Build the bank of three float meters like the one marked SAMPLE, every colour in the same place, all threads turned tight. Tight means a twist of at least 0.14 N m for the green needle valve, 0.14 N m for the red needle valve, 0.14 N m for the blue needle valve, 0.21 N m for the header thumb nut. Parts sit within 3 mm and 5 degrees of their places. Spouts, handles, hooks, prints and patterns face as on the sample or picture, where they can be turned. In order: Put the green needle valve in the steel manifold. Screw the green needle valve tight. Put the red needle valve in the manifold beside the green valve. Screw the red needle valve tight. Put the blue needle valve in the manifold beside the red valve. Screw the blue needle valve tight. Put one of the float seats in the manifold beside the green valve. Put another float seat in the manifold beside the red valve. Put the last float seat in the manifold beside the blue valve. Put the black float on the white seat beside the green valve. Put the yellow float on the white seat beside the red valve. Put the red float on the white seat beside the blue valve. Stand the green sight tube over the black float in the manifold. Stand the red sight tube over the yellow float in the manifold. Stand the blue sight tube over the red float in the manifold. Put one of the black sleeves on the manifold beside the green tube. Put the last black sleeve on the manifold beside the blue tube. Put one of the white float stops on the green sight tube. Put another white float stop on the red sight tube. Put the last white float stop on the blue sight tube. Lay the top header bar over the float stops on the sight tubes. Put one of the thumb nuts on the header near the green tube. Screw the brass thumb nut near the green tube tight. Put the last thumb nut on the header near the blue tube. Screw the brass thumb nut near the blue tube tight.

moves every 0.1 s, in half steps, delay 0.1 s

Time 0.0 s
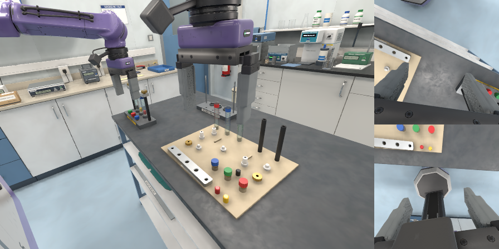C528 R510530316500600500577500436094e533478236 L443547403500600500424500564094e368483366

hold
B500500499
B500500495
B500500489
B500500482
B500500476
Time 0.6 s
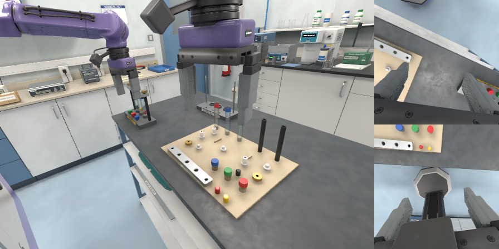C528 R510530315500600500576500435094e533478235 L445547403500600500424500565094e369483367

R502500498 B500500471
L502500498 B500500466
B500500461
L502500498 B500500456
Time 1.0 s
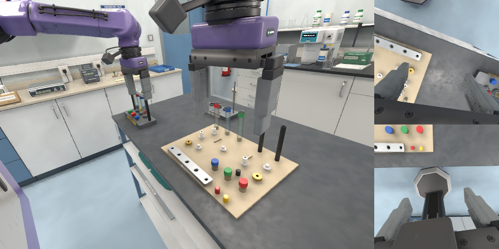C528 R515530308500600500570500429094e531478225 L456547400500600500430500571094e378483371

B500500451
R502500498 B500500446
L502498500 B500500442
B500500438
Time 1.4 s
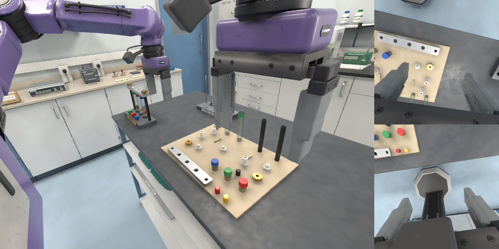C528 R521530294500600500559500420094e525478210 L476547394500600500441500580094e395483376

B500500434
B500500430
L500500498 B500500426
B500500423
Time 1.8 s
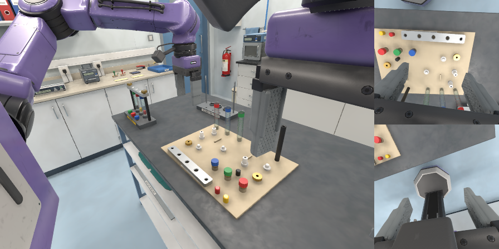C528 R526530274500600500543500410094e514479191 L501547381500600500457500590094e418483379

B500500421
B500500419
B500500416
R498500498 B500500414
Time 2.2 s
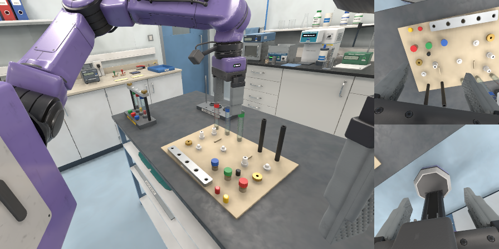C528 R527530250500600500521500402094e497479172 L527547359500600500479500598094e446483376

L500500498 B500500413
B500500412
B500500411
L500498500 B500500410
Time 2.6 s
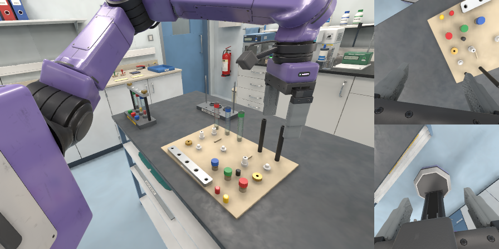C528 R521530223500600500496500400094e472479155 L549547329500600500504500600094e475483366

B500500410
B500500411
B500500412
B500500413
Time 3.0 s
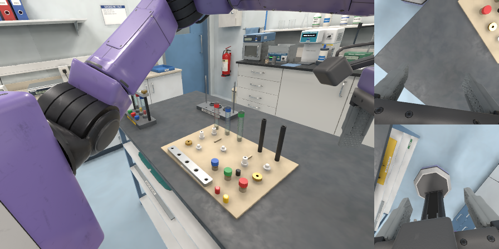C528 R509530199500600500470500405094e444479146 L564547293500600500530500595094e501483348

B500500414
B500500417
B500500419
B500500422
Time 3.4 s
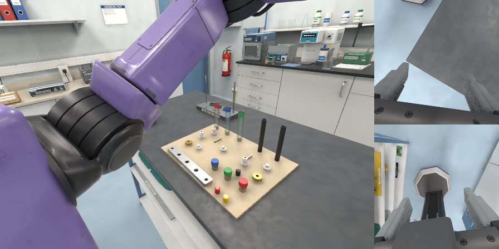C528 R491530179500600500447500415094e415479143 L568547257500600500553500585094e521483326

B500500424
B500500428
B500500431
B500500436
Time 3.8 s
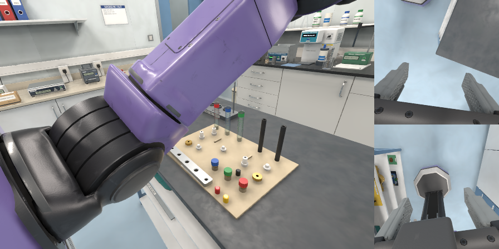C528 R472530165500600500430500429094e390479148 L564547224500600500570500571094e533483302

L500500502 B500500440
B500500444
R502498502 B500500448
L500500502 B500500453
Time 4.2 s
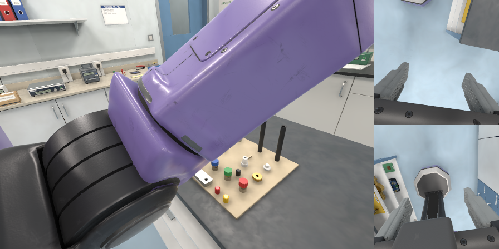C528 R454530157500600500418500443094e371479155 L556547199500600500582500557094e540483281

B500500458
B500500463
L500500502 B500500469
B500500475
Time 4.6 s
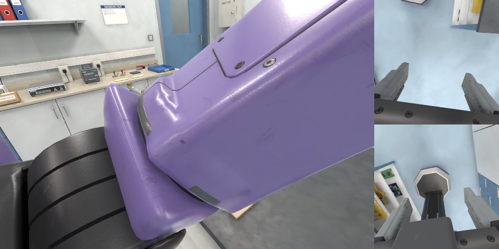C528 R442530154500600500411500454094e358478162 L547547183500600500589500546094e542483266

B500500480
L502500502 B500500485
R502500500 B500500491
hold
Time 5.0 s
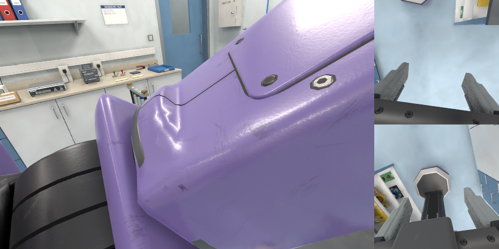C528 R435530153500600500409500459094e352478167 L542547175500600500591500541094e542483259

B495500500
L500500502 B487500500
B478500500
B469500500
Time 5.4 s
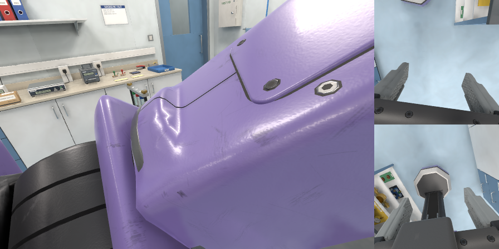C528 R434530154500600500408500460094e351478169 L541548176500600500592500540094e541483260

B461500500
B454500500
B447500500
B441500500
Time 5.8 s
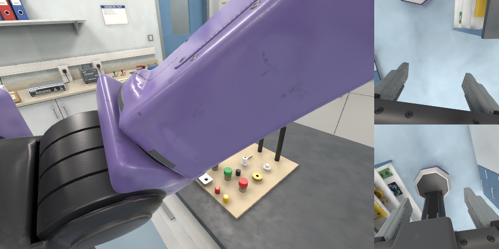C528 R428530169500600500408500460094e345478183 L535547191500600500592500540094e535483274

B436500499
B433500499
B430500499
B428500500
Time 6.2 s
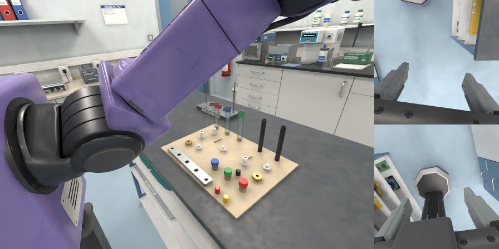C528 R417530193500600500408500460094e334478207 L524547215500600500592500540094e524483298

B427500500
R500500502 B428500500
B430500499
B432500499
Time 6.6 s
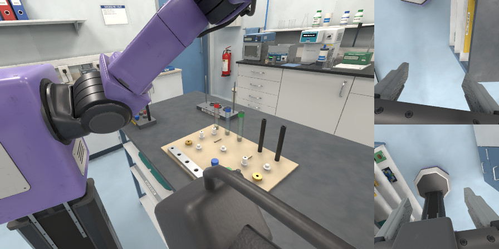C528 R405530221500600500408500460094e322478235 L512547243500600500592500540094e512483326

B436500499
B441500500
B447500500
B453500500
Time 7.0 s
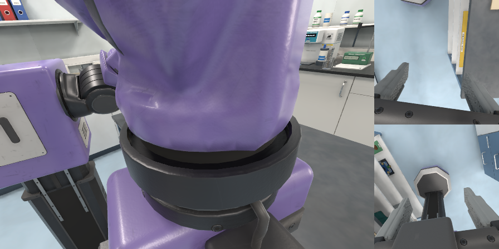C528 R393530246500600500408500460094e311478260 L501547268500600500592500540094e501483351

B461500500
B469500500
B477500500
B486500500
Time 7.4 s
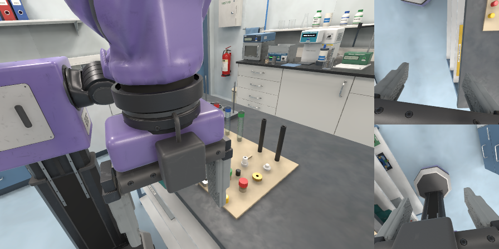C528 R386530262500600500408500460094e304478276 L494547284500600500592500540094e494483366

hold
B499500507
B500500518
B500500532
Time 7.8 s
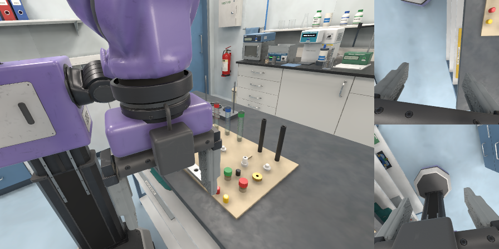C528 R386530265500600500408500460094e303478279 L493547287500600500592500540094e493483370

L503498506 B500500543
R503498506 B500500553
L502500504 B500500562
R504500500 L502500502 B500500570
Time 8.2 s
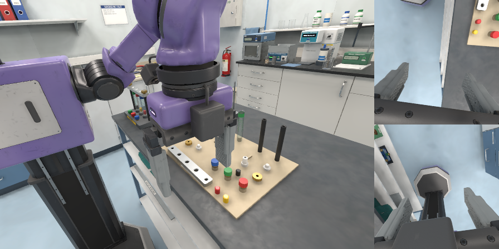C528 R398530268500600500414500449094e314478272 L502547302500600500586500551094e492483384

B500500575
B500500579
B500500580
B500500580
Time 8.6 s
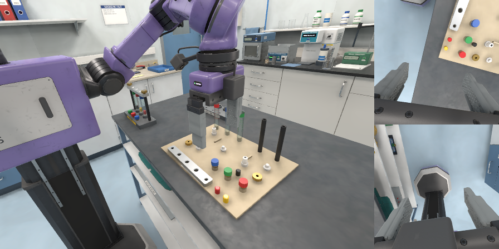C528 R420530275500600500427500432094e337478262 L514547331500600500574500568094e486483410

B500500577
B500500574
B500500567
B500500559
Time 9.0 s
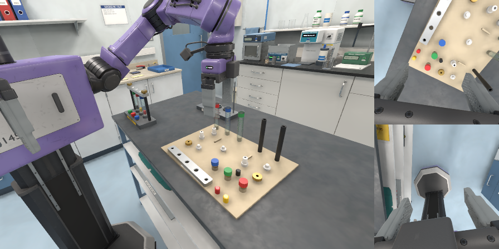C528 R440530289500600500444500417094e362478256 L519547364500600500556500583094e474483435

B500500549
R498500498 L498500498 B500500539
L500500496 B500500527
R498500496 B500500514
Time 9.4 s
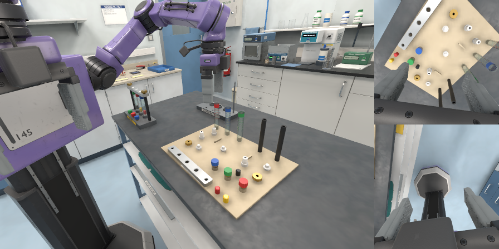C528 R451530300500600500457500410094e380478256 L518547387500600500543500590094e463483450

R498500496 L499500494
hold
hold
hold
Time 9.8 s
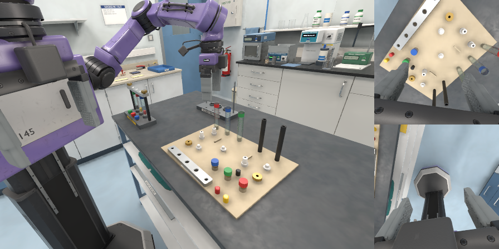C528 R453530302500600500459500409094e382478256 L518547389500600500541500591094e462483451

L500500502
hold
hold
hold
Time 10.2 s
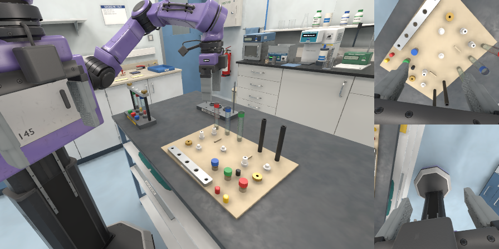C528 R453530302500600500459500409094e382478256 L518547389500600500541500591094e462483451

L503514488500498500500
L505530475
L509556455500494500500
L515574436500490500460
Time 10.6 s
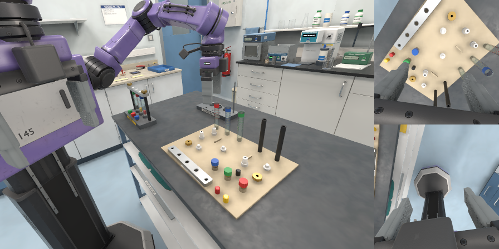C528 R453530302500600500459500409094e382478256 L518550387500600500540500592094e463483450

L518590424500486500460e545516431
L519598417500482500460e550526422
L519602417500482498484
L517604418498480498500
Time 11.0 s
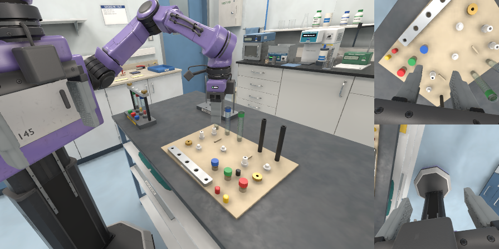C528 R453530301500600500459500409094e382478256 L521565374499600501532500595042e470485439

L517604420498480498500
L516602424498482498500
L515592434500486498500
L512580446500490498500e526550441
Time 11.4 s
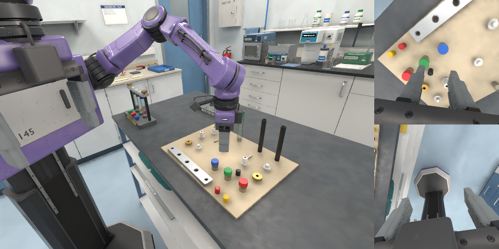C528 R453530301500600500459500409094e382478256 L524583361499600501522500598042e477492423

L508562463e518540460
L506544477498496498500
L503526490
L502512496498498500500
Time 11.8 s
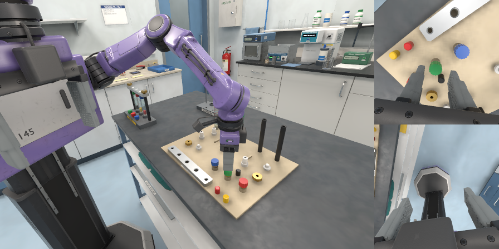C528 R453530301500600500459500409094e382478256 L525593355500600500518500598042e480499414

hold
hold
hold
L500508502
L500518502
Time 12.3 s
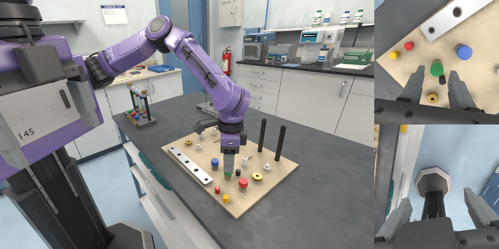C528 R453530301500600500459500409094e382478256 L525594355500600500517500598042e481500414

L500528502
L502530500
L502528500
L500522500
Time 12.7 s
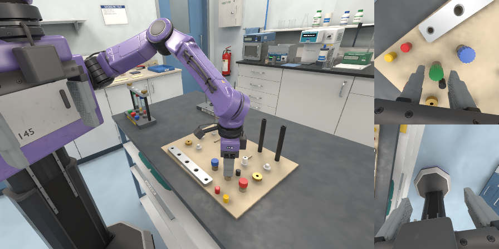C528 R453530301500600500459500409094e382478256 L526598355500600500517500598042e481502413

hold
hold
hold
L500500500
hold
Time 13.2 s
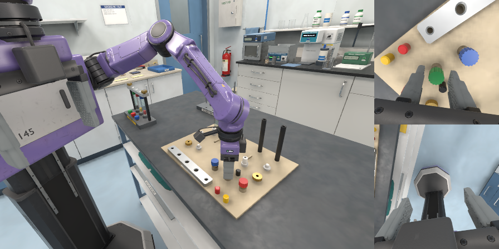C528 R453530301500600500459500409094e382478256 L526601355500600500517500598042e482503412

hold
Le505512509
Le511528527
L500500500e517546540
L500500500e517556544
Le515560543
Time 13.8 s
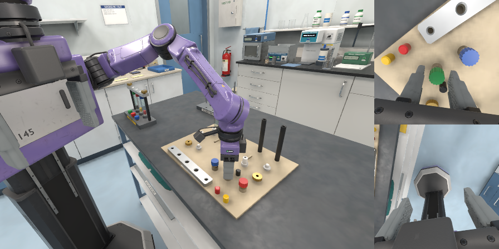C528 R453530301500600500459500409094e382478256 L525601355500600500517500598042e483507416

Le513568541
L500500500e510570535
Le506572534
Le505568524
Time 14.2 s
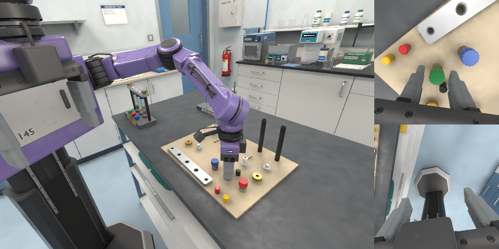C528 R453530301500600500459500409094e382478256 L525601355500600500518500598042e485518423

Re498498500 Le500560520
hold
hold
hold
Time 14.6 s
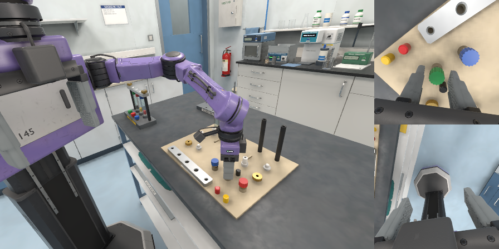C528 R453530301500600500459500409094e382478256 L525601355500600500517500598042e486528426

hold
L500500500500500500474
hold
hold
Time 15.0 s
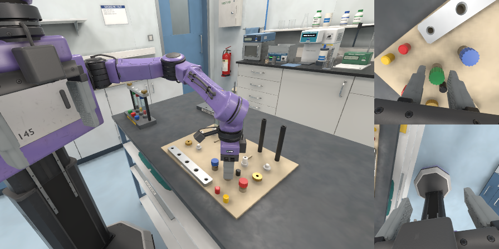C528 R453530301500600500459500409094e382478256 L525601355500600500517500598025e486528427

hold
L500496500
L500482500500498500500
L500462500500496500500e499484506
L498434504500492500500e499476510
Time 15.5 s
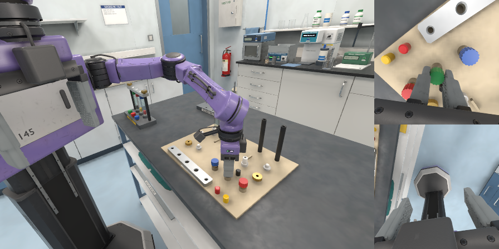C528 R453530301500600500459500409094e382478256 L526600355500600500517500599025e486528427

L499416510500490500500
L498414538502488500500
L496426569500486500500
L491446602500482500500e476476593
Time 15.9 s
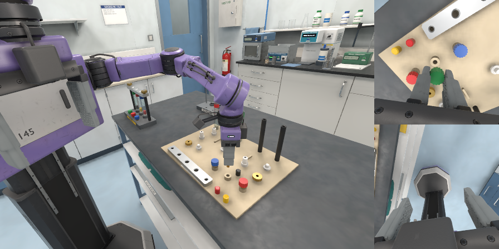C528 R453530301500600500459500409094e382478256 L525588357500600500512500599025e485522430

L488466622500480502500e468488606
L483480633500476502500e458496611
L479490637502476502500e450502610
L475498636502474502500e440510611
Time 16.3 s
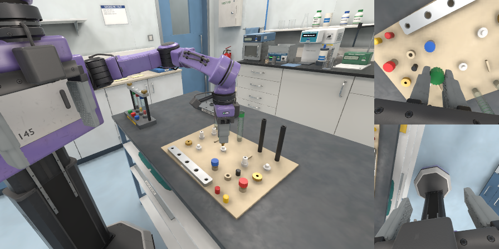C528 R453530301500600500459500409094e382478256 L524580375500600499501501600025e480519447

L471502636502472502500
L469506636500472502500
L469508634500472502500
L469510634500472500500
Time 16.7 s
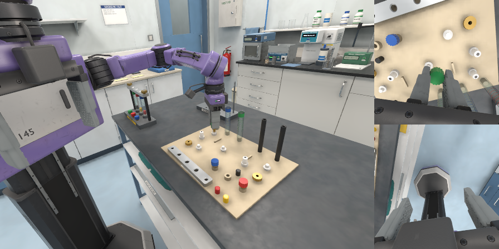C528 R453530301500600500459500409094e382478256 L520580398500600500485500599025e469521465

L469512634502470500500
L471514636502470502500
L473516636502470502500
L477516635502470502500
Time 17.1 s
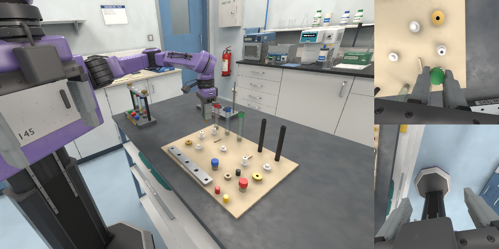C528 R453530301500600500459500409094e382478256 L515581420500600500469501595025e454526479

L481516637502470500500
L485516637500472500500
L491516638500472500500
L497516637500474502500
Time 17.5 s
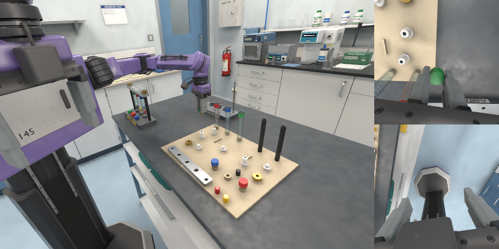C528 R453530301500600500459500409094e382478256 L511584443500600500453500588025e439531487

L505516636502474502500e461508510
L515516633502476500500e475502507
L523518632502476500500
L530520627502480500500
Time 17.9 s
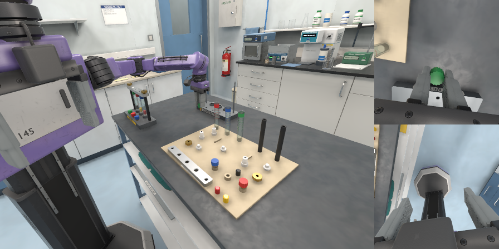C528 R453530301500600500459500409094e382478256 L512587467499600499440500580025e431533489

L536522623502482500500
L538524606502486500500
L536524587502488498500
L531524559502492498500
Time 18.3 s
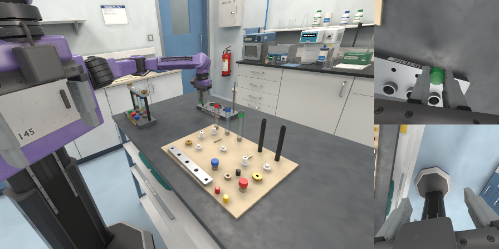C528 R453530301500600500459500409094e382478256 L517591488499600499431500573025e434533489

L520524538
L512516519
hold
L502502502500498500500
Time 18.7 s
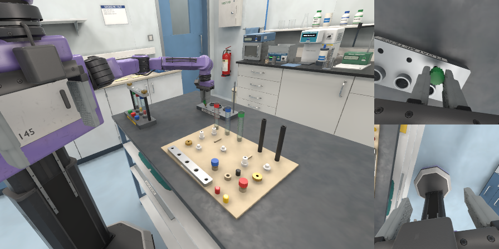C528 R453530301500600500459500409094e382478256 L521595496500600500429500570025e438532487

L500500500
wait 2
L500500498
L502504498
L502508498
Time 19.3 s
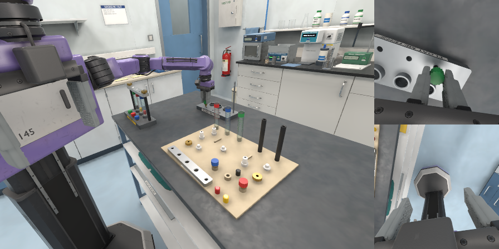C528 R453530301500600500459500409094e382478256 L522595496500600500428500570025e439531487

L502510500
L500512500
L500512500
L500512500
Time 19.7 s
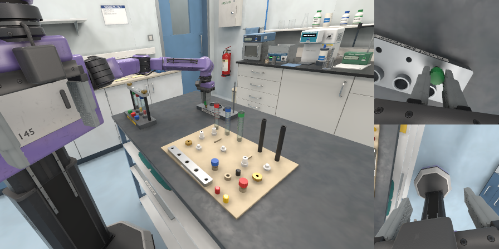C528 R453530301500600500459500409094e382478256 L522597496499600500428500570025e439531487

L500512500
L500510500
hold
hold
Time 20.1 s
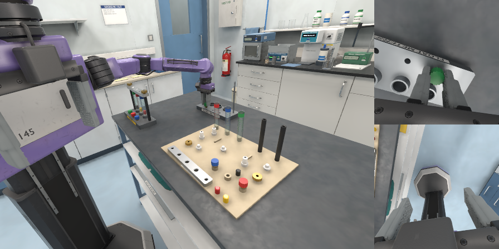C528 R453530301500600500459500409094e382478256 L522599496500600500428500569025e440531487

hold
L500502498500542500500
L500502498500584500500
L500502500500616500500
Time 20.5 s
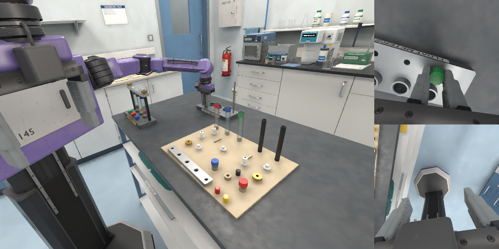C528 R453530301500600500459500409094e382478256 L522599496500600500436500577025e440531487

L498502500500626500500
L498502500500628500500
L498502500500628500500
L500502500500628500500
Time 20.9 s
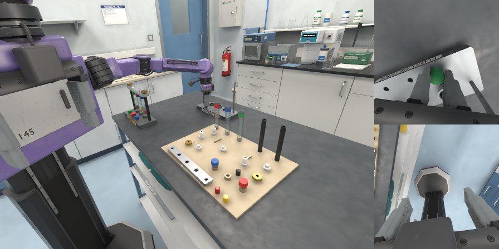C528 R453530301500600500459500409094e382478256 L522599496500600500503500600025e439532487

L500502500500628500500
L500502500498630500500
L500502500498628500500
L500502500500628500500
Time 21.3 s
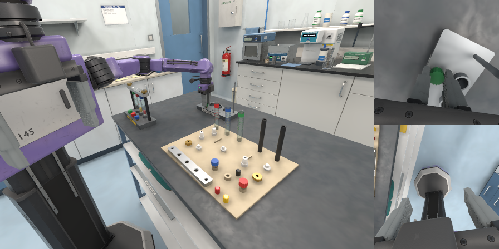C528 R453530301500600500459500409094e382478256 L522599496500600500571500571025e439532487

L500502500500622500500
L500502500500590502500
L500502500500544502510
L500502500500472500509
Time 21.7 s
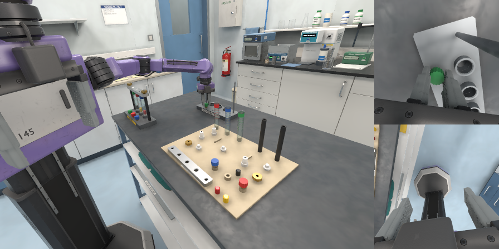C528 R453530301500600500459500409094e382478256 L522599496500600500599500514027e439533487

L500500500500412500500
L500496500500370500500
L498492498500356500500
L500492498500352500500
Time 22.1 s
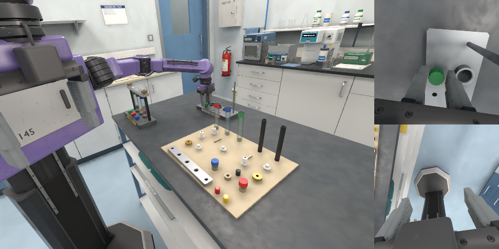C528 R453530301500600500459500409094e382478256 L522599496500600500581500559034e439533487

L500496498500352498500
L500500500500350500500
L500500500500350500500
L500500500500350500500
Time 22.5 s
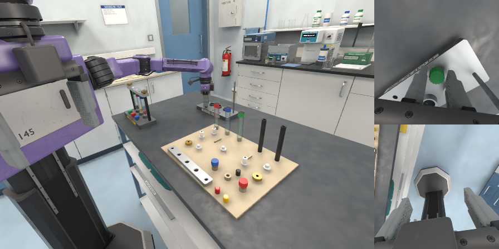C528 R453530301500600500459500409094e382478256 L522598496500600500507500600034e439532487

L500500500500352500500
L500498500500352500500
L500498500500352500500
L500500500500350500500
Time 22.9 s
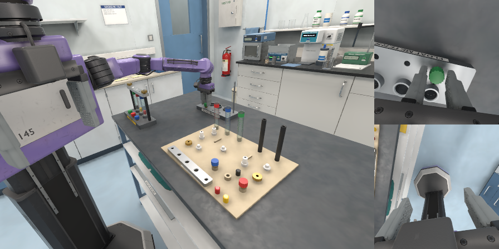C528 R453530301500600500459500409094e382478256 L522598496500600500428500569034e440531487

L500500500502350500500
L500500500502350500500
L500500498502358500500
L500500498500396498500
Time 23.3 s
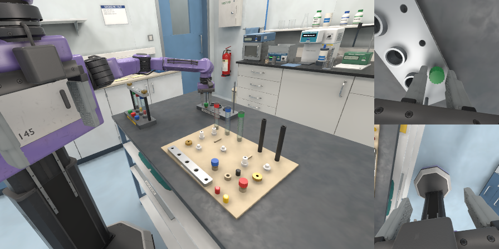C528 R453530301500600500459500409094e382478256 L522598496500600500401500489034e440531487

L498500500500448498482
L498498500500524500500
L498498500500588500500
L500498500500630500500
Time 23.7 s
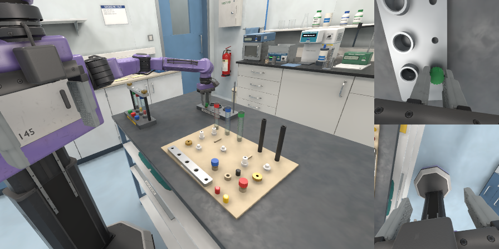C528 R453530301500600500459500409094e382478256 L522598496500600500406500467024e439531487

L500500500500644500500
L500500500500646500500
L500500500500648500500
L500500500500648500500
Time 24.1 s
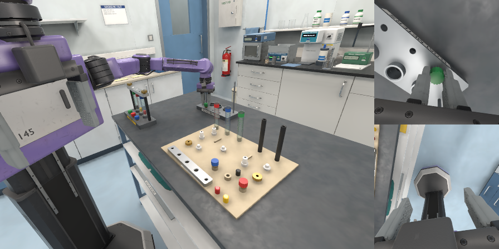C528 R453530301500600500459500409094e382478256 L522598496500600500412500547024e439531487

L500500500500648500500
L500500500500648500500
L500500500500648502500
L500500500500648502500
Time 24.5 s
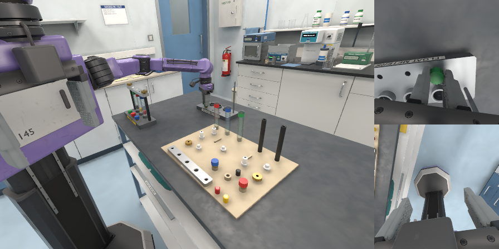C528 R453530301500600500459500409094e382478256 L522599496500600500479500598024e439532487

L500500500500648502500
L500500500500648500500
L500500500500648500500
L500500500500648500500
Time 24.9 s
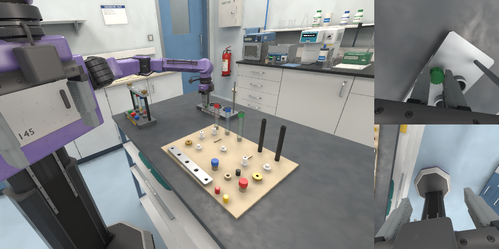C528 R453530301500600500459500409094e382478256 L522599496500600500561500579024e439532487

L500500498500640500500
L500500498500600500500
hold
L500500498500518500500
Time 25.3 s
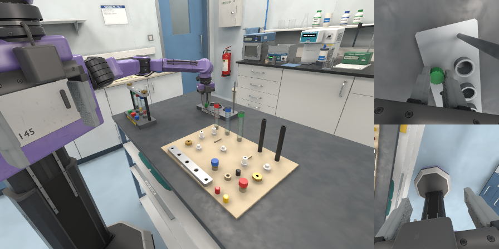C528 R453530302500600500459500409094e382478256 L522599496500600500598500519024e439533487

hold
hold
hold
L500500498500452500510
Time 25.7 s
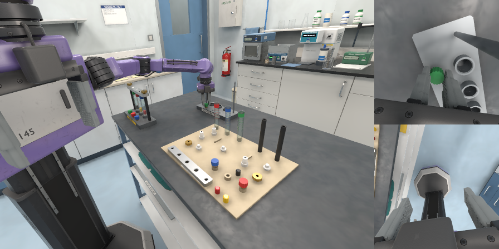C528 R453530302500600500459500409094e382478256 L522599496500600500599500515024e439533487

L500500498500404500509
L500500498500366500500
L500498500500354500500
L500498500500352500500
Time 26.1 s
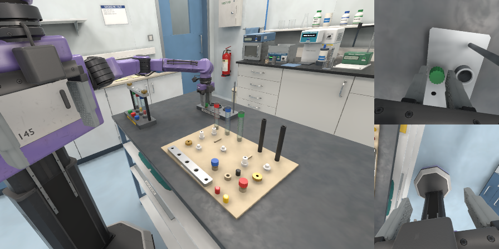C528 R453530301500600500459500409094e382478256 L522599496500600500578500563033e439533487

L500500500500352500500
L500500500500352500500
L500500500500352500500
L500498500500352500500
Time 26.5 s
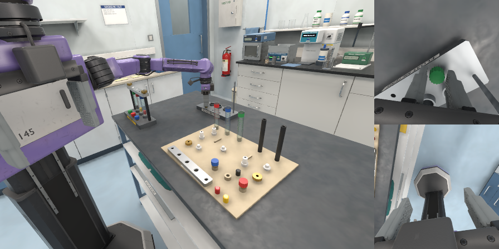C528 R453530301500600500459500409094e382478256 L522599496500600500502500600033e439532487

L498500500500352500500
L500498500502352500500
L500500500502352500500
L500500500500352500500
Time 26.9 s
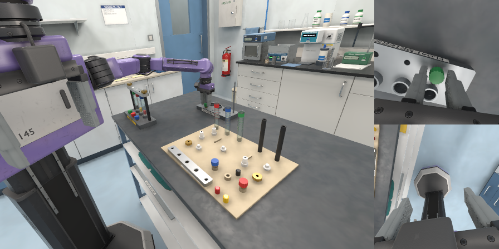C528 R453530301500600500459500409094e382478256 L522599496500600500425500566033e439531487

L500500500500352498500
L500500500500352498500
L500498500500360500500
L498500500500398500500
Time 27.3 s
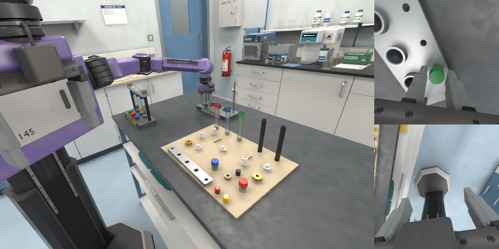C528 R453530301500600500459500409094e382478256 L522599496500600500401500485033e439531487

L500500500500450500483
L500500498500524500500
L500500498500588500500
L500500498500630500500
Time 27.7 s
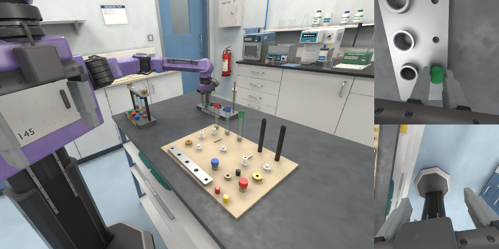C528 R453530301500600500459500409094e382478256 L522599496500600500407500464024e440531487

L500500498500646500500
L500500498500648500490
L500500498500648500500
L500500498500648500500
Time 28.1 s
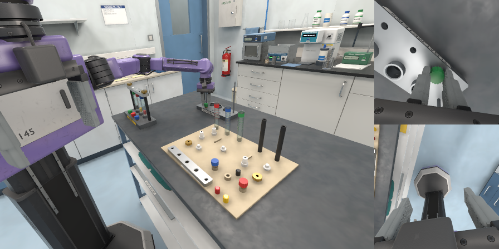C528 R453530302500600500459500409094e382478256 L522599496500600500411500545024e439531487

L498500498500650500500
L498500500500650502500
L498500500500650502500
L498500500500650502500
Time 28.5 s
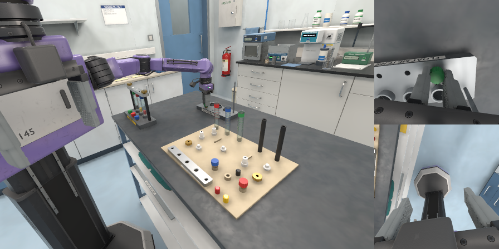C528 R453530302500600500459500409094e382478256 L522599496500600500477500597024e439532487

L498500500500648502500
L498500500500648502500
L500500500500648502500
L500500500500650502500
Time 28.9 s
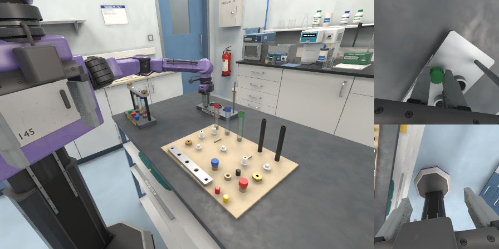C528 R453530301500600500459500409094e382478256 L522599496500600500560500580024e439532487

L500500500500642502500
L500500500500602502500
hold
hold
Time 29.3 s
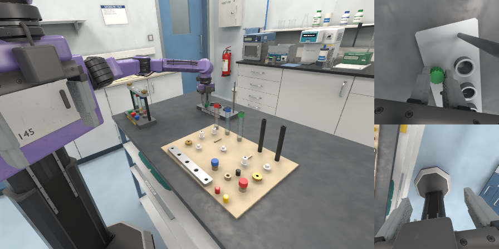C528 R453530301500600500459500409094e382478256 L522599496500600500598500519024e439533487

hold
hold
L500500500500452500510
L500500500500404500509
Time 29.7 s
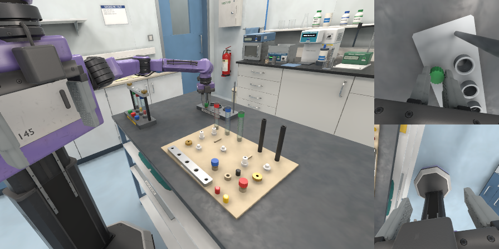C528 R453530301500600500459500409094e382478256 L522599496500600500599500516029e439533487

L498500500500366500500
L498500500500356500500
L500498498500354500500
L500500500500352500500
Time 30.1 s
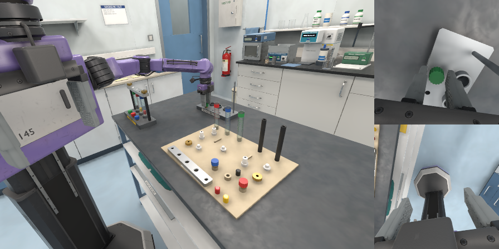C528 R453530301500600500459500409094e382478256 L522599496501600500562500578033e439532487

L500500500500352500500
L500500500500352500500
L500500500500352500500
L500498498500352500500
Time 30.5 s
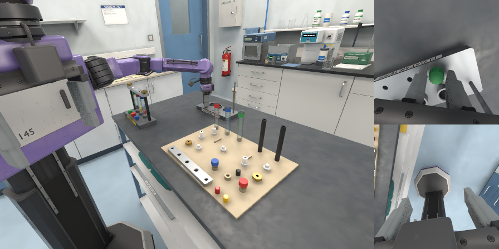C528 R453530301500600500459500409094e382478256 L522599496500600500480500598033e439532487

L500498500500352500500
L500498500500352500500
L500500500500352500500
L500500500500352498500
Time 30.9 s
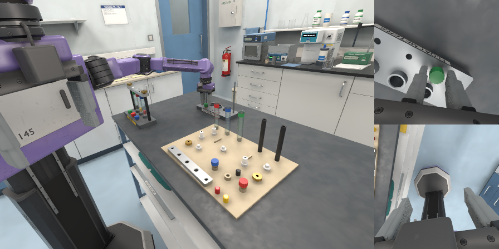C528 R453530301500600500459500409094e382478256 L522599496500600500412500548033e440531487

L500500500500354498500
L498500500500360498500
L498500500500398500500
L500500498500448500483
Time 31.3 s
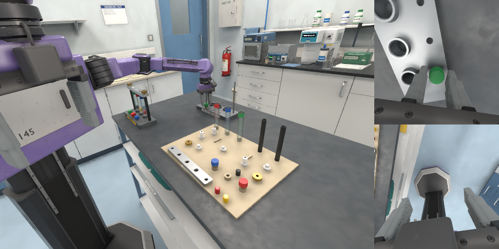C528 R453530301500600500459500409094e382478256 L522599496500600500406500467033e439531487

L500498498500524500500
L500500500500588500500
L500500498500630500500
L500500498500646500500
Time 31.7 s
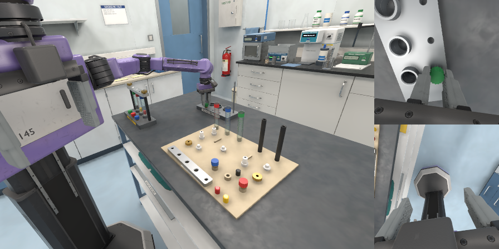C528 R453530302500600500459500409094e382478256 L522599496500600500402500482024e439531487

L500500498500648500500
L500500498500650500490
L500500498500650500500
L500500498500650502500
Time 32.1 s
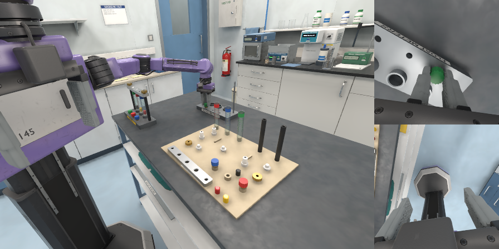C528 R453530302500600500459500409094e382478256 L522599496500600500423500563024e439531487

L500500498500648502500
L498500498500648502500
L498500498500648500500
L498500500500650502500
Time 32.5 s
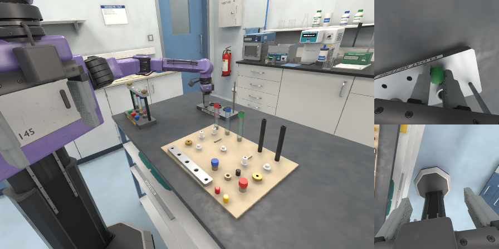C528 R453530302500600500459500409094e382478256 L522599496500600500499500600024e439532487

L498500500500650502500
L498500500500650502500
L498500500500650500500
L500500500500642500500
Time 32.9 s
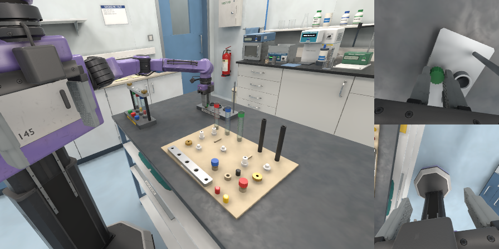C528 R453530301500600500459500409094e382478256 L522599496500600500576500565024e439532487

L500500500500600500500
L500500500500554500500
hold
hold
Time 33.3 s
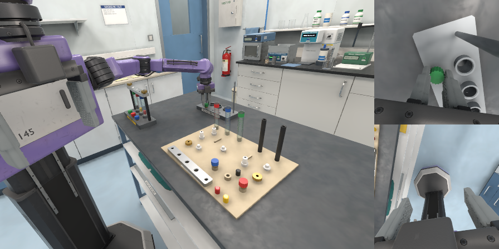C528 R453530301500600500459500409094e382478256 L522599496500600500599500515024e439533487

hold
hold
L500500500500450500510
L500500500500402500509
L500500500500366500500
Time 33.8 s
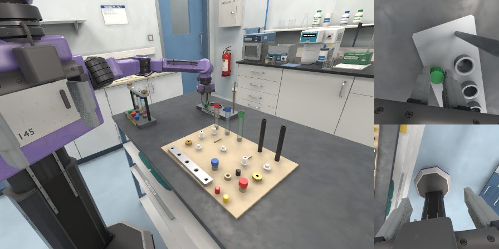C528 R453530301500600500459500409094e382478256 L522599496500600500598500520030e439533487

L500500500500356500500
L500498498500354500500
L498498500500352500500
L498498500500352500500
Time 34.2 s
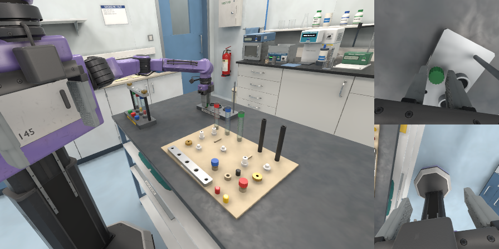C528 R453530301500600500459500409094e382478256 L522599496500600500553500585033e439532487

L500500500500352500500
L500500500500352500500
L500500500500352500500
L500500500500352500500
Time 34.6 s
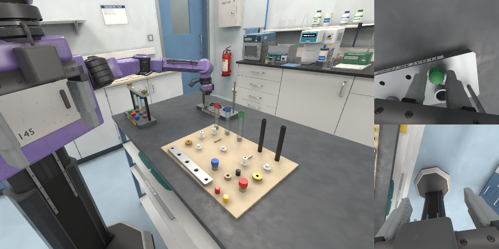C528 R453530301500600500459500409094e382478256 L522599496500600500470500595033e439532487

L500500498500352500500
L500500498500352500500
L500500500500352500500
L500498500500354500500
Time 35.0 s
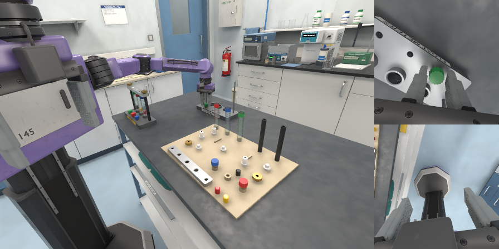C528 R453530301500600500459500409094e382478256 L522599496500600500408500539033e440531487

L500498500500360500500
L500500500500398500500
L500500500502448500483
L500500500500524500500
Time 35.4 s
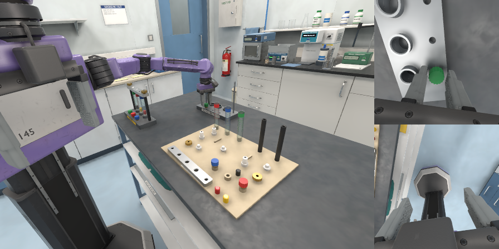C528 R453530301500600500459500409094e382478256 L522599496500600500408499461033e440531487

L500500498500588500500
L500500500500630500500
L500500498500646500500
L500500500500648500500
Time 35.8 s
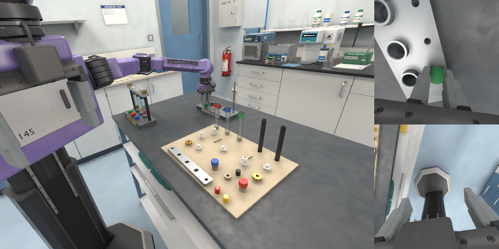C528 R453530301500600500459500409094e382478256 L522599496500600500400500493025e440531487

L500500500500648500500
L500500500500648500500
L500500500500650500500
L500500500500650502500
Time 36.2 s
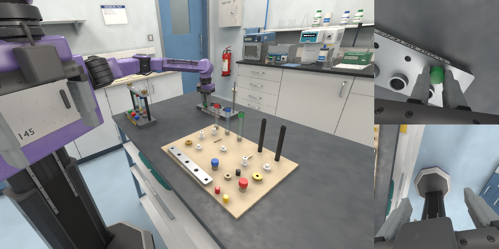C528 R453530301500600500459500409094e382478256 L522599496500600500430500571025e439531487

L500500500500650502500
L500500500500648502500
L498500500500648502500
L498500500500650502500
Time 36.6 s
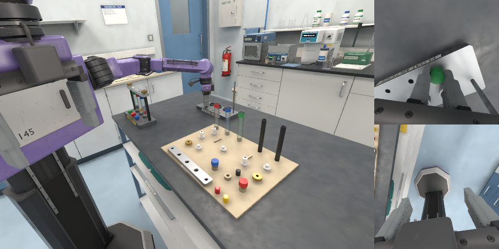C528 R453530301500600500459500409094e382478256 L522599496500600500510500599025e439532487

L498500500500650502500
L500500500500650502500
L500500500500642502500
L500500500500600502500
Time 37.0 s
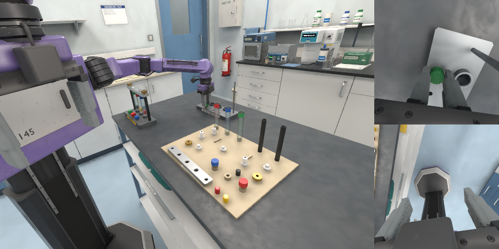C528 R453530301500600500459500409094e382478256 L522599496500600500583500556025e439533487

L500500500500554500500
hold
hold
hold
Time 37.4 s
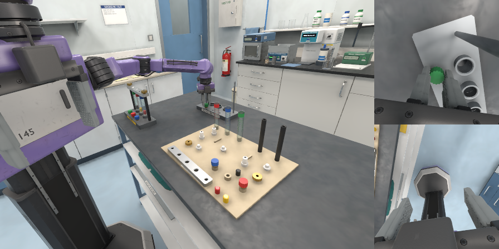C528 R453530301500600500459500409094e382478256 L522599496500600500599500515025e439533487

hold
L500500500500452500510
L500500500500404500509
L500500500500366500500
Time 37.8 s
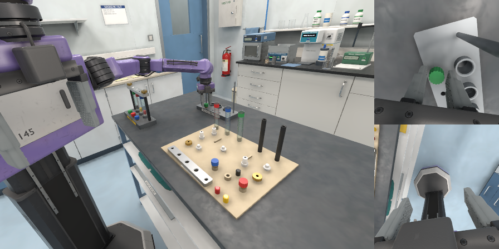C528 R453530301500600500459500409094e382478256 L522599496500600500596500527035e439533487

L500500500500356500500
L500498500500352500500
L498498498500352500500
L500498498500352500500
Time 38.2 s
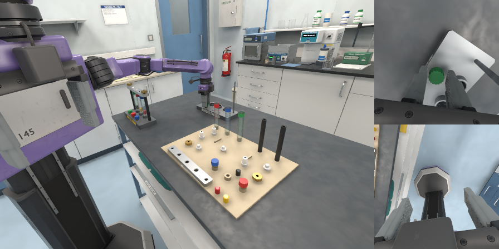C528 R453530301500600500459500409094e382478256 L522599496500600500544500590034e439532487

L500500498500352500500
L500500500500352500500
L500500500500352500500
L500500500500352500500
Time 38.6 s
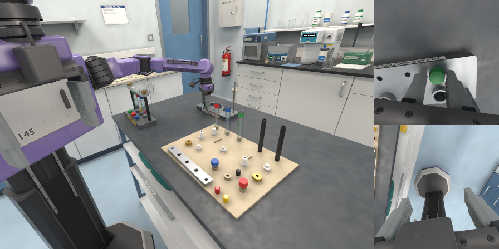C528 R453530301500600500459500409094e382478256 L522599496500600500460500592034e440532487

L500500500500352498500
L500500500500352498500
L498500500500352500500
L500498500500352500500
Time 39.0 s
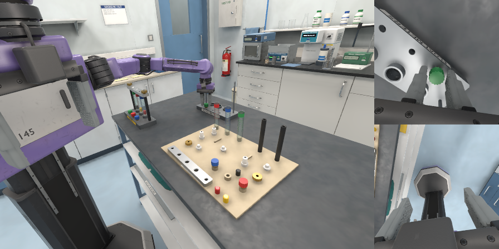C528 R453530301500600500459500409094e382478256 L522599496500600500404500529034e439531487

L500498500500360500500
L500500500500398500500
L500500500500448500482
L500500500500522500500
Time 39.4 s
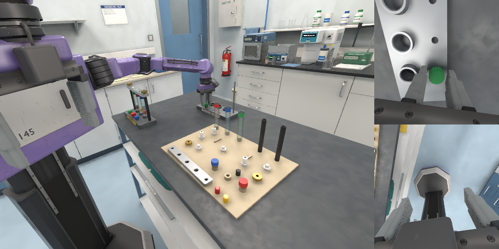C528 R453530301500600500459500409094e382478256 L522599496500600500410500457031e440531487

L500500500500584500500
L500500500500622500500
L500500500500638500500
L500500500500640500500
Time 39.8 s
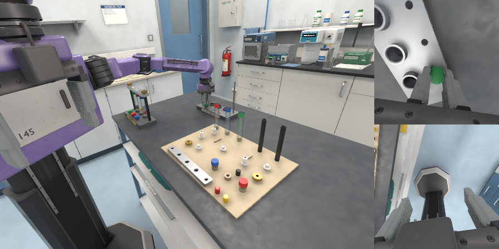C528 R453530301500600500459500409094e382478256 L522599496500600500400500500024e440531487

L500500500500642500500
L500500498500640500500
L500500498500642500500
L500500498500642500500
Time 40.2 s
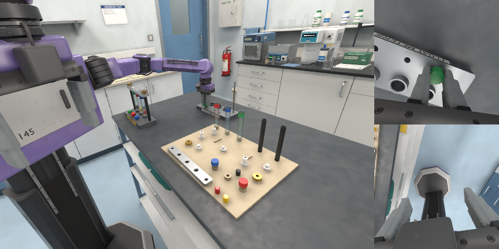C528 R453530301500600500459500409094e382478256 L522599496500600500433500574024e440531487

L500500498500642500500
L500500498500640500500
L500500500500640502500
L498500500500640502500
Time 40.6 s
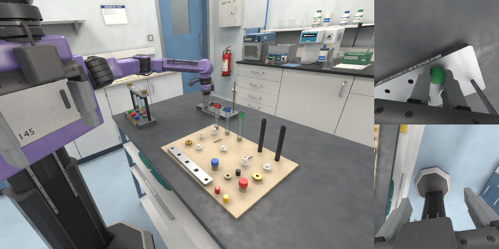C528 R453530302500600500459500409094e382478256 L522599496500600500509500600024e439532487

L498500500500638502500
L498500500500624500500
L498500500500602500500
L500500500500566500500
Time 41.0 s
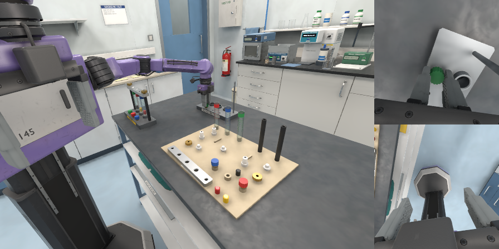C528 R453530301500600500459500409094e382478256 L522599496500600500576500565024e439532487

hold
L500500500500496500500
hold
hold
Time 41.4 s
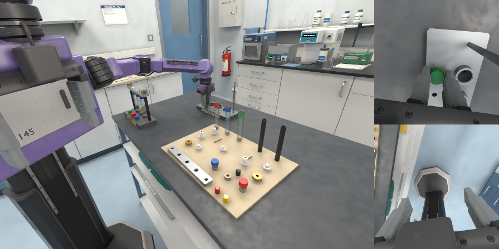C528 R453530301500600500459500409094e382478256 L522599496500600500586500552024e439533487

hold
hold
L500500500500520500500
L500500500500538500500
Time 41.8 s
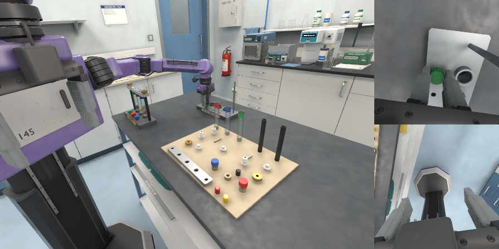C528 R453530301500600500459500409094e382478256 L522599496500600500584500554024e439533487

L500500500500538500500
L500500500500526500500
hold
hold
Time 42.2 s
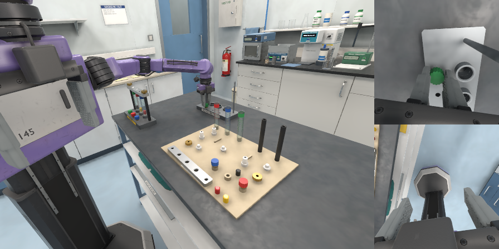C528 R453530301500600500459500409094e382478256 L522599496500600500592500538025e439533487

hold
L500500500500502500513
hold
hold
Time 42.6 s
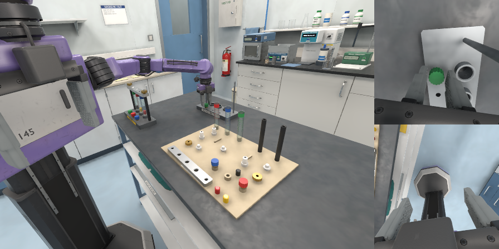C528 R453530301500600500459500409094e382478256 L522599496500600500593500537038e439533487

hold
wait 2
L498480496500498500500
L495462491500494500500
L484444466500488500500
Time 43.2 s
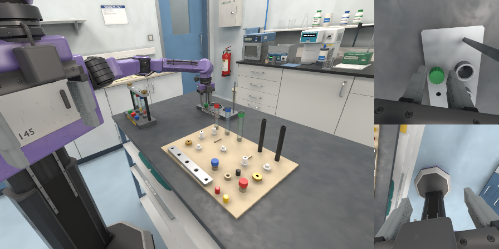C528 R453530301500600500459500409094e382478256 L522598496500600500593500537037e439533487

L473440437500482500500
L463446406500476500500
L459458386500470500500
L459470372500466502500
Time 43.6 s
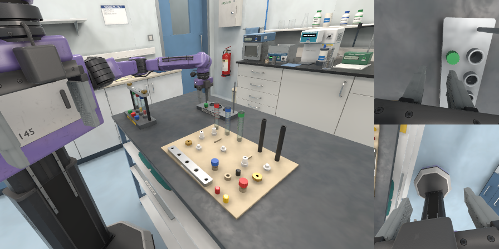C528 R453530301500600500459500409094e382478256 L517588485501600500588499547037e434534489

L465478367500464502500
L472486362498462502500
L478490362498460500505
L484494359498458500500
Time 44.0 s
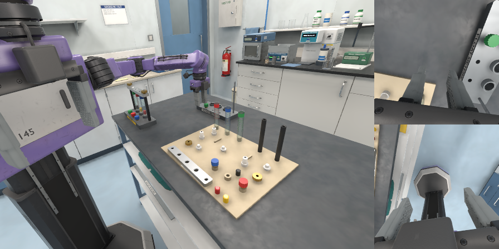C528 R453530301500600500459500409094e382478256 L512585463501600501576499565040e432533489

L490496358498456500500
L498498357498456500500
L504502359498456502500
L510502360498458500500
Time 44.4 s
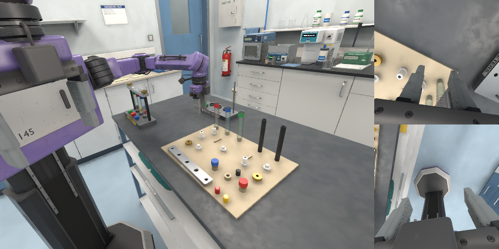C528 R453530301500600500459500409094e382478256 L511584439501600500557499582042e439530487

L517504361498458500500
L521504363498460500500
L525506362498460500500
L529506364500462500500
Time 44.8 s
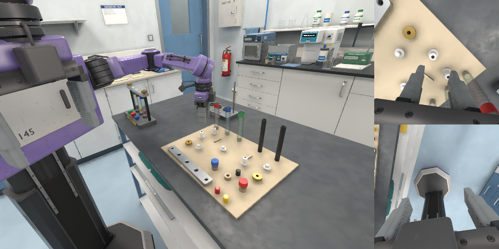C528 R453530301500600500459500409094e382478256 L513585416500600500536500593042e455526479

L533508363500466500500
L537508365500470500500
L539508365498474498500e577486393
L541508367498480498500e568492388
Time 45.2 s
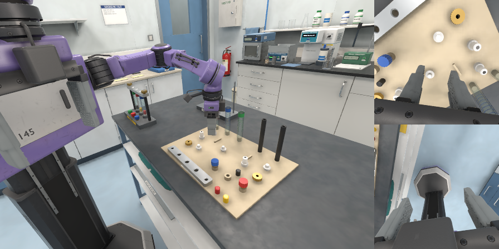C528 R453530301500600500459500409094e382478256 L519586393499600501516499599042e471521464

L543510366498486498500e559500383
L545510366
L546512368
L546514370
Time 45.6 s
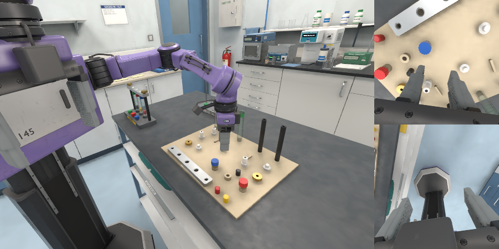C528 R453530301500600500459500409094e382478256 L526588371499600501508500600042e482520444

L544516374
L540518389e512524372
L534518406e502526389
L525520433e497524418
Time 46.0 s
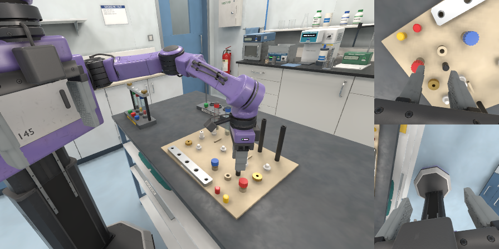C528 R453530301500600500459500409094e382478256 L533590350499600500508500600042e486522420

L517520456e496522444
L512514479
hold
hold
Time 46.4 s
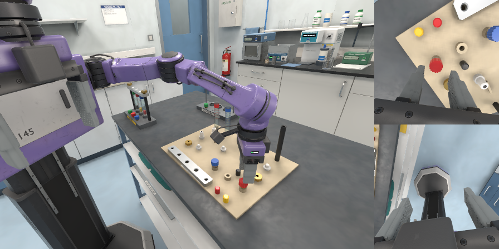C528 R453530301500600500459500409094e382478256 L536593343499600500508500600042e485526409

hold
hold
L494508501
L488518499
L488528499
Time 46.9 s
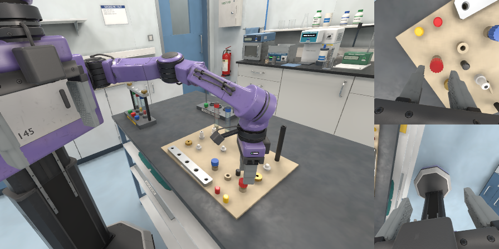C528 R453530301500600500459500409094e382478256 L536594343500600500508500600042e485526409

L492534499
L496530500
L500524500
L500514500
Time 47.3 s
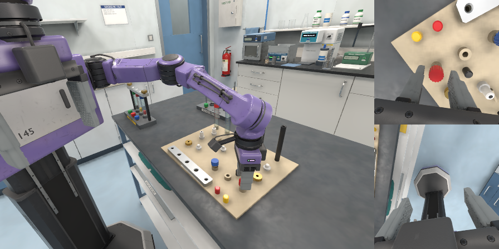C528 R453530301500600500459500409094e382478256 L534599343500600500508500600042e485528409

hold
hold
hold
L500500500500500500473
hold
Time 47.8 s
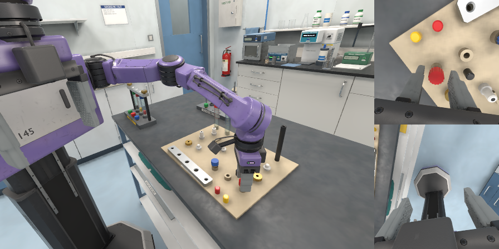C528 R453530301500600500459500409094e382478256 L534601343500600500509500600042e485528409

hold
hold
L500496500
L500482500500498500500
L500462500500494500500
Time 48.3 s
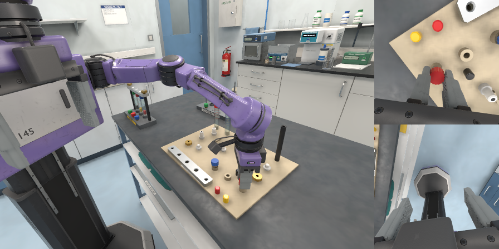C528 R453530301500600500459500409094e382478256 L534601343500600500509500600024e485528409

L496442504500488500500
L489430511500484500500e503462524
L472434533500480500500e502458558
L454444559500476500500e500458591
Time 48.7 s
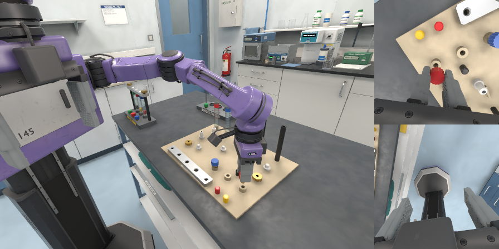C528 R453530301500600500459500409094e382478256 L534593343500600500503500600024e486524411

L439460585500470500500e493462619
L431472602500466502500e484466629
L430482612500460502500e475476632
L433488616500458502500
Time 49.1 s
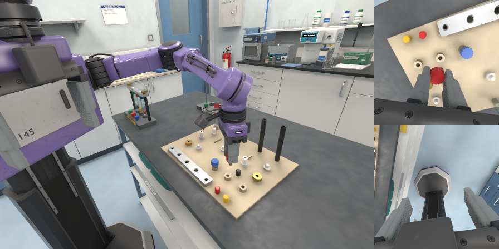C528 R453530301500600500459500409094e382478256 L525585355501600499487501599024e485517428

L439494620500456502500
L443496623502454504500
L450498626502450504500
L456500630502450502500e432520614
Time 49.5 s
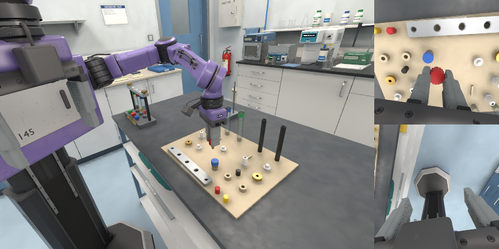C528 R453530301500600500459500409094e382478256 L515583375501600499463501593024e478514450

L464502631500448502500e424534611
L473504634500448502500
L481506635500448502500
L489506634502448500500
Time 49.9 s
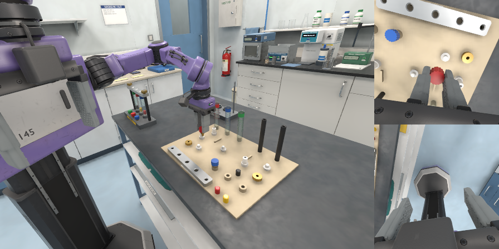C528 R453530301500600500459500409094e382478256 L508583397500600499437501577024e466519469

L497508635502448500500
L503508635502446502500
L511508636502448502500
L517510635502448502500
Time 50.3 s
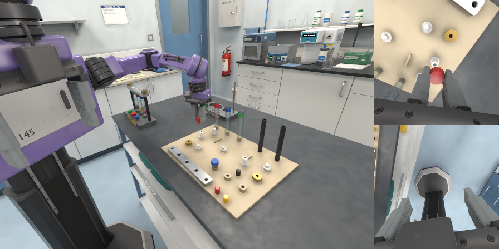C528 R453530301500600500459500409094e382478256 L507584419501600499416501555024e450527482

L525510634502450500500
L531510633502452500500
L539510632502454500500
L543512630502458500500
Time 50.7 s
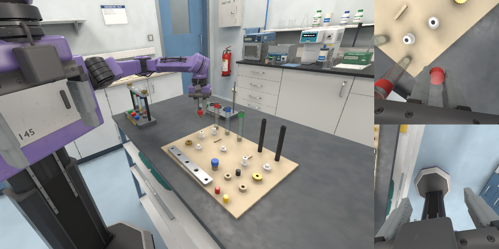C528 R453530301500600500459500409094e382478256 L511585442500600499404500528024e440534487

L547514628502460500500
L550516625502462500500
L554520621502466500500
L555522615502470500500
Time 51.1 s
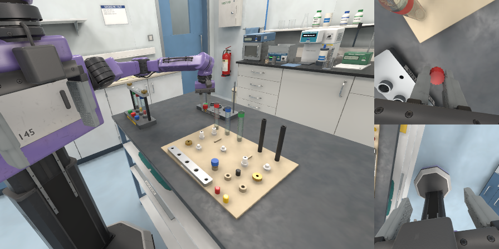C528 R453530301500600500459500409094e382478256 L519588463500600500400500504024e438535487

L551524599502478498500
L543526582502484498500
L533528557502490498500
L520526538
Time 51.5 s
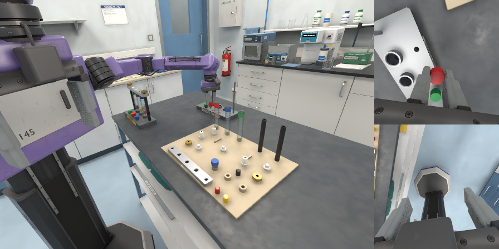C528 R453530302500600500459500409094e382478256 L527592480500600500401499489024e444532485

L512518519
L505508509
hold
hold
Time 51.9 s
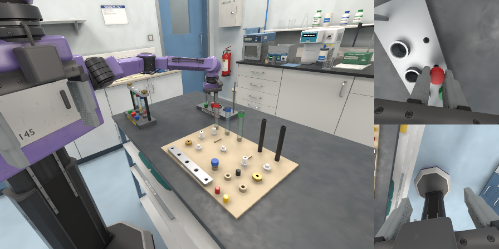C528 R453530301500600500459500409094e382478256 L530595485500600500401500487024e447530484

hold
L500502500
L500506498
L500510498
L500510500
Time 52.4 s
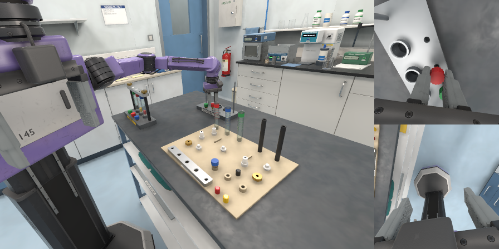C528 R453530301500600500459500409094e382478257 L530596485500600500401500487024e447530484

L500510500
L500510500
L500512500
L500512500
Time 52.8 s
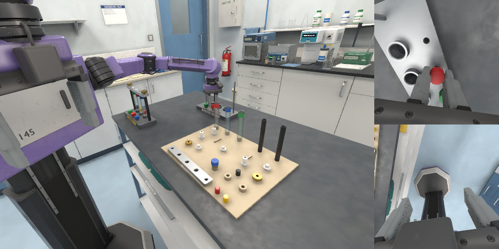C528 R453530301500600500459500409094e382478257 L530597485500600500401500487024e447530484

hold
L500504500
L500502500
hold
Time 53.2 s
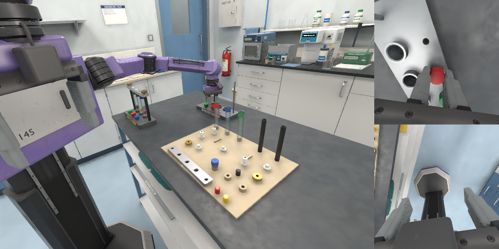C528 R453530301500600500459500409094e382478257 L530599485500600500401500487024e447530483

hold
L500502500500548500500
L500502500500598500500
L500502500500634500500
L500502500500646500500
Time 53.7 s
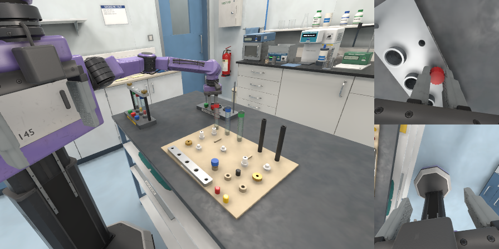C528 R453530301500600500459500409094e382478257 L530599485500600500400500510024e447530483

L502502500500648500500
L500502500500650502500
L500502498500648502500
L500502498500648502500
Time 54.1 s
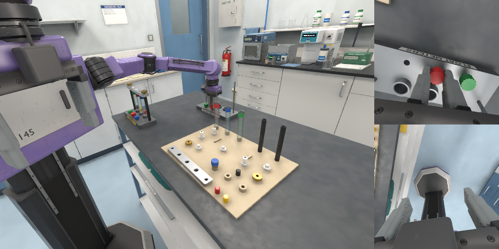C528 R453530301500600500459500409094e382478257 L530599485501600500442500582024e447530483

L500502498500648502500
L500502498500650502500
L500502498500650500500
L500502498500650500500
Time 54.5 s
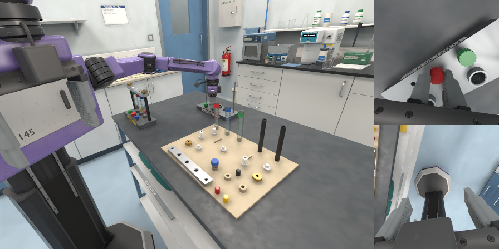C528 R453530301500600500459500409094e382478257 L531599485500600500525500597024e448530483

L498502498500648500500
L498502498500648500500
L498502498500648500500
L498502500500650500500
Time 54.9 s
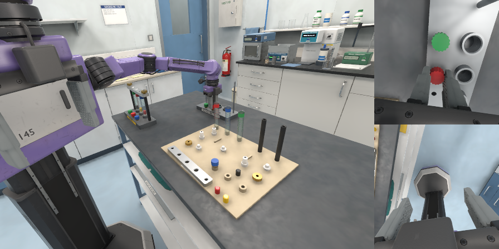C528 R453530301500600500459500409094e382478257 L530599485500600500590500543024e447530484

L498502500500650500500
L498502500500648500500
L498502500500648500500
L498502500500648500500
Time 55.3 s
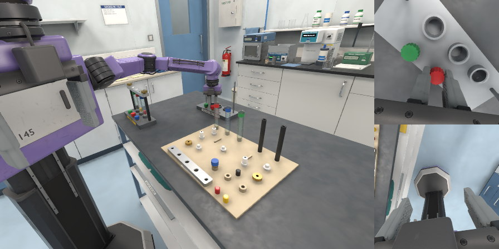C528 R453530301500600500459500409094e382478257 L530599485500600500591500458024e447530483

L498502500500650500500
L498502500500642500500
L500502500500604500500
L500502500500552500510
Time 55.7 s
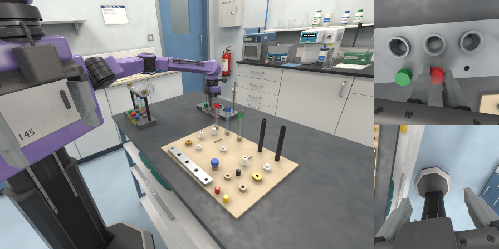C528 R453530301500600500459500409094e382478257 L530599485500600500527500404024e447530484

L500502500500474500509
L500502500500410500500
L500496500500368500500
L500492500500352500500
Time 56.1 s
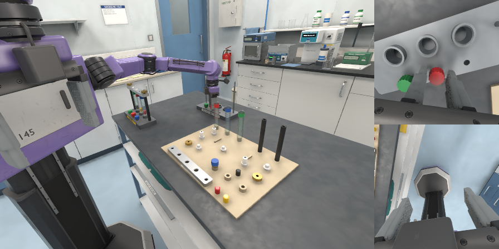C528 R453530301500600500459500409094e382478257 L530600485500600500524500403034e447530483

L500492500500348500500
L500496500500348500500
L500500500500348500500
L500500500500348500500
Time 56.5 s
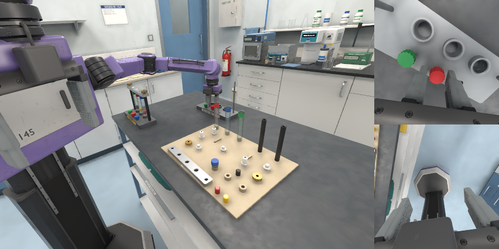C528 R453530301500600500459500409094e382478257 L530598485500600500590500456033e447530484

L500500500500348500500
L500500500500346500500
L500500500500346500500
L500500500500348500500
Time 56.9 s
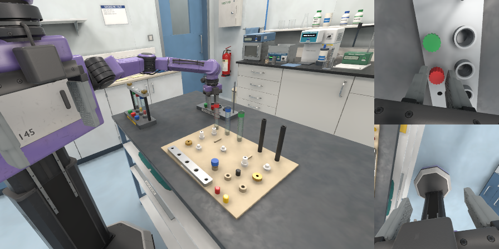C528 R453530301500600500459500409094e382478257 L530599485501600500590500543033e447531484

L500500498500348500500
L500500498500348500500
L500498500500348500500
L500498500500348500500
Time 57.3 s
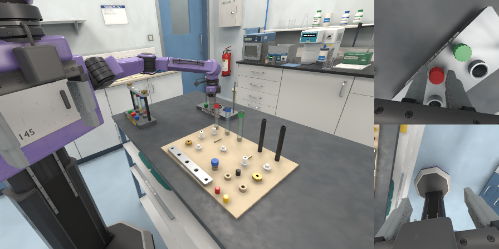C528 R453530301500600500459500409094e382478257 L530599485501600500523500597033e447530484

L500498500500348500500
L500500500500346500500
L500500500500346500500
L500500500500348500500
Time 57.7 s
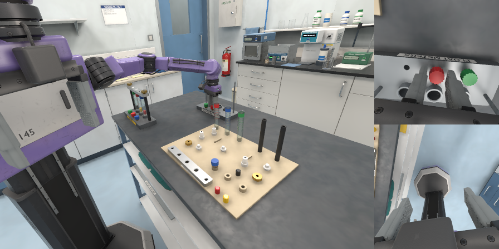C528 R453530301500600500459500409094e382478257 L530599485500600500438500579033e447530484

L500500500500348498500
L500500500500356498500
L498500500500396498500
hold
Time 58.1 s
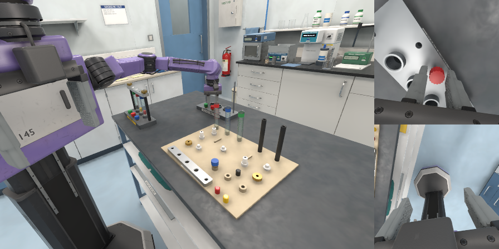C528 R453530301500600500459500409094e382478257 L530599485500600500400500502033e447530483

hold
L500498498500496500500
hold
hold
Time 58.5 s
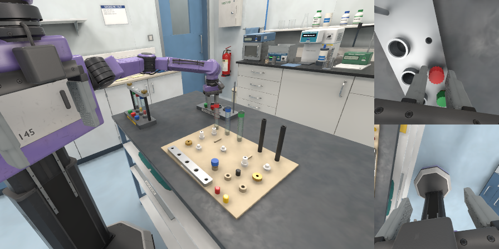C528 R453530301500600500459500409094e382478257 L530599485500600500402500478033e447530484

L500500500
L500500500500528500483
L500500500500574500500
L500500500500618500500
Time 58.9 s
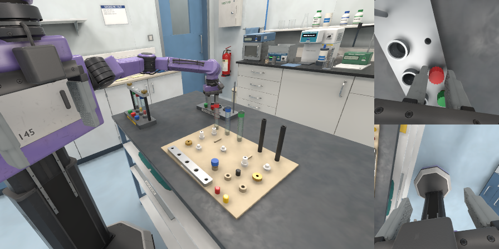C528 R453530301500600500459500409094e382478257 L530599485500600500401500485025e447530484

L500500500500642500500
L500500500500650500500
L500500500500652502500
L500500500500652502500
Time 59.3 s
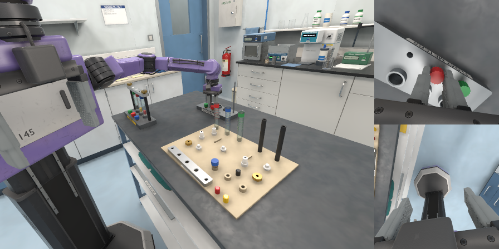C528 R453530301500600500459500409094e382478257 L530599485500600500421500561024e447530484

L500500500500652500500
L500500500500650500500
L500500500500652500500
L500500500500652500500
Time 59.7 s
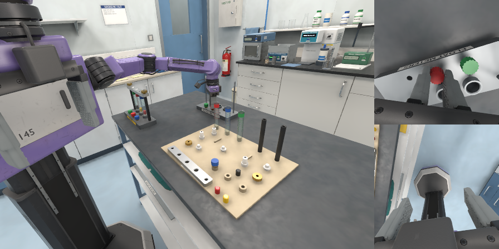C528 R453530301500600500459500409094e382478257 L530599485500600500498500600024e447530484

L500500500500652500500
L500500500500652500500
L500500500502652500500
L500500500502652500500
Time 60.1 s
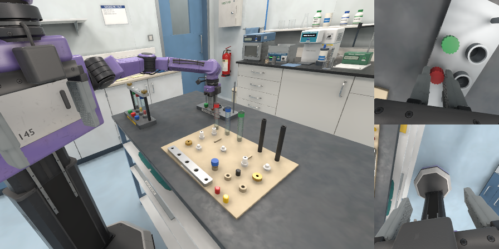C528 R453530301500600500459500409094e382478257 L530599485500600499576500565024e447530484

L500500500500652500500
L500500500500652500500
L500500500500652500500
L500500500500652500500
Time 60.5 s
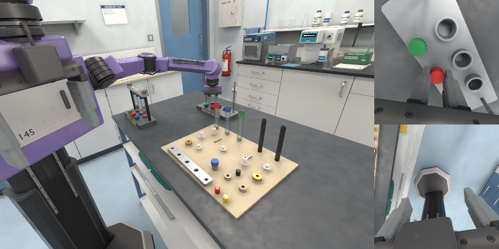C528 R453530301500600500459500409094e382478257 L530599485500600500598500481024e447530483

L500500500500652500500
L500500500500652500500
L500500500500652500500
L500500500500626500500
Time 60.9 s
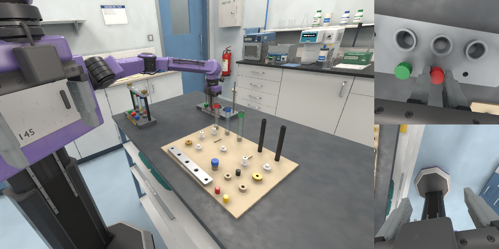C528 R453530301500600500459500409094e382478257 L530599485500600500547500412024e448530483

L500500500500582500500
L500500500500514500510
L500500500500440500509
L500500500500386500500
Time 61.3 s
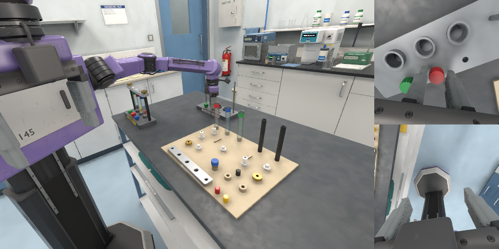C528 R453530301500600500459500409094e382478257 L530599485500600500509500400034e448530483

L500500500500358500500
L500500500500350500500
L498500500500348500500
L498500500502346500500
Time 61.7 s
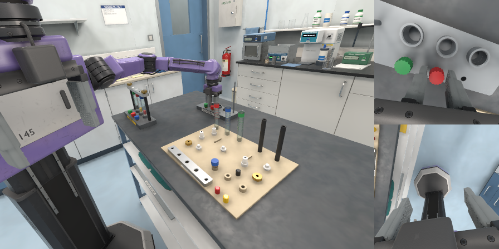C528 R453530301500600500459500409094e382478257 L530599485500600500578500437033e448530483

L498500500502346500500
L500500498500346500500
L500500498500348500500
L500500498500348500500
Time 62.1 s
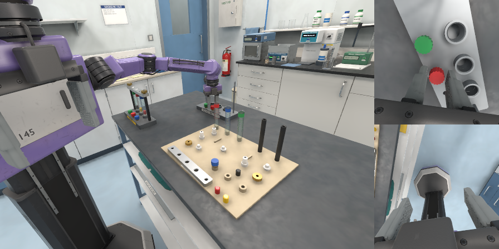C528 R453530301500600500459500409094e382478257 L530599485500600500598500522033e447531484

L500498500500348500500
L500498500500348500500
L500500500500348500500
L500500500500348500500
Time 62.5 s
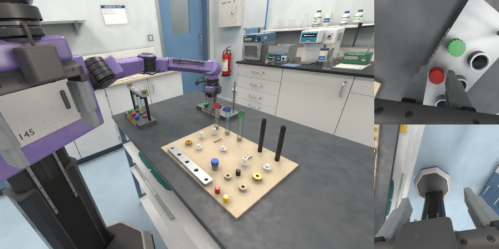C528 R453530301500600500459500409094e382478257 L530599485500600500544500590033e447530484

L500500500500348500500
L500500500500346500500
L500500500500346500500
L500500500500348500500
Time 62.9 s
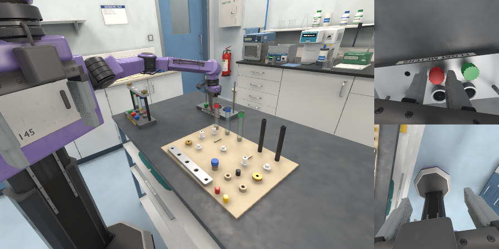C528 R453530301500600500459500409094e382478257 L530599485500600500457500590033e448530483

L500498500500348500500
L500498500500348500500
L500498500500348500500
L498500500502374500500
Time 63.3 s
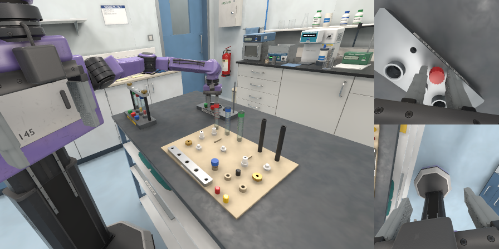C528 R453530301500600500459500409094e382478257 L530599485500600500403500523033e448530483

L498500500502422500500
hold
L500500498500490498500
hold
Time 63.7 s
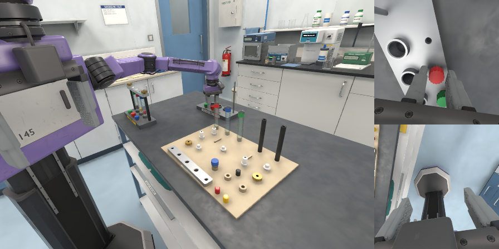C528 R453530301500600500459500409094e382478257 L530599485500600500402500478033e447530483

hold
L500500500500550500483
L500500500500600502500
L500500500500638502500
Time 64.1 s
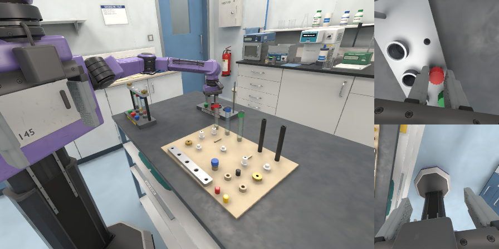C528 R453530301500600500459500409094e382478257 L530599485500600500400500491025e447531484

L500500500500648500500
L500500500500650500500
L500500500500652500500
L500500500500652502490
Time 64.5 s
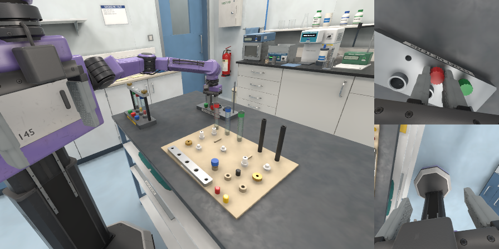C528 R453530301500600500459500409094e382478257 L530599485500600500428500569024e447531484

L500500500500652500500
L500500500500652500500
L500500500500652500500
L500500500500652500500
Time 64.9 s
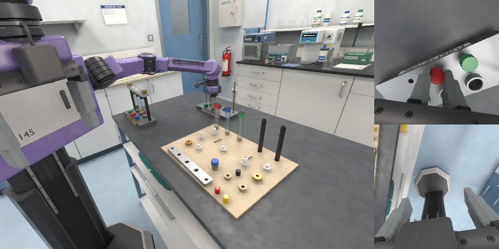C528 R453530301500600500459500409094e382478257 L530599485500600500509500600024e447531484

L500500500500652500500
L500500500500652500500
L500500500500652500500
L500500500500652500500
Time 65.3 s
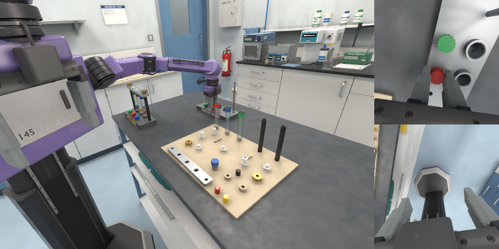C528 R453530301500600500459500409094e382478257 L530599485500600500583500556024e447531484

L500500500500652500500
L500500500500652500500
L500500500500652500500
L500500500500652500500
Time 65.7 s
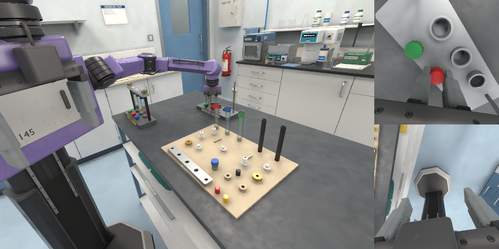C528 R453530301500600500459500409094e382478257 L530599485500600500595500470024e447531483

L500500498500652500500
L500500498500652500500
L500500498500644500500
L500500500500606500500
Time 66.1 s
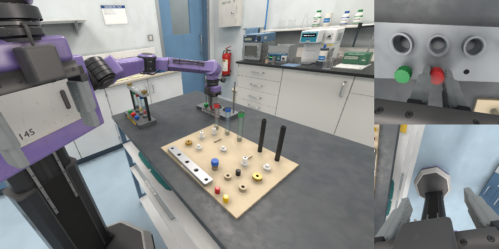C528 R453530302500600500459500409094e382478257 L530599485500600500537500407024e447531483

L500500500500552500510
L500500500500478500509
L500500500500416500500
L498500500500376500500
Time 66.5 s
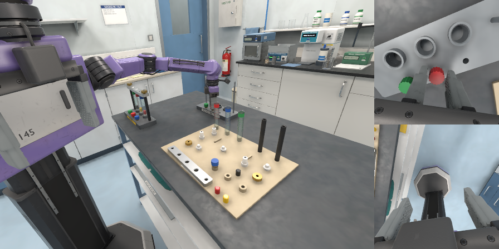C528 R453530301500600500459500409094e382478257 L530599485500600500515500401033e448531483

L498500500500360500500
L498500500500358500500
L500500500500356500500
L500500500500356500500
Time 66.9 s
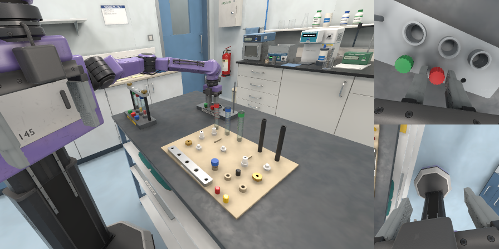C528 R453530301500600500459500409094e382478257 L530599485500600500581500441033e447531483

L500500500500356500500
L500498498500358500500
L500498498500358500500
L500498500500356500500
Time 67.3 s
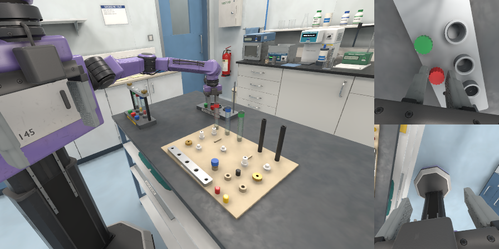C528 R453530301500600500459500409094e382478257 L530599485500600500598500521033e447531484

L500500500500356500500
L500500500500356500500
L500500500500358500500
L500500500500358500500
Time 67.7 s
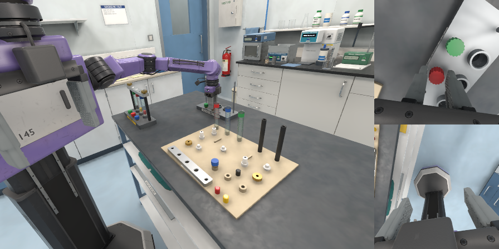C528 R453530301500600500459500409094e382478257 L530599485500600500549500587033e447531484

L500500500500356500500
L500500500500356500500
L500500500500356500500
L498498500500356500500
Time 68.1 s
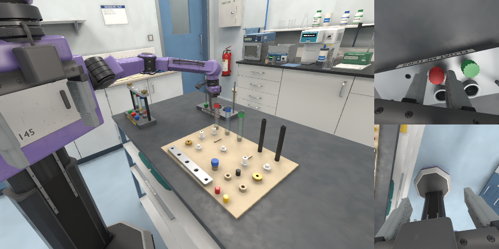C528 R453530301500600500459500409094e382478257 L530599485500600500468500595033e447531483

L498498498500356500500
L498500498500358500500
L500500500500358500500
L500500500500358498500
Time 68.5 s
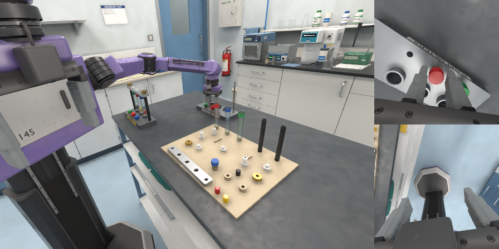C528 R453530301500600500459500409094e382478257 L530599485500600500408500539033e447530483

L500500500500364498500
L500500500500402500500
hold
L500498500500482500500
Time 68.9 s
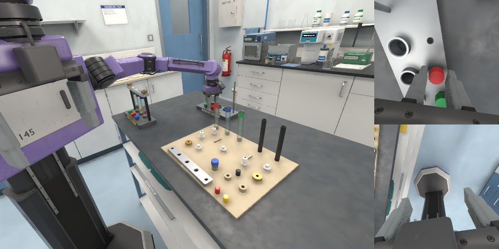C528 R453530301500600500459500409094e382478257 L530599485500600500405500470033e447531484

hold
hold
hold
L500500500500550500483
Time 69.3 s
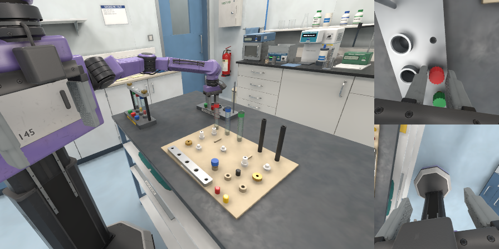C528 R453530301500600500459500409094e382478257 L530599485500600500406500466033e447530484

L500500500500598500500
L500500500500634500500
L500500500500644500500
L500500500500648500500
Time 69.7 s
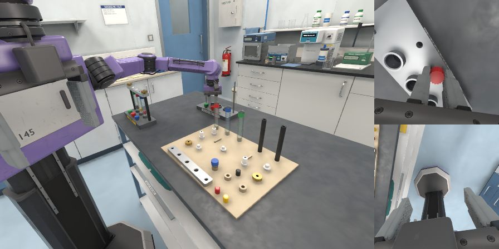C528 R453530301500600500459500409094e382478257 L530599485500600500402500519024e447531484

L500502500500648500500
L500502500500648500500
L500502500500648500500
L500502500500648500500
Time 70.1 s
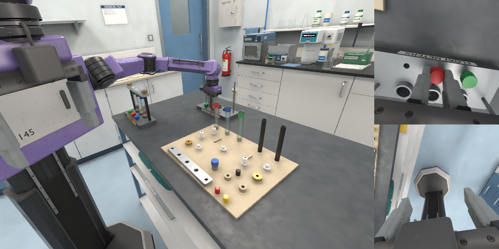C528 R453530301500600500459500409094e382478257 L530599485500600500451500587024e447531483

L500502500500648500500
L498502500500648500500
L498502500500648500500
L498502500500650500500
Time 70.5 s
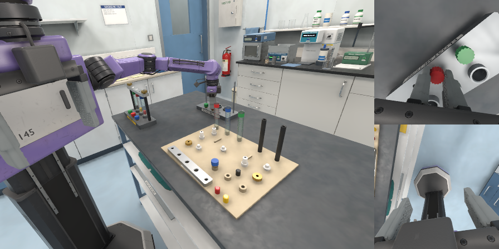C528 R453530301500600500459500409094e382478257 L530599485500600500535500594024e447531483

L500502500500650500500
L500502500500648500500
L500502500500648500500
L500502500500648500500
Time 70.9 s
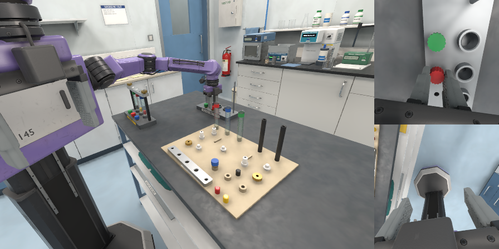C528 R453530301500600500459500409094e382478257 L530599485500600500594500534024e447531483

L500502500500648500500
L500502500500648500500
L500502500500646500500
L500502500500628500500
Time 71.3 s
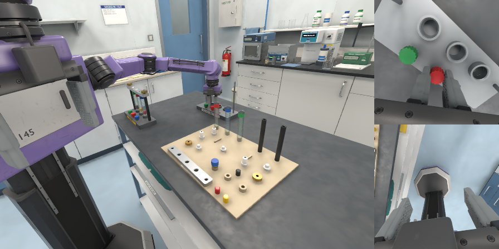C528 R453530301500600500459500409094e382478257 L530599485500600500587500450024e447531483

L500502500500604500500
L500502500500566500500
hold
L500500500500494500500
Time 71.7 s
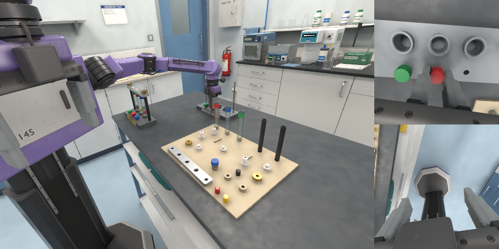C528 R453530301500600500459500409094e382478257 L530599485500600500548500412025e448531483

hold
hold
hold
hold
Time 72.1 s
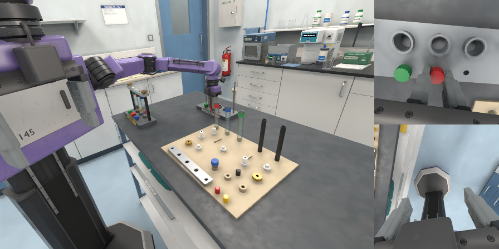C528 R453530301500600500459500409094e382478257 L530599485500600500551500414024e447531483

L500500500500520500500
L500500500500538500500
L500500500500540500500
hold
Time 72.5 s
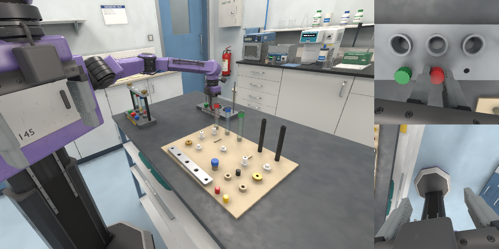C528 R453530301500600500459500409094e382478257 L530599485500600500541500409025e447531483

hold
hold
hold
L500500500500502500513
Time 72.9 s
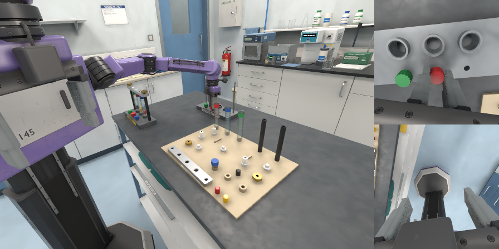C528 R453530301500600500459500409094e382478257 L530599485500600500534500406024e447531483

hold
hold
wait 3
L498482496500494500500
L493462491500488500500
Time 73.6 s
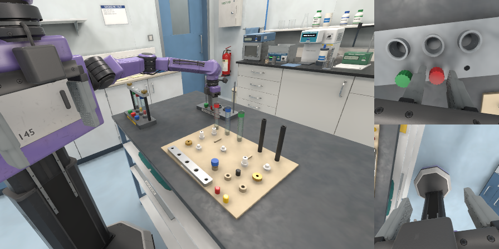C528 R453530301500600500459500409094e382478257 L530599485500600500534500406037e448531483

L478446466500478500500
L459440440500470500500
L444448412502460500500
L436460394502450500500
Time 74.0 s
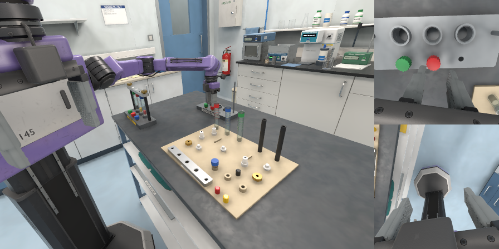C528 R453530302500600500459500409094e382478257 L527592480500600500543500410037e443534485

L435472383500442502500
L438482376498438502505
L445490371498434502500
L451496369498430502500
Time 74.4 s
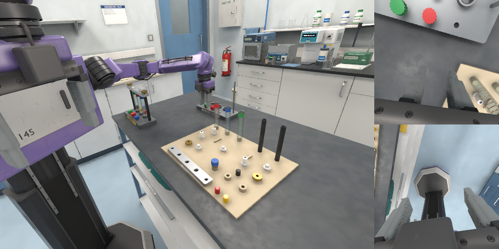C528 R453530301500600500459500409094e382478257 L517586462501600501569500428042e437538487

L459498364500426502500
L464500361498424500500
L472504360498424500500
L480506359498424500500
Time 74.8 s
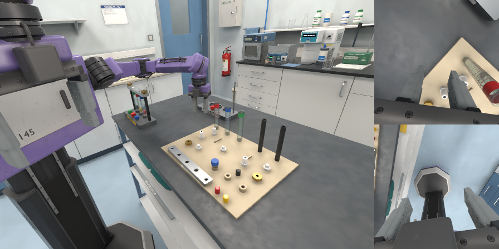C528 R453530301500600500459500409094e382478257 L510585440500600501593500462042e440534486

L488508358498424502500
L496508358498424502500
L504510357498426500500
L510510358498428500500
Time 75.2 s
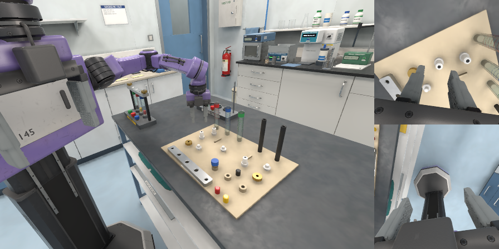C528 R453530302500600500459500409094e382478257 L507586416500600501600500506042e453525480

L518512359498430500500
L525514360498434500500
L531516364498440500500
L536518369498448500500e567472378
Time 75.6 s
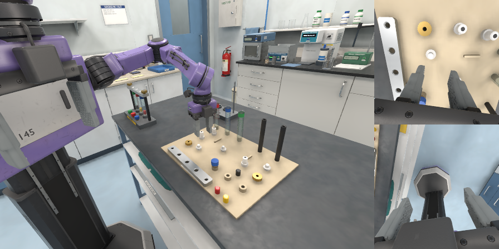C528 R453530301500600500459500409094e382478257 L510588393500600501589500545042e470514463

L535520385498458498500e554488387
L531522402498466498500e541500403
L524522429498476498500
L517522452498484500500
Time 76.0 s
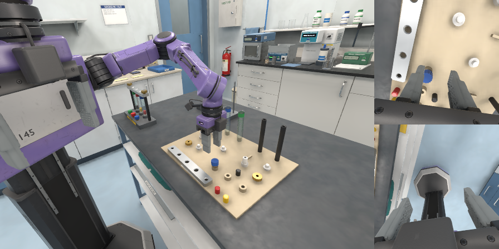C528 R453530301500600500459500409094e382478257 L516591373500600501574500567042e480510444

L511516475
hold
L502502496
L500500500500500498500
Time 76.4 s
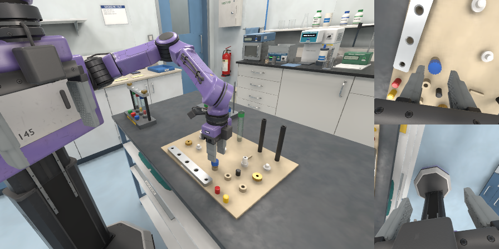C528 R453530301500600500459500409094e382478257 L518594367499600500569500572042e482511437

hold
L500500500
hold
L498504500
L492512501
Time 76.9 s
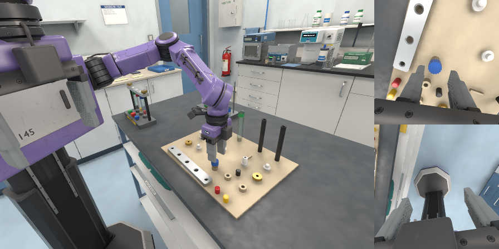C528 R453530301500600500459500409094e382478256 L518594367500600500569500572042e482511437

L490520501
L492528499
L496530498
L498528500
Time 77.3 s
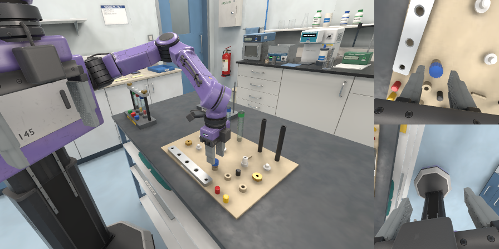C528 R453530301500600500459500409094e382478256 L517597367500600500569500572042e482512437

L500518500
L500510500
hold
hold
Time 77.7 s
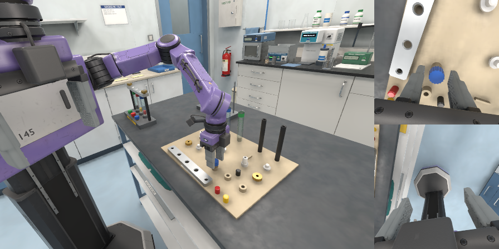C528 R453530301500600500459500409094e382478256 L517600367500600500569500572042e483513436

hold
L500500500500500500474
hold
hold
hold
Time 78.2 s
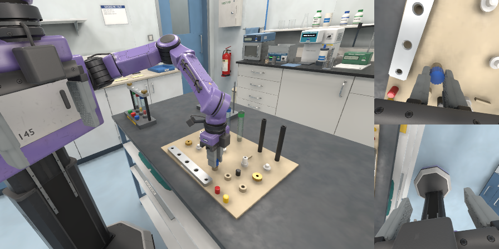C528 R453530301500600500459500409094e382478256 L517601367500600500569500572024e483513436

L500496500
L500482500500494500500
L500462502500488500500
L498440504500480500500e490474515
L493424513500472500500e485468526
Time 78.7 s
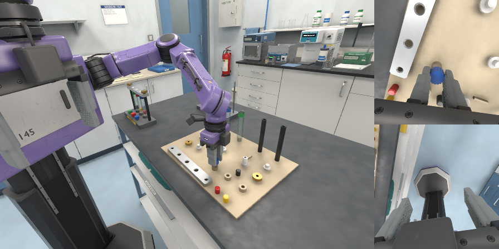C528 R453530301500600500459500409094e382478256 L517598367500600500567500574024e482512437

L486426540500462500500
L476438571500454502500
L469458602500444502500
L465472619500436502500
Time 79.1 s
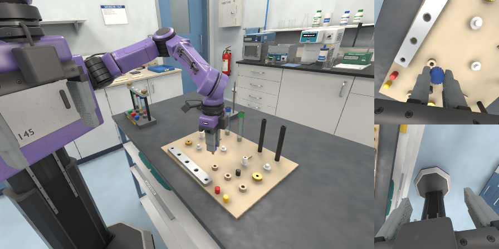C528 R453530301500600500459500409094e382478256 L515586372500600500551500586024e479506444

L466484627502428502500e435516616
L466492631502424502500
L470500630502420502500
L476504631502418500500
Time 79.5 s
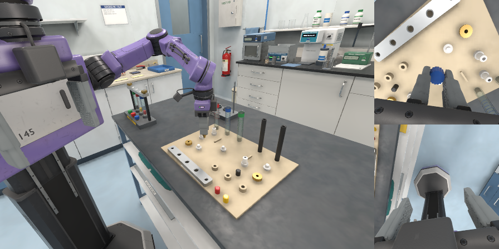C528 R453530301500600500459500409094e382478256 L510582393500600500514500599024e468508463

L485508633502414502500
L493512632502412502500
L501514633502412502500
L511516632502412500500
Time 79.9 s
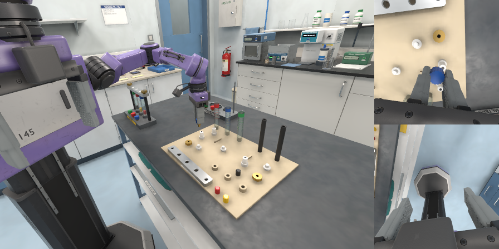C528 R453530301500600500459500409094e382478256 L507583415500600499465501594024e453522480

L521516632502414500500
L533516631502414502500
L545518628502416502500
L556516623502418502500
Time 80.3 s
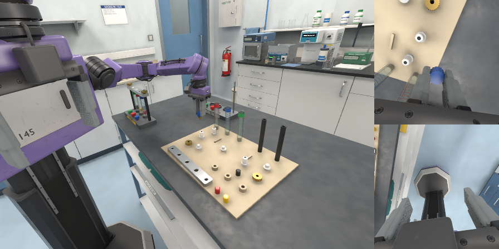C528 R453530301500600500459500409094e382478256 L510585437500600499424501565024e442540485

L565518617502422500500
L575518610502428500500
L582520602504434500500
L585522593502442500500
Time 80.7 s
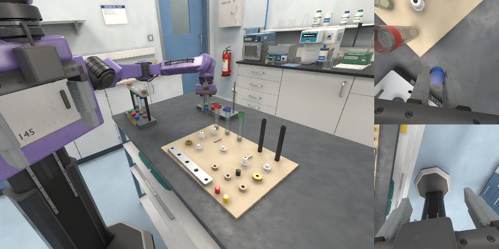C528 R453530301500600500459500409094e382478256 L520588457499600499403499524024e442539485

L581522579504452498500
L572522564504464496500
L553522546504476496500
L538520530502484498500
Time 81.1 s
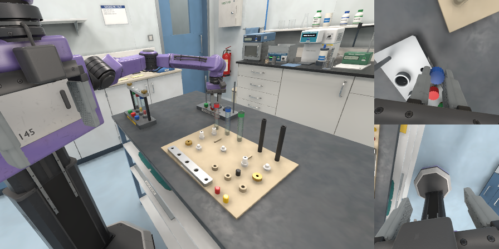C528 R453530301500600500459500409094e382478256 L533592470498600499400498494024e452526481

L520514516
hold
L504502502500498498500
hold
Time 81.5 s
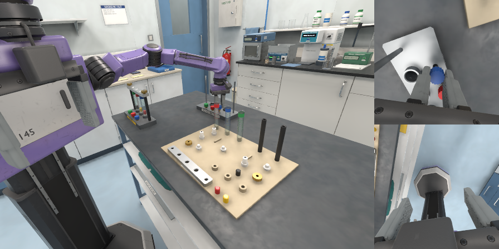C528 R453530301500600500459500409094e382478257 L538595474499600500401499487024e457521477

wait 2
L500500500
L500504500
L500506500
L500510500
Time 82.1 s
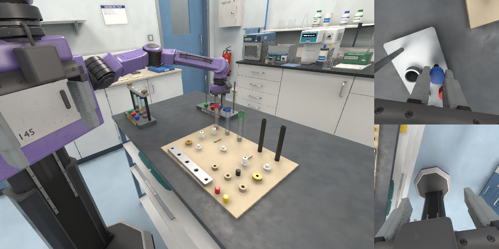C528 R453530301500600500459500409094e382478256 L538595474500600500401500487024e457521477

L500512500
L500512500
L500512500
L500512500
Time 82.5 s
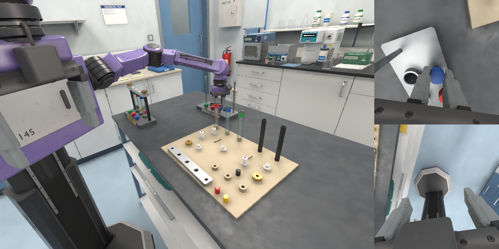C528 R453530301500600500459500409094e382478256 L539597474500600500401500487024e457521477

L500510500
hold
hold
hold
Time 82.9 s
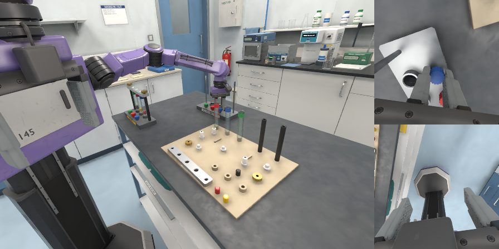C528 R453530301500600500459500409094e382478256 L539599474500600500401500487024e458521476

hold
L500502500500548500500
L500502500500598500500
L500502500500636500500
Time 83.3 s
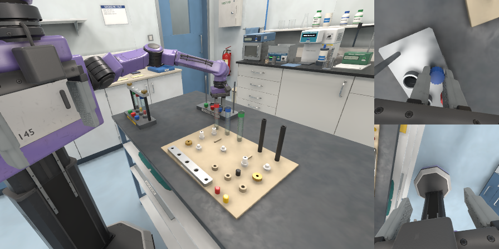C528 R453530301500600500459500409094e382478256 L539599474500600500400500500024e458521476

L500502500500646500500
L500502500500648500500
L500502500500648500500
L500502500500650500500
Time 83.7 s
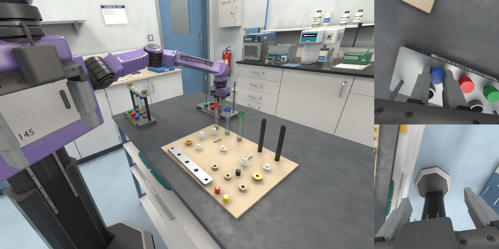C528 R453530301500600500459500409094e382478256 L539599474500600500433500575024e458522477

L500502500500650500500
L500502500500648502500e498510502
L498502500500648502500
L498502500500648500500
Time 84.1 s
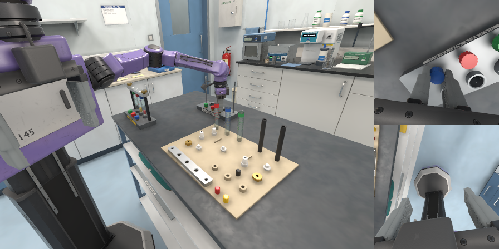C528 R453530301500600500459500409094e382478256 L539599474500600500514500599024e458522477

L498502500500650500500
L498504500500650502500
L498504500500650502500
L498504500500648502500
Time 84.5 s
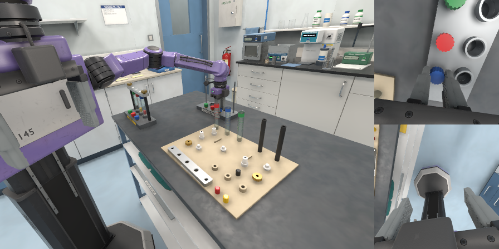C528 R453530301500600500459500409094e382478256 L539599473500600500585500552024e457524477

L498504500500648502500
L498504500500648502500
L498504502500648502500
L498504502500650502500
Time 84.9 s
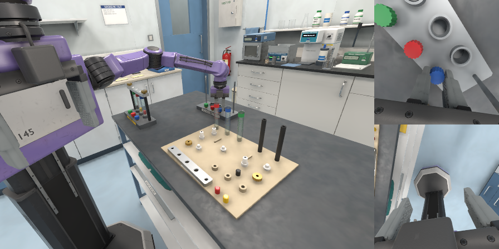C528 R453530301500600500459500409094e382478256 L539599473500600500595500469024e457524477

L498504502500650502500
L498504502500650502500
L498504502500640502500
L498504502500604500500
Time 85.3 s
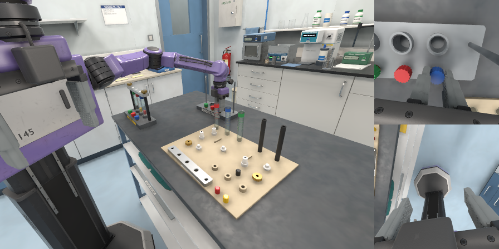C528 R453530301500600500459500409094e382478256 L538599474500600500537500407024e457524477

L500504502500552500510
L500504500502474500509
L500500500502410500500
L500494500500368500500e500502502
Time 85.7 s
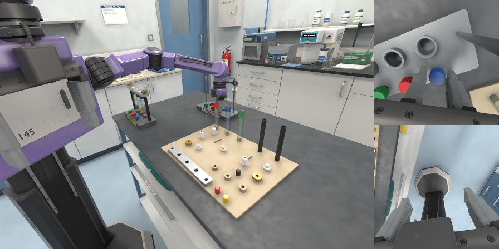C528 R453530301500600500459500409094e382478256 L538600474500600500516500401033e457525478

L500490500500352500500
L502492500500348500500
L502496500500348500500
L500500500500348500500
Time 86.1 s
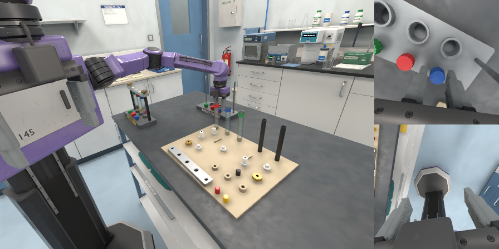C528 R453530301500600500459500409094e382478257 L539599474500600500585500447033e457525478

L500500500500348500500
L500500498500346500500
L500498498500346500500
L500498498500348500500e500498500
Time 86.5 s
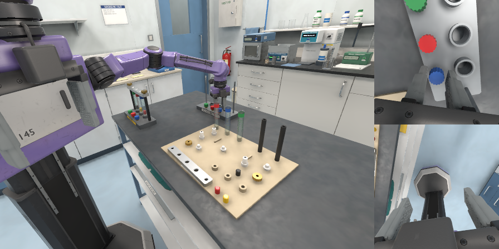C528 R453530301500600500459500409094e382478257 L539599474500600500594500533033e457524477

L500500500500348500500
L500500500500348500500
L500500500500348500500
L498498500500348500500e498500502
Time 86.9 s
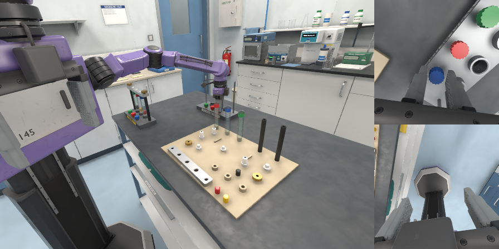C528 R453530301500600500459500409094e382478257 L539599474500600500533500594033e457523477

L498500500502348500500
L498500500500346500500
L500500500500346500500
L500500500500346500500
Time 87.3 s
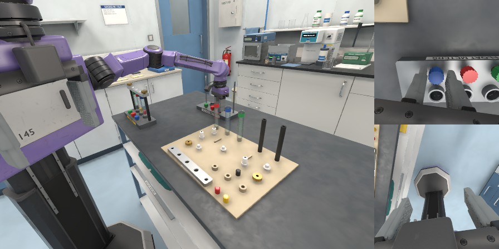C528 R453530301500600500459500409094e382478257 L538599474500600500447500585033e457523477

L500498500500348500500
L500498500500348500500e502500500
L500498500500356500500
L500500500500398500500
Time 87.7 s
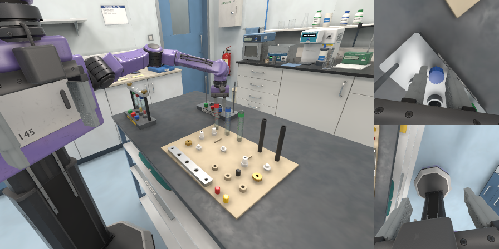C528 R453530301500600500459500409094e382478256 L539598474500600500401500512033e458521477

L500500500500446500500
hold
L500500500502496500500
hold
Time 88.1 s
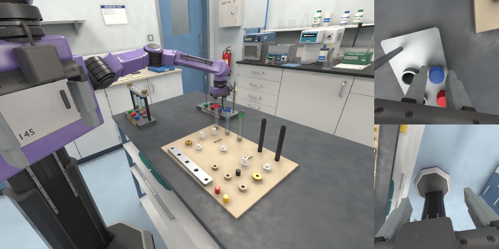C528 R453530301500600500459500409094e382478256 L539598474500600500402499478033e458521477

hold
hold
L500500500500550500483
L500500500498598500500
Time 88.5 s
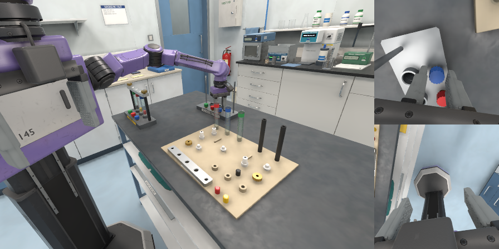C528 R453530301500600500459500409094e382478257 L539599474500600500402500479033e458521477

L498500500498636500500
L500500500498648500500
L498500500500652500500
L498500500500652502500
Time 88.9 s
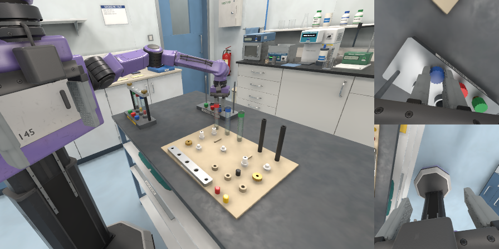C528 R453530301500600500459500409094e382478257 L539599474500600500414500552024e457522477

L498500500500652502500
L498500500500652502500
L498500500500652502500
L498500500500652502500
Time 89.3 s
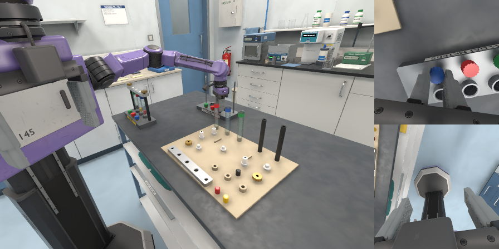C528 R453530301500600500459500409094e382478257 L539599474500600500486500599024e457523477

L498500500500652502500
L498500500500652500500
L498500500500652500500e498510504
L498500500500652500500
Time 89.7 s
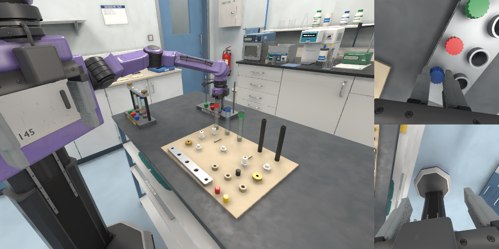C528 R453530301500600500459500409094e382478257 L539599474500600500569500573024e457523477

L498500500500652502500
L498500502500652502500
L498500502500652500500
L498500502500652500500
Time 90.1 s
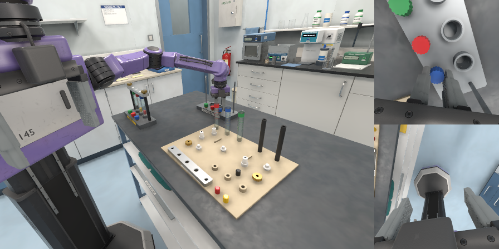C528 R453530301500600500459500409094e382478257 L539599474500600500600500492024e457524477

L500500502500652500500
L500500502500652502500
L500500502500650502500
L500500502500644500500
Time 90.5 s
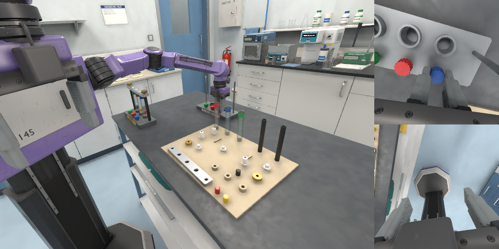C528 R453530301500600500459500409094e382478257 L539599474500600500557500418024e457524477

L500500502500606500500
L500500500500552500510
L500500500502474500509
L500500500502410500500
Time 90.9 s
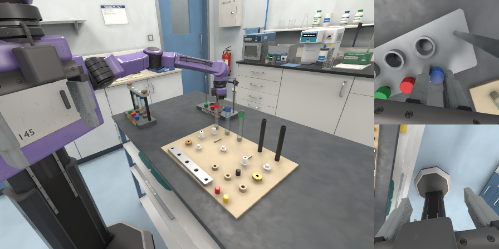C528 R453530301500600500459500409094e382478257 L538599474500600500506500400035e457525477

L500500500502368500500
L500500500500352500500e502504502
L500500500500348500500
L500500500500348500500
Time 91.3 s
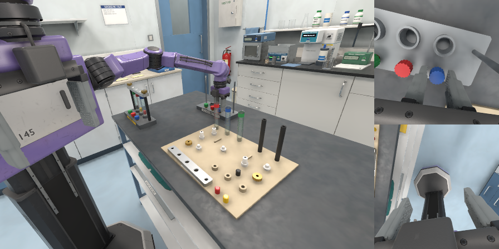C528 R453530301500600500459500409094e382478257 L539599474500600500571500429033e457524477

L500498500500348500500
L500498500502348500500
L500498500502348500500
L500500498502348500500
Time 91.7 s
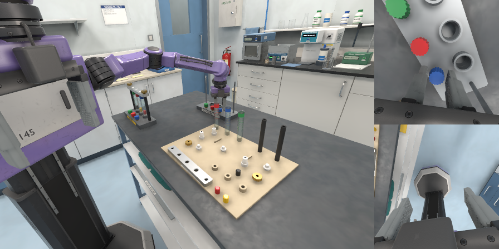C528 R453530301500600500459500409094e382479257 L539599474500600500599500511033e457524477

L500500498500348498500
L498500500500346498500
L500500500500346500500
L500500500500348500500e502500500
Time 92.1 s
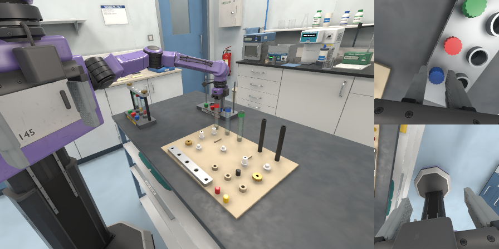C528 R453530301500600500459500409094e382479257 L539599474500600500553500584033e457523477

L500500500500348500500
L498500500500348500500
L498498500500348500500
L500498500500348500500
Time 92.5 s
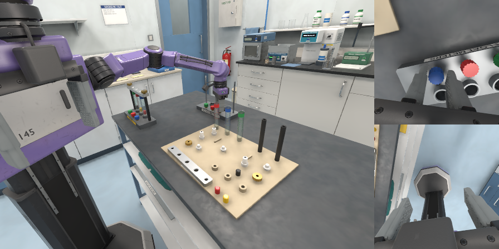C528 R453530301500600500459500409094e382478256 L539599474500600500468500595033e457523477

L500498500500346500500
L500500500502346500500
L500500500502348500500
L500500500502356500500e498500500
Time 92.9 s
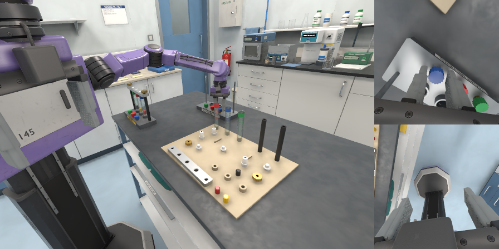C528 R453530301500600500459500409094e382478256 L539599474499600500406499534033e458522477

L500500500500398498500
L500500500500444498500
hold
hold
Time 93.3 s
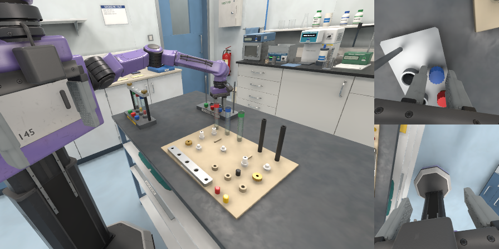C528 R453530301500600500459500409094e382478257 L539599474500600500402500478033e458522477

hold
hold
L498500500500550500483
L498500500500600502500
L500500500500638502500
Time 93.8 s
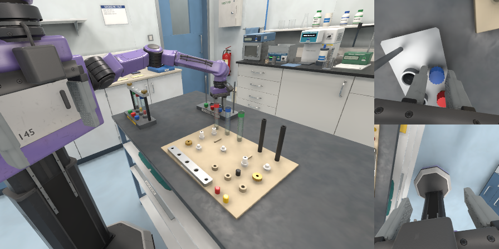C528 R453530301500600500459500409094e382478257 L539599474500600500401500483025e457522477

L500500500500648502500
L498500500500650502500
L498500500500652502500
L498500500500652502500
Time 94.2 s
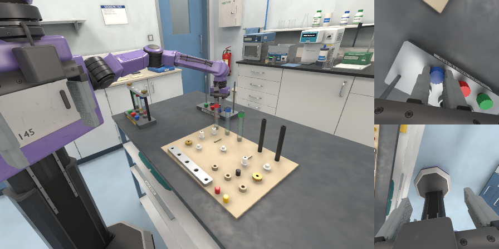C528 R453530301500600500459500409094e382478257 L539599474500600500421500561025e457522477

L498500500500652502500
L498500500500652502500
L498500500500652502500
L498500500500652502500
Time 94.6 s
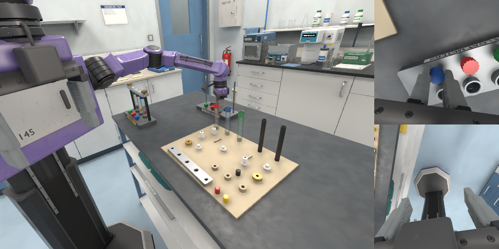C528 R453530301500600500459500409094e382478257 L539599474500600500498500600025e457523477

L498500500500652502500
L498500500500652502500
L498500500500652502500
L498500500500652500500
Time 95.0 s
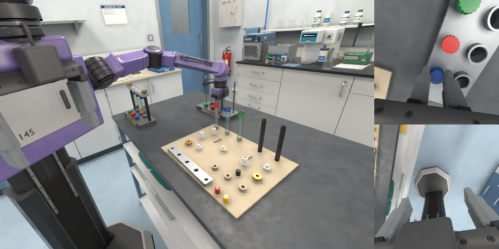C528 R453530301500600500459500409094e382478257 L539599474500600500576500565025e457523477

L498500500500652500500e500510504
L498500500500652500500
L500500500500652500500
L500500500500652500500
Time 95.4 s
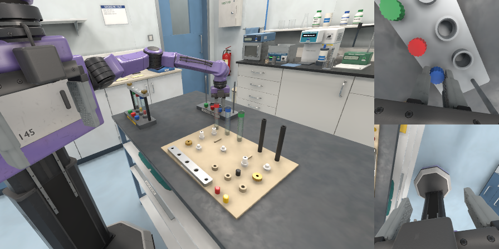C528 R453530301500600500459500409094e382479257 L539599474500600500598500481025e457524477

L500500500500652500500
L500500502500652500500
L500500502500644500500
L500500502500604500500
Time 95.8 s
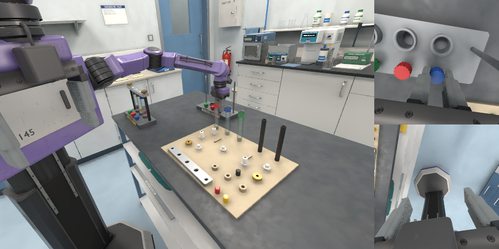C528 R453530301500600500459500409094e382478257 L539599474500600500547500412025e457525477

L500500500500552500510
L500500500500478500509
L500500500500416500500
L500500500502374500500
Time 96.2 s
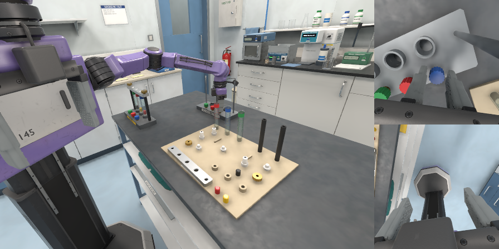C528 R453530301500600500459500409094e382478257 L539599474500600500509500400034e457525477

L500500500502360500500
L500498500502356500500
L500498500500356500500e498502502
L500498500500354500500
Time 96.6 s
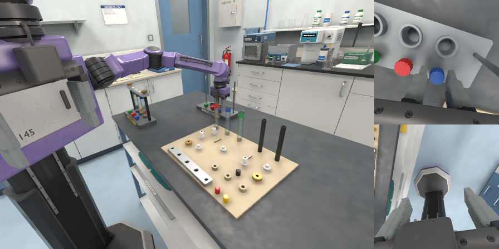C528 R453530301500600500459500409094e382478257 L539599474500600500575500434034e457524477

L498500500500354500500
L500500500500356500500
L500500498500356500500
L500500498500356500500
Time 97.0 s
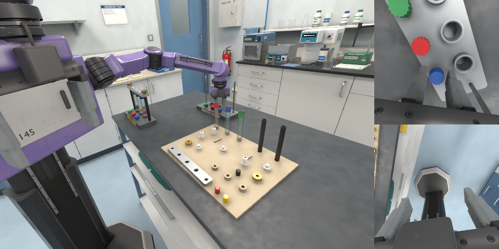C528 R453530302500600500459500409094e382478257 L539599474500600500599500513034e457524477

L500500498502354500500
L500500500502356500500
L500500500500356500500
L498498500500356500500e498502502
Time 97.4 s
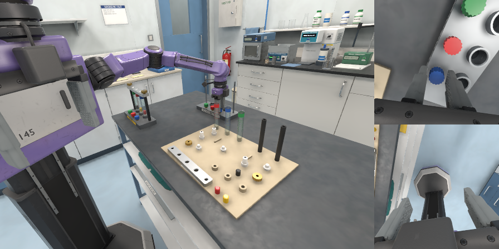C528 R453530301500600500459500409094e382478257 L539599474500600500556500583034e458523477

L500498500500354500500
L498500500500354500500
L500500500502354500500
L500500500502356500500
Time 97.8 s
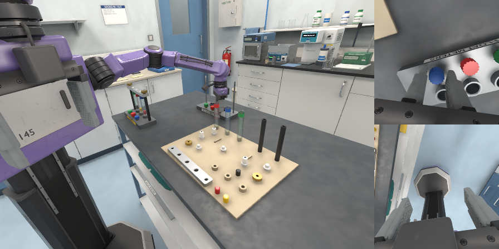C528 R453530301500600500459500409094e382478257 L539599474500600500474500597034e458523477

L500500500500356500500
L500498500500356498500
L500498500500356498500e498500502
L500498500502356500500
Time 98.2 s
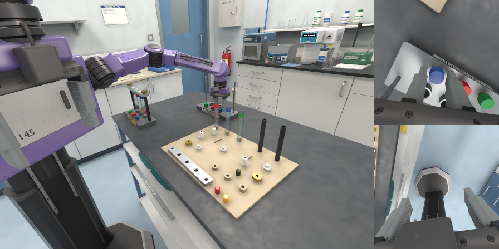C528 R453530301500600500459500409094e382478257 L539599474500600500410500544034e458522476

L498500500500362500500
L500500500500402500500
hold
L500500500500482500500
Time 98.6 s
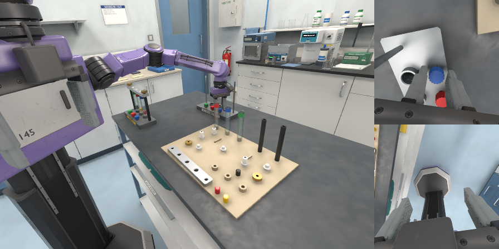C528 R453530301500600500459500409094e382479257 L539599474500600500405500468034e458521476

hold
hold
hold
L500500500500550500482
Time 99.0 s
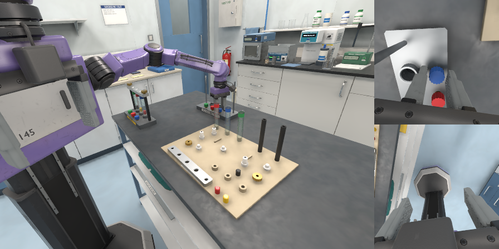C528 R453530301500600500459500409094e382479257 L539599474500600500408500461034e458521476

L500500500500598500500
L498500500500634500500
L500500500500644500500
L500500500500648500500
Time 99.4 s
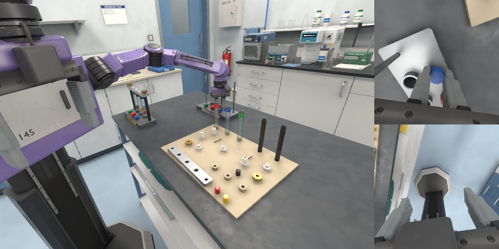C528 R453530301500600500459500409094e382479257 L539599474500600500400500503024e458521476

L500500500500648500500
L500500500500648500500
L498500500500648502500e500508502
L498500500500648502500
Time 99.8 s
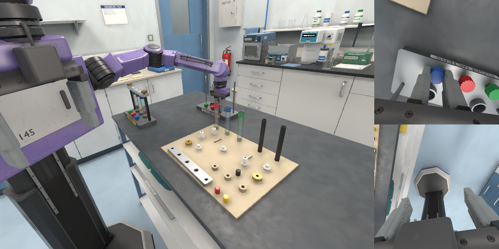C528 R453530301500600500459500409094e382479257 L539599474500600500438500578024e458522477

L498500500500648502500
L498500500500648502500
L498500500500650502500
L498500500500650502500
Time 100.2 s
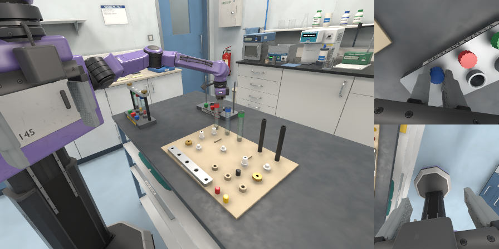C528 R453530301500600500459500409094e382478257 L539599474500600500519500598024e457523477

L498500500500648500500
L498500500500648500500
L498500500500648500500
L498500500500648502500
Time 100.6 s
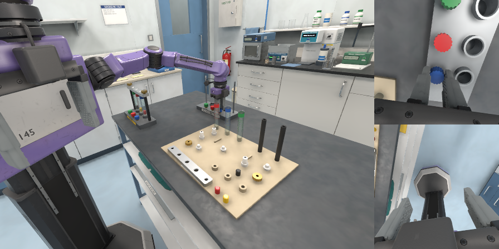C528 R453530301500600500459500409094e382478257 L539599474500600500588500548024e457524477

L498500500500648502500
L498500500500648502500e502508502
L498500502500646500500
L500500502500628500500
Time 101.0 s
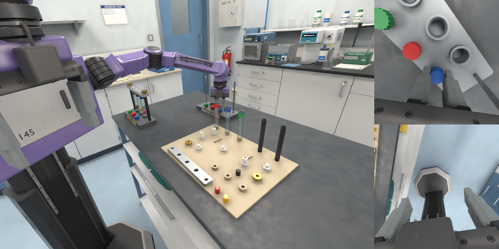C528 R453530301500600500459500409094e382478257 L539599474500600500593500464024e457524477

L500500502500604500500
L500500500500566502500
hold
hold
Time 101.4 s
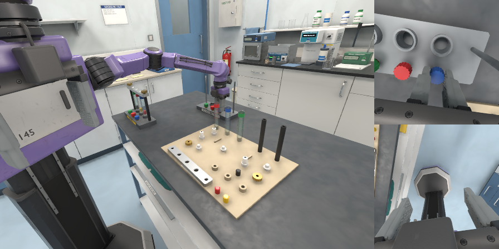C528 R453530301500600500459500409094e382479257 L539599474500600500554500416025e457525477

L500500500500498500500
hold
hold
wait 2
L500500500500520500500
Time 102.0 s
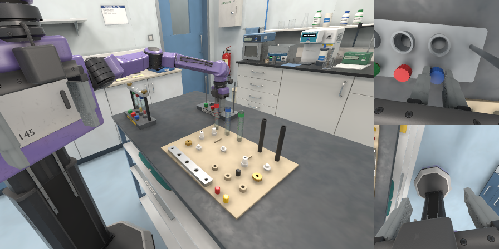C528 R453530301500600500459500409094e382479257 L539599474500600500551500414024e457525477

L500500500500538498500
L500500500502540498500
hold
hold
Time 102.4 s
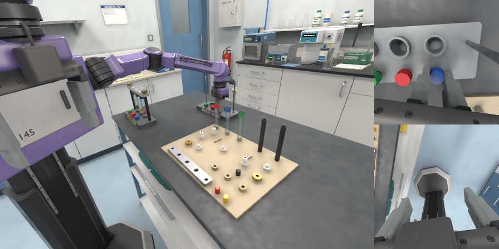C528 R453530301500600500459500409094e382479257 L539599474501600500537500407025e457525478

hold
hold
L500500500500504502513
hold
hold
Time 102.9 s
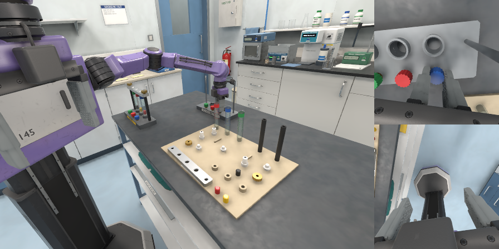C528 R453530301500600500459500409094e382479257 L539599474501600500534500406033e457525478

hold
hold
hold
L498480500500498500500
L500458498500496500500
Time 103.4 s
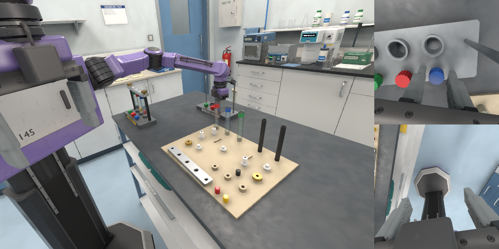C528 R453530301500600500459500409094e382479257 L539599474500600500533500406037e457525477

L499426492500492498500
L500402482500490500500
L502388462500488500500
L503388439500486500500
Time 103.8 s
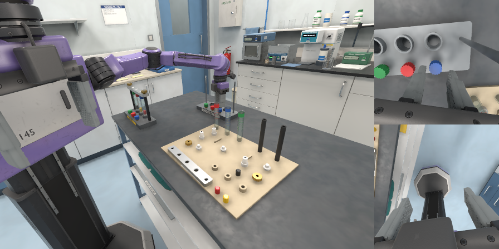C528 R453530302500600500459500409094e382479257 L539589473501600500537500407037e455524479

L505402415500482500500
L507416397500480500495
L505436383500480502500
L506452375500480502500
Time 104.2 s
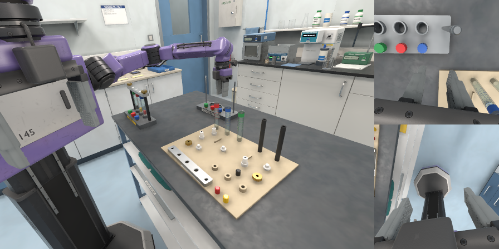C528 R453530301500600500459500409094e382478257 L539572460501600500545500411037e457520477

L505466369500478502500
L507476364498478500500e539462453
L507484364498476500500e542466447
L507492364498476500500
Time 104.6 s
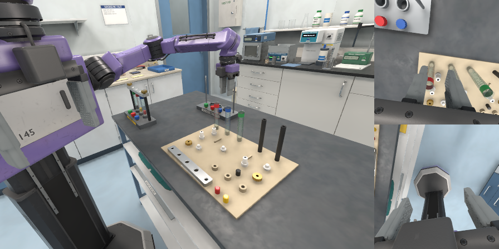C528 R453530301500600500459500409094e382478257 L541565439500600501556501417032e463512470

L507498362500476500500
L507502362500476498500
L507510362500478498500
L509514366498478498500
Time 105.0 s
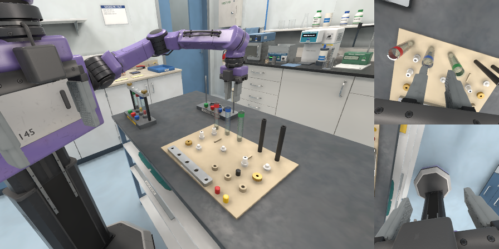C528 R453530302500600500459500409094e382478257 L542564415500600501568501426032e471506459

L507524368498478500500e540490411
L508534370498478500500e540500407
L508548374500480500500e536510405
L507562382500482498500
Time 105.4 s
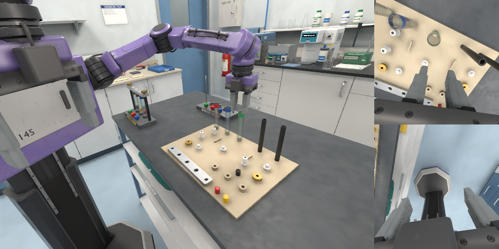C528 R453530301500600500459500409094e382478257 L543567393500600501577501436032e477503444

L507580397500482498500
L505592417498484498500
L506596443498488498500
L504588467498490498500
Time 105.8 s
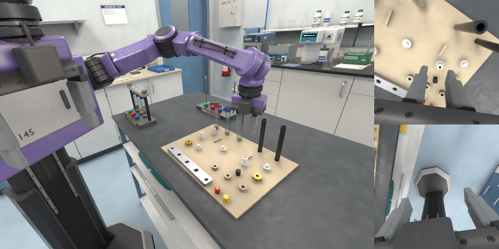C528 R453530301500600500459500409094e382478257 L544580374500600501583501445032e483507428

L502572486
L502552496
L502530498500498500500
hold
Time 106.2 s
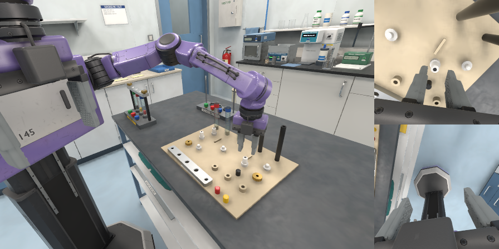C528 R453530301500600500459500409094e382478257 L544593369500600500586500448032e485513423

hold
hold
hold
L496512502
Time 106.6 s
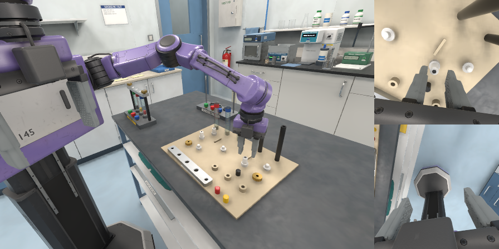C528 R453530301500600500459500409094e382478257 L545595369500600500586500449032e485514422

L492524501e499512510
L492534501
L496530500
L498520500
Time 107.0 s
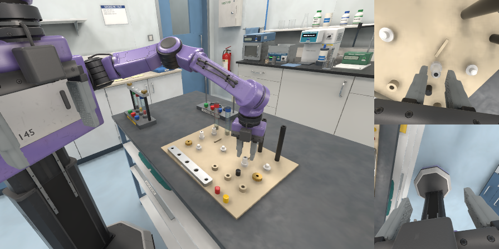C528 R453530301500600500459500409094e382479257 L544598369500600500586500449032e485515423

hold
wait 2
L500500500
hold
L500500500500500498477
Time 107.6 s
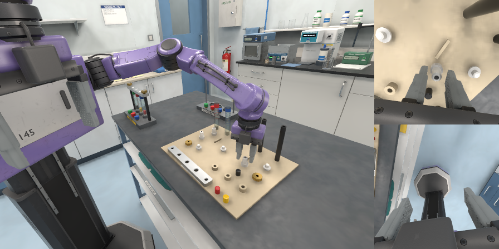C528 R453530301500600500459500409094e382479257 L543600369500600500586500449032e485517422

hold
hold
hold
L498490502498500500493
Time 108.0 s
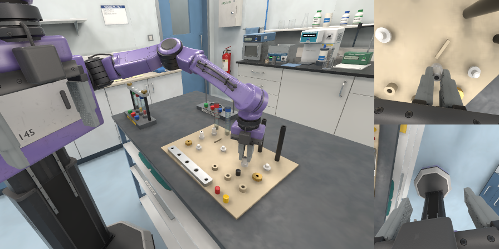C528 R453530301500600500459500409094e382479257 L543600369501600500586500449016e485516423

L495474507
L480456522500498500500
L457444547500494502500
L438442571500492502500
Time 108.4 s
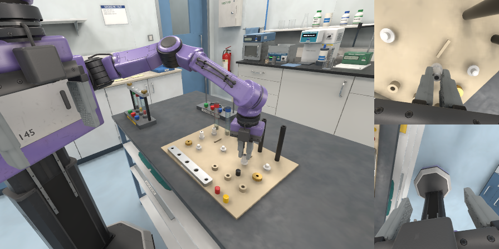C528 R453530301500600500459500409094e382479257 L543597370501600500586499449016e485514425

L424448593500492502500e457456622
L421458607500492502500e448472631
L424468613500490502500e440490631
L429474619500488502500e432506628
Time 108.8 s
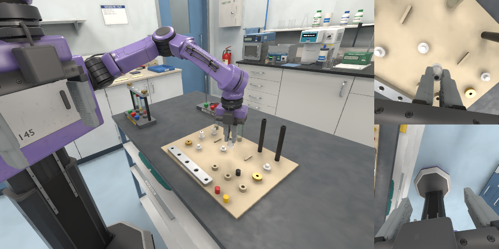C528 R453530301500600500459500409094e382479257 L531588384501600499588499453016e478506444

L435478622502488502500e425526625
L442482627502488502500e419544620
L450484630502486502500e414566612
L461488633502486502500e411590601
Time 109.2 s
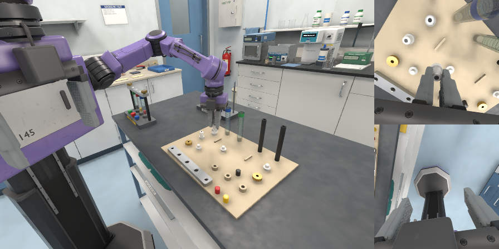C528 R453530301500600500459500409094e382479257 L520584405501600499591499459016e466509466

L469490634500486502500
L479492637502486502500
L487494638502486502500
L496496641502486502500
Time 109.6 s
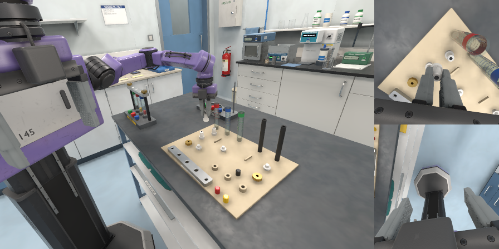C528 R453530301500600500459500409094e382478256 L515581427501600499594499467016e450527482

L504496642502486502500
L512496644502486502500
L518498643502486502500
L526498642502486502500e488522499
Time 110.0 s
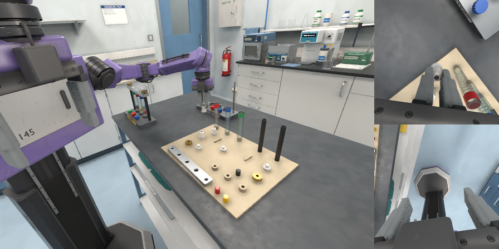C528 R453530301500600500459500409094e382478256 L515580451501600499597499475016e440542485

L532498641502486500500e500502500
L538500639504488500500e510482501
L541500636504488500500e522466500
L545508632502490500500e532460494
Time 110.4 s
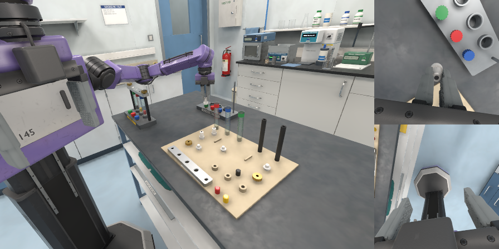C528 R453530301500600500459500409094e382479257 L520580474500600499598500482016e439544485

L549516629502490500500e543440491
L547528615502492500500e547426487
L541540596
L530544569504494498500
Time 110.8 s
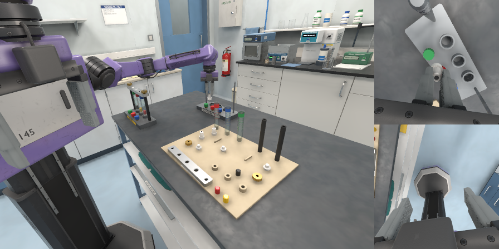C528 R453530302500600500459500409094e382479256 L528583495499600498599501488016e445534484

L519542544
L509530523
L503516512
hold
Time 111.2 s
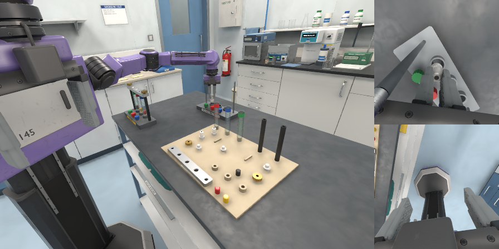C528 R453530301500600500459500409094e382479257 L532590504500600500600500490016e452526481

L500502502
hold
hold
hold
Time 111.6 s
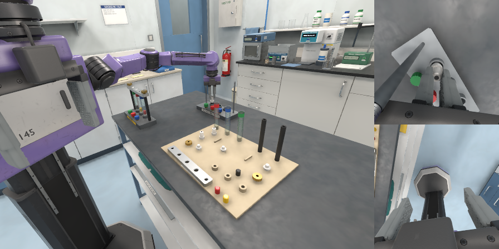C528 R453530301500600500459500409094e382479257 L532591504500600500600500490016e452526481

L500500500
L500504498
L502508498
L502510498
L500512500
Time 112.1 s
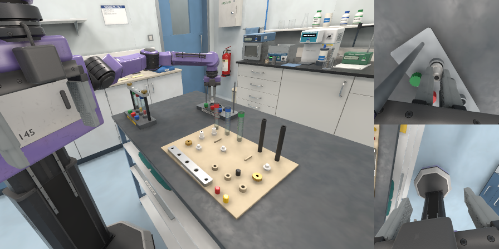C528 R453530301500600500459500409094e382479257 L532592504500600500600500490016e452526481

L500512500
L500512500
L500512500
L500512500
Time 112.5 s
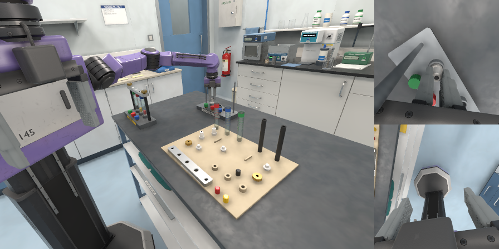C528 R453530301500600500459500409094e382479257 L532594504500600500600500490016e453526480

L500514500
L500514500
L500514500
L500512500
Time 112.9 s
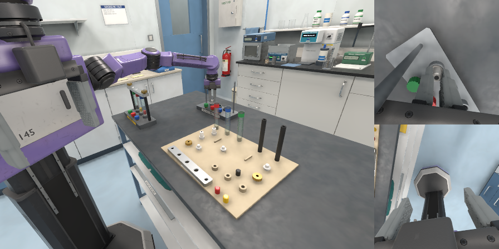C528 R453530301500600500459500409094e382479257 L532596504500600500600500490016e453525480

L500512500
L500512500
L500510500
L500508500
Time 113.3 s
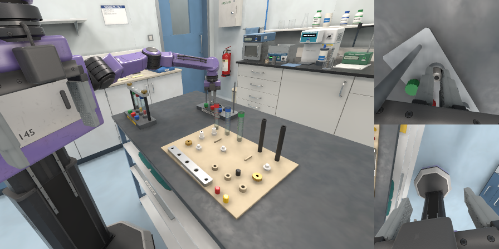C528 R453530301500600500459500409094e382479257 L532599504500600500600500490016e454525480

hold
hold
hold
L500500500500500500514
hold
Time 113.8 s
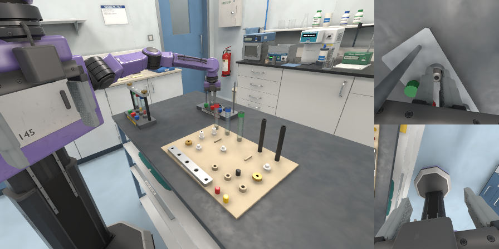C528 R453530301500600500459500409094e382479257 L532599504500600500600500490016e454525479

hold
hold
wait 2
L500480498500502500500
L499460492500504500500
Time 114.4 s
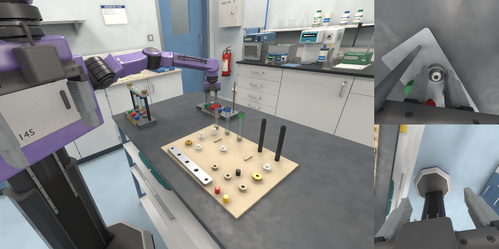C528 R453530301500600500459500409094e382479257 L532599504500600500600500490030e454525479

L497430476500510500500
L493410455500516500500
L488402429500522500500
L482408409500526500500
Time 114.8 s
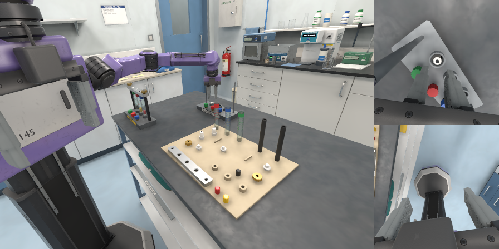C528 R453530302500600500459500409094e382479257 L532588499500600500599500484030e450527482

L474422394500528500500
L469434385500530500503
L464442379500532500500
L462448375500534502500
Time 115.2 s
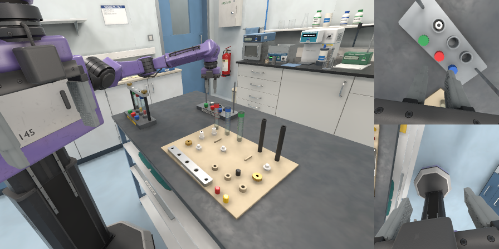C528 R453530301500600500459500409094e382479257 L528575482501600500595499468033e445535484

L461452371500536502500
L465456369500536502500
L471462366498536502500
L479470364498536502500
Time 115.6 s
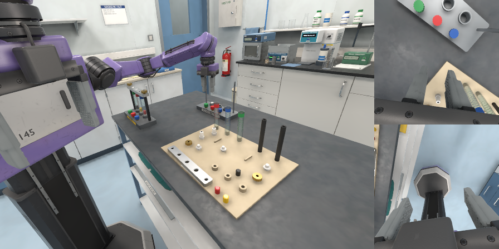C528 R453530301500600500459500409094e382478257 L522566461501600501586499450033e444535485

L489490362498536502500
L501510365498534502500
L512540376498532502500
L520568391498530502500
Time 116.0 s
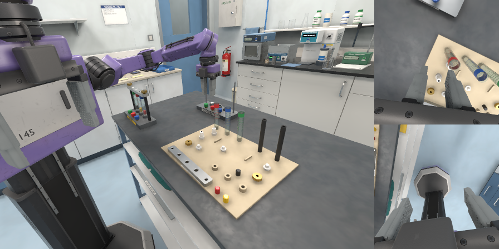C528 R453530301500600500459500409094e382478257 L520565438501600501574500433033e449527482

L521598421498526500500
L516616448498522500500
L509614473498518500500
L503602488498512500500
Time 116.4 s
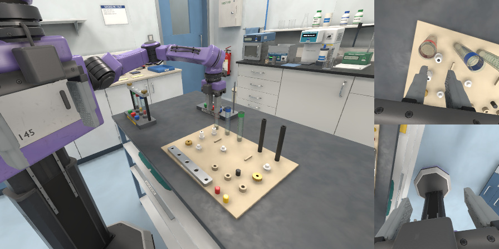C528 R453530301500600500459500409094e382478257 L524580425500600501564501423033e457518477

L500580496
L498558498
L500534500
hold
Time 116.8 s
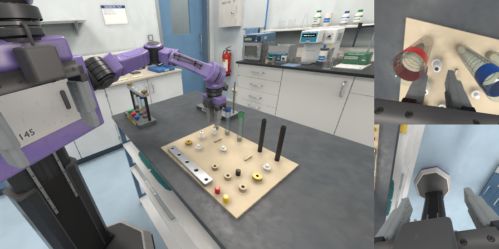C528 R453530301500600500459500409094e382479257 L524593424500600500561500421033e460519475

hold
hold
hold
L498514498
L498526498
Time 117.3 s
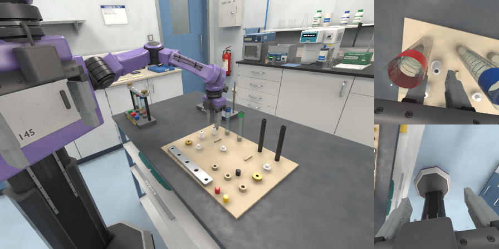C528 R453530301500600500459500409094e382479257 L524594424500600500561500421033e460519474

L498534498
L498532500
hold
L500510500
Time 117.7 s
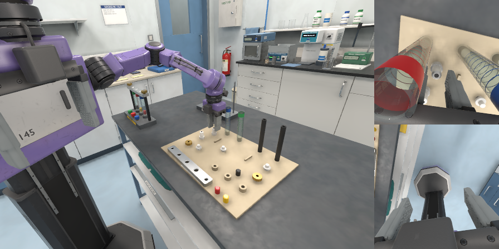C528 R453530301500600500459500409094e382479257 L524600424500600500561500421033e461519474

hold
hold
hold
L500500500500502500477
hold
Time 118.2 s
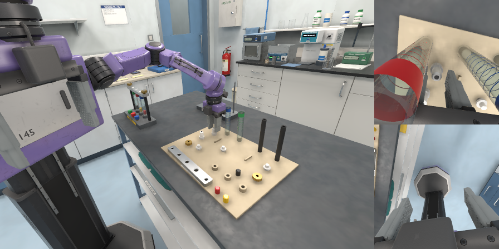C528 R453530301500600500459500409094e382479257 L524600424500600500561500421033e461519473

hold
hold
L500496500
L500482500500498500493
L500460500500496500500
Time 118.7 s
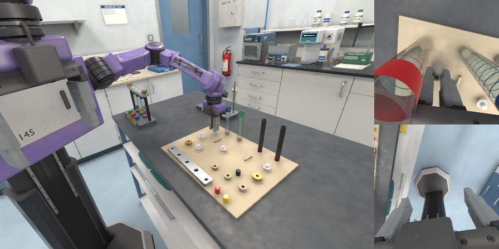C528 R453530301500600500459500409094e382479257 L524600424500600500560500420016e461519473

L498428500500494500500
L498400498500492500500
L498380500500488500500
L500370500500486500500e491486505
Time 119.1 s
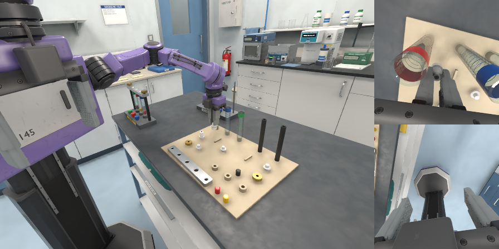C528 R453530301500600500459500409094e382479257 L524590424500600500563500422015e459518475

L500366502500484500500
L501368506500484502500
L504378522500484502500
L509398541500484502500
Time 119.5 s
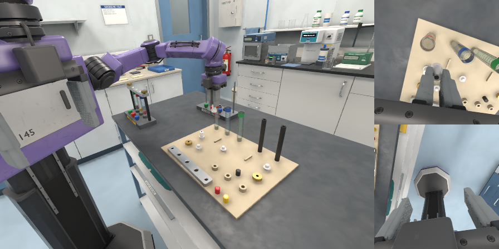C528 R453530301500600500459500409094e382479257 L524568424501600499569499428015e457516476

L518432572500484500500
L523468598500482500500
L529504615502480500500
L530530621502480502500
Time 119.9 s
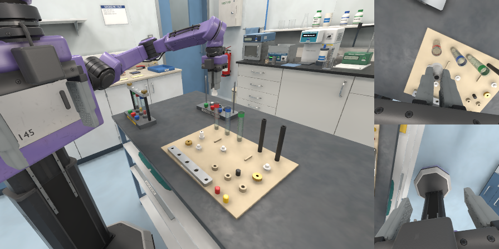C528 R453530301500600500459500409094e382479257 L526555434500600499576499435015e455515477

L530548621502480502500
L528558620502480500500
L527564618502480500500
L527568616502482498500
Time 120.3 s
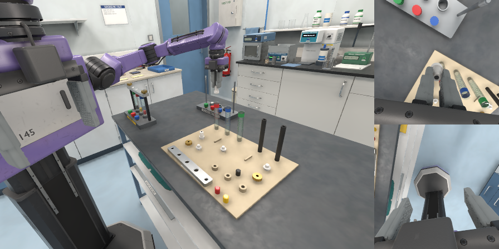C528 R453530301500600500459500409094e382479257 L531561455500600499583500444015e453520480

L527570614502482500500
L527574612502484498500
L526576608502484498500
L524578602502486498500
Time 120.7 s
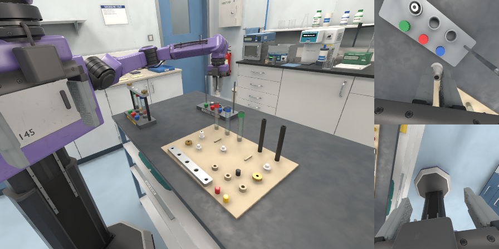C528 R453530302500600500459500409094e382479257 L536572474499600499588500453015e453522480

L522574586502490498500
L518568568502492498500
L513556545
L507544525502496498500
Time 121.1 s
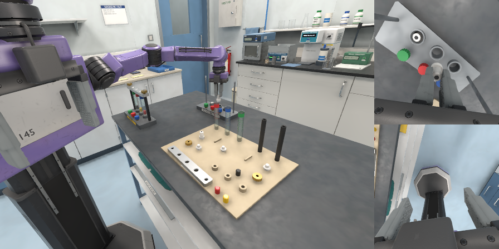C528 R453530302500600500459500409094e382479257 L539585489500600499591500460015e457521477

L503526510
L500512504
hold
hold
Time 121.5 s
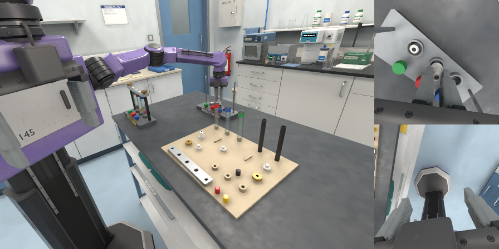C528 R453530301500600500459500409094e382479257 L540591492501600500592499461015e459521475

L500502500
L500506500500500502500
L500510500
L500512498
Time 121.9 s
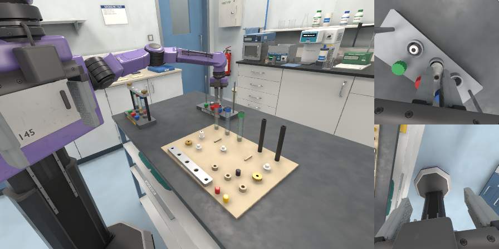C528 R453530301500600500459500409094e382479257 L540591492500600500592500461015e459521475

L500512500
L500512500
L498514500
L498514500
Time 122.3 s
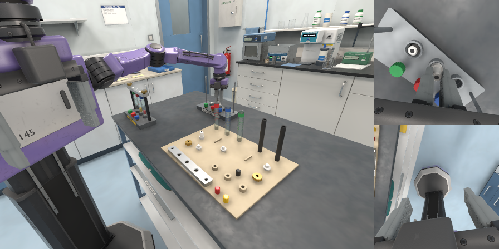C528 R453530301500600500459500409094e382479257 L541594492500600500592500461015e460521474

L500514500
L500514500
L500514498
L500514498
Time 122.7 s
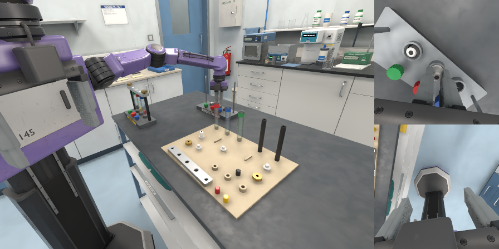C528 R453530301500600500459500409094e382479257 L540596492500600500592500461015e461522474

L500512500
L500512500
L500512500
L500510500
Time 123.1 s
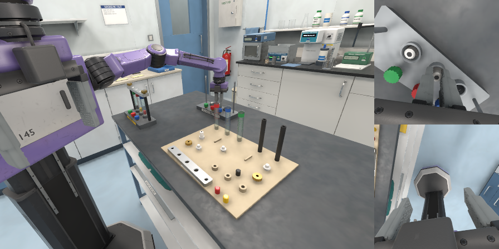C528 R453530301500600500459500409094e382479257 L540599492500600500592500461015e461522474

L500504500
hold
hold
L500500500500500500514
hold
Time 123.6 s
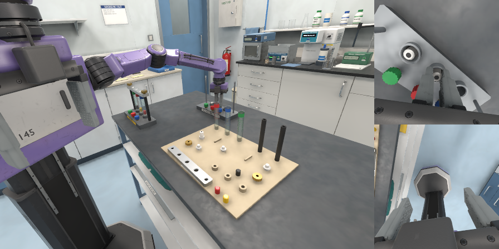C528 R453530301500600500459500409094e382479257 L540599492500600500592500461015e462522473

hold
hold
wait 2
L500482500
L498462496500498500500
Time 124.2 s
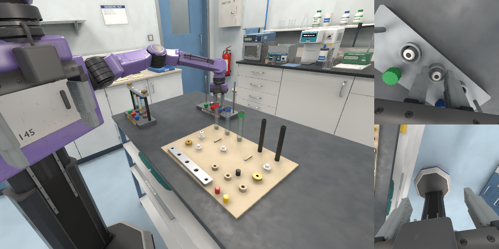C528 R453530301500600500459500409094e382479257 L540599492500600500592500461029e462522473

L490444479
L475438455500496502500
L456446426500494502500
L441458404500492502503
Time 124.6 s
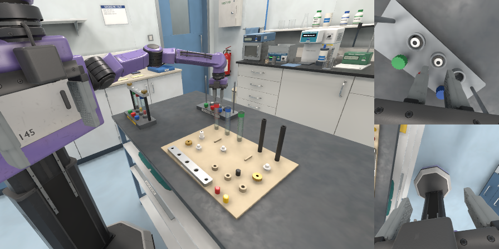C528 R453530301500600500459500409094e382479257 L538590488500600500593500463029e457522477

L429472391500490500500e426584542
L423480386500490500500
L417488389500488500500
L415492389500488500500
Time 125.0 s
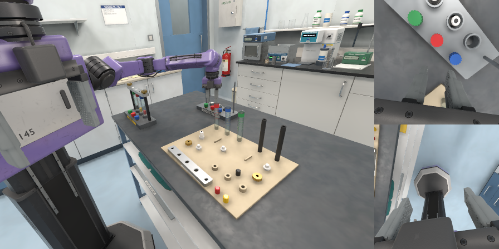C528 R453530302500600500459500409094e382478257 L527586470500600500595500468032e445534484

L419498384500488502500
L424502380500488502500
L436506374498488502500
L447508369498490502500
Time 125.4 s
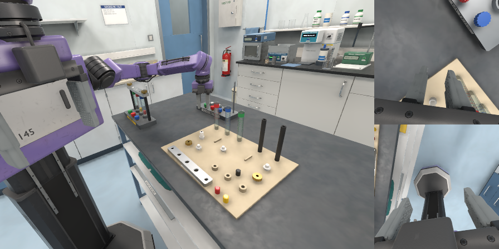C528 R453530301500600500459500409094e382478257 L513585451501600501597499475032e438541486

L465514367498490502500
L479522369498492502500
L495530384498492502500
L503536405498494502500
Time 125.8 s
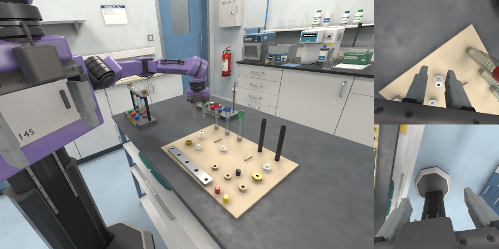C528 R453530301500600500459500409094e382478257 L508587429501600501598500480032e444534485

L507540437
L504538463
L502526484
hold
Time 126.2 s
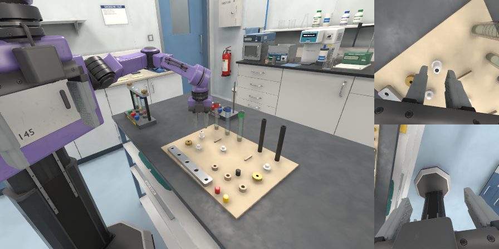C528 R453530301500600500459500409094e382478257 L509593418499600501598501482032e454524480

L500504498
hold
hold
hold
L500514500
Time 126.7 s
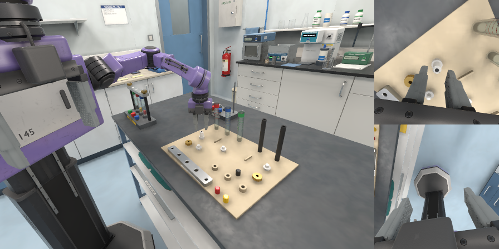C528 R453530301500600500459500409094e382478256 L509594418500600500598500482032e454524479

L500528500
L500536500
L500532500
L500520500
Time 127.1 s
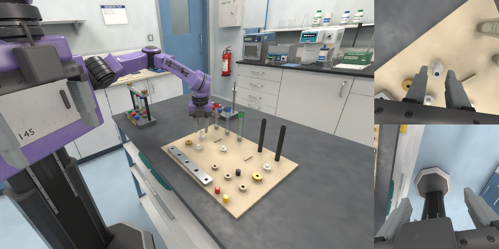C528 R453530301500600500459500409094e382478256 L509599418499600500598501482032e455523479

hold
hold
hold
L500500500500500500477
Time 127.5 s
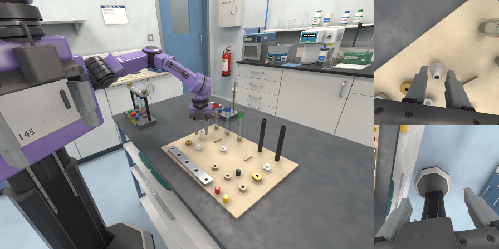C528 R453530301500600500459500409094e382478256 L509600418499600500598501482032e456523478

hold
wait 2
L500496500500498500493
L498482504500494500500
L497464512500486500500
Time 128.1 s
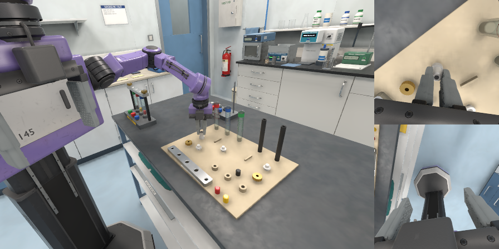C528 R453530301500600500459500409094e382478256 L509600418499600500598501482016e456523478

L494442537500472500500
L493426563500458500500
L498422589500442500500
L506426604502432500500
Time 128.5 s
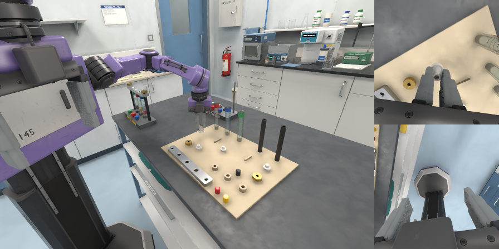C528 R453530301500600500459500409094e382478256 L509592423500600500600500496016e450528482

L523434612502422502500
L539440614502416502500
L557444610502412502500
L570448605502410500500
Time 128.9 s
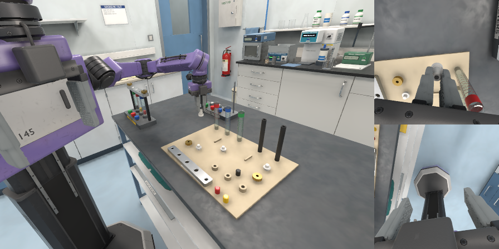C528 R453530302500600500459500409094e382478256 L511580441500600499593500538016e442537486

L581450598502410500500
L589454593502412500500
L596458588502416500500
L600464587502424498500
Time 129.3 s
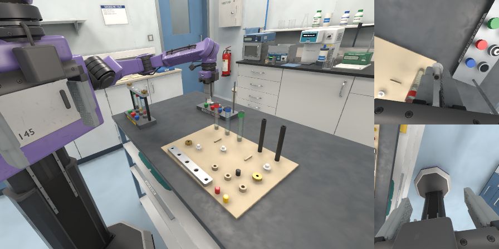C528 R453530302500600500459500409094e382478256 L524572458499600499561501579016e446530484

L600472587502434498500
L594484588502446498500
L579506580502464498500
L562532566
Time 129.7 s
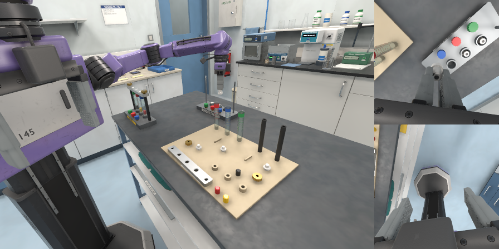C528 R453530301500600500459500409094e382478256 L540567472498600499525501597016e458518476

L539566542
L521590522
L507598509
L502592504502500498500
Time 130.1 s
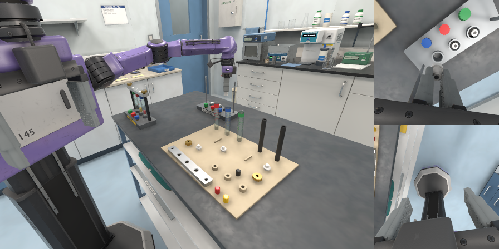C528 R453530301500600500459500409094e382478256 L548576481499600499517501598016e466517469

L500572502
L500552500
L500528500
hold
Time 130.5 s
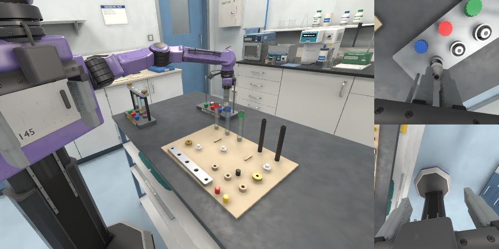C528 R453530301500600500459500409094e382478256 L549589481500600500517500598016e467521468

L500502500
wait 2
L500502500
L500506498
L500510498
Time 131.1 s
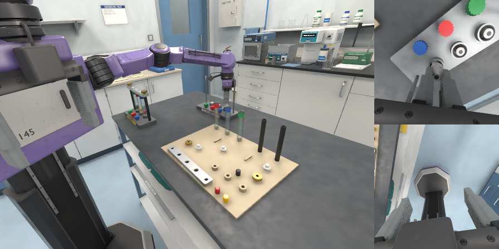C528 R453530301500600500459500409094e382478256 L549591481500600500517500598016e467521468

L500514498
L500514500
L500514500
L500512500
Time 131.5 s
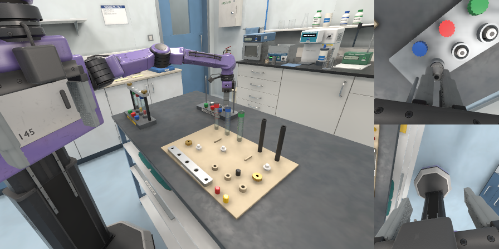C528 R453530301500600500459500409094e382478256 L549593481500600500518500598016e468522467

L498514500
L498512500
L500514500
L500514500
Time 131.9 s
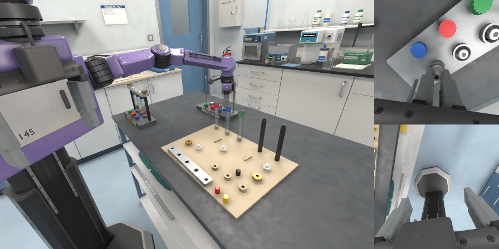C528 R453530301500600500459500409094e382478256 L549596481500600500517500598016e468522467

L500514500
L500512500
L500512500
L500510500
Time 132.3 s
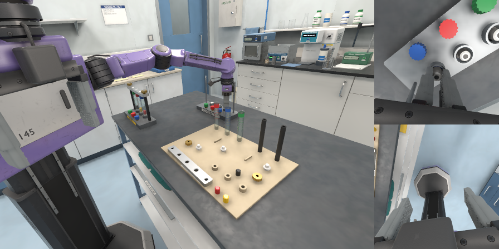C528 R453530301500600500459500409094e382478256 L549598481500600500517500598016e468523467

hold
hold
hold
L498500500500500500514
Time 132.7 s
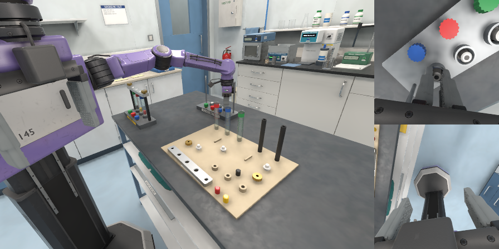C528 R453530301500600500459500409094e382478256 L549599481500600500517500598016e469524466

hold
hold
L500500500
hold
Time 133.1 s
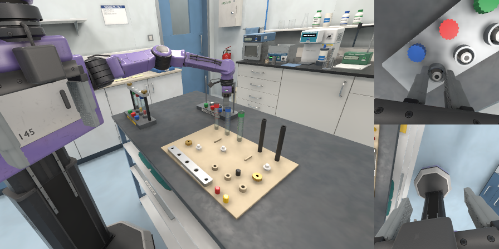C528 R453530301500600500459500409094e382478256 L549599481500600500517500598030e469524466

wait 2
L500482500
L500460500500498500500e489490509
L500424500500496500500e485482514
L500396498500494500500e483476514
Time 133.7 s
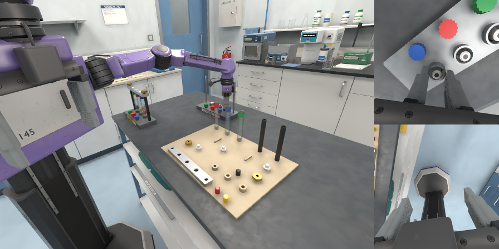C528 R453530301500600500459500409094e382478256 L549597481500600500517500599030e468523467

L495376491500492500500
L489374477500492500500
L477386452500490502500
L463404426500490502500
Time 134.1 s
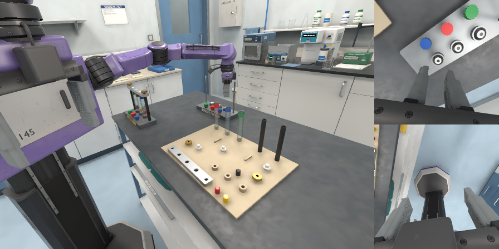C528 R453530301500600500459500409094e382478257 L548578480500600500513500599030e465518470

L453428403500490502500
L447452387500488500500
L446472377500488500500
L447488371500488502500
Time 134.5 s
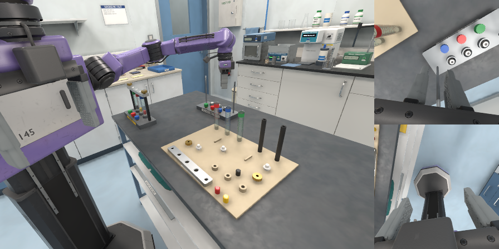C528 R453530301500600500459500409094e382478257 L541564466500600500507500600030e458516475

L451500367500488502500
L455508366498488502500
L459514364498486502500e515488486
L463518365498486502500
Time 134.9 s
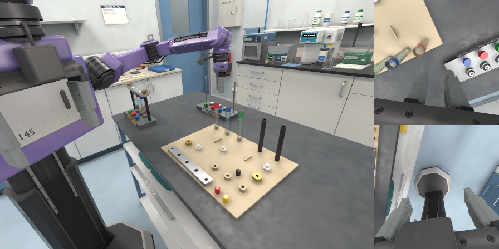C528 R453530301500600500459500409094e382478257 L533563444501600501500499600030e456516477

L469524363498486502500
L472528362498486500500
L478532362498488500500
L485534363498488500500
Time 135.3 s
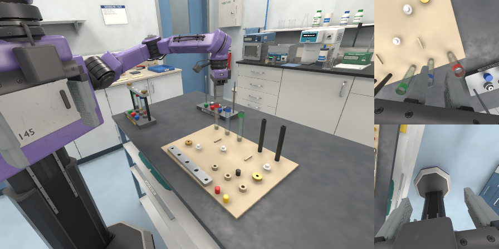C528 R453530302500600500459500409094e382478257 L528566421500600501492499600030e461512472

L493536364498488500500e554466422
L499540363498486500500e556474411
L505544365498488500500e557482401
L511546364498488500500e556488391
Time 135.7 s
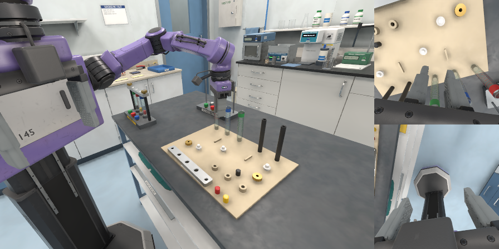C528 R453530301500600500459500409094e382479257 L526572399500600501485499599030e470505459

L517552367498490500500e552500386
L522556371498490500500e547512382
L527566380498490500500
L530572390498492500500
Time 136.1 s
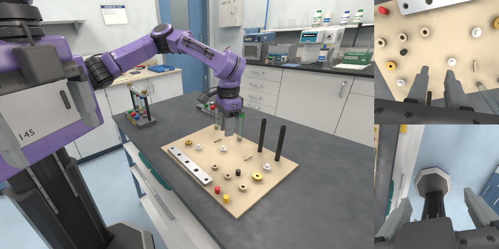C528 R453530301500600500459500409094e382479257 L529580377500600501478499598030e479504440

L526576411498494500500
L521574433498496498500
L513564458498496498500
L507550477
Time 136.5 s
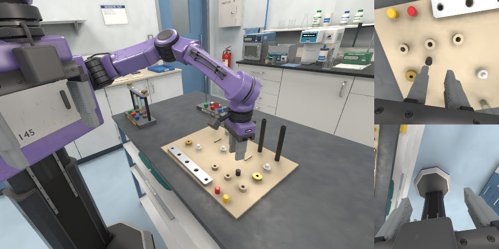C528 R453530301500600500459500409094e382478257 L534591361499600501474499597030e484510422

L503532490
hold
hold
hold
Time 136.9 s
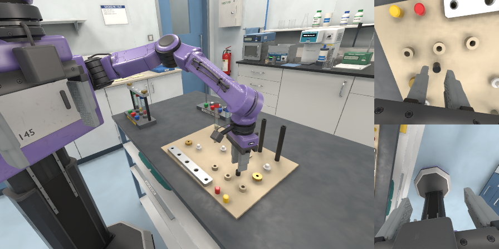C528 R453530301500600500459500409094e382478257 L535598358500600500473499596030e485513418

hold
hold
L500510502
L498522502e502516504
L498534502
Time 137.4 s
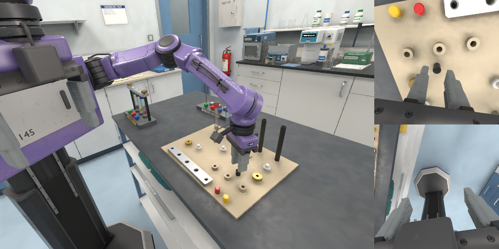C528 R453530301500600500459500409094e382479257 L535599358500600500473500596030e485514418

L500538500
L500534500
L500526500
hold
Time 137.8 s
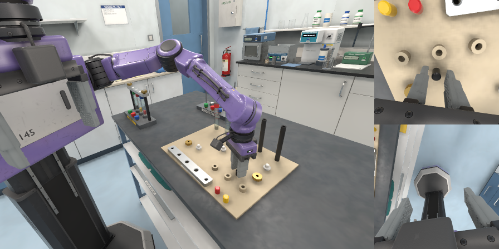C528 R453530301500600500459500409094e382479257 L535605358500600500473500596030e485517418

L500506500
hold
hold
L500500500500500500480
hold
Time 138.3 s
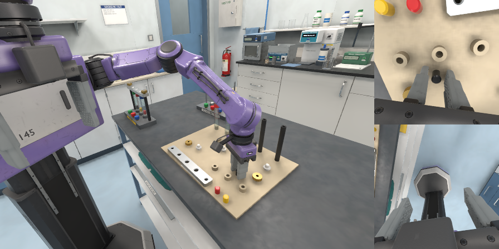C528 R453530301500600500459500409094e382479257 L535606358500600500473500596030e485518417

hold
hold
L500490500
L498472502
L499444508500502500500
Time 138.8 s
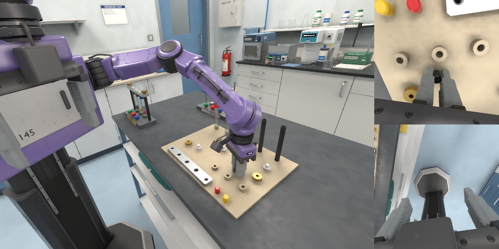C528 R453530301500600500459500409094e382479257 L535605358500600500473500596015e485518417

L498418516500504500500e493460531
L500398532500508500500e489454547
L500390552500510500500
L500394572500510502500
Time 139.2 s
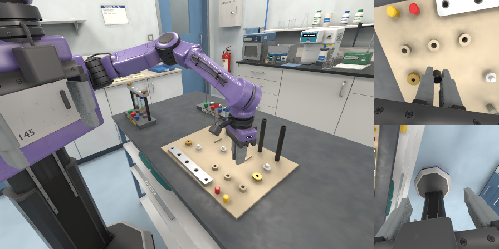C528 R453530301500600500459500409094e382478257 L535592361500600500476500597015e484512422

L498402589500510502500
L497416603500512502500e470470592
L497428613500514502500e467484598
L497440621500514502500e465498599
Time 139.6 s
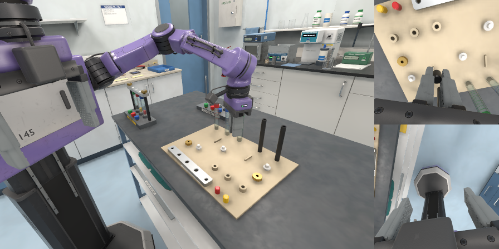C528 R453530301500600500459500409094e382479257 L534575376500600500482501598015e480504436

L496450625502514502500
L496460629502514500500
L497468631502516500500
L497474633502516502500
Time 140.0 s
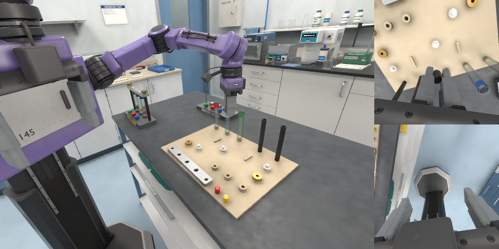C528 R453530301500600500459500409094e382479257 L534567397501600500491500600015e474504452

L497478633500516502500e454534578
L497484635500516502500
L497488635502516500500
L497492637502516500500
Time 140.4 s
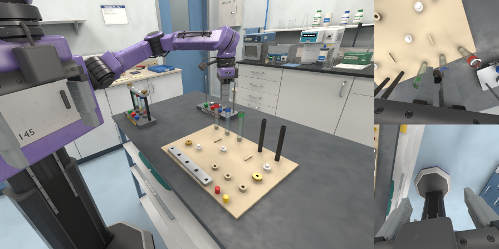C528 R453530301500600500459500409094e382478256 L534563420500600499500501600015e465509466

L497494635502516502500
L495498635502516502500
L497502637502516502500
L497506637502516500500
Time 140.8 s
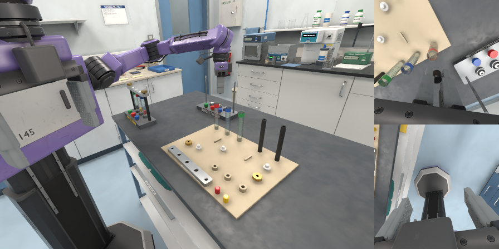C528 R453530301500600500459500409094e382478256 L533562442500600499510501600015e458516476

L497510637502516500500
L495514635500516500500
L495520635502514502500
L497528633502514502500
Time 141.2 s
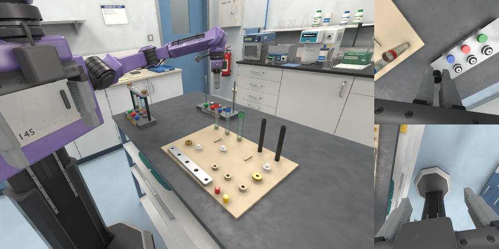C528 R453530301500600500459500409094e382478256 L533563465500600499519501598015e452523481

L497538631502512502500
L496550627502512500500
L495562621502510500500
L496578609502510500500
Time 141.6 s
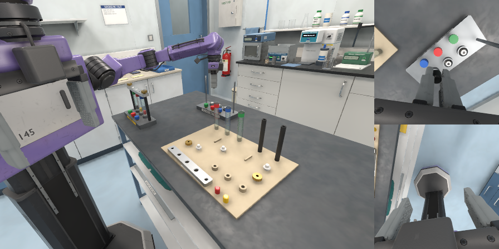C528 R453530301500600500459500409094e382478256 L532570487500600499526501596015e450526482

L498592591502510500500
L498596569
L499592546
L499578528502502498500
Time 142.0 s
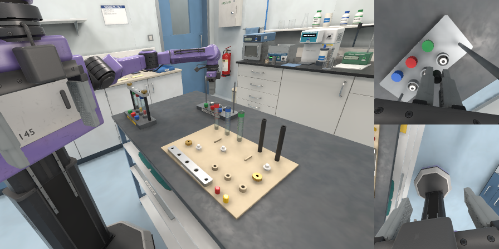C528 R453530302500600500459500409094e382478256 L532585501499600499531501595015e450527482

L500560516
L499538508
hold
L500506502
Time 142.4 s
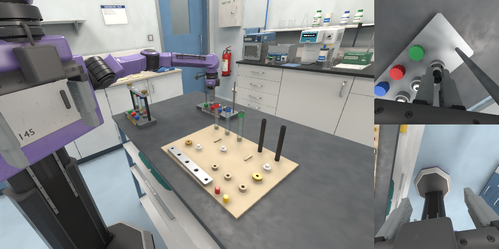C528 R453530301500600500459500409094e382478256 L532595504500600500532500595015e452527481

hold
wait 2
L500500500
L502504498
L502506498
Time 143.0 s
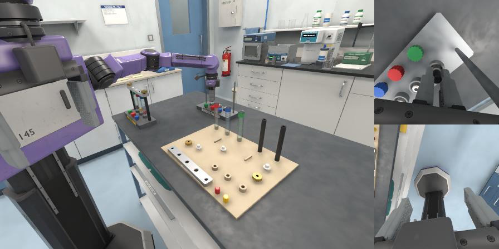C528 R453530301500600500459500409094e382478257 L532595504500600500532500595015e452527481

L502508498
L500506498
L500504500
hold
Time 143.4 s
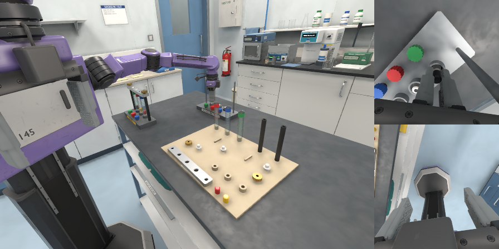C528 R453530301500600500459500409094e382478257 L532596504500600500532500595015e453526480

L500500500
hold
hold
L500500500500500500514
hold
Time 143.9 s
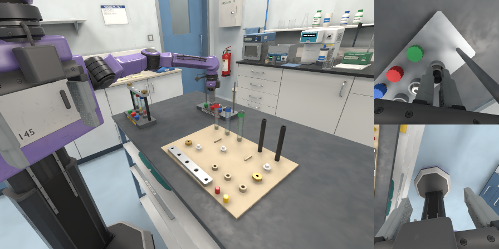C528 R453530301500600500459500409094e382478257 L532597504500600500532500595015e453526480

hold
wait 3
L500480500
L500460498500502500500
L497440490
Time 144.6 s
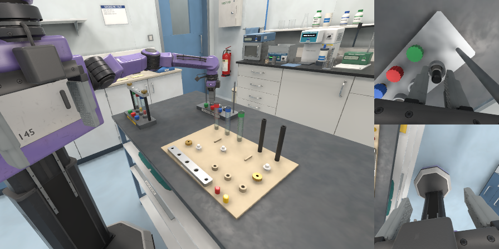C528 R453530301500600500459500409094e382478257 L532596504500600500532500595029e453526480

L491436475500504500500
L482446446500506502500
L472462415500506502500
L465478389500508500500
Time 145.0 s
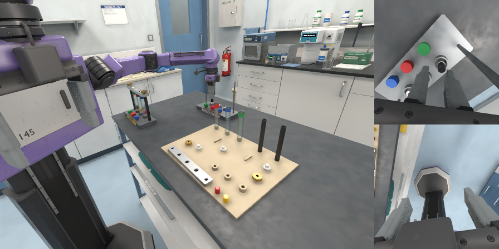C528 R453530301500600500459500409094e382478257 L531586500500600500534500594029e449529483

L460488376500508500500
L459494368500510500500
L459498366498512502500
L459502364498512502500
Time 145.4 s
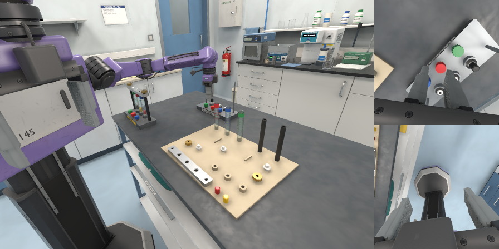C528 R453530301500600500459500409094e382478257 L525583481501600501538499592029e441537486

L459504364498512502500
L461508364498512502500
L462508361498514502500
L464510361498514502500
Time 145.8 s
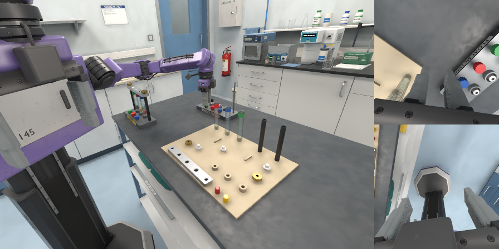C528 R453530301500600500459500409094e382478257 L519583458500600501544499590029e440538486

L466508361498514500500
L468510361498514500500
L472510360498514502500
L474512360498514502500
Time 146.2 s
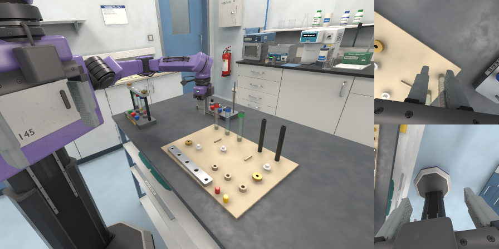C528 R453530301500600500459500409094e382478257 L513584435501600501551499586029e445532484

L478514360498514502500
L480514359498514500500
L484514359498514500500e582434420
L488514358496514500500e580442408
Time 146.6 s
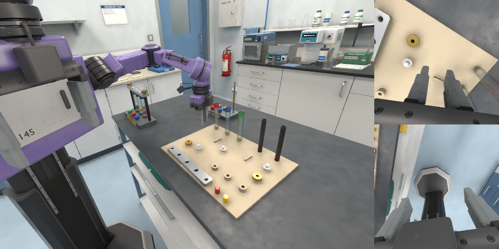C528 R453530301500600500459500409094e382478257 L510586412500600501558499581029e458519476

L494514358496514502500e579452397
L500514357496514502500e574460387
L504516357498514502500e569470378
L508516356498512500500e560482373
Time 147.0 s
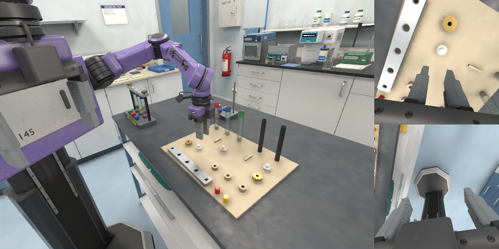C528 R453530301500600500459500409094e382478257 L509588388500600501565500576029e471510459

L512516358498512500500e552492369
L518518359498512500500e544506368
L525520360498510500500
L529522364498510500500
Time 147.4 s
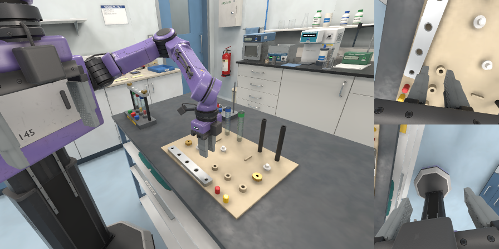C528 R453530301500600500459500409094e382479257 L511590365500600501570499571029e481508438

L532522370498508500500
L531524384498508500500
L529524402
L524526429498504498500e498540428
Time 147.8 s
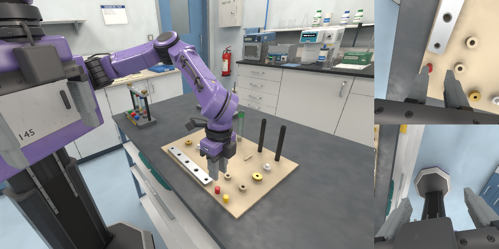C528 R453530301500600500459500409094e382478257 L517594343499600501573500568029e484511415

L517524452
L509518473
hold
hold
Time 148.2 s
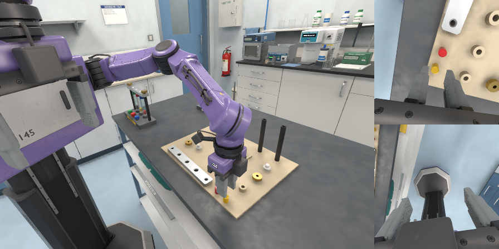C528 R453530301500600500459500409094e382479257 L520597333500600501575500567029e484517405

hold
hold
L498512502
L496524502
L496536502
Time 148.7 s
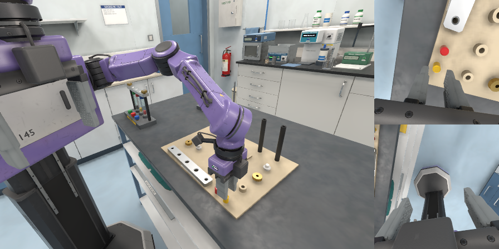C528 R453530301500600500459500409094e382479257 L520598333500600500575500567029e484518404

L498538500
L500534500
L500528500
hold
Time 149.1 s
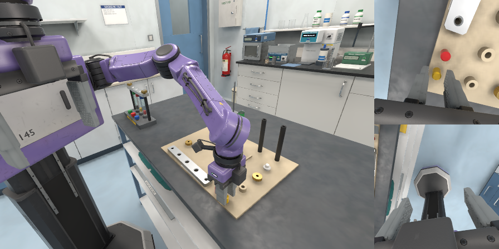C528 R453530301500600500459500409094e382479257 L520604333500600500575500567029e484520403

hold
hold
L500500500
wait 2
L500500500500500500481
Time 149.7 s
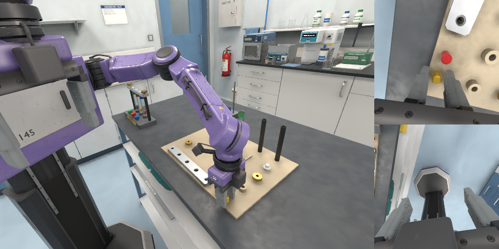C528 R453530301500600500459500409094e382479257 L520606333500600500575500567029e484521403

hold
hold
hold
L500490500500500500495
L500472500
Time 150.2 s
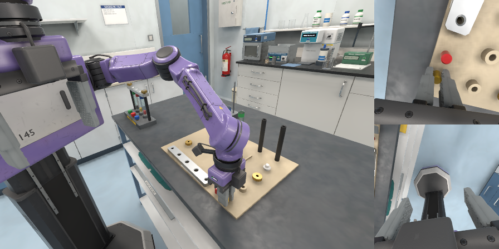C528 R453530301500600500459500409094e382479257 L520606333500600500575500567015e484521403

L497450508
L493432523e502462540
L486428552
L479434583500498500500
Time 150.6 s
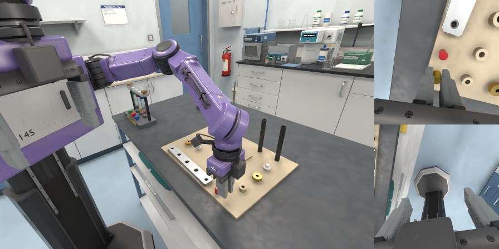C528 R453530301500600500459500409094e382479257 L519598335500600500575500567015e484517405

L474450610
L472468624500496502500e488466628
L472480630e482482629
L473488632500496502500e474492630
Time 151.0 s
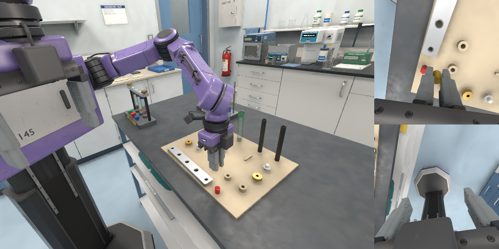C528 R453530301500600500459500409094e382478256 L515589353501600499574500568015e484509424

L475490634e466498627
L477492633502496502500e457506624
L481494635
L485494635502496502500
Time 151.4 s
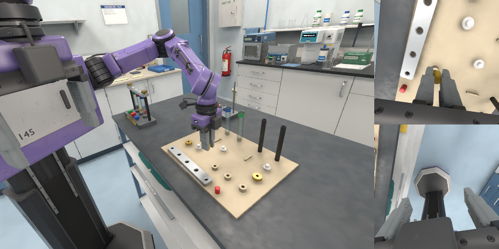C528 R453530301500600500459500409094e382478256 L511588375500600499572500569015e478508446

L489494636
L493494636500496502500
L495494635502496502500
L501494635502496502500
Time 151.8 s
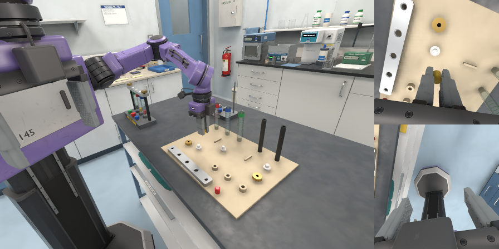C528 R453530301500600500459500409094e382479257 L509586398500600499571501570015e467513466

L505494634502496502500
L509494636502496502500
L515494635502496500500
L519494637502496500500
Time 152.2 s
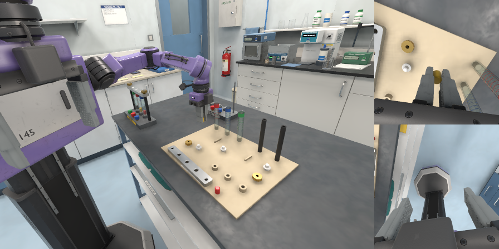C528 R453530301500600500459500409094e382479257 L511585420500600499569501572015e454524480

L525496634502496500500
L529496634502496502500e456536519
L535496631502496502500
L541496632
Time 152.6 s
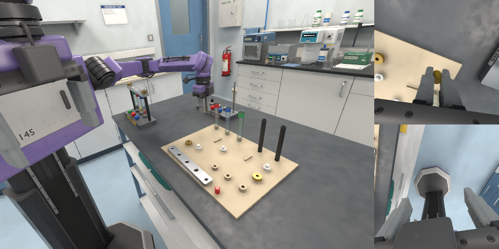C528 R453530301500600500459500409094e382479257 L515584442500600499568501574015e443534485

L547500630502496500500
L550502627502496500500
L556506625
L562510622502496500500
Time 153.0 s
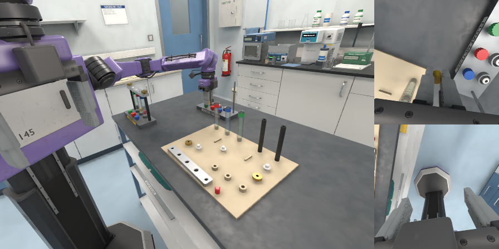C528 R453530301500600500459500409094e382478256 L523584464499600499566501575015e442535486

L565518617
L567526611
L563534598504498498500
L555540580
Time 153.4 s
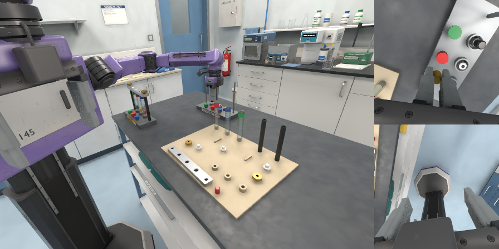C528 R453530301500600500459500409094e382478256 L534587483498600498565502576015e449528483

L541542558
L526540535
L514530519
L505518509
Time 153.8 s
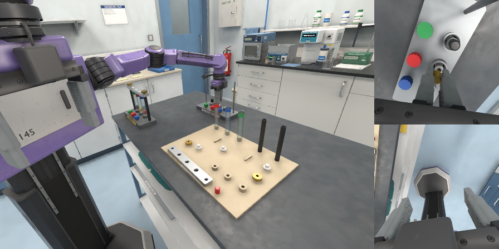C528 R453530301500600500459500409094e382478257 L540594492499600500565501576015e459523476

hold
hold
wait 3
L500500498
L500502498
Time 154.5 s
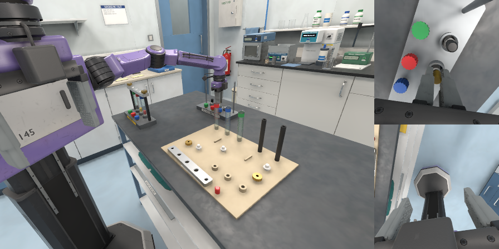C528 R453530301500600500459500409094e382478257 L540596493500600500565500576015e460523475

L500506498
L498508498
hold
L500502500
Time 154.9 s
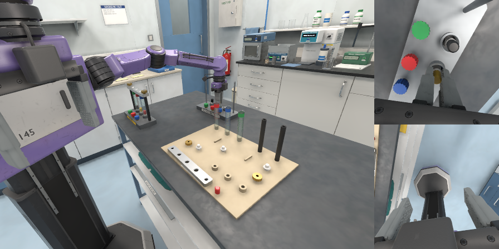C528 R453530301500600500459500409094e382478257 L540597492500600500565500576015e460523475

hold
hold
L500500500
L500500500500500500514
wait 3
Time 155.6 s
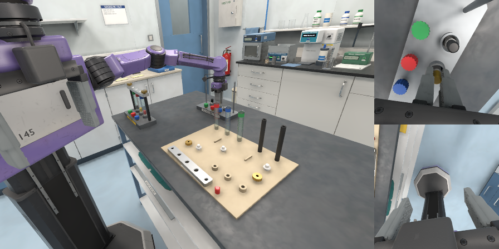C528 R453530301500600500459500409094e382478257 L540597492500600500565500576015e461523474

hold
hold
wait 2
L500480500
L498462498
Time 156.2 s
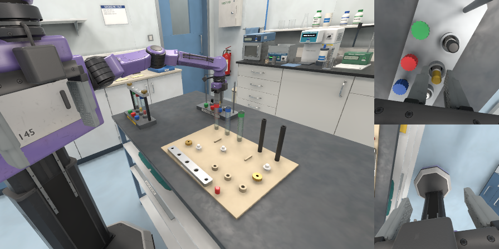C528 R453530301500600500459500409094e382478257 L540597492500600500565500576029e461523474

L493442493
L484434484
L463440460
L442454434
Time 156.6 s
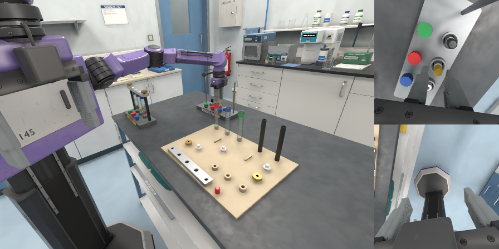C528 R453530301500600500459500409094e382478257 L540589491500600500565500576029e457522477

L428472412
L424482398
L425492388
L429496383
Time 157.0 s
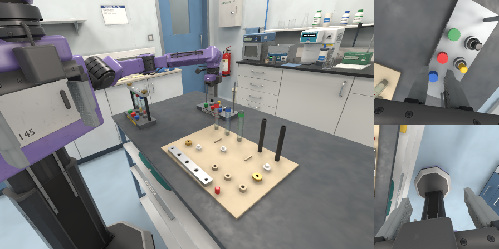C528 R453530302500600500459500409094e382478257 L529583479500600500565499576029e445533484

L434502379
L440506376
L447510371
L453512368
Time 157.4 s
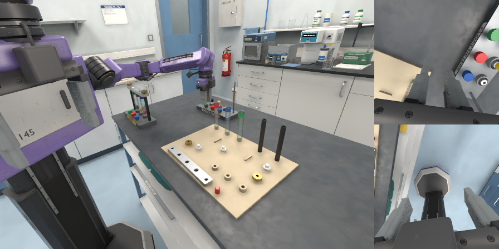C528 R453530301500600500459500409094e382478257 L518582459501600501565499576029e439539486

L461512366
L467514365
L472514362
L476514362
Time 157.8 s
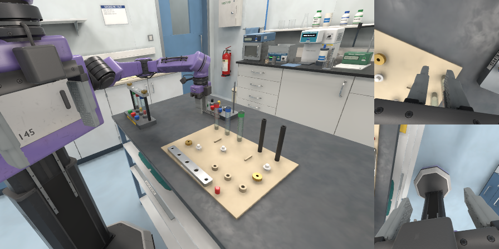C528 R453530301500600500459500409094e382478257 L511584437501600501565499576029e443534485

L484514361
L488516360
L495516362
L499516361
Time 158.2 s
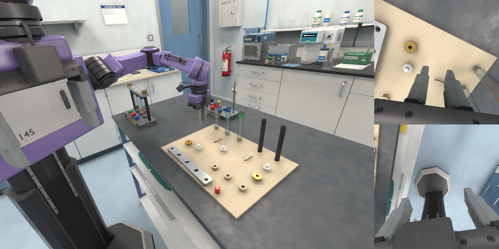C528 R453530302500600500459500409094e382478257 L508586414500600501565499576029e456521478

L503516361
L506516360e578454385
L508518360e569470382
L510518360e563484376
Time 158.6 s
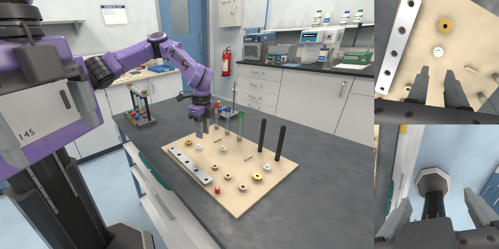C528 R453530301500600500459500409094e382478257 L509588391500600501565499576029e470509460

L512520360
L514520360
L517522361
L515522367e526518376
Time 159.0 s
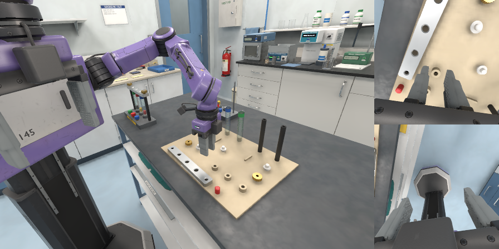C528 R453530301500600500459500409094e382478257 L511591368500600501565499576029e480506439

L515524384e518526391
L511524402e512530408
L508524427
L504522449
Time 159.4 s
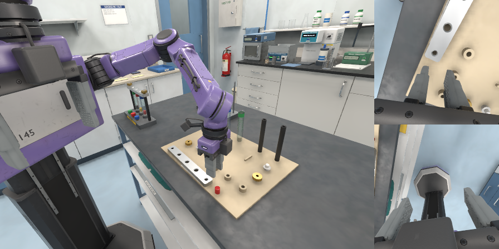C528 R453530301500600500459500409094e382479257 L514594348500600501565499576029e484509419

L503518472
hold
hold
hold
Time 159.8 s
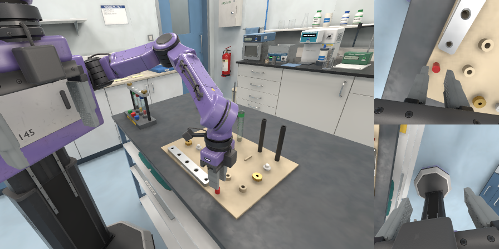C528 R453530301500600500459500409094e382479257 L515597341500600501565500576029e484512413

hold
L498512500
L498524500
L498536500
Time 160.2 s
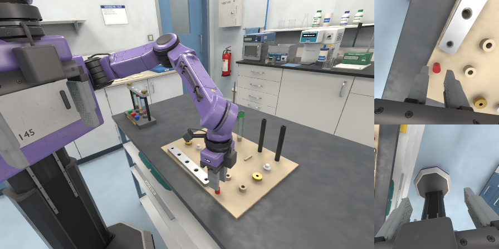C528 R453530301500600500459500409094e382479257 L515598341500600500565500576029e484512413

L498538500
L500534500
L500528500
hold
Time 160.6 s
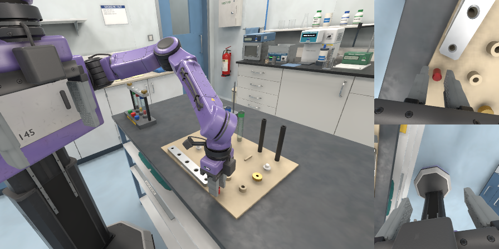C528 R453530301500600500459500409094e382479257 L515605341499600500565500576029e485515411

hold
hold
hold
L500500500500498500481
hold
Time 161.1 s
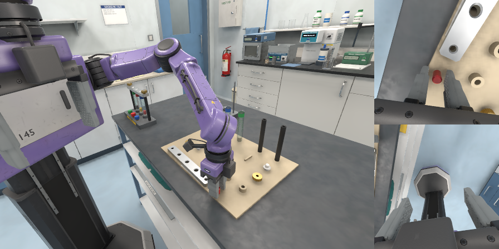C528 R453530301500600500459500409094e382479257 L515606341500600500565500576029e485516411

L500500500
hold
L498490500
L500472500500500500495e499490510
L500448502e498478514
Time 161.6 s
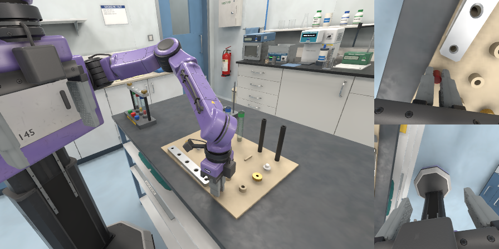C528 R453530301500600500459500409094e382479257 L515606341500600500564500577015e485516411

L503424506498498500500e494464523
L505412524500496500500e492456537
L510410551500494500500
L515418579500494500500
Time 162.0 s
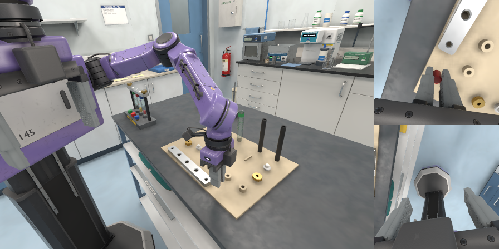C528 R453530301500600500459500409094e382479257 L515595342500600499563500577015e484511415

L519428600500492500500
L521438614e479474601
L520444621502492502500e475484603
L518448625502492502500e471492604
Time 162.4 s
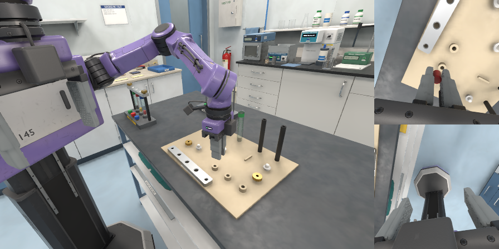C528 R453530301500600500459500409094e382479257 L518582357501600499560500580015e481504429

L518452627502490502500
L518454627500490502500
L516456629500490502500
L516458629502490500500e456514589
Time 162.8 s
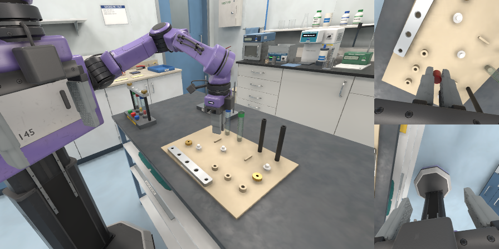C528 R453530301500600500459500409094e382478256 L521573378500600499556501583015e476502447

L516460629502490500500e455522584
L516462629502490500500e454528578
L516462629502490502500
L519462631502490502500
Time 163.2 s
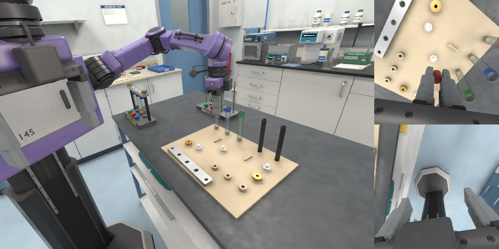C528 R453530301500600500459500409094e382478256 L524566400500600499551501586015e468505462

L521462631502490502500
L522462628502488500500
L524462628502488500500
L526460628502488500500
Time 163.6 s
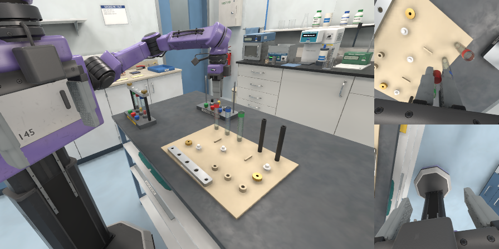C528 R453530301500600500459500409094e382478256 L528559421500600499546501589015e460510472

L529462630502490502500
L533464629502490502500
L537468629502490500500e496508504
L541474628502490500500
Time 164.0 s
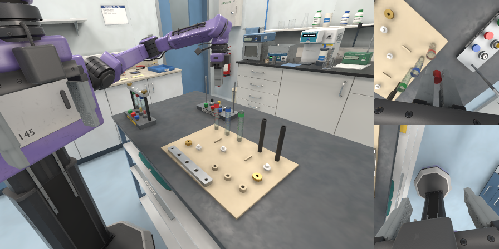C528 R453530301500600500459500409094e382478256 L532553443500600499540501591015e457513476

L545484628502490500500
L548500625502490500500
L552520621502490500500
L550548607502490500500
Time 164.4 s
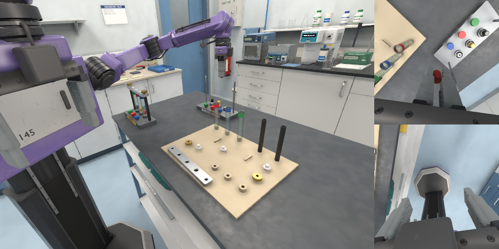C528 R453530301500600500459500409094e382479257 L540550464499600499535501594015e458512474

L544578588502490498500
L533604561504492498500
L518622536504492498500
L508630517502492498500
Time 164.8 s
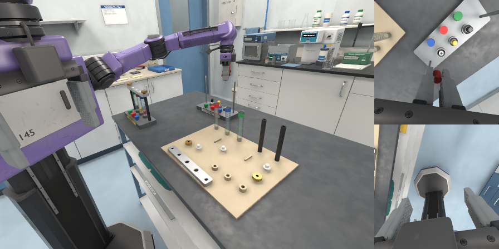C528 R453530301500600500459500409094e382479257 L547561479499600499530501595015e464512469

L503630508
L500622504500494500500e506538499
L500608502e508534495
L500586500e508530495
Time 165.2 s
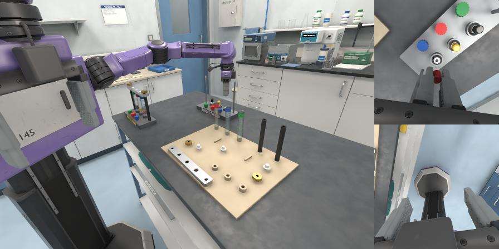C528 R453530301500600500459500409094e382479257 L548582481500600499526501597015e466518469

L500562500500498498500e506520497
L500538500
L498520500
hold
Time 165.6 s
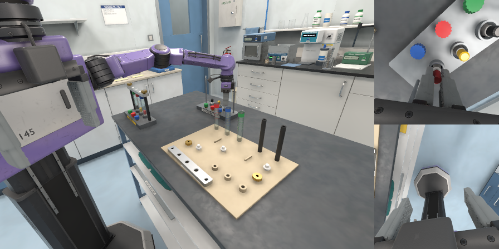C528 R453530301500600500459500409094e382478256 L548595481500600499525501597015e467522468

hold
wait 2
L502498500
L504500498
L504502498
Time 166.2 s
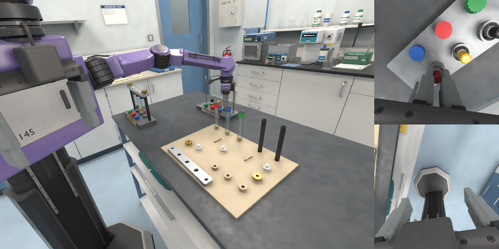C528 R453530301500600500459500409094e382478257 L548596481500600499524501597015e467523468

L504504498
L502504500
L500504500
hold
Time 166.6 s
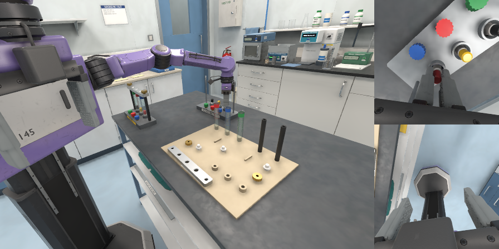C528 R453530301500600500459500409094e382478257 L549596481500600499525501597015e468523467

hold
hold
L500500500502500500514
hold
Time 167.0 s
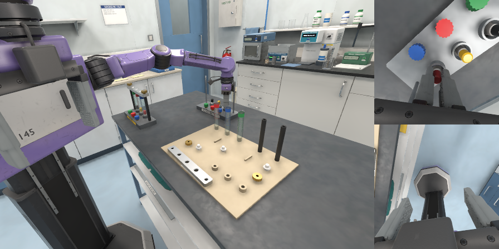C528 R453530301500600500459500409094e382478257 L549596481500600499524501597015e468523467

hold
hold
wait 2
L500482500
L500460500
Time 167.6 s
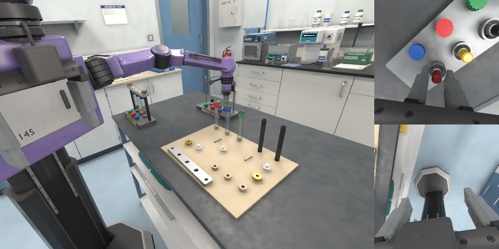C528 R453530301500600500459500409094e382478257 L549597481500600500524500597029e468523467

L500428500
L498404498
L493386491
L488380479500500502509
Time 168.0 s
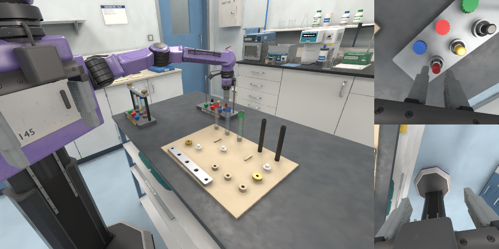C528 R453530301500600500459500409094e382478257 L549587481500600500525500597029e466520469

L477390456
L468408429
L465432403
L469454385e481496514
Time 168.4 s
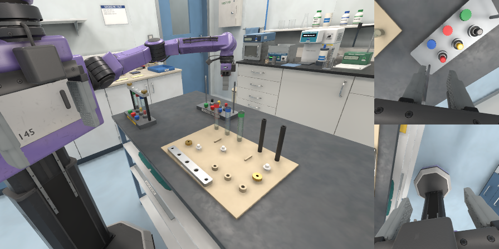C528 R453530301500600500459500409094e382478257 L546568475500600500525500597038e462515472

L482474373e498494498
L495488368
L509496366
L517502367498500500500
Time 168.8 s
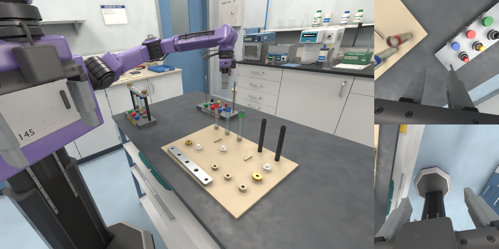C528 R453530302500600500459500409094e382478257 L542562455500600501525499597038e461513473

L521504367
L525508368
L526510370
L524514377
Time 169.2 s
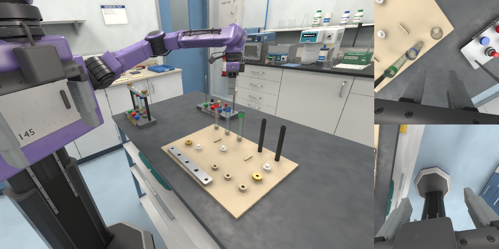C528 R453530301500600500459500409094e382478257 L545562433500600501525499597038e468507463

L518516389e537492435
L512518408
L507520435
L503522457
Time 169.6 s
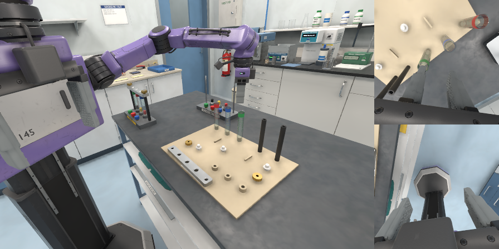C528 R453530301500600500459500409094e382478257 L549564414500600501525500597038e474505452

hold
hold
L500502498
hold
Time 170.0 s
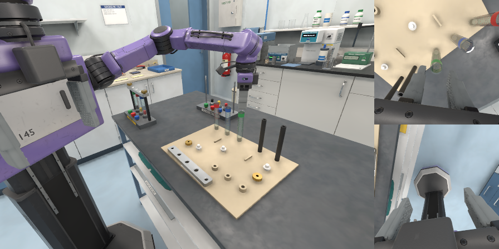C528 R453530301500600500459500409094e382478257 L549567408500600500525500597038e476505449

hold
L498516500
L498532500
L498550500
L500558500
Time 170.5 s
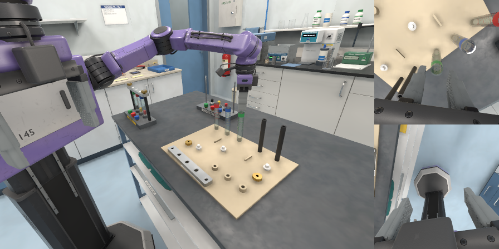C528 R453530301500600500459500409094e382478257 L549569408500600500525500597038e476506449

L500554500
L500542500
L498524500
hold
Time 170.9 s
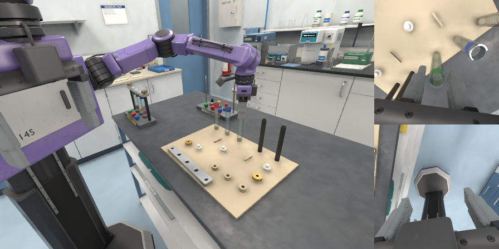C528 R453530301500600500459500409094e382478257 L549578408500600500525500597038e477508448

hold
hold
hold
L500500500500500500479
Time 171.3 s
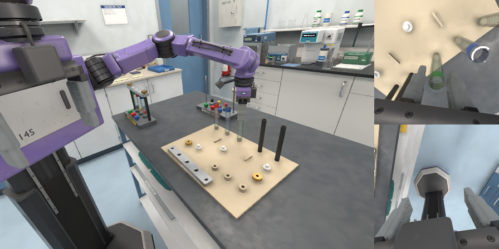C528 R453530301500600500459500409094e382478257 L549580408500600500525500597038e477509449

hold
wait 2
L500490500500500500492
L500472500
L500448502e496488502
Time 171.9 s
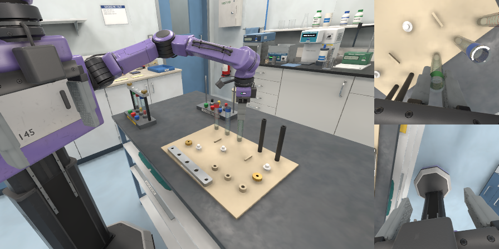C528 R453530301500600500459500409094e382478257 L549580408500600500525500597023e477509449

L501428506e492484505
L503422526
L506428558
L506444592
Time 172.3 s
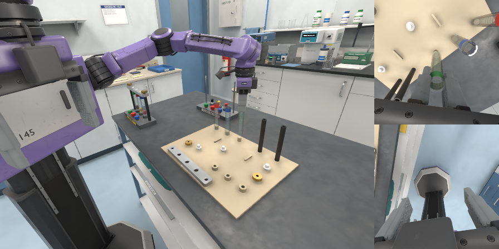C528 R453530301500600500459500409094e382479257 L549569409500600500525500597023e476506450

L503460616
L498472629
L491482634e466520560
L483488633
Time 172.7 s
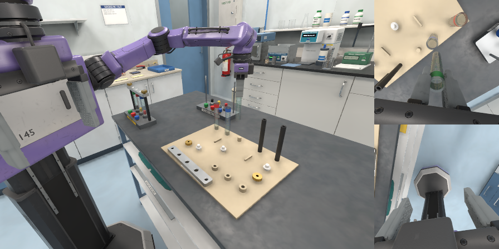C528 R453530301500600500459500409094e382479257 L550561427500600500525500597023e471505457

L476494631
L470496630
L466498631
L464498629
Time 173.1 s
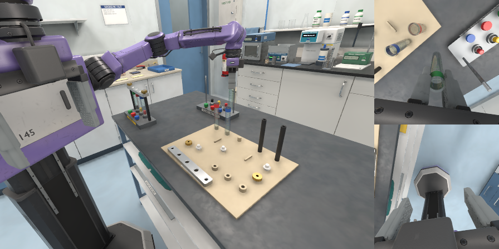C528 R453530301500600500459500409094e382479257 L547560449500600500525500597023e465510468

L462498629
L460498629
L460498629
L462500627
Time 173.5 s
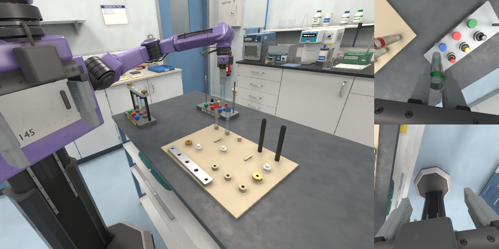C528 R453530301500600500459500409094e382479257 L540559471500600499525501597023e457516476

L464502625
L469504616
L473506604
L483510578
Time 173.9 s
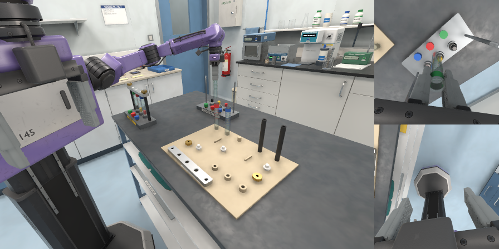C528 R453530302500600500459500409094e382479257 L534560493500600499525501597023e453521480

L489518549
L495518525
L499512508
L500504502
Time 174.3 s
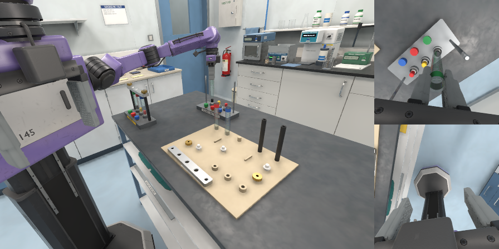C528 R453530302500600500459500409094e382479257 L532563503500600500525500597023e452522480

hold
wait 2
L500504500
L500508500
L500512500
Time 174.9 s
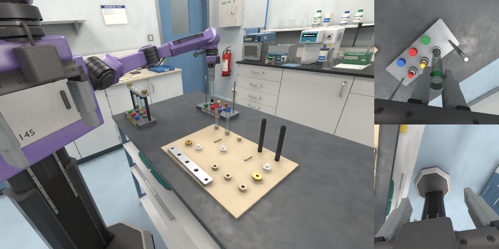C528 R453530301500600500459500409094e382479257 L532563504500600500525500597023e452522480

L500514498
L500514498
L500514498
L500512500
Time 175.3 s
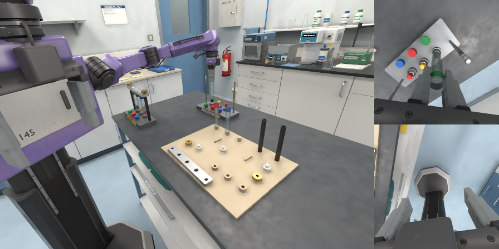C528 R453530301500600500459500409094e382479257 L532566504500600500525500597023e452523481

L500512500
L500512500
L500514500
L498514500
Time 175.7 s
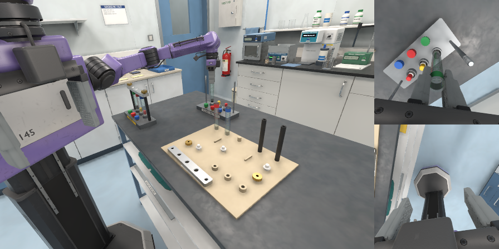C528 R453530301500600500459500409094e382479257 L532568504500600500525500597023e452523481

L498514500
L500512500
L500512500
L500512500
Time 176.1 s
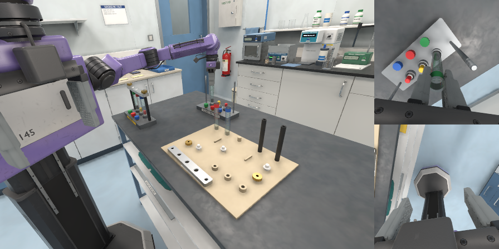C528 R453530301500600500459500409094e382479257 L532571504500600500525500597023e451524481

L500512498
L500514498
L500514500
L498514500
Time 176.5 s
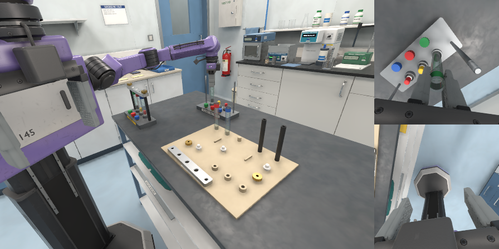C528 R453530301500600500459500409094e382479257 L532573503500600500525500597023e451525481

L498512500
L498512500
L500512500
hold
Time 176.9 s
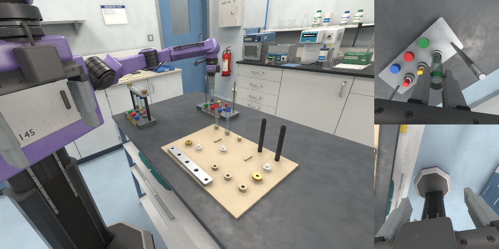C528 R453530301500600500459500409094e382479257 L532575504500600500525500597023e451525481

hold
hold
L500500500500500500513
hold
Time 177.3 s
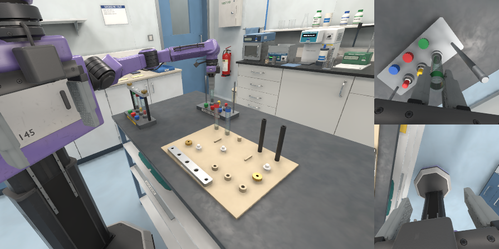C528 R453530301500600500459500409094e382479257 L532576504500600500525500597023e451525481

hold
hold
L500500498
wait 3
L500482500
L500464500
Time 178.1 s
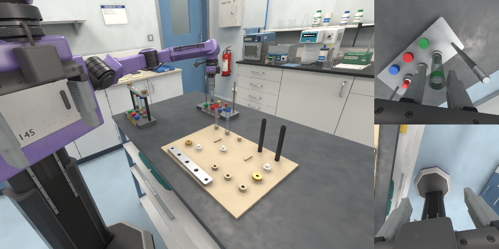C528 R453530301500600500459500409094e382479257 L532576503500600500525500597036e451525481

L500440500
L499430494
L497432476
L496444450
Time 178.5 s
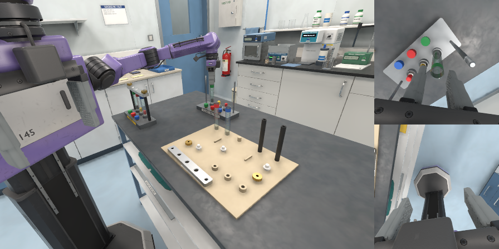C528 R453530301500600500459500409094e382479257 L532567503500600500525500597036e452524481

L497462420
L496476394
L495490380
L494496372
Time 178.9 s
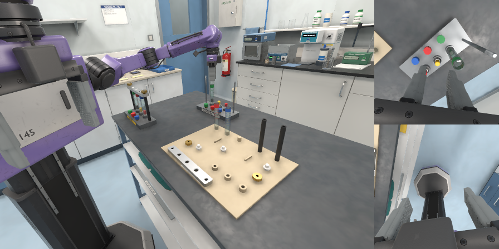C528 R453530302500600500459500409094e382479257 L532560490500600500525500597036e450524482

L491504370
L491506370
L491512370
L493514370
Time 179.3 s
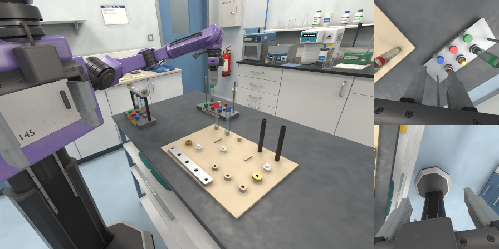C528 R453530301500600500459500409094e382479257 L530560468500600501525499597036e450525482

L494518372
L494520378
L494524394e522478483
L494526414
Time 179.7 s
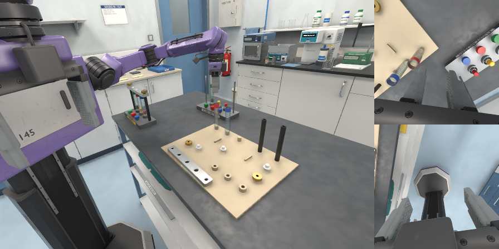C528 R453530301500600500459500409094e382479257 L529563447500600501525499597036e453521480

L495528440
L498526462
L498518480
L499510492
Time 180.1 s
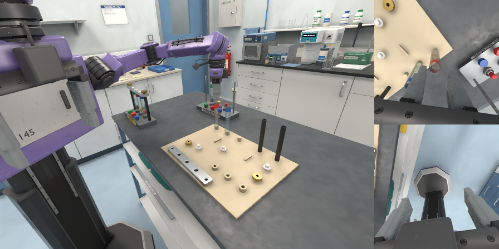C528 R453530301500600500459500409094e382478257 L529568437500600501525500597036e456519478

hold
hold
hold
L500514500
L500530502
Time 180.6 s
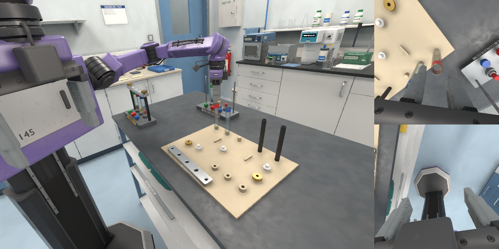C528 R453530301500600500459500409094e382478257 L529568436500600500525500597036e456519478

L498548502
L498554500
L500550500
L500538500
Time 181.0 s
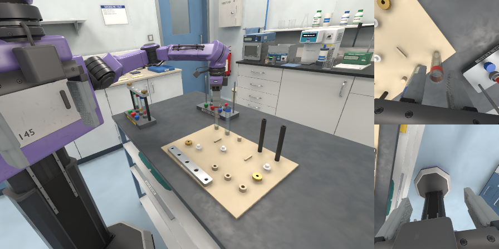C528 R453530301500600500459500409094e382478257 L529576437500600500525500597036e456520478

L500522500
hold
hold
hold
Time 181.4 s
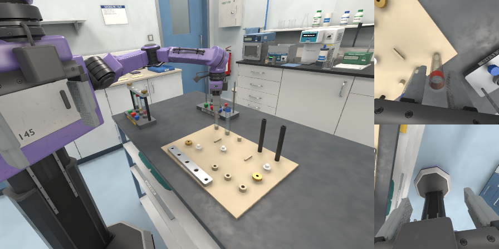C528 R453530301500600500459500409094e382478257 L529580437500600500525500597036e456521478

L500500500500500500481
hold
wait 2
L500496500
L500482500500500500492
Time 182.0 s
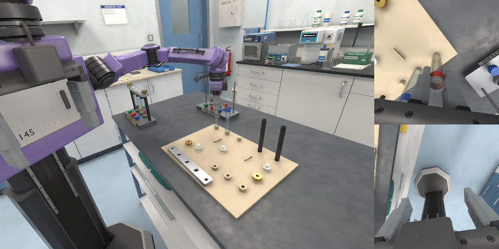C528 R453530301500600500459500409094e382478257 L529580437500600500525500597023e456521478

L500464500
L500442502
L501428506
L505428528
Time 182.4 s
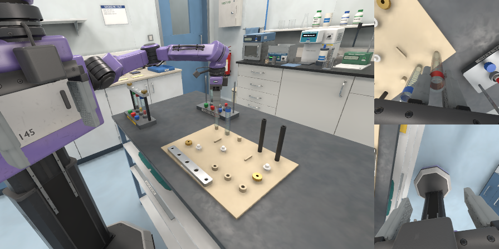C528 R453530301500600500459500409094e382478257 L529574437500600500525500597023e456520478

L510436553
L516454585
L518468607
L520480621
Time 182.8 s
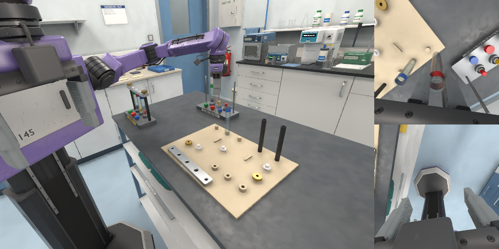C528 R453530301500600500459500409094e382478257 L531563446500600500525501597023e454519479

L520484625
L520488625
L522490622
L524492620
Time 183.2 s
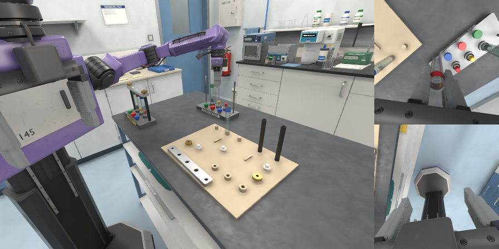C528 R453530301500600500459500409094e382478257 L534561467500600499525501597023e453521480

L525496616
L525504602
L523510584
L517516559
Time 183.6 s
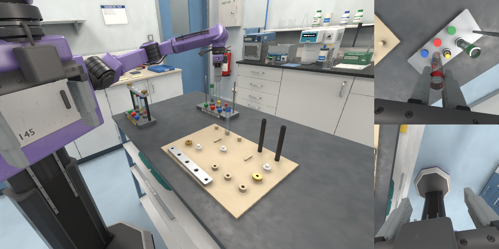C528 R453530302500600500459500409094e382478257 L538560486499600499525501597023e455518478

L512518537
L506514517
hold
hold
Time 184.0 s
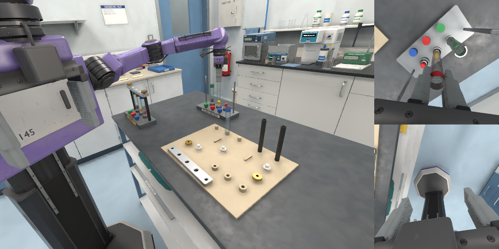C528 R453530301500600500459500409094e382478257 L540563492500600500525500597023e459516475

L500500500
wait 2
L500502500
L500506498
L500510498
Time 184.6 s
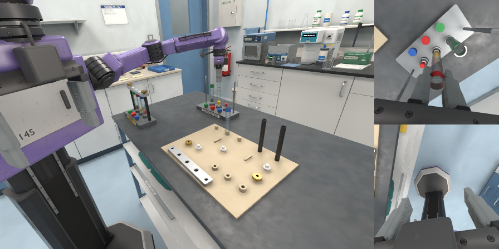C528 R453530301500600500459500409094e382478257 L540564492500600500525500597023e459516475

L500512498
L500514500
L500514500
L500514500
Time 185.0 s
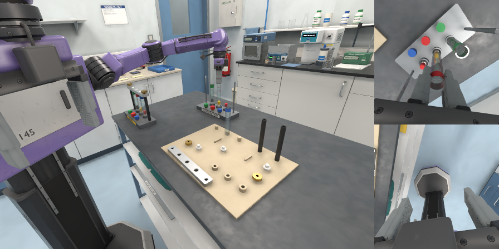C528 R453530301500600500459500409094e382478257 L540566492500600500525500597023e459517475

L500512500
L500512500
L500512500
L498514500
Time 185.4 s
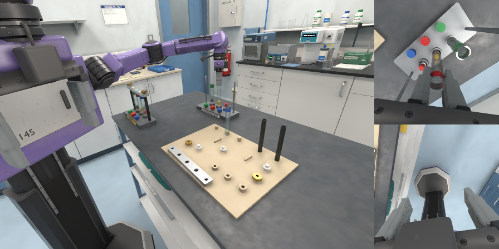C528 R453530301500600500459500409094e382478257 L541568492500600500525500597023e459518475

L498514500
L498514500
L500512498
L500512498
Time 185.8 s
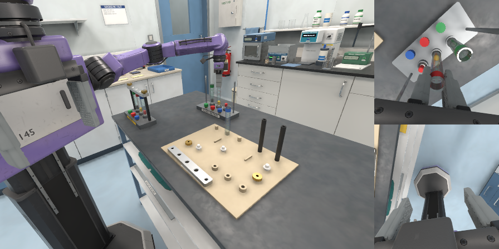C528 R453530301500600500459500409094e382478257 L540571492500600500525500597023e458518476

L500512498
L500514500
L500514500
L500514500
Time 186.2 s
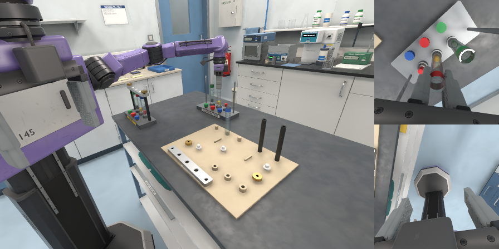C528 R453530301500600500459500409094e382478257 L540573492500600500525500597023e458519476

L498512500
L498512500
L500512500
L500510500
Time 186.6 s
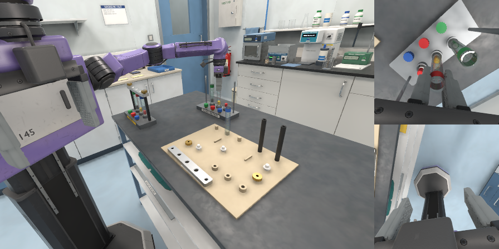C528 R453530301500600500459500409094e382478257 L540575492500600500525500597023e458519476

L500506500
hold
hold
L500502500500500500513
hold
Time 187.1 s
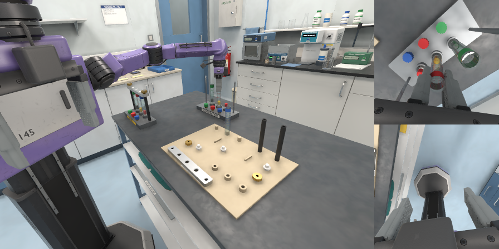C528 R453530301500600500459500409094e382478257 L540576492500600500525500597023e458520476

hold
hold
hold
hold
L500482500500502500500
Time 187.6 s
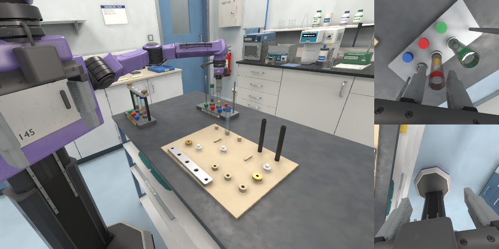C528 R453530301500600500459500409094e382478257 L540577492500600500525500597036e458520476

L500464500500504500500
L500440496500510500500
L499426490500514500500e504492498
L498426466500518500500e498490500
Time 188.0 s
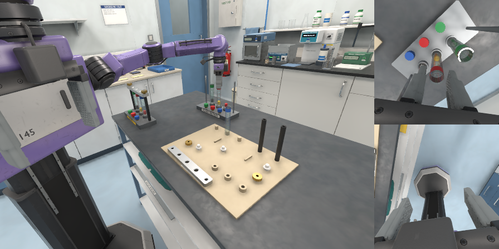C528 R453530302500600500459500409094e382478257 L540570492500600500528500596036e458519476

L497440438500522500500
L498460408500528500500
L497476388500534500500
L498490375500538502500
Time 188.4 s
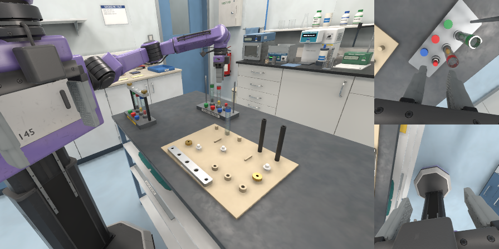C528 R453530302500600500459500409094e382478257 L540561481500600500541500591036e457517476

L497500369500540502500
L497508369498540500500
L495512370498540500500
L495514370498540500500
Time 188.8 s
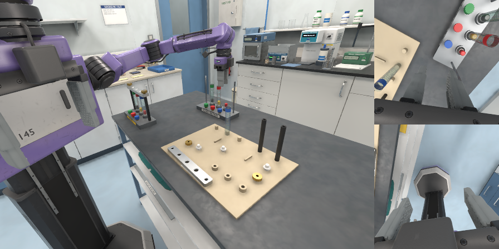C528 R453530301500600500459500409094e382478257 L540560460500600501561500579036e458516476

L496514372498538500500
L498516373498534500500e531484468
L499520379498530500500
L498522394498524500500
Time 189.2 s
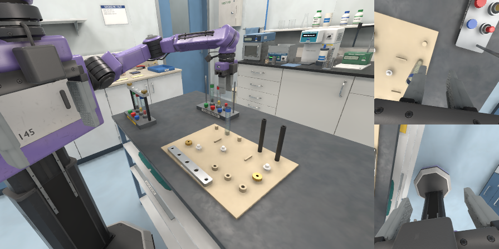C528 R453530301500600500459500409094e382478257 L539563438500600500576500564036e462513472

L498524414498520500500
L497524438
L498522460500508500500
L500516480
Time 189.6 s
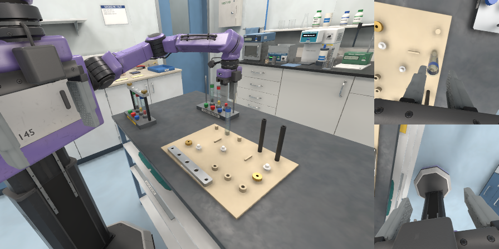C528 R453530301500600500459500409094e382478257 L539567424500600500583500556036e466510466

hold
hold
hold
hold
L498514502
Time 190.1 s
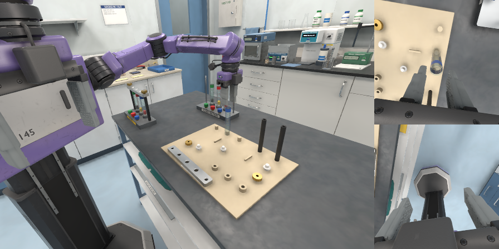C528 R453530301500600500459500409094e382478257 L539568422500600500584500555036e467510465

L498530502
L498546502
L498552500
L500548500
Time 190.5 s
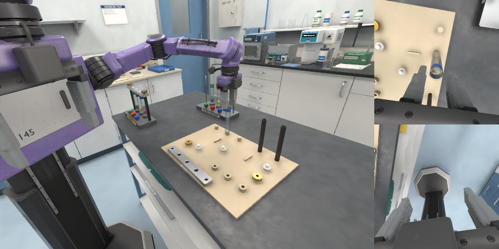C528 R453530301500600500459500409094e382478257 L539574422500600500584500555036e467511465

L500538498
L500522500
hold
hold
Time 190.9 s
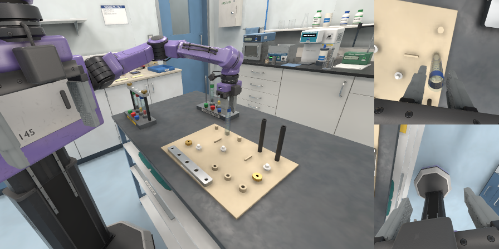C528 R453530301500600500459500409094e382478257 L539580422500600500584500555036e468513465

hold
L500500500500500500481
hold
hold
hold
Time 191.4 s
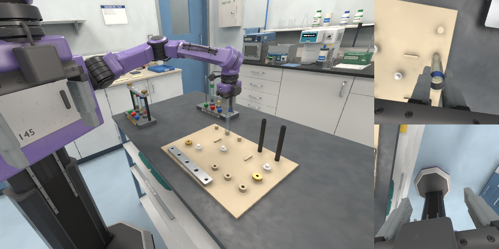C528 R453530301500600500459500409094e382478257 L539580422500600500584500555023e468513465

L498498500
L498482500500502500493
L500466500500504500504
L500448504500508500500e494496505
L501440512500510500500
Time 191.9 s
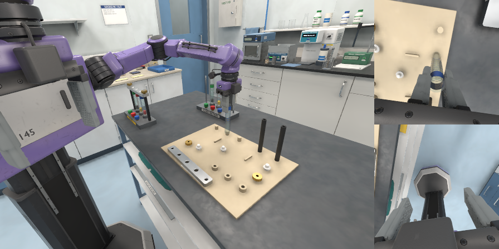C528 R453530301500600500459500409094e382478257 L539576423500600500584500554023e467513466

L503444542500514500500
L504452572500518500500
L499466601500524500500
L495474617500530500500
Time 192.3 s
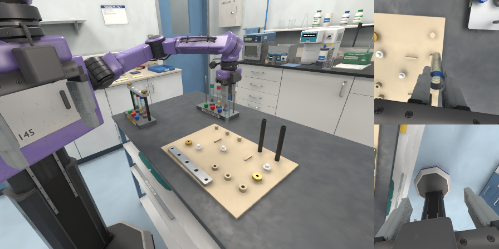C528 R453530301500600500459500409094e382478257 L539567430500600500589500546023e465512468

L492480626500532500500
L492480628500532500500
L498482629500532500500
L506484628502532500500
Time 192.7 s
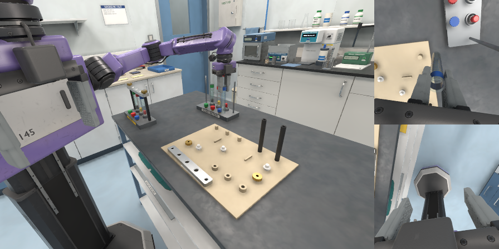C528 R453530302500600500459500409094e382478257 L538564451500600499596500529023e459517475

L522488622502530500500
L533490615502526500500
L541496596502522500500
L545500575502516500500
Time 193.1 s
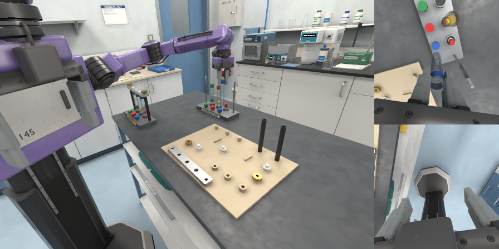C528 R453530302500600500459500409094e382478257 L542562472500600499599500512023e458517476

L540506552502512500500
L530510533
L518508516502504498500
hold
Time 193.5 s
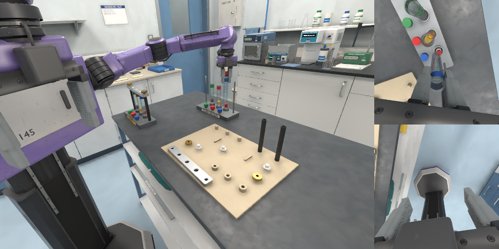C528 R453530301500600500459500409094e382478257 L548563481499600499600501505023e465515469

hold
L500500500
hold
hold
hold
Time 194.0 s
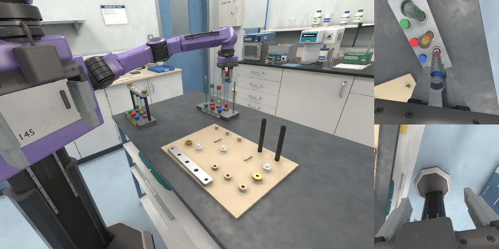C528 R453530301500600500459500409094e382478257 L549563481500600500600500505023e466515468

L500502500
L500506500
L500510500
L500514500
L500514500
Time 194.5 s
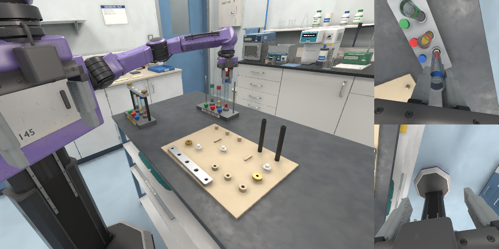C528 R453530301500600500459500409094e382478257 L549564481500600500600500505023e466515468

L500514500
L500514498
L500514498
L500514498
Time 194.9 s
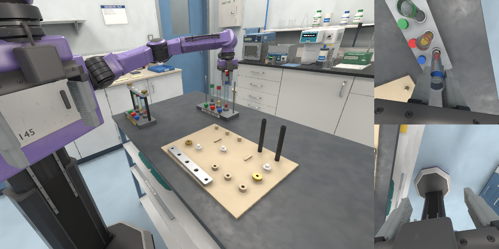C528 R453530301500600500459500409094e382478257 L549567481500600500600500505023e466516468

L500512500
L498514500
L498514500
L498514500
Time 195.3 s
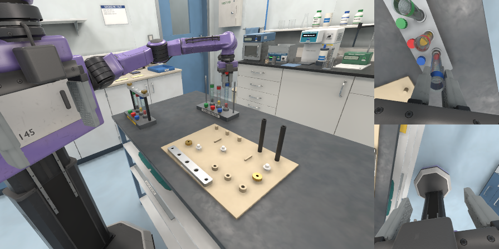C528 R453530301500600500459500409094e382478257 L549569481500600500600500505023e466516469

L500514500
L500514500
L500514500
L500512500
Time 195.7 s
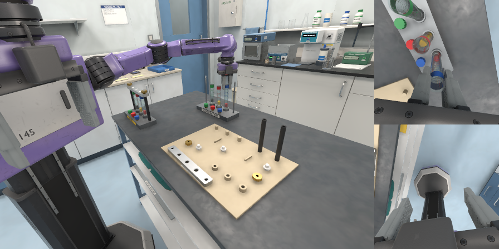C528 R453530301500600500459500409094e382478257 L549572481500600500600500505023e466517469

L498512500
L498514500
L500514500e502512502
L500514500
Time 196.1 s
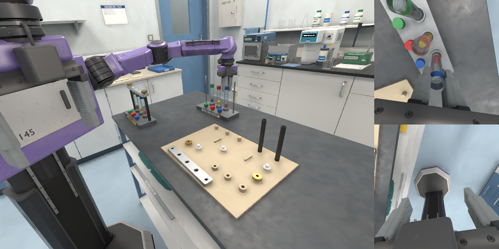C528 R453530301500600500459500409094e382478257 L549574481500600500600500505023e465518469

L500510500
L500506498
L500502498
hold
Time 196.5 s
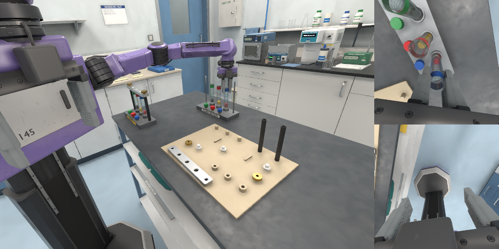C528 R453530301500600500459500409094e382478257 L549576481500600500600500505023e466519469

hold
hold
L500502500500500502513
hold
hold
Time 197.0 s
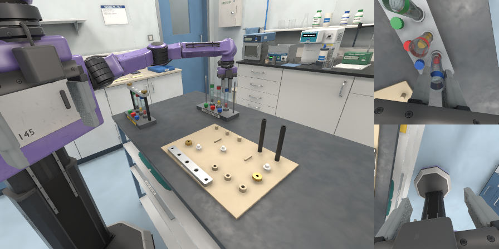C528 R453530301500600500459500409094e382478257 L549576481500600500600500505028e466519469

hold
hold
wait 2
L500482500500504500500
L500460500502508500500
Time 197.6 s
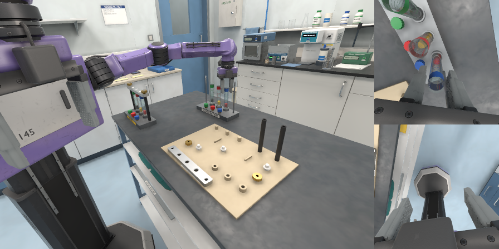C528 R453530301500600500459500409094e382478257 L549577481499600500600501505036e466519469

L500426500504516500500
L500400500508524499500
L500382498510532499500
L501378488512538499500
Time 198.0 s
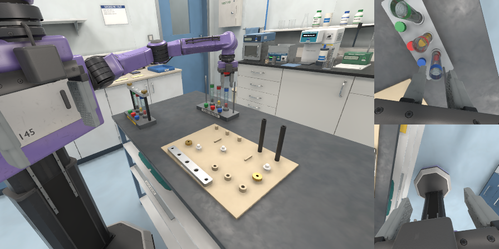C528 R453530302500600500459500409094e382478257 L549567481500600502600500497036e466516468

L504396465512542499500
L509422439512542499494
L514460410514546496500
L518490387513548494500
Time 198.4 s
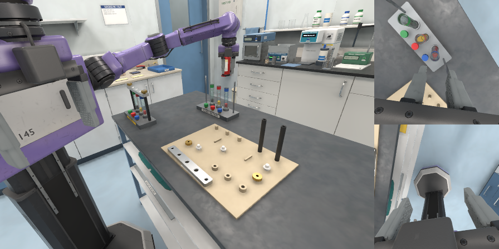C528 R453530301500600500459500409094e382478257 L549548477502600509597500474030e466510466

L520512375513552494500e507504493
L522522371511550493500
L522526371511548493500
L524528371509544493500
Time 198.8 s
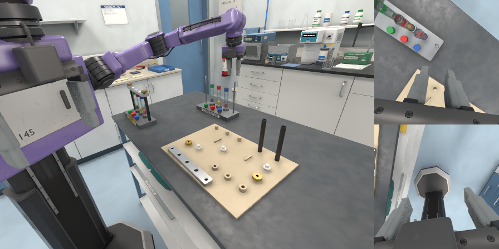C528 R453530301500600500459500409094e382478257 L553548457509598515585500447030e467509465

L524528371507540493500
L524530371505532493500
L524530371504522496500
L522530371
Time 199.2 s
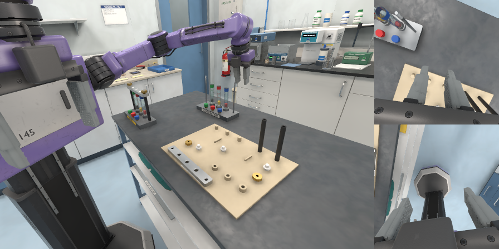C528 R453530301500600500459500409094e382478257 L557553435517597517570500429030e471508459

L522532371e539500421
L522534371
L520536373
L519536379
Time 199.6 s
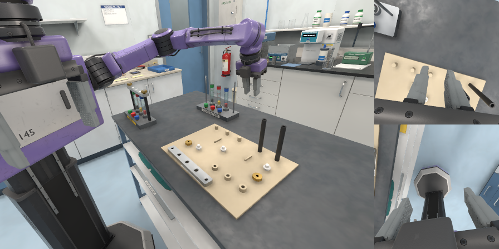C528 R453530301500600500459500409094e382478257 L561558413519597518566501425030e478507446

L514534392
L510530410
L507528435
L505524457
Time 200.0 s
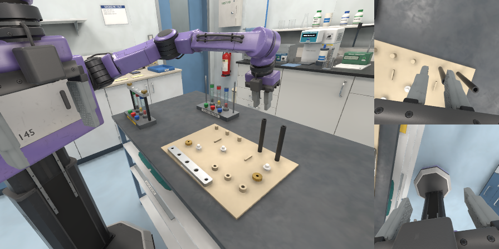C528 R453530301500600500459500409094e382478257 L563564394518597518567501425030e483509430

L504516477
hold
hold
hold
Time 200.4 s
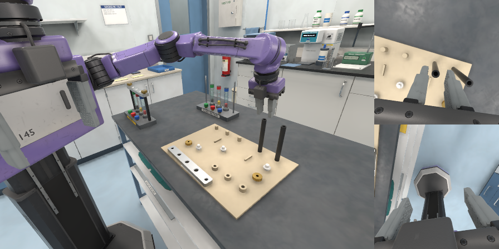C528 R453530301500600500459500409094e382478257 L564568388519597517566501425030e484510425

L498514502
L498532502500500498500
L498550502e503522512
L500556500
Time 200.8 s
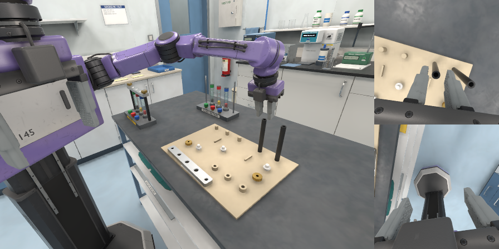C528 R453530301500600500459500409094e382479257 L564571388519597517566500425030e484511425

L500550500
L500538500
L500522500
hold
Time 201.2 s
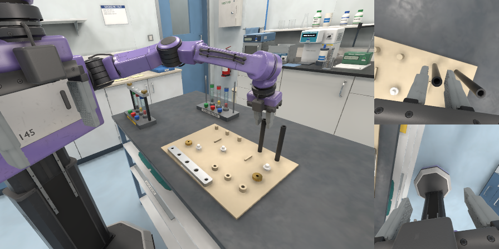C528 R453530301500600500459500409094e382479257 L564579388519597517566500425030e485515426

hold
hold
L498500500500500500479
hold
hold
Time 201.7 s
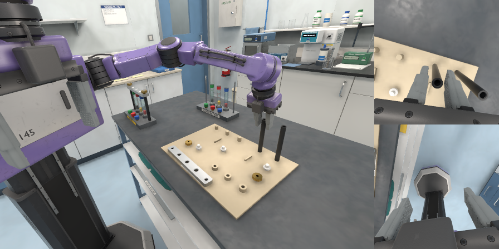C528 R453530301500600500459500409094e382479257 L564579388519597517566500425018e485515426

L500498500
L500496500
L500480500500498500494
L500460500500496500500
L498432504500492500500
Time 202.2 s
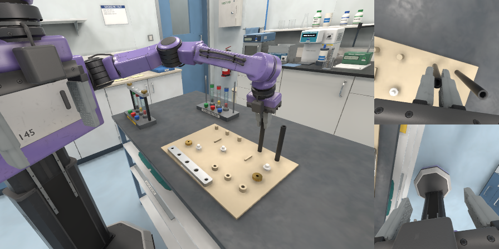C528 R453530301500600500459500409094e382479257 L564579389519597517567500425015e485515426

L495414513500490500500
L487408542500486500500e488464534
L478414573500482500500
L469426600500480502500
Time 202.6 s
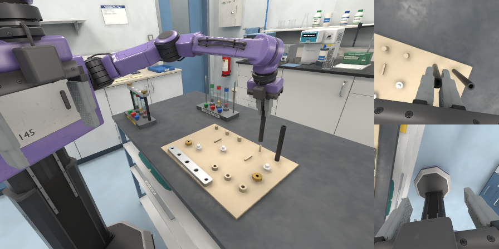C528 R453530301500600500459500409094e382479257 L563566391519597518571500429015e483509428

L463438617500476502500
L460448625500474502500
L458454627500472502500
L458458627500472502500e457496587
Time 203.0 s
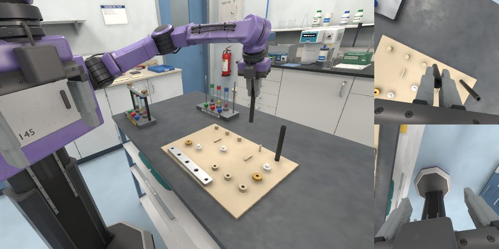C528 R453530302500600500459500409094e382478257 L558554409516597520579499439014e478504443

L458460629500470502500e457504583
L458464629500470502500
L458464631500468500500
L458466631502468500500
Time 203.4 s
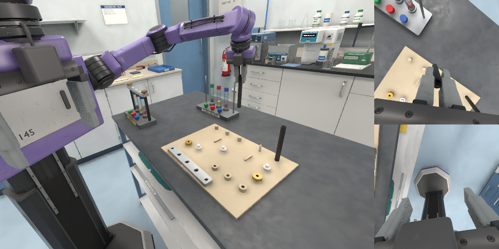C528 R453530301500600500459500409094e382478257 L551547430512597522588500453014e471504457

L458466631502468502500
L458466629502468502500
L458466629500468502500
L458466629500468502500
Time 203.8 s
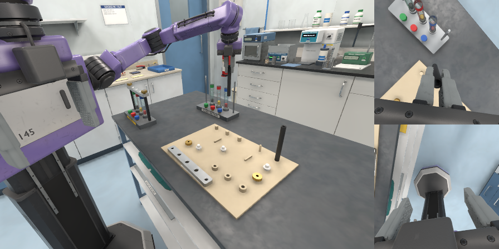C528 R453530301500600500459500409094e382478256 L544541452508597524595500470014e463506468

L458464631502470502500
L458464631502470500500
L458464629502472500500
L458466629502472500500
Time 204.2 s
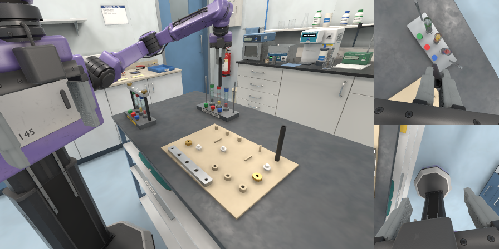C528 R453530301500600500459500409094e382478256 L537535474503597525599500487014e457508474

L458466629502474502500
L458470629502476502500e493508507
L460474625500480502500
L462486613500484502500
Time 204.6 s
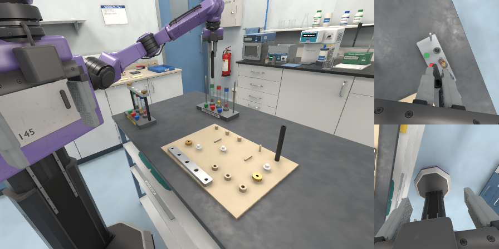C528 R453530301500600500459500409094e382478256 L530529496500597525600500502014e454510477

L469494596502486500500
L478508569502490500500
L485516544
L493516523
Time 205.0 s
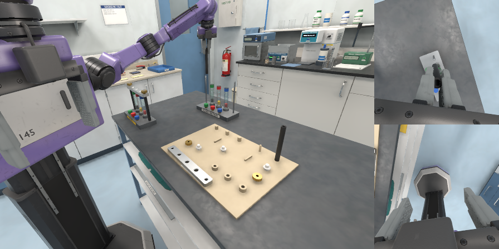C528 R453530302500600500459500409094e382479257 L525528513497597525599500511014e454511477

hold
hold
hold
hold
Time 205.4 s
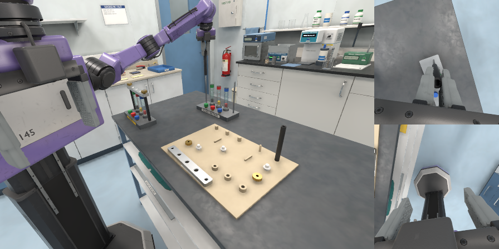C528 R453530301500600500459500409094e382479257 L524530516497597525599500512014e453512478

L500500498
L500502498
L500504498
L500506498
L500508498
L500510498
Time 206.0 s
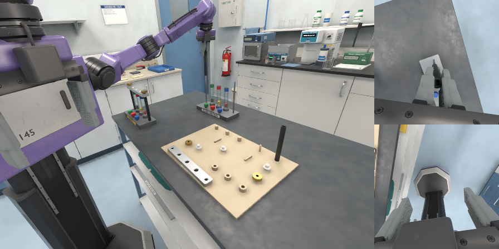C528 R453530301500600500459500409094e382479257 L524531516497597525599500512014e453513478

L500510500
L500512500500498500500
L500512500
L500512500
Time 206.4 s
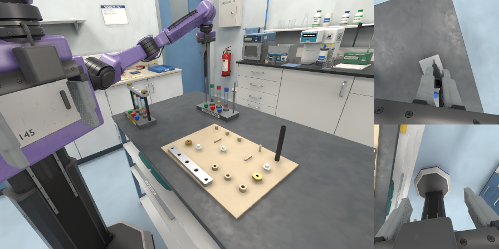C528 R453530301500600500459500409094e382479257 L524532515497597526599500512014e453514479

L500508500
hold
hold
hold
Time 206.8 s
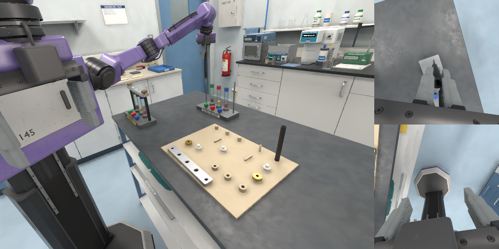C528 R453530301500600500459500409094e382479257 L524534516497597526599500513014e452515479

L500514498
L500534498
L500562498
L500586500
L500602500
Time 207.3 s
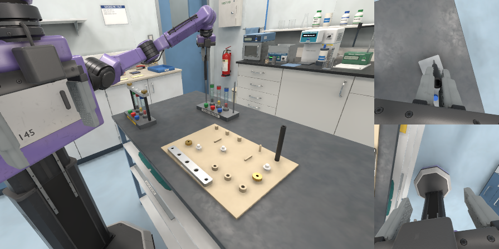C528 R453530301500600500459500409094e382479257 L524539515497597526599500513015e451518481

L498610500
L498610500
L498606500e477544513
L500594500
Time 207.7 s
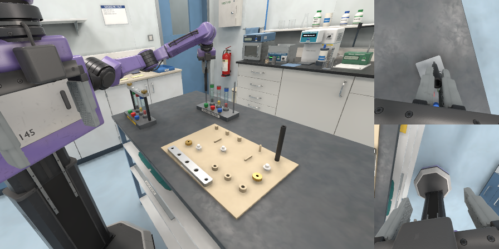C528 R453530302500600500459500409094e382479257 L524557515496597526599500513014e448529483

L500580500
L500560500
L500544498
L500524500
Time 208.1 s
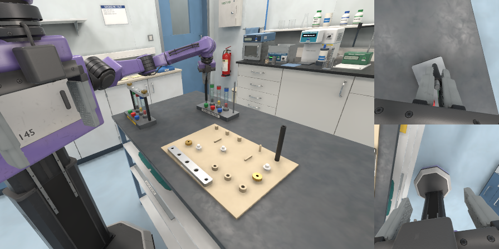C528 R453530301500600500459500409094e382479257 L524572515496597525599500513014e445533485

hold
hold
hold
L500500500500500500513
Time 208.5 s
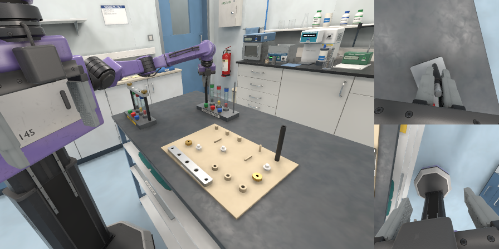C528 R453530301500600500459500409094e382479257 L524575516497597525599500513014e444534485

hold
hold
hold
hold
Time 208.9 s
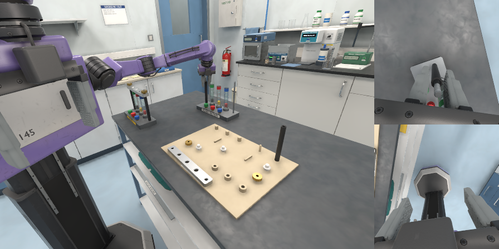C528 R453530301500600500459500409094e382479257 L524575516497597525599500513027e445534485

hold
hold
L500496498
L500480498
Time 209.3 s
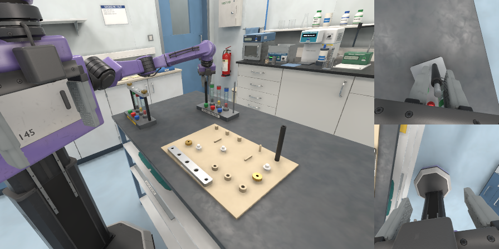C528 R453530301500600500459500409094e382479257 L524575516497597525599500513027e445534485

L500460498
L500428498
L501404494
L505390475
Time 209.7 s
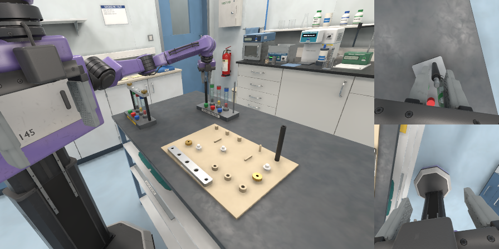C528 R453530302500600500459500409094e382479257 L524567515497597525599500513027e445533484

L511390453502502502500
L520406423502508502500
L527428400504516502500
L533456386504524500500
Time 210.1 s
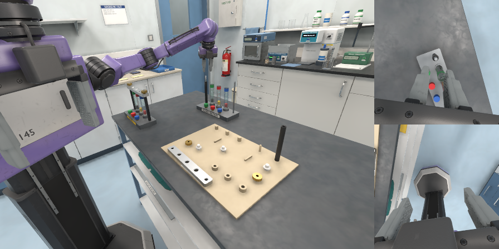C528 R453530302500600500459500409094e382479257 L526550507497596526599500510027e449525483

L537478379504528500503
L540494375504532500500
L540506373504534502500
L542514373506538499500
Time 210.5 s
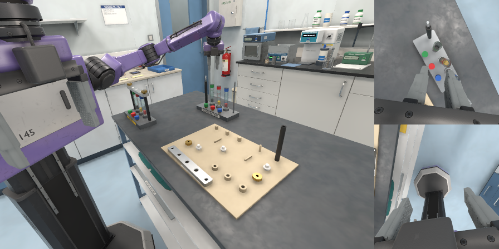C528 R453530301500600500459500409094e382479257 L533545486502596530600500494030e452520480

L544518372506540499500
L546520374506542497500
L546520374506544497500
L548522374506544497500
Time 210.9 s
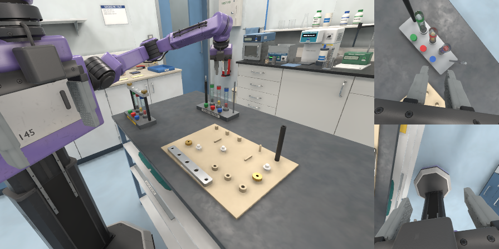C528 R453530301500600500459500409094e382479257 L540548465509594532596500471030e457515476

L548522374506546497500
L550522374506546495500
L552520373505548493500
L552522373505548493500
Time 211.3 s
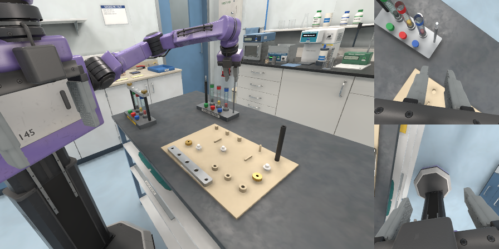C528 R453530301500600500459500409094e382479257 L548551444519593532585501447030e464509468

L552522373505548493500
L552522373505546493500
L552522373505546493500e543502433
L552522373503544492500
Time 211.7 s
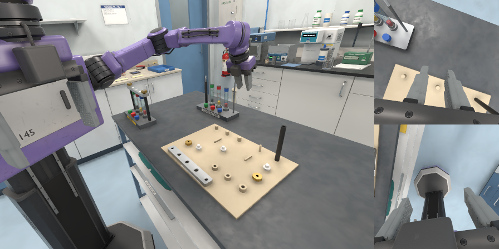C528 R453530301500600500459500409094e382479257 L557555422530591529568501427030e471506457

L550524372503544492500
L550524372503542492500
L550526372503538492500
L548526374501534494500
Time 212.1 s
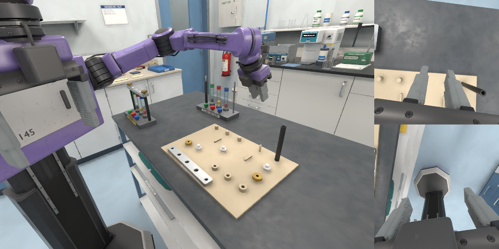C528 R453530301500600500459500409094e382478257 L565558401540589523548501412030e478506445

L547528380501532494500
L541526395499526494500
L534526412499520494500e516530428
L525522435500514496500
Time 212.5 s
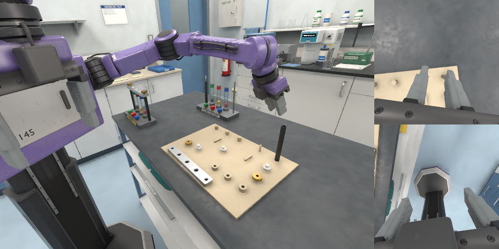C528 R453530301500600500459500409094e382478257 L572563381545588516533501405030e483509428

L517522456500510496500
hold
L505508491
hold
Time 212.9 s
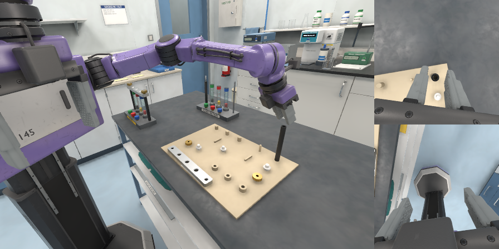C528 R453530301500600500459500409094e382478257 L575566374548587514528500404030e485513420

hold
hold
L500516502
L500532502
L500550502
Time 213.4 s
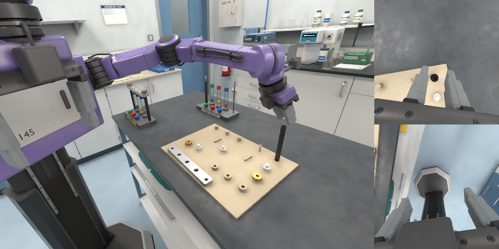C528 R453530301500600500459500409094e382478257 L575567374548587513527500404030e485513420

L500556502
L498552500
L498540500
hold
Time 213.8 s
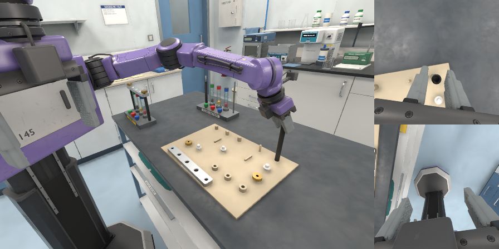C528 R453530301500600500459500409094e382478257 L575576374548587514527500404030e485516420

L500510500
hold
hold
hold
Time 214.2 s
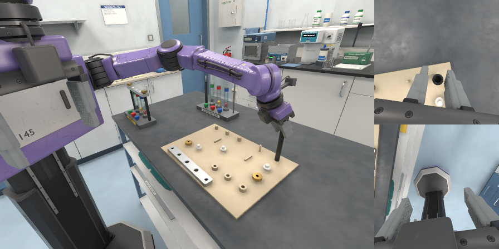C528 R453530301500600500459500409094e382478257 L575579374548587514527500404030e485517420

L500498500500500500479
hold
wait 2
L500496500
L500480500500498500493
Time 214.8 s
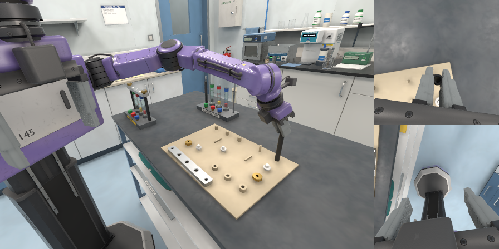C528 R453530301500600500459500409094e382478257 L575579374548587514527500404015e485517420

L498458500500496500500
L498428504500492500500e494474501
L496406515500488500500e494468505
L493398543500484500500
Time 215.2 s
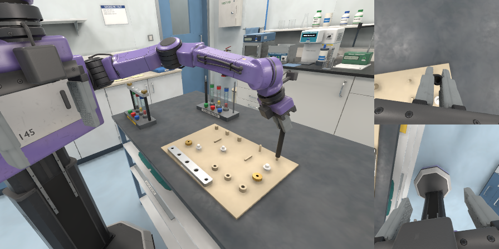C528 R453530301500600500459500409094e382478257 L575573374548587514529500404015e485515420

L486404576502480500500
L482416605500476500500
L479430621500474502500
L478438629500472502500e477476581
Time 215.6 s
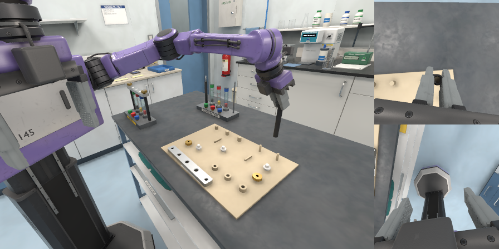C528 R453530301500600500459500409094e382478257 L573556384547586520539500408015e483507427

L476444631500470502500
L476444631502468500500
L476446631502468500500
L476446631502468502500
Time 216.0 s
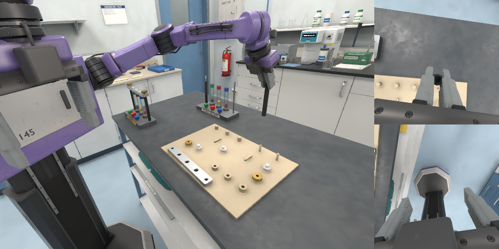C528 R453530301500600500459500409094e382479257 L570546406542587527554500416015e479503441

L475448634500468502500e472494557
L475448634500470502500e472498555
L475450634500470500500e472500553
L475452636502472500500e471500548
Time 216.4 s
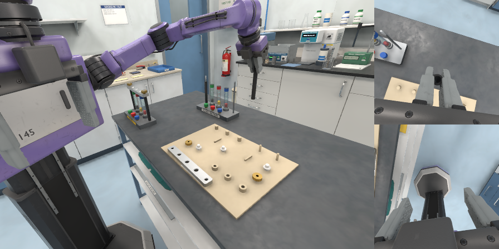C528 R453530301500600500459500409094e382478257 L566537428536587534568500427015e474502451

L475456636502472500500e473502543
L475460634502474500500
L476466629500476500500
L479478617500482500500
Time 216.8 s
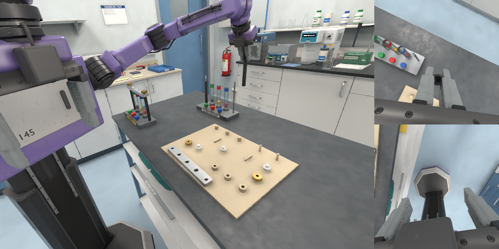C528 R453530301500600500459500409094e382479257 L561529451531587539579500439015e469502459

L483492601500486500500
L488508572502490500500
L491518545
L496516521
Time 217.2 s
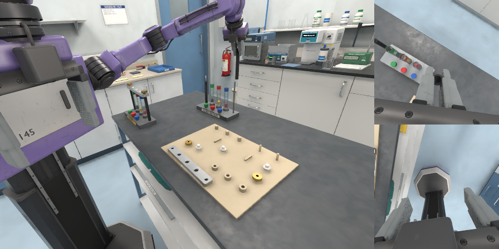C528 R453530302500600500459500409094e382478257 L558527469527587542585500447015e465503464

hold
hold
hold
hold
L498502498
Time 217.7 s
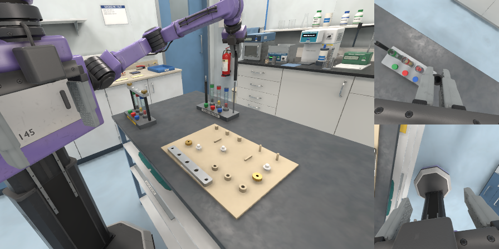C528 R453530301500600500459500409094e382478257 L558529472526586543585500448015e465505466

L498506498
L498510500
L498510500
L498510500
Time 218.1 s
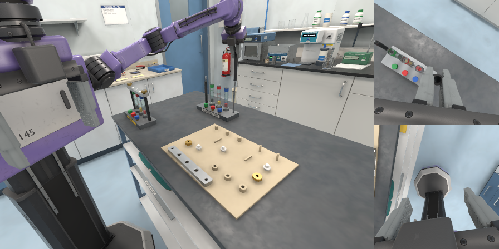C528 R453530301500600500459500409094e382478257 L558530472526586543585500448015e464505466

L500510500
L500510500
L500512500
L500510500
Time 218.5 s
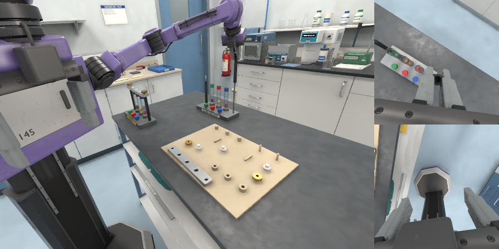C528 R453530301500600500459500409094e382478257 L558532472526586543585500448015e464506467

L500510498
hold
hold
L500500500
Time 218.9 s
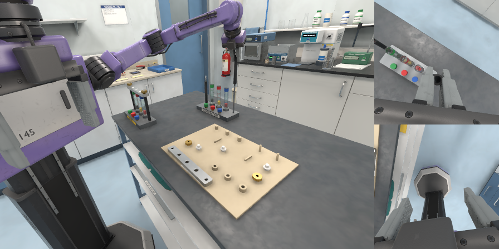C528 R453530301500600500459500409094e382478257 L558534472526586543585500448015e464506467

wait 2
L500516500
L500534500
L498562500
L500584500e498532516
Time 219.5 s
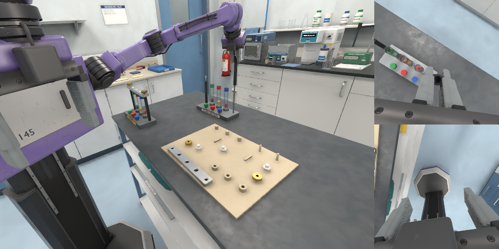C528 R453530301500600500459500409094e382478257 L558536471526586543585500448015e464507468

L500602500e498536516
L500610500e496540517
L498610500
L498606500
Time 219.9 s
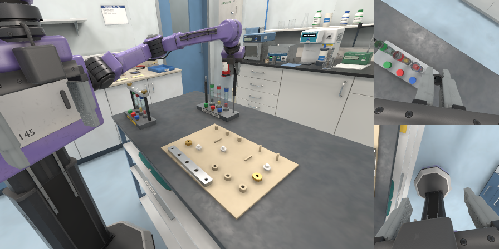C528 R453530301500600500459500409094e382479257 L558551472526586543585500448015e463513470

L498596500
L498582500
L498560498
L498542500
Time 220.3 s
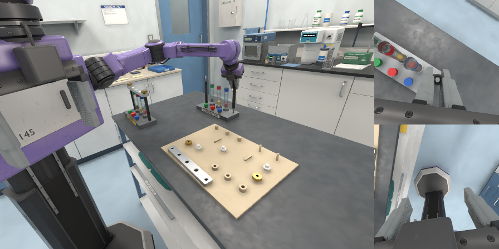C528 R453530301500600500459500409094e382478257 L558568472526586543585500448015e463517472

L500524500
L500510500
hold
hold
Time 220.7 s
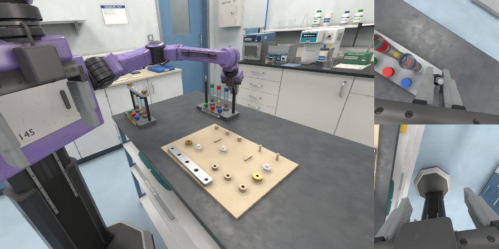C528 R453530301500600500459500409094e382478257 L557574472526586543585500448015e463518472

L500500500500500502513
hold
hold
hold
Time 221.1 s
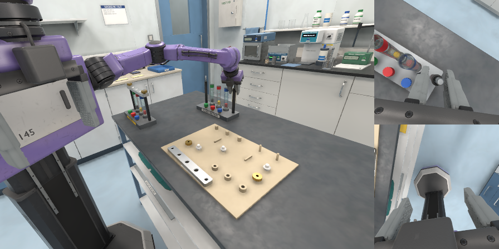C528 R453530301500600500459500409094e382478257 L558574472526587543585501448028e463518471

hold
hold
L498482498498500500500
L500460498
L500430498494500503500
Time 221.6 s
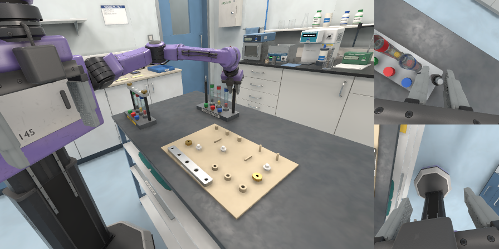C528 R453530301500600500459500409094e382478257 L557573472525587542585501448028e463518471

L498410496492500503500
L492404487492500505500
L485414475492498505500
L470444451491498507500
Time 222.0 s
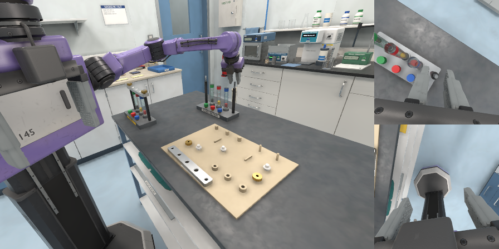C528 R453530301500600500459500409094e382478257 L557559470524589539585500448028e463515471

L454474427489500507500e489498509
L439504406487500510500e487508513
L432526399485500510500
L428542395483500510500
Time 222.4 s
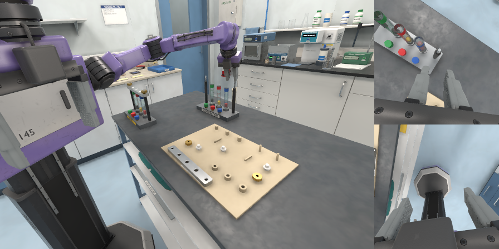C528 R453530301500600500459500409094e382478257 L549554458520592533585500448028e461513472

L426552396483500512500
L424558398481500512500
L424562398481498512500
L424566400481498512500
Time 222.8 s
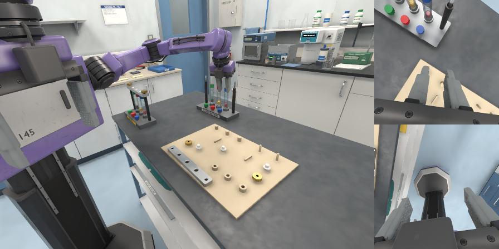C528 R453530301500600500459500409094e382478257 L537563441515596524585500447028e459515474

L425568402481500512500
L425570404481500512500
L427570404481500512500
L427570404483500512500
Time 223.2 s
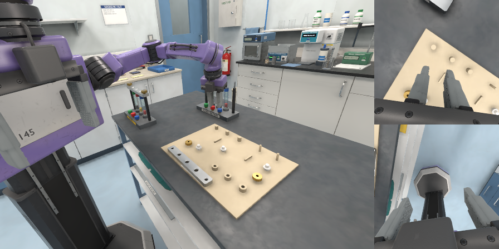C528 R453530301500600500459500409094e382478257 L524574424509599514585500448028e459517475

L427572404483500510500e515508488
L429572407485500510500
L432572411487500508500
L443566424489500507500
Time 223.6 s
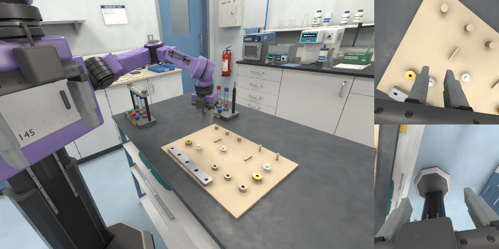C528 R453530301500600500459500409094e382479257 L513585408503600506585501448028e462517473

L453560437491500505500
L467548455492500503500
L477538472494500503500
L488524485
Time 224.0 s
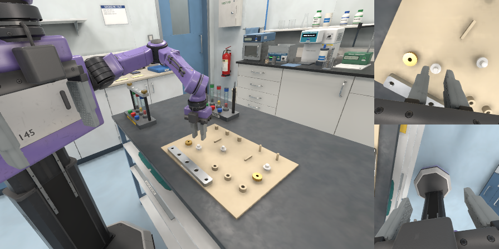C528 R453530301500600500459500409094e382479257 L505595398500600501585500448028e466517469

hold
hold
L500500500
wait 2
L500508502
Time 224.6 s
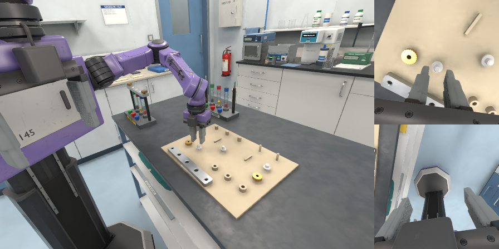C528 R453530301500600500459500409094e382479257 L504597397500600500585501448028e467517468

L500518502
L500528502
L500530500
L500528500
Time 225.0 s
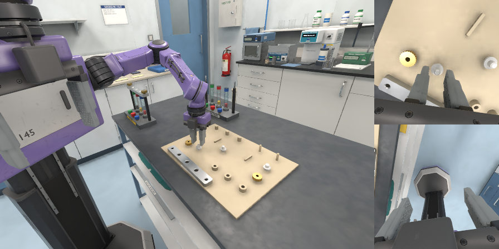C528 R453530301500600500459500409094e382479257 L504600397499600500585501448028e467517467

L500520500
L500512500
hold
hold
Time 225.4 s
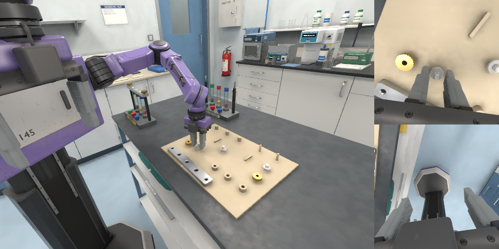C528 R453530301500600500459500409094e382479257 L504604397499600500585501448028e468518466

hold
L500500500500500500479
hold
hold
hold
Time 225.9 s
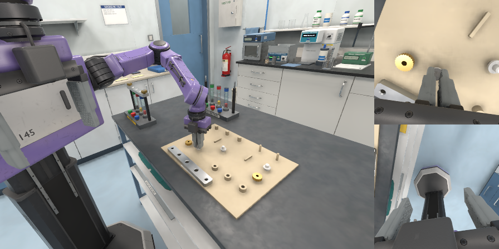C528 R453530301500600500459500409094e382479257 L504604397499600500585501448011e468518466

L500498500
L503484510500500500496
L507468525
L514452555
L519442582
L526438604
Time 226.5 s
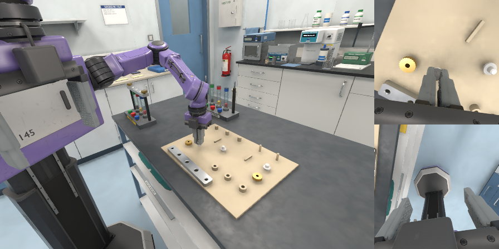C528 R453530301500600500459500409094e382479257 L506599401500600500585500448011e465519470

L529438615
L532440621
L532442625
L532444625
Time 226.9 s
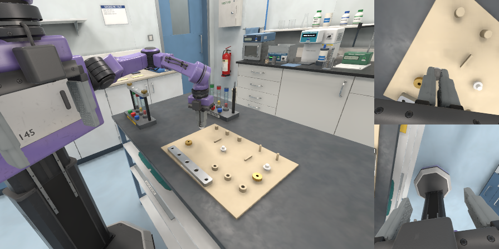C528 R453530302500600500459500409094e382479257 L510589419500600499585500448011e453525480

L532444627
L530446627e468524516
L532446627e475514511
L532446627502498500500
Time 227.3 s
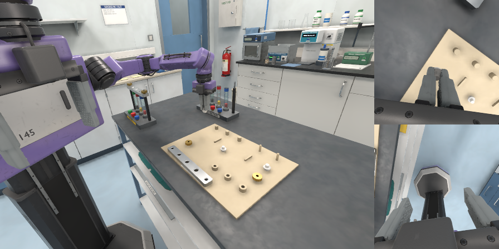C528 R453530301500600500459500409094e382479257 L516579441500600499585500448011e445533485

L532448627
L533448629
L533450631
L535452631
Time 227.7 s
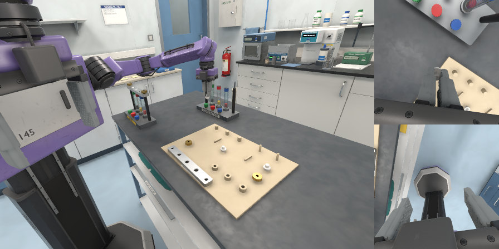C528 R453530301500600500459500409094e382478257 L521571462500600499586500448011e443533486

L535456631
L535460629
L532468627
L529480615
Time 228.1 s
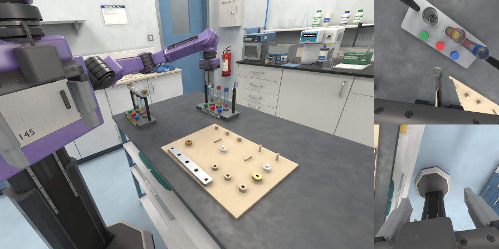C528 R453530301500600500459500409094e382478257 L527563484499600499586500448011e446529484

L525494600
L518510570
L511518545
L506516521
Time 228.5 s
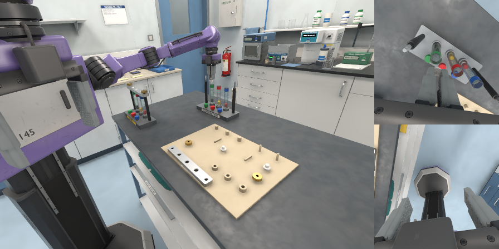C528 R453530302500600500459500409094e382478257 L531562501499600499586500448011e452523481

L503508508
hold
hold
hold
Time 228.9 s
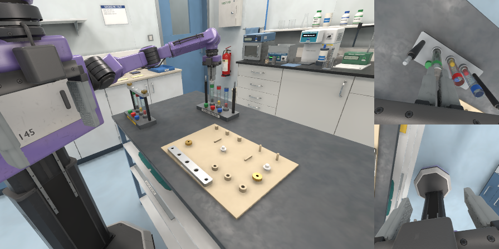C528 R453530301500600500459500409094e382478257 L532564504500600500586500448011e453523480

L500502500
L500506500
L500512500
L500514500
L500514500
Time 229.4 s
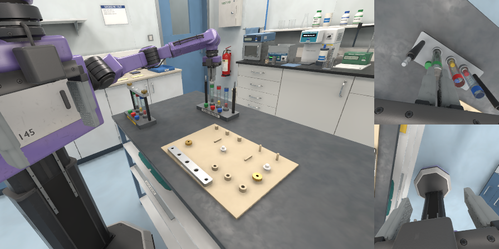C528 R453530301500600500459500409094e382478257 L532565504500600500586500448011e453523480

L500512500
L500510498
hold
hold
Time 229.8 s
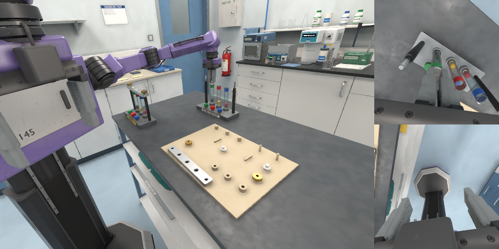C528 R453530301500600500459500409094e382478257 L532567504500600500586500448011e452524481

L500500500
hold
hold
L500500500500500500513
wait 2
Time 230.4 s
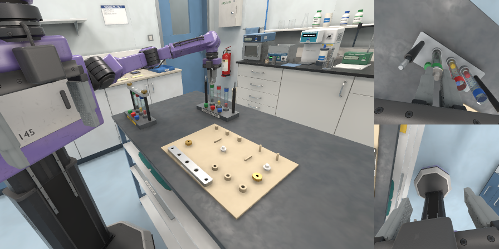C528 R453530301500600500459500409094e382478257 L532567504500600500586500448024e452524481

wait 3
L500482496
L501466488
L500450464
L499450436
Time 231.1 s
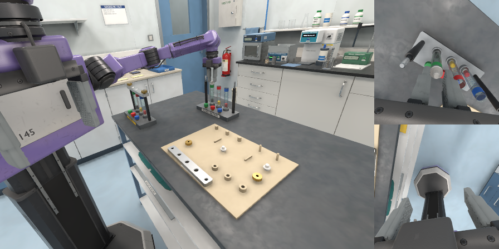C528 R453530302500600500459500409094e382478257 L532565503500600500586500448024e452523481

L495466406
L495488384
L496512374
L495526370498500500503
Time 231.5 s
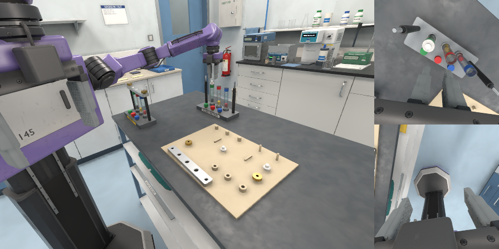C528 R453530301500600500459500409094e382478257 L532559490500600501586500448024e451524482

L495538370
L494544372
L494548372
L494548372
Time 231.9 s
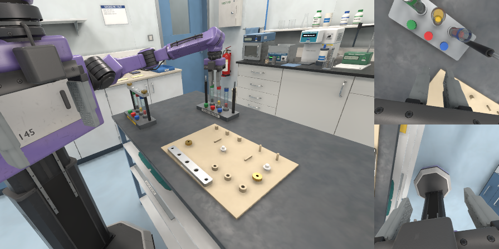C528 R453530301500600500459500409094e382478257 L531564468500600501586500448027e450526482

L496550372
L496550372
L496550374
L494550374
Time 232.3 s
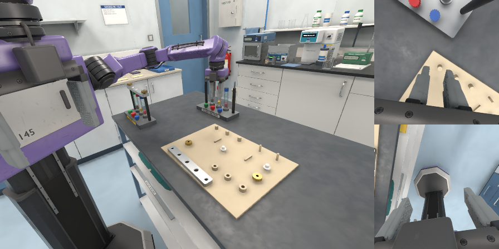C528 R453530301500600500459500409094e382478257 L531572447500600501586500448027e454523480

L496550374e546476461
L496552374
L496552374
L496554376
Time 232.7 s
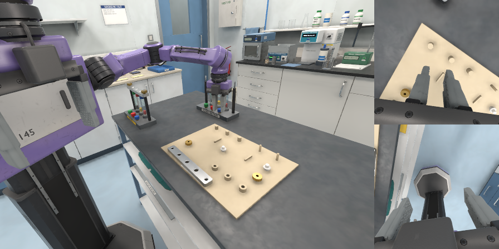C528 R453530301500600500459500409094e382478257 L530580426500600501586500448027e461518473

L496554378
L495554384
L496552396e547500434
L496548414
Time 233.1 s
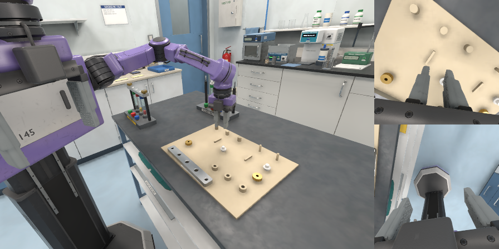C528 R453530301500600500459500409094e382478257 L529589405500600500586500448027e471514462

L499540438
L500532460
L500520478
hold
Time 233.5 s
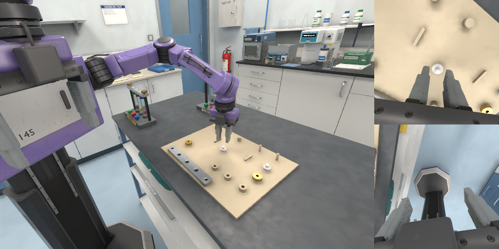C528 R453530301500600500459500409094e382478257 L529596393500600500586500448027e477515453

hold
hold
L500514500
L500528500
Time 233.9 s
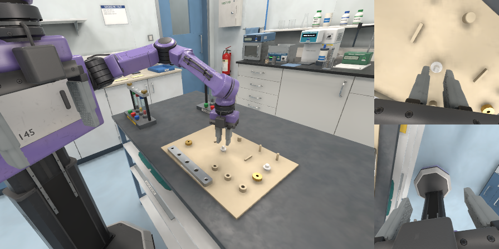C528 R453530301500600500459500409094e382478257 L529597392500600500586500448027e477515452

L500538500
L500534502
L500522500
hold
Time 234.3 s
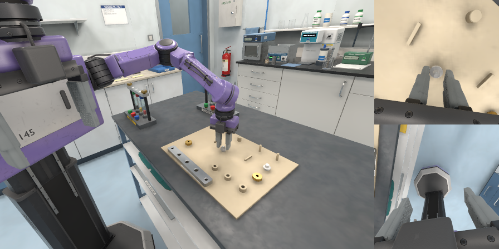C528 R453530301500600500459500409094e382478257 L529603392500600500586500448027e478517451

L498504500
hold
hold
hold
L500500500500500500481
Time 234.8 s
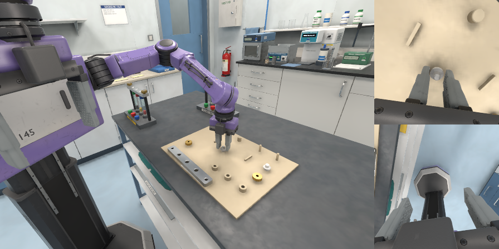C528 R453530301500600500459500409094e382478257 L529604392500600500586500448027e478517451

hold
hold
hold
L500490504
L502476514500502500496
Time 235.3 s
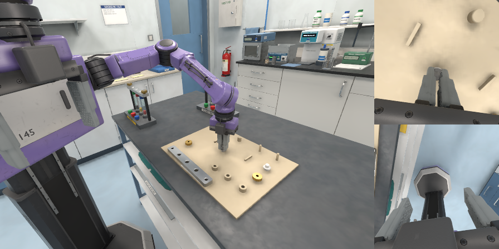C528 R453530301500600500459500409094e382478257 L529604392500600500586500448011e478517451

L504460536
L505446564
L506440588
L504438606500502500500e450506574
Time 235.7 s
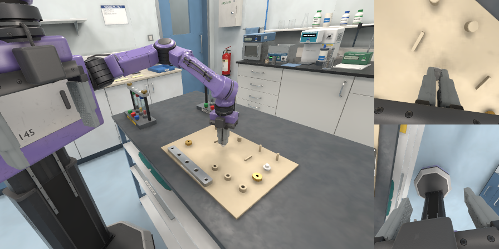C528 R453530301500600500459500409094e382478257 L529598397500600500585500448011e475516456

L503442616
L501444621502502502500
L502446623502502502500
L500448625502504502500
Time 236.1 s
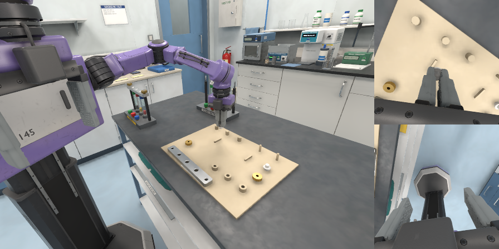C528 R453530302500600500459500409094e382479257 L530588415500600499585499447011e466517468

L500450627
L500452627502504500500
L502452627
L504452626502504500500
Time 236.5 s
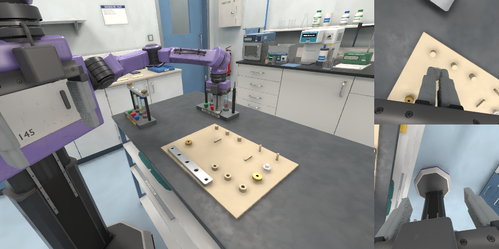C528 R453530301500600500459500409094e382479257 L530579436500600500584500445011e457522477

L508450626
L512450625500504502500
L516450625
L522450624
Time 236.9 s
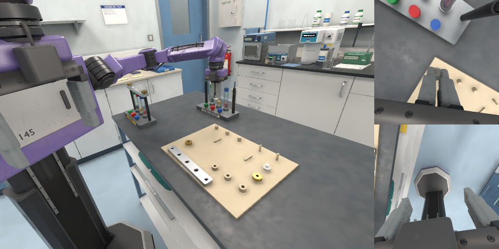C528 R453530301500600500459500409094e382479257 L531571458500600499583499444011e451525481

L526452622502502500500
L531452617
L532462607
L535480593502502500500
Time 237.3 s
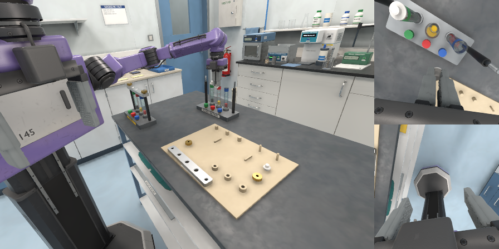C528 R453530302500600500459500409094e382479257 L535563478500600499582500442011e453523480

L528500569
L521516544
L511520523
L505514509502500498500
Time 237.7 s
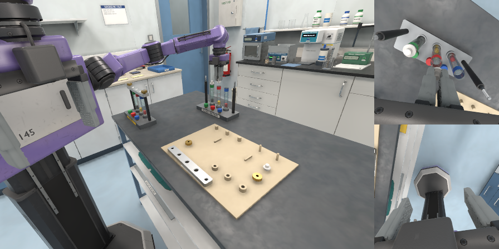C528 R453530301500600500459500409094e382479257 L540562491499600499581500442011e459518475

hold
hold
hold
hold
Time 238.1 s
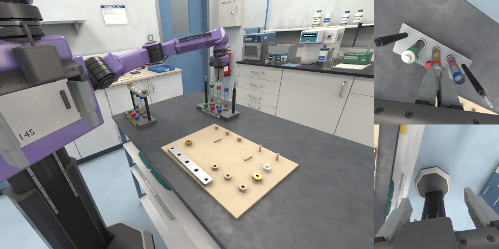C528 R453530301500600500459500409094e382478257 L541564492500600500581500442011e459518475

L500502500
L498506500
L498508500
L498510500
L500510500
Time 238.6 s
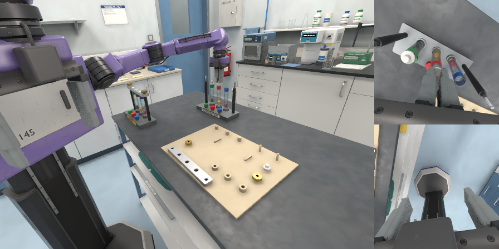C528 R453530301500600500459500409094e382479257 L540565492500600500581500442011e459518475

L500510498
L500510498
L500510500
L500508500
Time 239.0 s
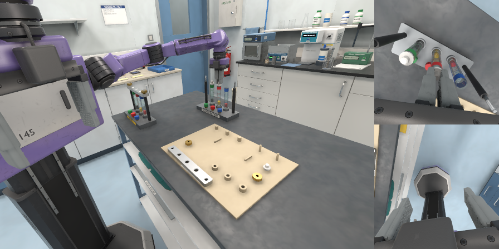C528 R453530301500600500459500409094e382478257 L541567492500600500581500442011e458519476

hold
hold
hold
L500500500500500500514
hold
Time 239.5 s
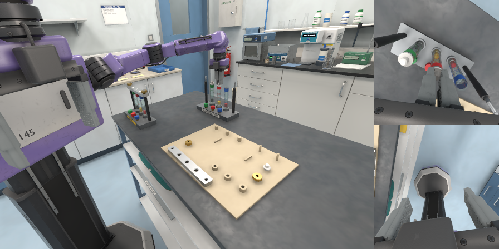C528 R453530301500600500459500409094e382478257 L541567492500600500581500442011e458519476

hold
hold
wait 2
L500480496500502500500
L499462488500504500500
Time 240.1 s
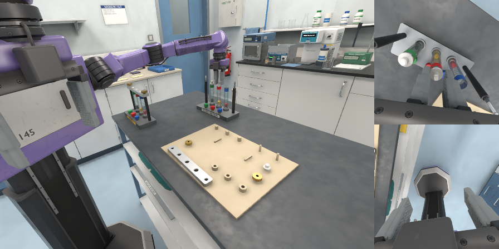C528 R453530301500600500459500409094e382478257 L541567492500600500581500442025e459519476

L500448462502506500500
L502450431502510498500
L505466399504514498500e496502504
L508486378504516498500
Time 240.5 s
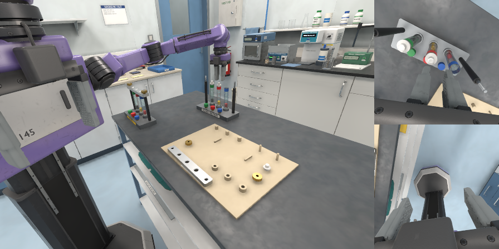C528 R453530302500600500459500409094e382478257 L541560485501600501579500438025e458518476

L509506368504518498500
L513520364502520498500
L515530363502522498500
L517534363502522498500
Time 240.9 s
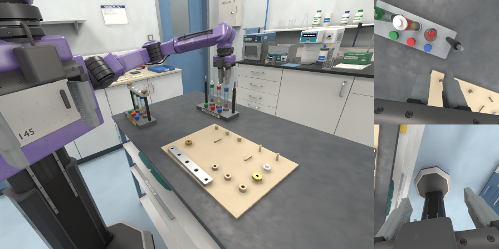C528 R453530301500600500459500409094e382478256 L543560463503600503571500430025e459518475

L519538363502524496500
L521542365502526496500
L523544367502526496500
L524544369504526496500
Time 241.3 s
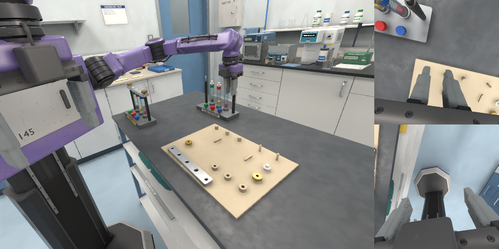C528 R453530301500600500459500409094e382478256 L546567440505600505561501421025e464515470

L525544366501526494500
L525544366501526494500
L527544366501526494500e548502424
L527544368501526494500e549508416
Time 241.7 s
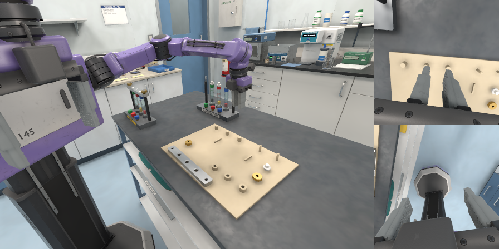C528 R453530301500600500459500409094e382478256 L550574418508599505548501413025e472512459

L527546368501526494500e548516410
L527548368501524494500
L527548366501522494500
L525548368499522494500
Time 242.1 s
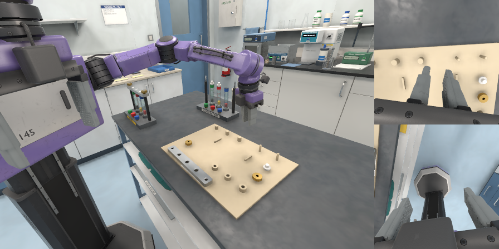C528 R453530301500600500459500409094e382479257 L555582396512599506535501406025e480514444

L526548370499520494500
L524550375499518494500
L522548387500514496500
L518544405500512496500
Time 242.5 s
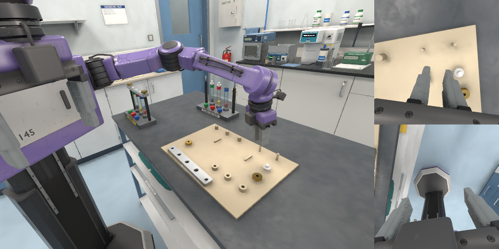C528 R453530301500600500459500409094e382478257 L559590375515599504525501403025e485518425

L512538430500508496500
L509530455500506496500
L505520475
hold
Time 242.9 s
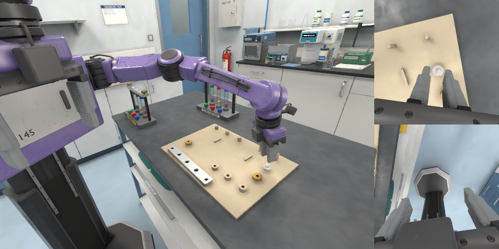C528 R453530301500600500459500409094e382478257 L561596363516599504520500402025e486524411

hold
L500500500
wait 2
L500514502
L502528502
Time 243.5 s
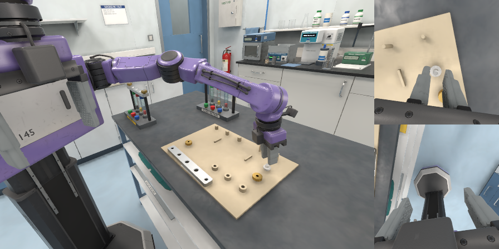C528 R453530301500600500459500409094e382479257 L561597362517598503520500402025e485525409

L502536502
L500534500
L500522500
hold
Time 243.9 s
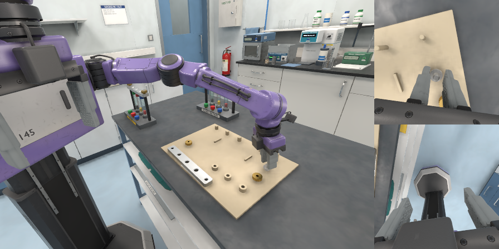C528 R453530301500600500459500409094e382479257 L561602362517599503520500402025e485528408

hold
hold
L500500500500500500483
hold
hold
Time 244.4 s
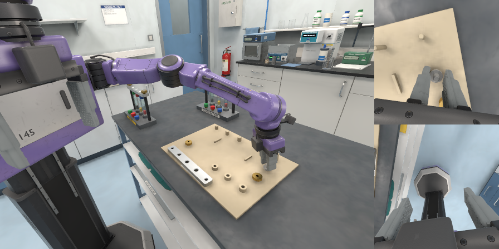C528 R453530301500600500459500409094e382479257 L561603362517598503520500402013e485529408

hold
L500498502
L499486510500498500496
L498470522500496500500e504480534
L493452549500490500500e507466564
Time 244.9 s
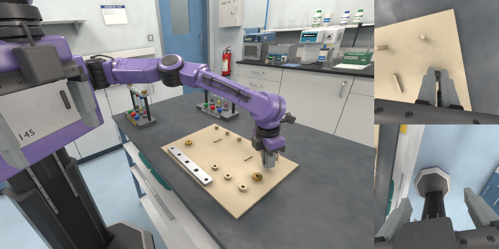C528 R453530301500600500459500409094e382479257 L561602363517598503520500402011e485528408

L488440576500486500500
L479438599500482500500
L472440612500480502500
L465446617500476502500
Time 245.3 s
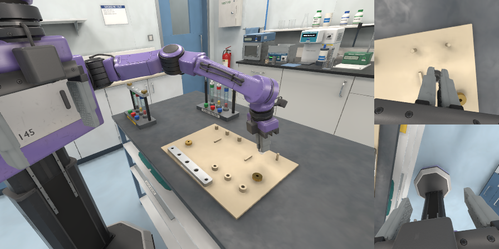C528 R453530301500600500459500409094e382478257 L559593376517598505528500404011e486521422

L459448617500474502500
L455452618500470502500e462472613
L453452616500470502500e456482610
L451454618500468502500
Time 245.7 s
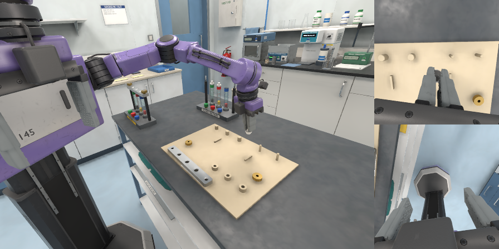C528 R453530301500600500459500409094e382478257 L552584395516598507542499409011e481513442

L453454618502468502500
L453454620502466502500
L455454620502466502500
L457456622500466502500
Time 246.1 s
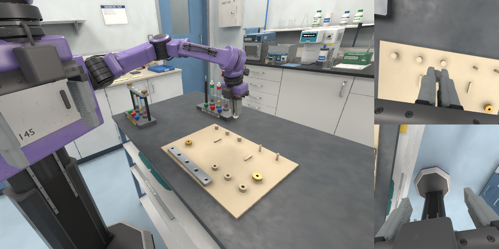C528 R453530301500600500459500409094e382478257 L544576415515598510559500419011e472512459

L463456623500468502500
L470458624500468502500
L478458625502468502500
L486460628502470502500
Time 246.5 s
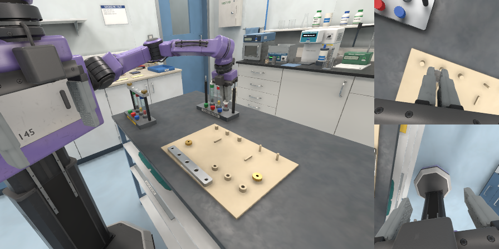C528 R453530302500600500459500409094e382478257 L538568436512599512573499431011e461515472

L496462629502472502500
L511466630500474502500
L522470628502474500500
L536476625502476500500
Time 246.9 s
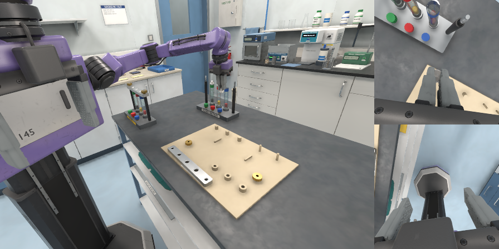C528 R453530301500600500459500409094e382478257 L538562457509599514583500444011e455519478

L545482618502480500500
L548494601502486500500e529482475
L545504581
L535516557
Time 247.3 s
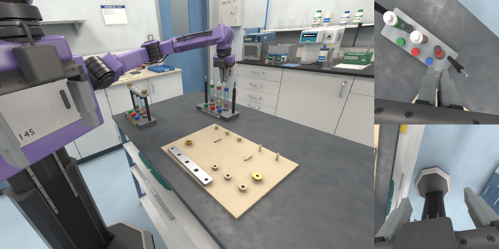C528 R453530301500600500459500409094e382478257 L545560476507599515589500453011e458517476

L524520536
L512516519
hold
hold
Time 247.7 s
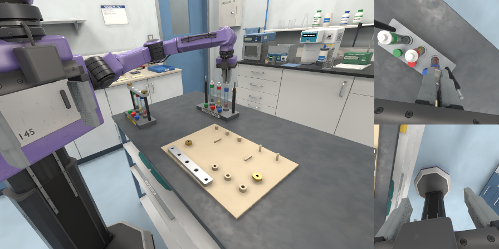C528 R453530301500600500459500409094e382478256 L549563482508598516589500454011e461516473

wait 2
L500504500
L498508498
L498512498
L498512500
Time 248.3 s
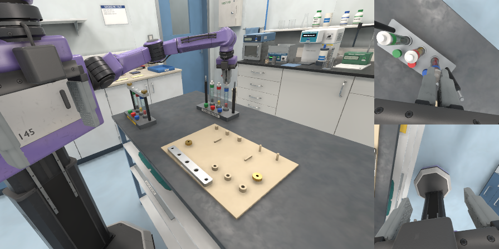C528 R453530301500600500459500409094e382478256 L549563482508598516589500454011e461516473

L500510500
L500510500
L500510500
L500510500
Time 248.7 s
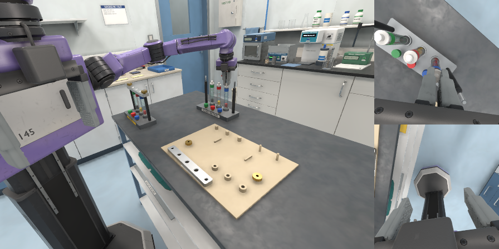C528 R453530301500600500459500409094e382478256 L549565482508598516589500454011e461517473

L500508500
hold
hold
hold
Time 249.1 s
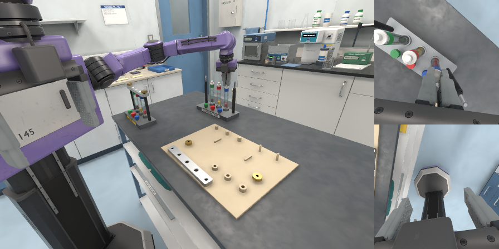C528 R453530301500600500459500409094e382478256 L549567482508598516589500454011e461517473

hold
L500502500500498500514
hold
hold
hold
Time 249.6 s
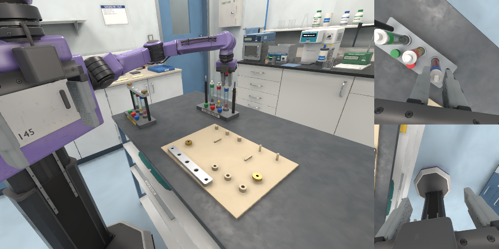C528 R453530301500600500459500409094e382478256 L549567482508598516589500455025e461517473

hold
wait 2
L500482500
L498462498
L489446487500498500500
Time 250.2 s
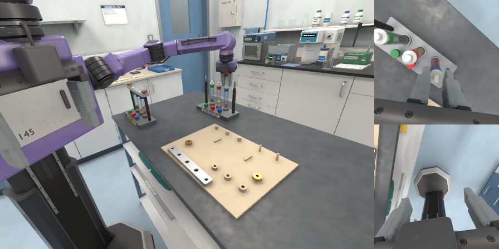C528 R453530301500600500459500409094e382478256 L549567482508598516589500455025e461517473

L471444471498494500500
L448460445498488502500
L429480423496482502500
L419504406496478502500
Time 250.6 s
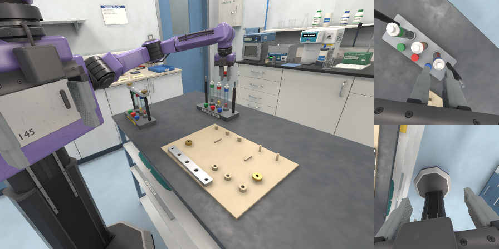C528 R453530301500600500459500409094e382478256 L545558478507599515590500457025e458516475

L418520396496474502523
L421532390494470503500
L425538386494466503500
L431540383492464503500
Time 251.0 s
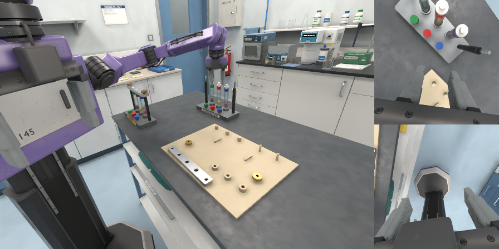C528 R453530302500600500459500409094e382478257 L532560462505599514596499471048e452523481

L435544383492464503500
L438548382492462503500
L442550380492460503500
L444550379492460503500
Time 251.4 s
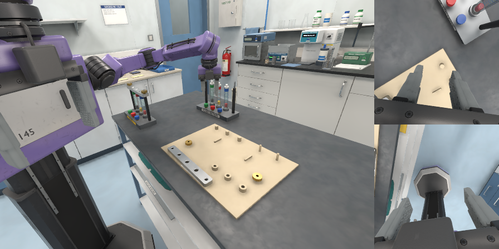C528 R453530301500600500459500409094e382478257 L521567442502599512600499491048e451525482

L446552379492460501500
L448552379492460501500e533474474
L450554377492460499500
L452554377492462499500
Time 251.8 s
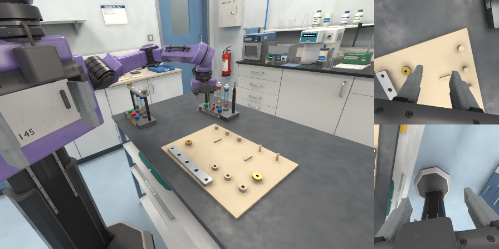C528 R453530301500600500459500409094e382478257 L512575422499600508599500515048e455520479

L452554377492464499500
L452554379492466499500
L450556381492466499500
L451558385494470499500e556474427
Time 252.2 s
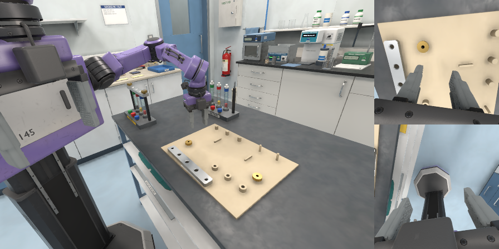C528 R453530301500600500459500409094e382478257 L504584402499600504593500536048e463514470

L451558389494472499500
L455554402494478499500
L461550420494482499500
L471542443
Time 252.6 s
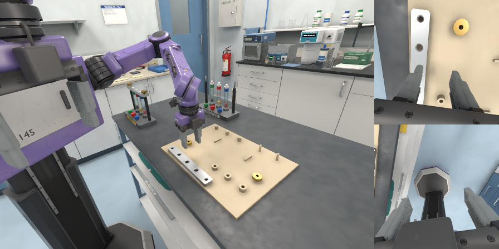C528 R453530301500600500459500409094e382479257 L497593383499600502586500551048e473509457

L480534462498492500500
L488522479498496500500
hold
hold
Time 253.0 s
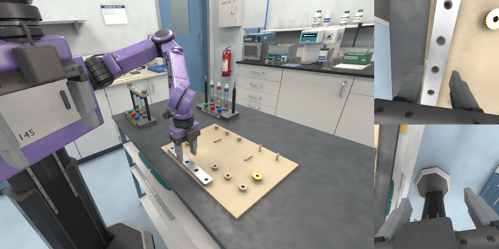C528 R453530301500600500459500409094e382479257 L493599375500600501583500555048e477508449

hold
L500500500
hold
L500506500
L500514500
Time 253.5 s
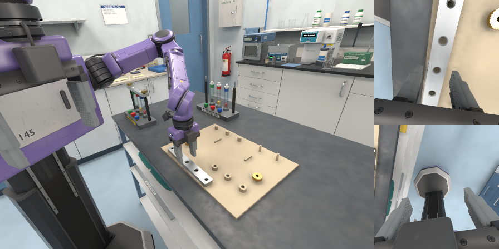C528 R453530301500600500459500409094e382479257 L492600375500600500583500556048e477509449

L500522500e506514497
L500528500
L500530500
L500526500
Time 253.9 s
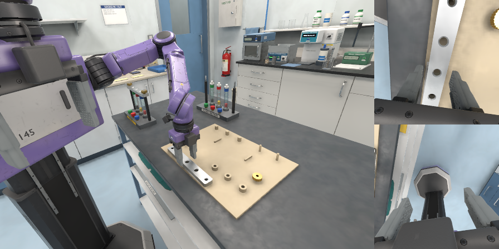C528 R453530301500600500459500409094e382478257 L492603375500600500583500555048e478510448

L500518500
hold
L500504500
hold
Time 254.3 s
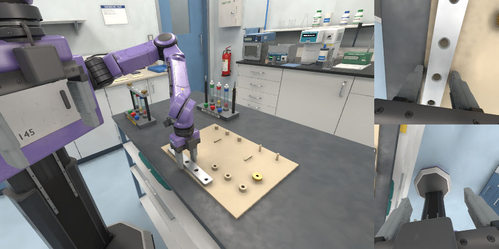C528 R453530301500600500459500409094e382478257 L492606375500600500583500556048e479512447

hold
hold
L500500500500500500477
hold
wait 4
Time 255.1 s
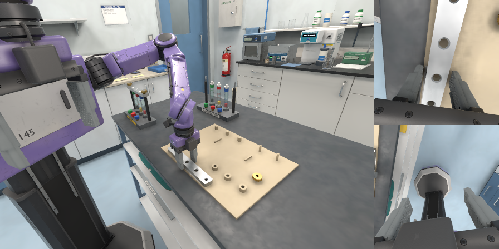C528 R453530301500600500459500409094e382478257 L493607375500600500583500556039e479512447

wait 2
L500496500
L500480500
L500458504
L508428519e476480539
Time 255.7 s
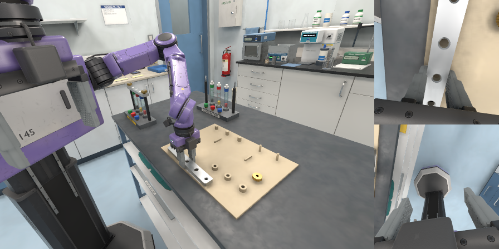C528 R453530301500600500459500409094e382478257 L493605375500600500583500556034e478512448

L517406542e462480559
L528402571e449492582
L537410593500498500500e440506591
L542422608e434524594
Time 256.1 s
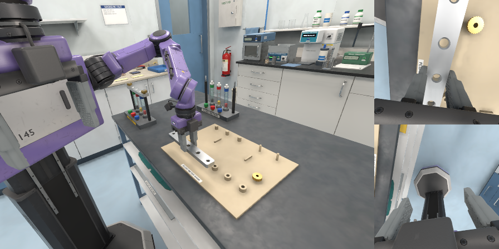C528 R453530301500600500459500409094e382478257 L496591383500600500583500556034e473508456

L547432615
L548440619
L548446621
L550448623502498500500
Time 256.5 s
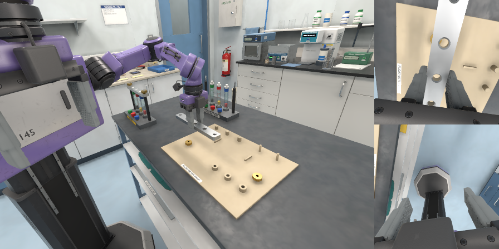C528 R453530301500600500459500409094e382479257 L504579402500600499583501556034e462514472

L550450623
L550450625
L550452625502498500500
L550452625
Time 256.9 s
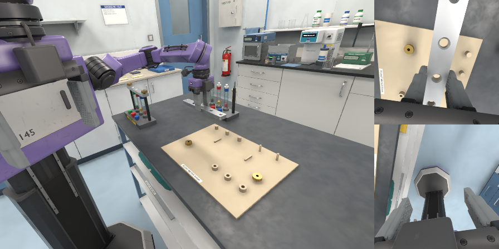C528 R453530301500600500459500409094e382479257 L512571423500600499582500557034e453522480

L550452625
L550452625502498500500
L550454627
L550456627500498500500
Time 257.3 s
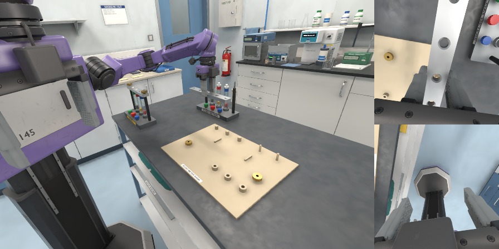C528 R453530302500600500459500409094e382479257 L521563444500600500582500557034e449527483

L550458627500498500500
L552458627
L553462629502498500500
L551468629
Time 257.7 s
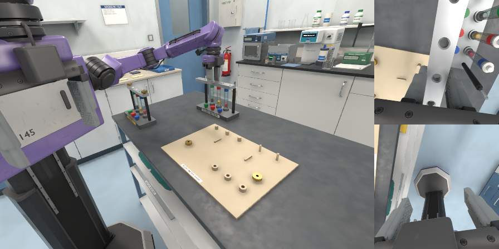C528 R453530302500600500459500409094e382479257 L530557465499600499581501558034e450525482

L548476625
L545488612502498498500
L539500594
L528514567504498498500
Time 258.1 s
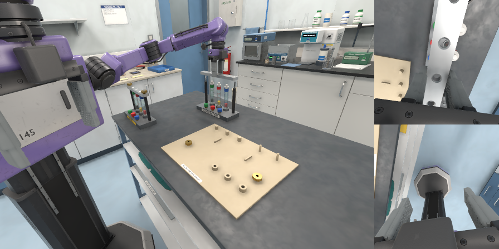C528 R453530302500600500459500409094e382479257 L538554485499600499581502559034e455516478

L517520542
L506516521
hold
hold
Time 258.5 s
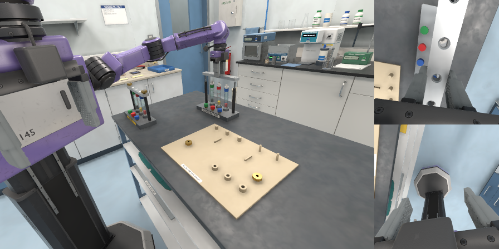C528 R453530302500600500459500409094e382479257 L541557492500600500581500559034e460514474

hold
L500498498
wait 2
L498500498
L498504498
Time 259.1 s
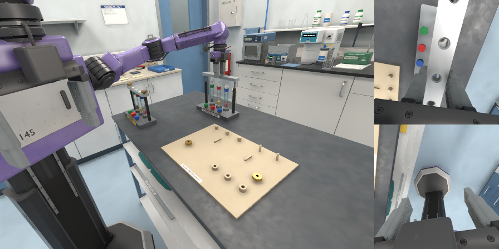C528 R453530302500600500459500409094e382479257 L541557492500600500581500559034e460514474

L498508498
L498510498
L498512498
L500512500
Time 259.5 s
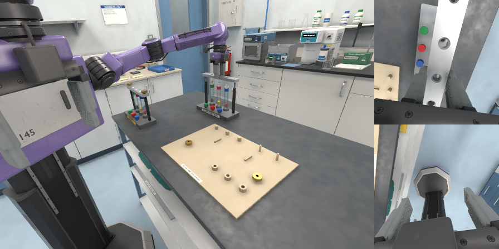C528 R453530302500600500459500409094e382479257 L541559492500600500581500559034e459515474

L500510500
L500510500
L498510498
L498510498
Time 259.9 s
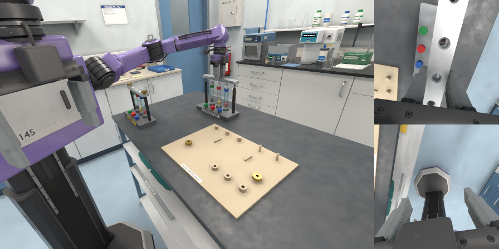C528 R453530302500600500459500409094e382479257 L541561492500600500581500559034e459516475

L498510498
L500510500
L500512500
L500510500
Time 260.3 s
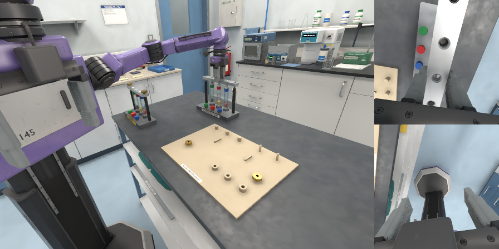C528 R453530302500600500459500409094e382479257 L541564492500600500581500559034e459516475

L498510498
L498512498
L498512500
L500508500
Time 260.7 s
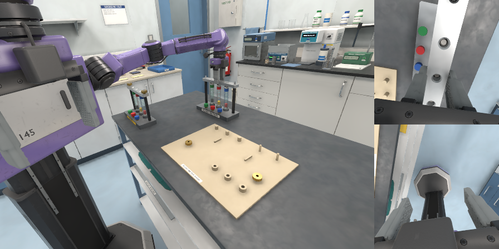C528 R453530302500600500459500409094e382479257 L540566492500600500581500559034e458517475

hold
L500500498
hold
hold
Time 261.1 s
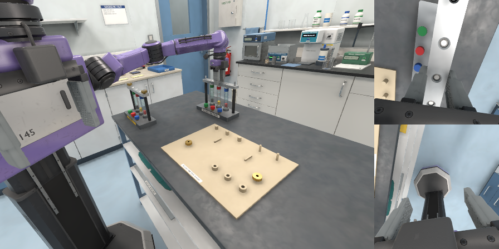C528 R453530301500600500459500409094e382479257 L541567492500600500580500559034e458517476

L500500500500500500513
hold
hold
hold
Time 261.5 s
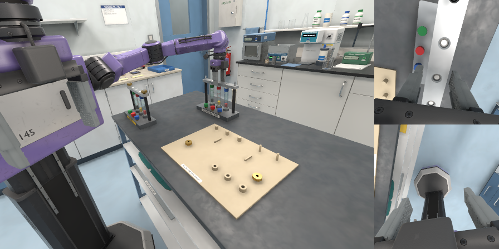C528 R453530301500600500459500409094e382479257 L541567492500600500580500559047e458517475

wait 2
L498480498
L495460494500498500500
L490436481500494500500
L480428462500492500500
L464446434500488500500
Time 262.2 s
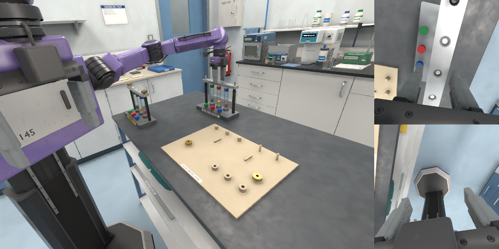C528 R453530302500600500459500409094e382479257 L540562491500600500580500560047e458516476

L450474409500486500500
L442508394500484502500
L437530386498482502495
L437546384498480502500
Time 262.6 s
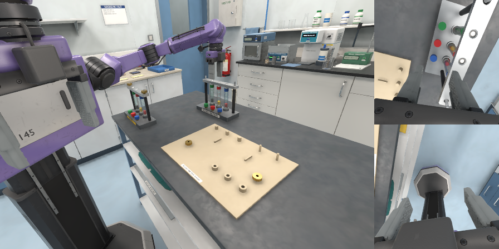C528 R453530301500600500459500409094e382479257 L533556478501600501575499566047e451522481

L437552382498478500500e470556517
L437554384498478500500
L435556385498478502500
L435558387498478502500
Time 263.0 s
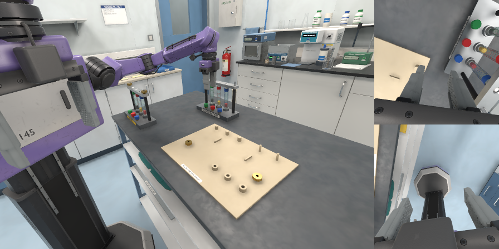C528 R453530301500600500459500409094e382478257 L523563459501600501566499575042e446532484

L435560387498478502500
L437562386498478502500
L437564386498478502500
L437564386498478500500
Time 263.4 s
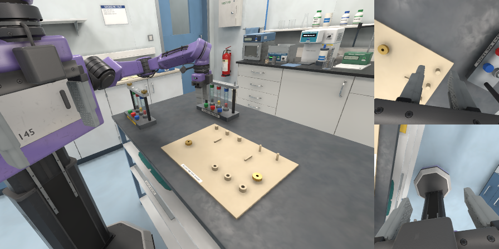C528 R453530301500600500459500409094e382478257 L512573440500600501556499583042e444535485

L437568390498480500500
L440572394498482500500
L442574400498484502500
L450574413498486502500
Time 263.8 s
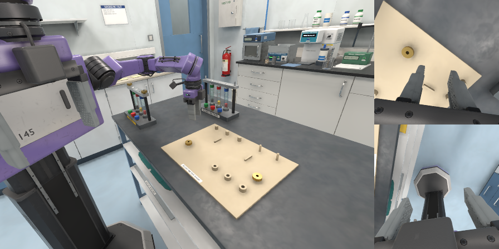C528 R453530301500600500459500409094e382478257 L502584421500600501546499589042e447531484

L460570432498490500500
L473560455
L483546472498496500500
L492528487
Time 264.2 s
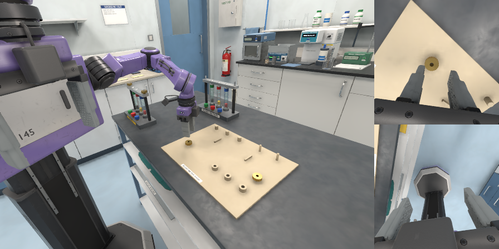C528 R453530301500600500459500409094e382478257 L495596409500600501540499592042e454524480

hold
hold
L498502500
hold
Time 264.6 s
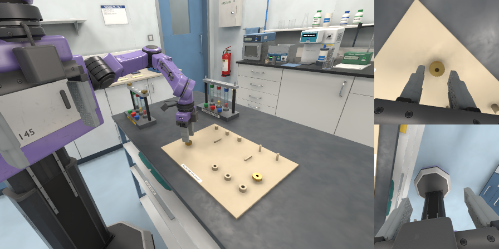C528 R453530301500600500459500409094e382478257 L494599407500600501539500592042e456523478

hold
hold
L500510500
L500518500
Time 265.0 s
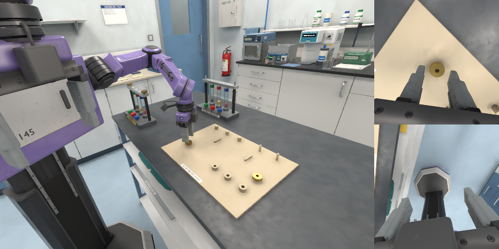C528 R453530301500600500459500409094e382478257 L494599407500600500539500592042e456523478

L500528502
L502532502
L500530500
L500522500
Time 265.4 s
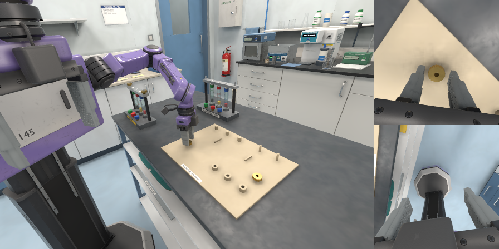C528 R453530301500600500459500409094e382478257 L494604407499600500539500592042e457523477

L500512500
L500506500
hold
hold
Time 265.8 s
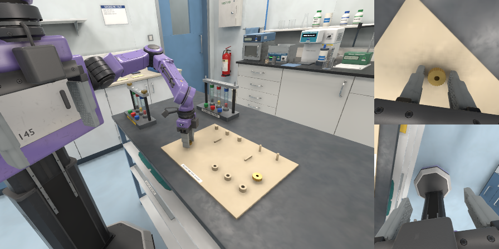C528 R453530301500600500459500409094e382478257 L494606407500600500539500592042e458522477

hold
L500500500498500500475
hold
hold
hold
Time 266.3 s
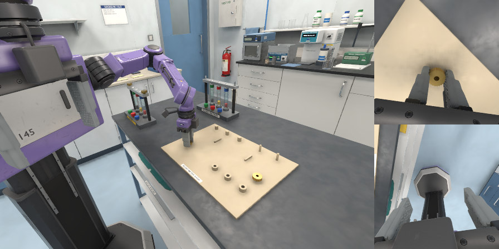C528 R453530301500600500459500409094e382478257 L494606407500600500539501592027e457522477

L500492504500498500500
L504478514500496500500
L510458535500492500500
L515442563500486500500
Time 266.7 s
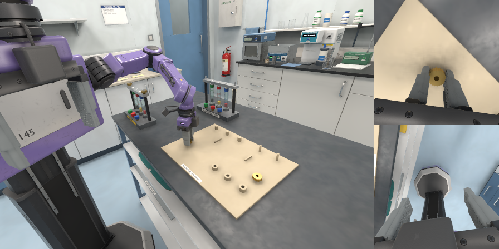C528 R453530301500600500459500409094e382478257 L495605408500600499538501593027e456523478

L520432586502480500500
L524428602502474500500
L524430610502470500500
L525430616502466500500
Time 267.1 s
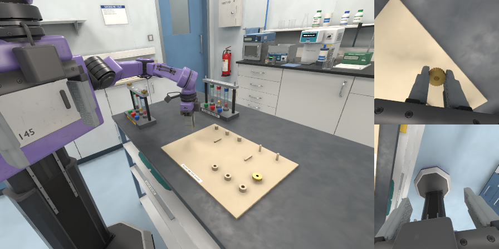C528 R453530302500600500459500409094e382478256 L498593423500600499526501596027e444535485

L523432618502464502500
L524434620502462502500
L524434620502460502500
L524436620502460500500
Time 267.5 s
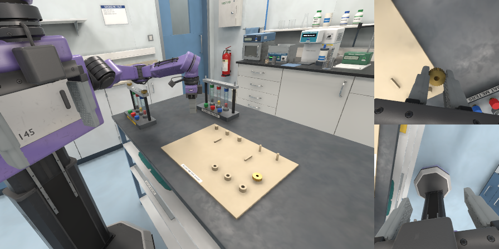C528 R453530301500600500459500409094e382478256 L502582442500600499506501600027e434543487

L526434620502460500500
L526436620502460500500
L528436620502460500500e504480504
L528436620502460500500e514480500
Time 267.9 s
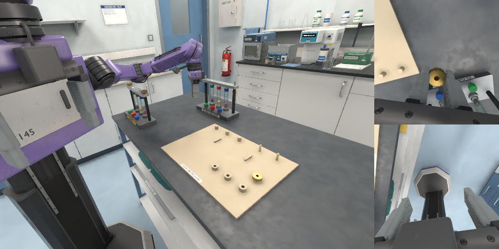C528 R453530301500600500459500409094e382478257 L506571463500600499482501598027e431542488

L529436619502462500500
L533438619502464500500
L535442619502466500500
L539446618502468500500
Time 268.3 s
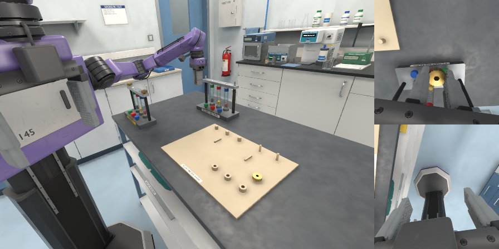C528 R453530302500600500459500409094e382478257 L511561483500600499461501592027e433538488

L542452620502472500500
L545460618502478500500
L544476610502486500500
L542496592
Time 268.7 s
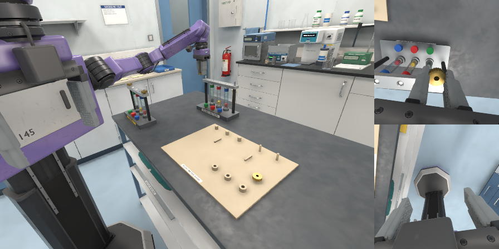C528 R453530301500600500459500409094e382478257 L519553503499600499448501585027e442531486

L532516569
L521526542
L511524523
hold
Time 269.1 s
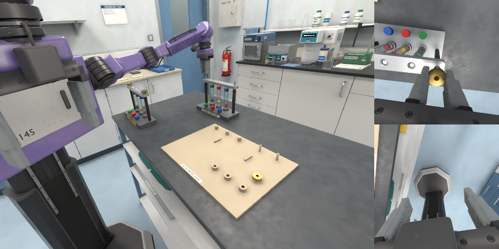C528 R453530301500600500459500409094e382478257 L524556514499600499446500584027e450524482

hold
L500500500
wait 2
L500500498
L502502498
L502506496
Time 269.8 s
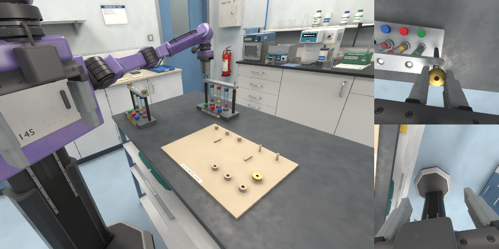C528 R453530301500600500459500409094e382478257 L524557515500600500446500584027e450524482

L502510498
L500512498
L500512500
L500514500
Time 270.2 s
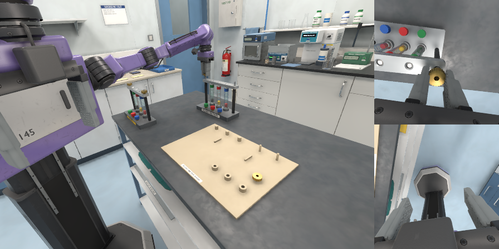C528 R453530301500600500459500409094e382478257 L524559514500600500446500584027e450525482

L500518498
L502498500
hold
L500484498
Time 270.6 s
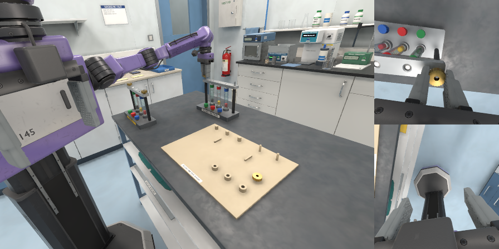C528 R453530302500600500459500409094e382478257 L524560515499600500446500584027e449525483

hold
hold
hold
L500490498
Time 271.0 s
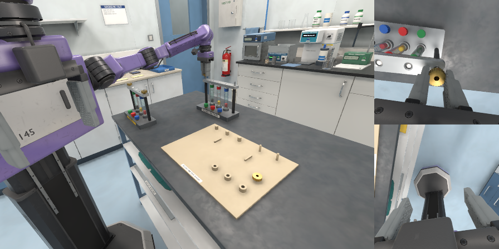C528 R453530302500600500459500409094e382478257 L524559514500600500446500584027e450525482

L500482498
hold
hold
hold
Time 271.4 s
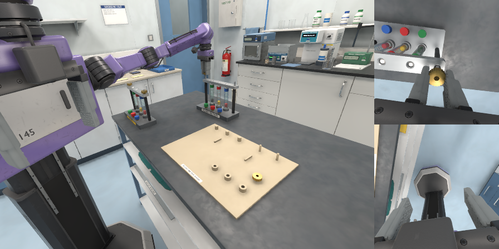C528 R453530301500600500459500409094e382478257 L524557514500600500446500584027e450524482

L500498500
hold
hold
hold
hold
L498498500
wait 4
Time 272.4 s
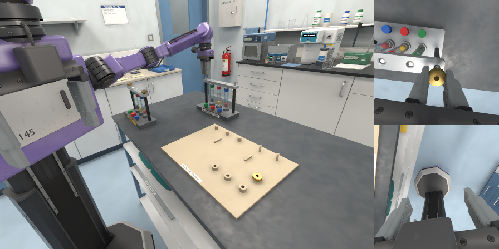C528 R453530301500600500459500409094e382478257 L524557514500600500446500584027e450524482

L500504500
L500508500
L498512500
L498512500
L500512500500500498500
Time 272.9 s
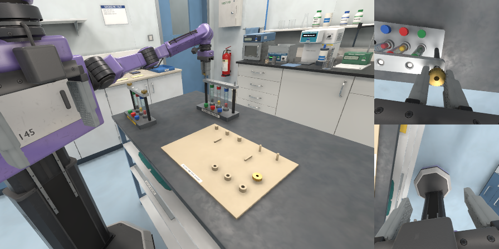C528 R453530301500600500459500409094e382478257 L524558514500600500446500584027e450524482

L500512498
L500512498
L500514498
L500512498
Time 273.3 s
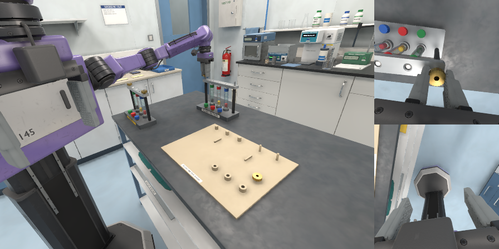C528 R453530302500600500459500409094e382478257 L524560514501600500446500584027e449526483

L500512498
hold
hold
L500498498
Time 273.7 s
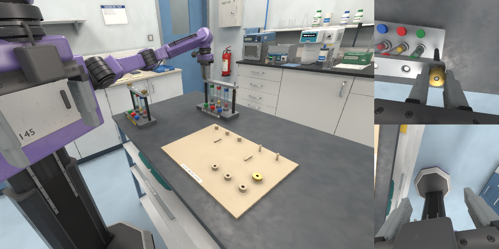C528 R453530302500600500459500409094e382478257 L524562515500600500446500584027e448526483

hold
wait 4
L500498498500544500500
L500498498500588502500
L500498498500622502500
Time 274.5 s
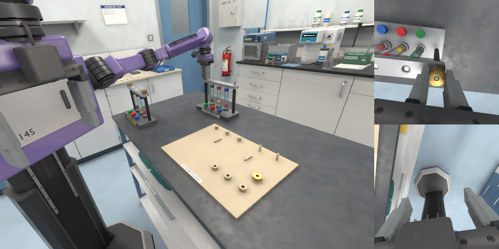C528 R453530302500600500459500409094e382478257 L524562515500600500450500587027e448526483

L500498498500632502500
L500498498500636500500
L500498498500636500500
L500498498500636500500
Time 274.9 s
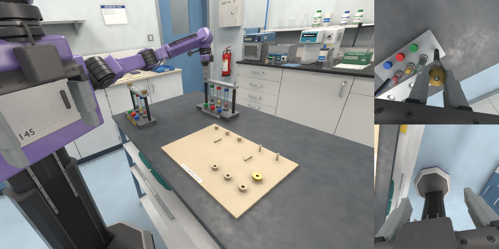C528 R453530302500600500459500409094e382478257 L524562515500600500521500598027e448526483

L500498498500636500500
L500498498500636500500
L500498498500638500500
L500498498500638500500
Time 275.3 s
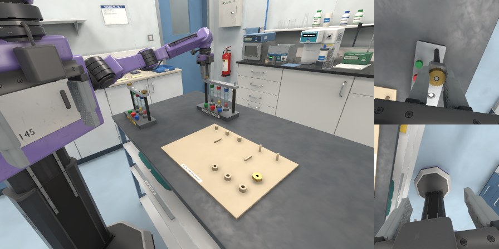C528 R453530302500600500459500409094e382478257 L524562515500600500585500553027e448526483

L502498498500636500500
L502498498500636502500
L502498498500636502500
L502498498500636500500
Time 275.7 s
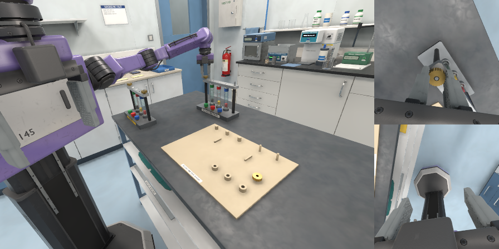C528 R453530302500600500459500409094e382478257 L524562515500600500597500476027e448526483

L502498498500636500500
L502498498500636500500
L500498498500630500500
L502498498500596500500
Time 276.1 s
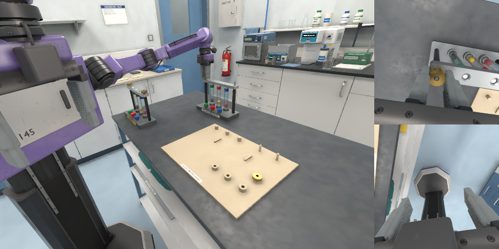C528 R453530302500600500459500409094e382478257 L524562515500600500550500414027e448526483

L502498498500548500510
L502498498500474500500
L502498498500410500500
L498500500500368500500
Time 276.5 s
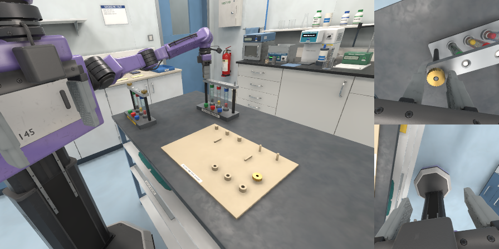C528 R453530302500600500459500409094e382478257 L524562514500600500516500401037e449526483

L498502500500352500500
L498500500500348500500
L498500500500346500500
L500500500500346500500
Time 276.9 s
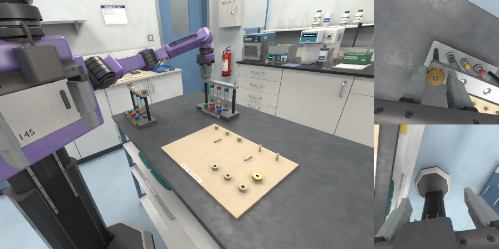C528 R453530301500600500459500409094e382478257 L524562514500600500582500443037e448526483

L500500500500348500500
L500500500500348502500
L498500500500348502500
L498500498500348500500
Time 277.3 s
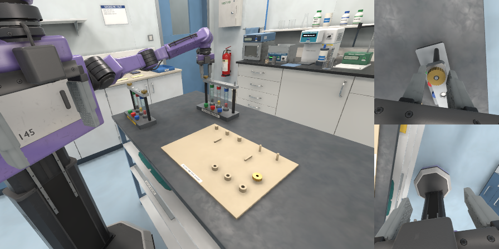C528 R453530301500600500459500409094e382478257 L524562514500600500596500529037e448526483

L500500498502348500500
L500498500502348500500
L500498500500346500500
L500500500500346500500
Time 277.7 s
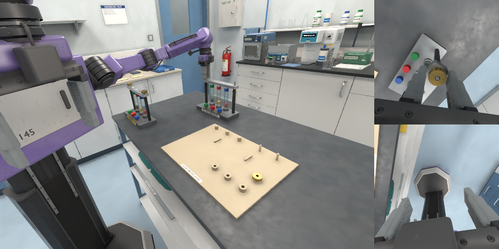C528 R453530301500600500459500409094e382478257 L524562514500600500537500593037e448526483

L500500498500348500500
L500500500500348500500
L498500500500348500500
L500500500502346500500
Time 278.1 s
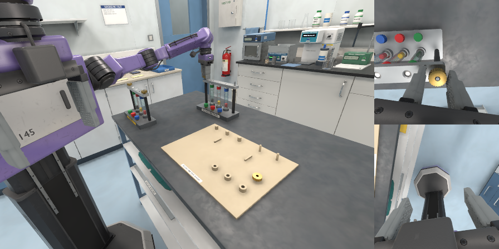C528 R453530301500600500459500409094e382478257 L524562514500600500451500587037e449526483

L500500500502348500500
L500498500502348500500
L500498500500356498500
L500498500500396498500
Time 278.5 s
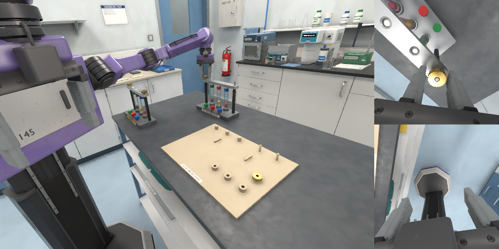C528 R453530301500600500459500409094e382478257 L524562514499600500401499516037e449526483

hold
hold
L498500498500496500500
hold
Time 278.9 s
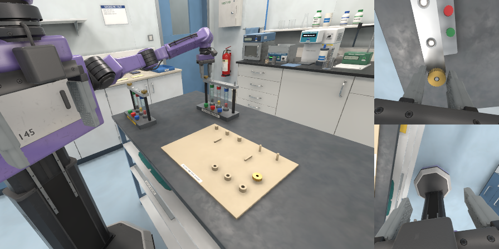C528 R453530301500600500459500409094e382478257 L524562514500600500404500471037e449526483

hold
L500500500
L500500500500526500480
L500500500500574500500
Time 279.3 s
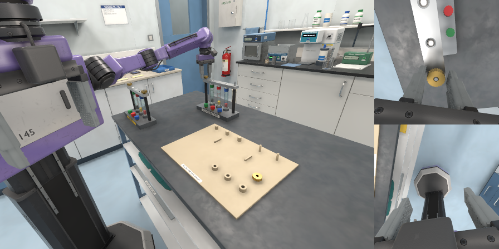C528 R453530301500600500459500409094e382478257 L524562514500600500404500470037e448526483

L500500500500618500500
L500500500500642500500
L500500500500650500500
L500500500500652502500
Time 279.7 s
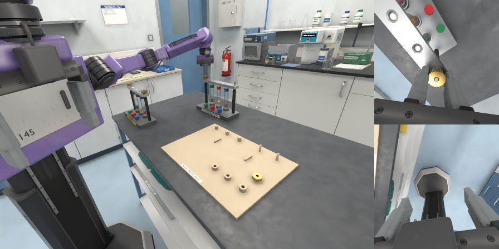C528 R453530301500600500459500409094e382478257 L524562514500600500403500525029e448526483

L502500500500652502500
L502500500500652502500
L502500498500652500500
L502500498500652500500
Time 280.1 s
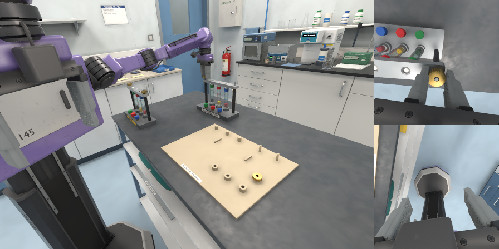C528 R453530301500600500459500409094e382478257 L524562514500600500458500591029e448526483

L502500498500652500500
L502500498500652500500
L502500498500652502500
L502500496500652502500
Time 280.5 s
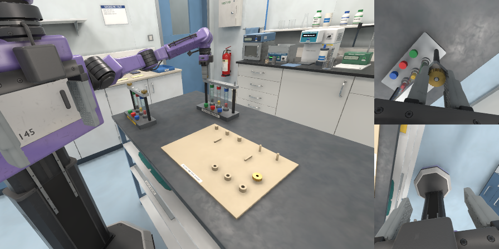C528 R453530302500600500459500409094e382478257 L524563515500600500544500590029e448526483

L502500496500652502500
L502500496498652500500
L502500496498652502500
L499500494498652502500
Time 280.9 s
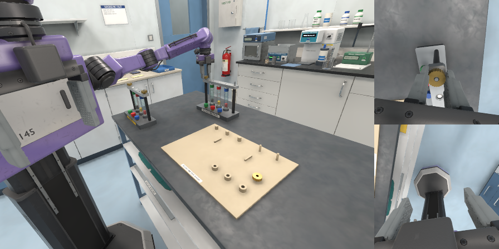C528 R453530302500600500459500409094e382478257 L524563515500600501598500522029e448526483

L499500494498652502500
L499500494498652502500
L499500494500652502500
L499500494500652502500
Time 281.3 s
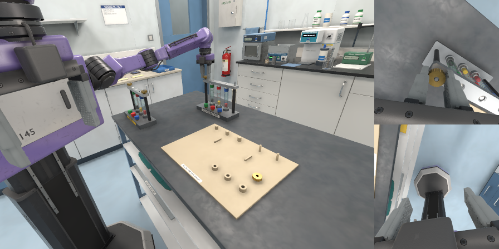C528 R453530302500600500459500409094e382478257 L524563515500600500579500438029e448526483

L500500496500628502500
L498500496500584502500
L498500496500514500510
L498500496500440500508
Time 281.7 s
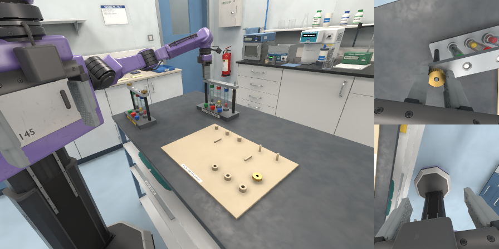C528 R453530302500600500459500409094e382478257 L524563515500600500514500401029e449526483

L498500496500384500500
L500498500500358500500
L500498500500350500500
L500500500500348500500
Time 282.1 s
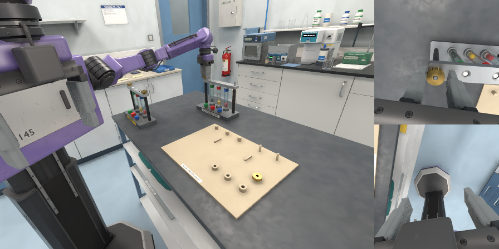C528 R453530301500600500459500409094e382478257 L524563514500600500559500420037e448527483

L500500500500346500500
L500500500500346500500
L500498500500348500500
L500500500500348500500
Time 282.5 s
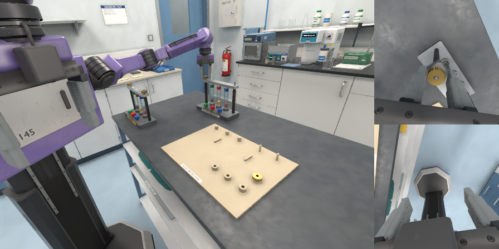C528 R453530301500600500459500409094e382478257 L524563514500600500600500496037e448526483

L500500500500348500500
L500500500500348500500
L498500500500348500500
L498500498500348500500
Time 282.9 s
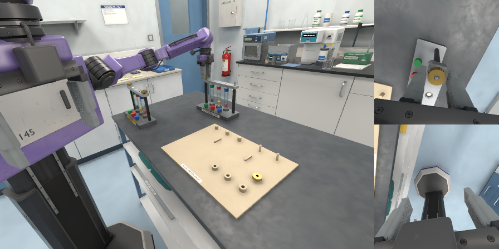C528 R453530301500600500459500409094e382478257 L524563514500600500566500575037e449526483

L498500498500346500500
L500498498500346500500
L500498500500346500500
L500500500500348500500
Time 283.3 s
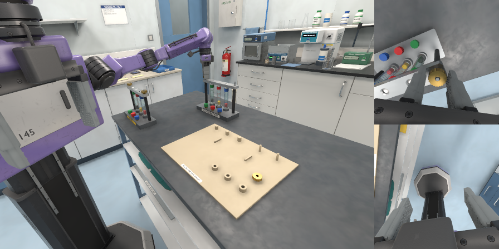C528 R453530301500600500459500409094e382478257 L524563514500600500482500598037e448527483

L500500500500348500500
L500500500500348500500
L500498500500348500500
L500500500500348500500
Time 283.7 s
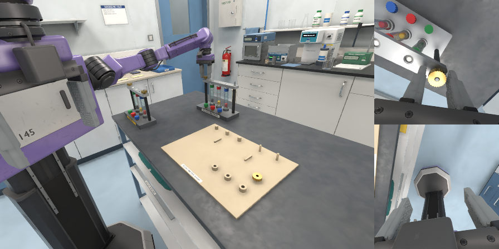C528 R453530301500600500459500409094e382478257 L524563514500600500412500548037e448526483

L500500500502374500500
L500500500502422500500
L500500500500466500500
hold
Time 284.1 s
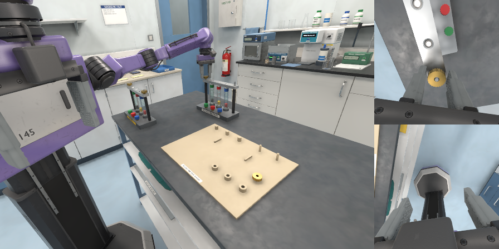C528 R453530301500600500459500409094e382478257 L524563514500600500403500475037e449526483

hold
hold
L498498500500550500480
L498498498500598500500
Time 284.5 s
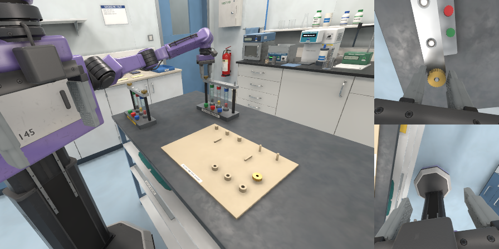C528 R453530301500600500459500409094e382478257 L524563514500600500404500471037e449526483

L500498500500638500500
L500498500500648500500
L500500500500652500500
L502500500500652500500
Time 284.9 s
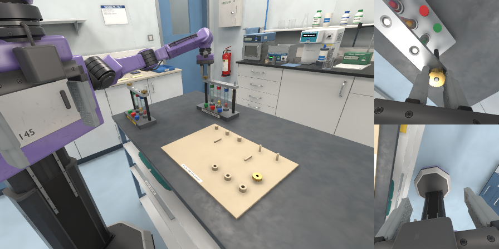C528 R453530301500600500459500409094e382478257 L524563514500600500406500535027e448526483

L502500498500652500500
L502500498498652500500
L502500498498652500500
L502500498500652500500
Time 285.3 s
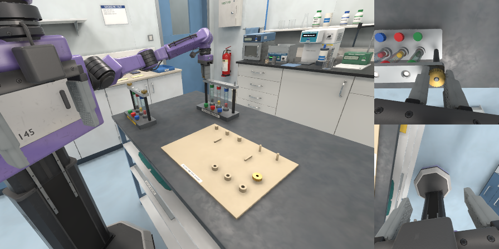C528 R453530302500600500459500409094e382478257 L524563515500600500469500595027e448527483

L502500498500652502500
L502500498500652502500
L502500498498652502500
L502500496498652502500
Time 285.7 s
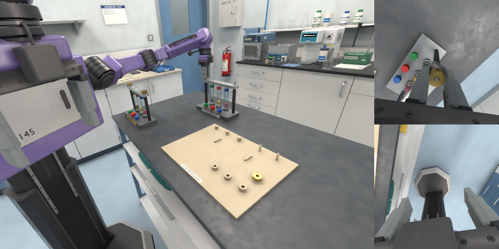C528 R453530302500600500459500409094e382478257 L524563515500600500554500584027e448527483

L502500496500652502500
L502500496500652502500
L500500496498652502500
L500500496500652502500
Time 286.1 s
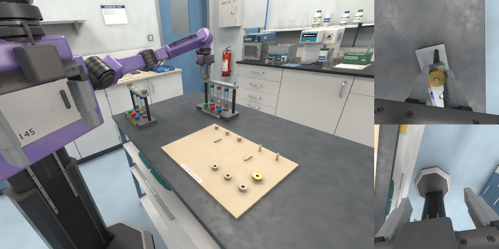C528 R453530302500600500459500409094e382478257 L524563515500600500599500511027e448527483

L500500496500652502500
L499500494500652502500
L500500496500652502500
L500500496500644502500
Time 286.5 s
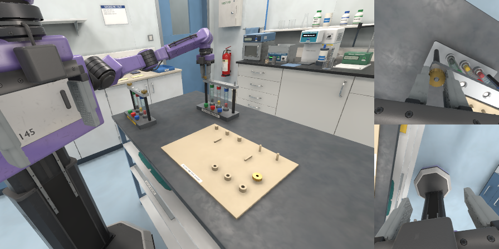C528 R453530302500600500459500409094e382478257 L524563515501600500571500430027e448527483

L500500496500606502500
L498500496500554502510
L498498496500476502500
L498498498500410502500
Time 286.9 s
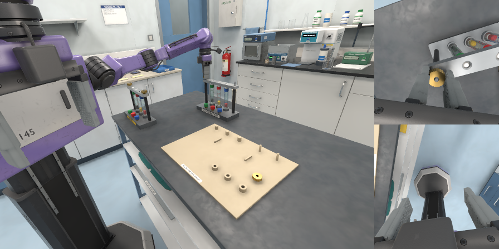C528 R453530302500600500459500409094e382478257 L524563514501600500512500401037e448527483

L500498500500368500500
L500500500502352500500
L500502500502348500500
L500500500500346500500
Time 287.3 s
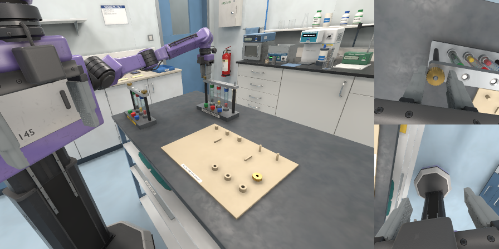C528 R453530301500600500459500409094e382478257 L524563514500600500568500426037e449526483

L500500500500346500500
L500498498500348500500
L500500498500348500500
L500500500500348500500
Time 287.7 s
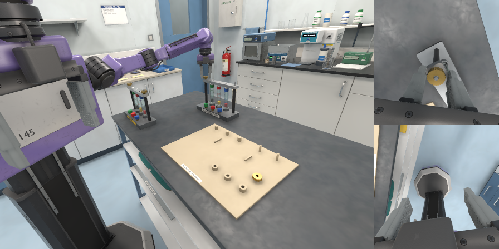C528 R453530301500600500459500409094e382478257 L524563514500600500600500507037e449526483

L498500500500348500500
L498500500500348500500
L498500500502348500500
L500500500502346500500
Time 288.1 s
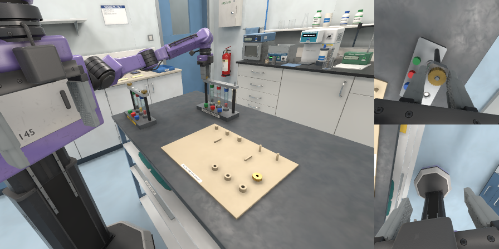C528 R453530301500600500459500409094e382478257 L524563514500600500557500582037e448526483

L500498500500346500500
L500498498500348500500
L500498498500348500500
L500500500500348500500
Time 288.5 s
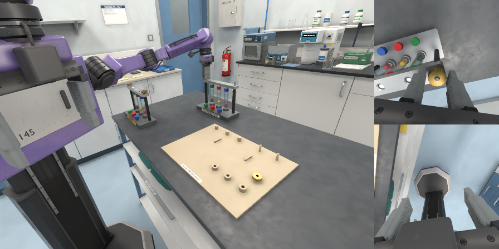C528 R453530301500600500459500409094e382478257 L524563514500600500471500596037e448526483

L500500500500348500500
L500500500502348500500
L500500500502348500500
L500500500502354500500
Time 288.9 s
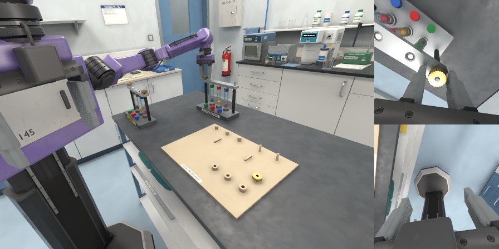C528 R453530301500600500459500409094e382478257 L524563514499600500407500538037e449526483

L498500500500396498500
L498500500500444498500
hold
hold
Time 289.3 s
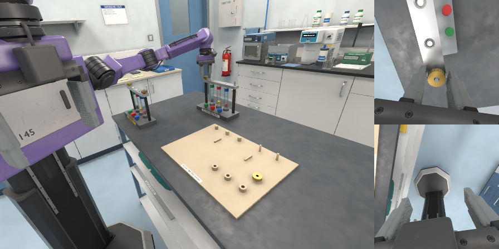C528 R453530301500600500459500409094e382478257 L524563514500600500404500472037e448526483

hold
hold
L500498498500550500480
L500500498500600500500
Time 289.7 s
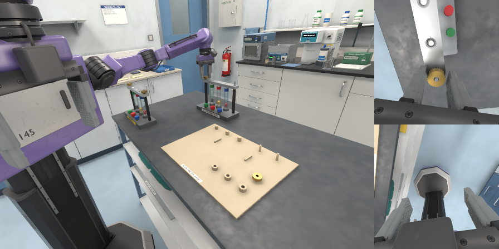C528 R453530301500600500459500409094e382478257 L524563514500600500404500471036e448527483

L500500498500638502500
L500500500500648502500
L500500500500650502500
L500500500500652502500
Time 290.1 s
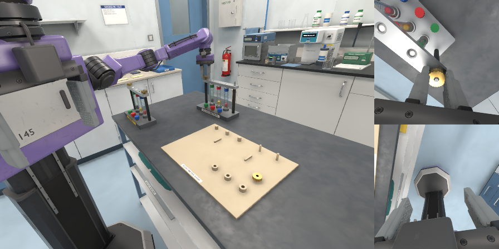C528 R453530302500600500459500409094e382478257 L524563514500600500411500545027e448527483

L502500500500652502500
L502500500500652502500
L502500498500652502500
L502500498500652502500
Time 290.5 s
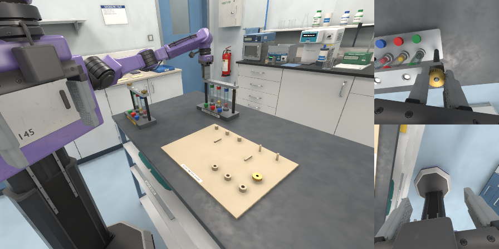C528 R453530302500600500459500409094e382478257 L524563515500600500479500598027e448527483

L502500498500652502500
L502500498500652500500
L502500496500652500500
L502500496500652500500
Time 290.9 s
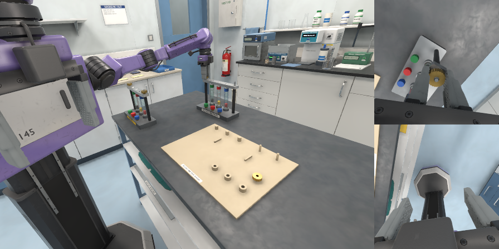C528 R453530302500600500459500409094e382478257 L524563515500600500563500578027e448527483

L502500496500652502500
L502500496500652502500
L502500496500652502500
L500500496500652502500
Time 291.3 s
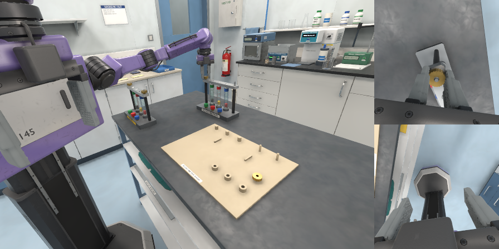C528 R453530302500600500459500409094e382478257 L524563515500600500600500500027e448527483

L499500494500652502500
L499500494500652502500
L499500494500652502500
L500500496500644502500
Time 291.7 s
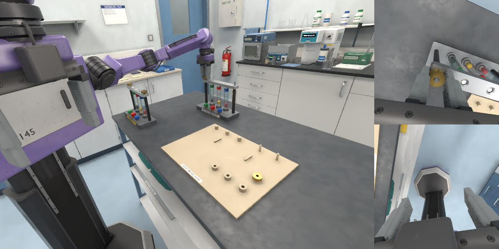C528 R453530302500600500459500409094e382478257 L524563515501600500563500422027e448527483

L498500496500606502500
L498500496500554502510
L498500496500476502500
L498500496500410502500
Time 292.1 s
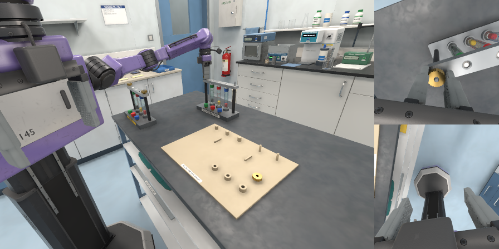C528 R453530302500600500459500409094e382478257 L524563514501600500513500401037e448527483

L500498498500368502500
L500498500500352500500
L500500500502348500500
L500500500502348500500
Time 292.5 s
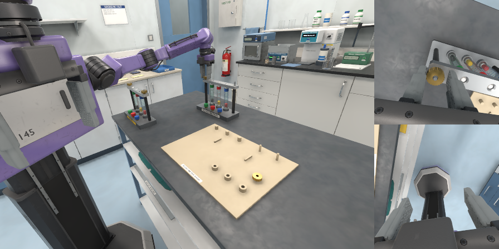C528 R453530301500600500459500409094e382478257 L524563514500600500576500434037e449526483

L500500500502348500500
L500500500500348500500
L498500500500348500500
L498500500500348500500
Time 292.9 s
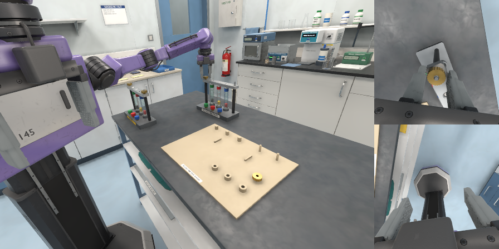C528 R453530301500600500459500409094e382478257 L524563514500600500598500518037e448527483

L500500500500346500500
L500500500500346500500
L500498498500346500500
L500498498502348500500
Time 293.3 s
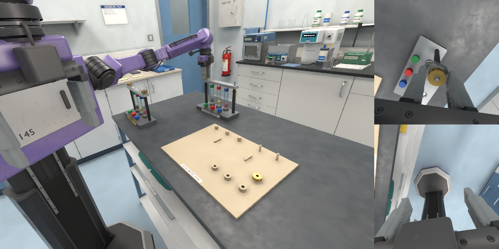C528 R453530302500600500459500409094e382478257 L524563514500600500547500588037e449526483

L500500500502348500500
L500500500502348500500
L500500500500348498500
L500498500500348498500
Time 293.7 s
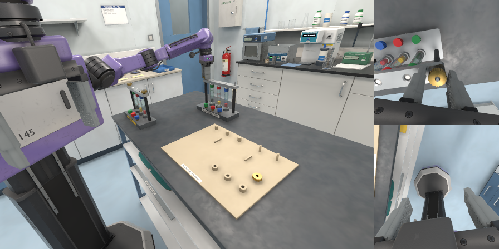C528 R453530301500600500459500409094e382478257 L524563514500600501461499592037e449526483

L498500500500348498500
L498500500500348500500
L498500500500348500500
L500500500500356500500
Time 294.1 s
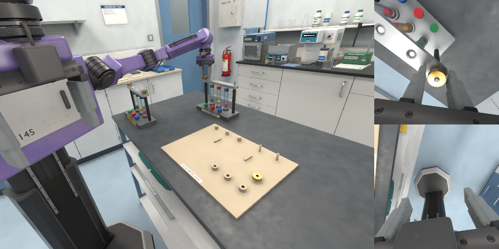C528 R453530301500600500459500409094e382478257 L524563514500600500404500527037e448527483

L500500498500396500500
L500500498500444500500
hold
hold
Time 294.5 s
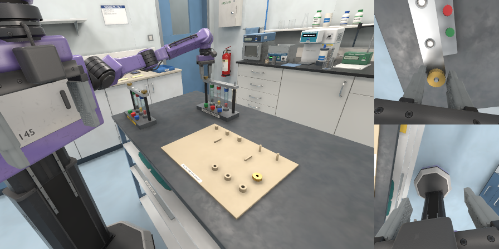C528 R453530301500600500459500409094e382478257 L524563514500600500404500472037e448527483

hold
hold
L500498500500550500480
L500498500500600500500
L500500500500638500500
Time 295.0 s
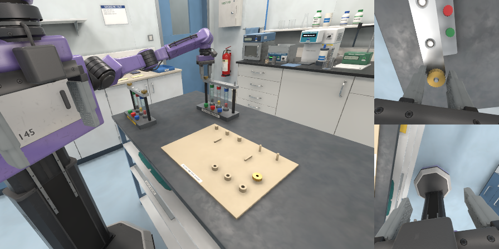C528 R453530301500600500459500409094e382478257 L524563514500600500403500476037e448527483

L500500500500648500500
L500500500500650500500
L502500500500652500500
L502500500500652500500
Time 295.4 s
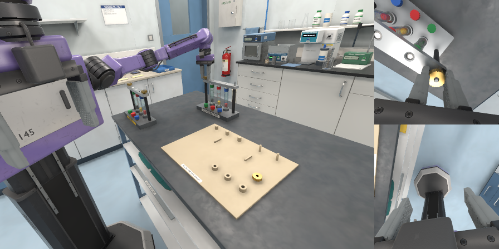C528 R453530301500600500459500409094e382478257 L524563514500600500417500555027e448527483

L502500500500652502500
L502500500500652502500
L502500498500652502500
L502500498500652502500
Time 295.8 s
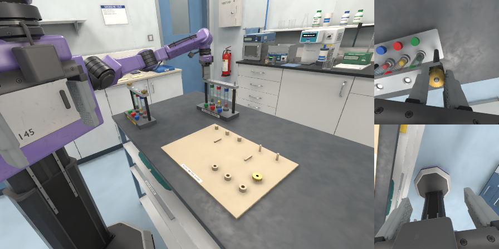C528 R453530302500600500459500409094e382478257 L524563515500600500491500600027e448527483

L502500498500652502500
L502500496500652502500
L502500496500652500500
L502500496498652500500
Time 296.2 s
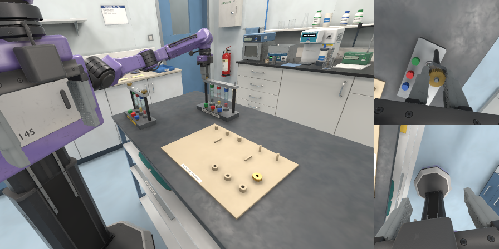C528 R453530302500600500459500409094e382478257 L524563515500600500571500570027e448527483

L502500496498652502500
L501500494498652502500
L499500494498652502500
L499500494498652502500
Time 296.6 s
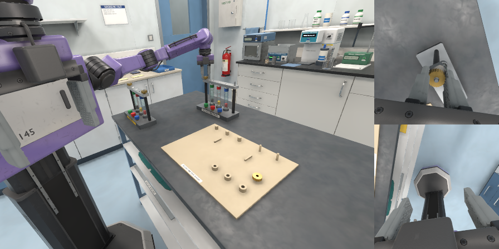C528 R453530302500600500459500409094e382478257 L524563515500600500599500489027e448527483

L499500494498652502500
L499500494500652502500
L497500494500644502500
L498500496500606502500
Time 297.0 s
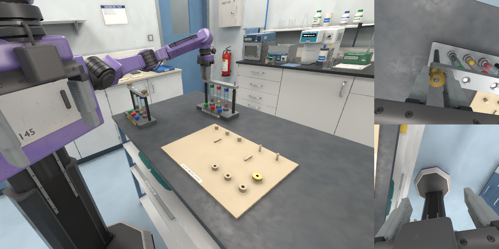C528 R453530302500600500459500409094e382478257 L524563515501600500554500416027e448527483

L498500496500552502510
L498500496500476502500
L498500496500410502500
L498498498500368500500
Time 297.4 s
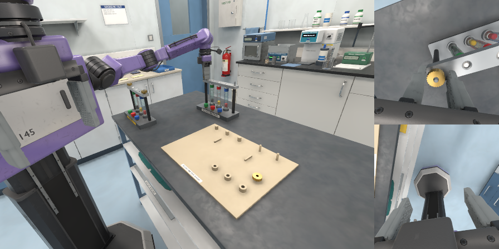C528 R453530301500600500459500409094e382478257 L524564514500600500516500401037e448527483

L500500500500352500500
L500500500500350500500
L500500500500350500500
L500498500500348500500
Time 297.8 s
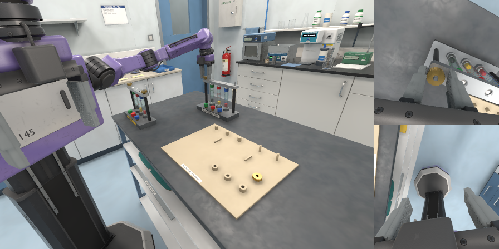C528 R453530302500600500459500409094e382478257 L524564514500600500582500443037e448527483

L500498500502348500500
L500500500502348500500
L500500500500348500500
L498500500500348500500
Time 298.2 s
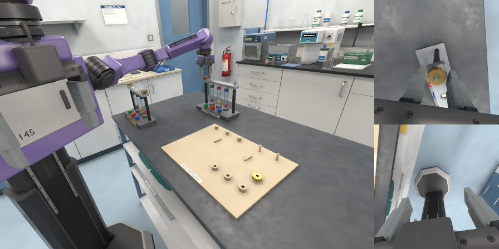C528 R453530301500600500459500409094e382478257 L524563514500600500596500528037e448527483

L498500500500348500500
L500500498500348500500
L500500498500348500500
L500500500500348500500
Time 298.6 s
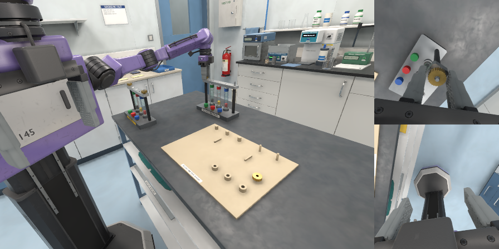C528 R453530301500600500459500409094e382478257 L524563514500600500539500592037e448527483

L500500500500358500500
L500500500500398500500
hold
hold
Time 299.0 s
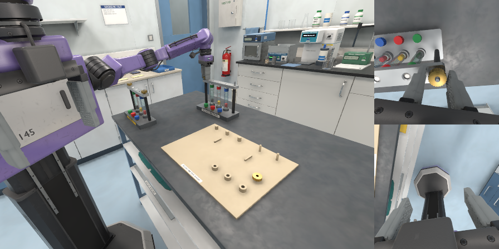C528 R453530301500600500459500409094e382478257 L524564514500600500459500591037e449527483

L498498500500496500500
hold
hold
L500500500
L500500500500526500480
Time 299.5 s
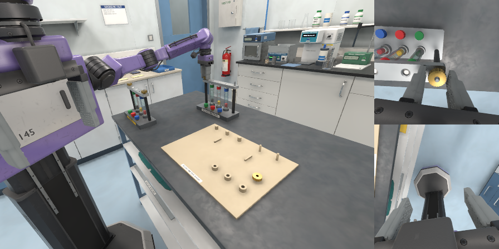C528 R453530301500600500459500409094e382478257 L524563514500600500452500588037e448527483

L500500500500572500500
L502500498500614500500
L502500498500636500500
L502500498500644500500
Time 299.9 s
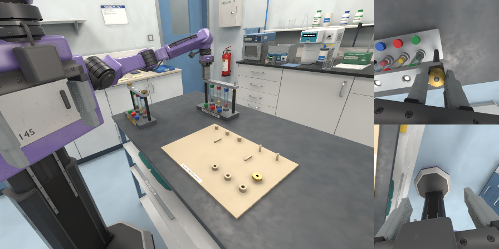C528 R453530302500600500459500409094e382478257 L524563515500600500483500598029e448527483

L500500498498646500500
L500500498498646500500
L500500498498646500500
L500500496498646500500
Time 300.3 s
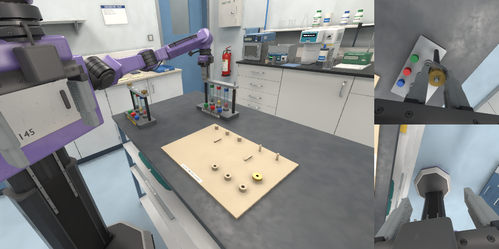C528 R453530302500600500459500409094e382478257 L524563515500600500562500578029e448527483

L500500496498646502500
L500500496498634502500
L500500496500616502500
L500500496500584502500
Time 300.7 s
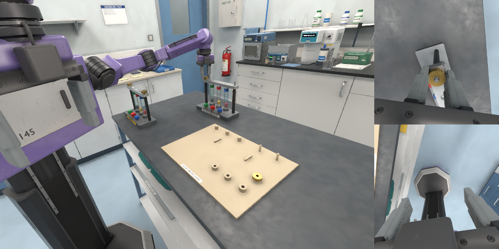C528 R453530302500600500459500409094e382478257 L524564515500600500600500506029e448527483

L500500496500548502500
hold
hold
hold
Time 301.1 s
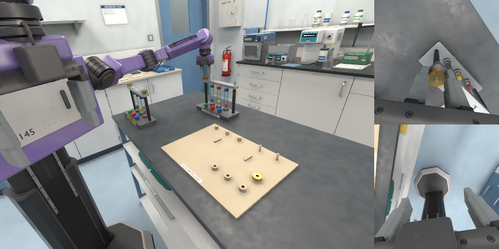C528 R453530302500600500459500409094e382478257 L524564515501600500595500469029e448527483

hold
L500500496500524502500
L500500496500548502500
L500500496500570502500
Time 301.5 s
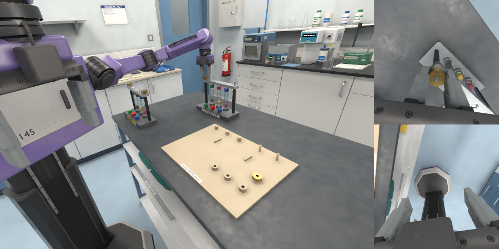C528 R453530302500600500459500409094e382478257 L524564515500600500593500462029e448527483

L500500496500574502500
L500500496500556502500
hold
L502500498498512500500
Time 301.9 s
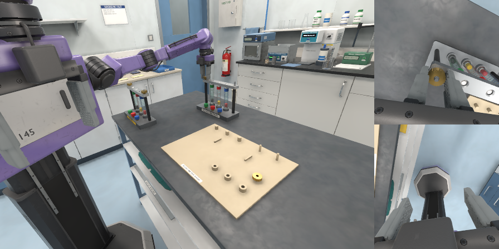C528 R453530301500600500459500409094e382478257 L524564514500600501573501431029e448527483

hold
hold
hold
L502500498500528500500
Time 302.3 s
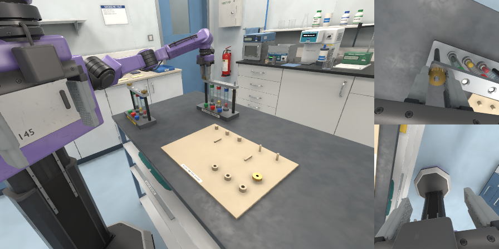C528 R453530301500600500459500409094e382478257 L524564514500600500571500429029e448527483

L502500498500550500500
L502500498500548500500
L502500498500528500500
hold
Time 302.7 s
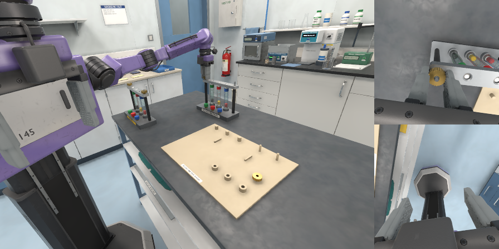C528 R453530302500600500459500409094e382478257 L524564514500600500553500415027e448527483

hold
hold
L502500498500502500514
hold
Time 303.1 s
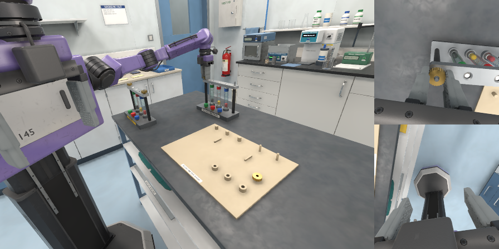C528 R453530302500600500459500409094e382478257 L524564514500600500552500414027e448527483

L502500500500500500500
hold
hold
hold
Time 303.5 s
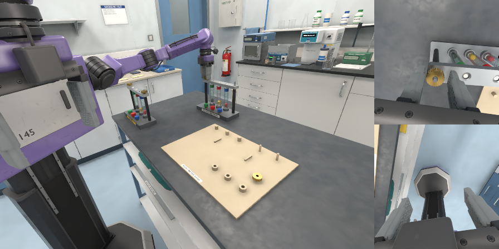C528 R453530301500600500459500409094e382478257 L524564514500600500551500414041e449527483

hold
L500480498500498500500
L500460496500496500500
L502436484500492500500
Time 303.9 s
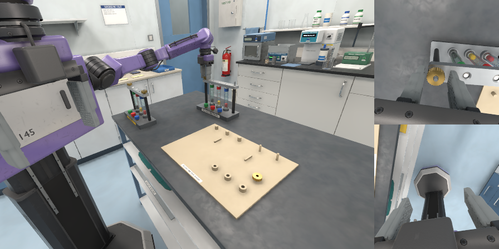C528 R453530302500600500459500409094e382478257 L524562514500600500552500415041e449526483

L503424470500488500500
L509436439500484500500
L512462412500482500500
L516494390500478500500
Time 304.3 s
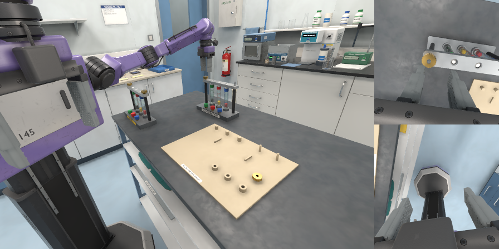C528 R453530301500600500459500409094e382478257 L525551508500600500558500418041e450523482

L517518379500476500500
L518534373500472500500
L518540369500472500500
L518542369498470500500
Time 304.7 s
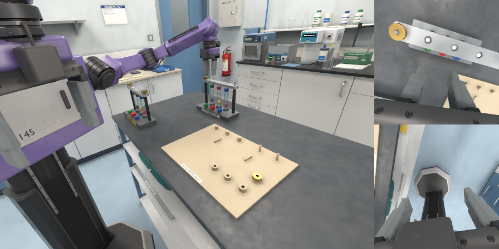C528 R453530302500600500459500409094e382478257 L528554488500600501569501428041e449526483

L518542369498468500500
L518540369498466500500
L518540369498466500500
L520542369498466500500e532474478
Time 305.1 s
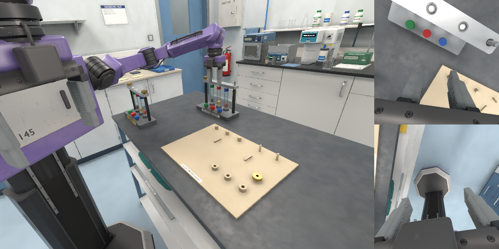C528 R453530301500600500459500409094e382478257 L531560466500600501581501442041e450524482

L520542369498464498500e537472472
L520542369498464498500
L518542369498464498500
L518542371498464500500
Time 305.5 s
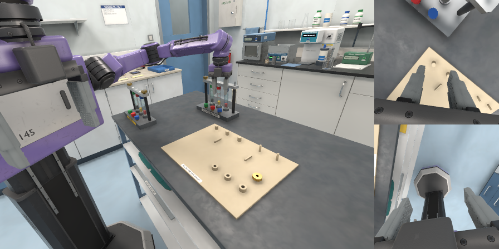C528 R453530301500600500459500409094e382479257 L534567444500600501592500460041e456519477

L518542371498462500500
L520542371500462500500
L520542369500464498500e556474427
L520542371500466498500
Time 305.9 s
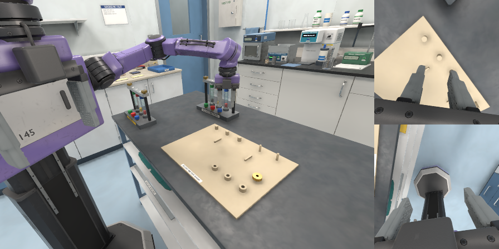C528 R453530301500600500459500409094e382479257 L537574422499600501598501481041e466512468

L520542369498466498500
L520542371498466498500
L520544369498466498500
L520544371498468498500
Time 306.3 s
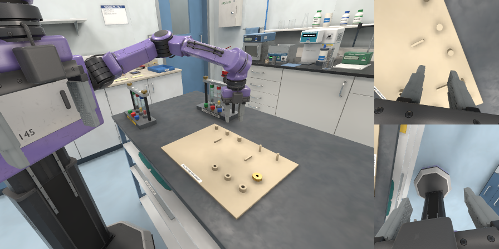C528 R453530301500600500459500409094e382478257 L541581401499600501600501501041e475509453

L520546371500470498500e540514391
L520546371500472498500e534524388
L518546371498474498500
L518546373498476498500
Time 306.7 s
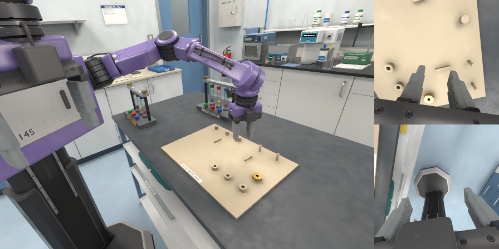C528 R453530301500600500459500409094e382478257 L544588379499600501598500518041e482510434

L518546377498478498500
L516542392500482498500
L514538408500486498500
L511532432500490498500
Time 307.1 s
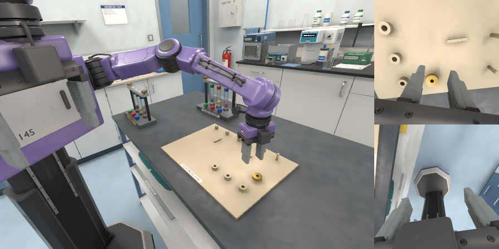C528 R453530301500600500459500409094e382478257 L547595359499600501595500531041e485517413

L507528455498494498500
L505518475
L503508490
hold
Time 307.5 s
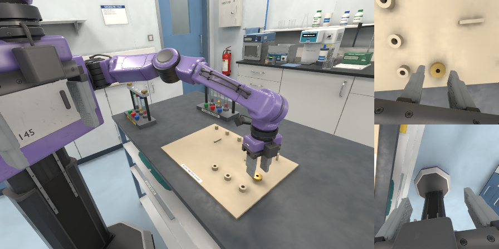C528 R453530301500600500459500409094e382478257 L548600352500600500594500534041e484523402

hold
L502508502
L504518502
L502528502
L502530502
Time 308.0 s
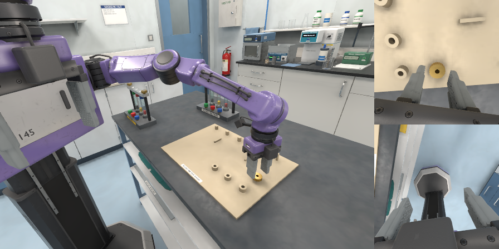C528 R453530301500600500459500409094e382478257 L548601352500600500594500534041e484524402

L500528502
L500522500
hold
L500506500
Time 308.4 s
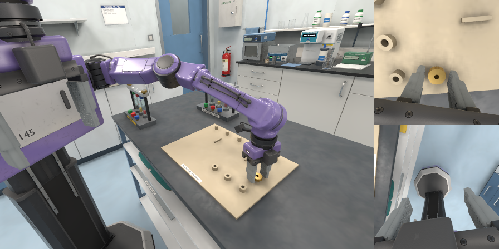C528 R453530301500600500459500409094e382478257 L548606352500600500594500534041e484527400

hold
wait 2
L500500500500500500476
hold
hold
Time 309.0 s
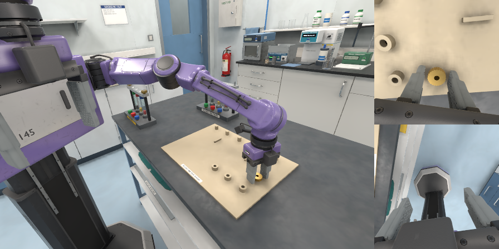C528 R453530301500600500459500409094e382478257 L548606352500600500594500534036e484528400

hold
L499492508500498500500
L500478520500494500500
L503458544500488500500
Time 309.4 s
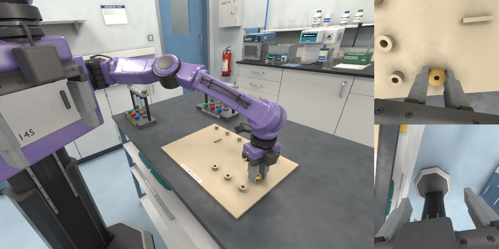C528 R453530301500600500459500409094e382478257 L548606352500600500594500534029e484528400

L506442572500480500500e512448575
L507430598500472500500e507438598
L507426612500466502500e499440603
L507428620500460502500e491442600
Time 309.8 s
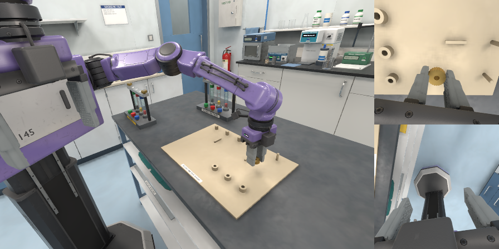C528 R453530301500600500459500409094e382478257 L550596365501600500589499546029e485519412

L508430622500456502500e485450596
L508432624500452502500
L508432626500450502500
L508434628502448500500
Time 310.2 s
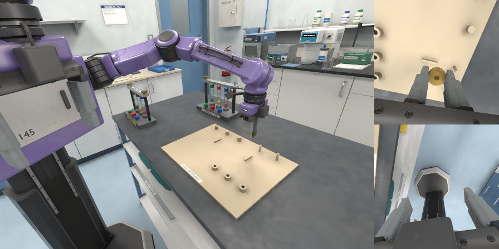C528 R453530301500600500459500409094e382478257 L551584385500600500574500567029e483510429

L508434628502446500500
L508434628500444500500e471474568
L508434628500444502500e471482562
L508436628500444502500e472486555
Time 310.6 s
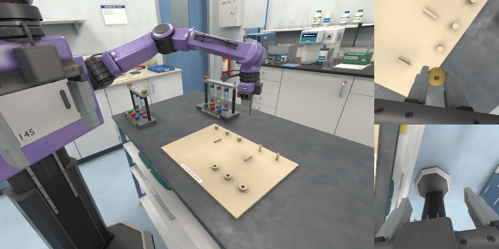C528 R453530301500600500459500409094e382478257 L552573407500600500550500587029e478504442

L508436628502444502500e473490547
L509438630502444500500
L509438630502446500500
L509442630500450500500
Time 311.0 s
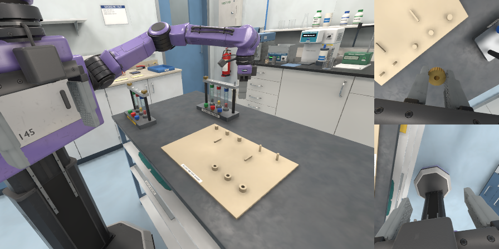C528 R453530301500600500459500409094e382478257 L554563429500600500519500598029e474502451

L509444632500452500500
L511452632502456500500
L509460632502458500500
L508478624502466500500
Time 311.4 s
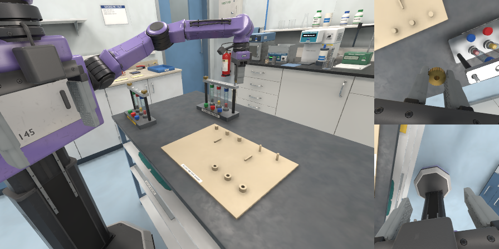C528 R453530301500600500459500409094e382478257 L556554451500600499491501600029e472501454

L508498608502472500500
L505518580502480500500
L505530548502486500500
L502528522
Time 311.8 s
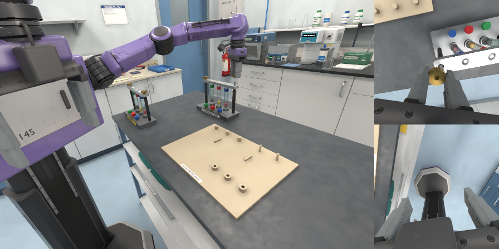C528 R453530302500600500459500409094e382478257 L557554468500600500475500597029e474505452

L501518508500496500500
hold
hold
hold
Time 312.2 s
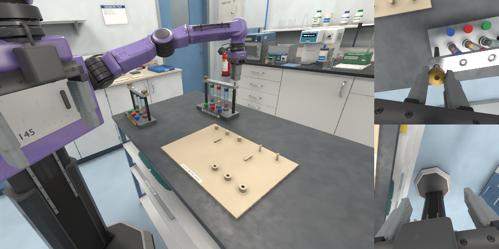C528 R453530301500600500459500409094e382478257 L557557470500600500473500596029e475508452

hold
L500504500
L500508498
L498512498
L498512500
L498512500
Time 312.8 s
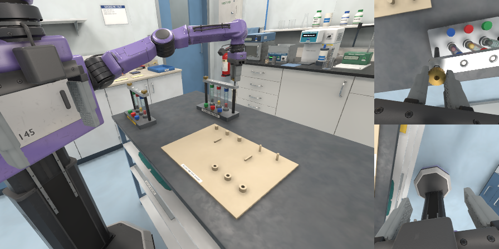C528 R453530301500600500459500409094e382478257 L557558470500600500473500596029e475508453

L500512500
L500514500
L500514500
L500512500
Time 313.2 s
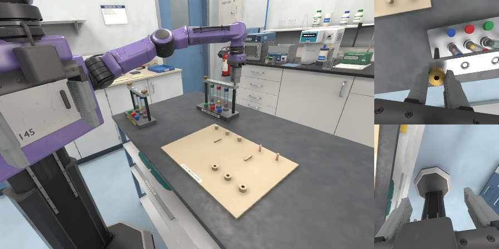C528 R453530301500600500459500409094e382478257 L557560470500600500473500596029e475508453

L500510500
L500508500
L500504498
hold
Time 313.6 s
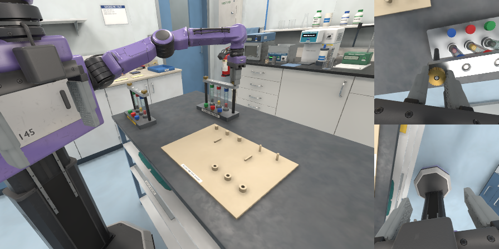C528 R453530301500600500459500409094e382478257 L557562470500600500473500596029e475509454

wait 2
L500502498500546500500
L500502498500594500500
L500502498500630500500e497512510
L500502498500640500500
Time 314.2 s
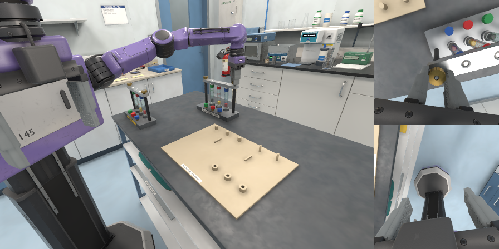C528 R453530301500600500459500409094e382478257 L557562470500600500493500600029e474509454

L500502498500644500500
L500502498500644500500
L500502498500644500500
L498502498500644500500
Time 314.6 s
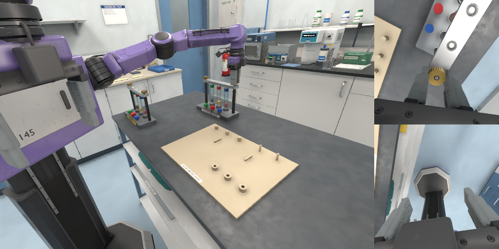C528 R453530301500600500459500409094e382479257 L557562470500600500569500573029e474511455

L498502498500644502500
L498502498500644502500
L498502498500644502500
L498502498500644500500e499512510
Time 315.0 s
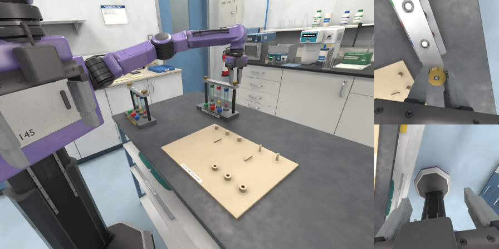C528 R453530301500600500459500409094e382479257 L557562470500600500600500498029e474511456

L498504498500644502500
L498504498500644502500
L500504500500644502500
L500504500500638502500
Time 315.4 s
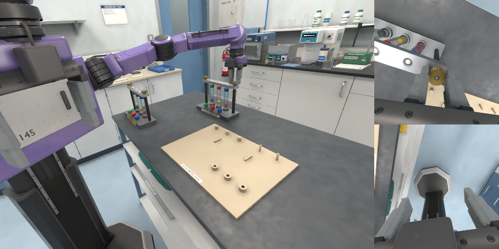C528 R453530302500600500459500409094e382479257 L557562470500600500565500424029e473513457

L500502500500602502500
L500504498500550502510
L500504498500474502508
L500502498500410500500
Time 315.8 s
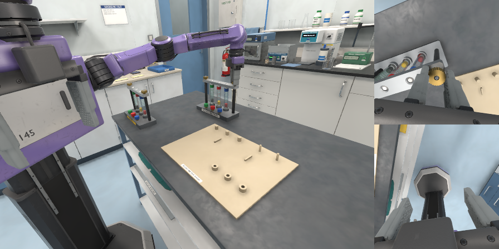C528 R453530301500600500459500409094e382479257 L556562470500600500508500400037e474514457

L500496500500368500500
L500494500500354500500e500498498
L500496500500348500500
L500500500502348500500
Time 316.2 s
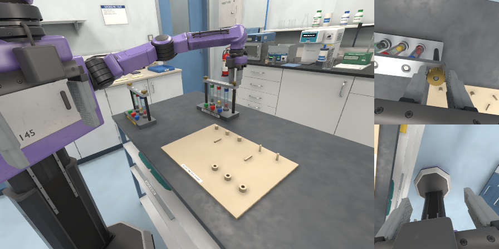C528 R453530301500600500459500409094e382479257 L557562470500600500564500424037e474513457

L500500502502348500500
L500498500500348500500
L498498500500348500500
L498498498500346500500
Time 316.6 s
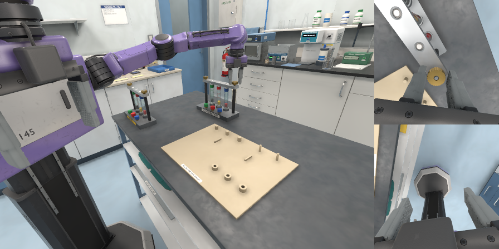C528 R453530301500600500459500409094e382478257 L557562470500600500600500502037e474512456

L500500500500348500500
L500500500500348500500
L500500500500348500500e500496496
L500498500502348500500
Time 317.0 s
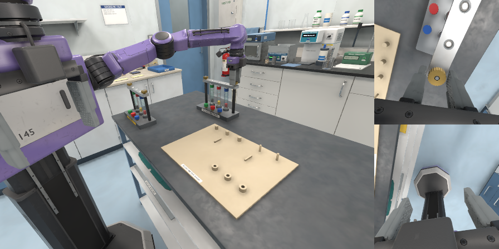C528 R453530301500600500459500409094e382478257 L557562470500600500561500579037e474510455

L500500500502346500500
L500500500500346500500
L500500500500348498500
L498498500500348498500
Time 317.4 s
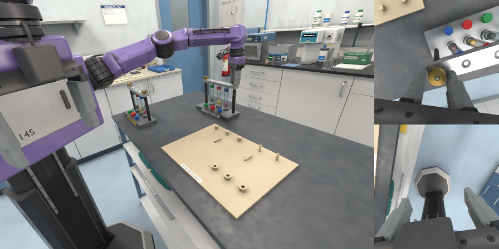C528 R453530301500600500459500409094e382478257 L557562470500600500475500597037e475509454

L498498500500348500500
L498500500500348500500e500494496
L500500500500348500500
L502500498500356500500
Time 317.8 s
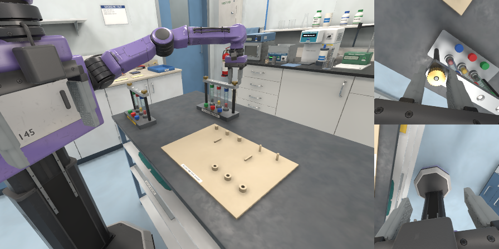C528 R453530301500600500459500409094e382478257 L556562470500600500409500542037e475507453

L500500500500396500500
hold
hold
hold
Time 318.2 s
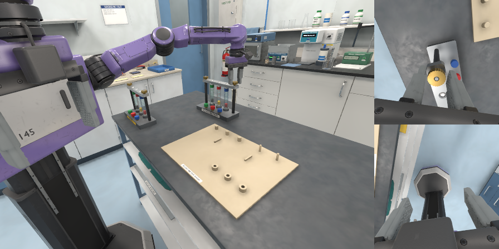C528 R453530301500600500459500409094e382478257 L557562470500600500403500477037e475506452

hold
L500500498500550500480
L500500498500598500500
L500500498500638500500
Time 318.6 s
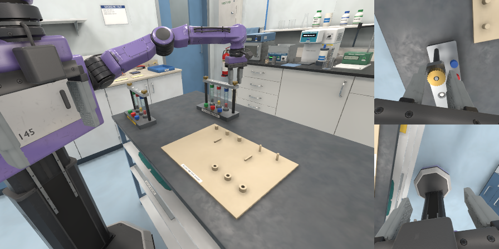C528 R453530301500600500459500409094e382478257 L557562470500600500402500481029e475506452

L500500498500648500500e497512512
L500500498500652500500
L500500498500652500500
L500500500500652500500
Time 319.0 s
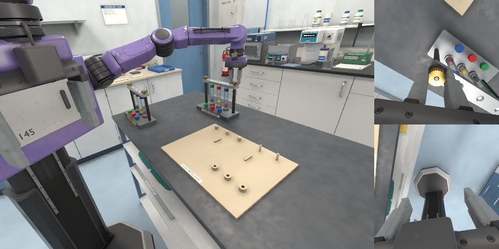C528 R453530302500600500459500409094e382478256 L557562470500600500419500559029e474508454

L500500498500652500500
L500500498500652500500
L500500498500652502500
L500500498500650502500
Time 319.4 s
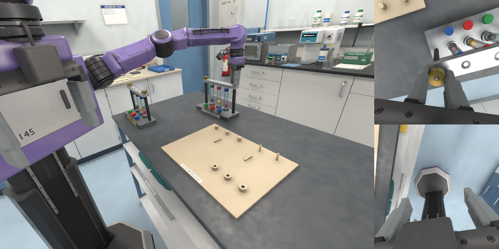C528 R453530302500600500459500409094e382478256 L557562470500600500495500600029e474509455

L500500498500650502500
L500500498500652502500e502514504
L500500498500652502500
L500500498498652500500
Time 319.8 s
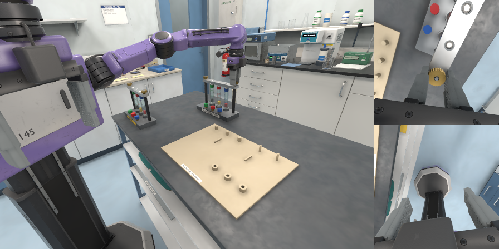C528 R453530302500600500459500409094e382478257 L557562470500600501574500567029e474510456

L500500498498652500500
L500500498498652502500
L500500498500652502500
L500500498500652502500
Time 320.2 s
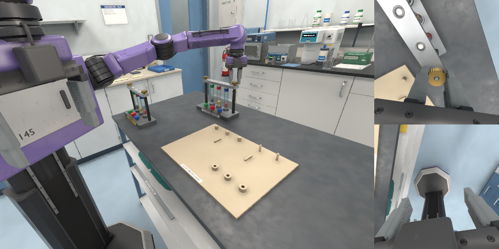C528 R453530302500600500459500409094e382478257 L557562470500600500599500484029e474512457

L500500498500652502500
L500500498500652502500e498514502
L500500498500644502500
L500500498500606502500
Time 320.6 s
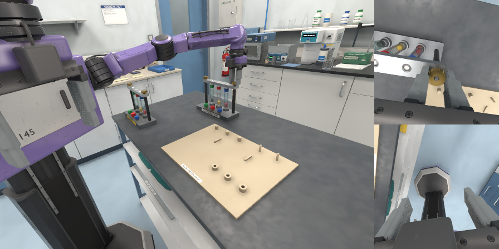C528 R453530302500600500459500409094e382478257 L557563470500600500550500413029e474513457

L500500498500552500510
L500500498500474500508
L500500498500410500500
L500500498500368500500
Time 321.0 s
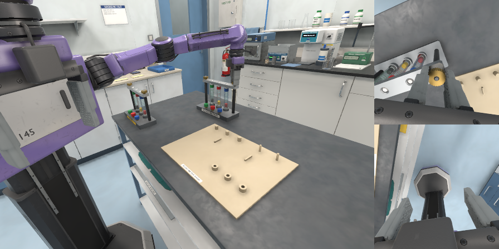C528 R453530302500600500459500409094e382478257 L557563470500600500512500401029e474514457

L500500498500352500500
L500500498500348500500
L498500500502348500500
L498498500502348500500e500494500
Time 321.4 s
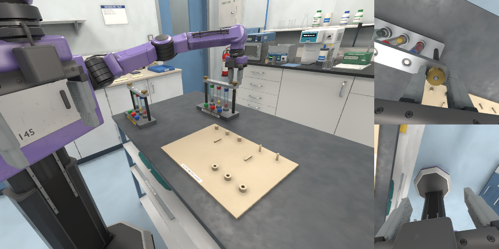C528 R453530301500600500459500409094e382478257 L557563470500600500580500440037e474513457

L498498500500348500500
L500498502500346500500
L500500502500346500500
L500500500500348500500
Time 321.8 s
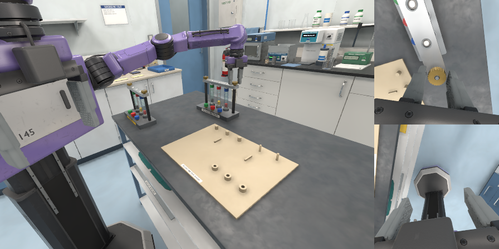C528 R453530301500600500459500409094e382478257 L557562470500600500597500524037e474511456

L500500498500348500500
L498500500500348500500e500494498
L500498500500348500500
L500500500500348500500
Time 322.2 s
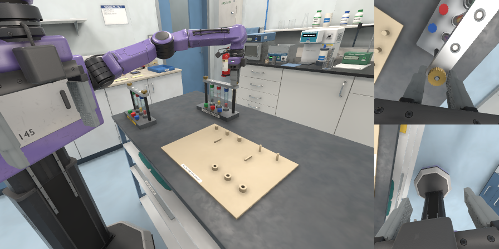C528 R453530301500600500459500409094e382478257 L557563470500600500542500591037e474510455

L500500500502348500500
L500500500502346500500
L498498500500348498500
L500498498500348498500e498494498
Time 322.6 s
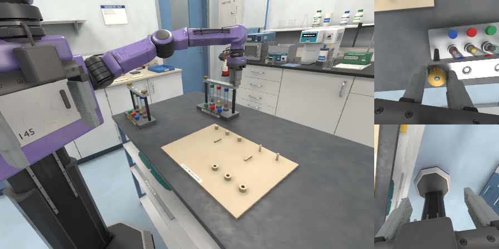C528 R453530301500600500459500409094e382478256 L557563470499600500455499589037e475508454

L498498500500348498500
L500500500500346500500
L500500500500356500500
L500500500500398500500
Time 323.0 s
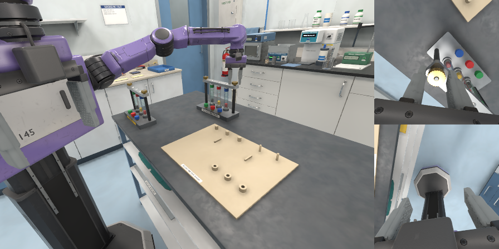C528 R453530301500600500459500409094e382478257 L557562470500600500402500521037e474507453

L500500500500446500500
hold
hold
hold
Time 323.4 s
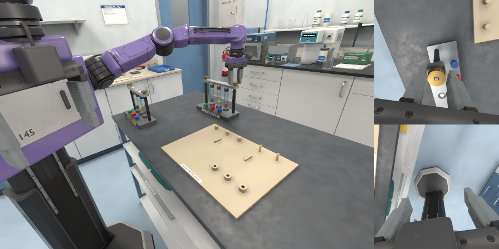C528 R453530301500600500459500409094e382478257 L557563470500600500403500476037e475506452

hold
L500498498500550500480
L500498498500598500500
L498500500500636500500
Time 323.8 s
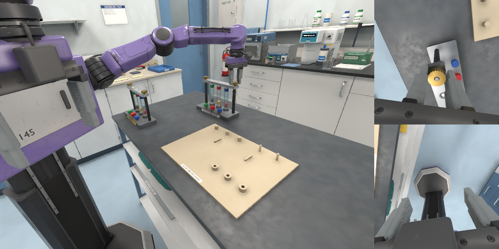C528 R453530301500600500459500409094e382478257 L557563470500600500401500489028e475507452

L500500500500648500500
L500500500500652500500e498512514
L500500500500652500500
L500500500500652500500
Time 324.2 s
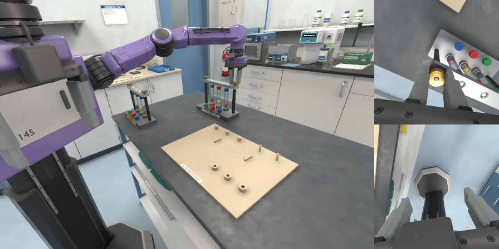C528 R453530301500600500459500409094e382478257 L556563470500600500427500568027e474507454

L500500500500652502500
L502500500500652502500
L502500500500652502500
L502500498500652500500
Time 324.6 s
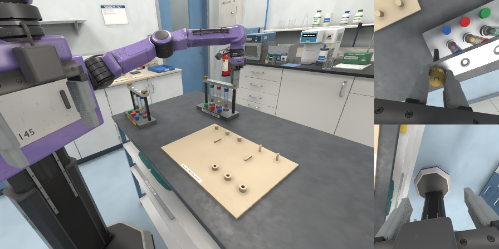C528 R453530301500600500459500409094e382478257 L556563470500600500507500600027e474509455

L502500498500652500500
L502500498500652500500
L500500498500652502500e500514504
L500500498500650502500
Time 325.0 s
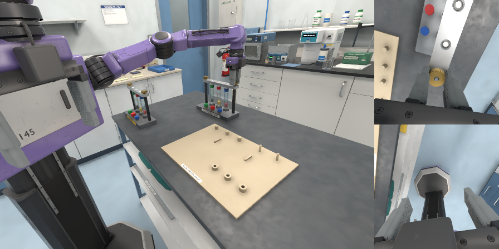C528 R453530302500600500459500409094e382478257 L557563470500600500582500558027e474510456

L500500498500650502500
L500500496500652502500
L500500496500652502500
L500500496500652502500
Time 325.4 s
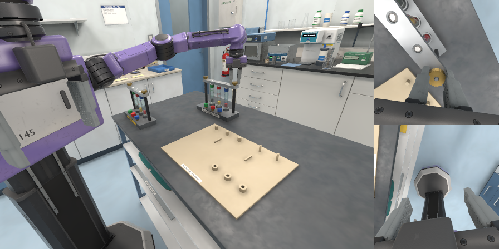C528 R453530302500600500459500409094e382479257 L557563471500600500596500473027e474512457

L500500496500652502500
L498500496500652502500
L498500496500644502500
L498500498500606502500
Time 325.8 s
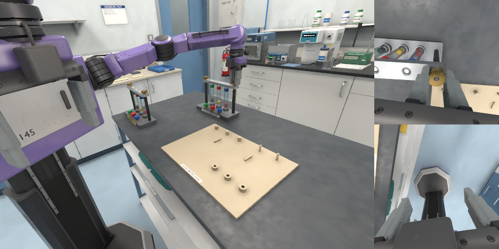C528 R453530302500600500459500409094e382479257 L557563470500600500540500408027e474513457

L498500498500554502510e502512500
L498500498500476502500
L498500498500410500500
L498500500502368500500
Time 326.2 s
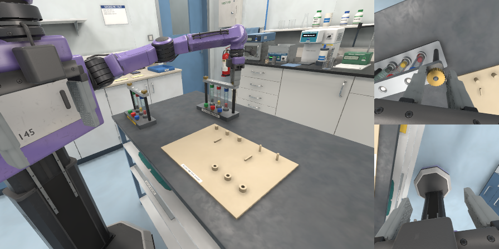C528 R453530301500600500459500409094e382478257 L557563470500600500518500402037e474514457

L500500500502352500500
L500500500500348500500
L500498500500346500500
L500498500500348500500
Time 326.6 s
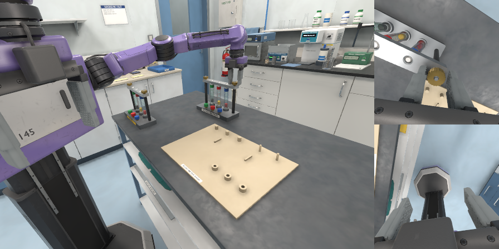C528 R453530301500600500459500409094e382478257 L557563470500600500586500449037e474513457

L500498500500348500500
L498500500500348500500
L500500498500348500500e496496498
L500500498500348500500
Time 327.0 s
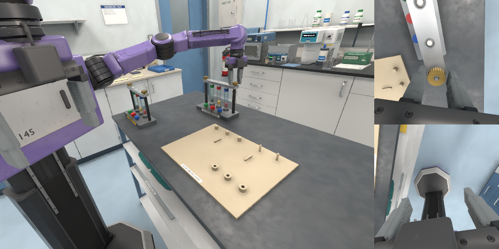C528 R453530301500600500459500409094e382478257 L557563470500600500594500535037e474511456

L500500500500348500500
L500500500502346500500
L498498500502346500500
L498498500500348500500
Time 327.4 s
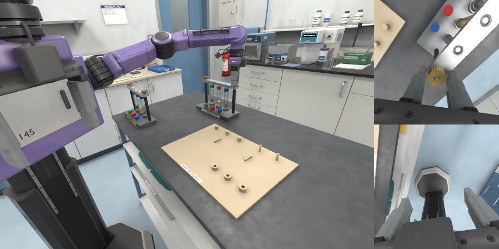C528 R453530301500600500459500409094e382478257 L557563470500600500531500595037e474510455

L498498500500348500500
L500500500500348498500e500496500
L500500500500348500500
L500500500500348500500
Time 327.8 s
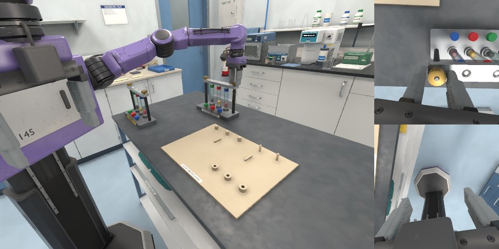C528 R453530301500600500459500409094e382478257 L557563470500600500445500584037e474508454

L500500500500348500500
L500500500502348498500
L500498500502356498500
L500498500500396498500
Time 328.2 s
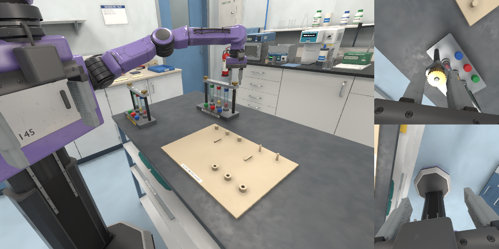C528 R453530301500600500459500409094e382478257 L557563470500600500401500510037e475507453

L500498500500444500500
L500500500
hold
hold
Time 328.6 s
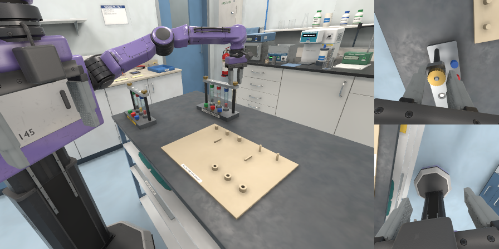C528 R453530301500600500459500409094e382478257 L557563470500600500403500475037e475506452

hold
L498500500500550500480
L500500500500600500500
L500500500498638500500
L500500500498648500500e497514512
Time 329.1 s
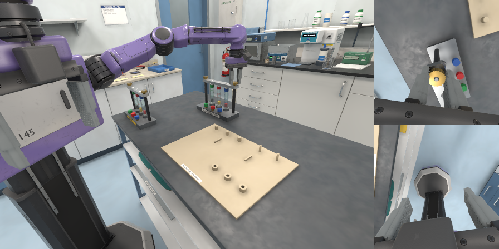C528 R453530301500600500459500409094e382478257 L557563470500600500400500498027e474506453

L500500500500650500500
L500500500500652500500
L500500500500652502500
L500500500500652502500
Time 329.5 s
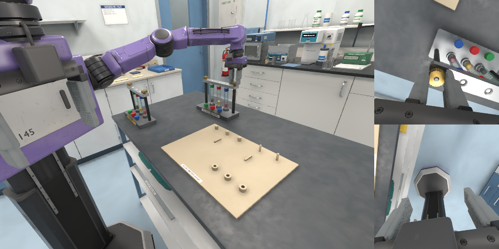C528 R453530302500600500459500409094e382478257 L556563470500600500434500575027e474508455

L500500500500652502500
L502500500500652500500
L502500498500652500500
L502500498500652500500e501514506
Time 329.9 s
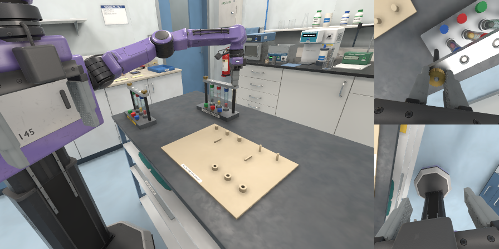C528 R453530301500600500459500409094e382478257 L556563470500600500518500598027e474509455

L502500498500652500500
L500500498500652502500
L500500498500652502500
L500500498500652502500
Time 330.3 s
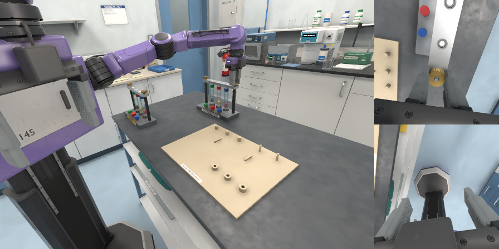C528 R453530302500600500459500409094e382479257 L557563470500600500588500548027e474511456

L500500496500652502500
L500500496500652502500
L500500496500652502500
L500500496500652502500e502514502
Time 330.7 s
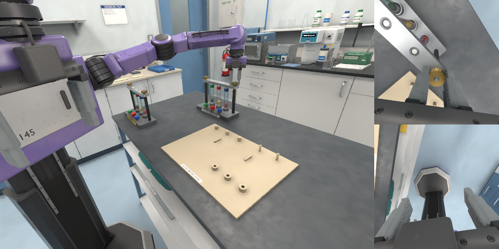C528 R453530302500600500459500409094e382479257 L557563470500600500593500462027e474512457

L498500496500652502500
L498500498500644502500
L498500498500606502500
L498500498500552502510
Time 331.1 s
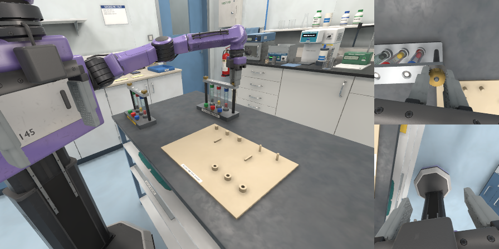C528 R453530302500600500459500409094e382478257 L557563470500600500530500405027e474514458

L498500498500474500500
L498500498500410500500
L500500500500368500500
L500500500500352500500
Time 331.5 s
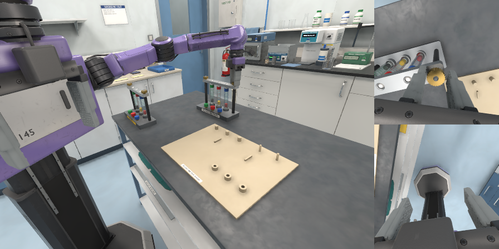C528 R453530301500600500459500409094e382478257 L557563470500600500527500404037e474514458

L500500500500348500500
L500498498502348500500e500496498
L498498500500348500500
L498500500500348500500
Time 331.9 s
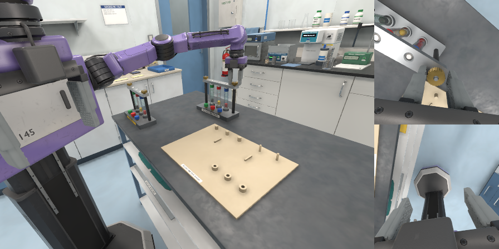C528 R453530301500600500459500409094e382478257 L557563470500600500591500459037e474512457

L498500502500348500500
L500500500500348500500
L500498500500348500500
L500498498500346500500
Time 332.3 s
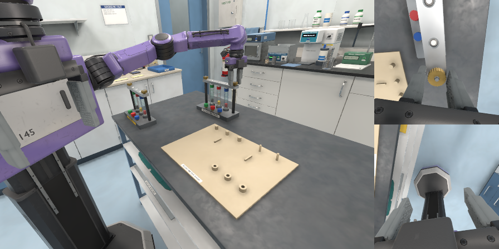C528 R453530302500600500459500409094e382478257 L557563470500600500589500545037e474511456

L500498500500346500500
L500500500500348500500e498496496
L500500500500348500500
L500500500500348500500
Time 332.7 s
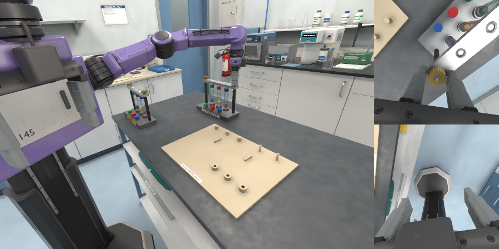C528 R453530301500600500459500409094e382478257 L557563470500600500520500598037e474510455

L500500500500348500500
L500498500500348500500
L498498500502348500500
L498498500502348500500
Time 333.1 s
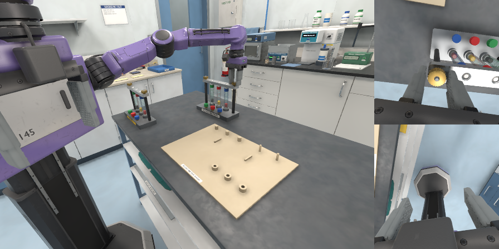C528 R453530301500600500459500409094e382478257 L557563470500600500436500577037e474508454

L498500500500348500500e498492496
L500500500500356498500
L500500500500396498500
hold
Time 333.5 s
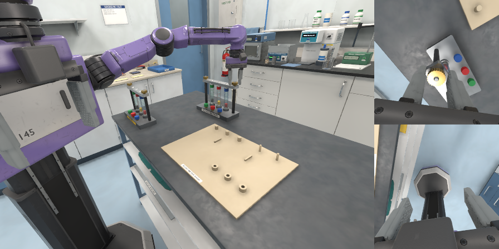C528 R453530301500600500459500409094e382478257 L557563470500600500400500500037e475507453

hold
L500500500500496500500
hold
L500500500
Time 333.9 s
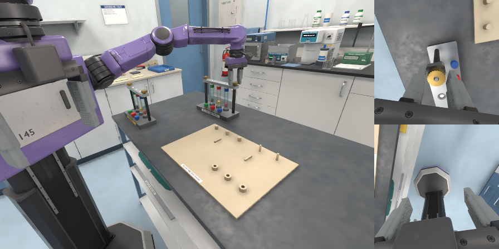C528 R453530301500600500459500409094e382478257 L557563470500600500403500476037e474506453

hold
L500498500500528500480
L500500500500574500500
L500500500500618500500
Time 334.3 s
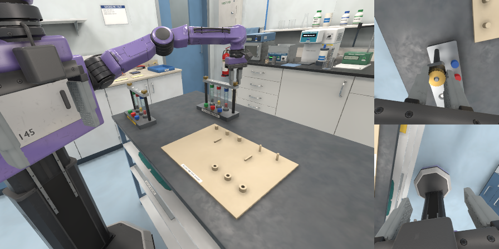C528 R453530301500600500459500409094e382478257 L557563470500600500401500483028e475506453

L500500500500642500500
L500500500500650500500e497512512
L500500500500652502500
L500500500500650502500
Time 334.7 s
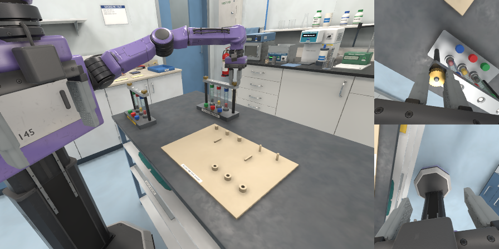C528 R453530301500600500459500409094e382478257 L557563470500600500420500560027e474507454

L500500500500650502500
L500500500500652502500
L500500500500652500500
L500500498500652500500
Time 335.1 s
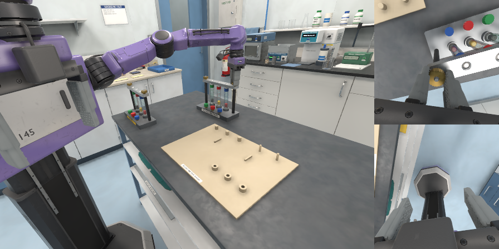C528 R453530301500600500459500409094e382478257 L556563470500600500495500600027e474509455

L500500498500652500500e499512508
L500500498500652500500
L500500498500652500500
L500500498500652502500
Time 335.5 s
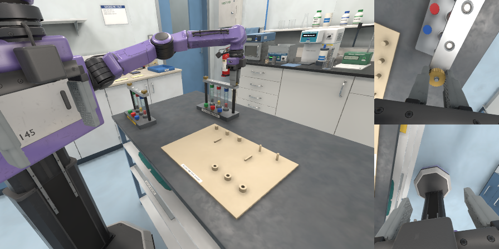C528 R453530302500600500459500409094e382479257 L557563470500600500575500566027e474511456

L500500498500652502500
L500500498500652502500
L500500498500652502500
L500500498500652502500
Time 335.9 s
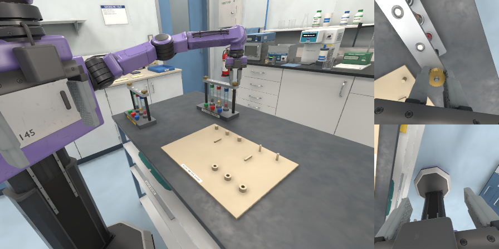C528 R453530302500600500459500409094e382479257 L557563470500600500599500484027e474512456

L500500498500652502500e500514504
L498500498500652502500
L498500498500652502500
L498500498500626502500
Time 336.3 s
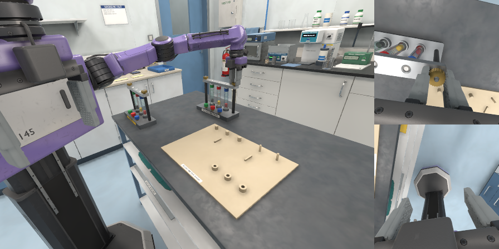C528 R453530302500600500459500409094e382478257 L557563470500600500549500413027e474514457

L498500498500582500500
L498500498500514500510
L498500498500444500500
L498500498500392500500
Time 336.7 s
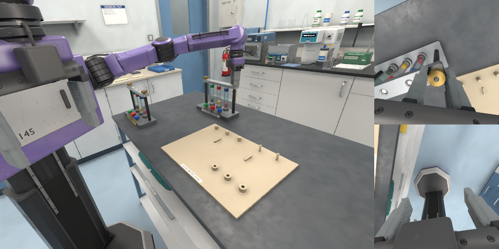C528 R453530301500600500459500409094e382478256 L557563470500600500511500401037e474514458

L500500500500366500500
L500500500500358500500
L500500500500356500500
L500498500500356500500e502496496
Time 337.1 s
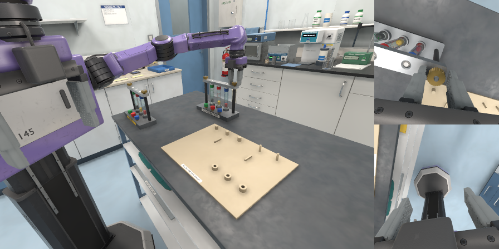C528 R453530301500600500459500409094e382478256 L557564470500600500576500435037e474513457

L500498500500356500500
L500498500500356500500
L500500500500356500500
L500500500500356500500
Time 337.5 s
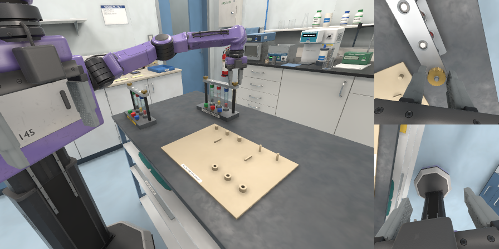C528 R453530301500600500459500409094e382479257 L557563470500600500599500514037e474512457

L498500500500356500500
L498498500500356500500e502496500
L498498500500356500500
L500500500500354500500
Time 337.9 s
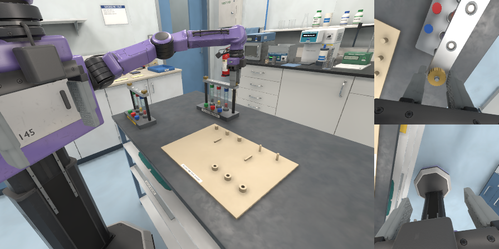C528 R453530301500600500459500409094e382478257 L557563470500600500555500584037e474510456

L500500500500354500500
L500500498500356500500
L500500498500356500500
L500498500500382500500
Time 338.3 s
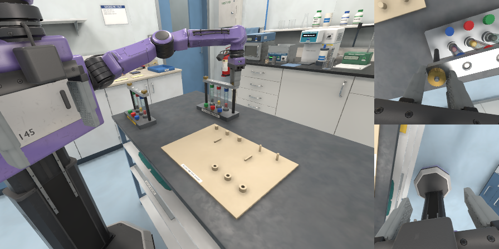C528 R453530301500600500459500409094e382478257 L557563470500600500473500596037e474509455

L500498500500426500500
hold
hold
L498500500
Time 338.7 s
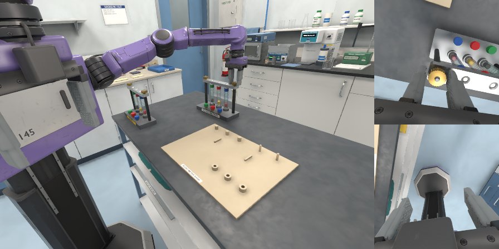C528 R453530301500600500459500409094e382478257 L557563470500600500435500576037e474508454

hold
hold
L500500500500544500480
L500500500500588500500
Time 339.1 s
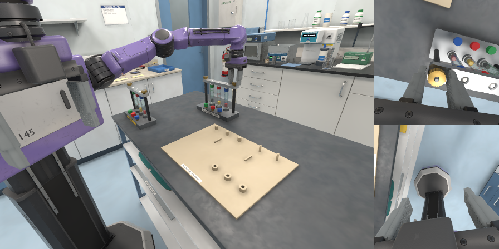C528 R453530301500600500459500409094e382478257 L557563470500600500436500577037e474508454

L500500500500622500500
L500500500500632500500e499512510
L500500500500636500500
L500500498500636500500
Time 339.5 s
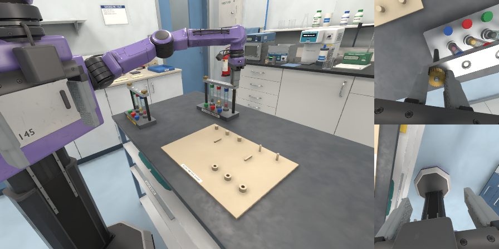C528 R453530302500600500459500409094e382478257 L557563470500600500499500600028e474509455

L500500498500636500500
L500500498500636502500
L500500498500636502500
L500500498500636502500
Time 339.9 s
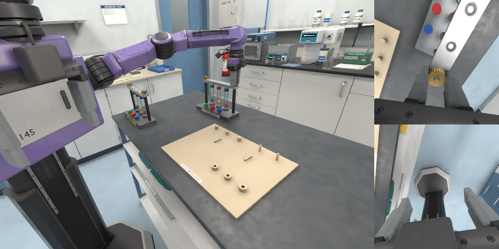C528 R453530302500600500459500409094e382479257 L557563470500600500571500571028e474510456

L500500498498636502500
L500500498498632502500
L500500498498618502500
L500500498500598500500e501512508
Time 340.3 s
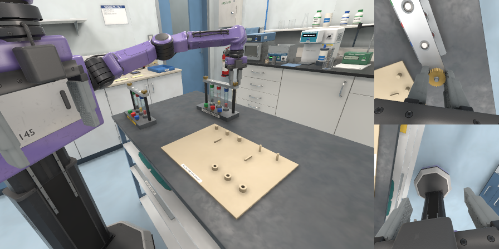C528 R453530302500600500459500409094e382479257 L557563470500600500600500500028e474512456

L500500498500564500500
hold
hold
hold
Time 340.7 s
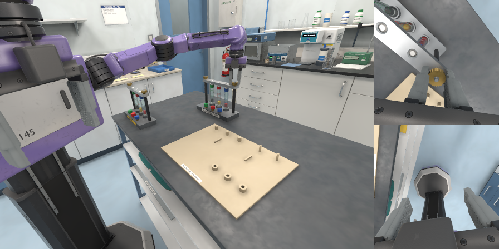C528 R453530302500600500459500409094e382478257 L557563470500600500594500465028e474513457

hold
L500500498500524500500
L500500498500550502500
L500500498500570502500
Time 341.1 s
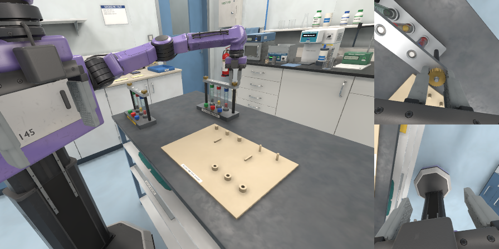C528 R453530302500600500459500409094e382478257 L557563470500600500591500458028e474513457

L500500498500574502500
L500500498500554500500
L498500498500530500500
hold
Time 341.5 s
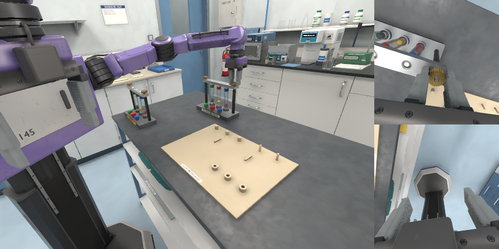C528 R453530302500600500459500409094e382478257 L557563470500600500569500428028e474514457

hold
hold
L500500498500524500500
L500500498500548500500
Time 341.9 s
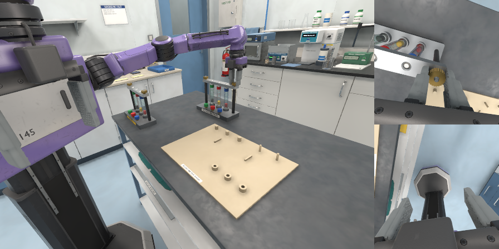C528 R453530302500600500459500409094e382478257 L557563470500600500567500426028e474514458

L498500498500570500500
L498500498500574502500
L498500498500556502500
hold
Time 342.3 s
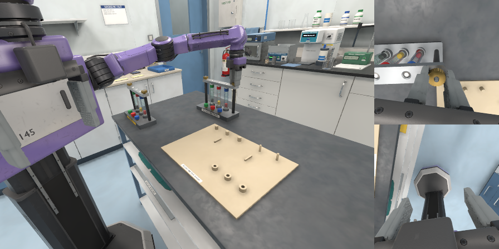C528 R453530302500600500459500409094e382478257 L557563470500600500535500406028e474514458

hold
L498500498500506500500
hold
hold
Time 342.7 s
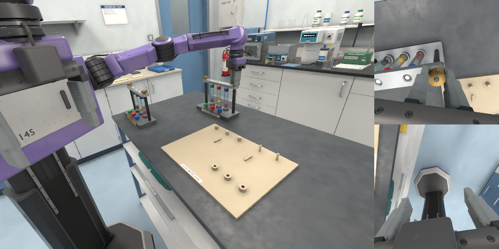C528 R453530302500600500459500409094e382478257 L557563470500600500528500404029e474514457

hold
L500498500500500500500
hold
hold
hold
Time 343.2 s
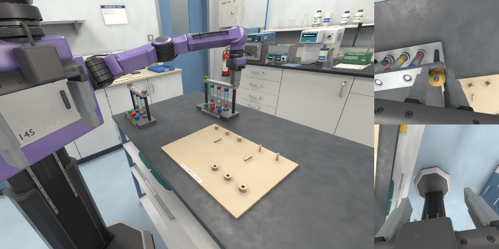C528 R453530301500600500459500409094e382479257 L557563470500600500528500404029e474514457

L500498500500500500512
hold
hold
hold
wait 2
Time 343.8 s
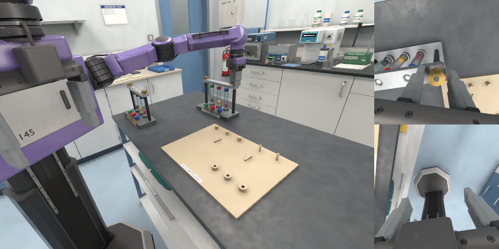C528 R453530301500600500459500409094e382478257 L557563470500600500528500404041e474514457

L496486498500502500500
L489468495
L475442489
L456422485500500500520
L435414477
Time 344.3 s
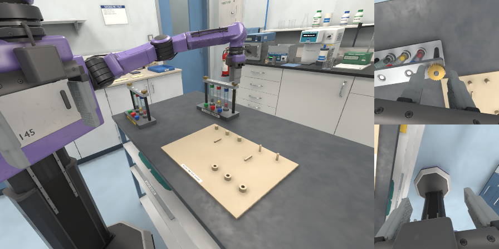C528 R453530301500600500459500409094e382478257 L555559470500600500527500404041e472512459

L418414473
L410420470
L410428470
L420440471
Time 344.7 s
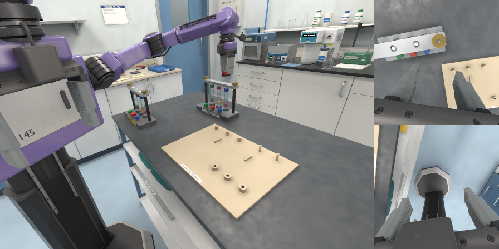C528 R453530301500600500459500409094e382478257 L543544465501600500527500404061e461509471

L431452476
L447464480
L462476486
L479486492
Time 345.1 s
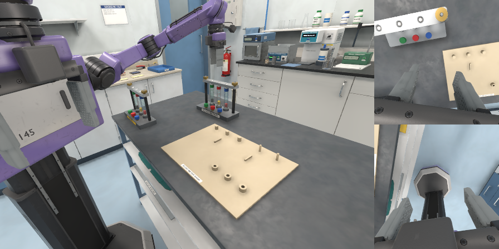C528 R453530301500600500459500409094e382478257 L531535461501600500527500404061e454512477

hold
hold
hold
hold
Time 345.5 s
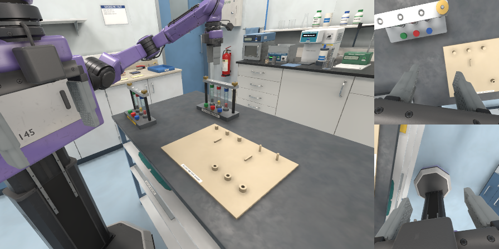C528 R453530301500600500459500409094e382478257 L528534460500600500527500404061e453512478

hold
hold
hold
hold
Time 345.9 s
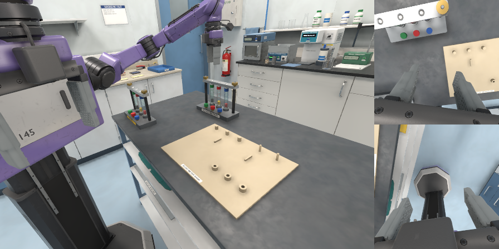C528 R453530301500600500459500409094e382478257 L528533460500600500527500404061e453512478

hold
hold
hold
hold
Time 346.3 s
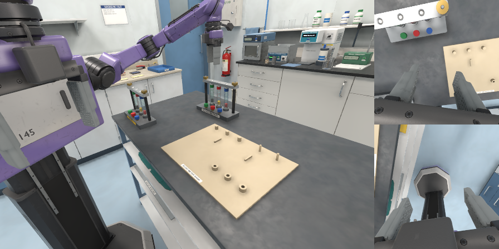C528 R453530301500600500459500409094e382478257 L528533460500600500527500404061e453512478

done
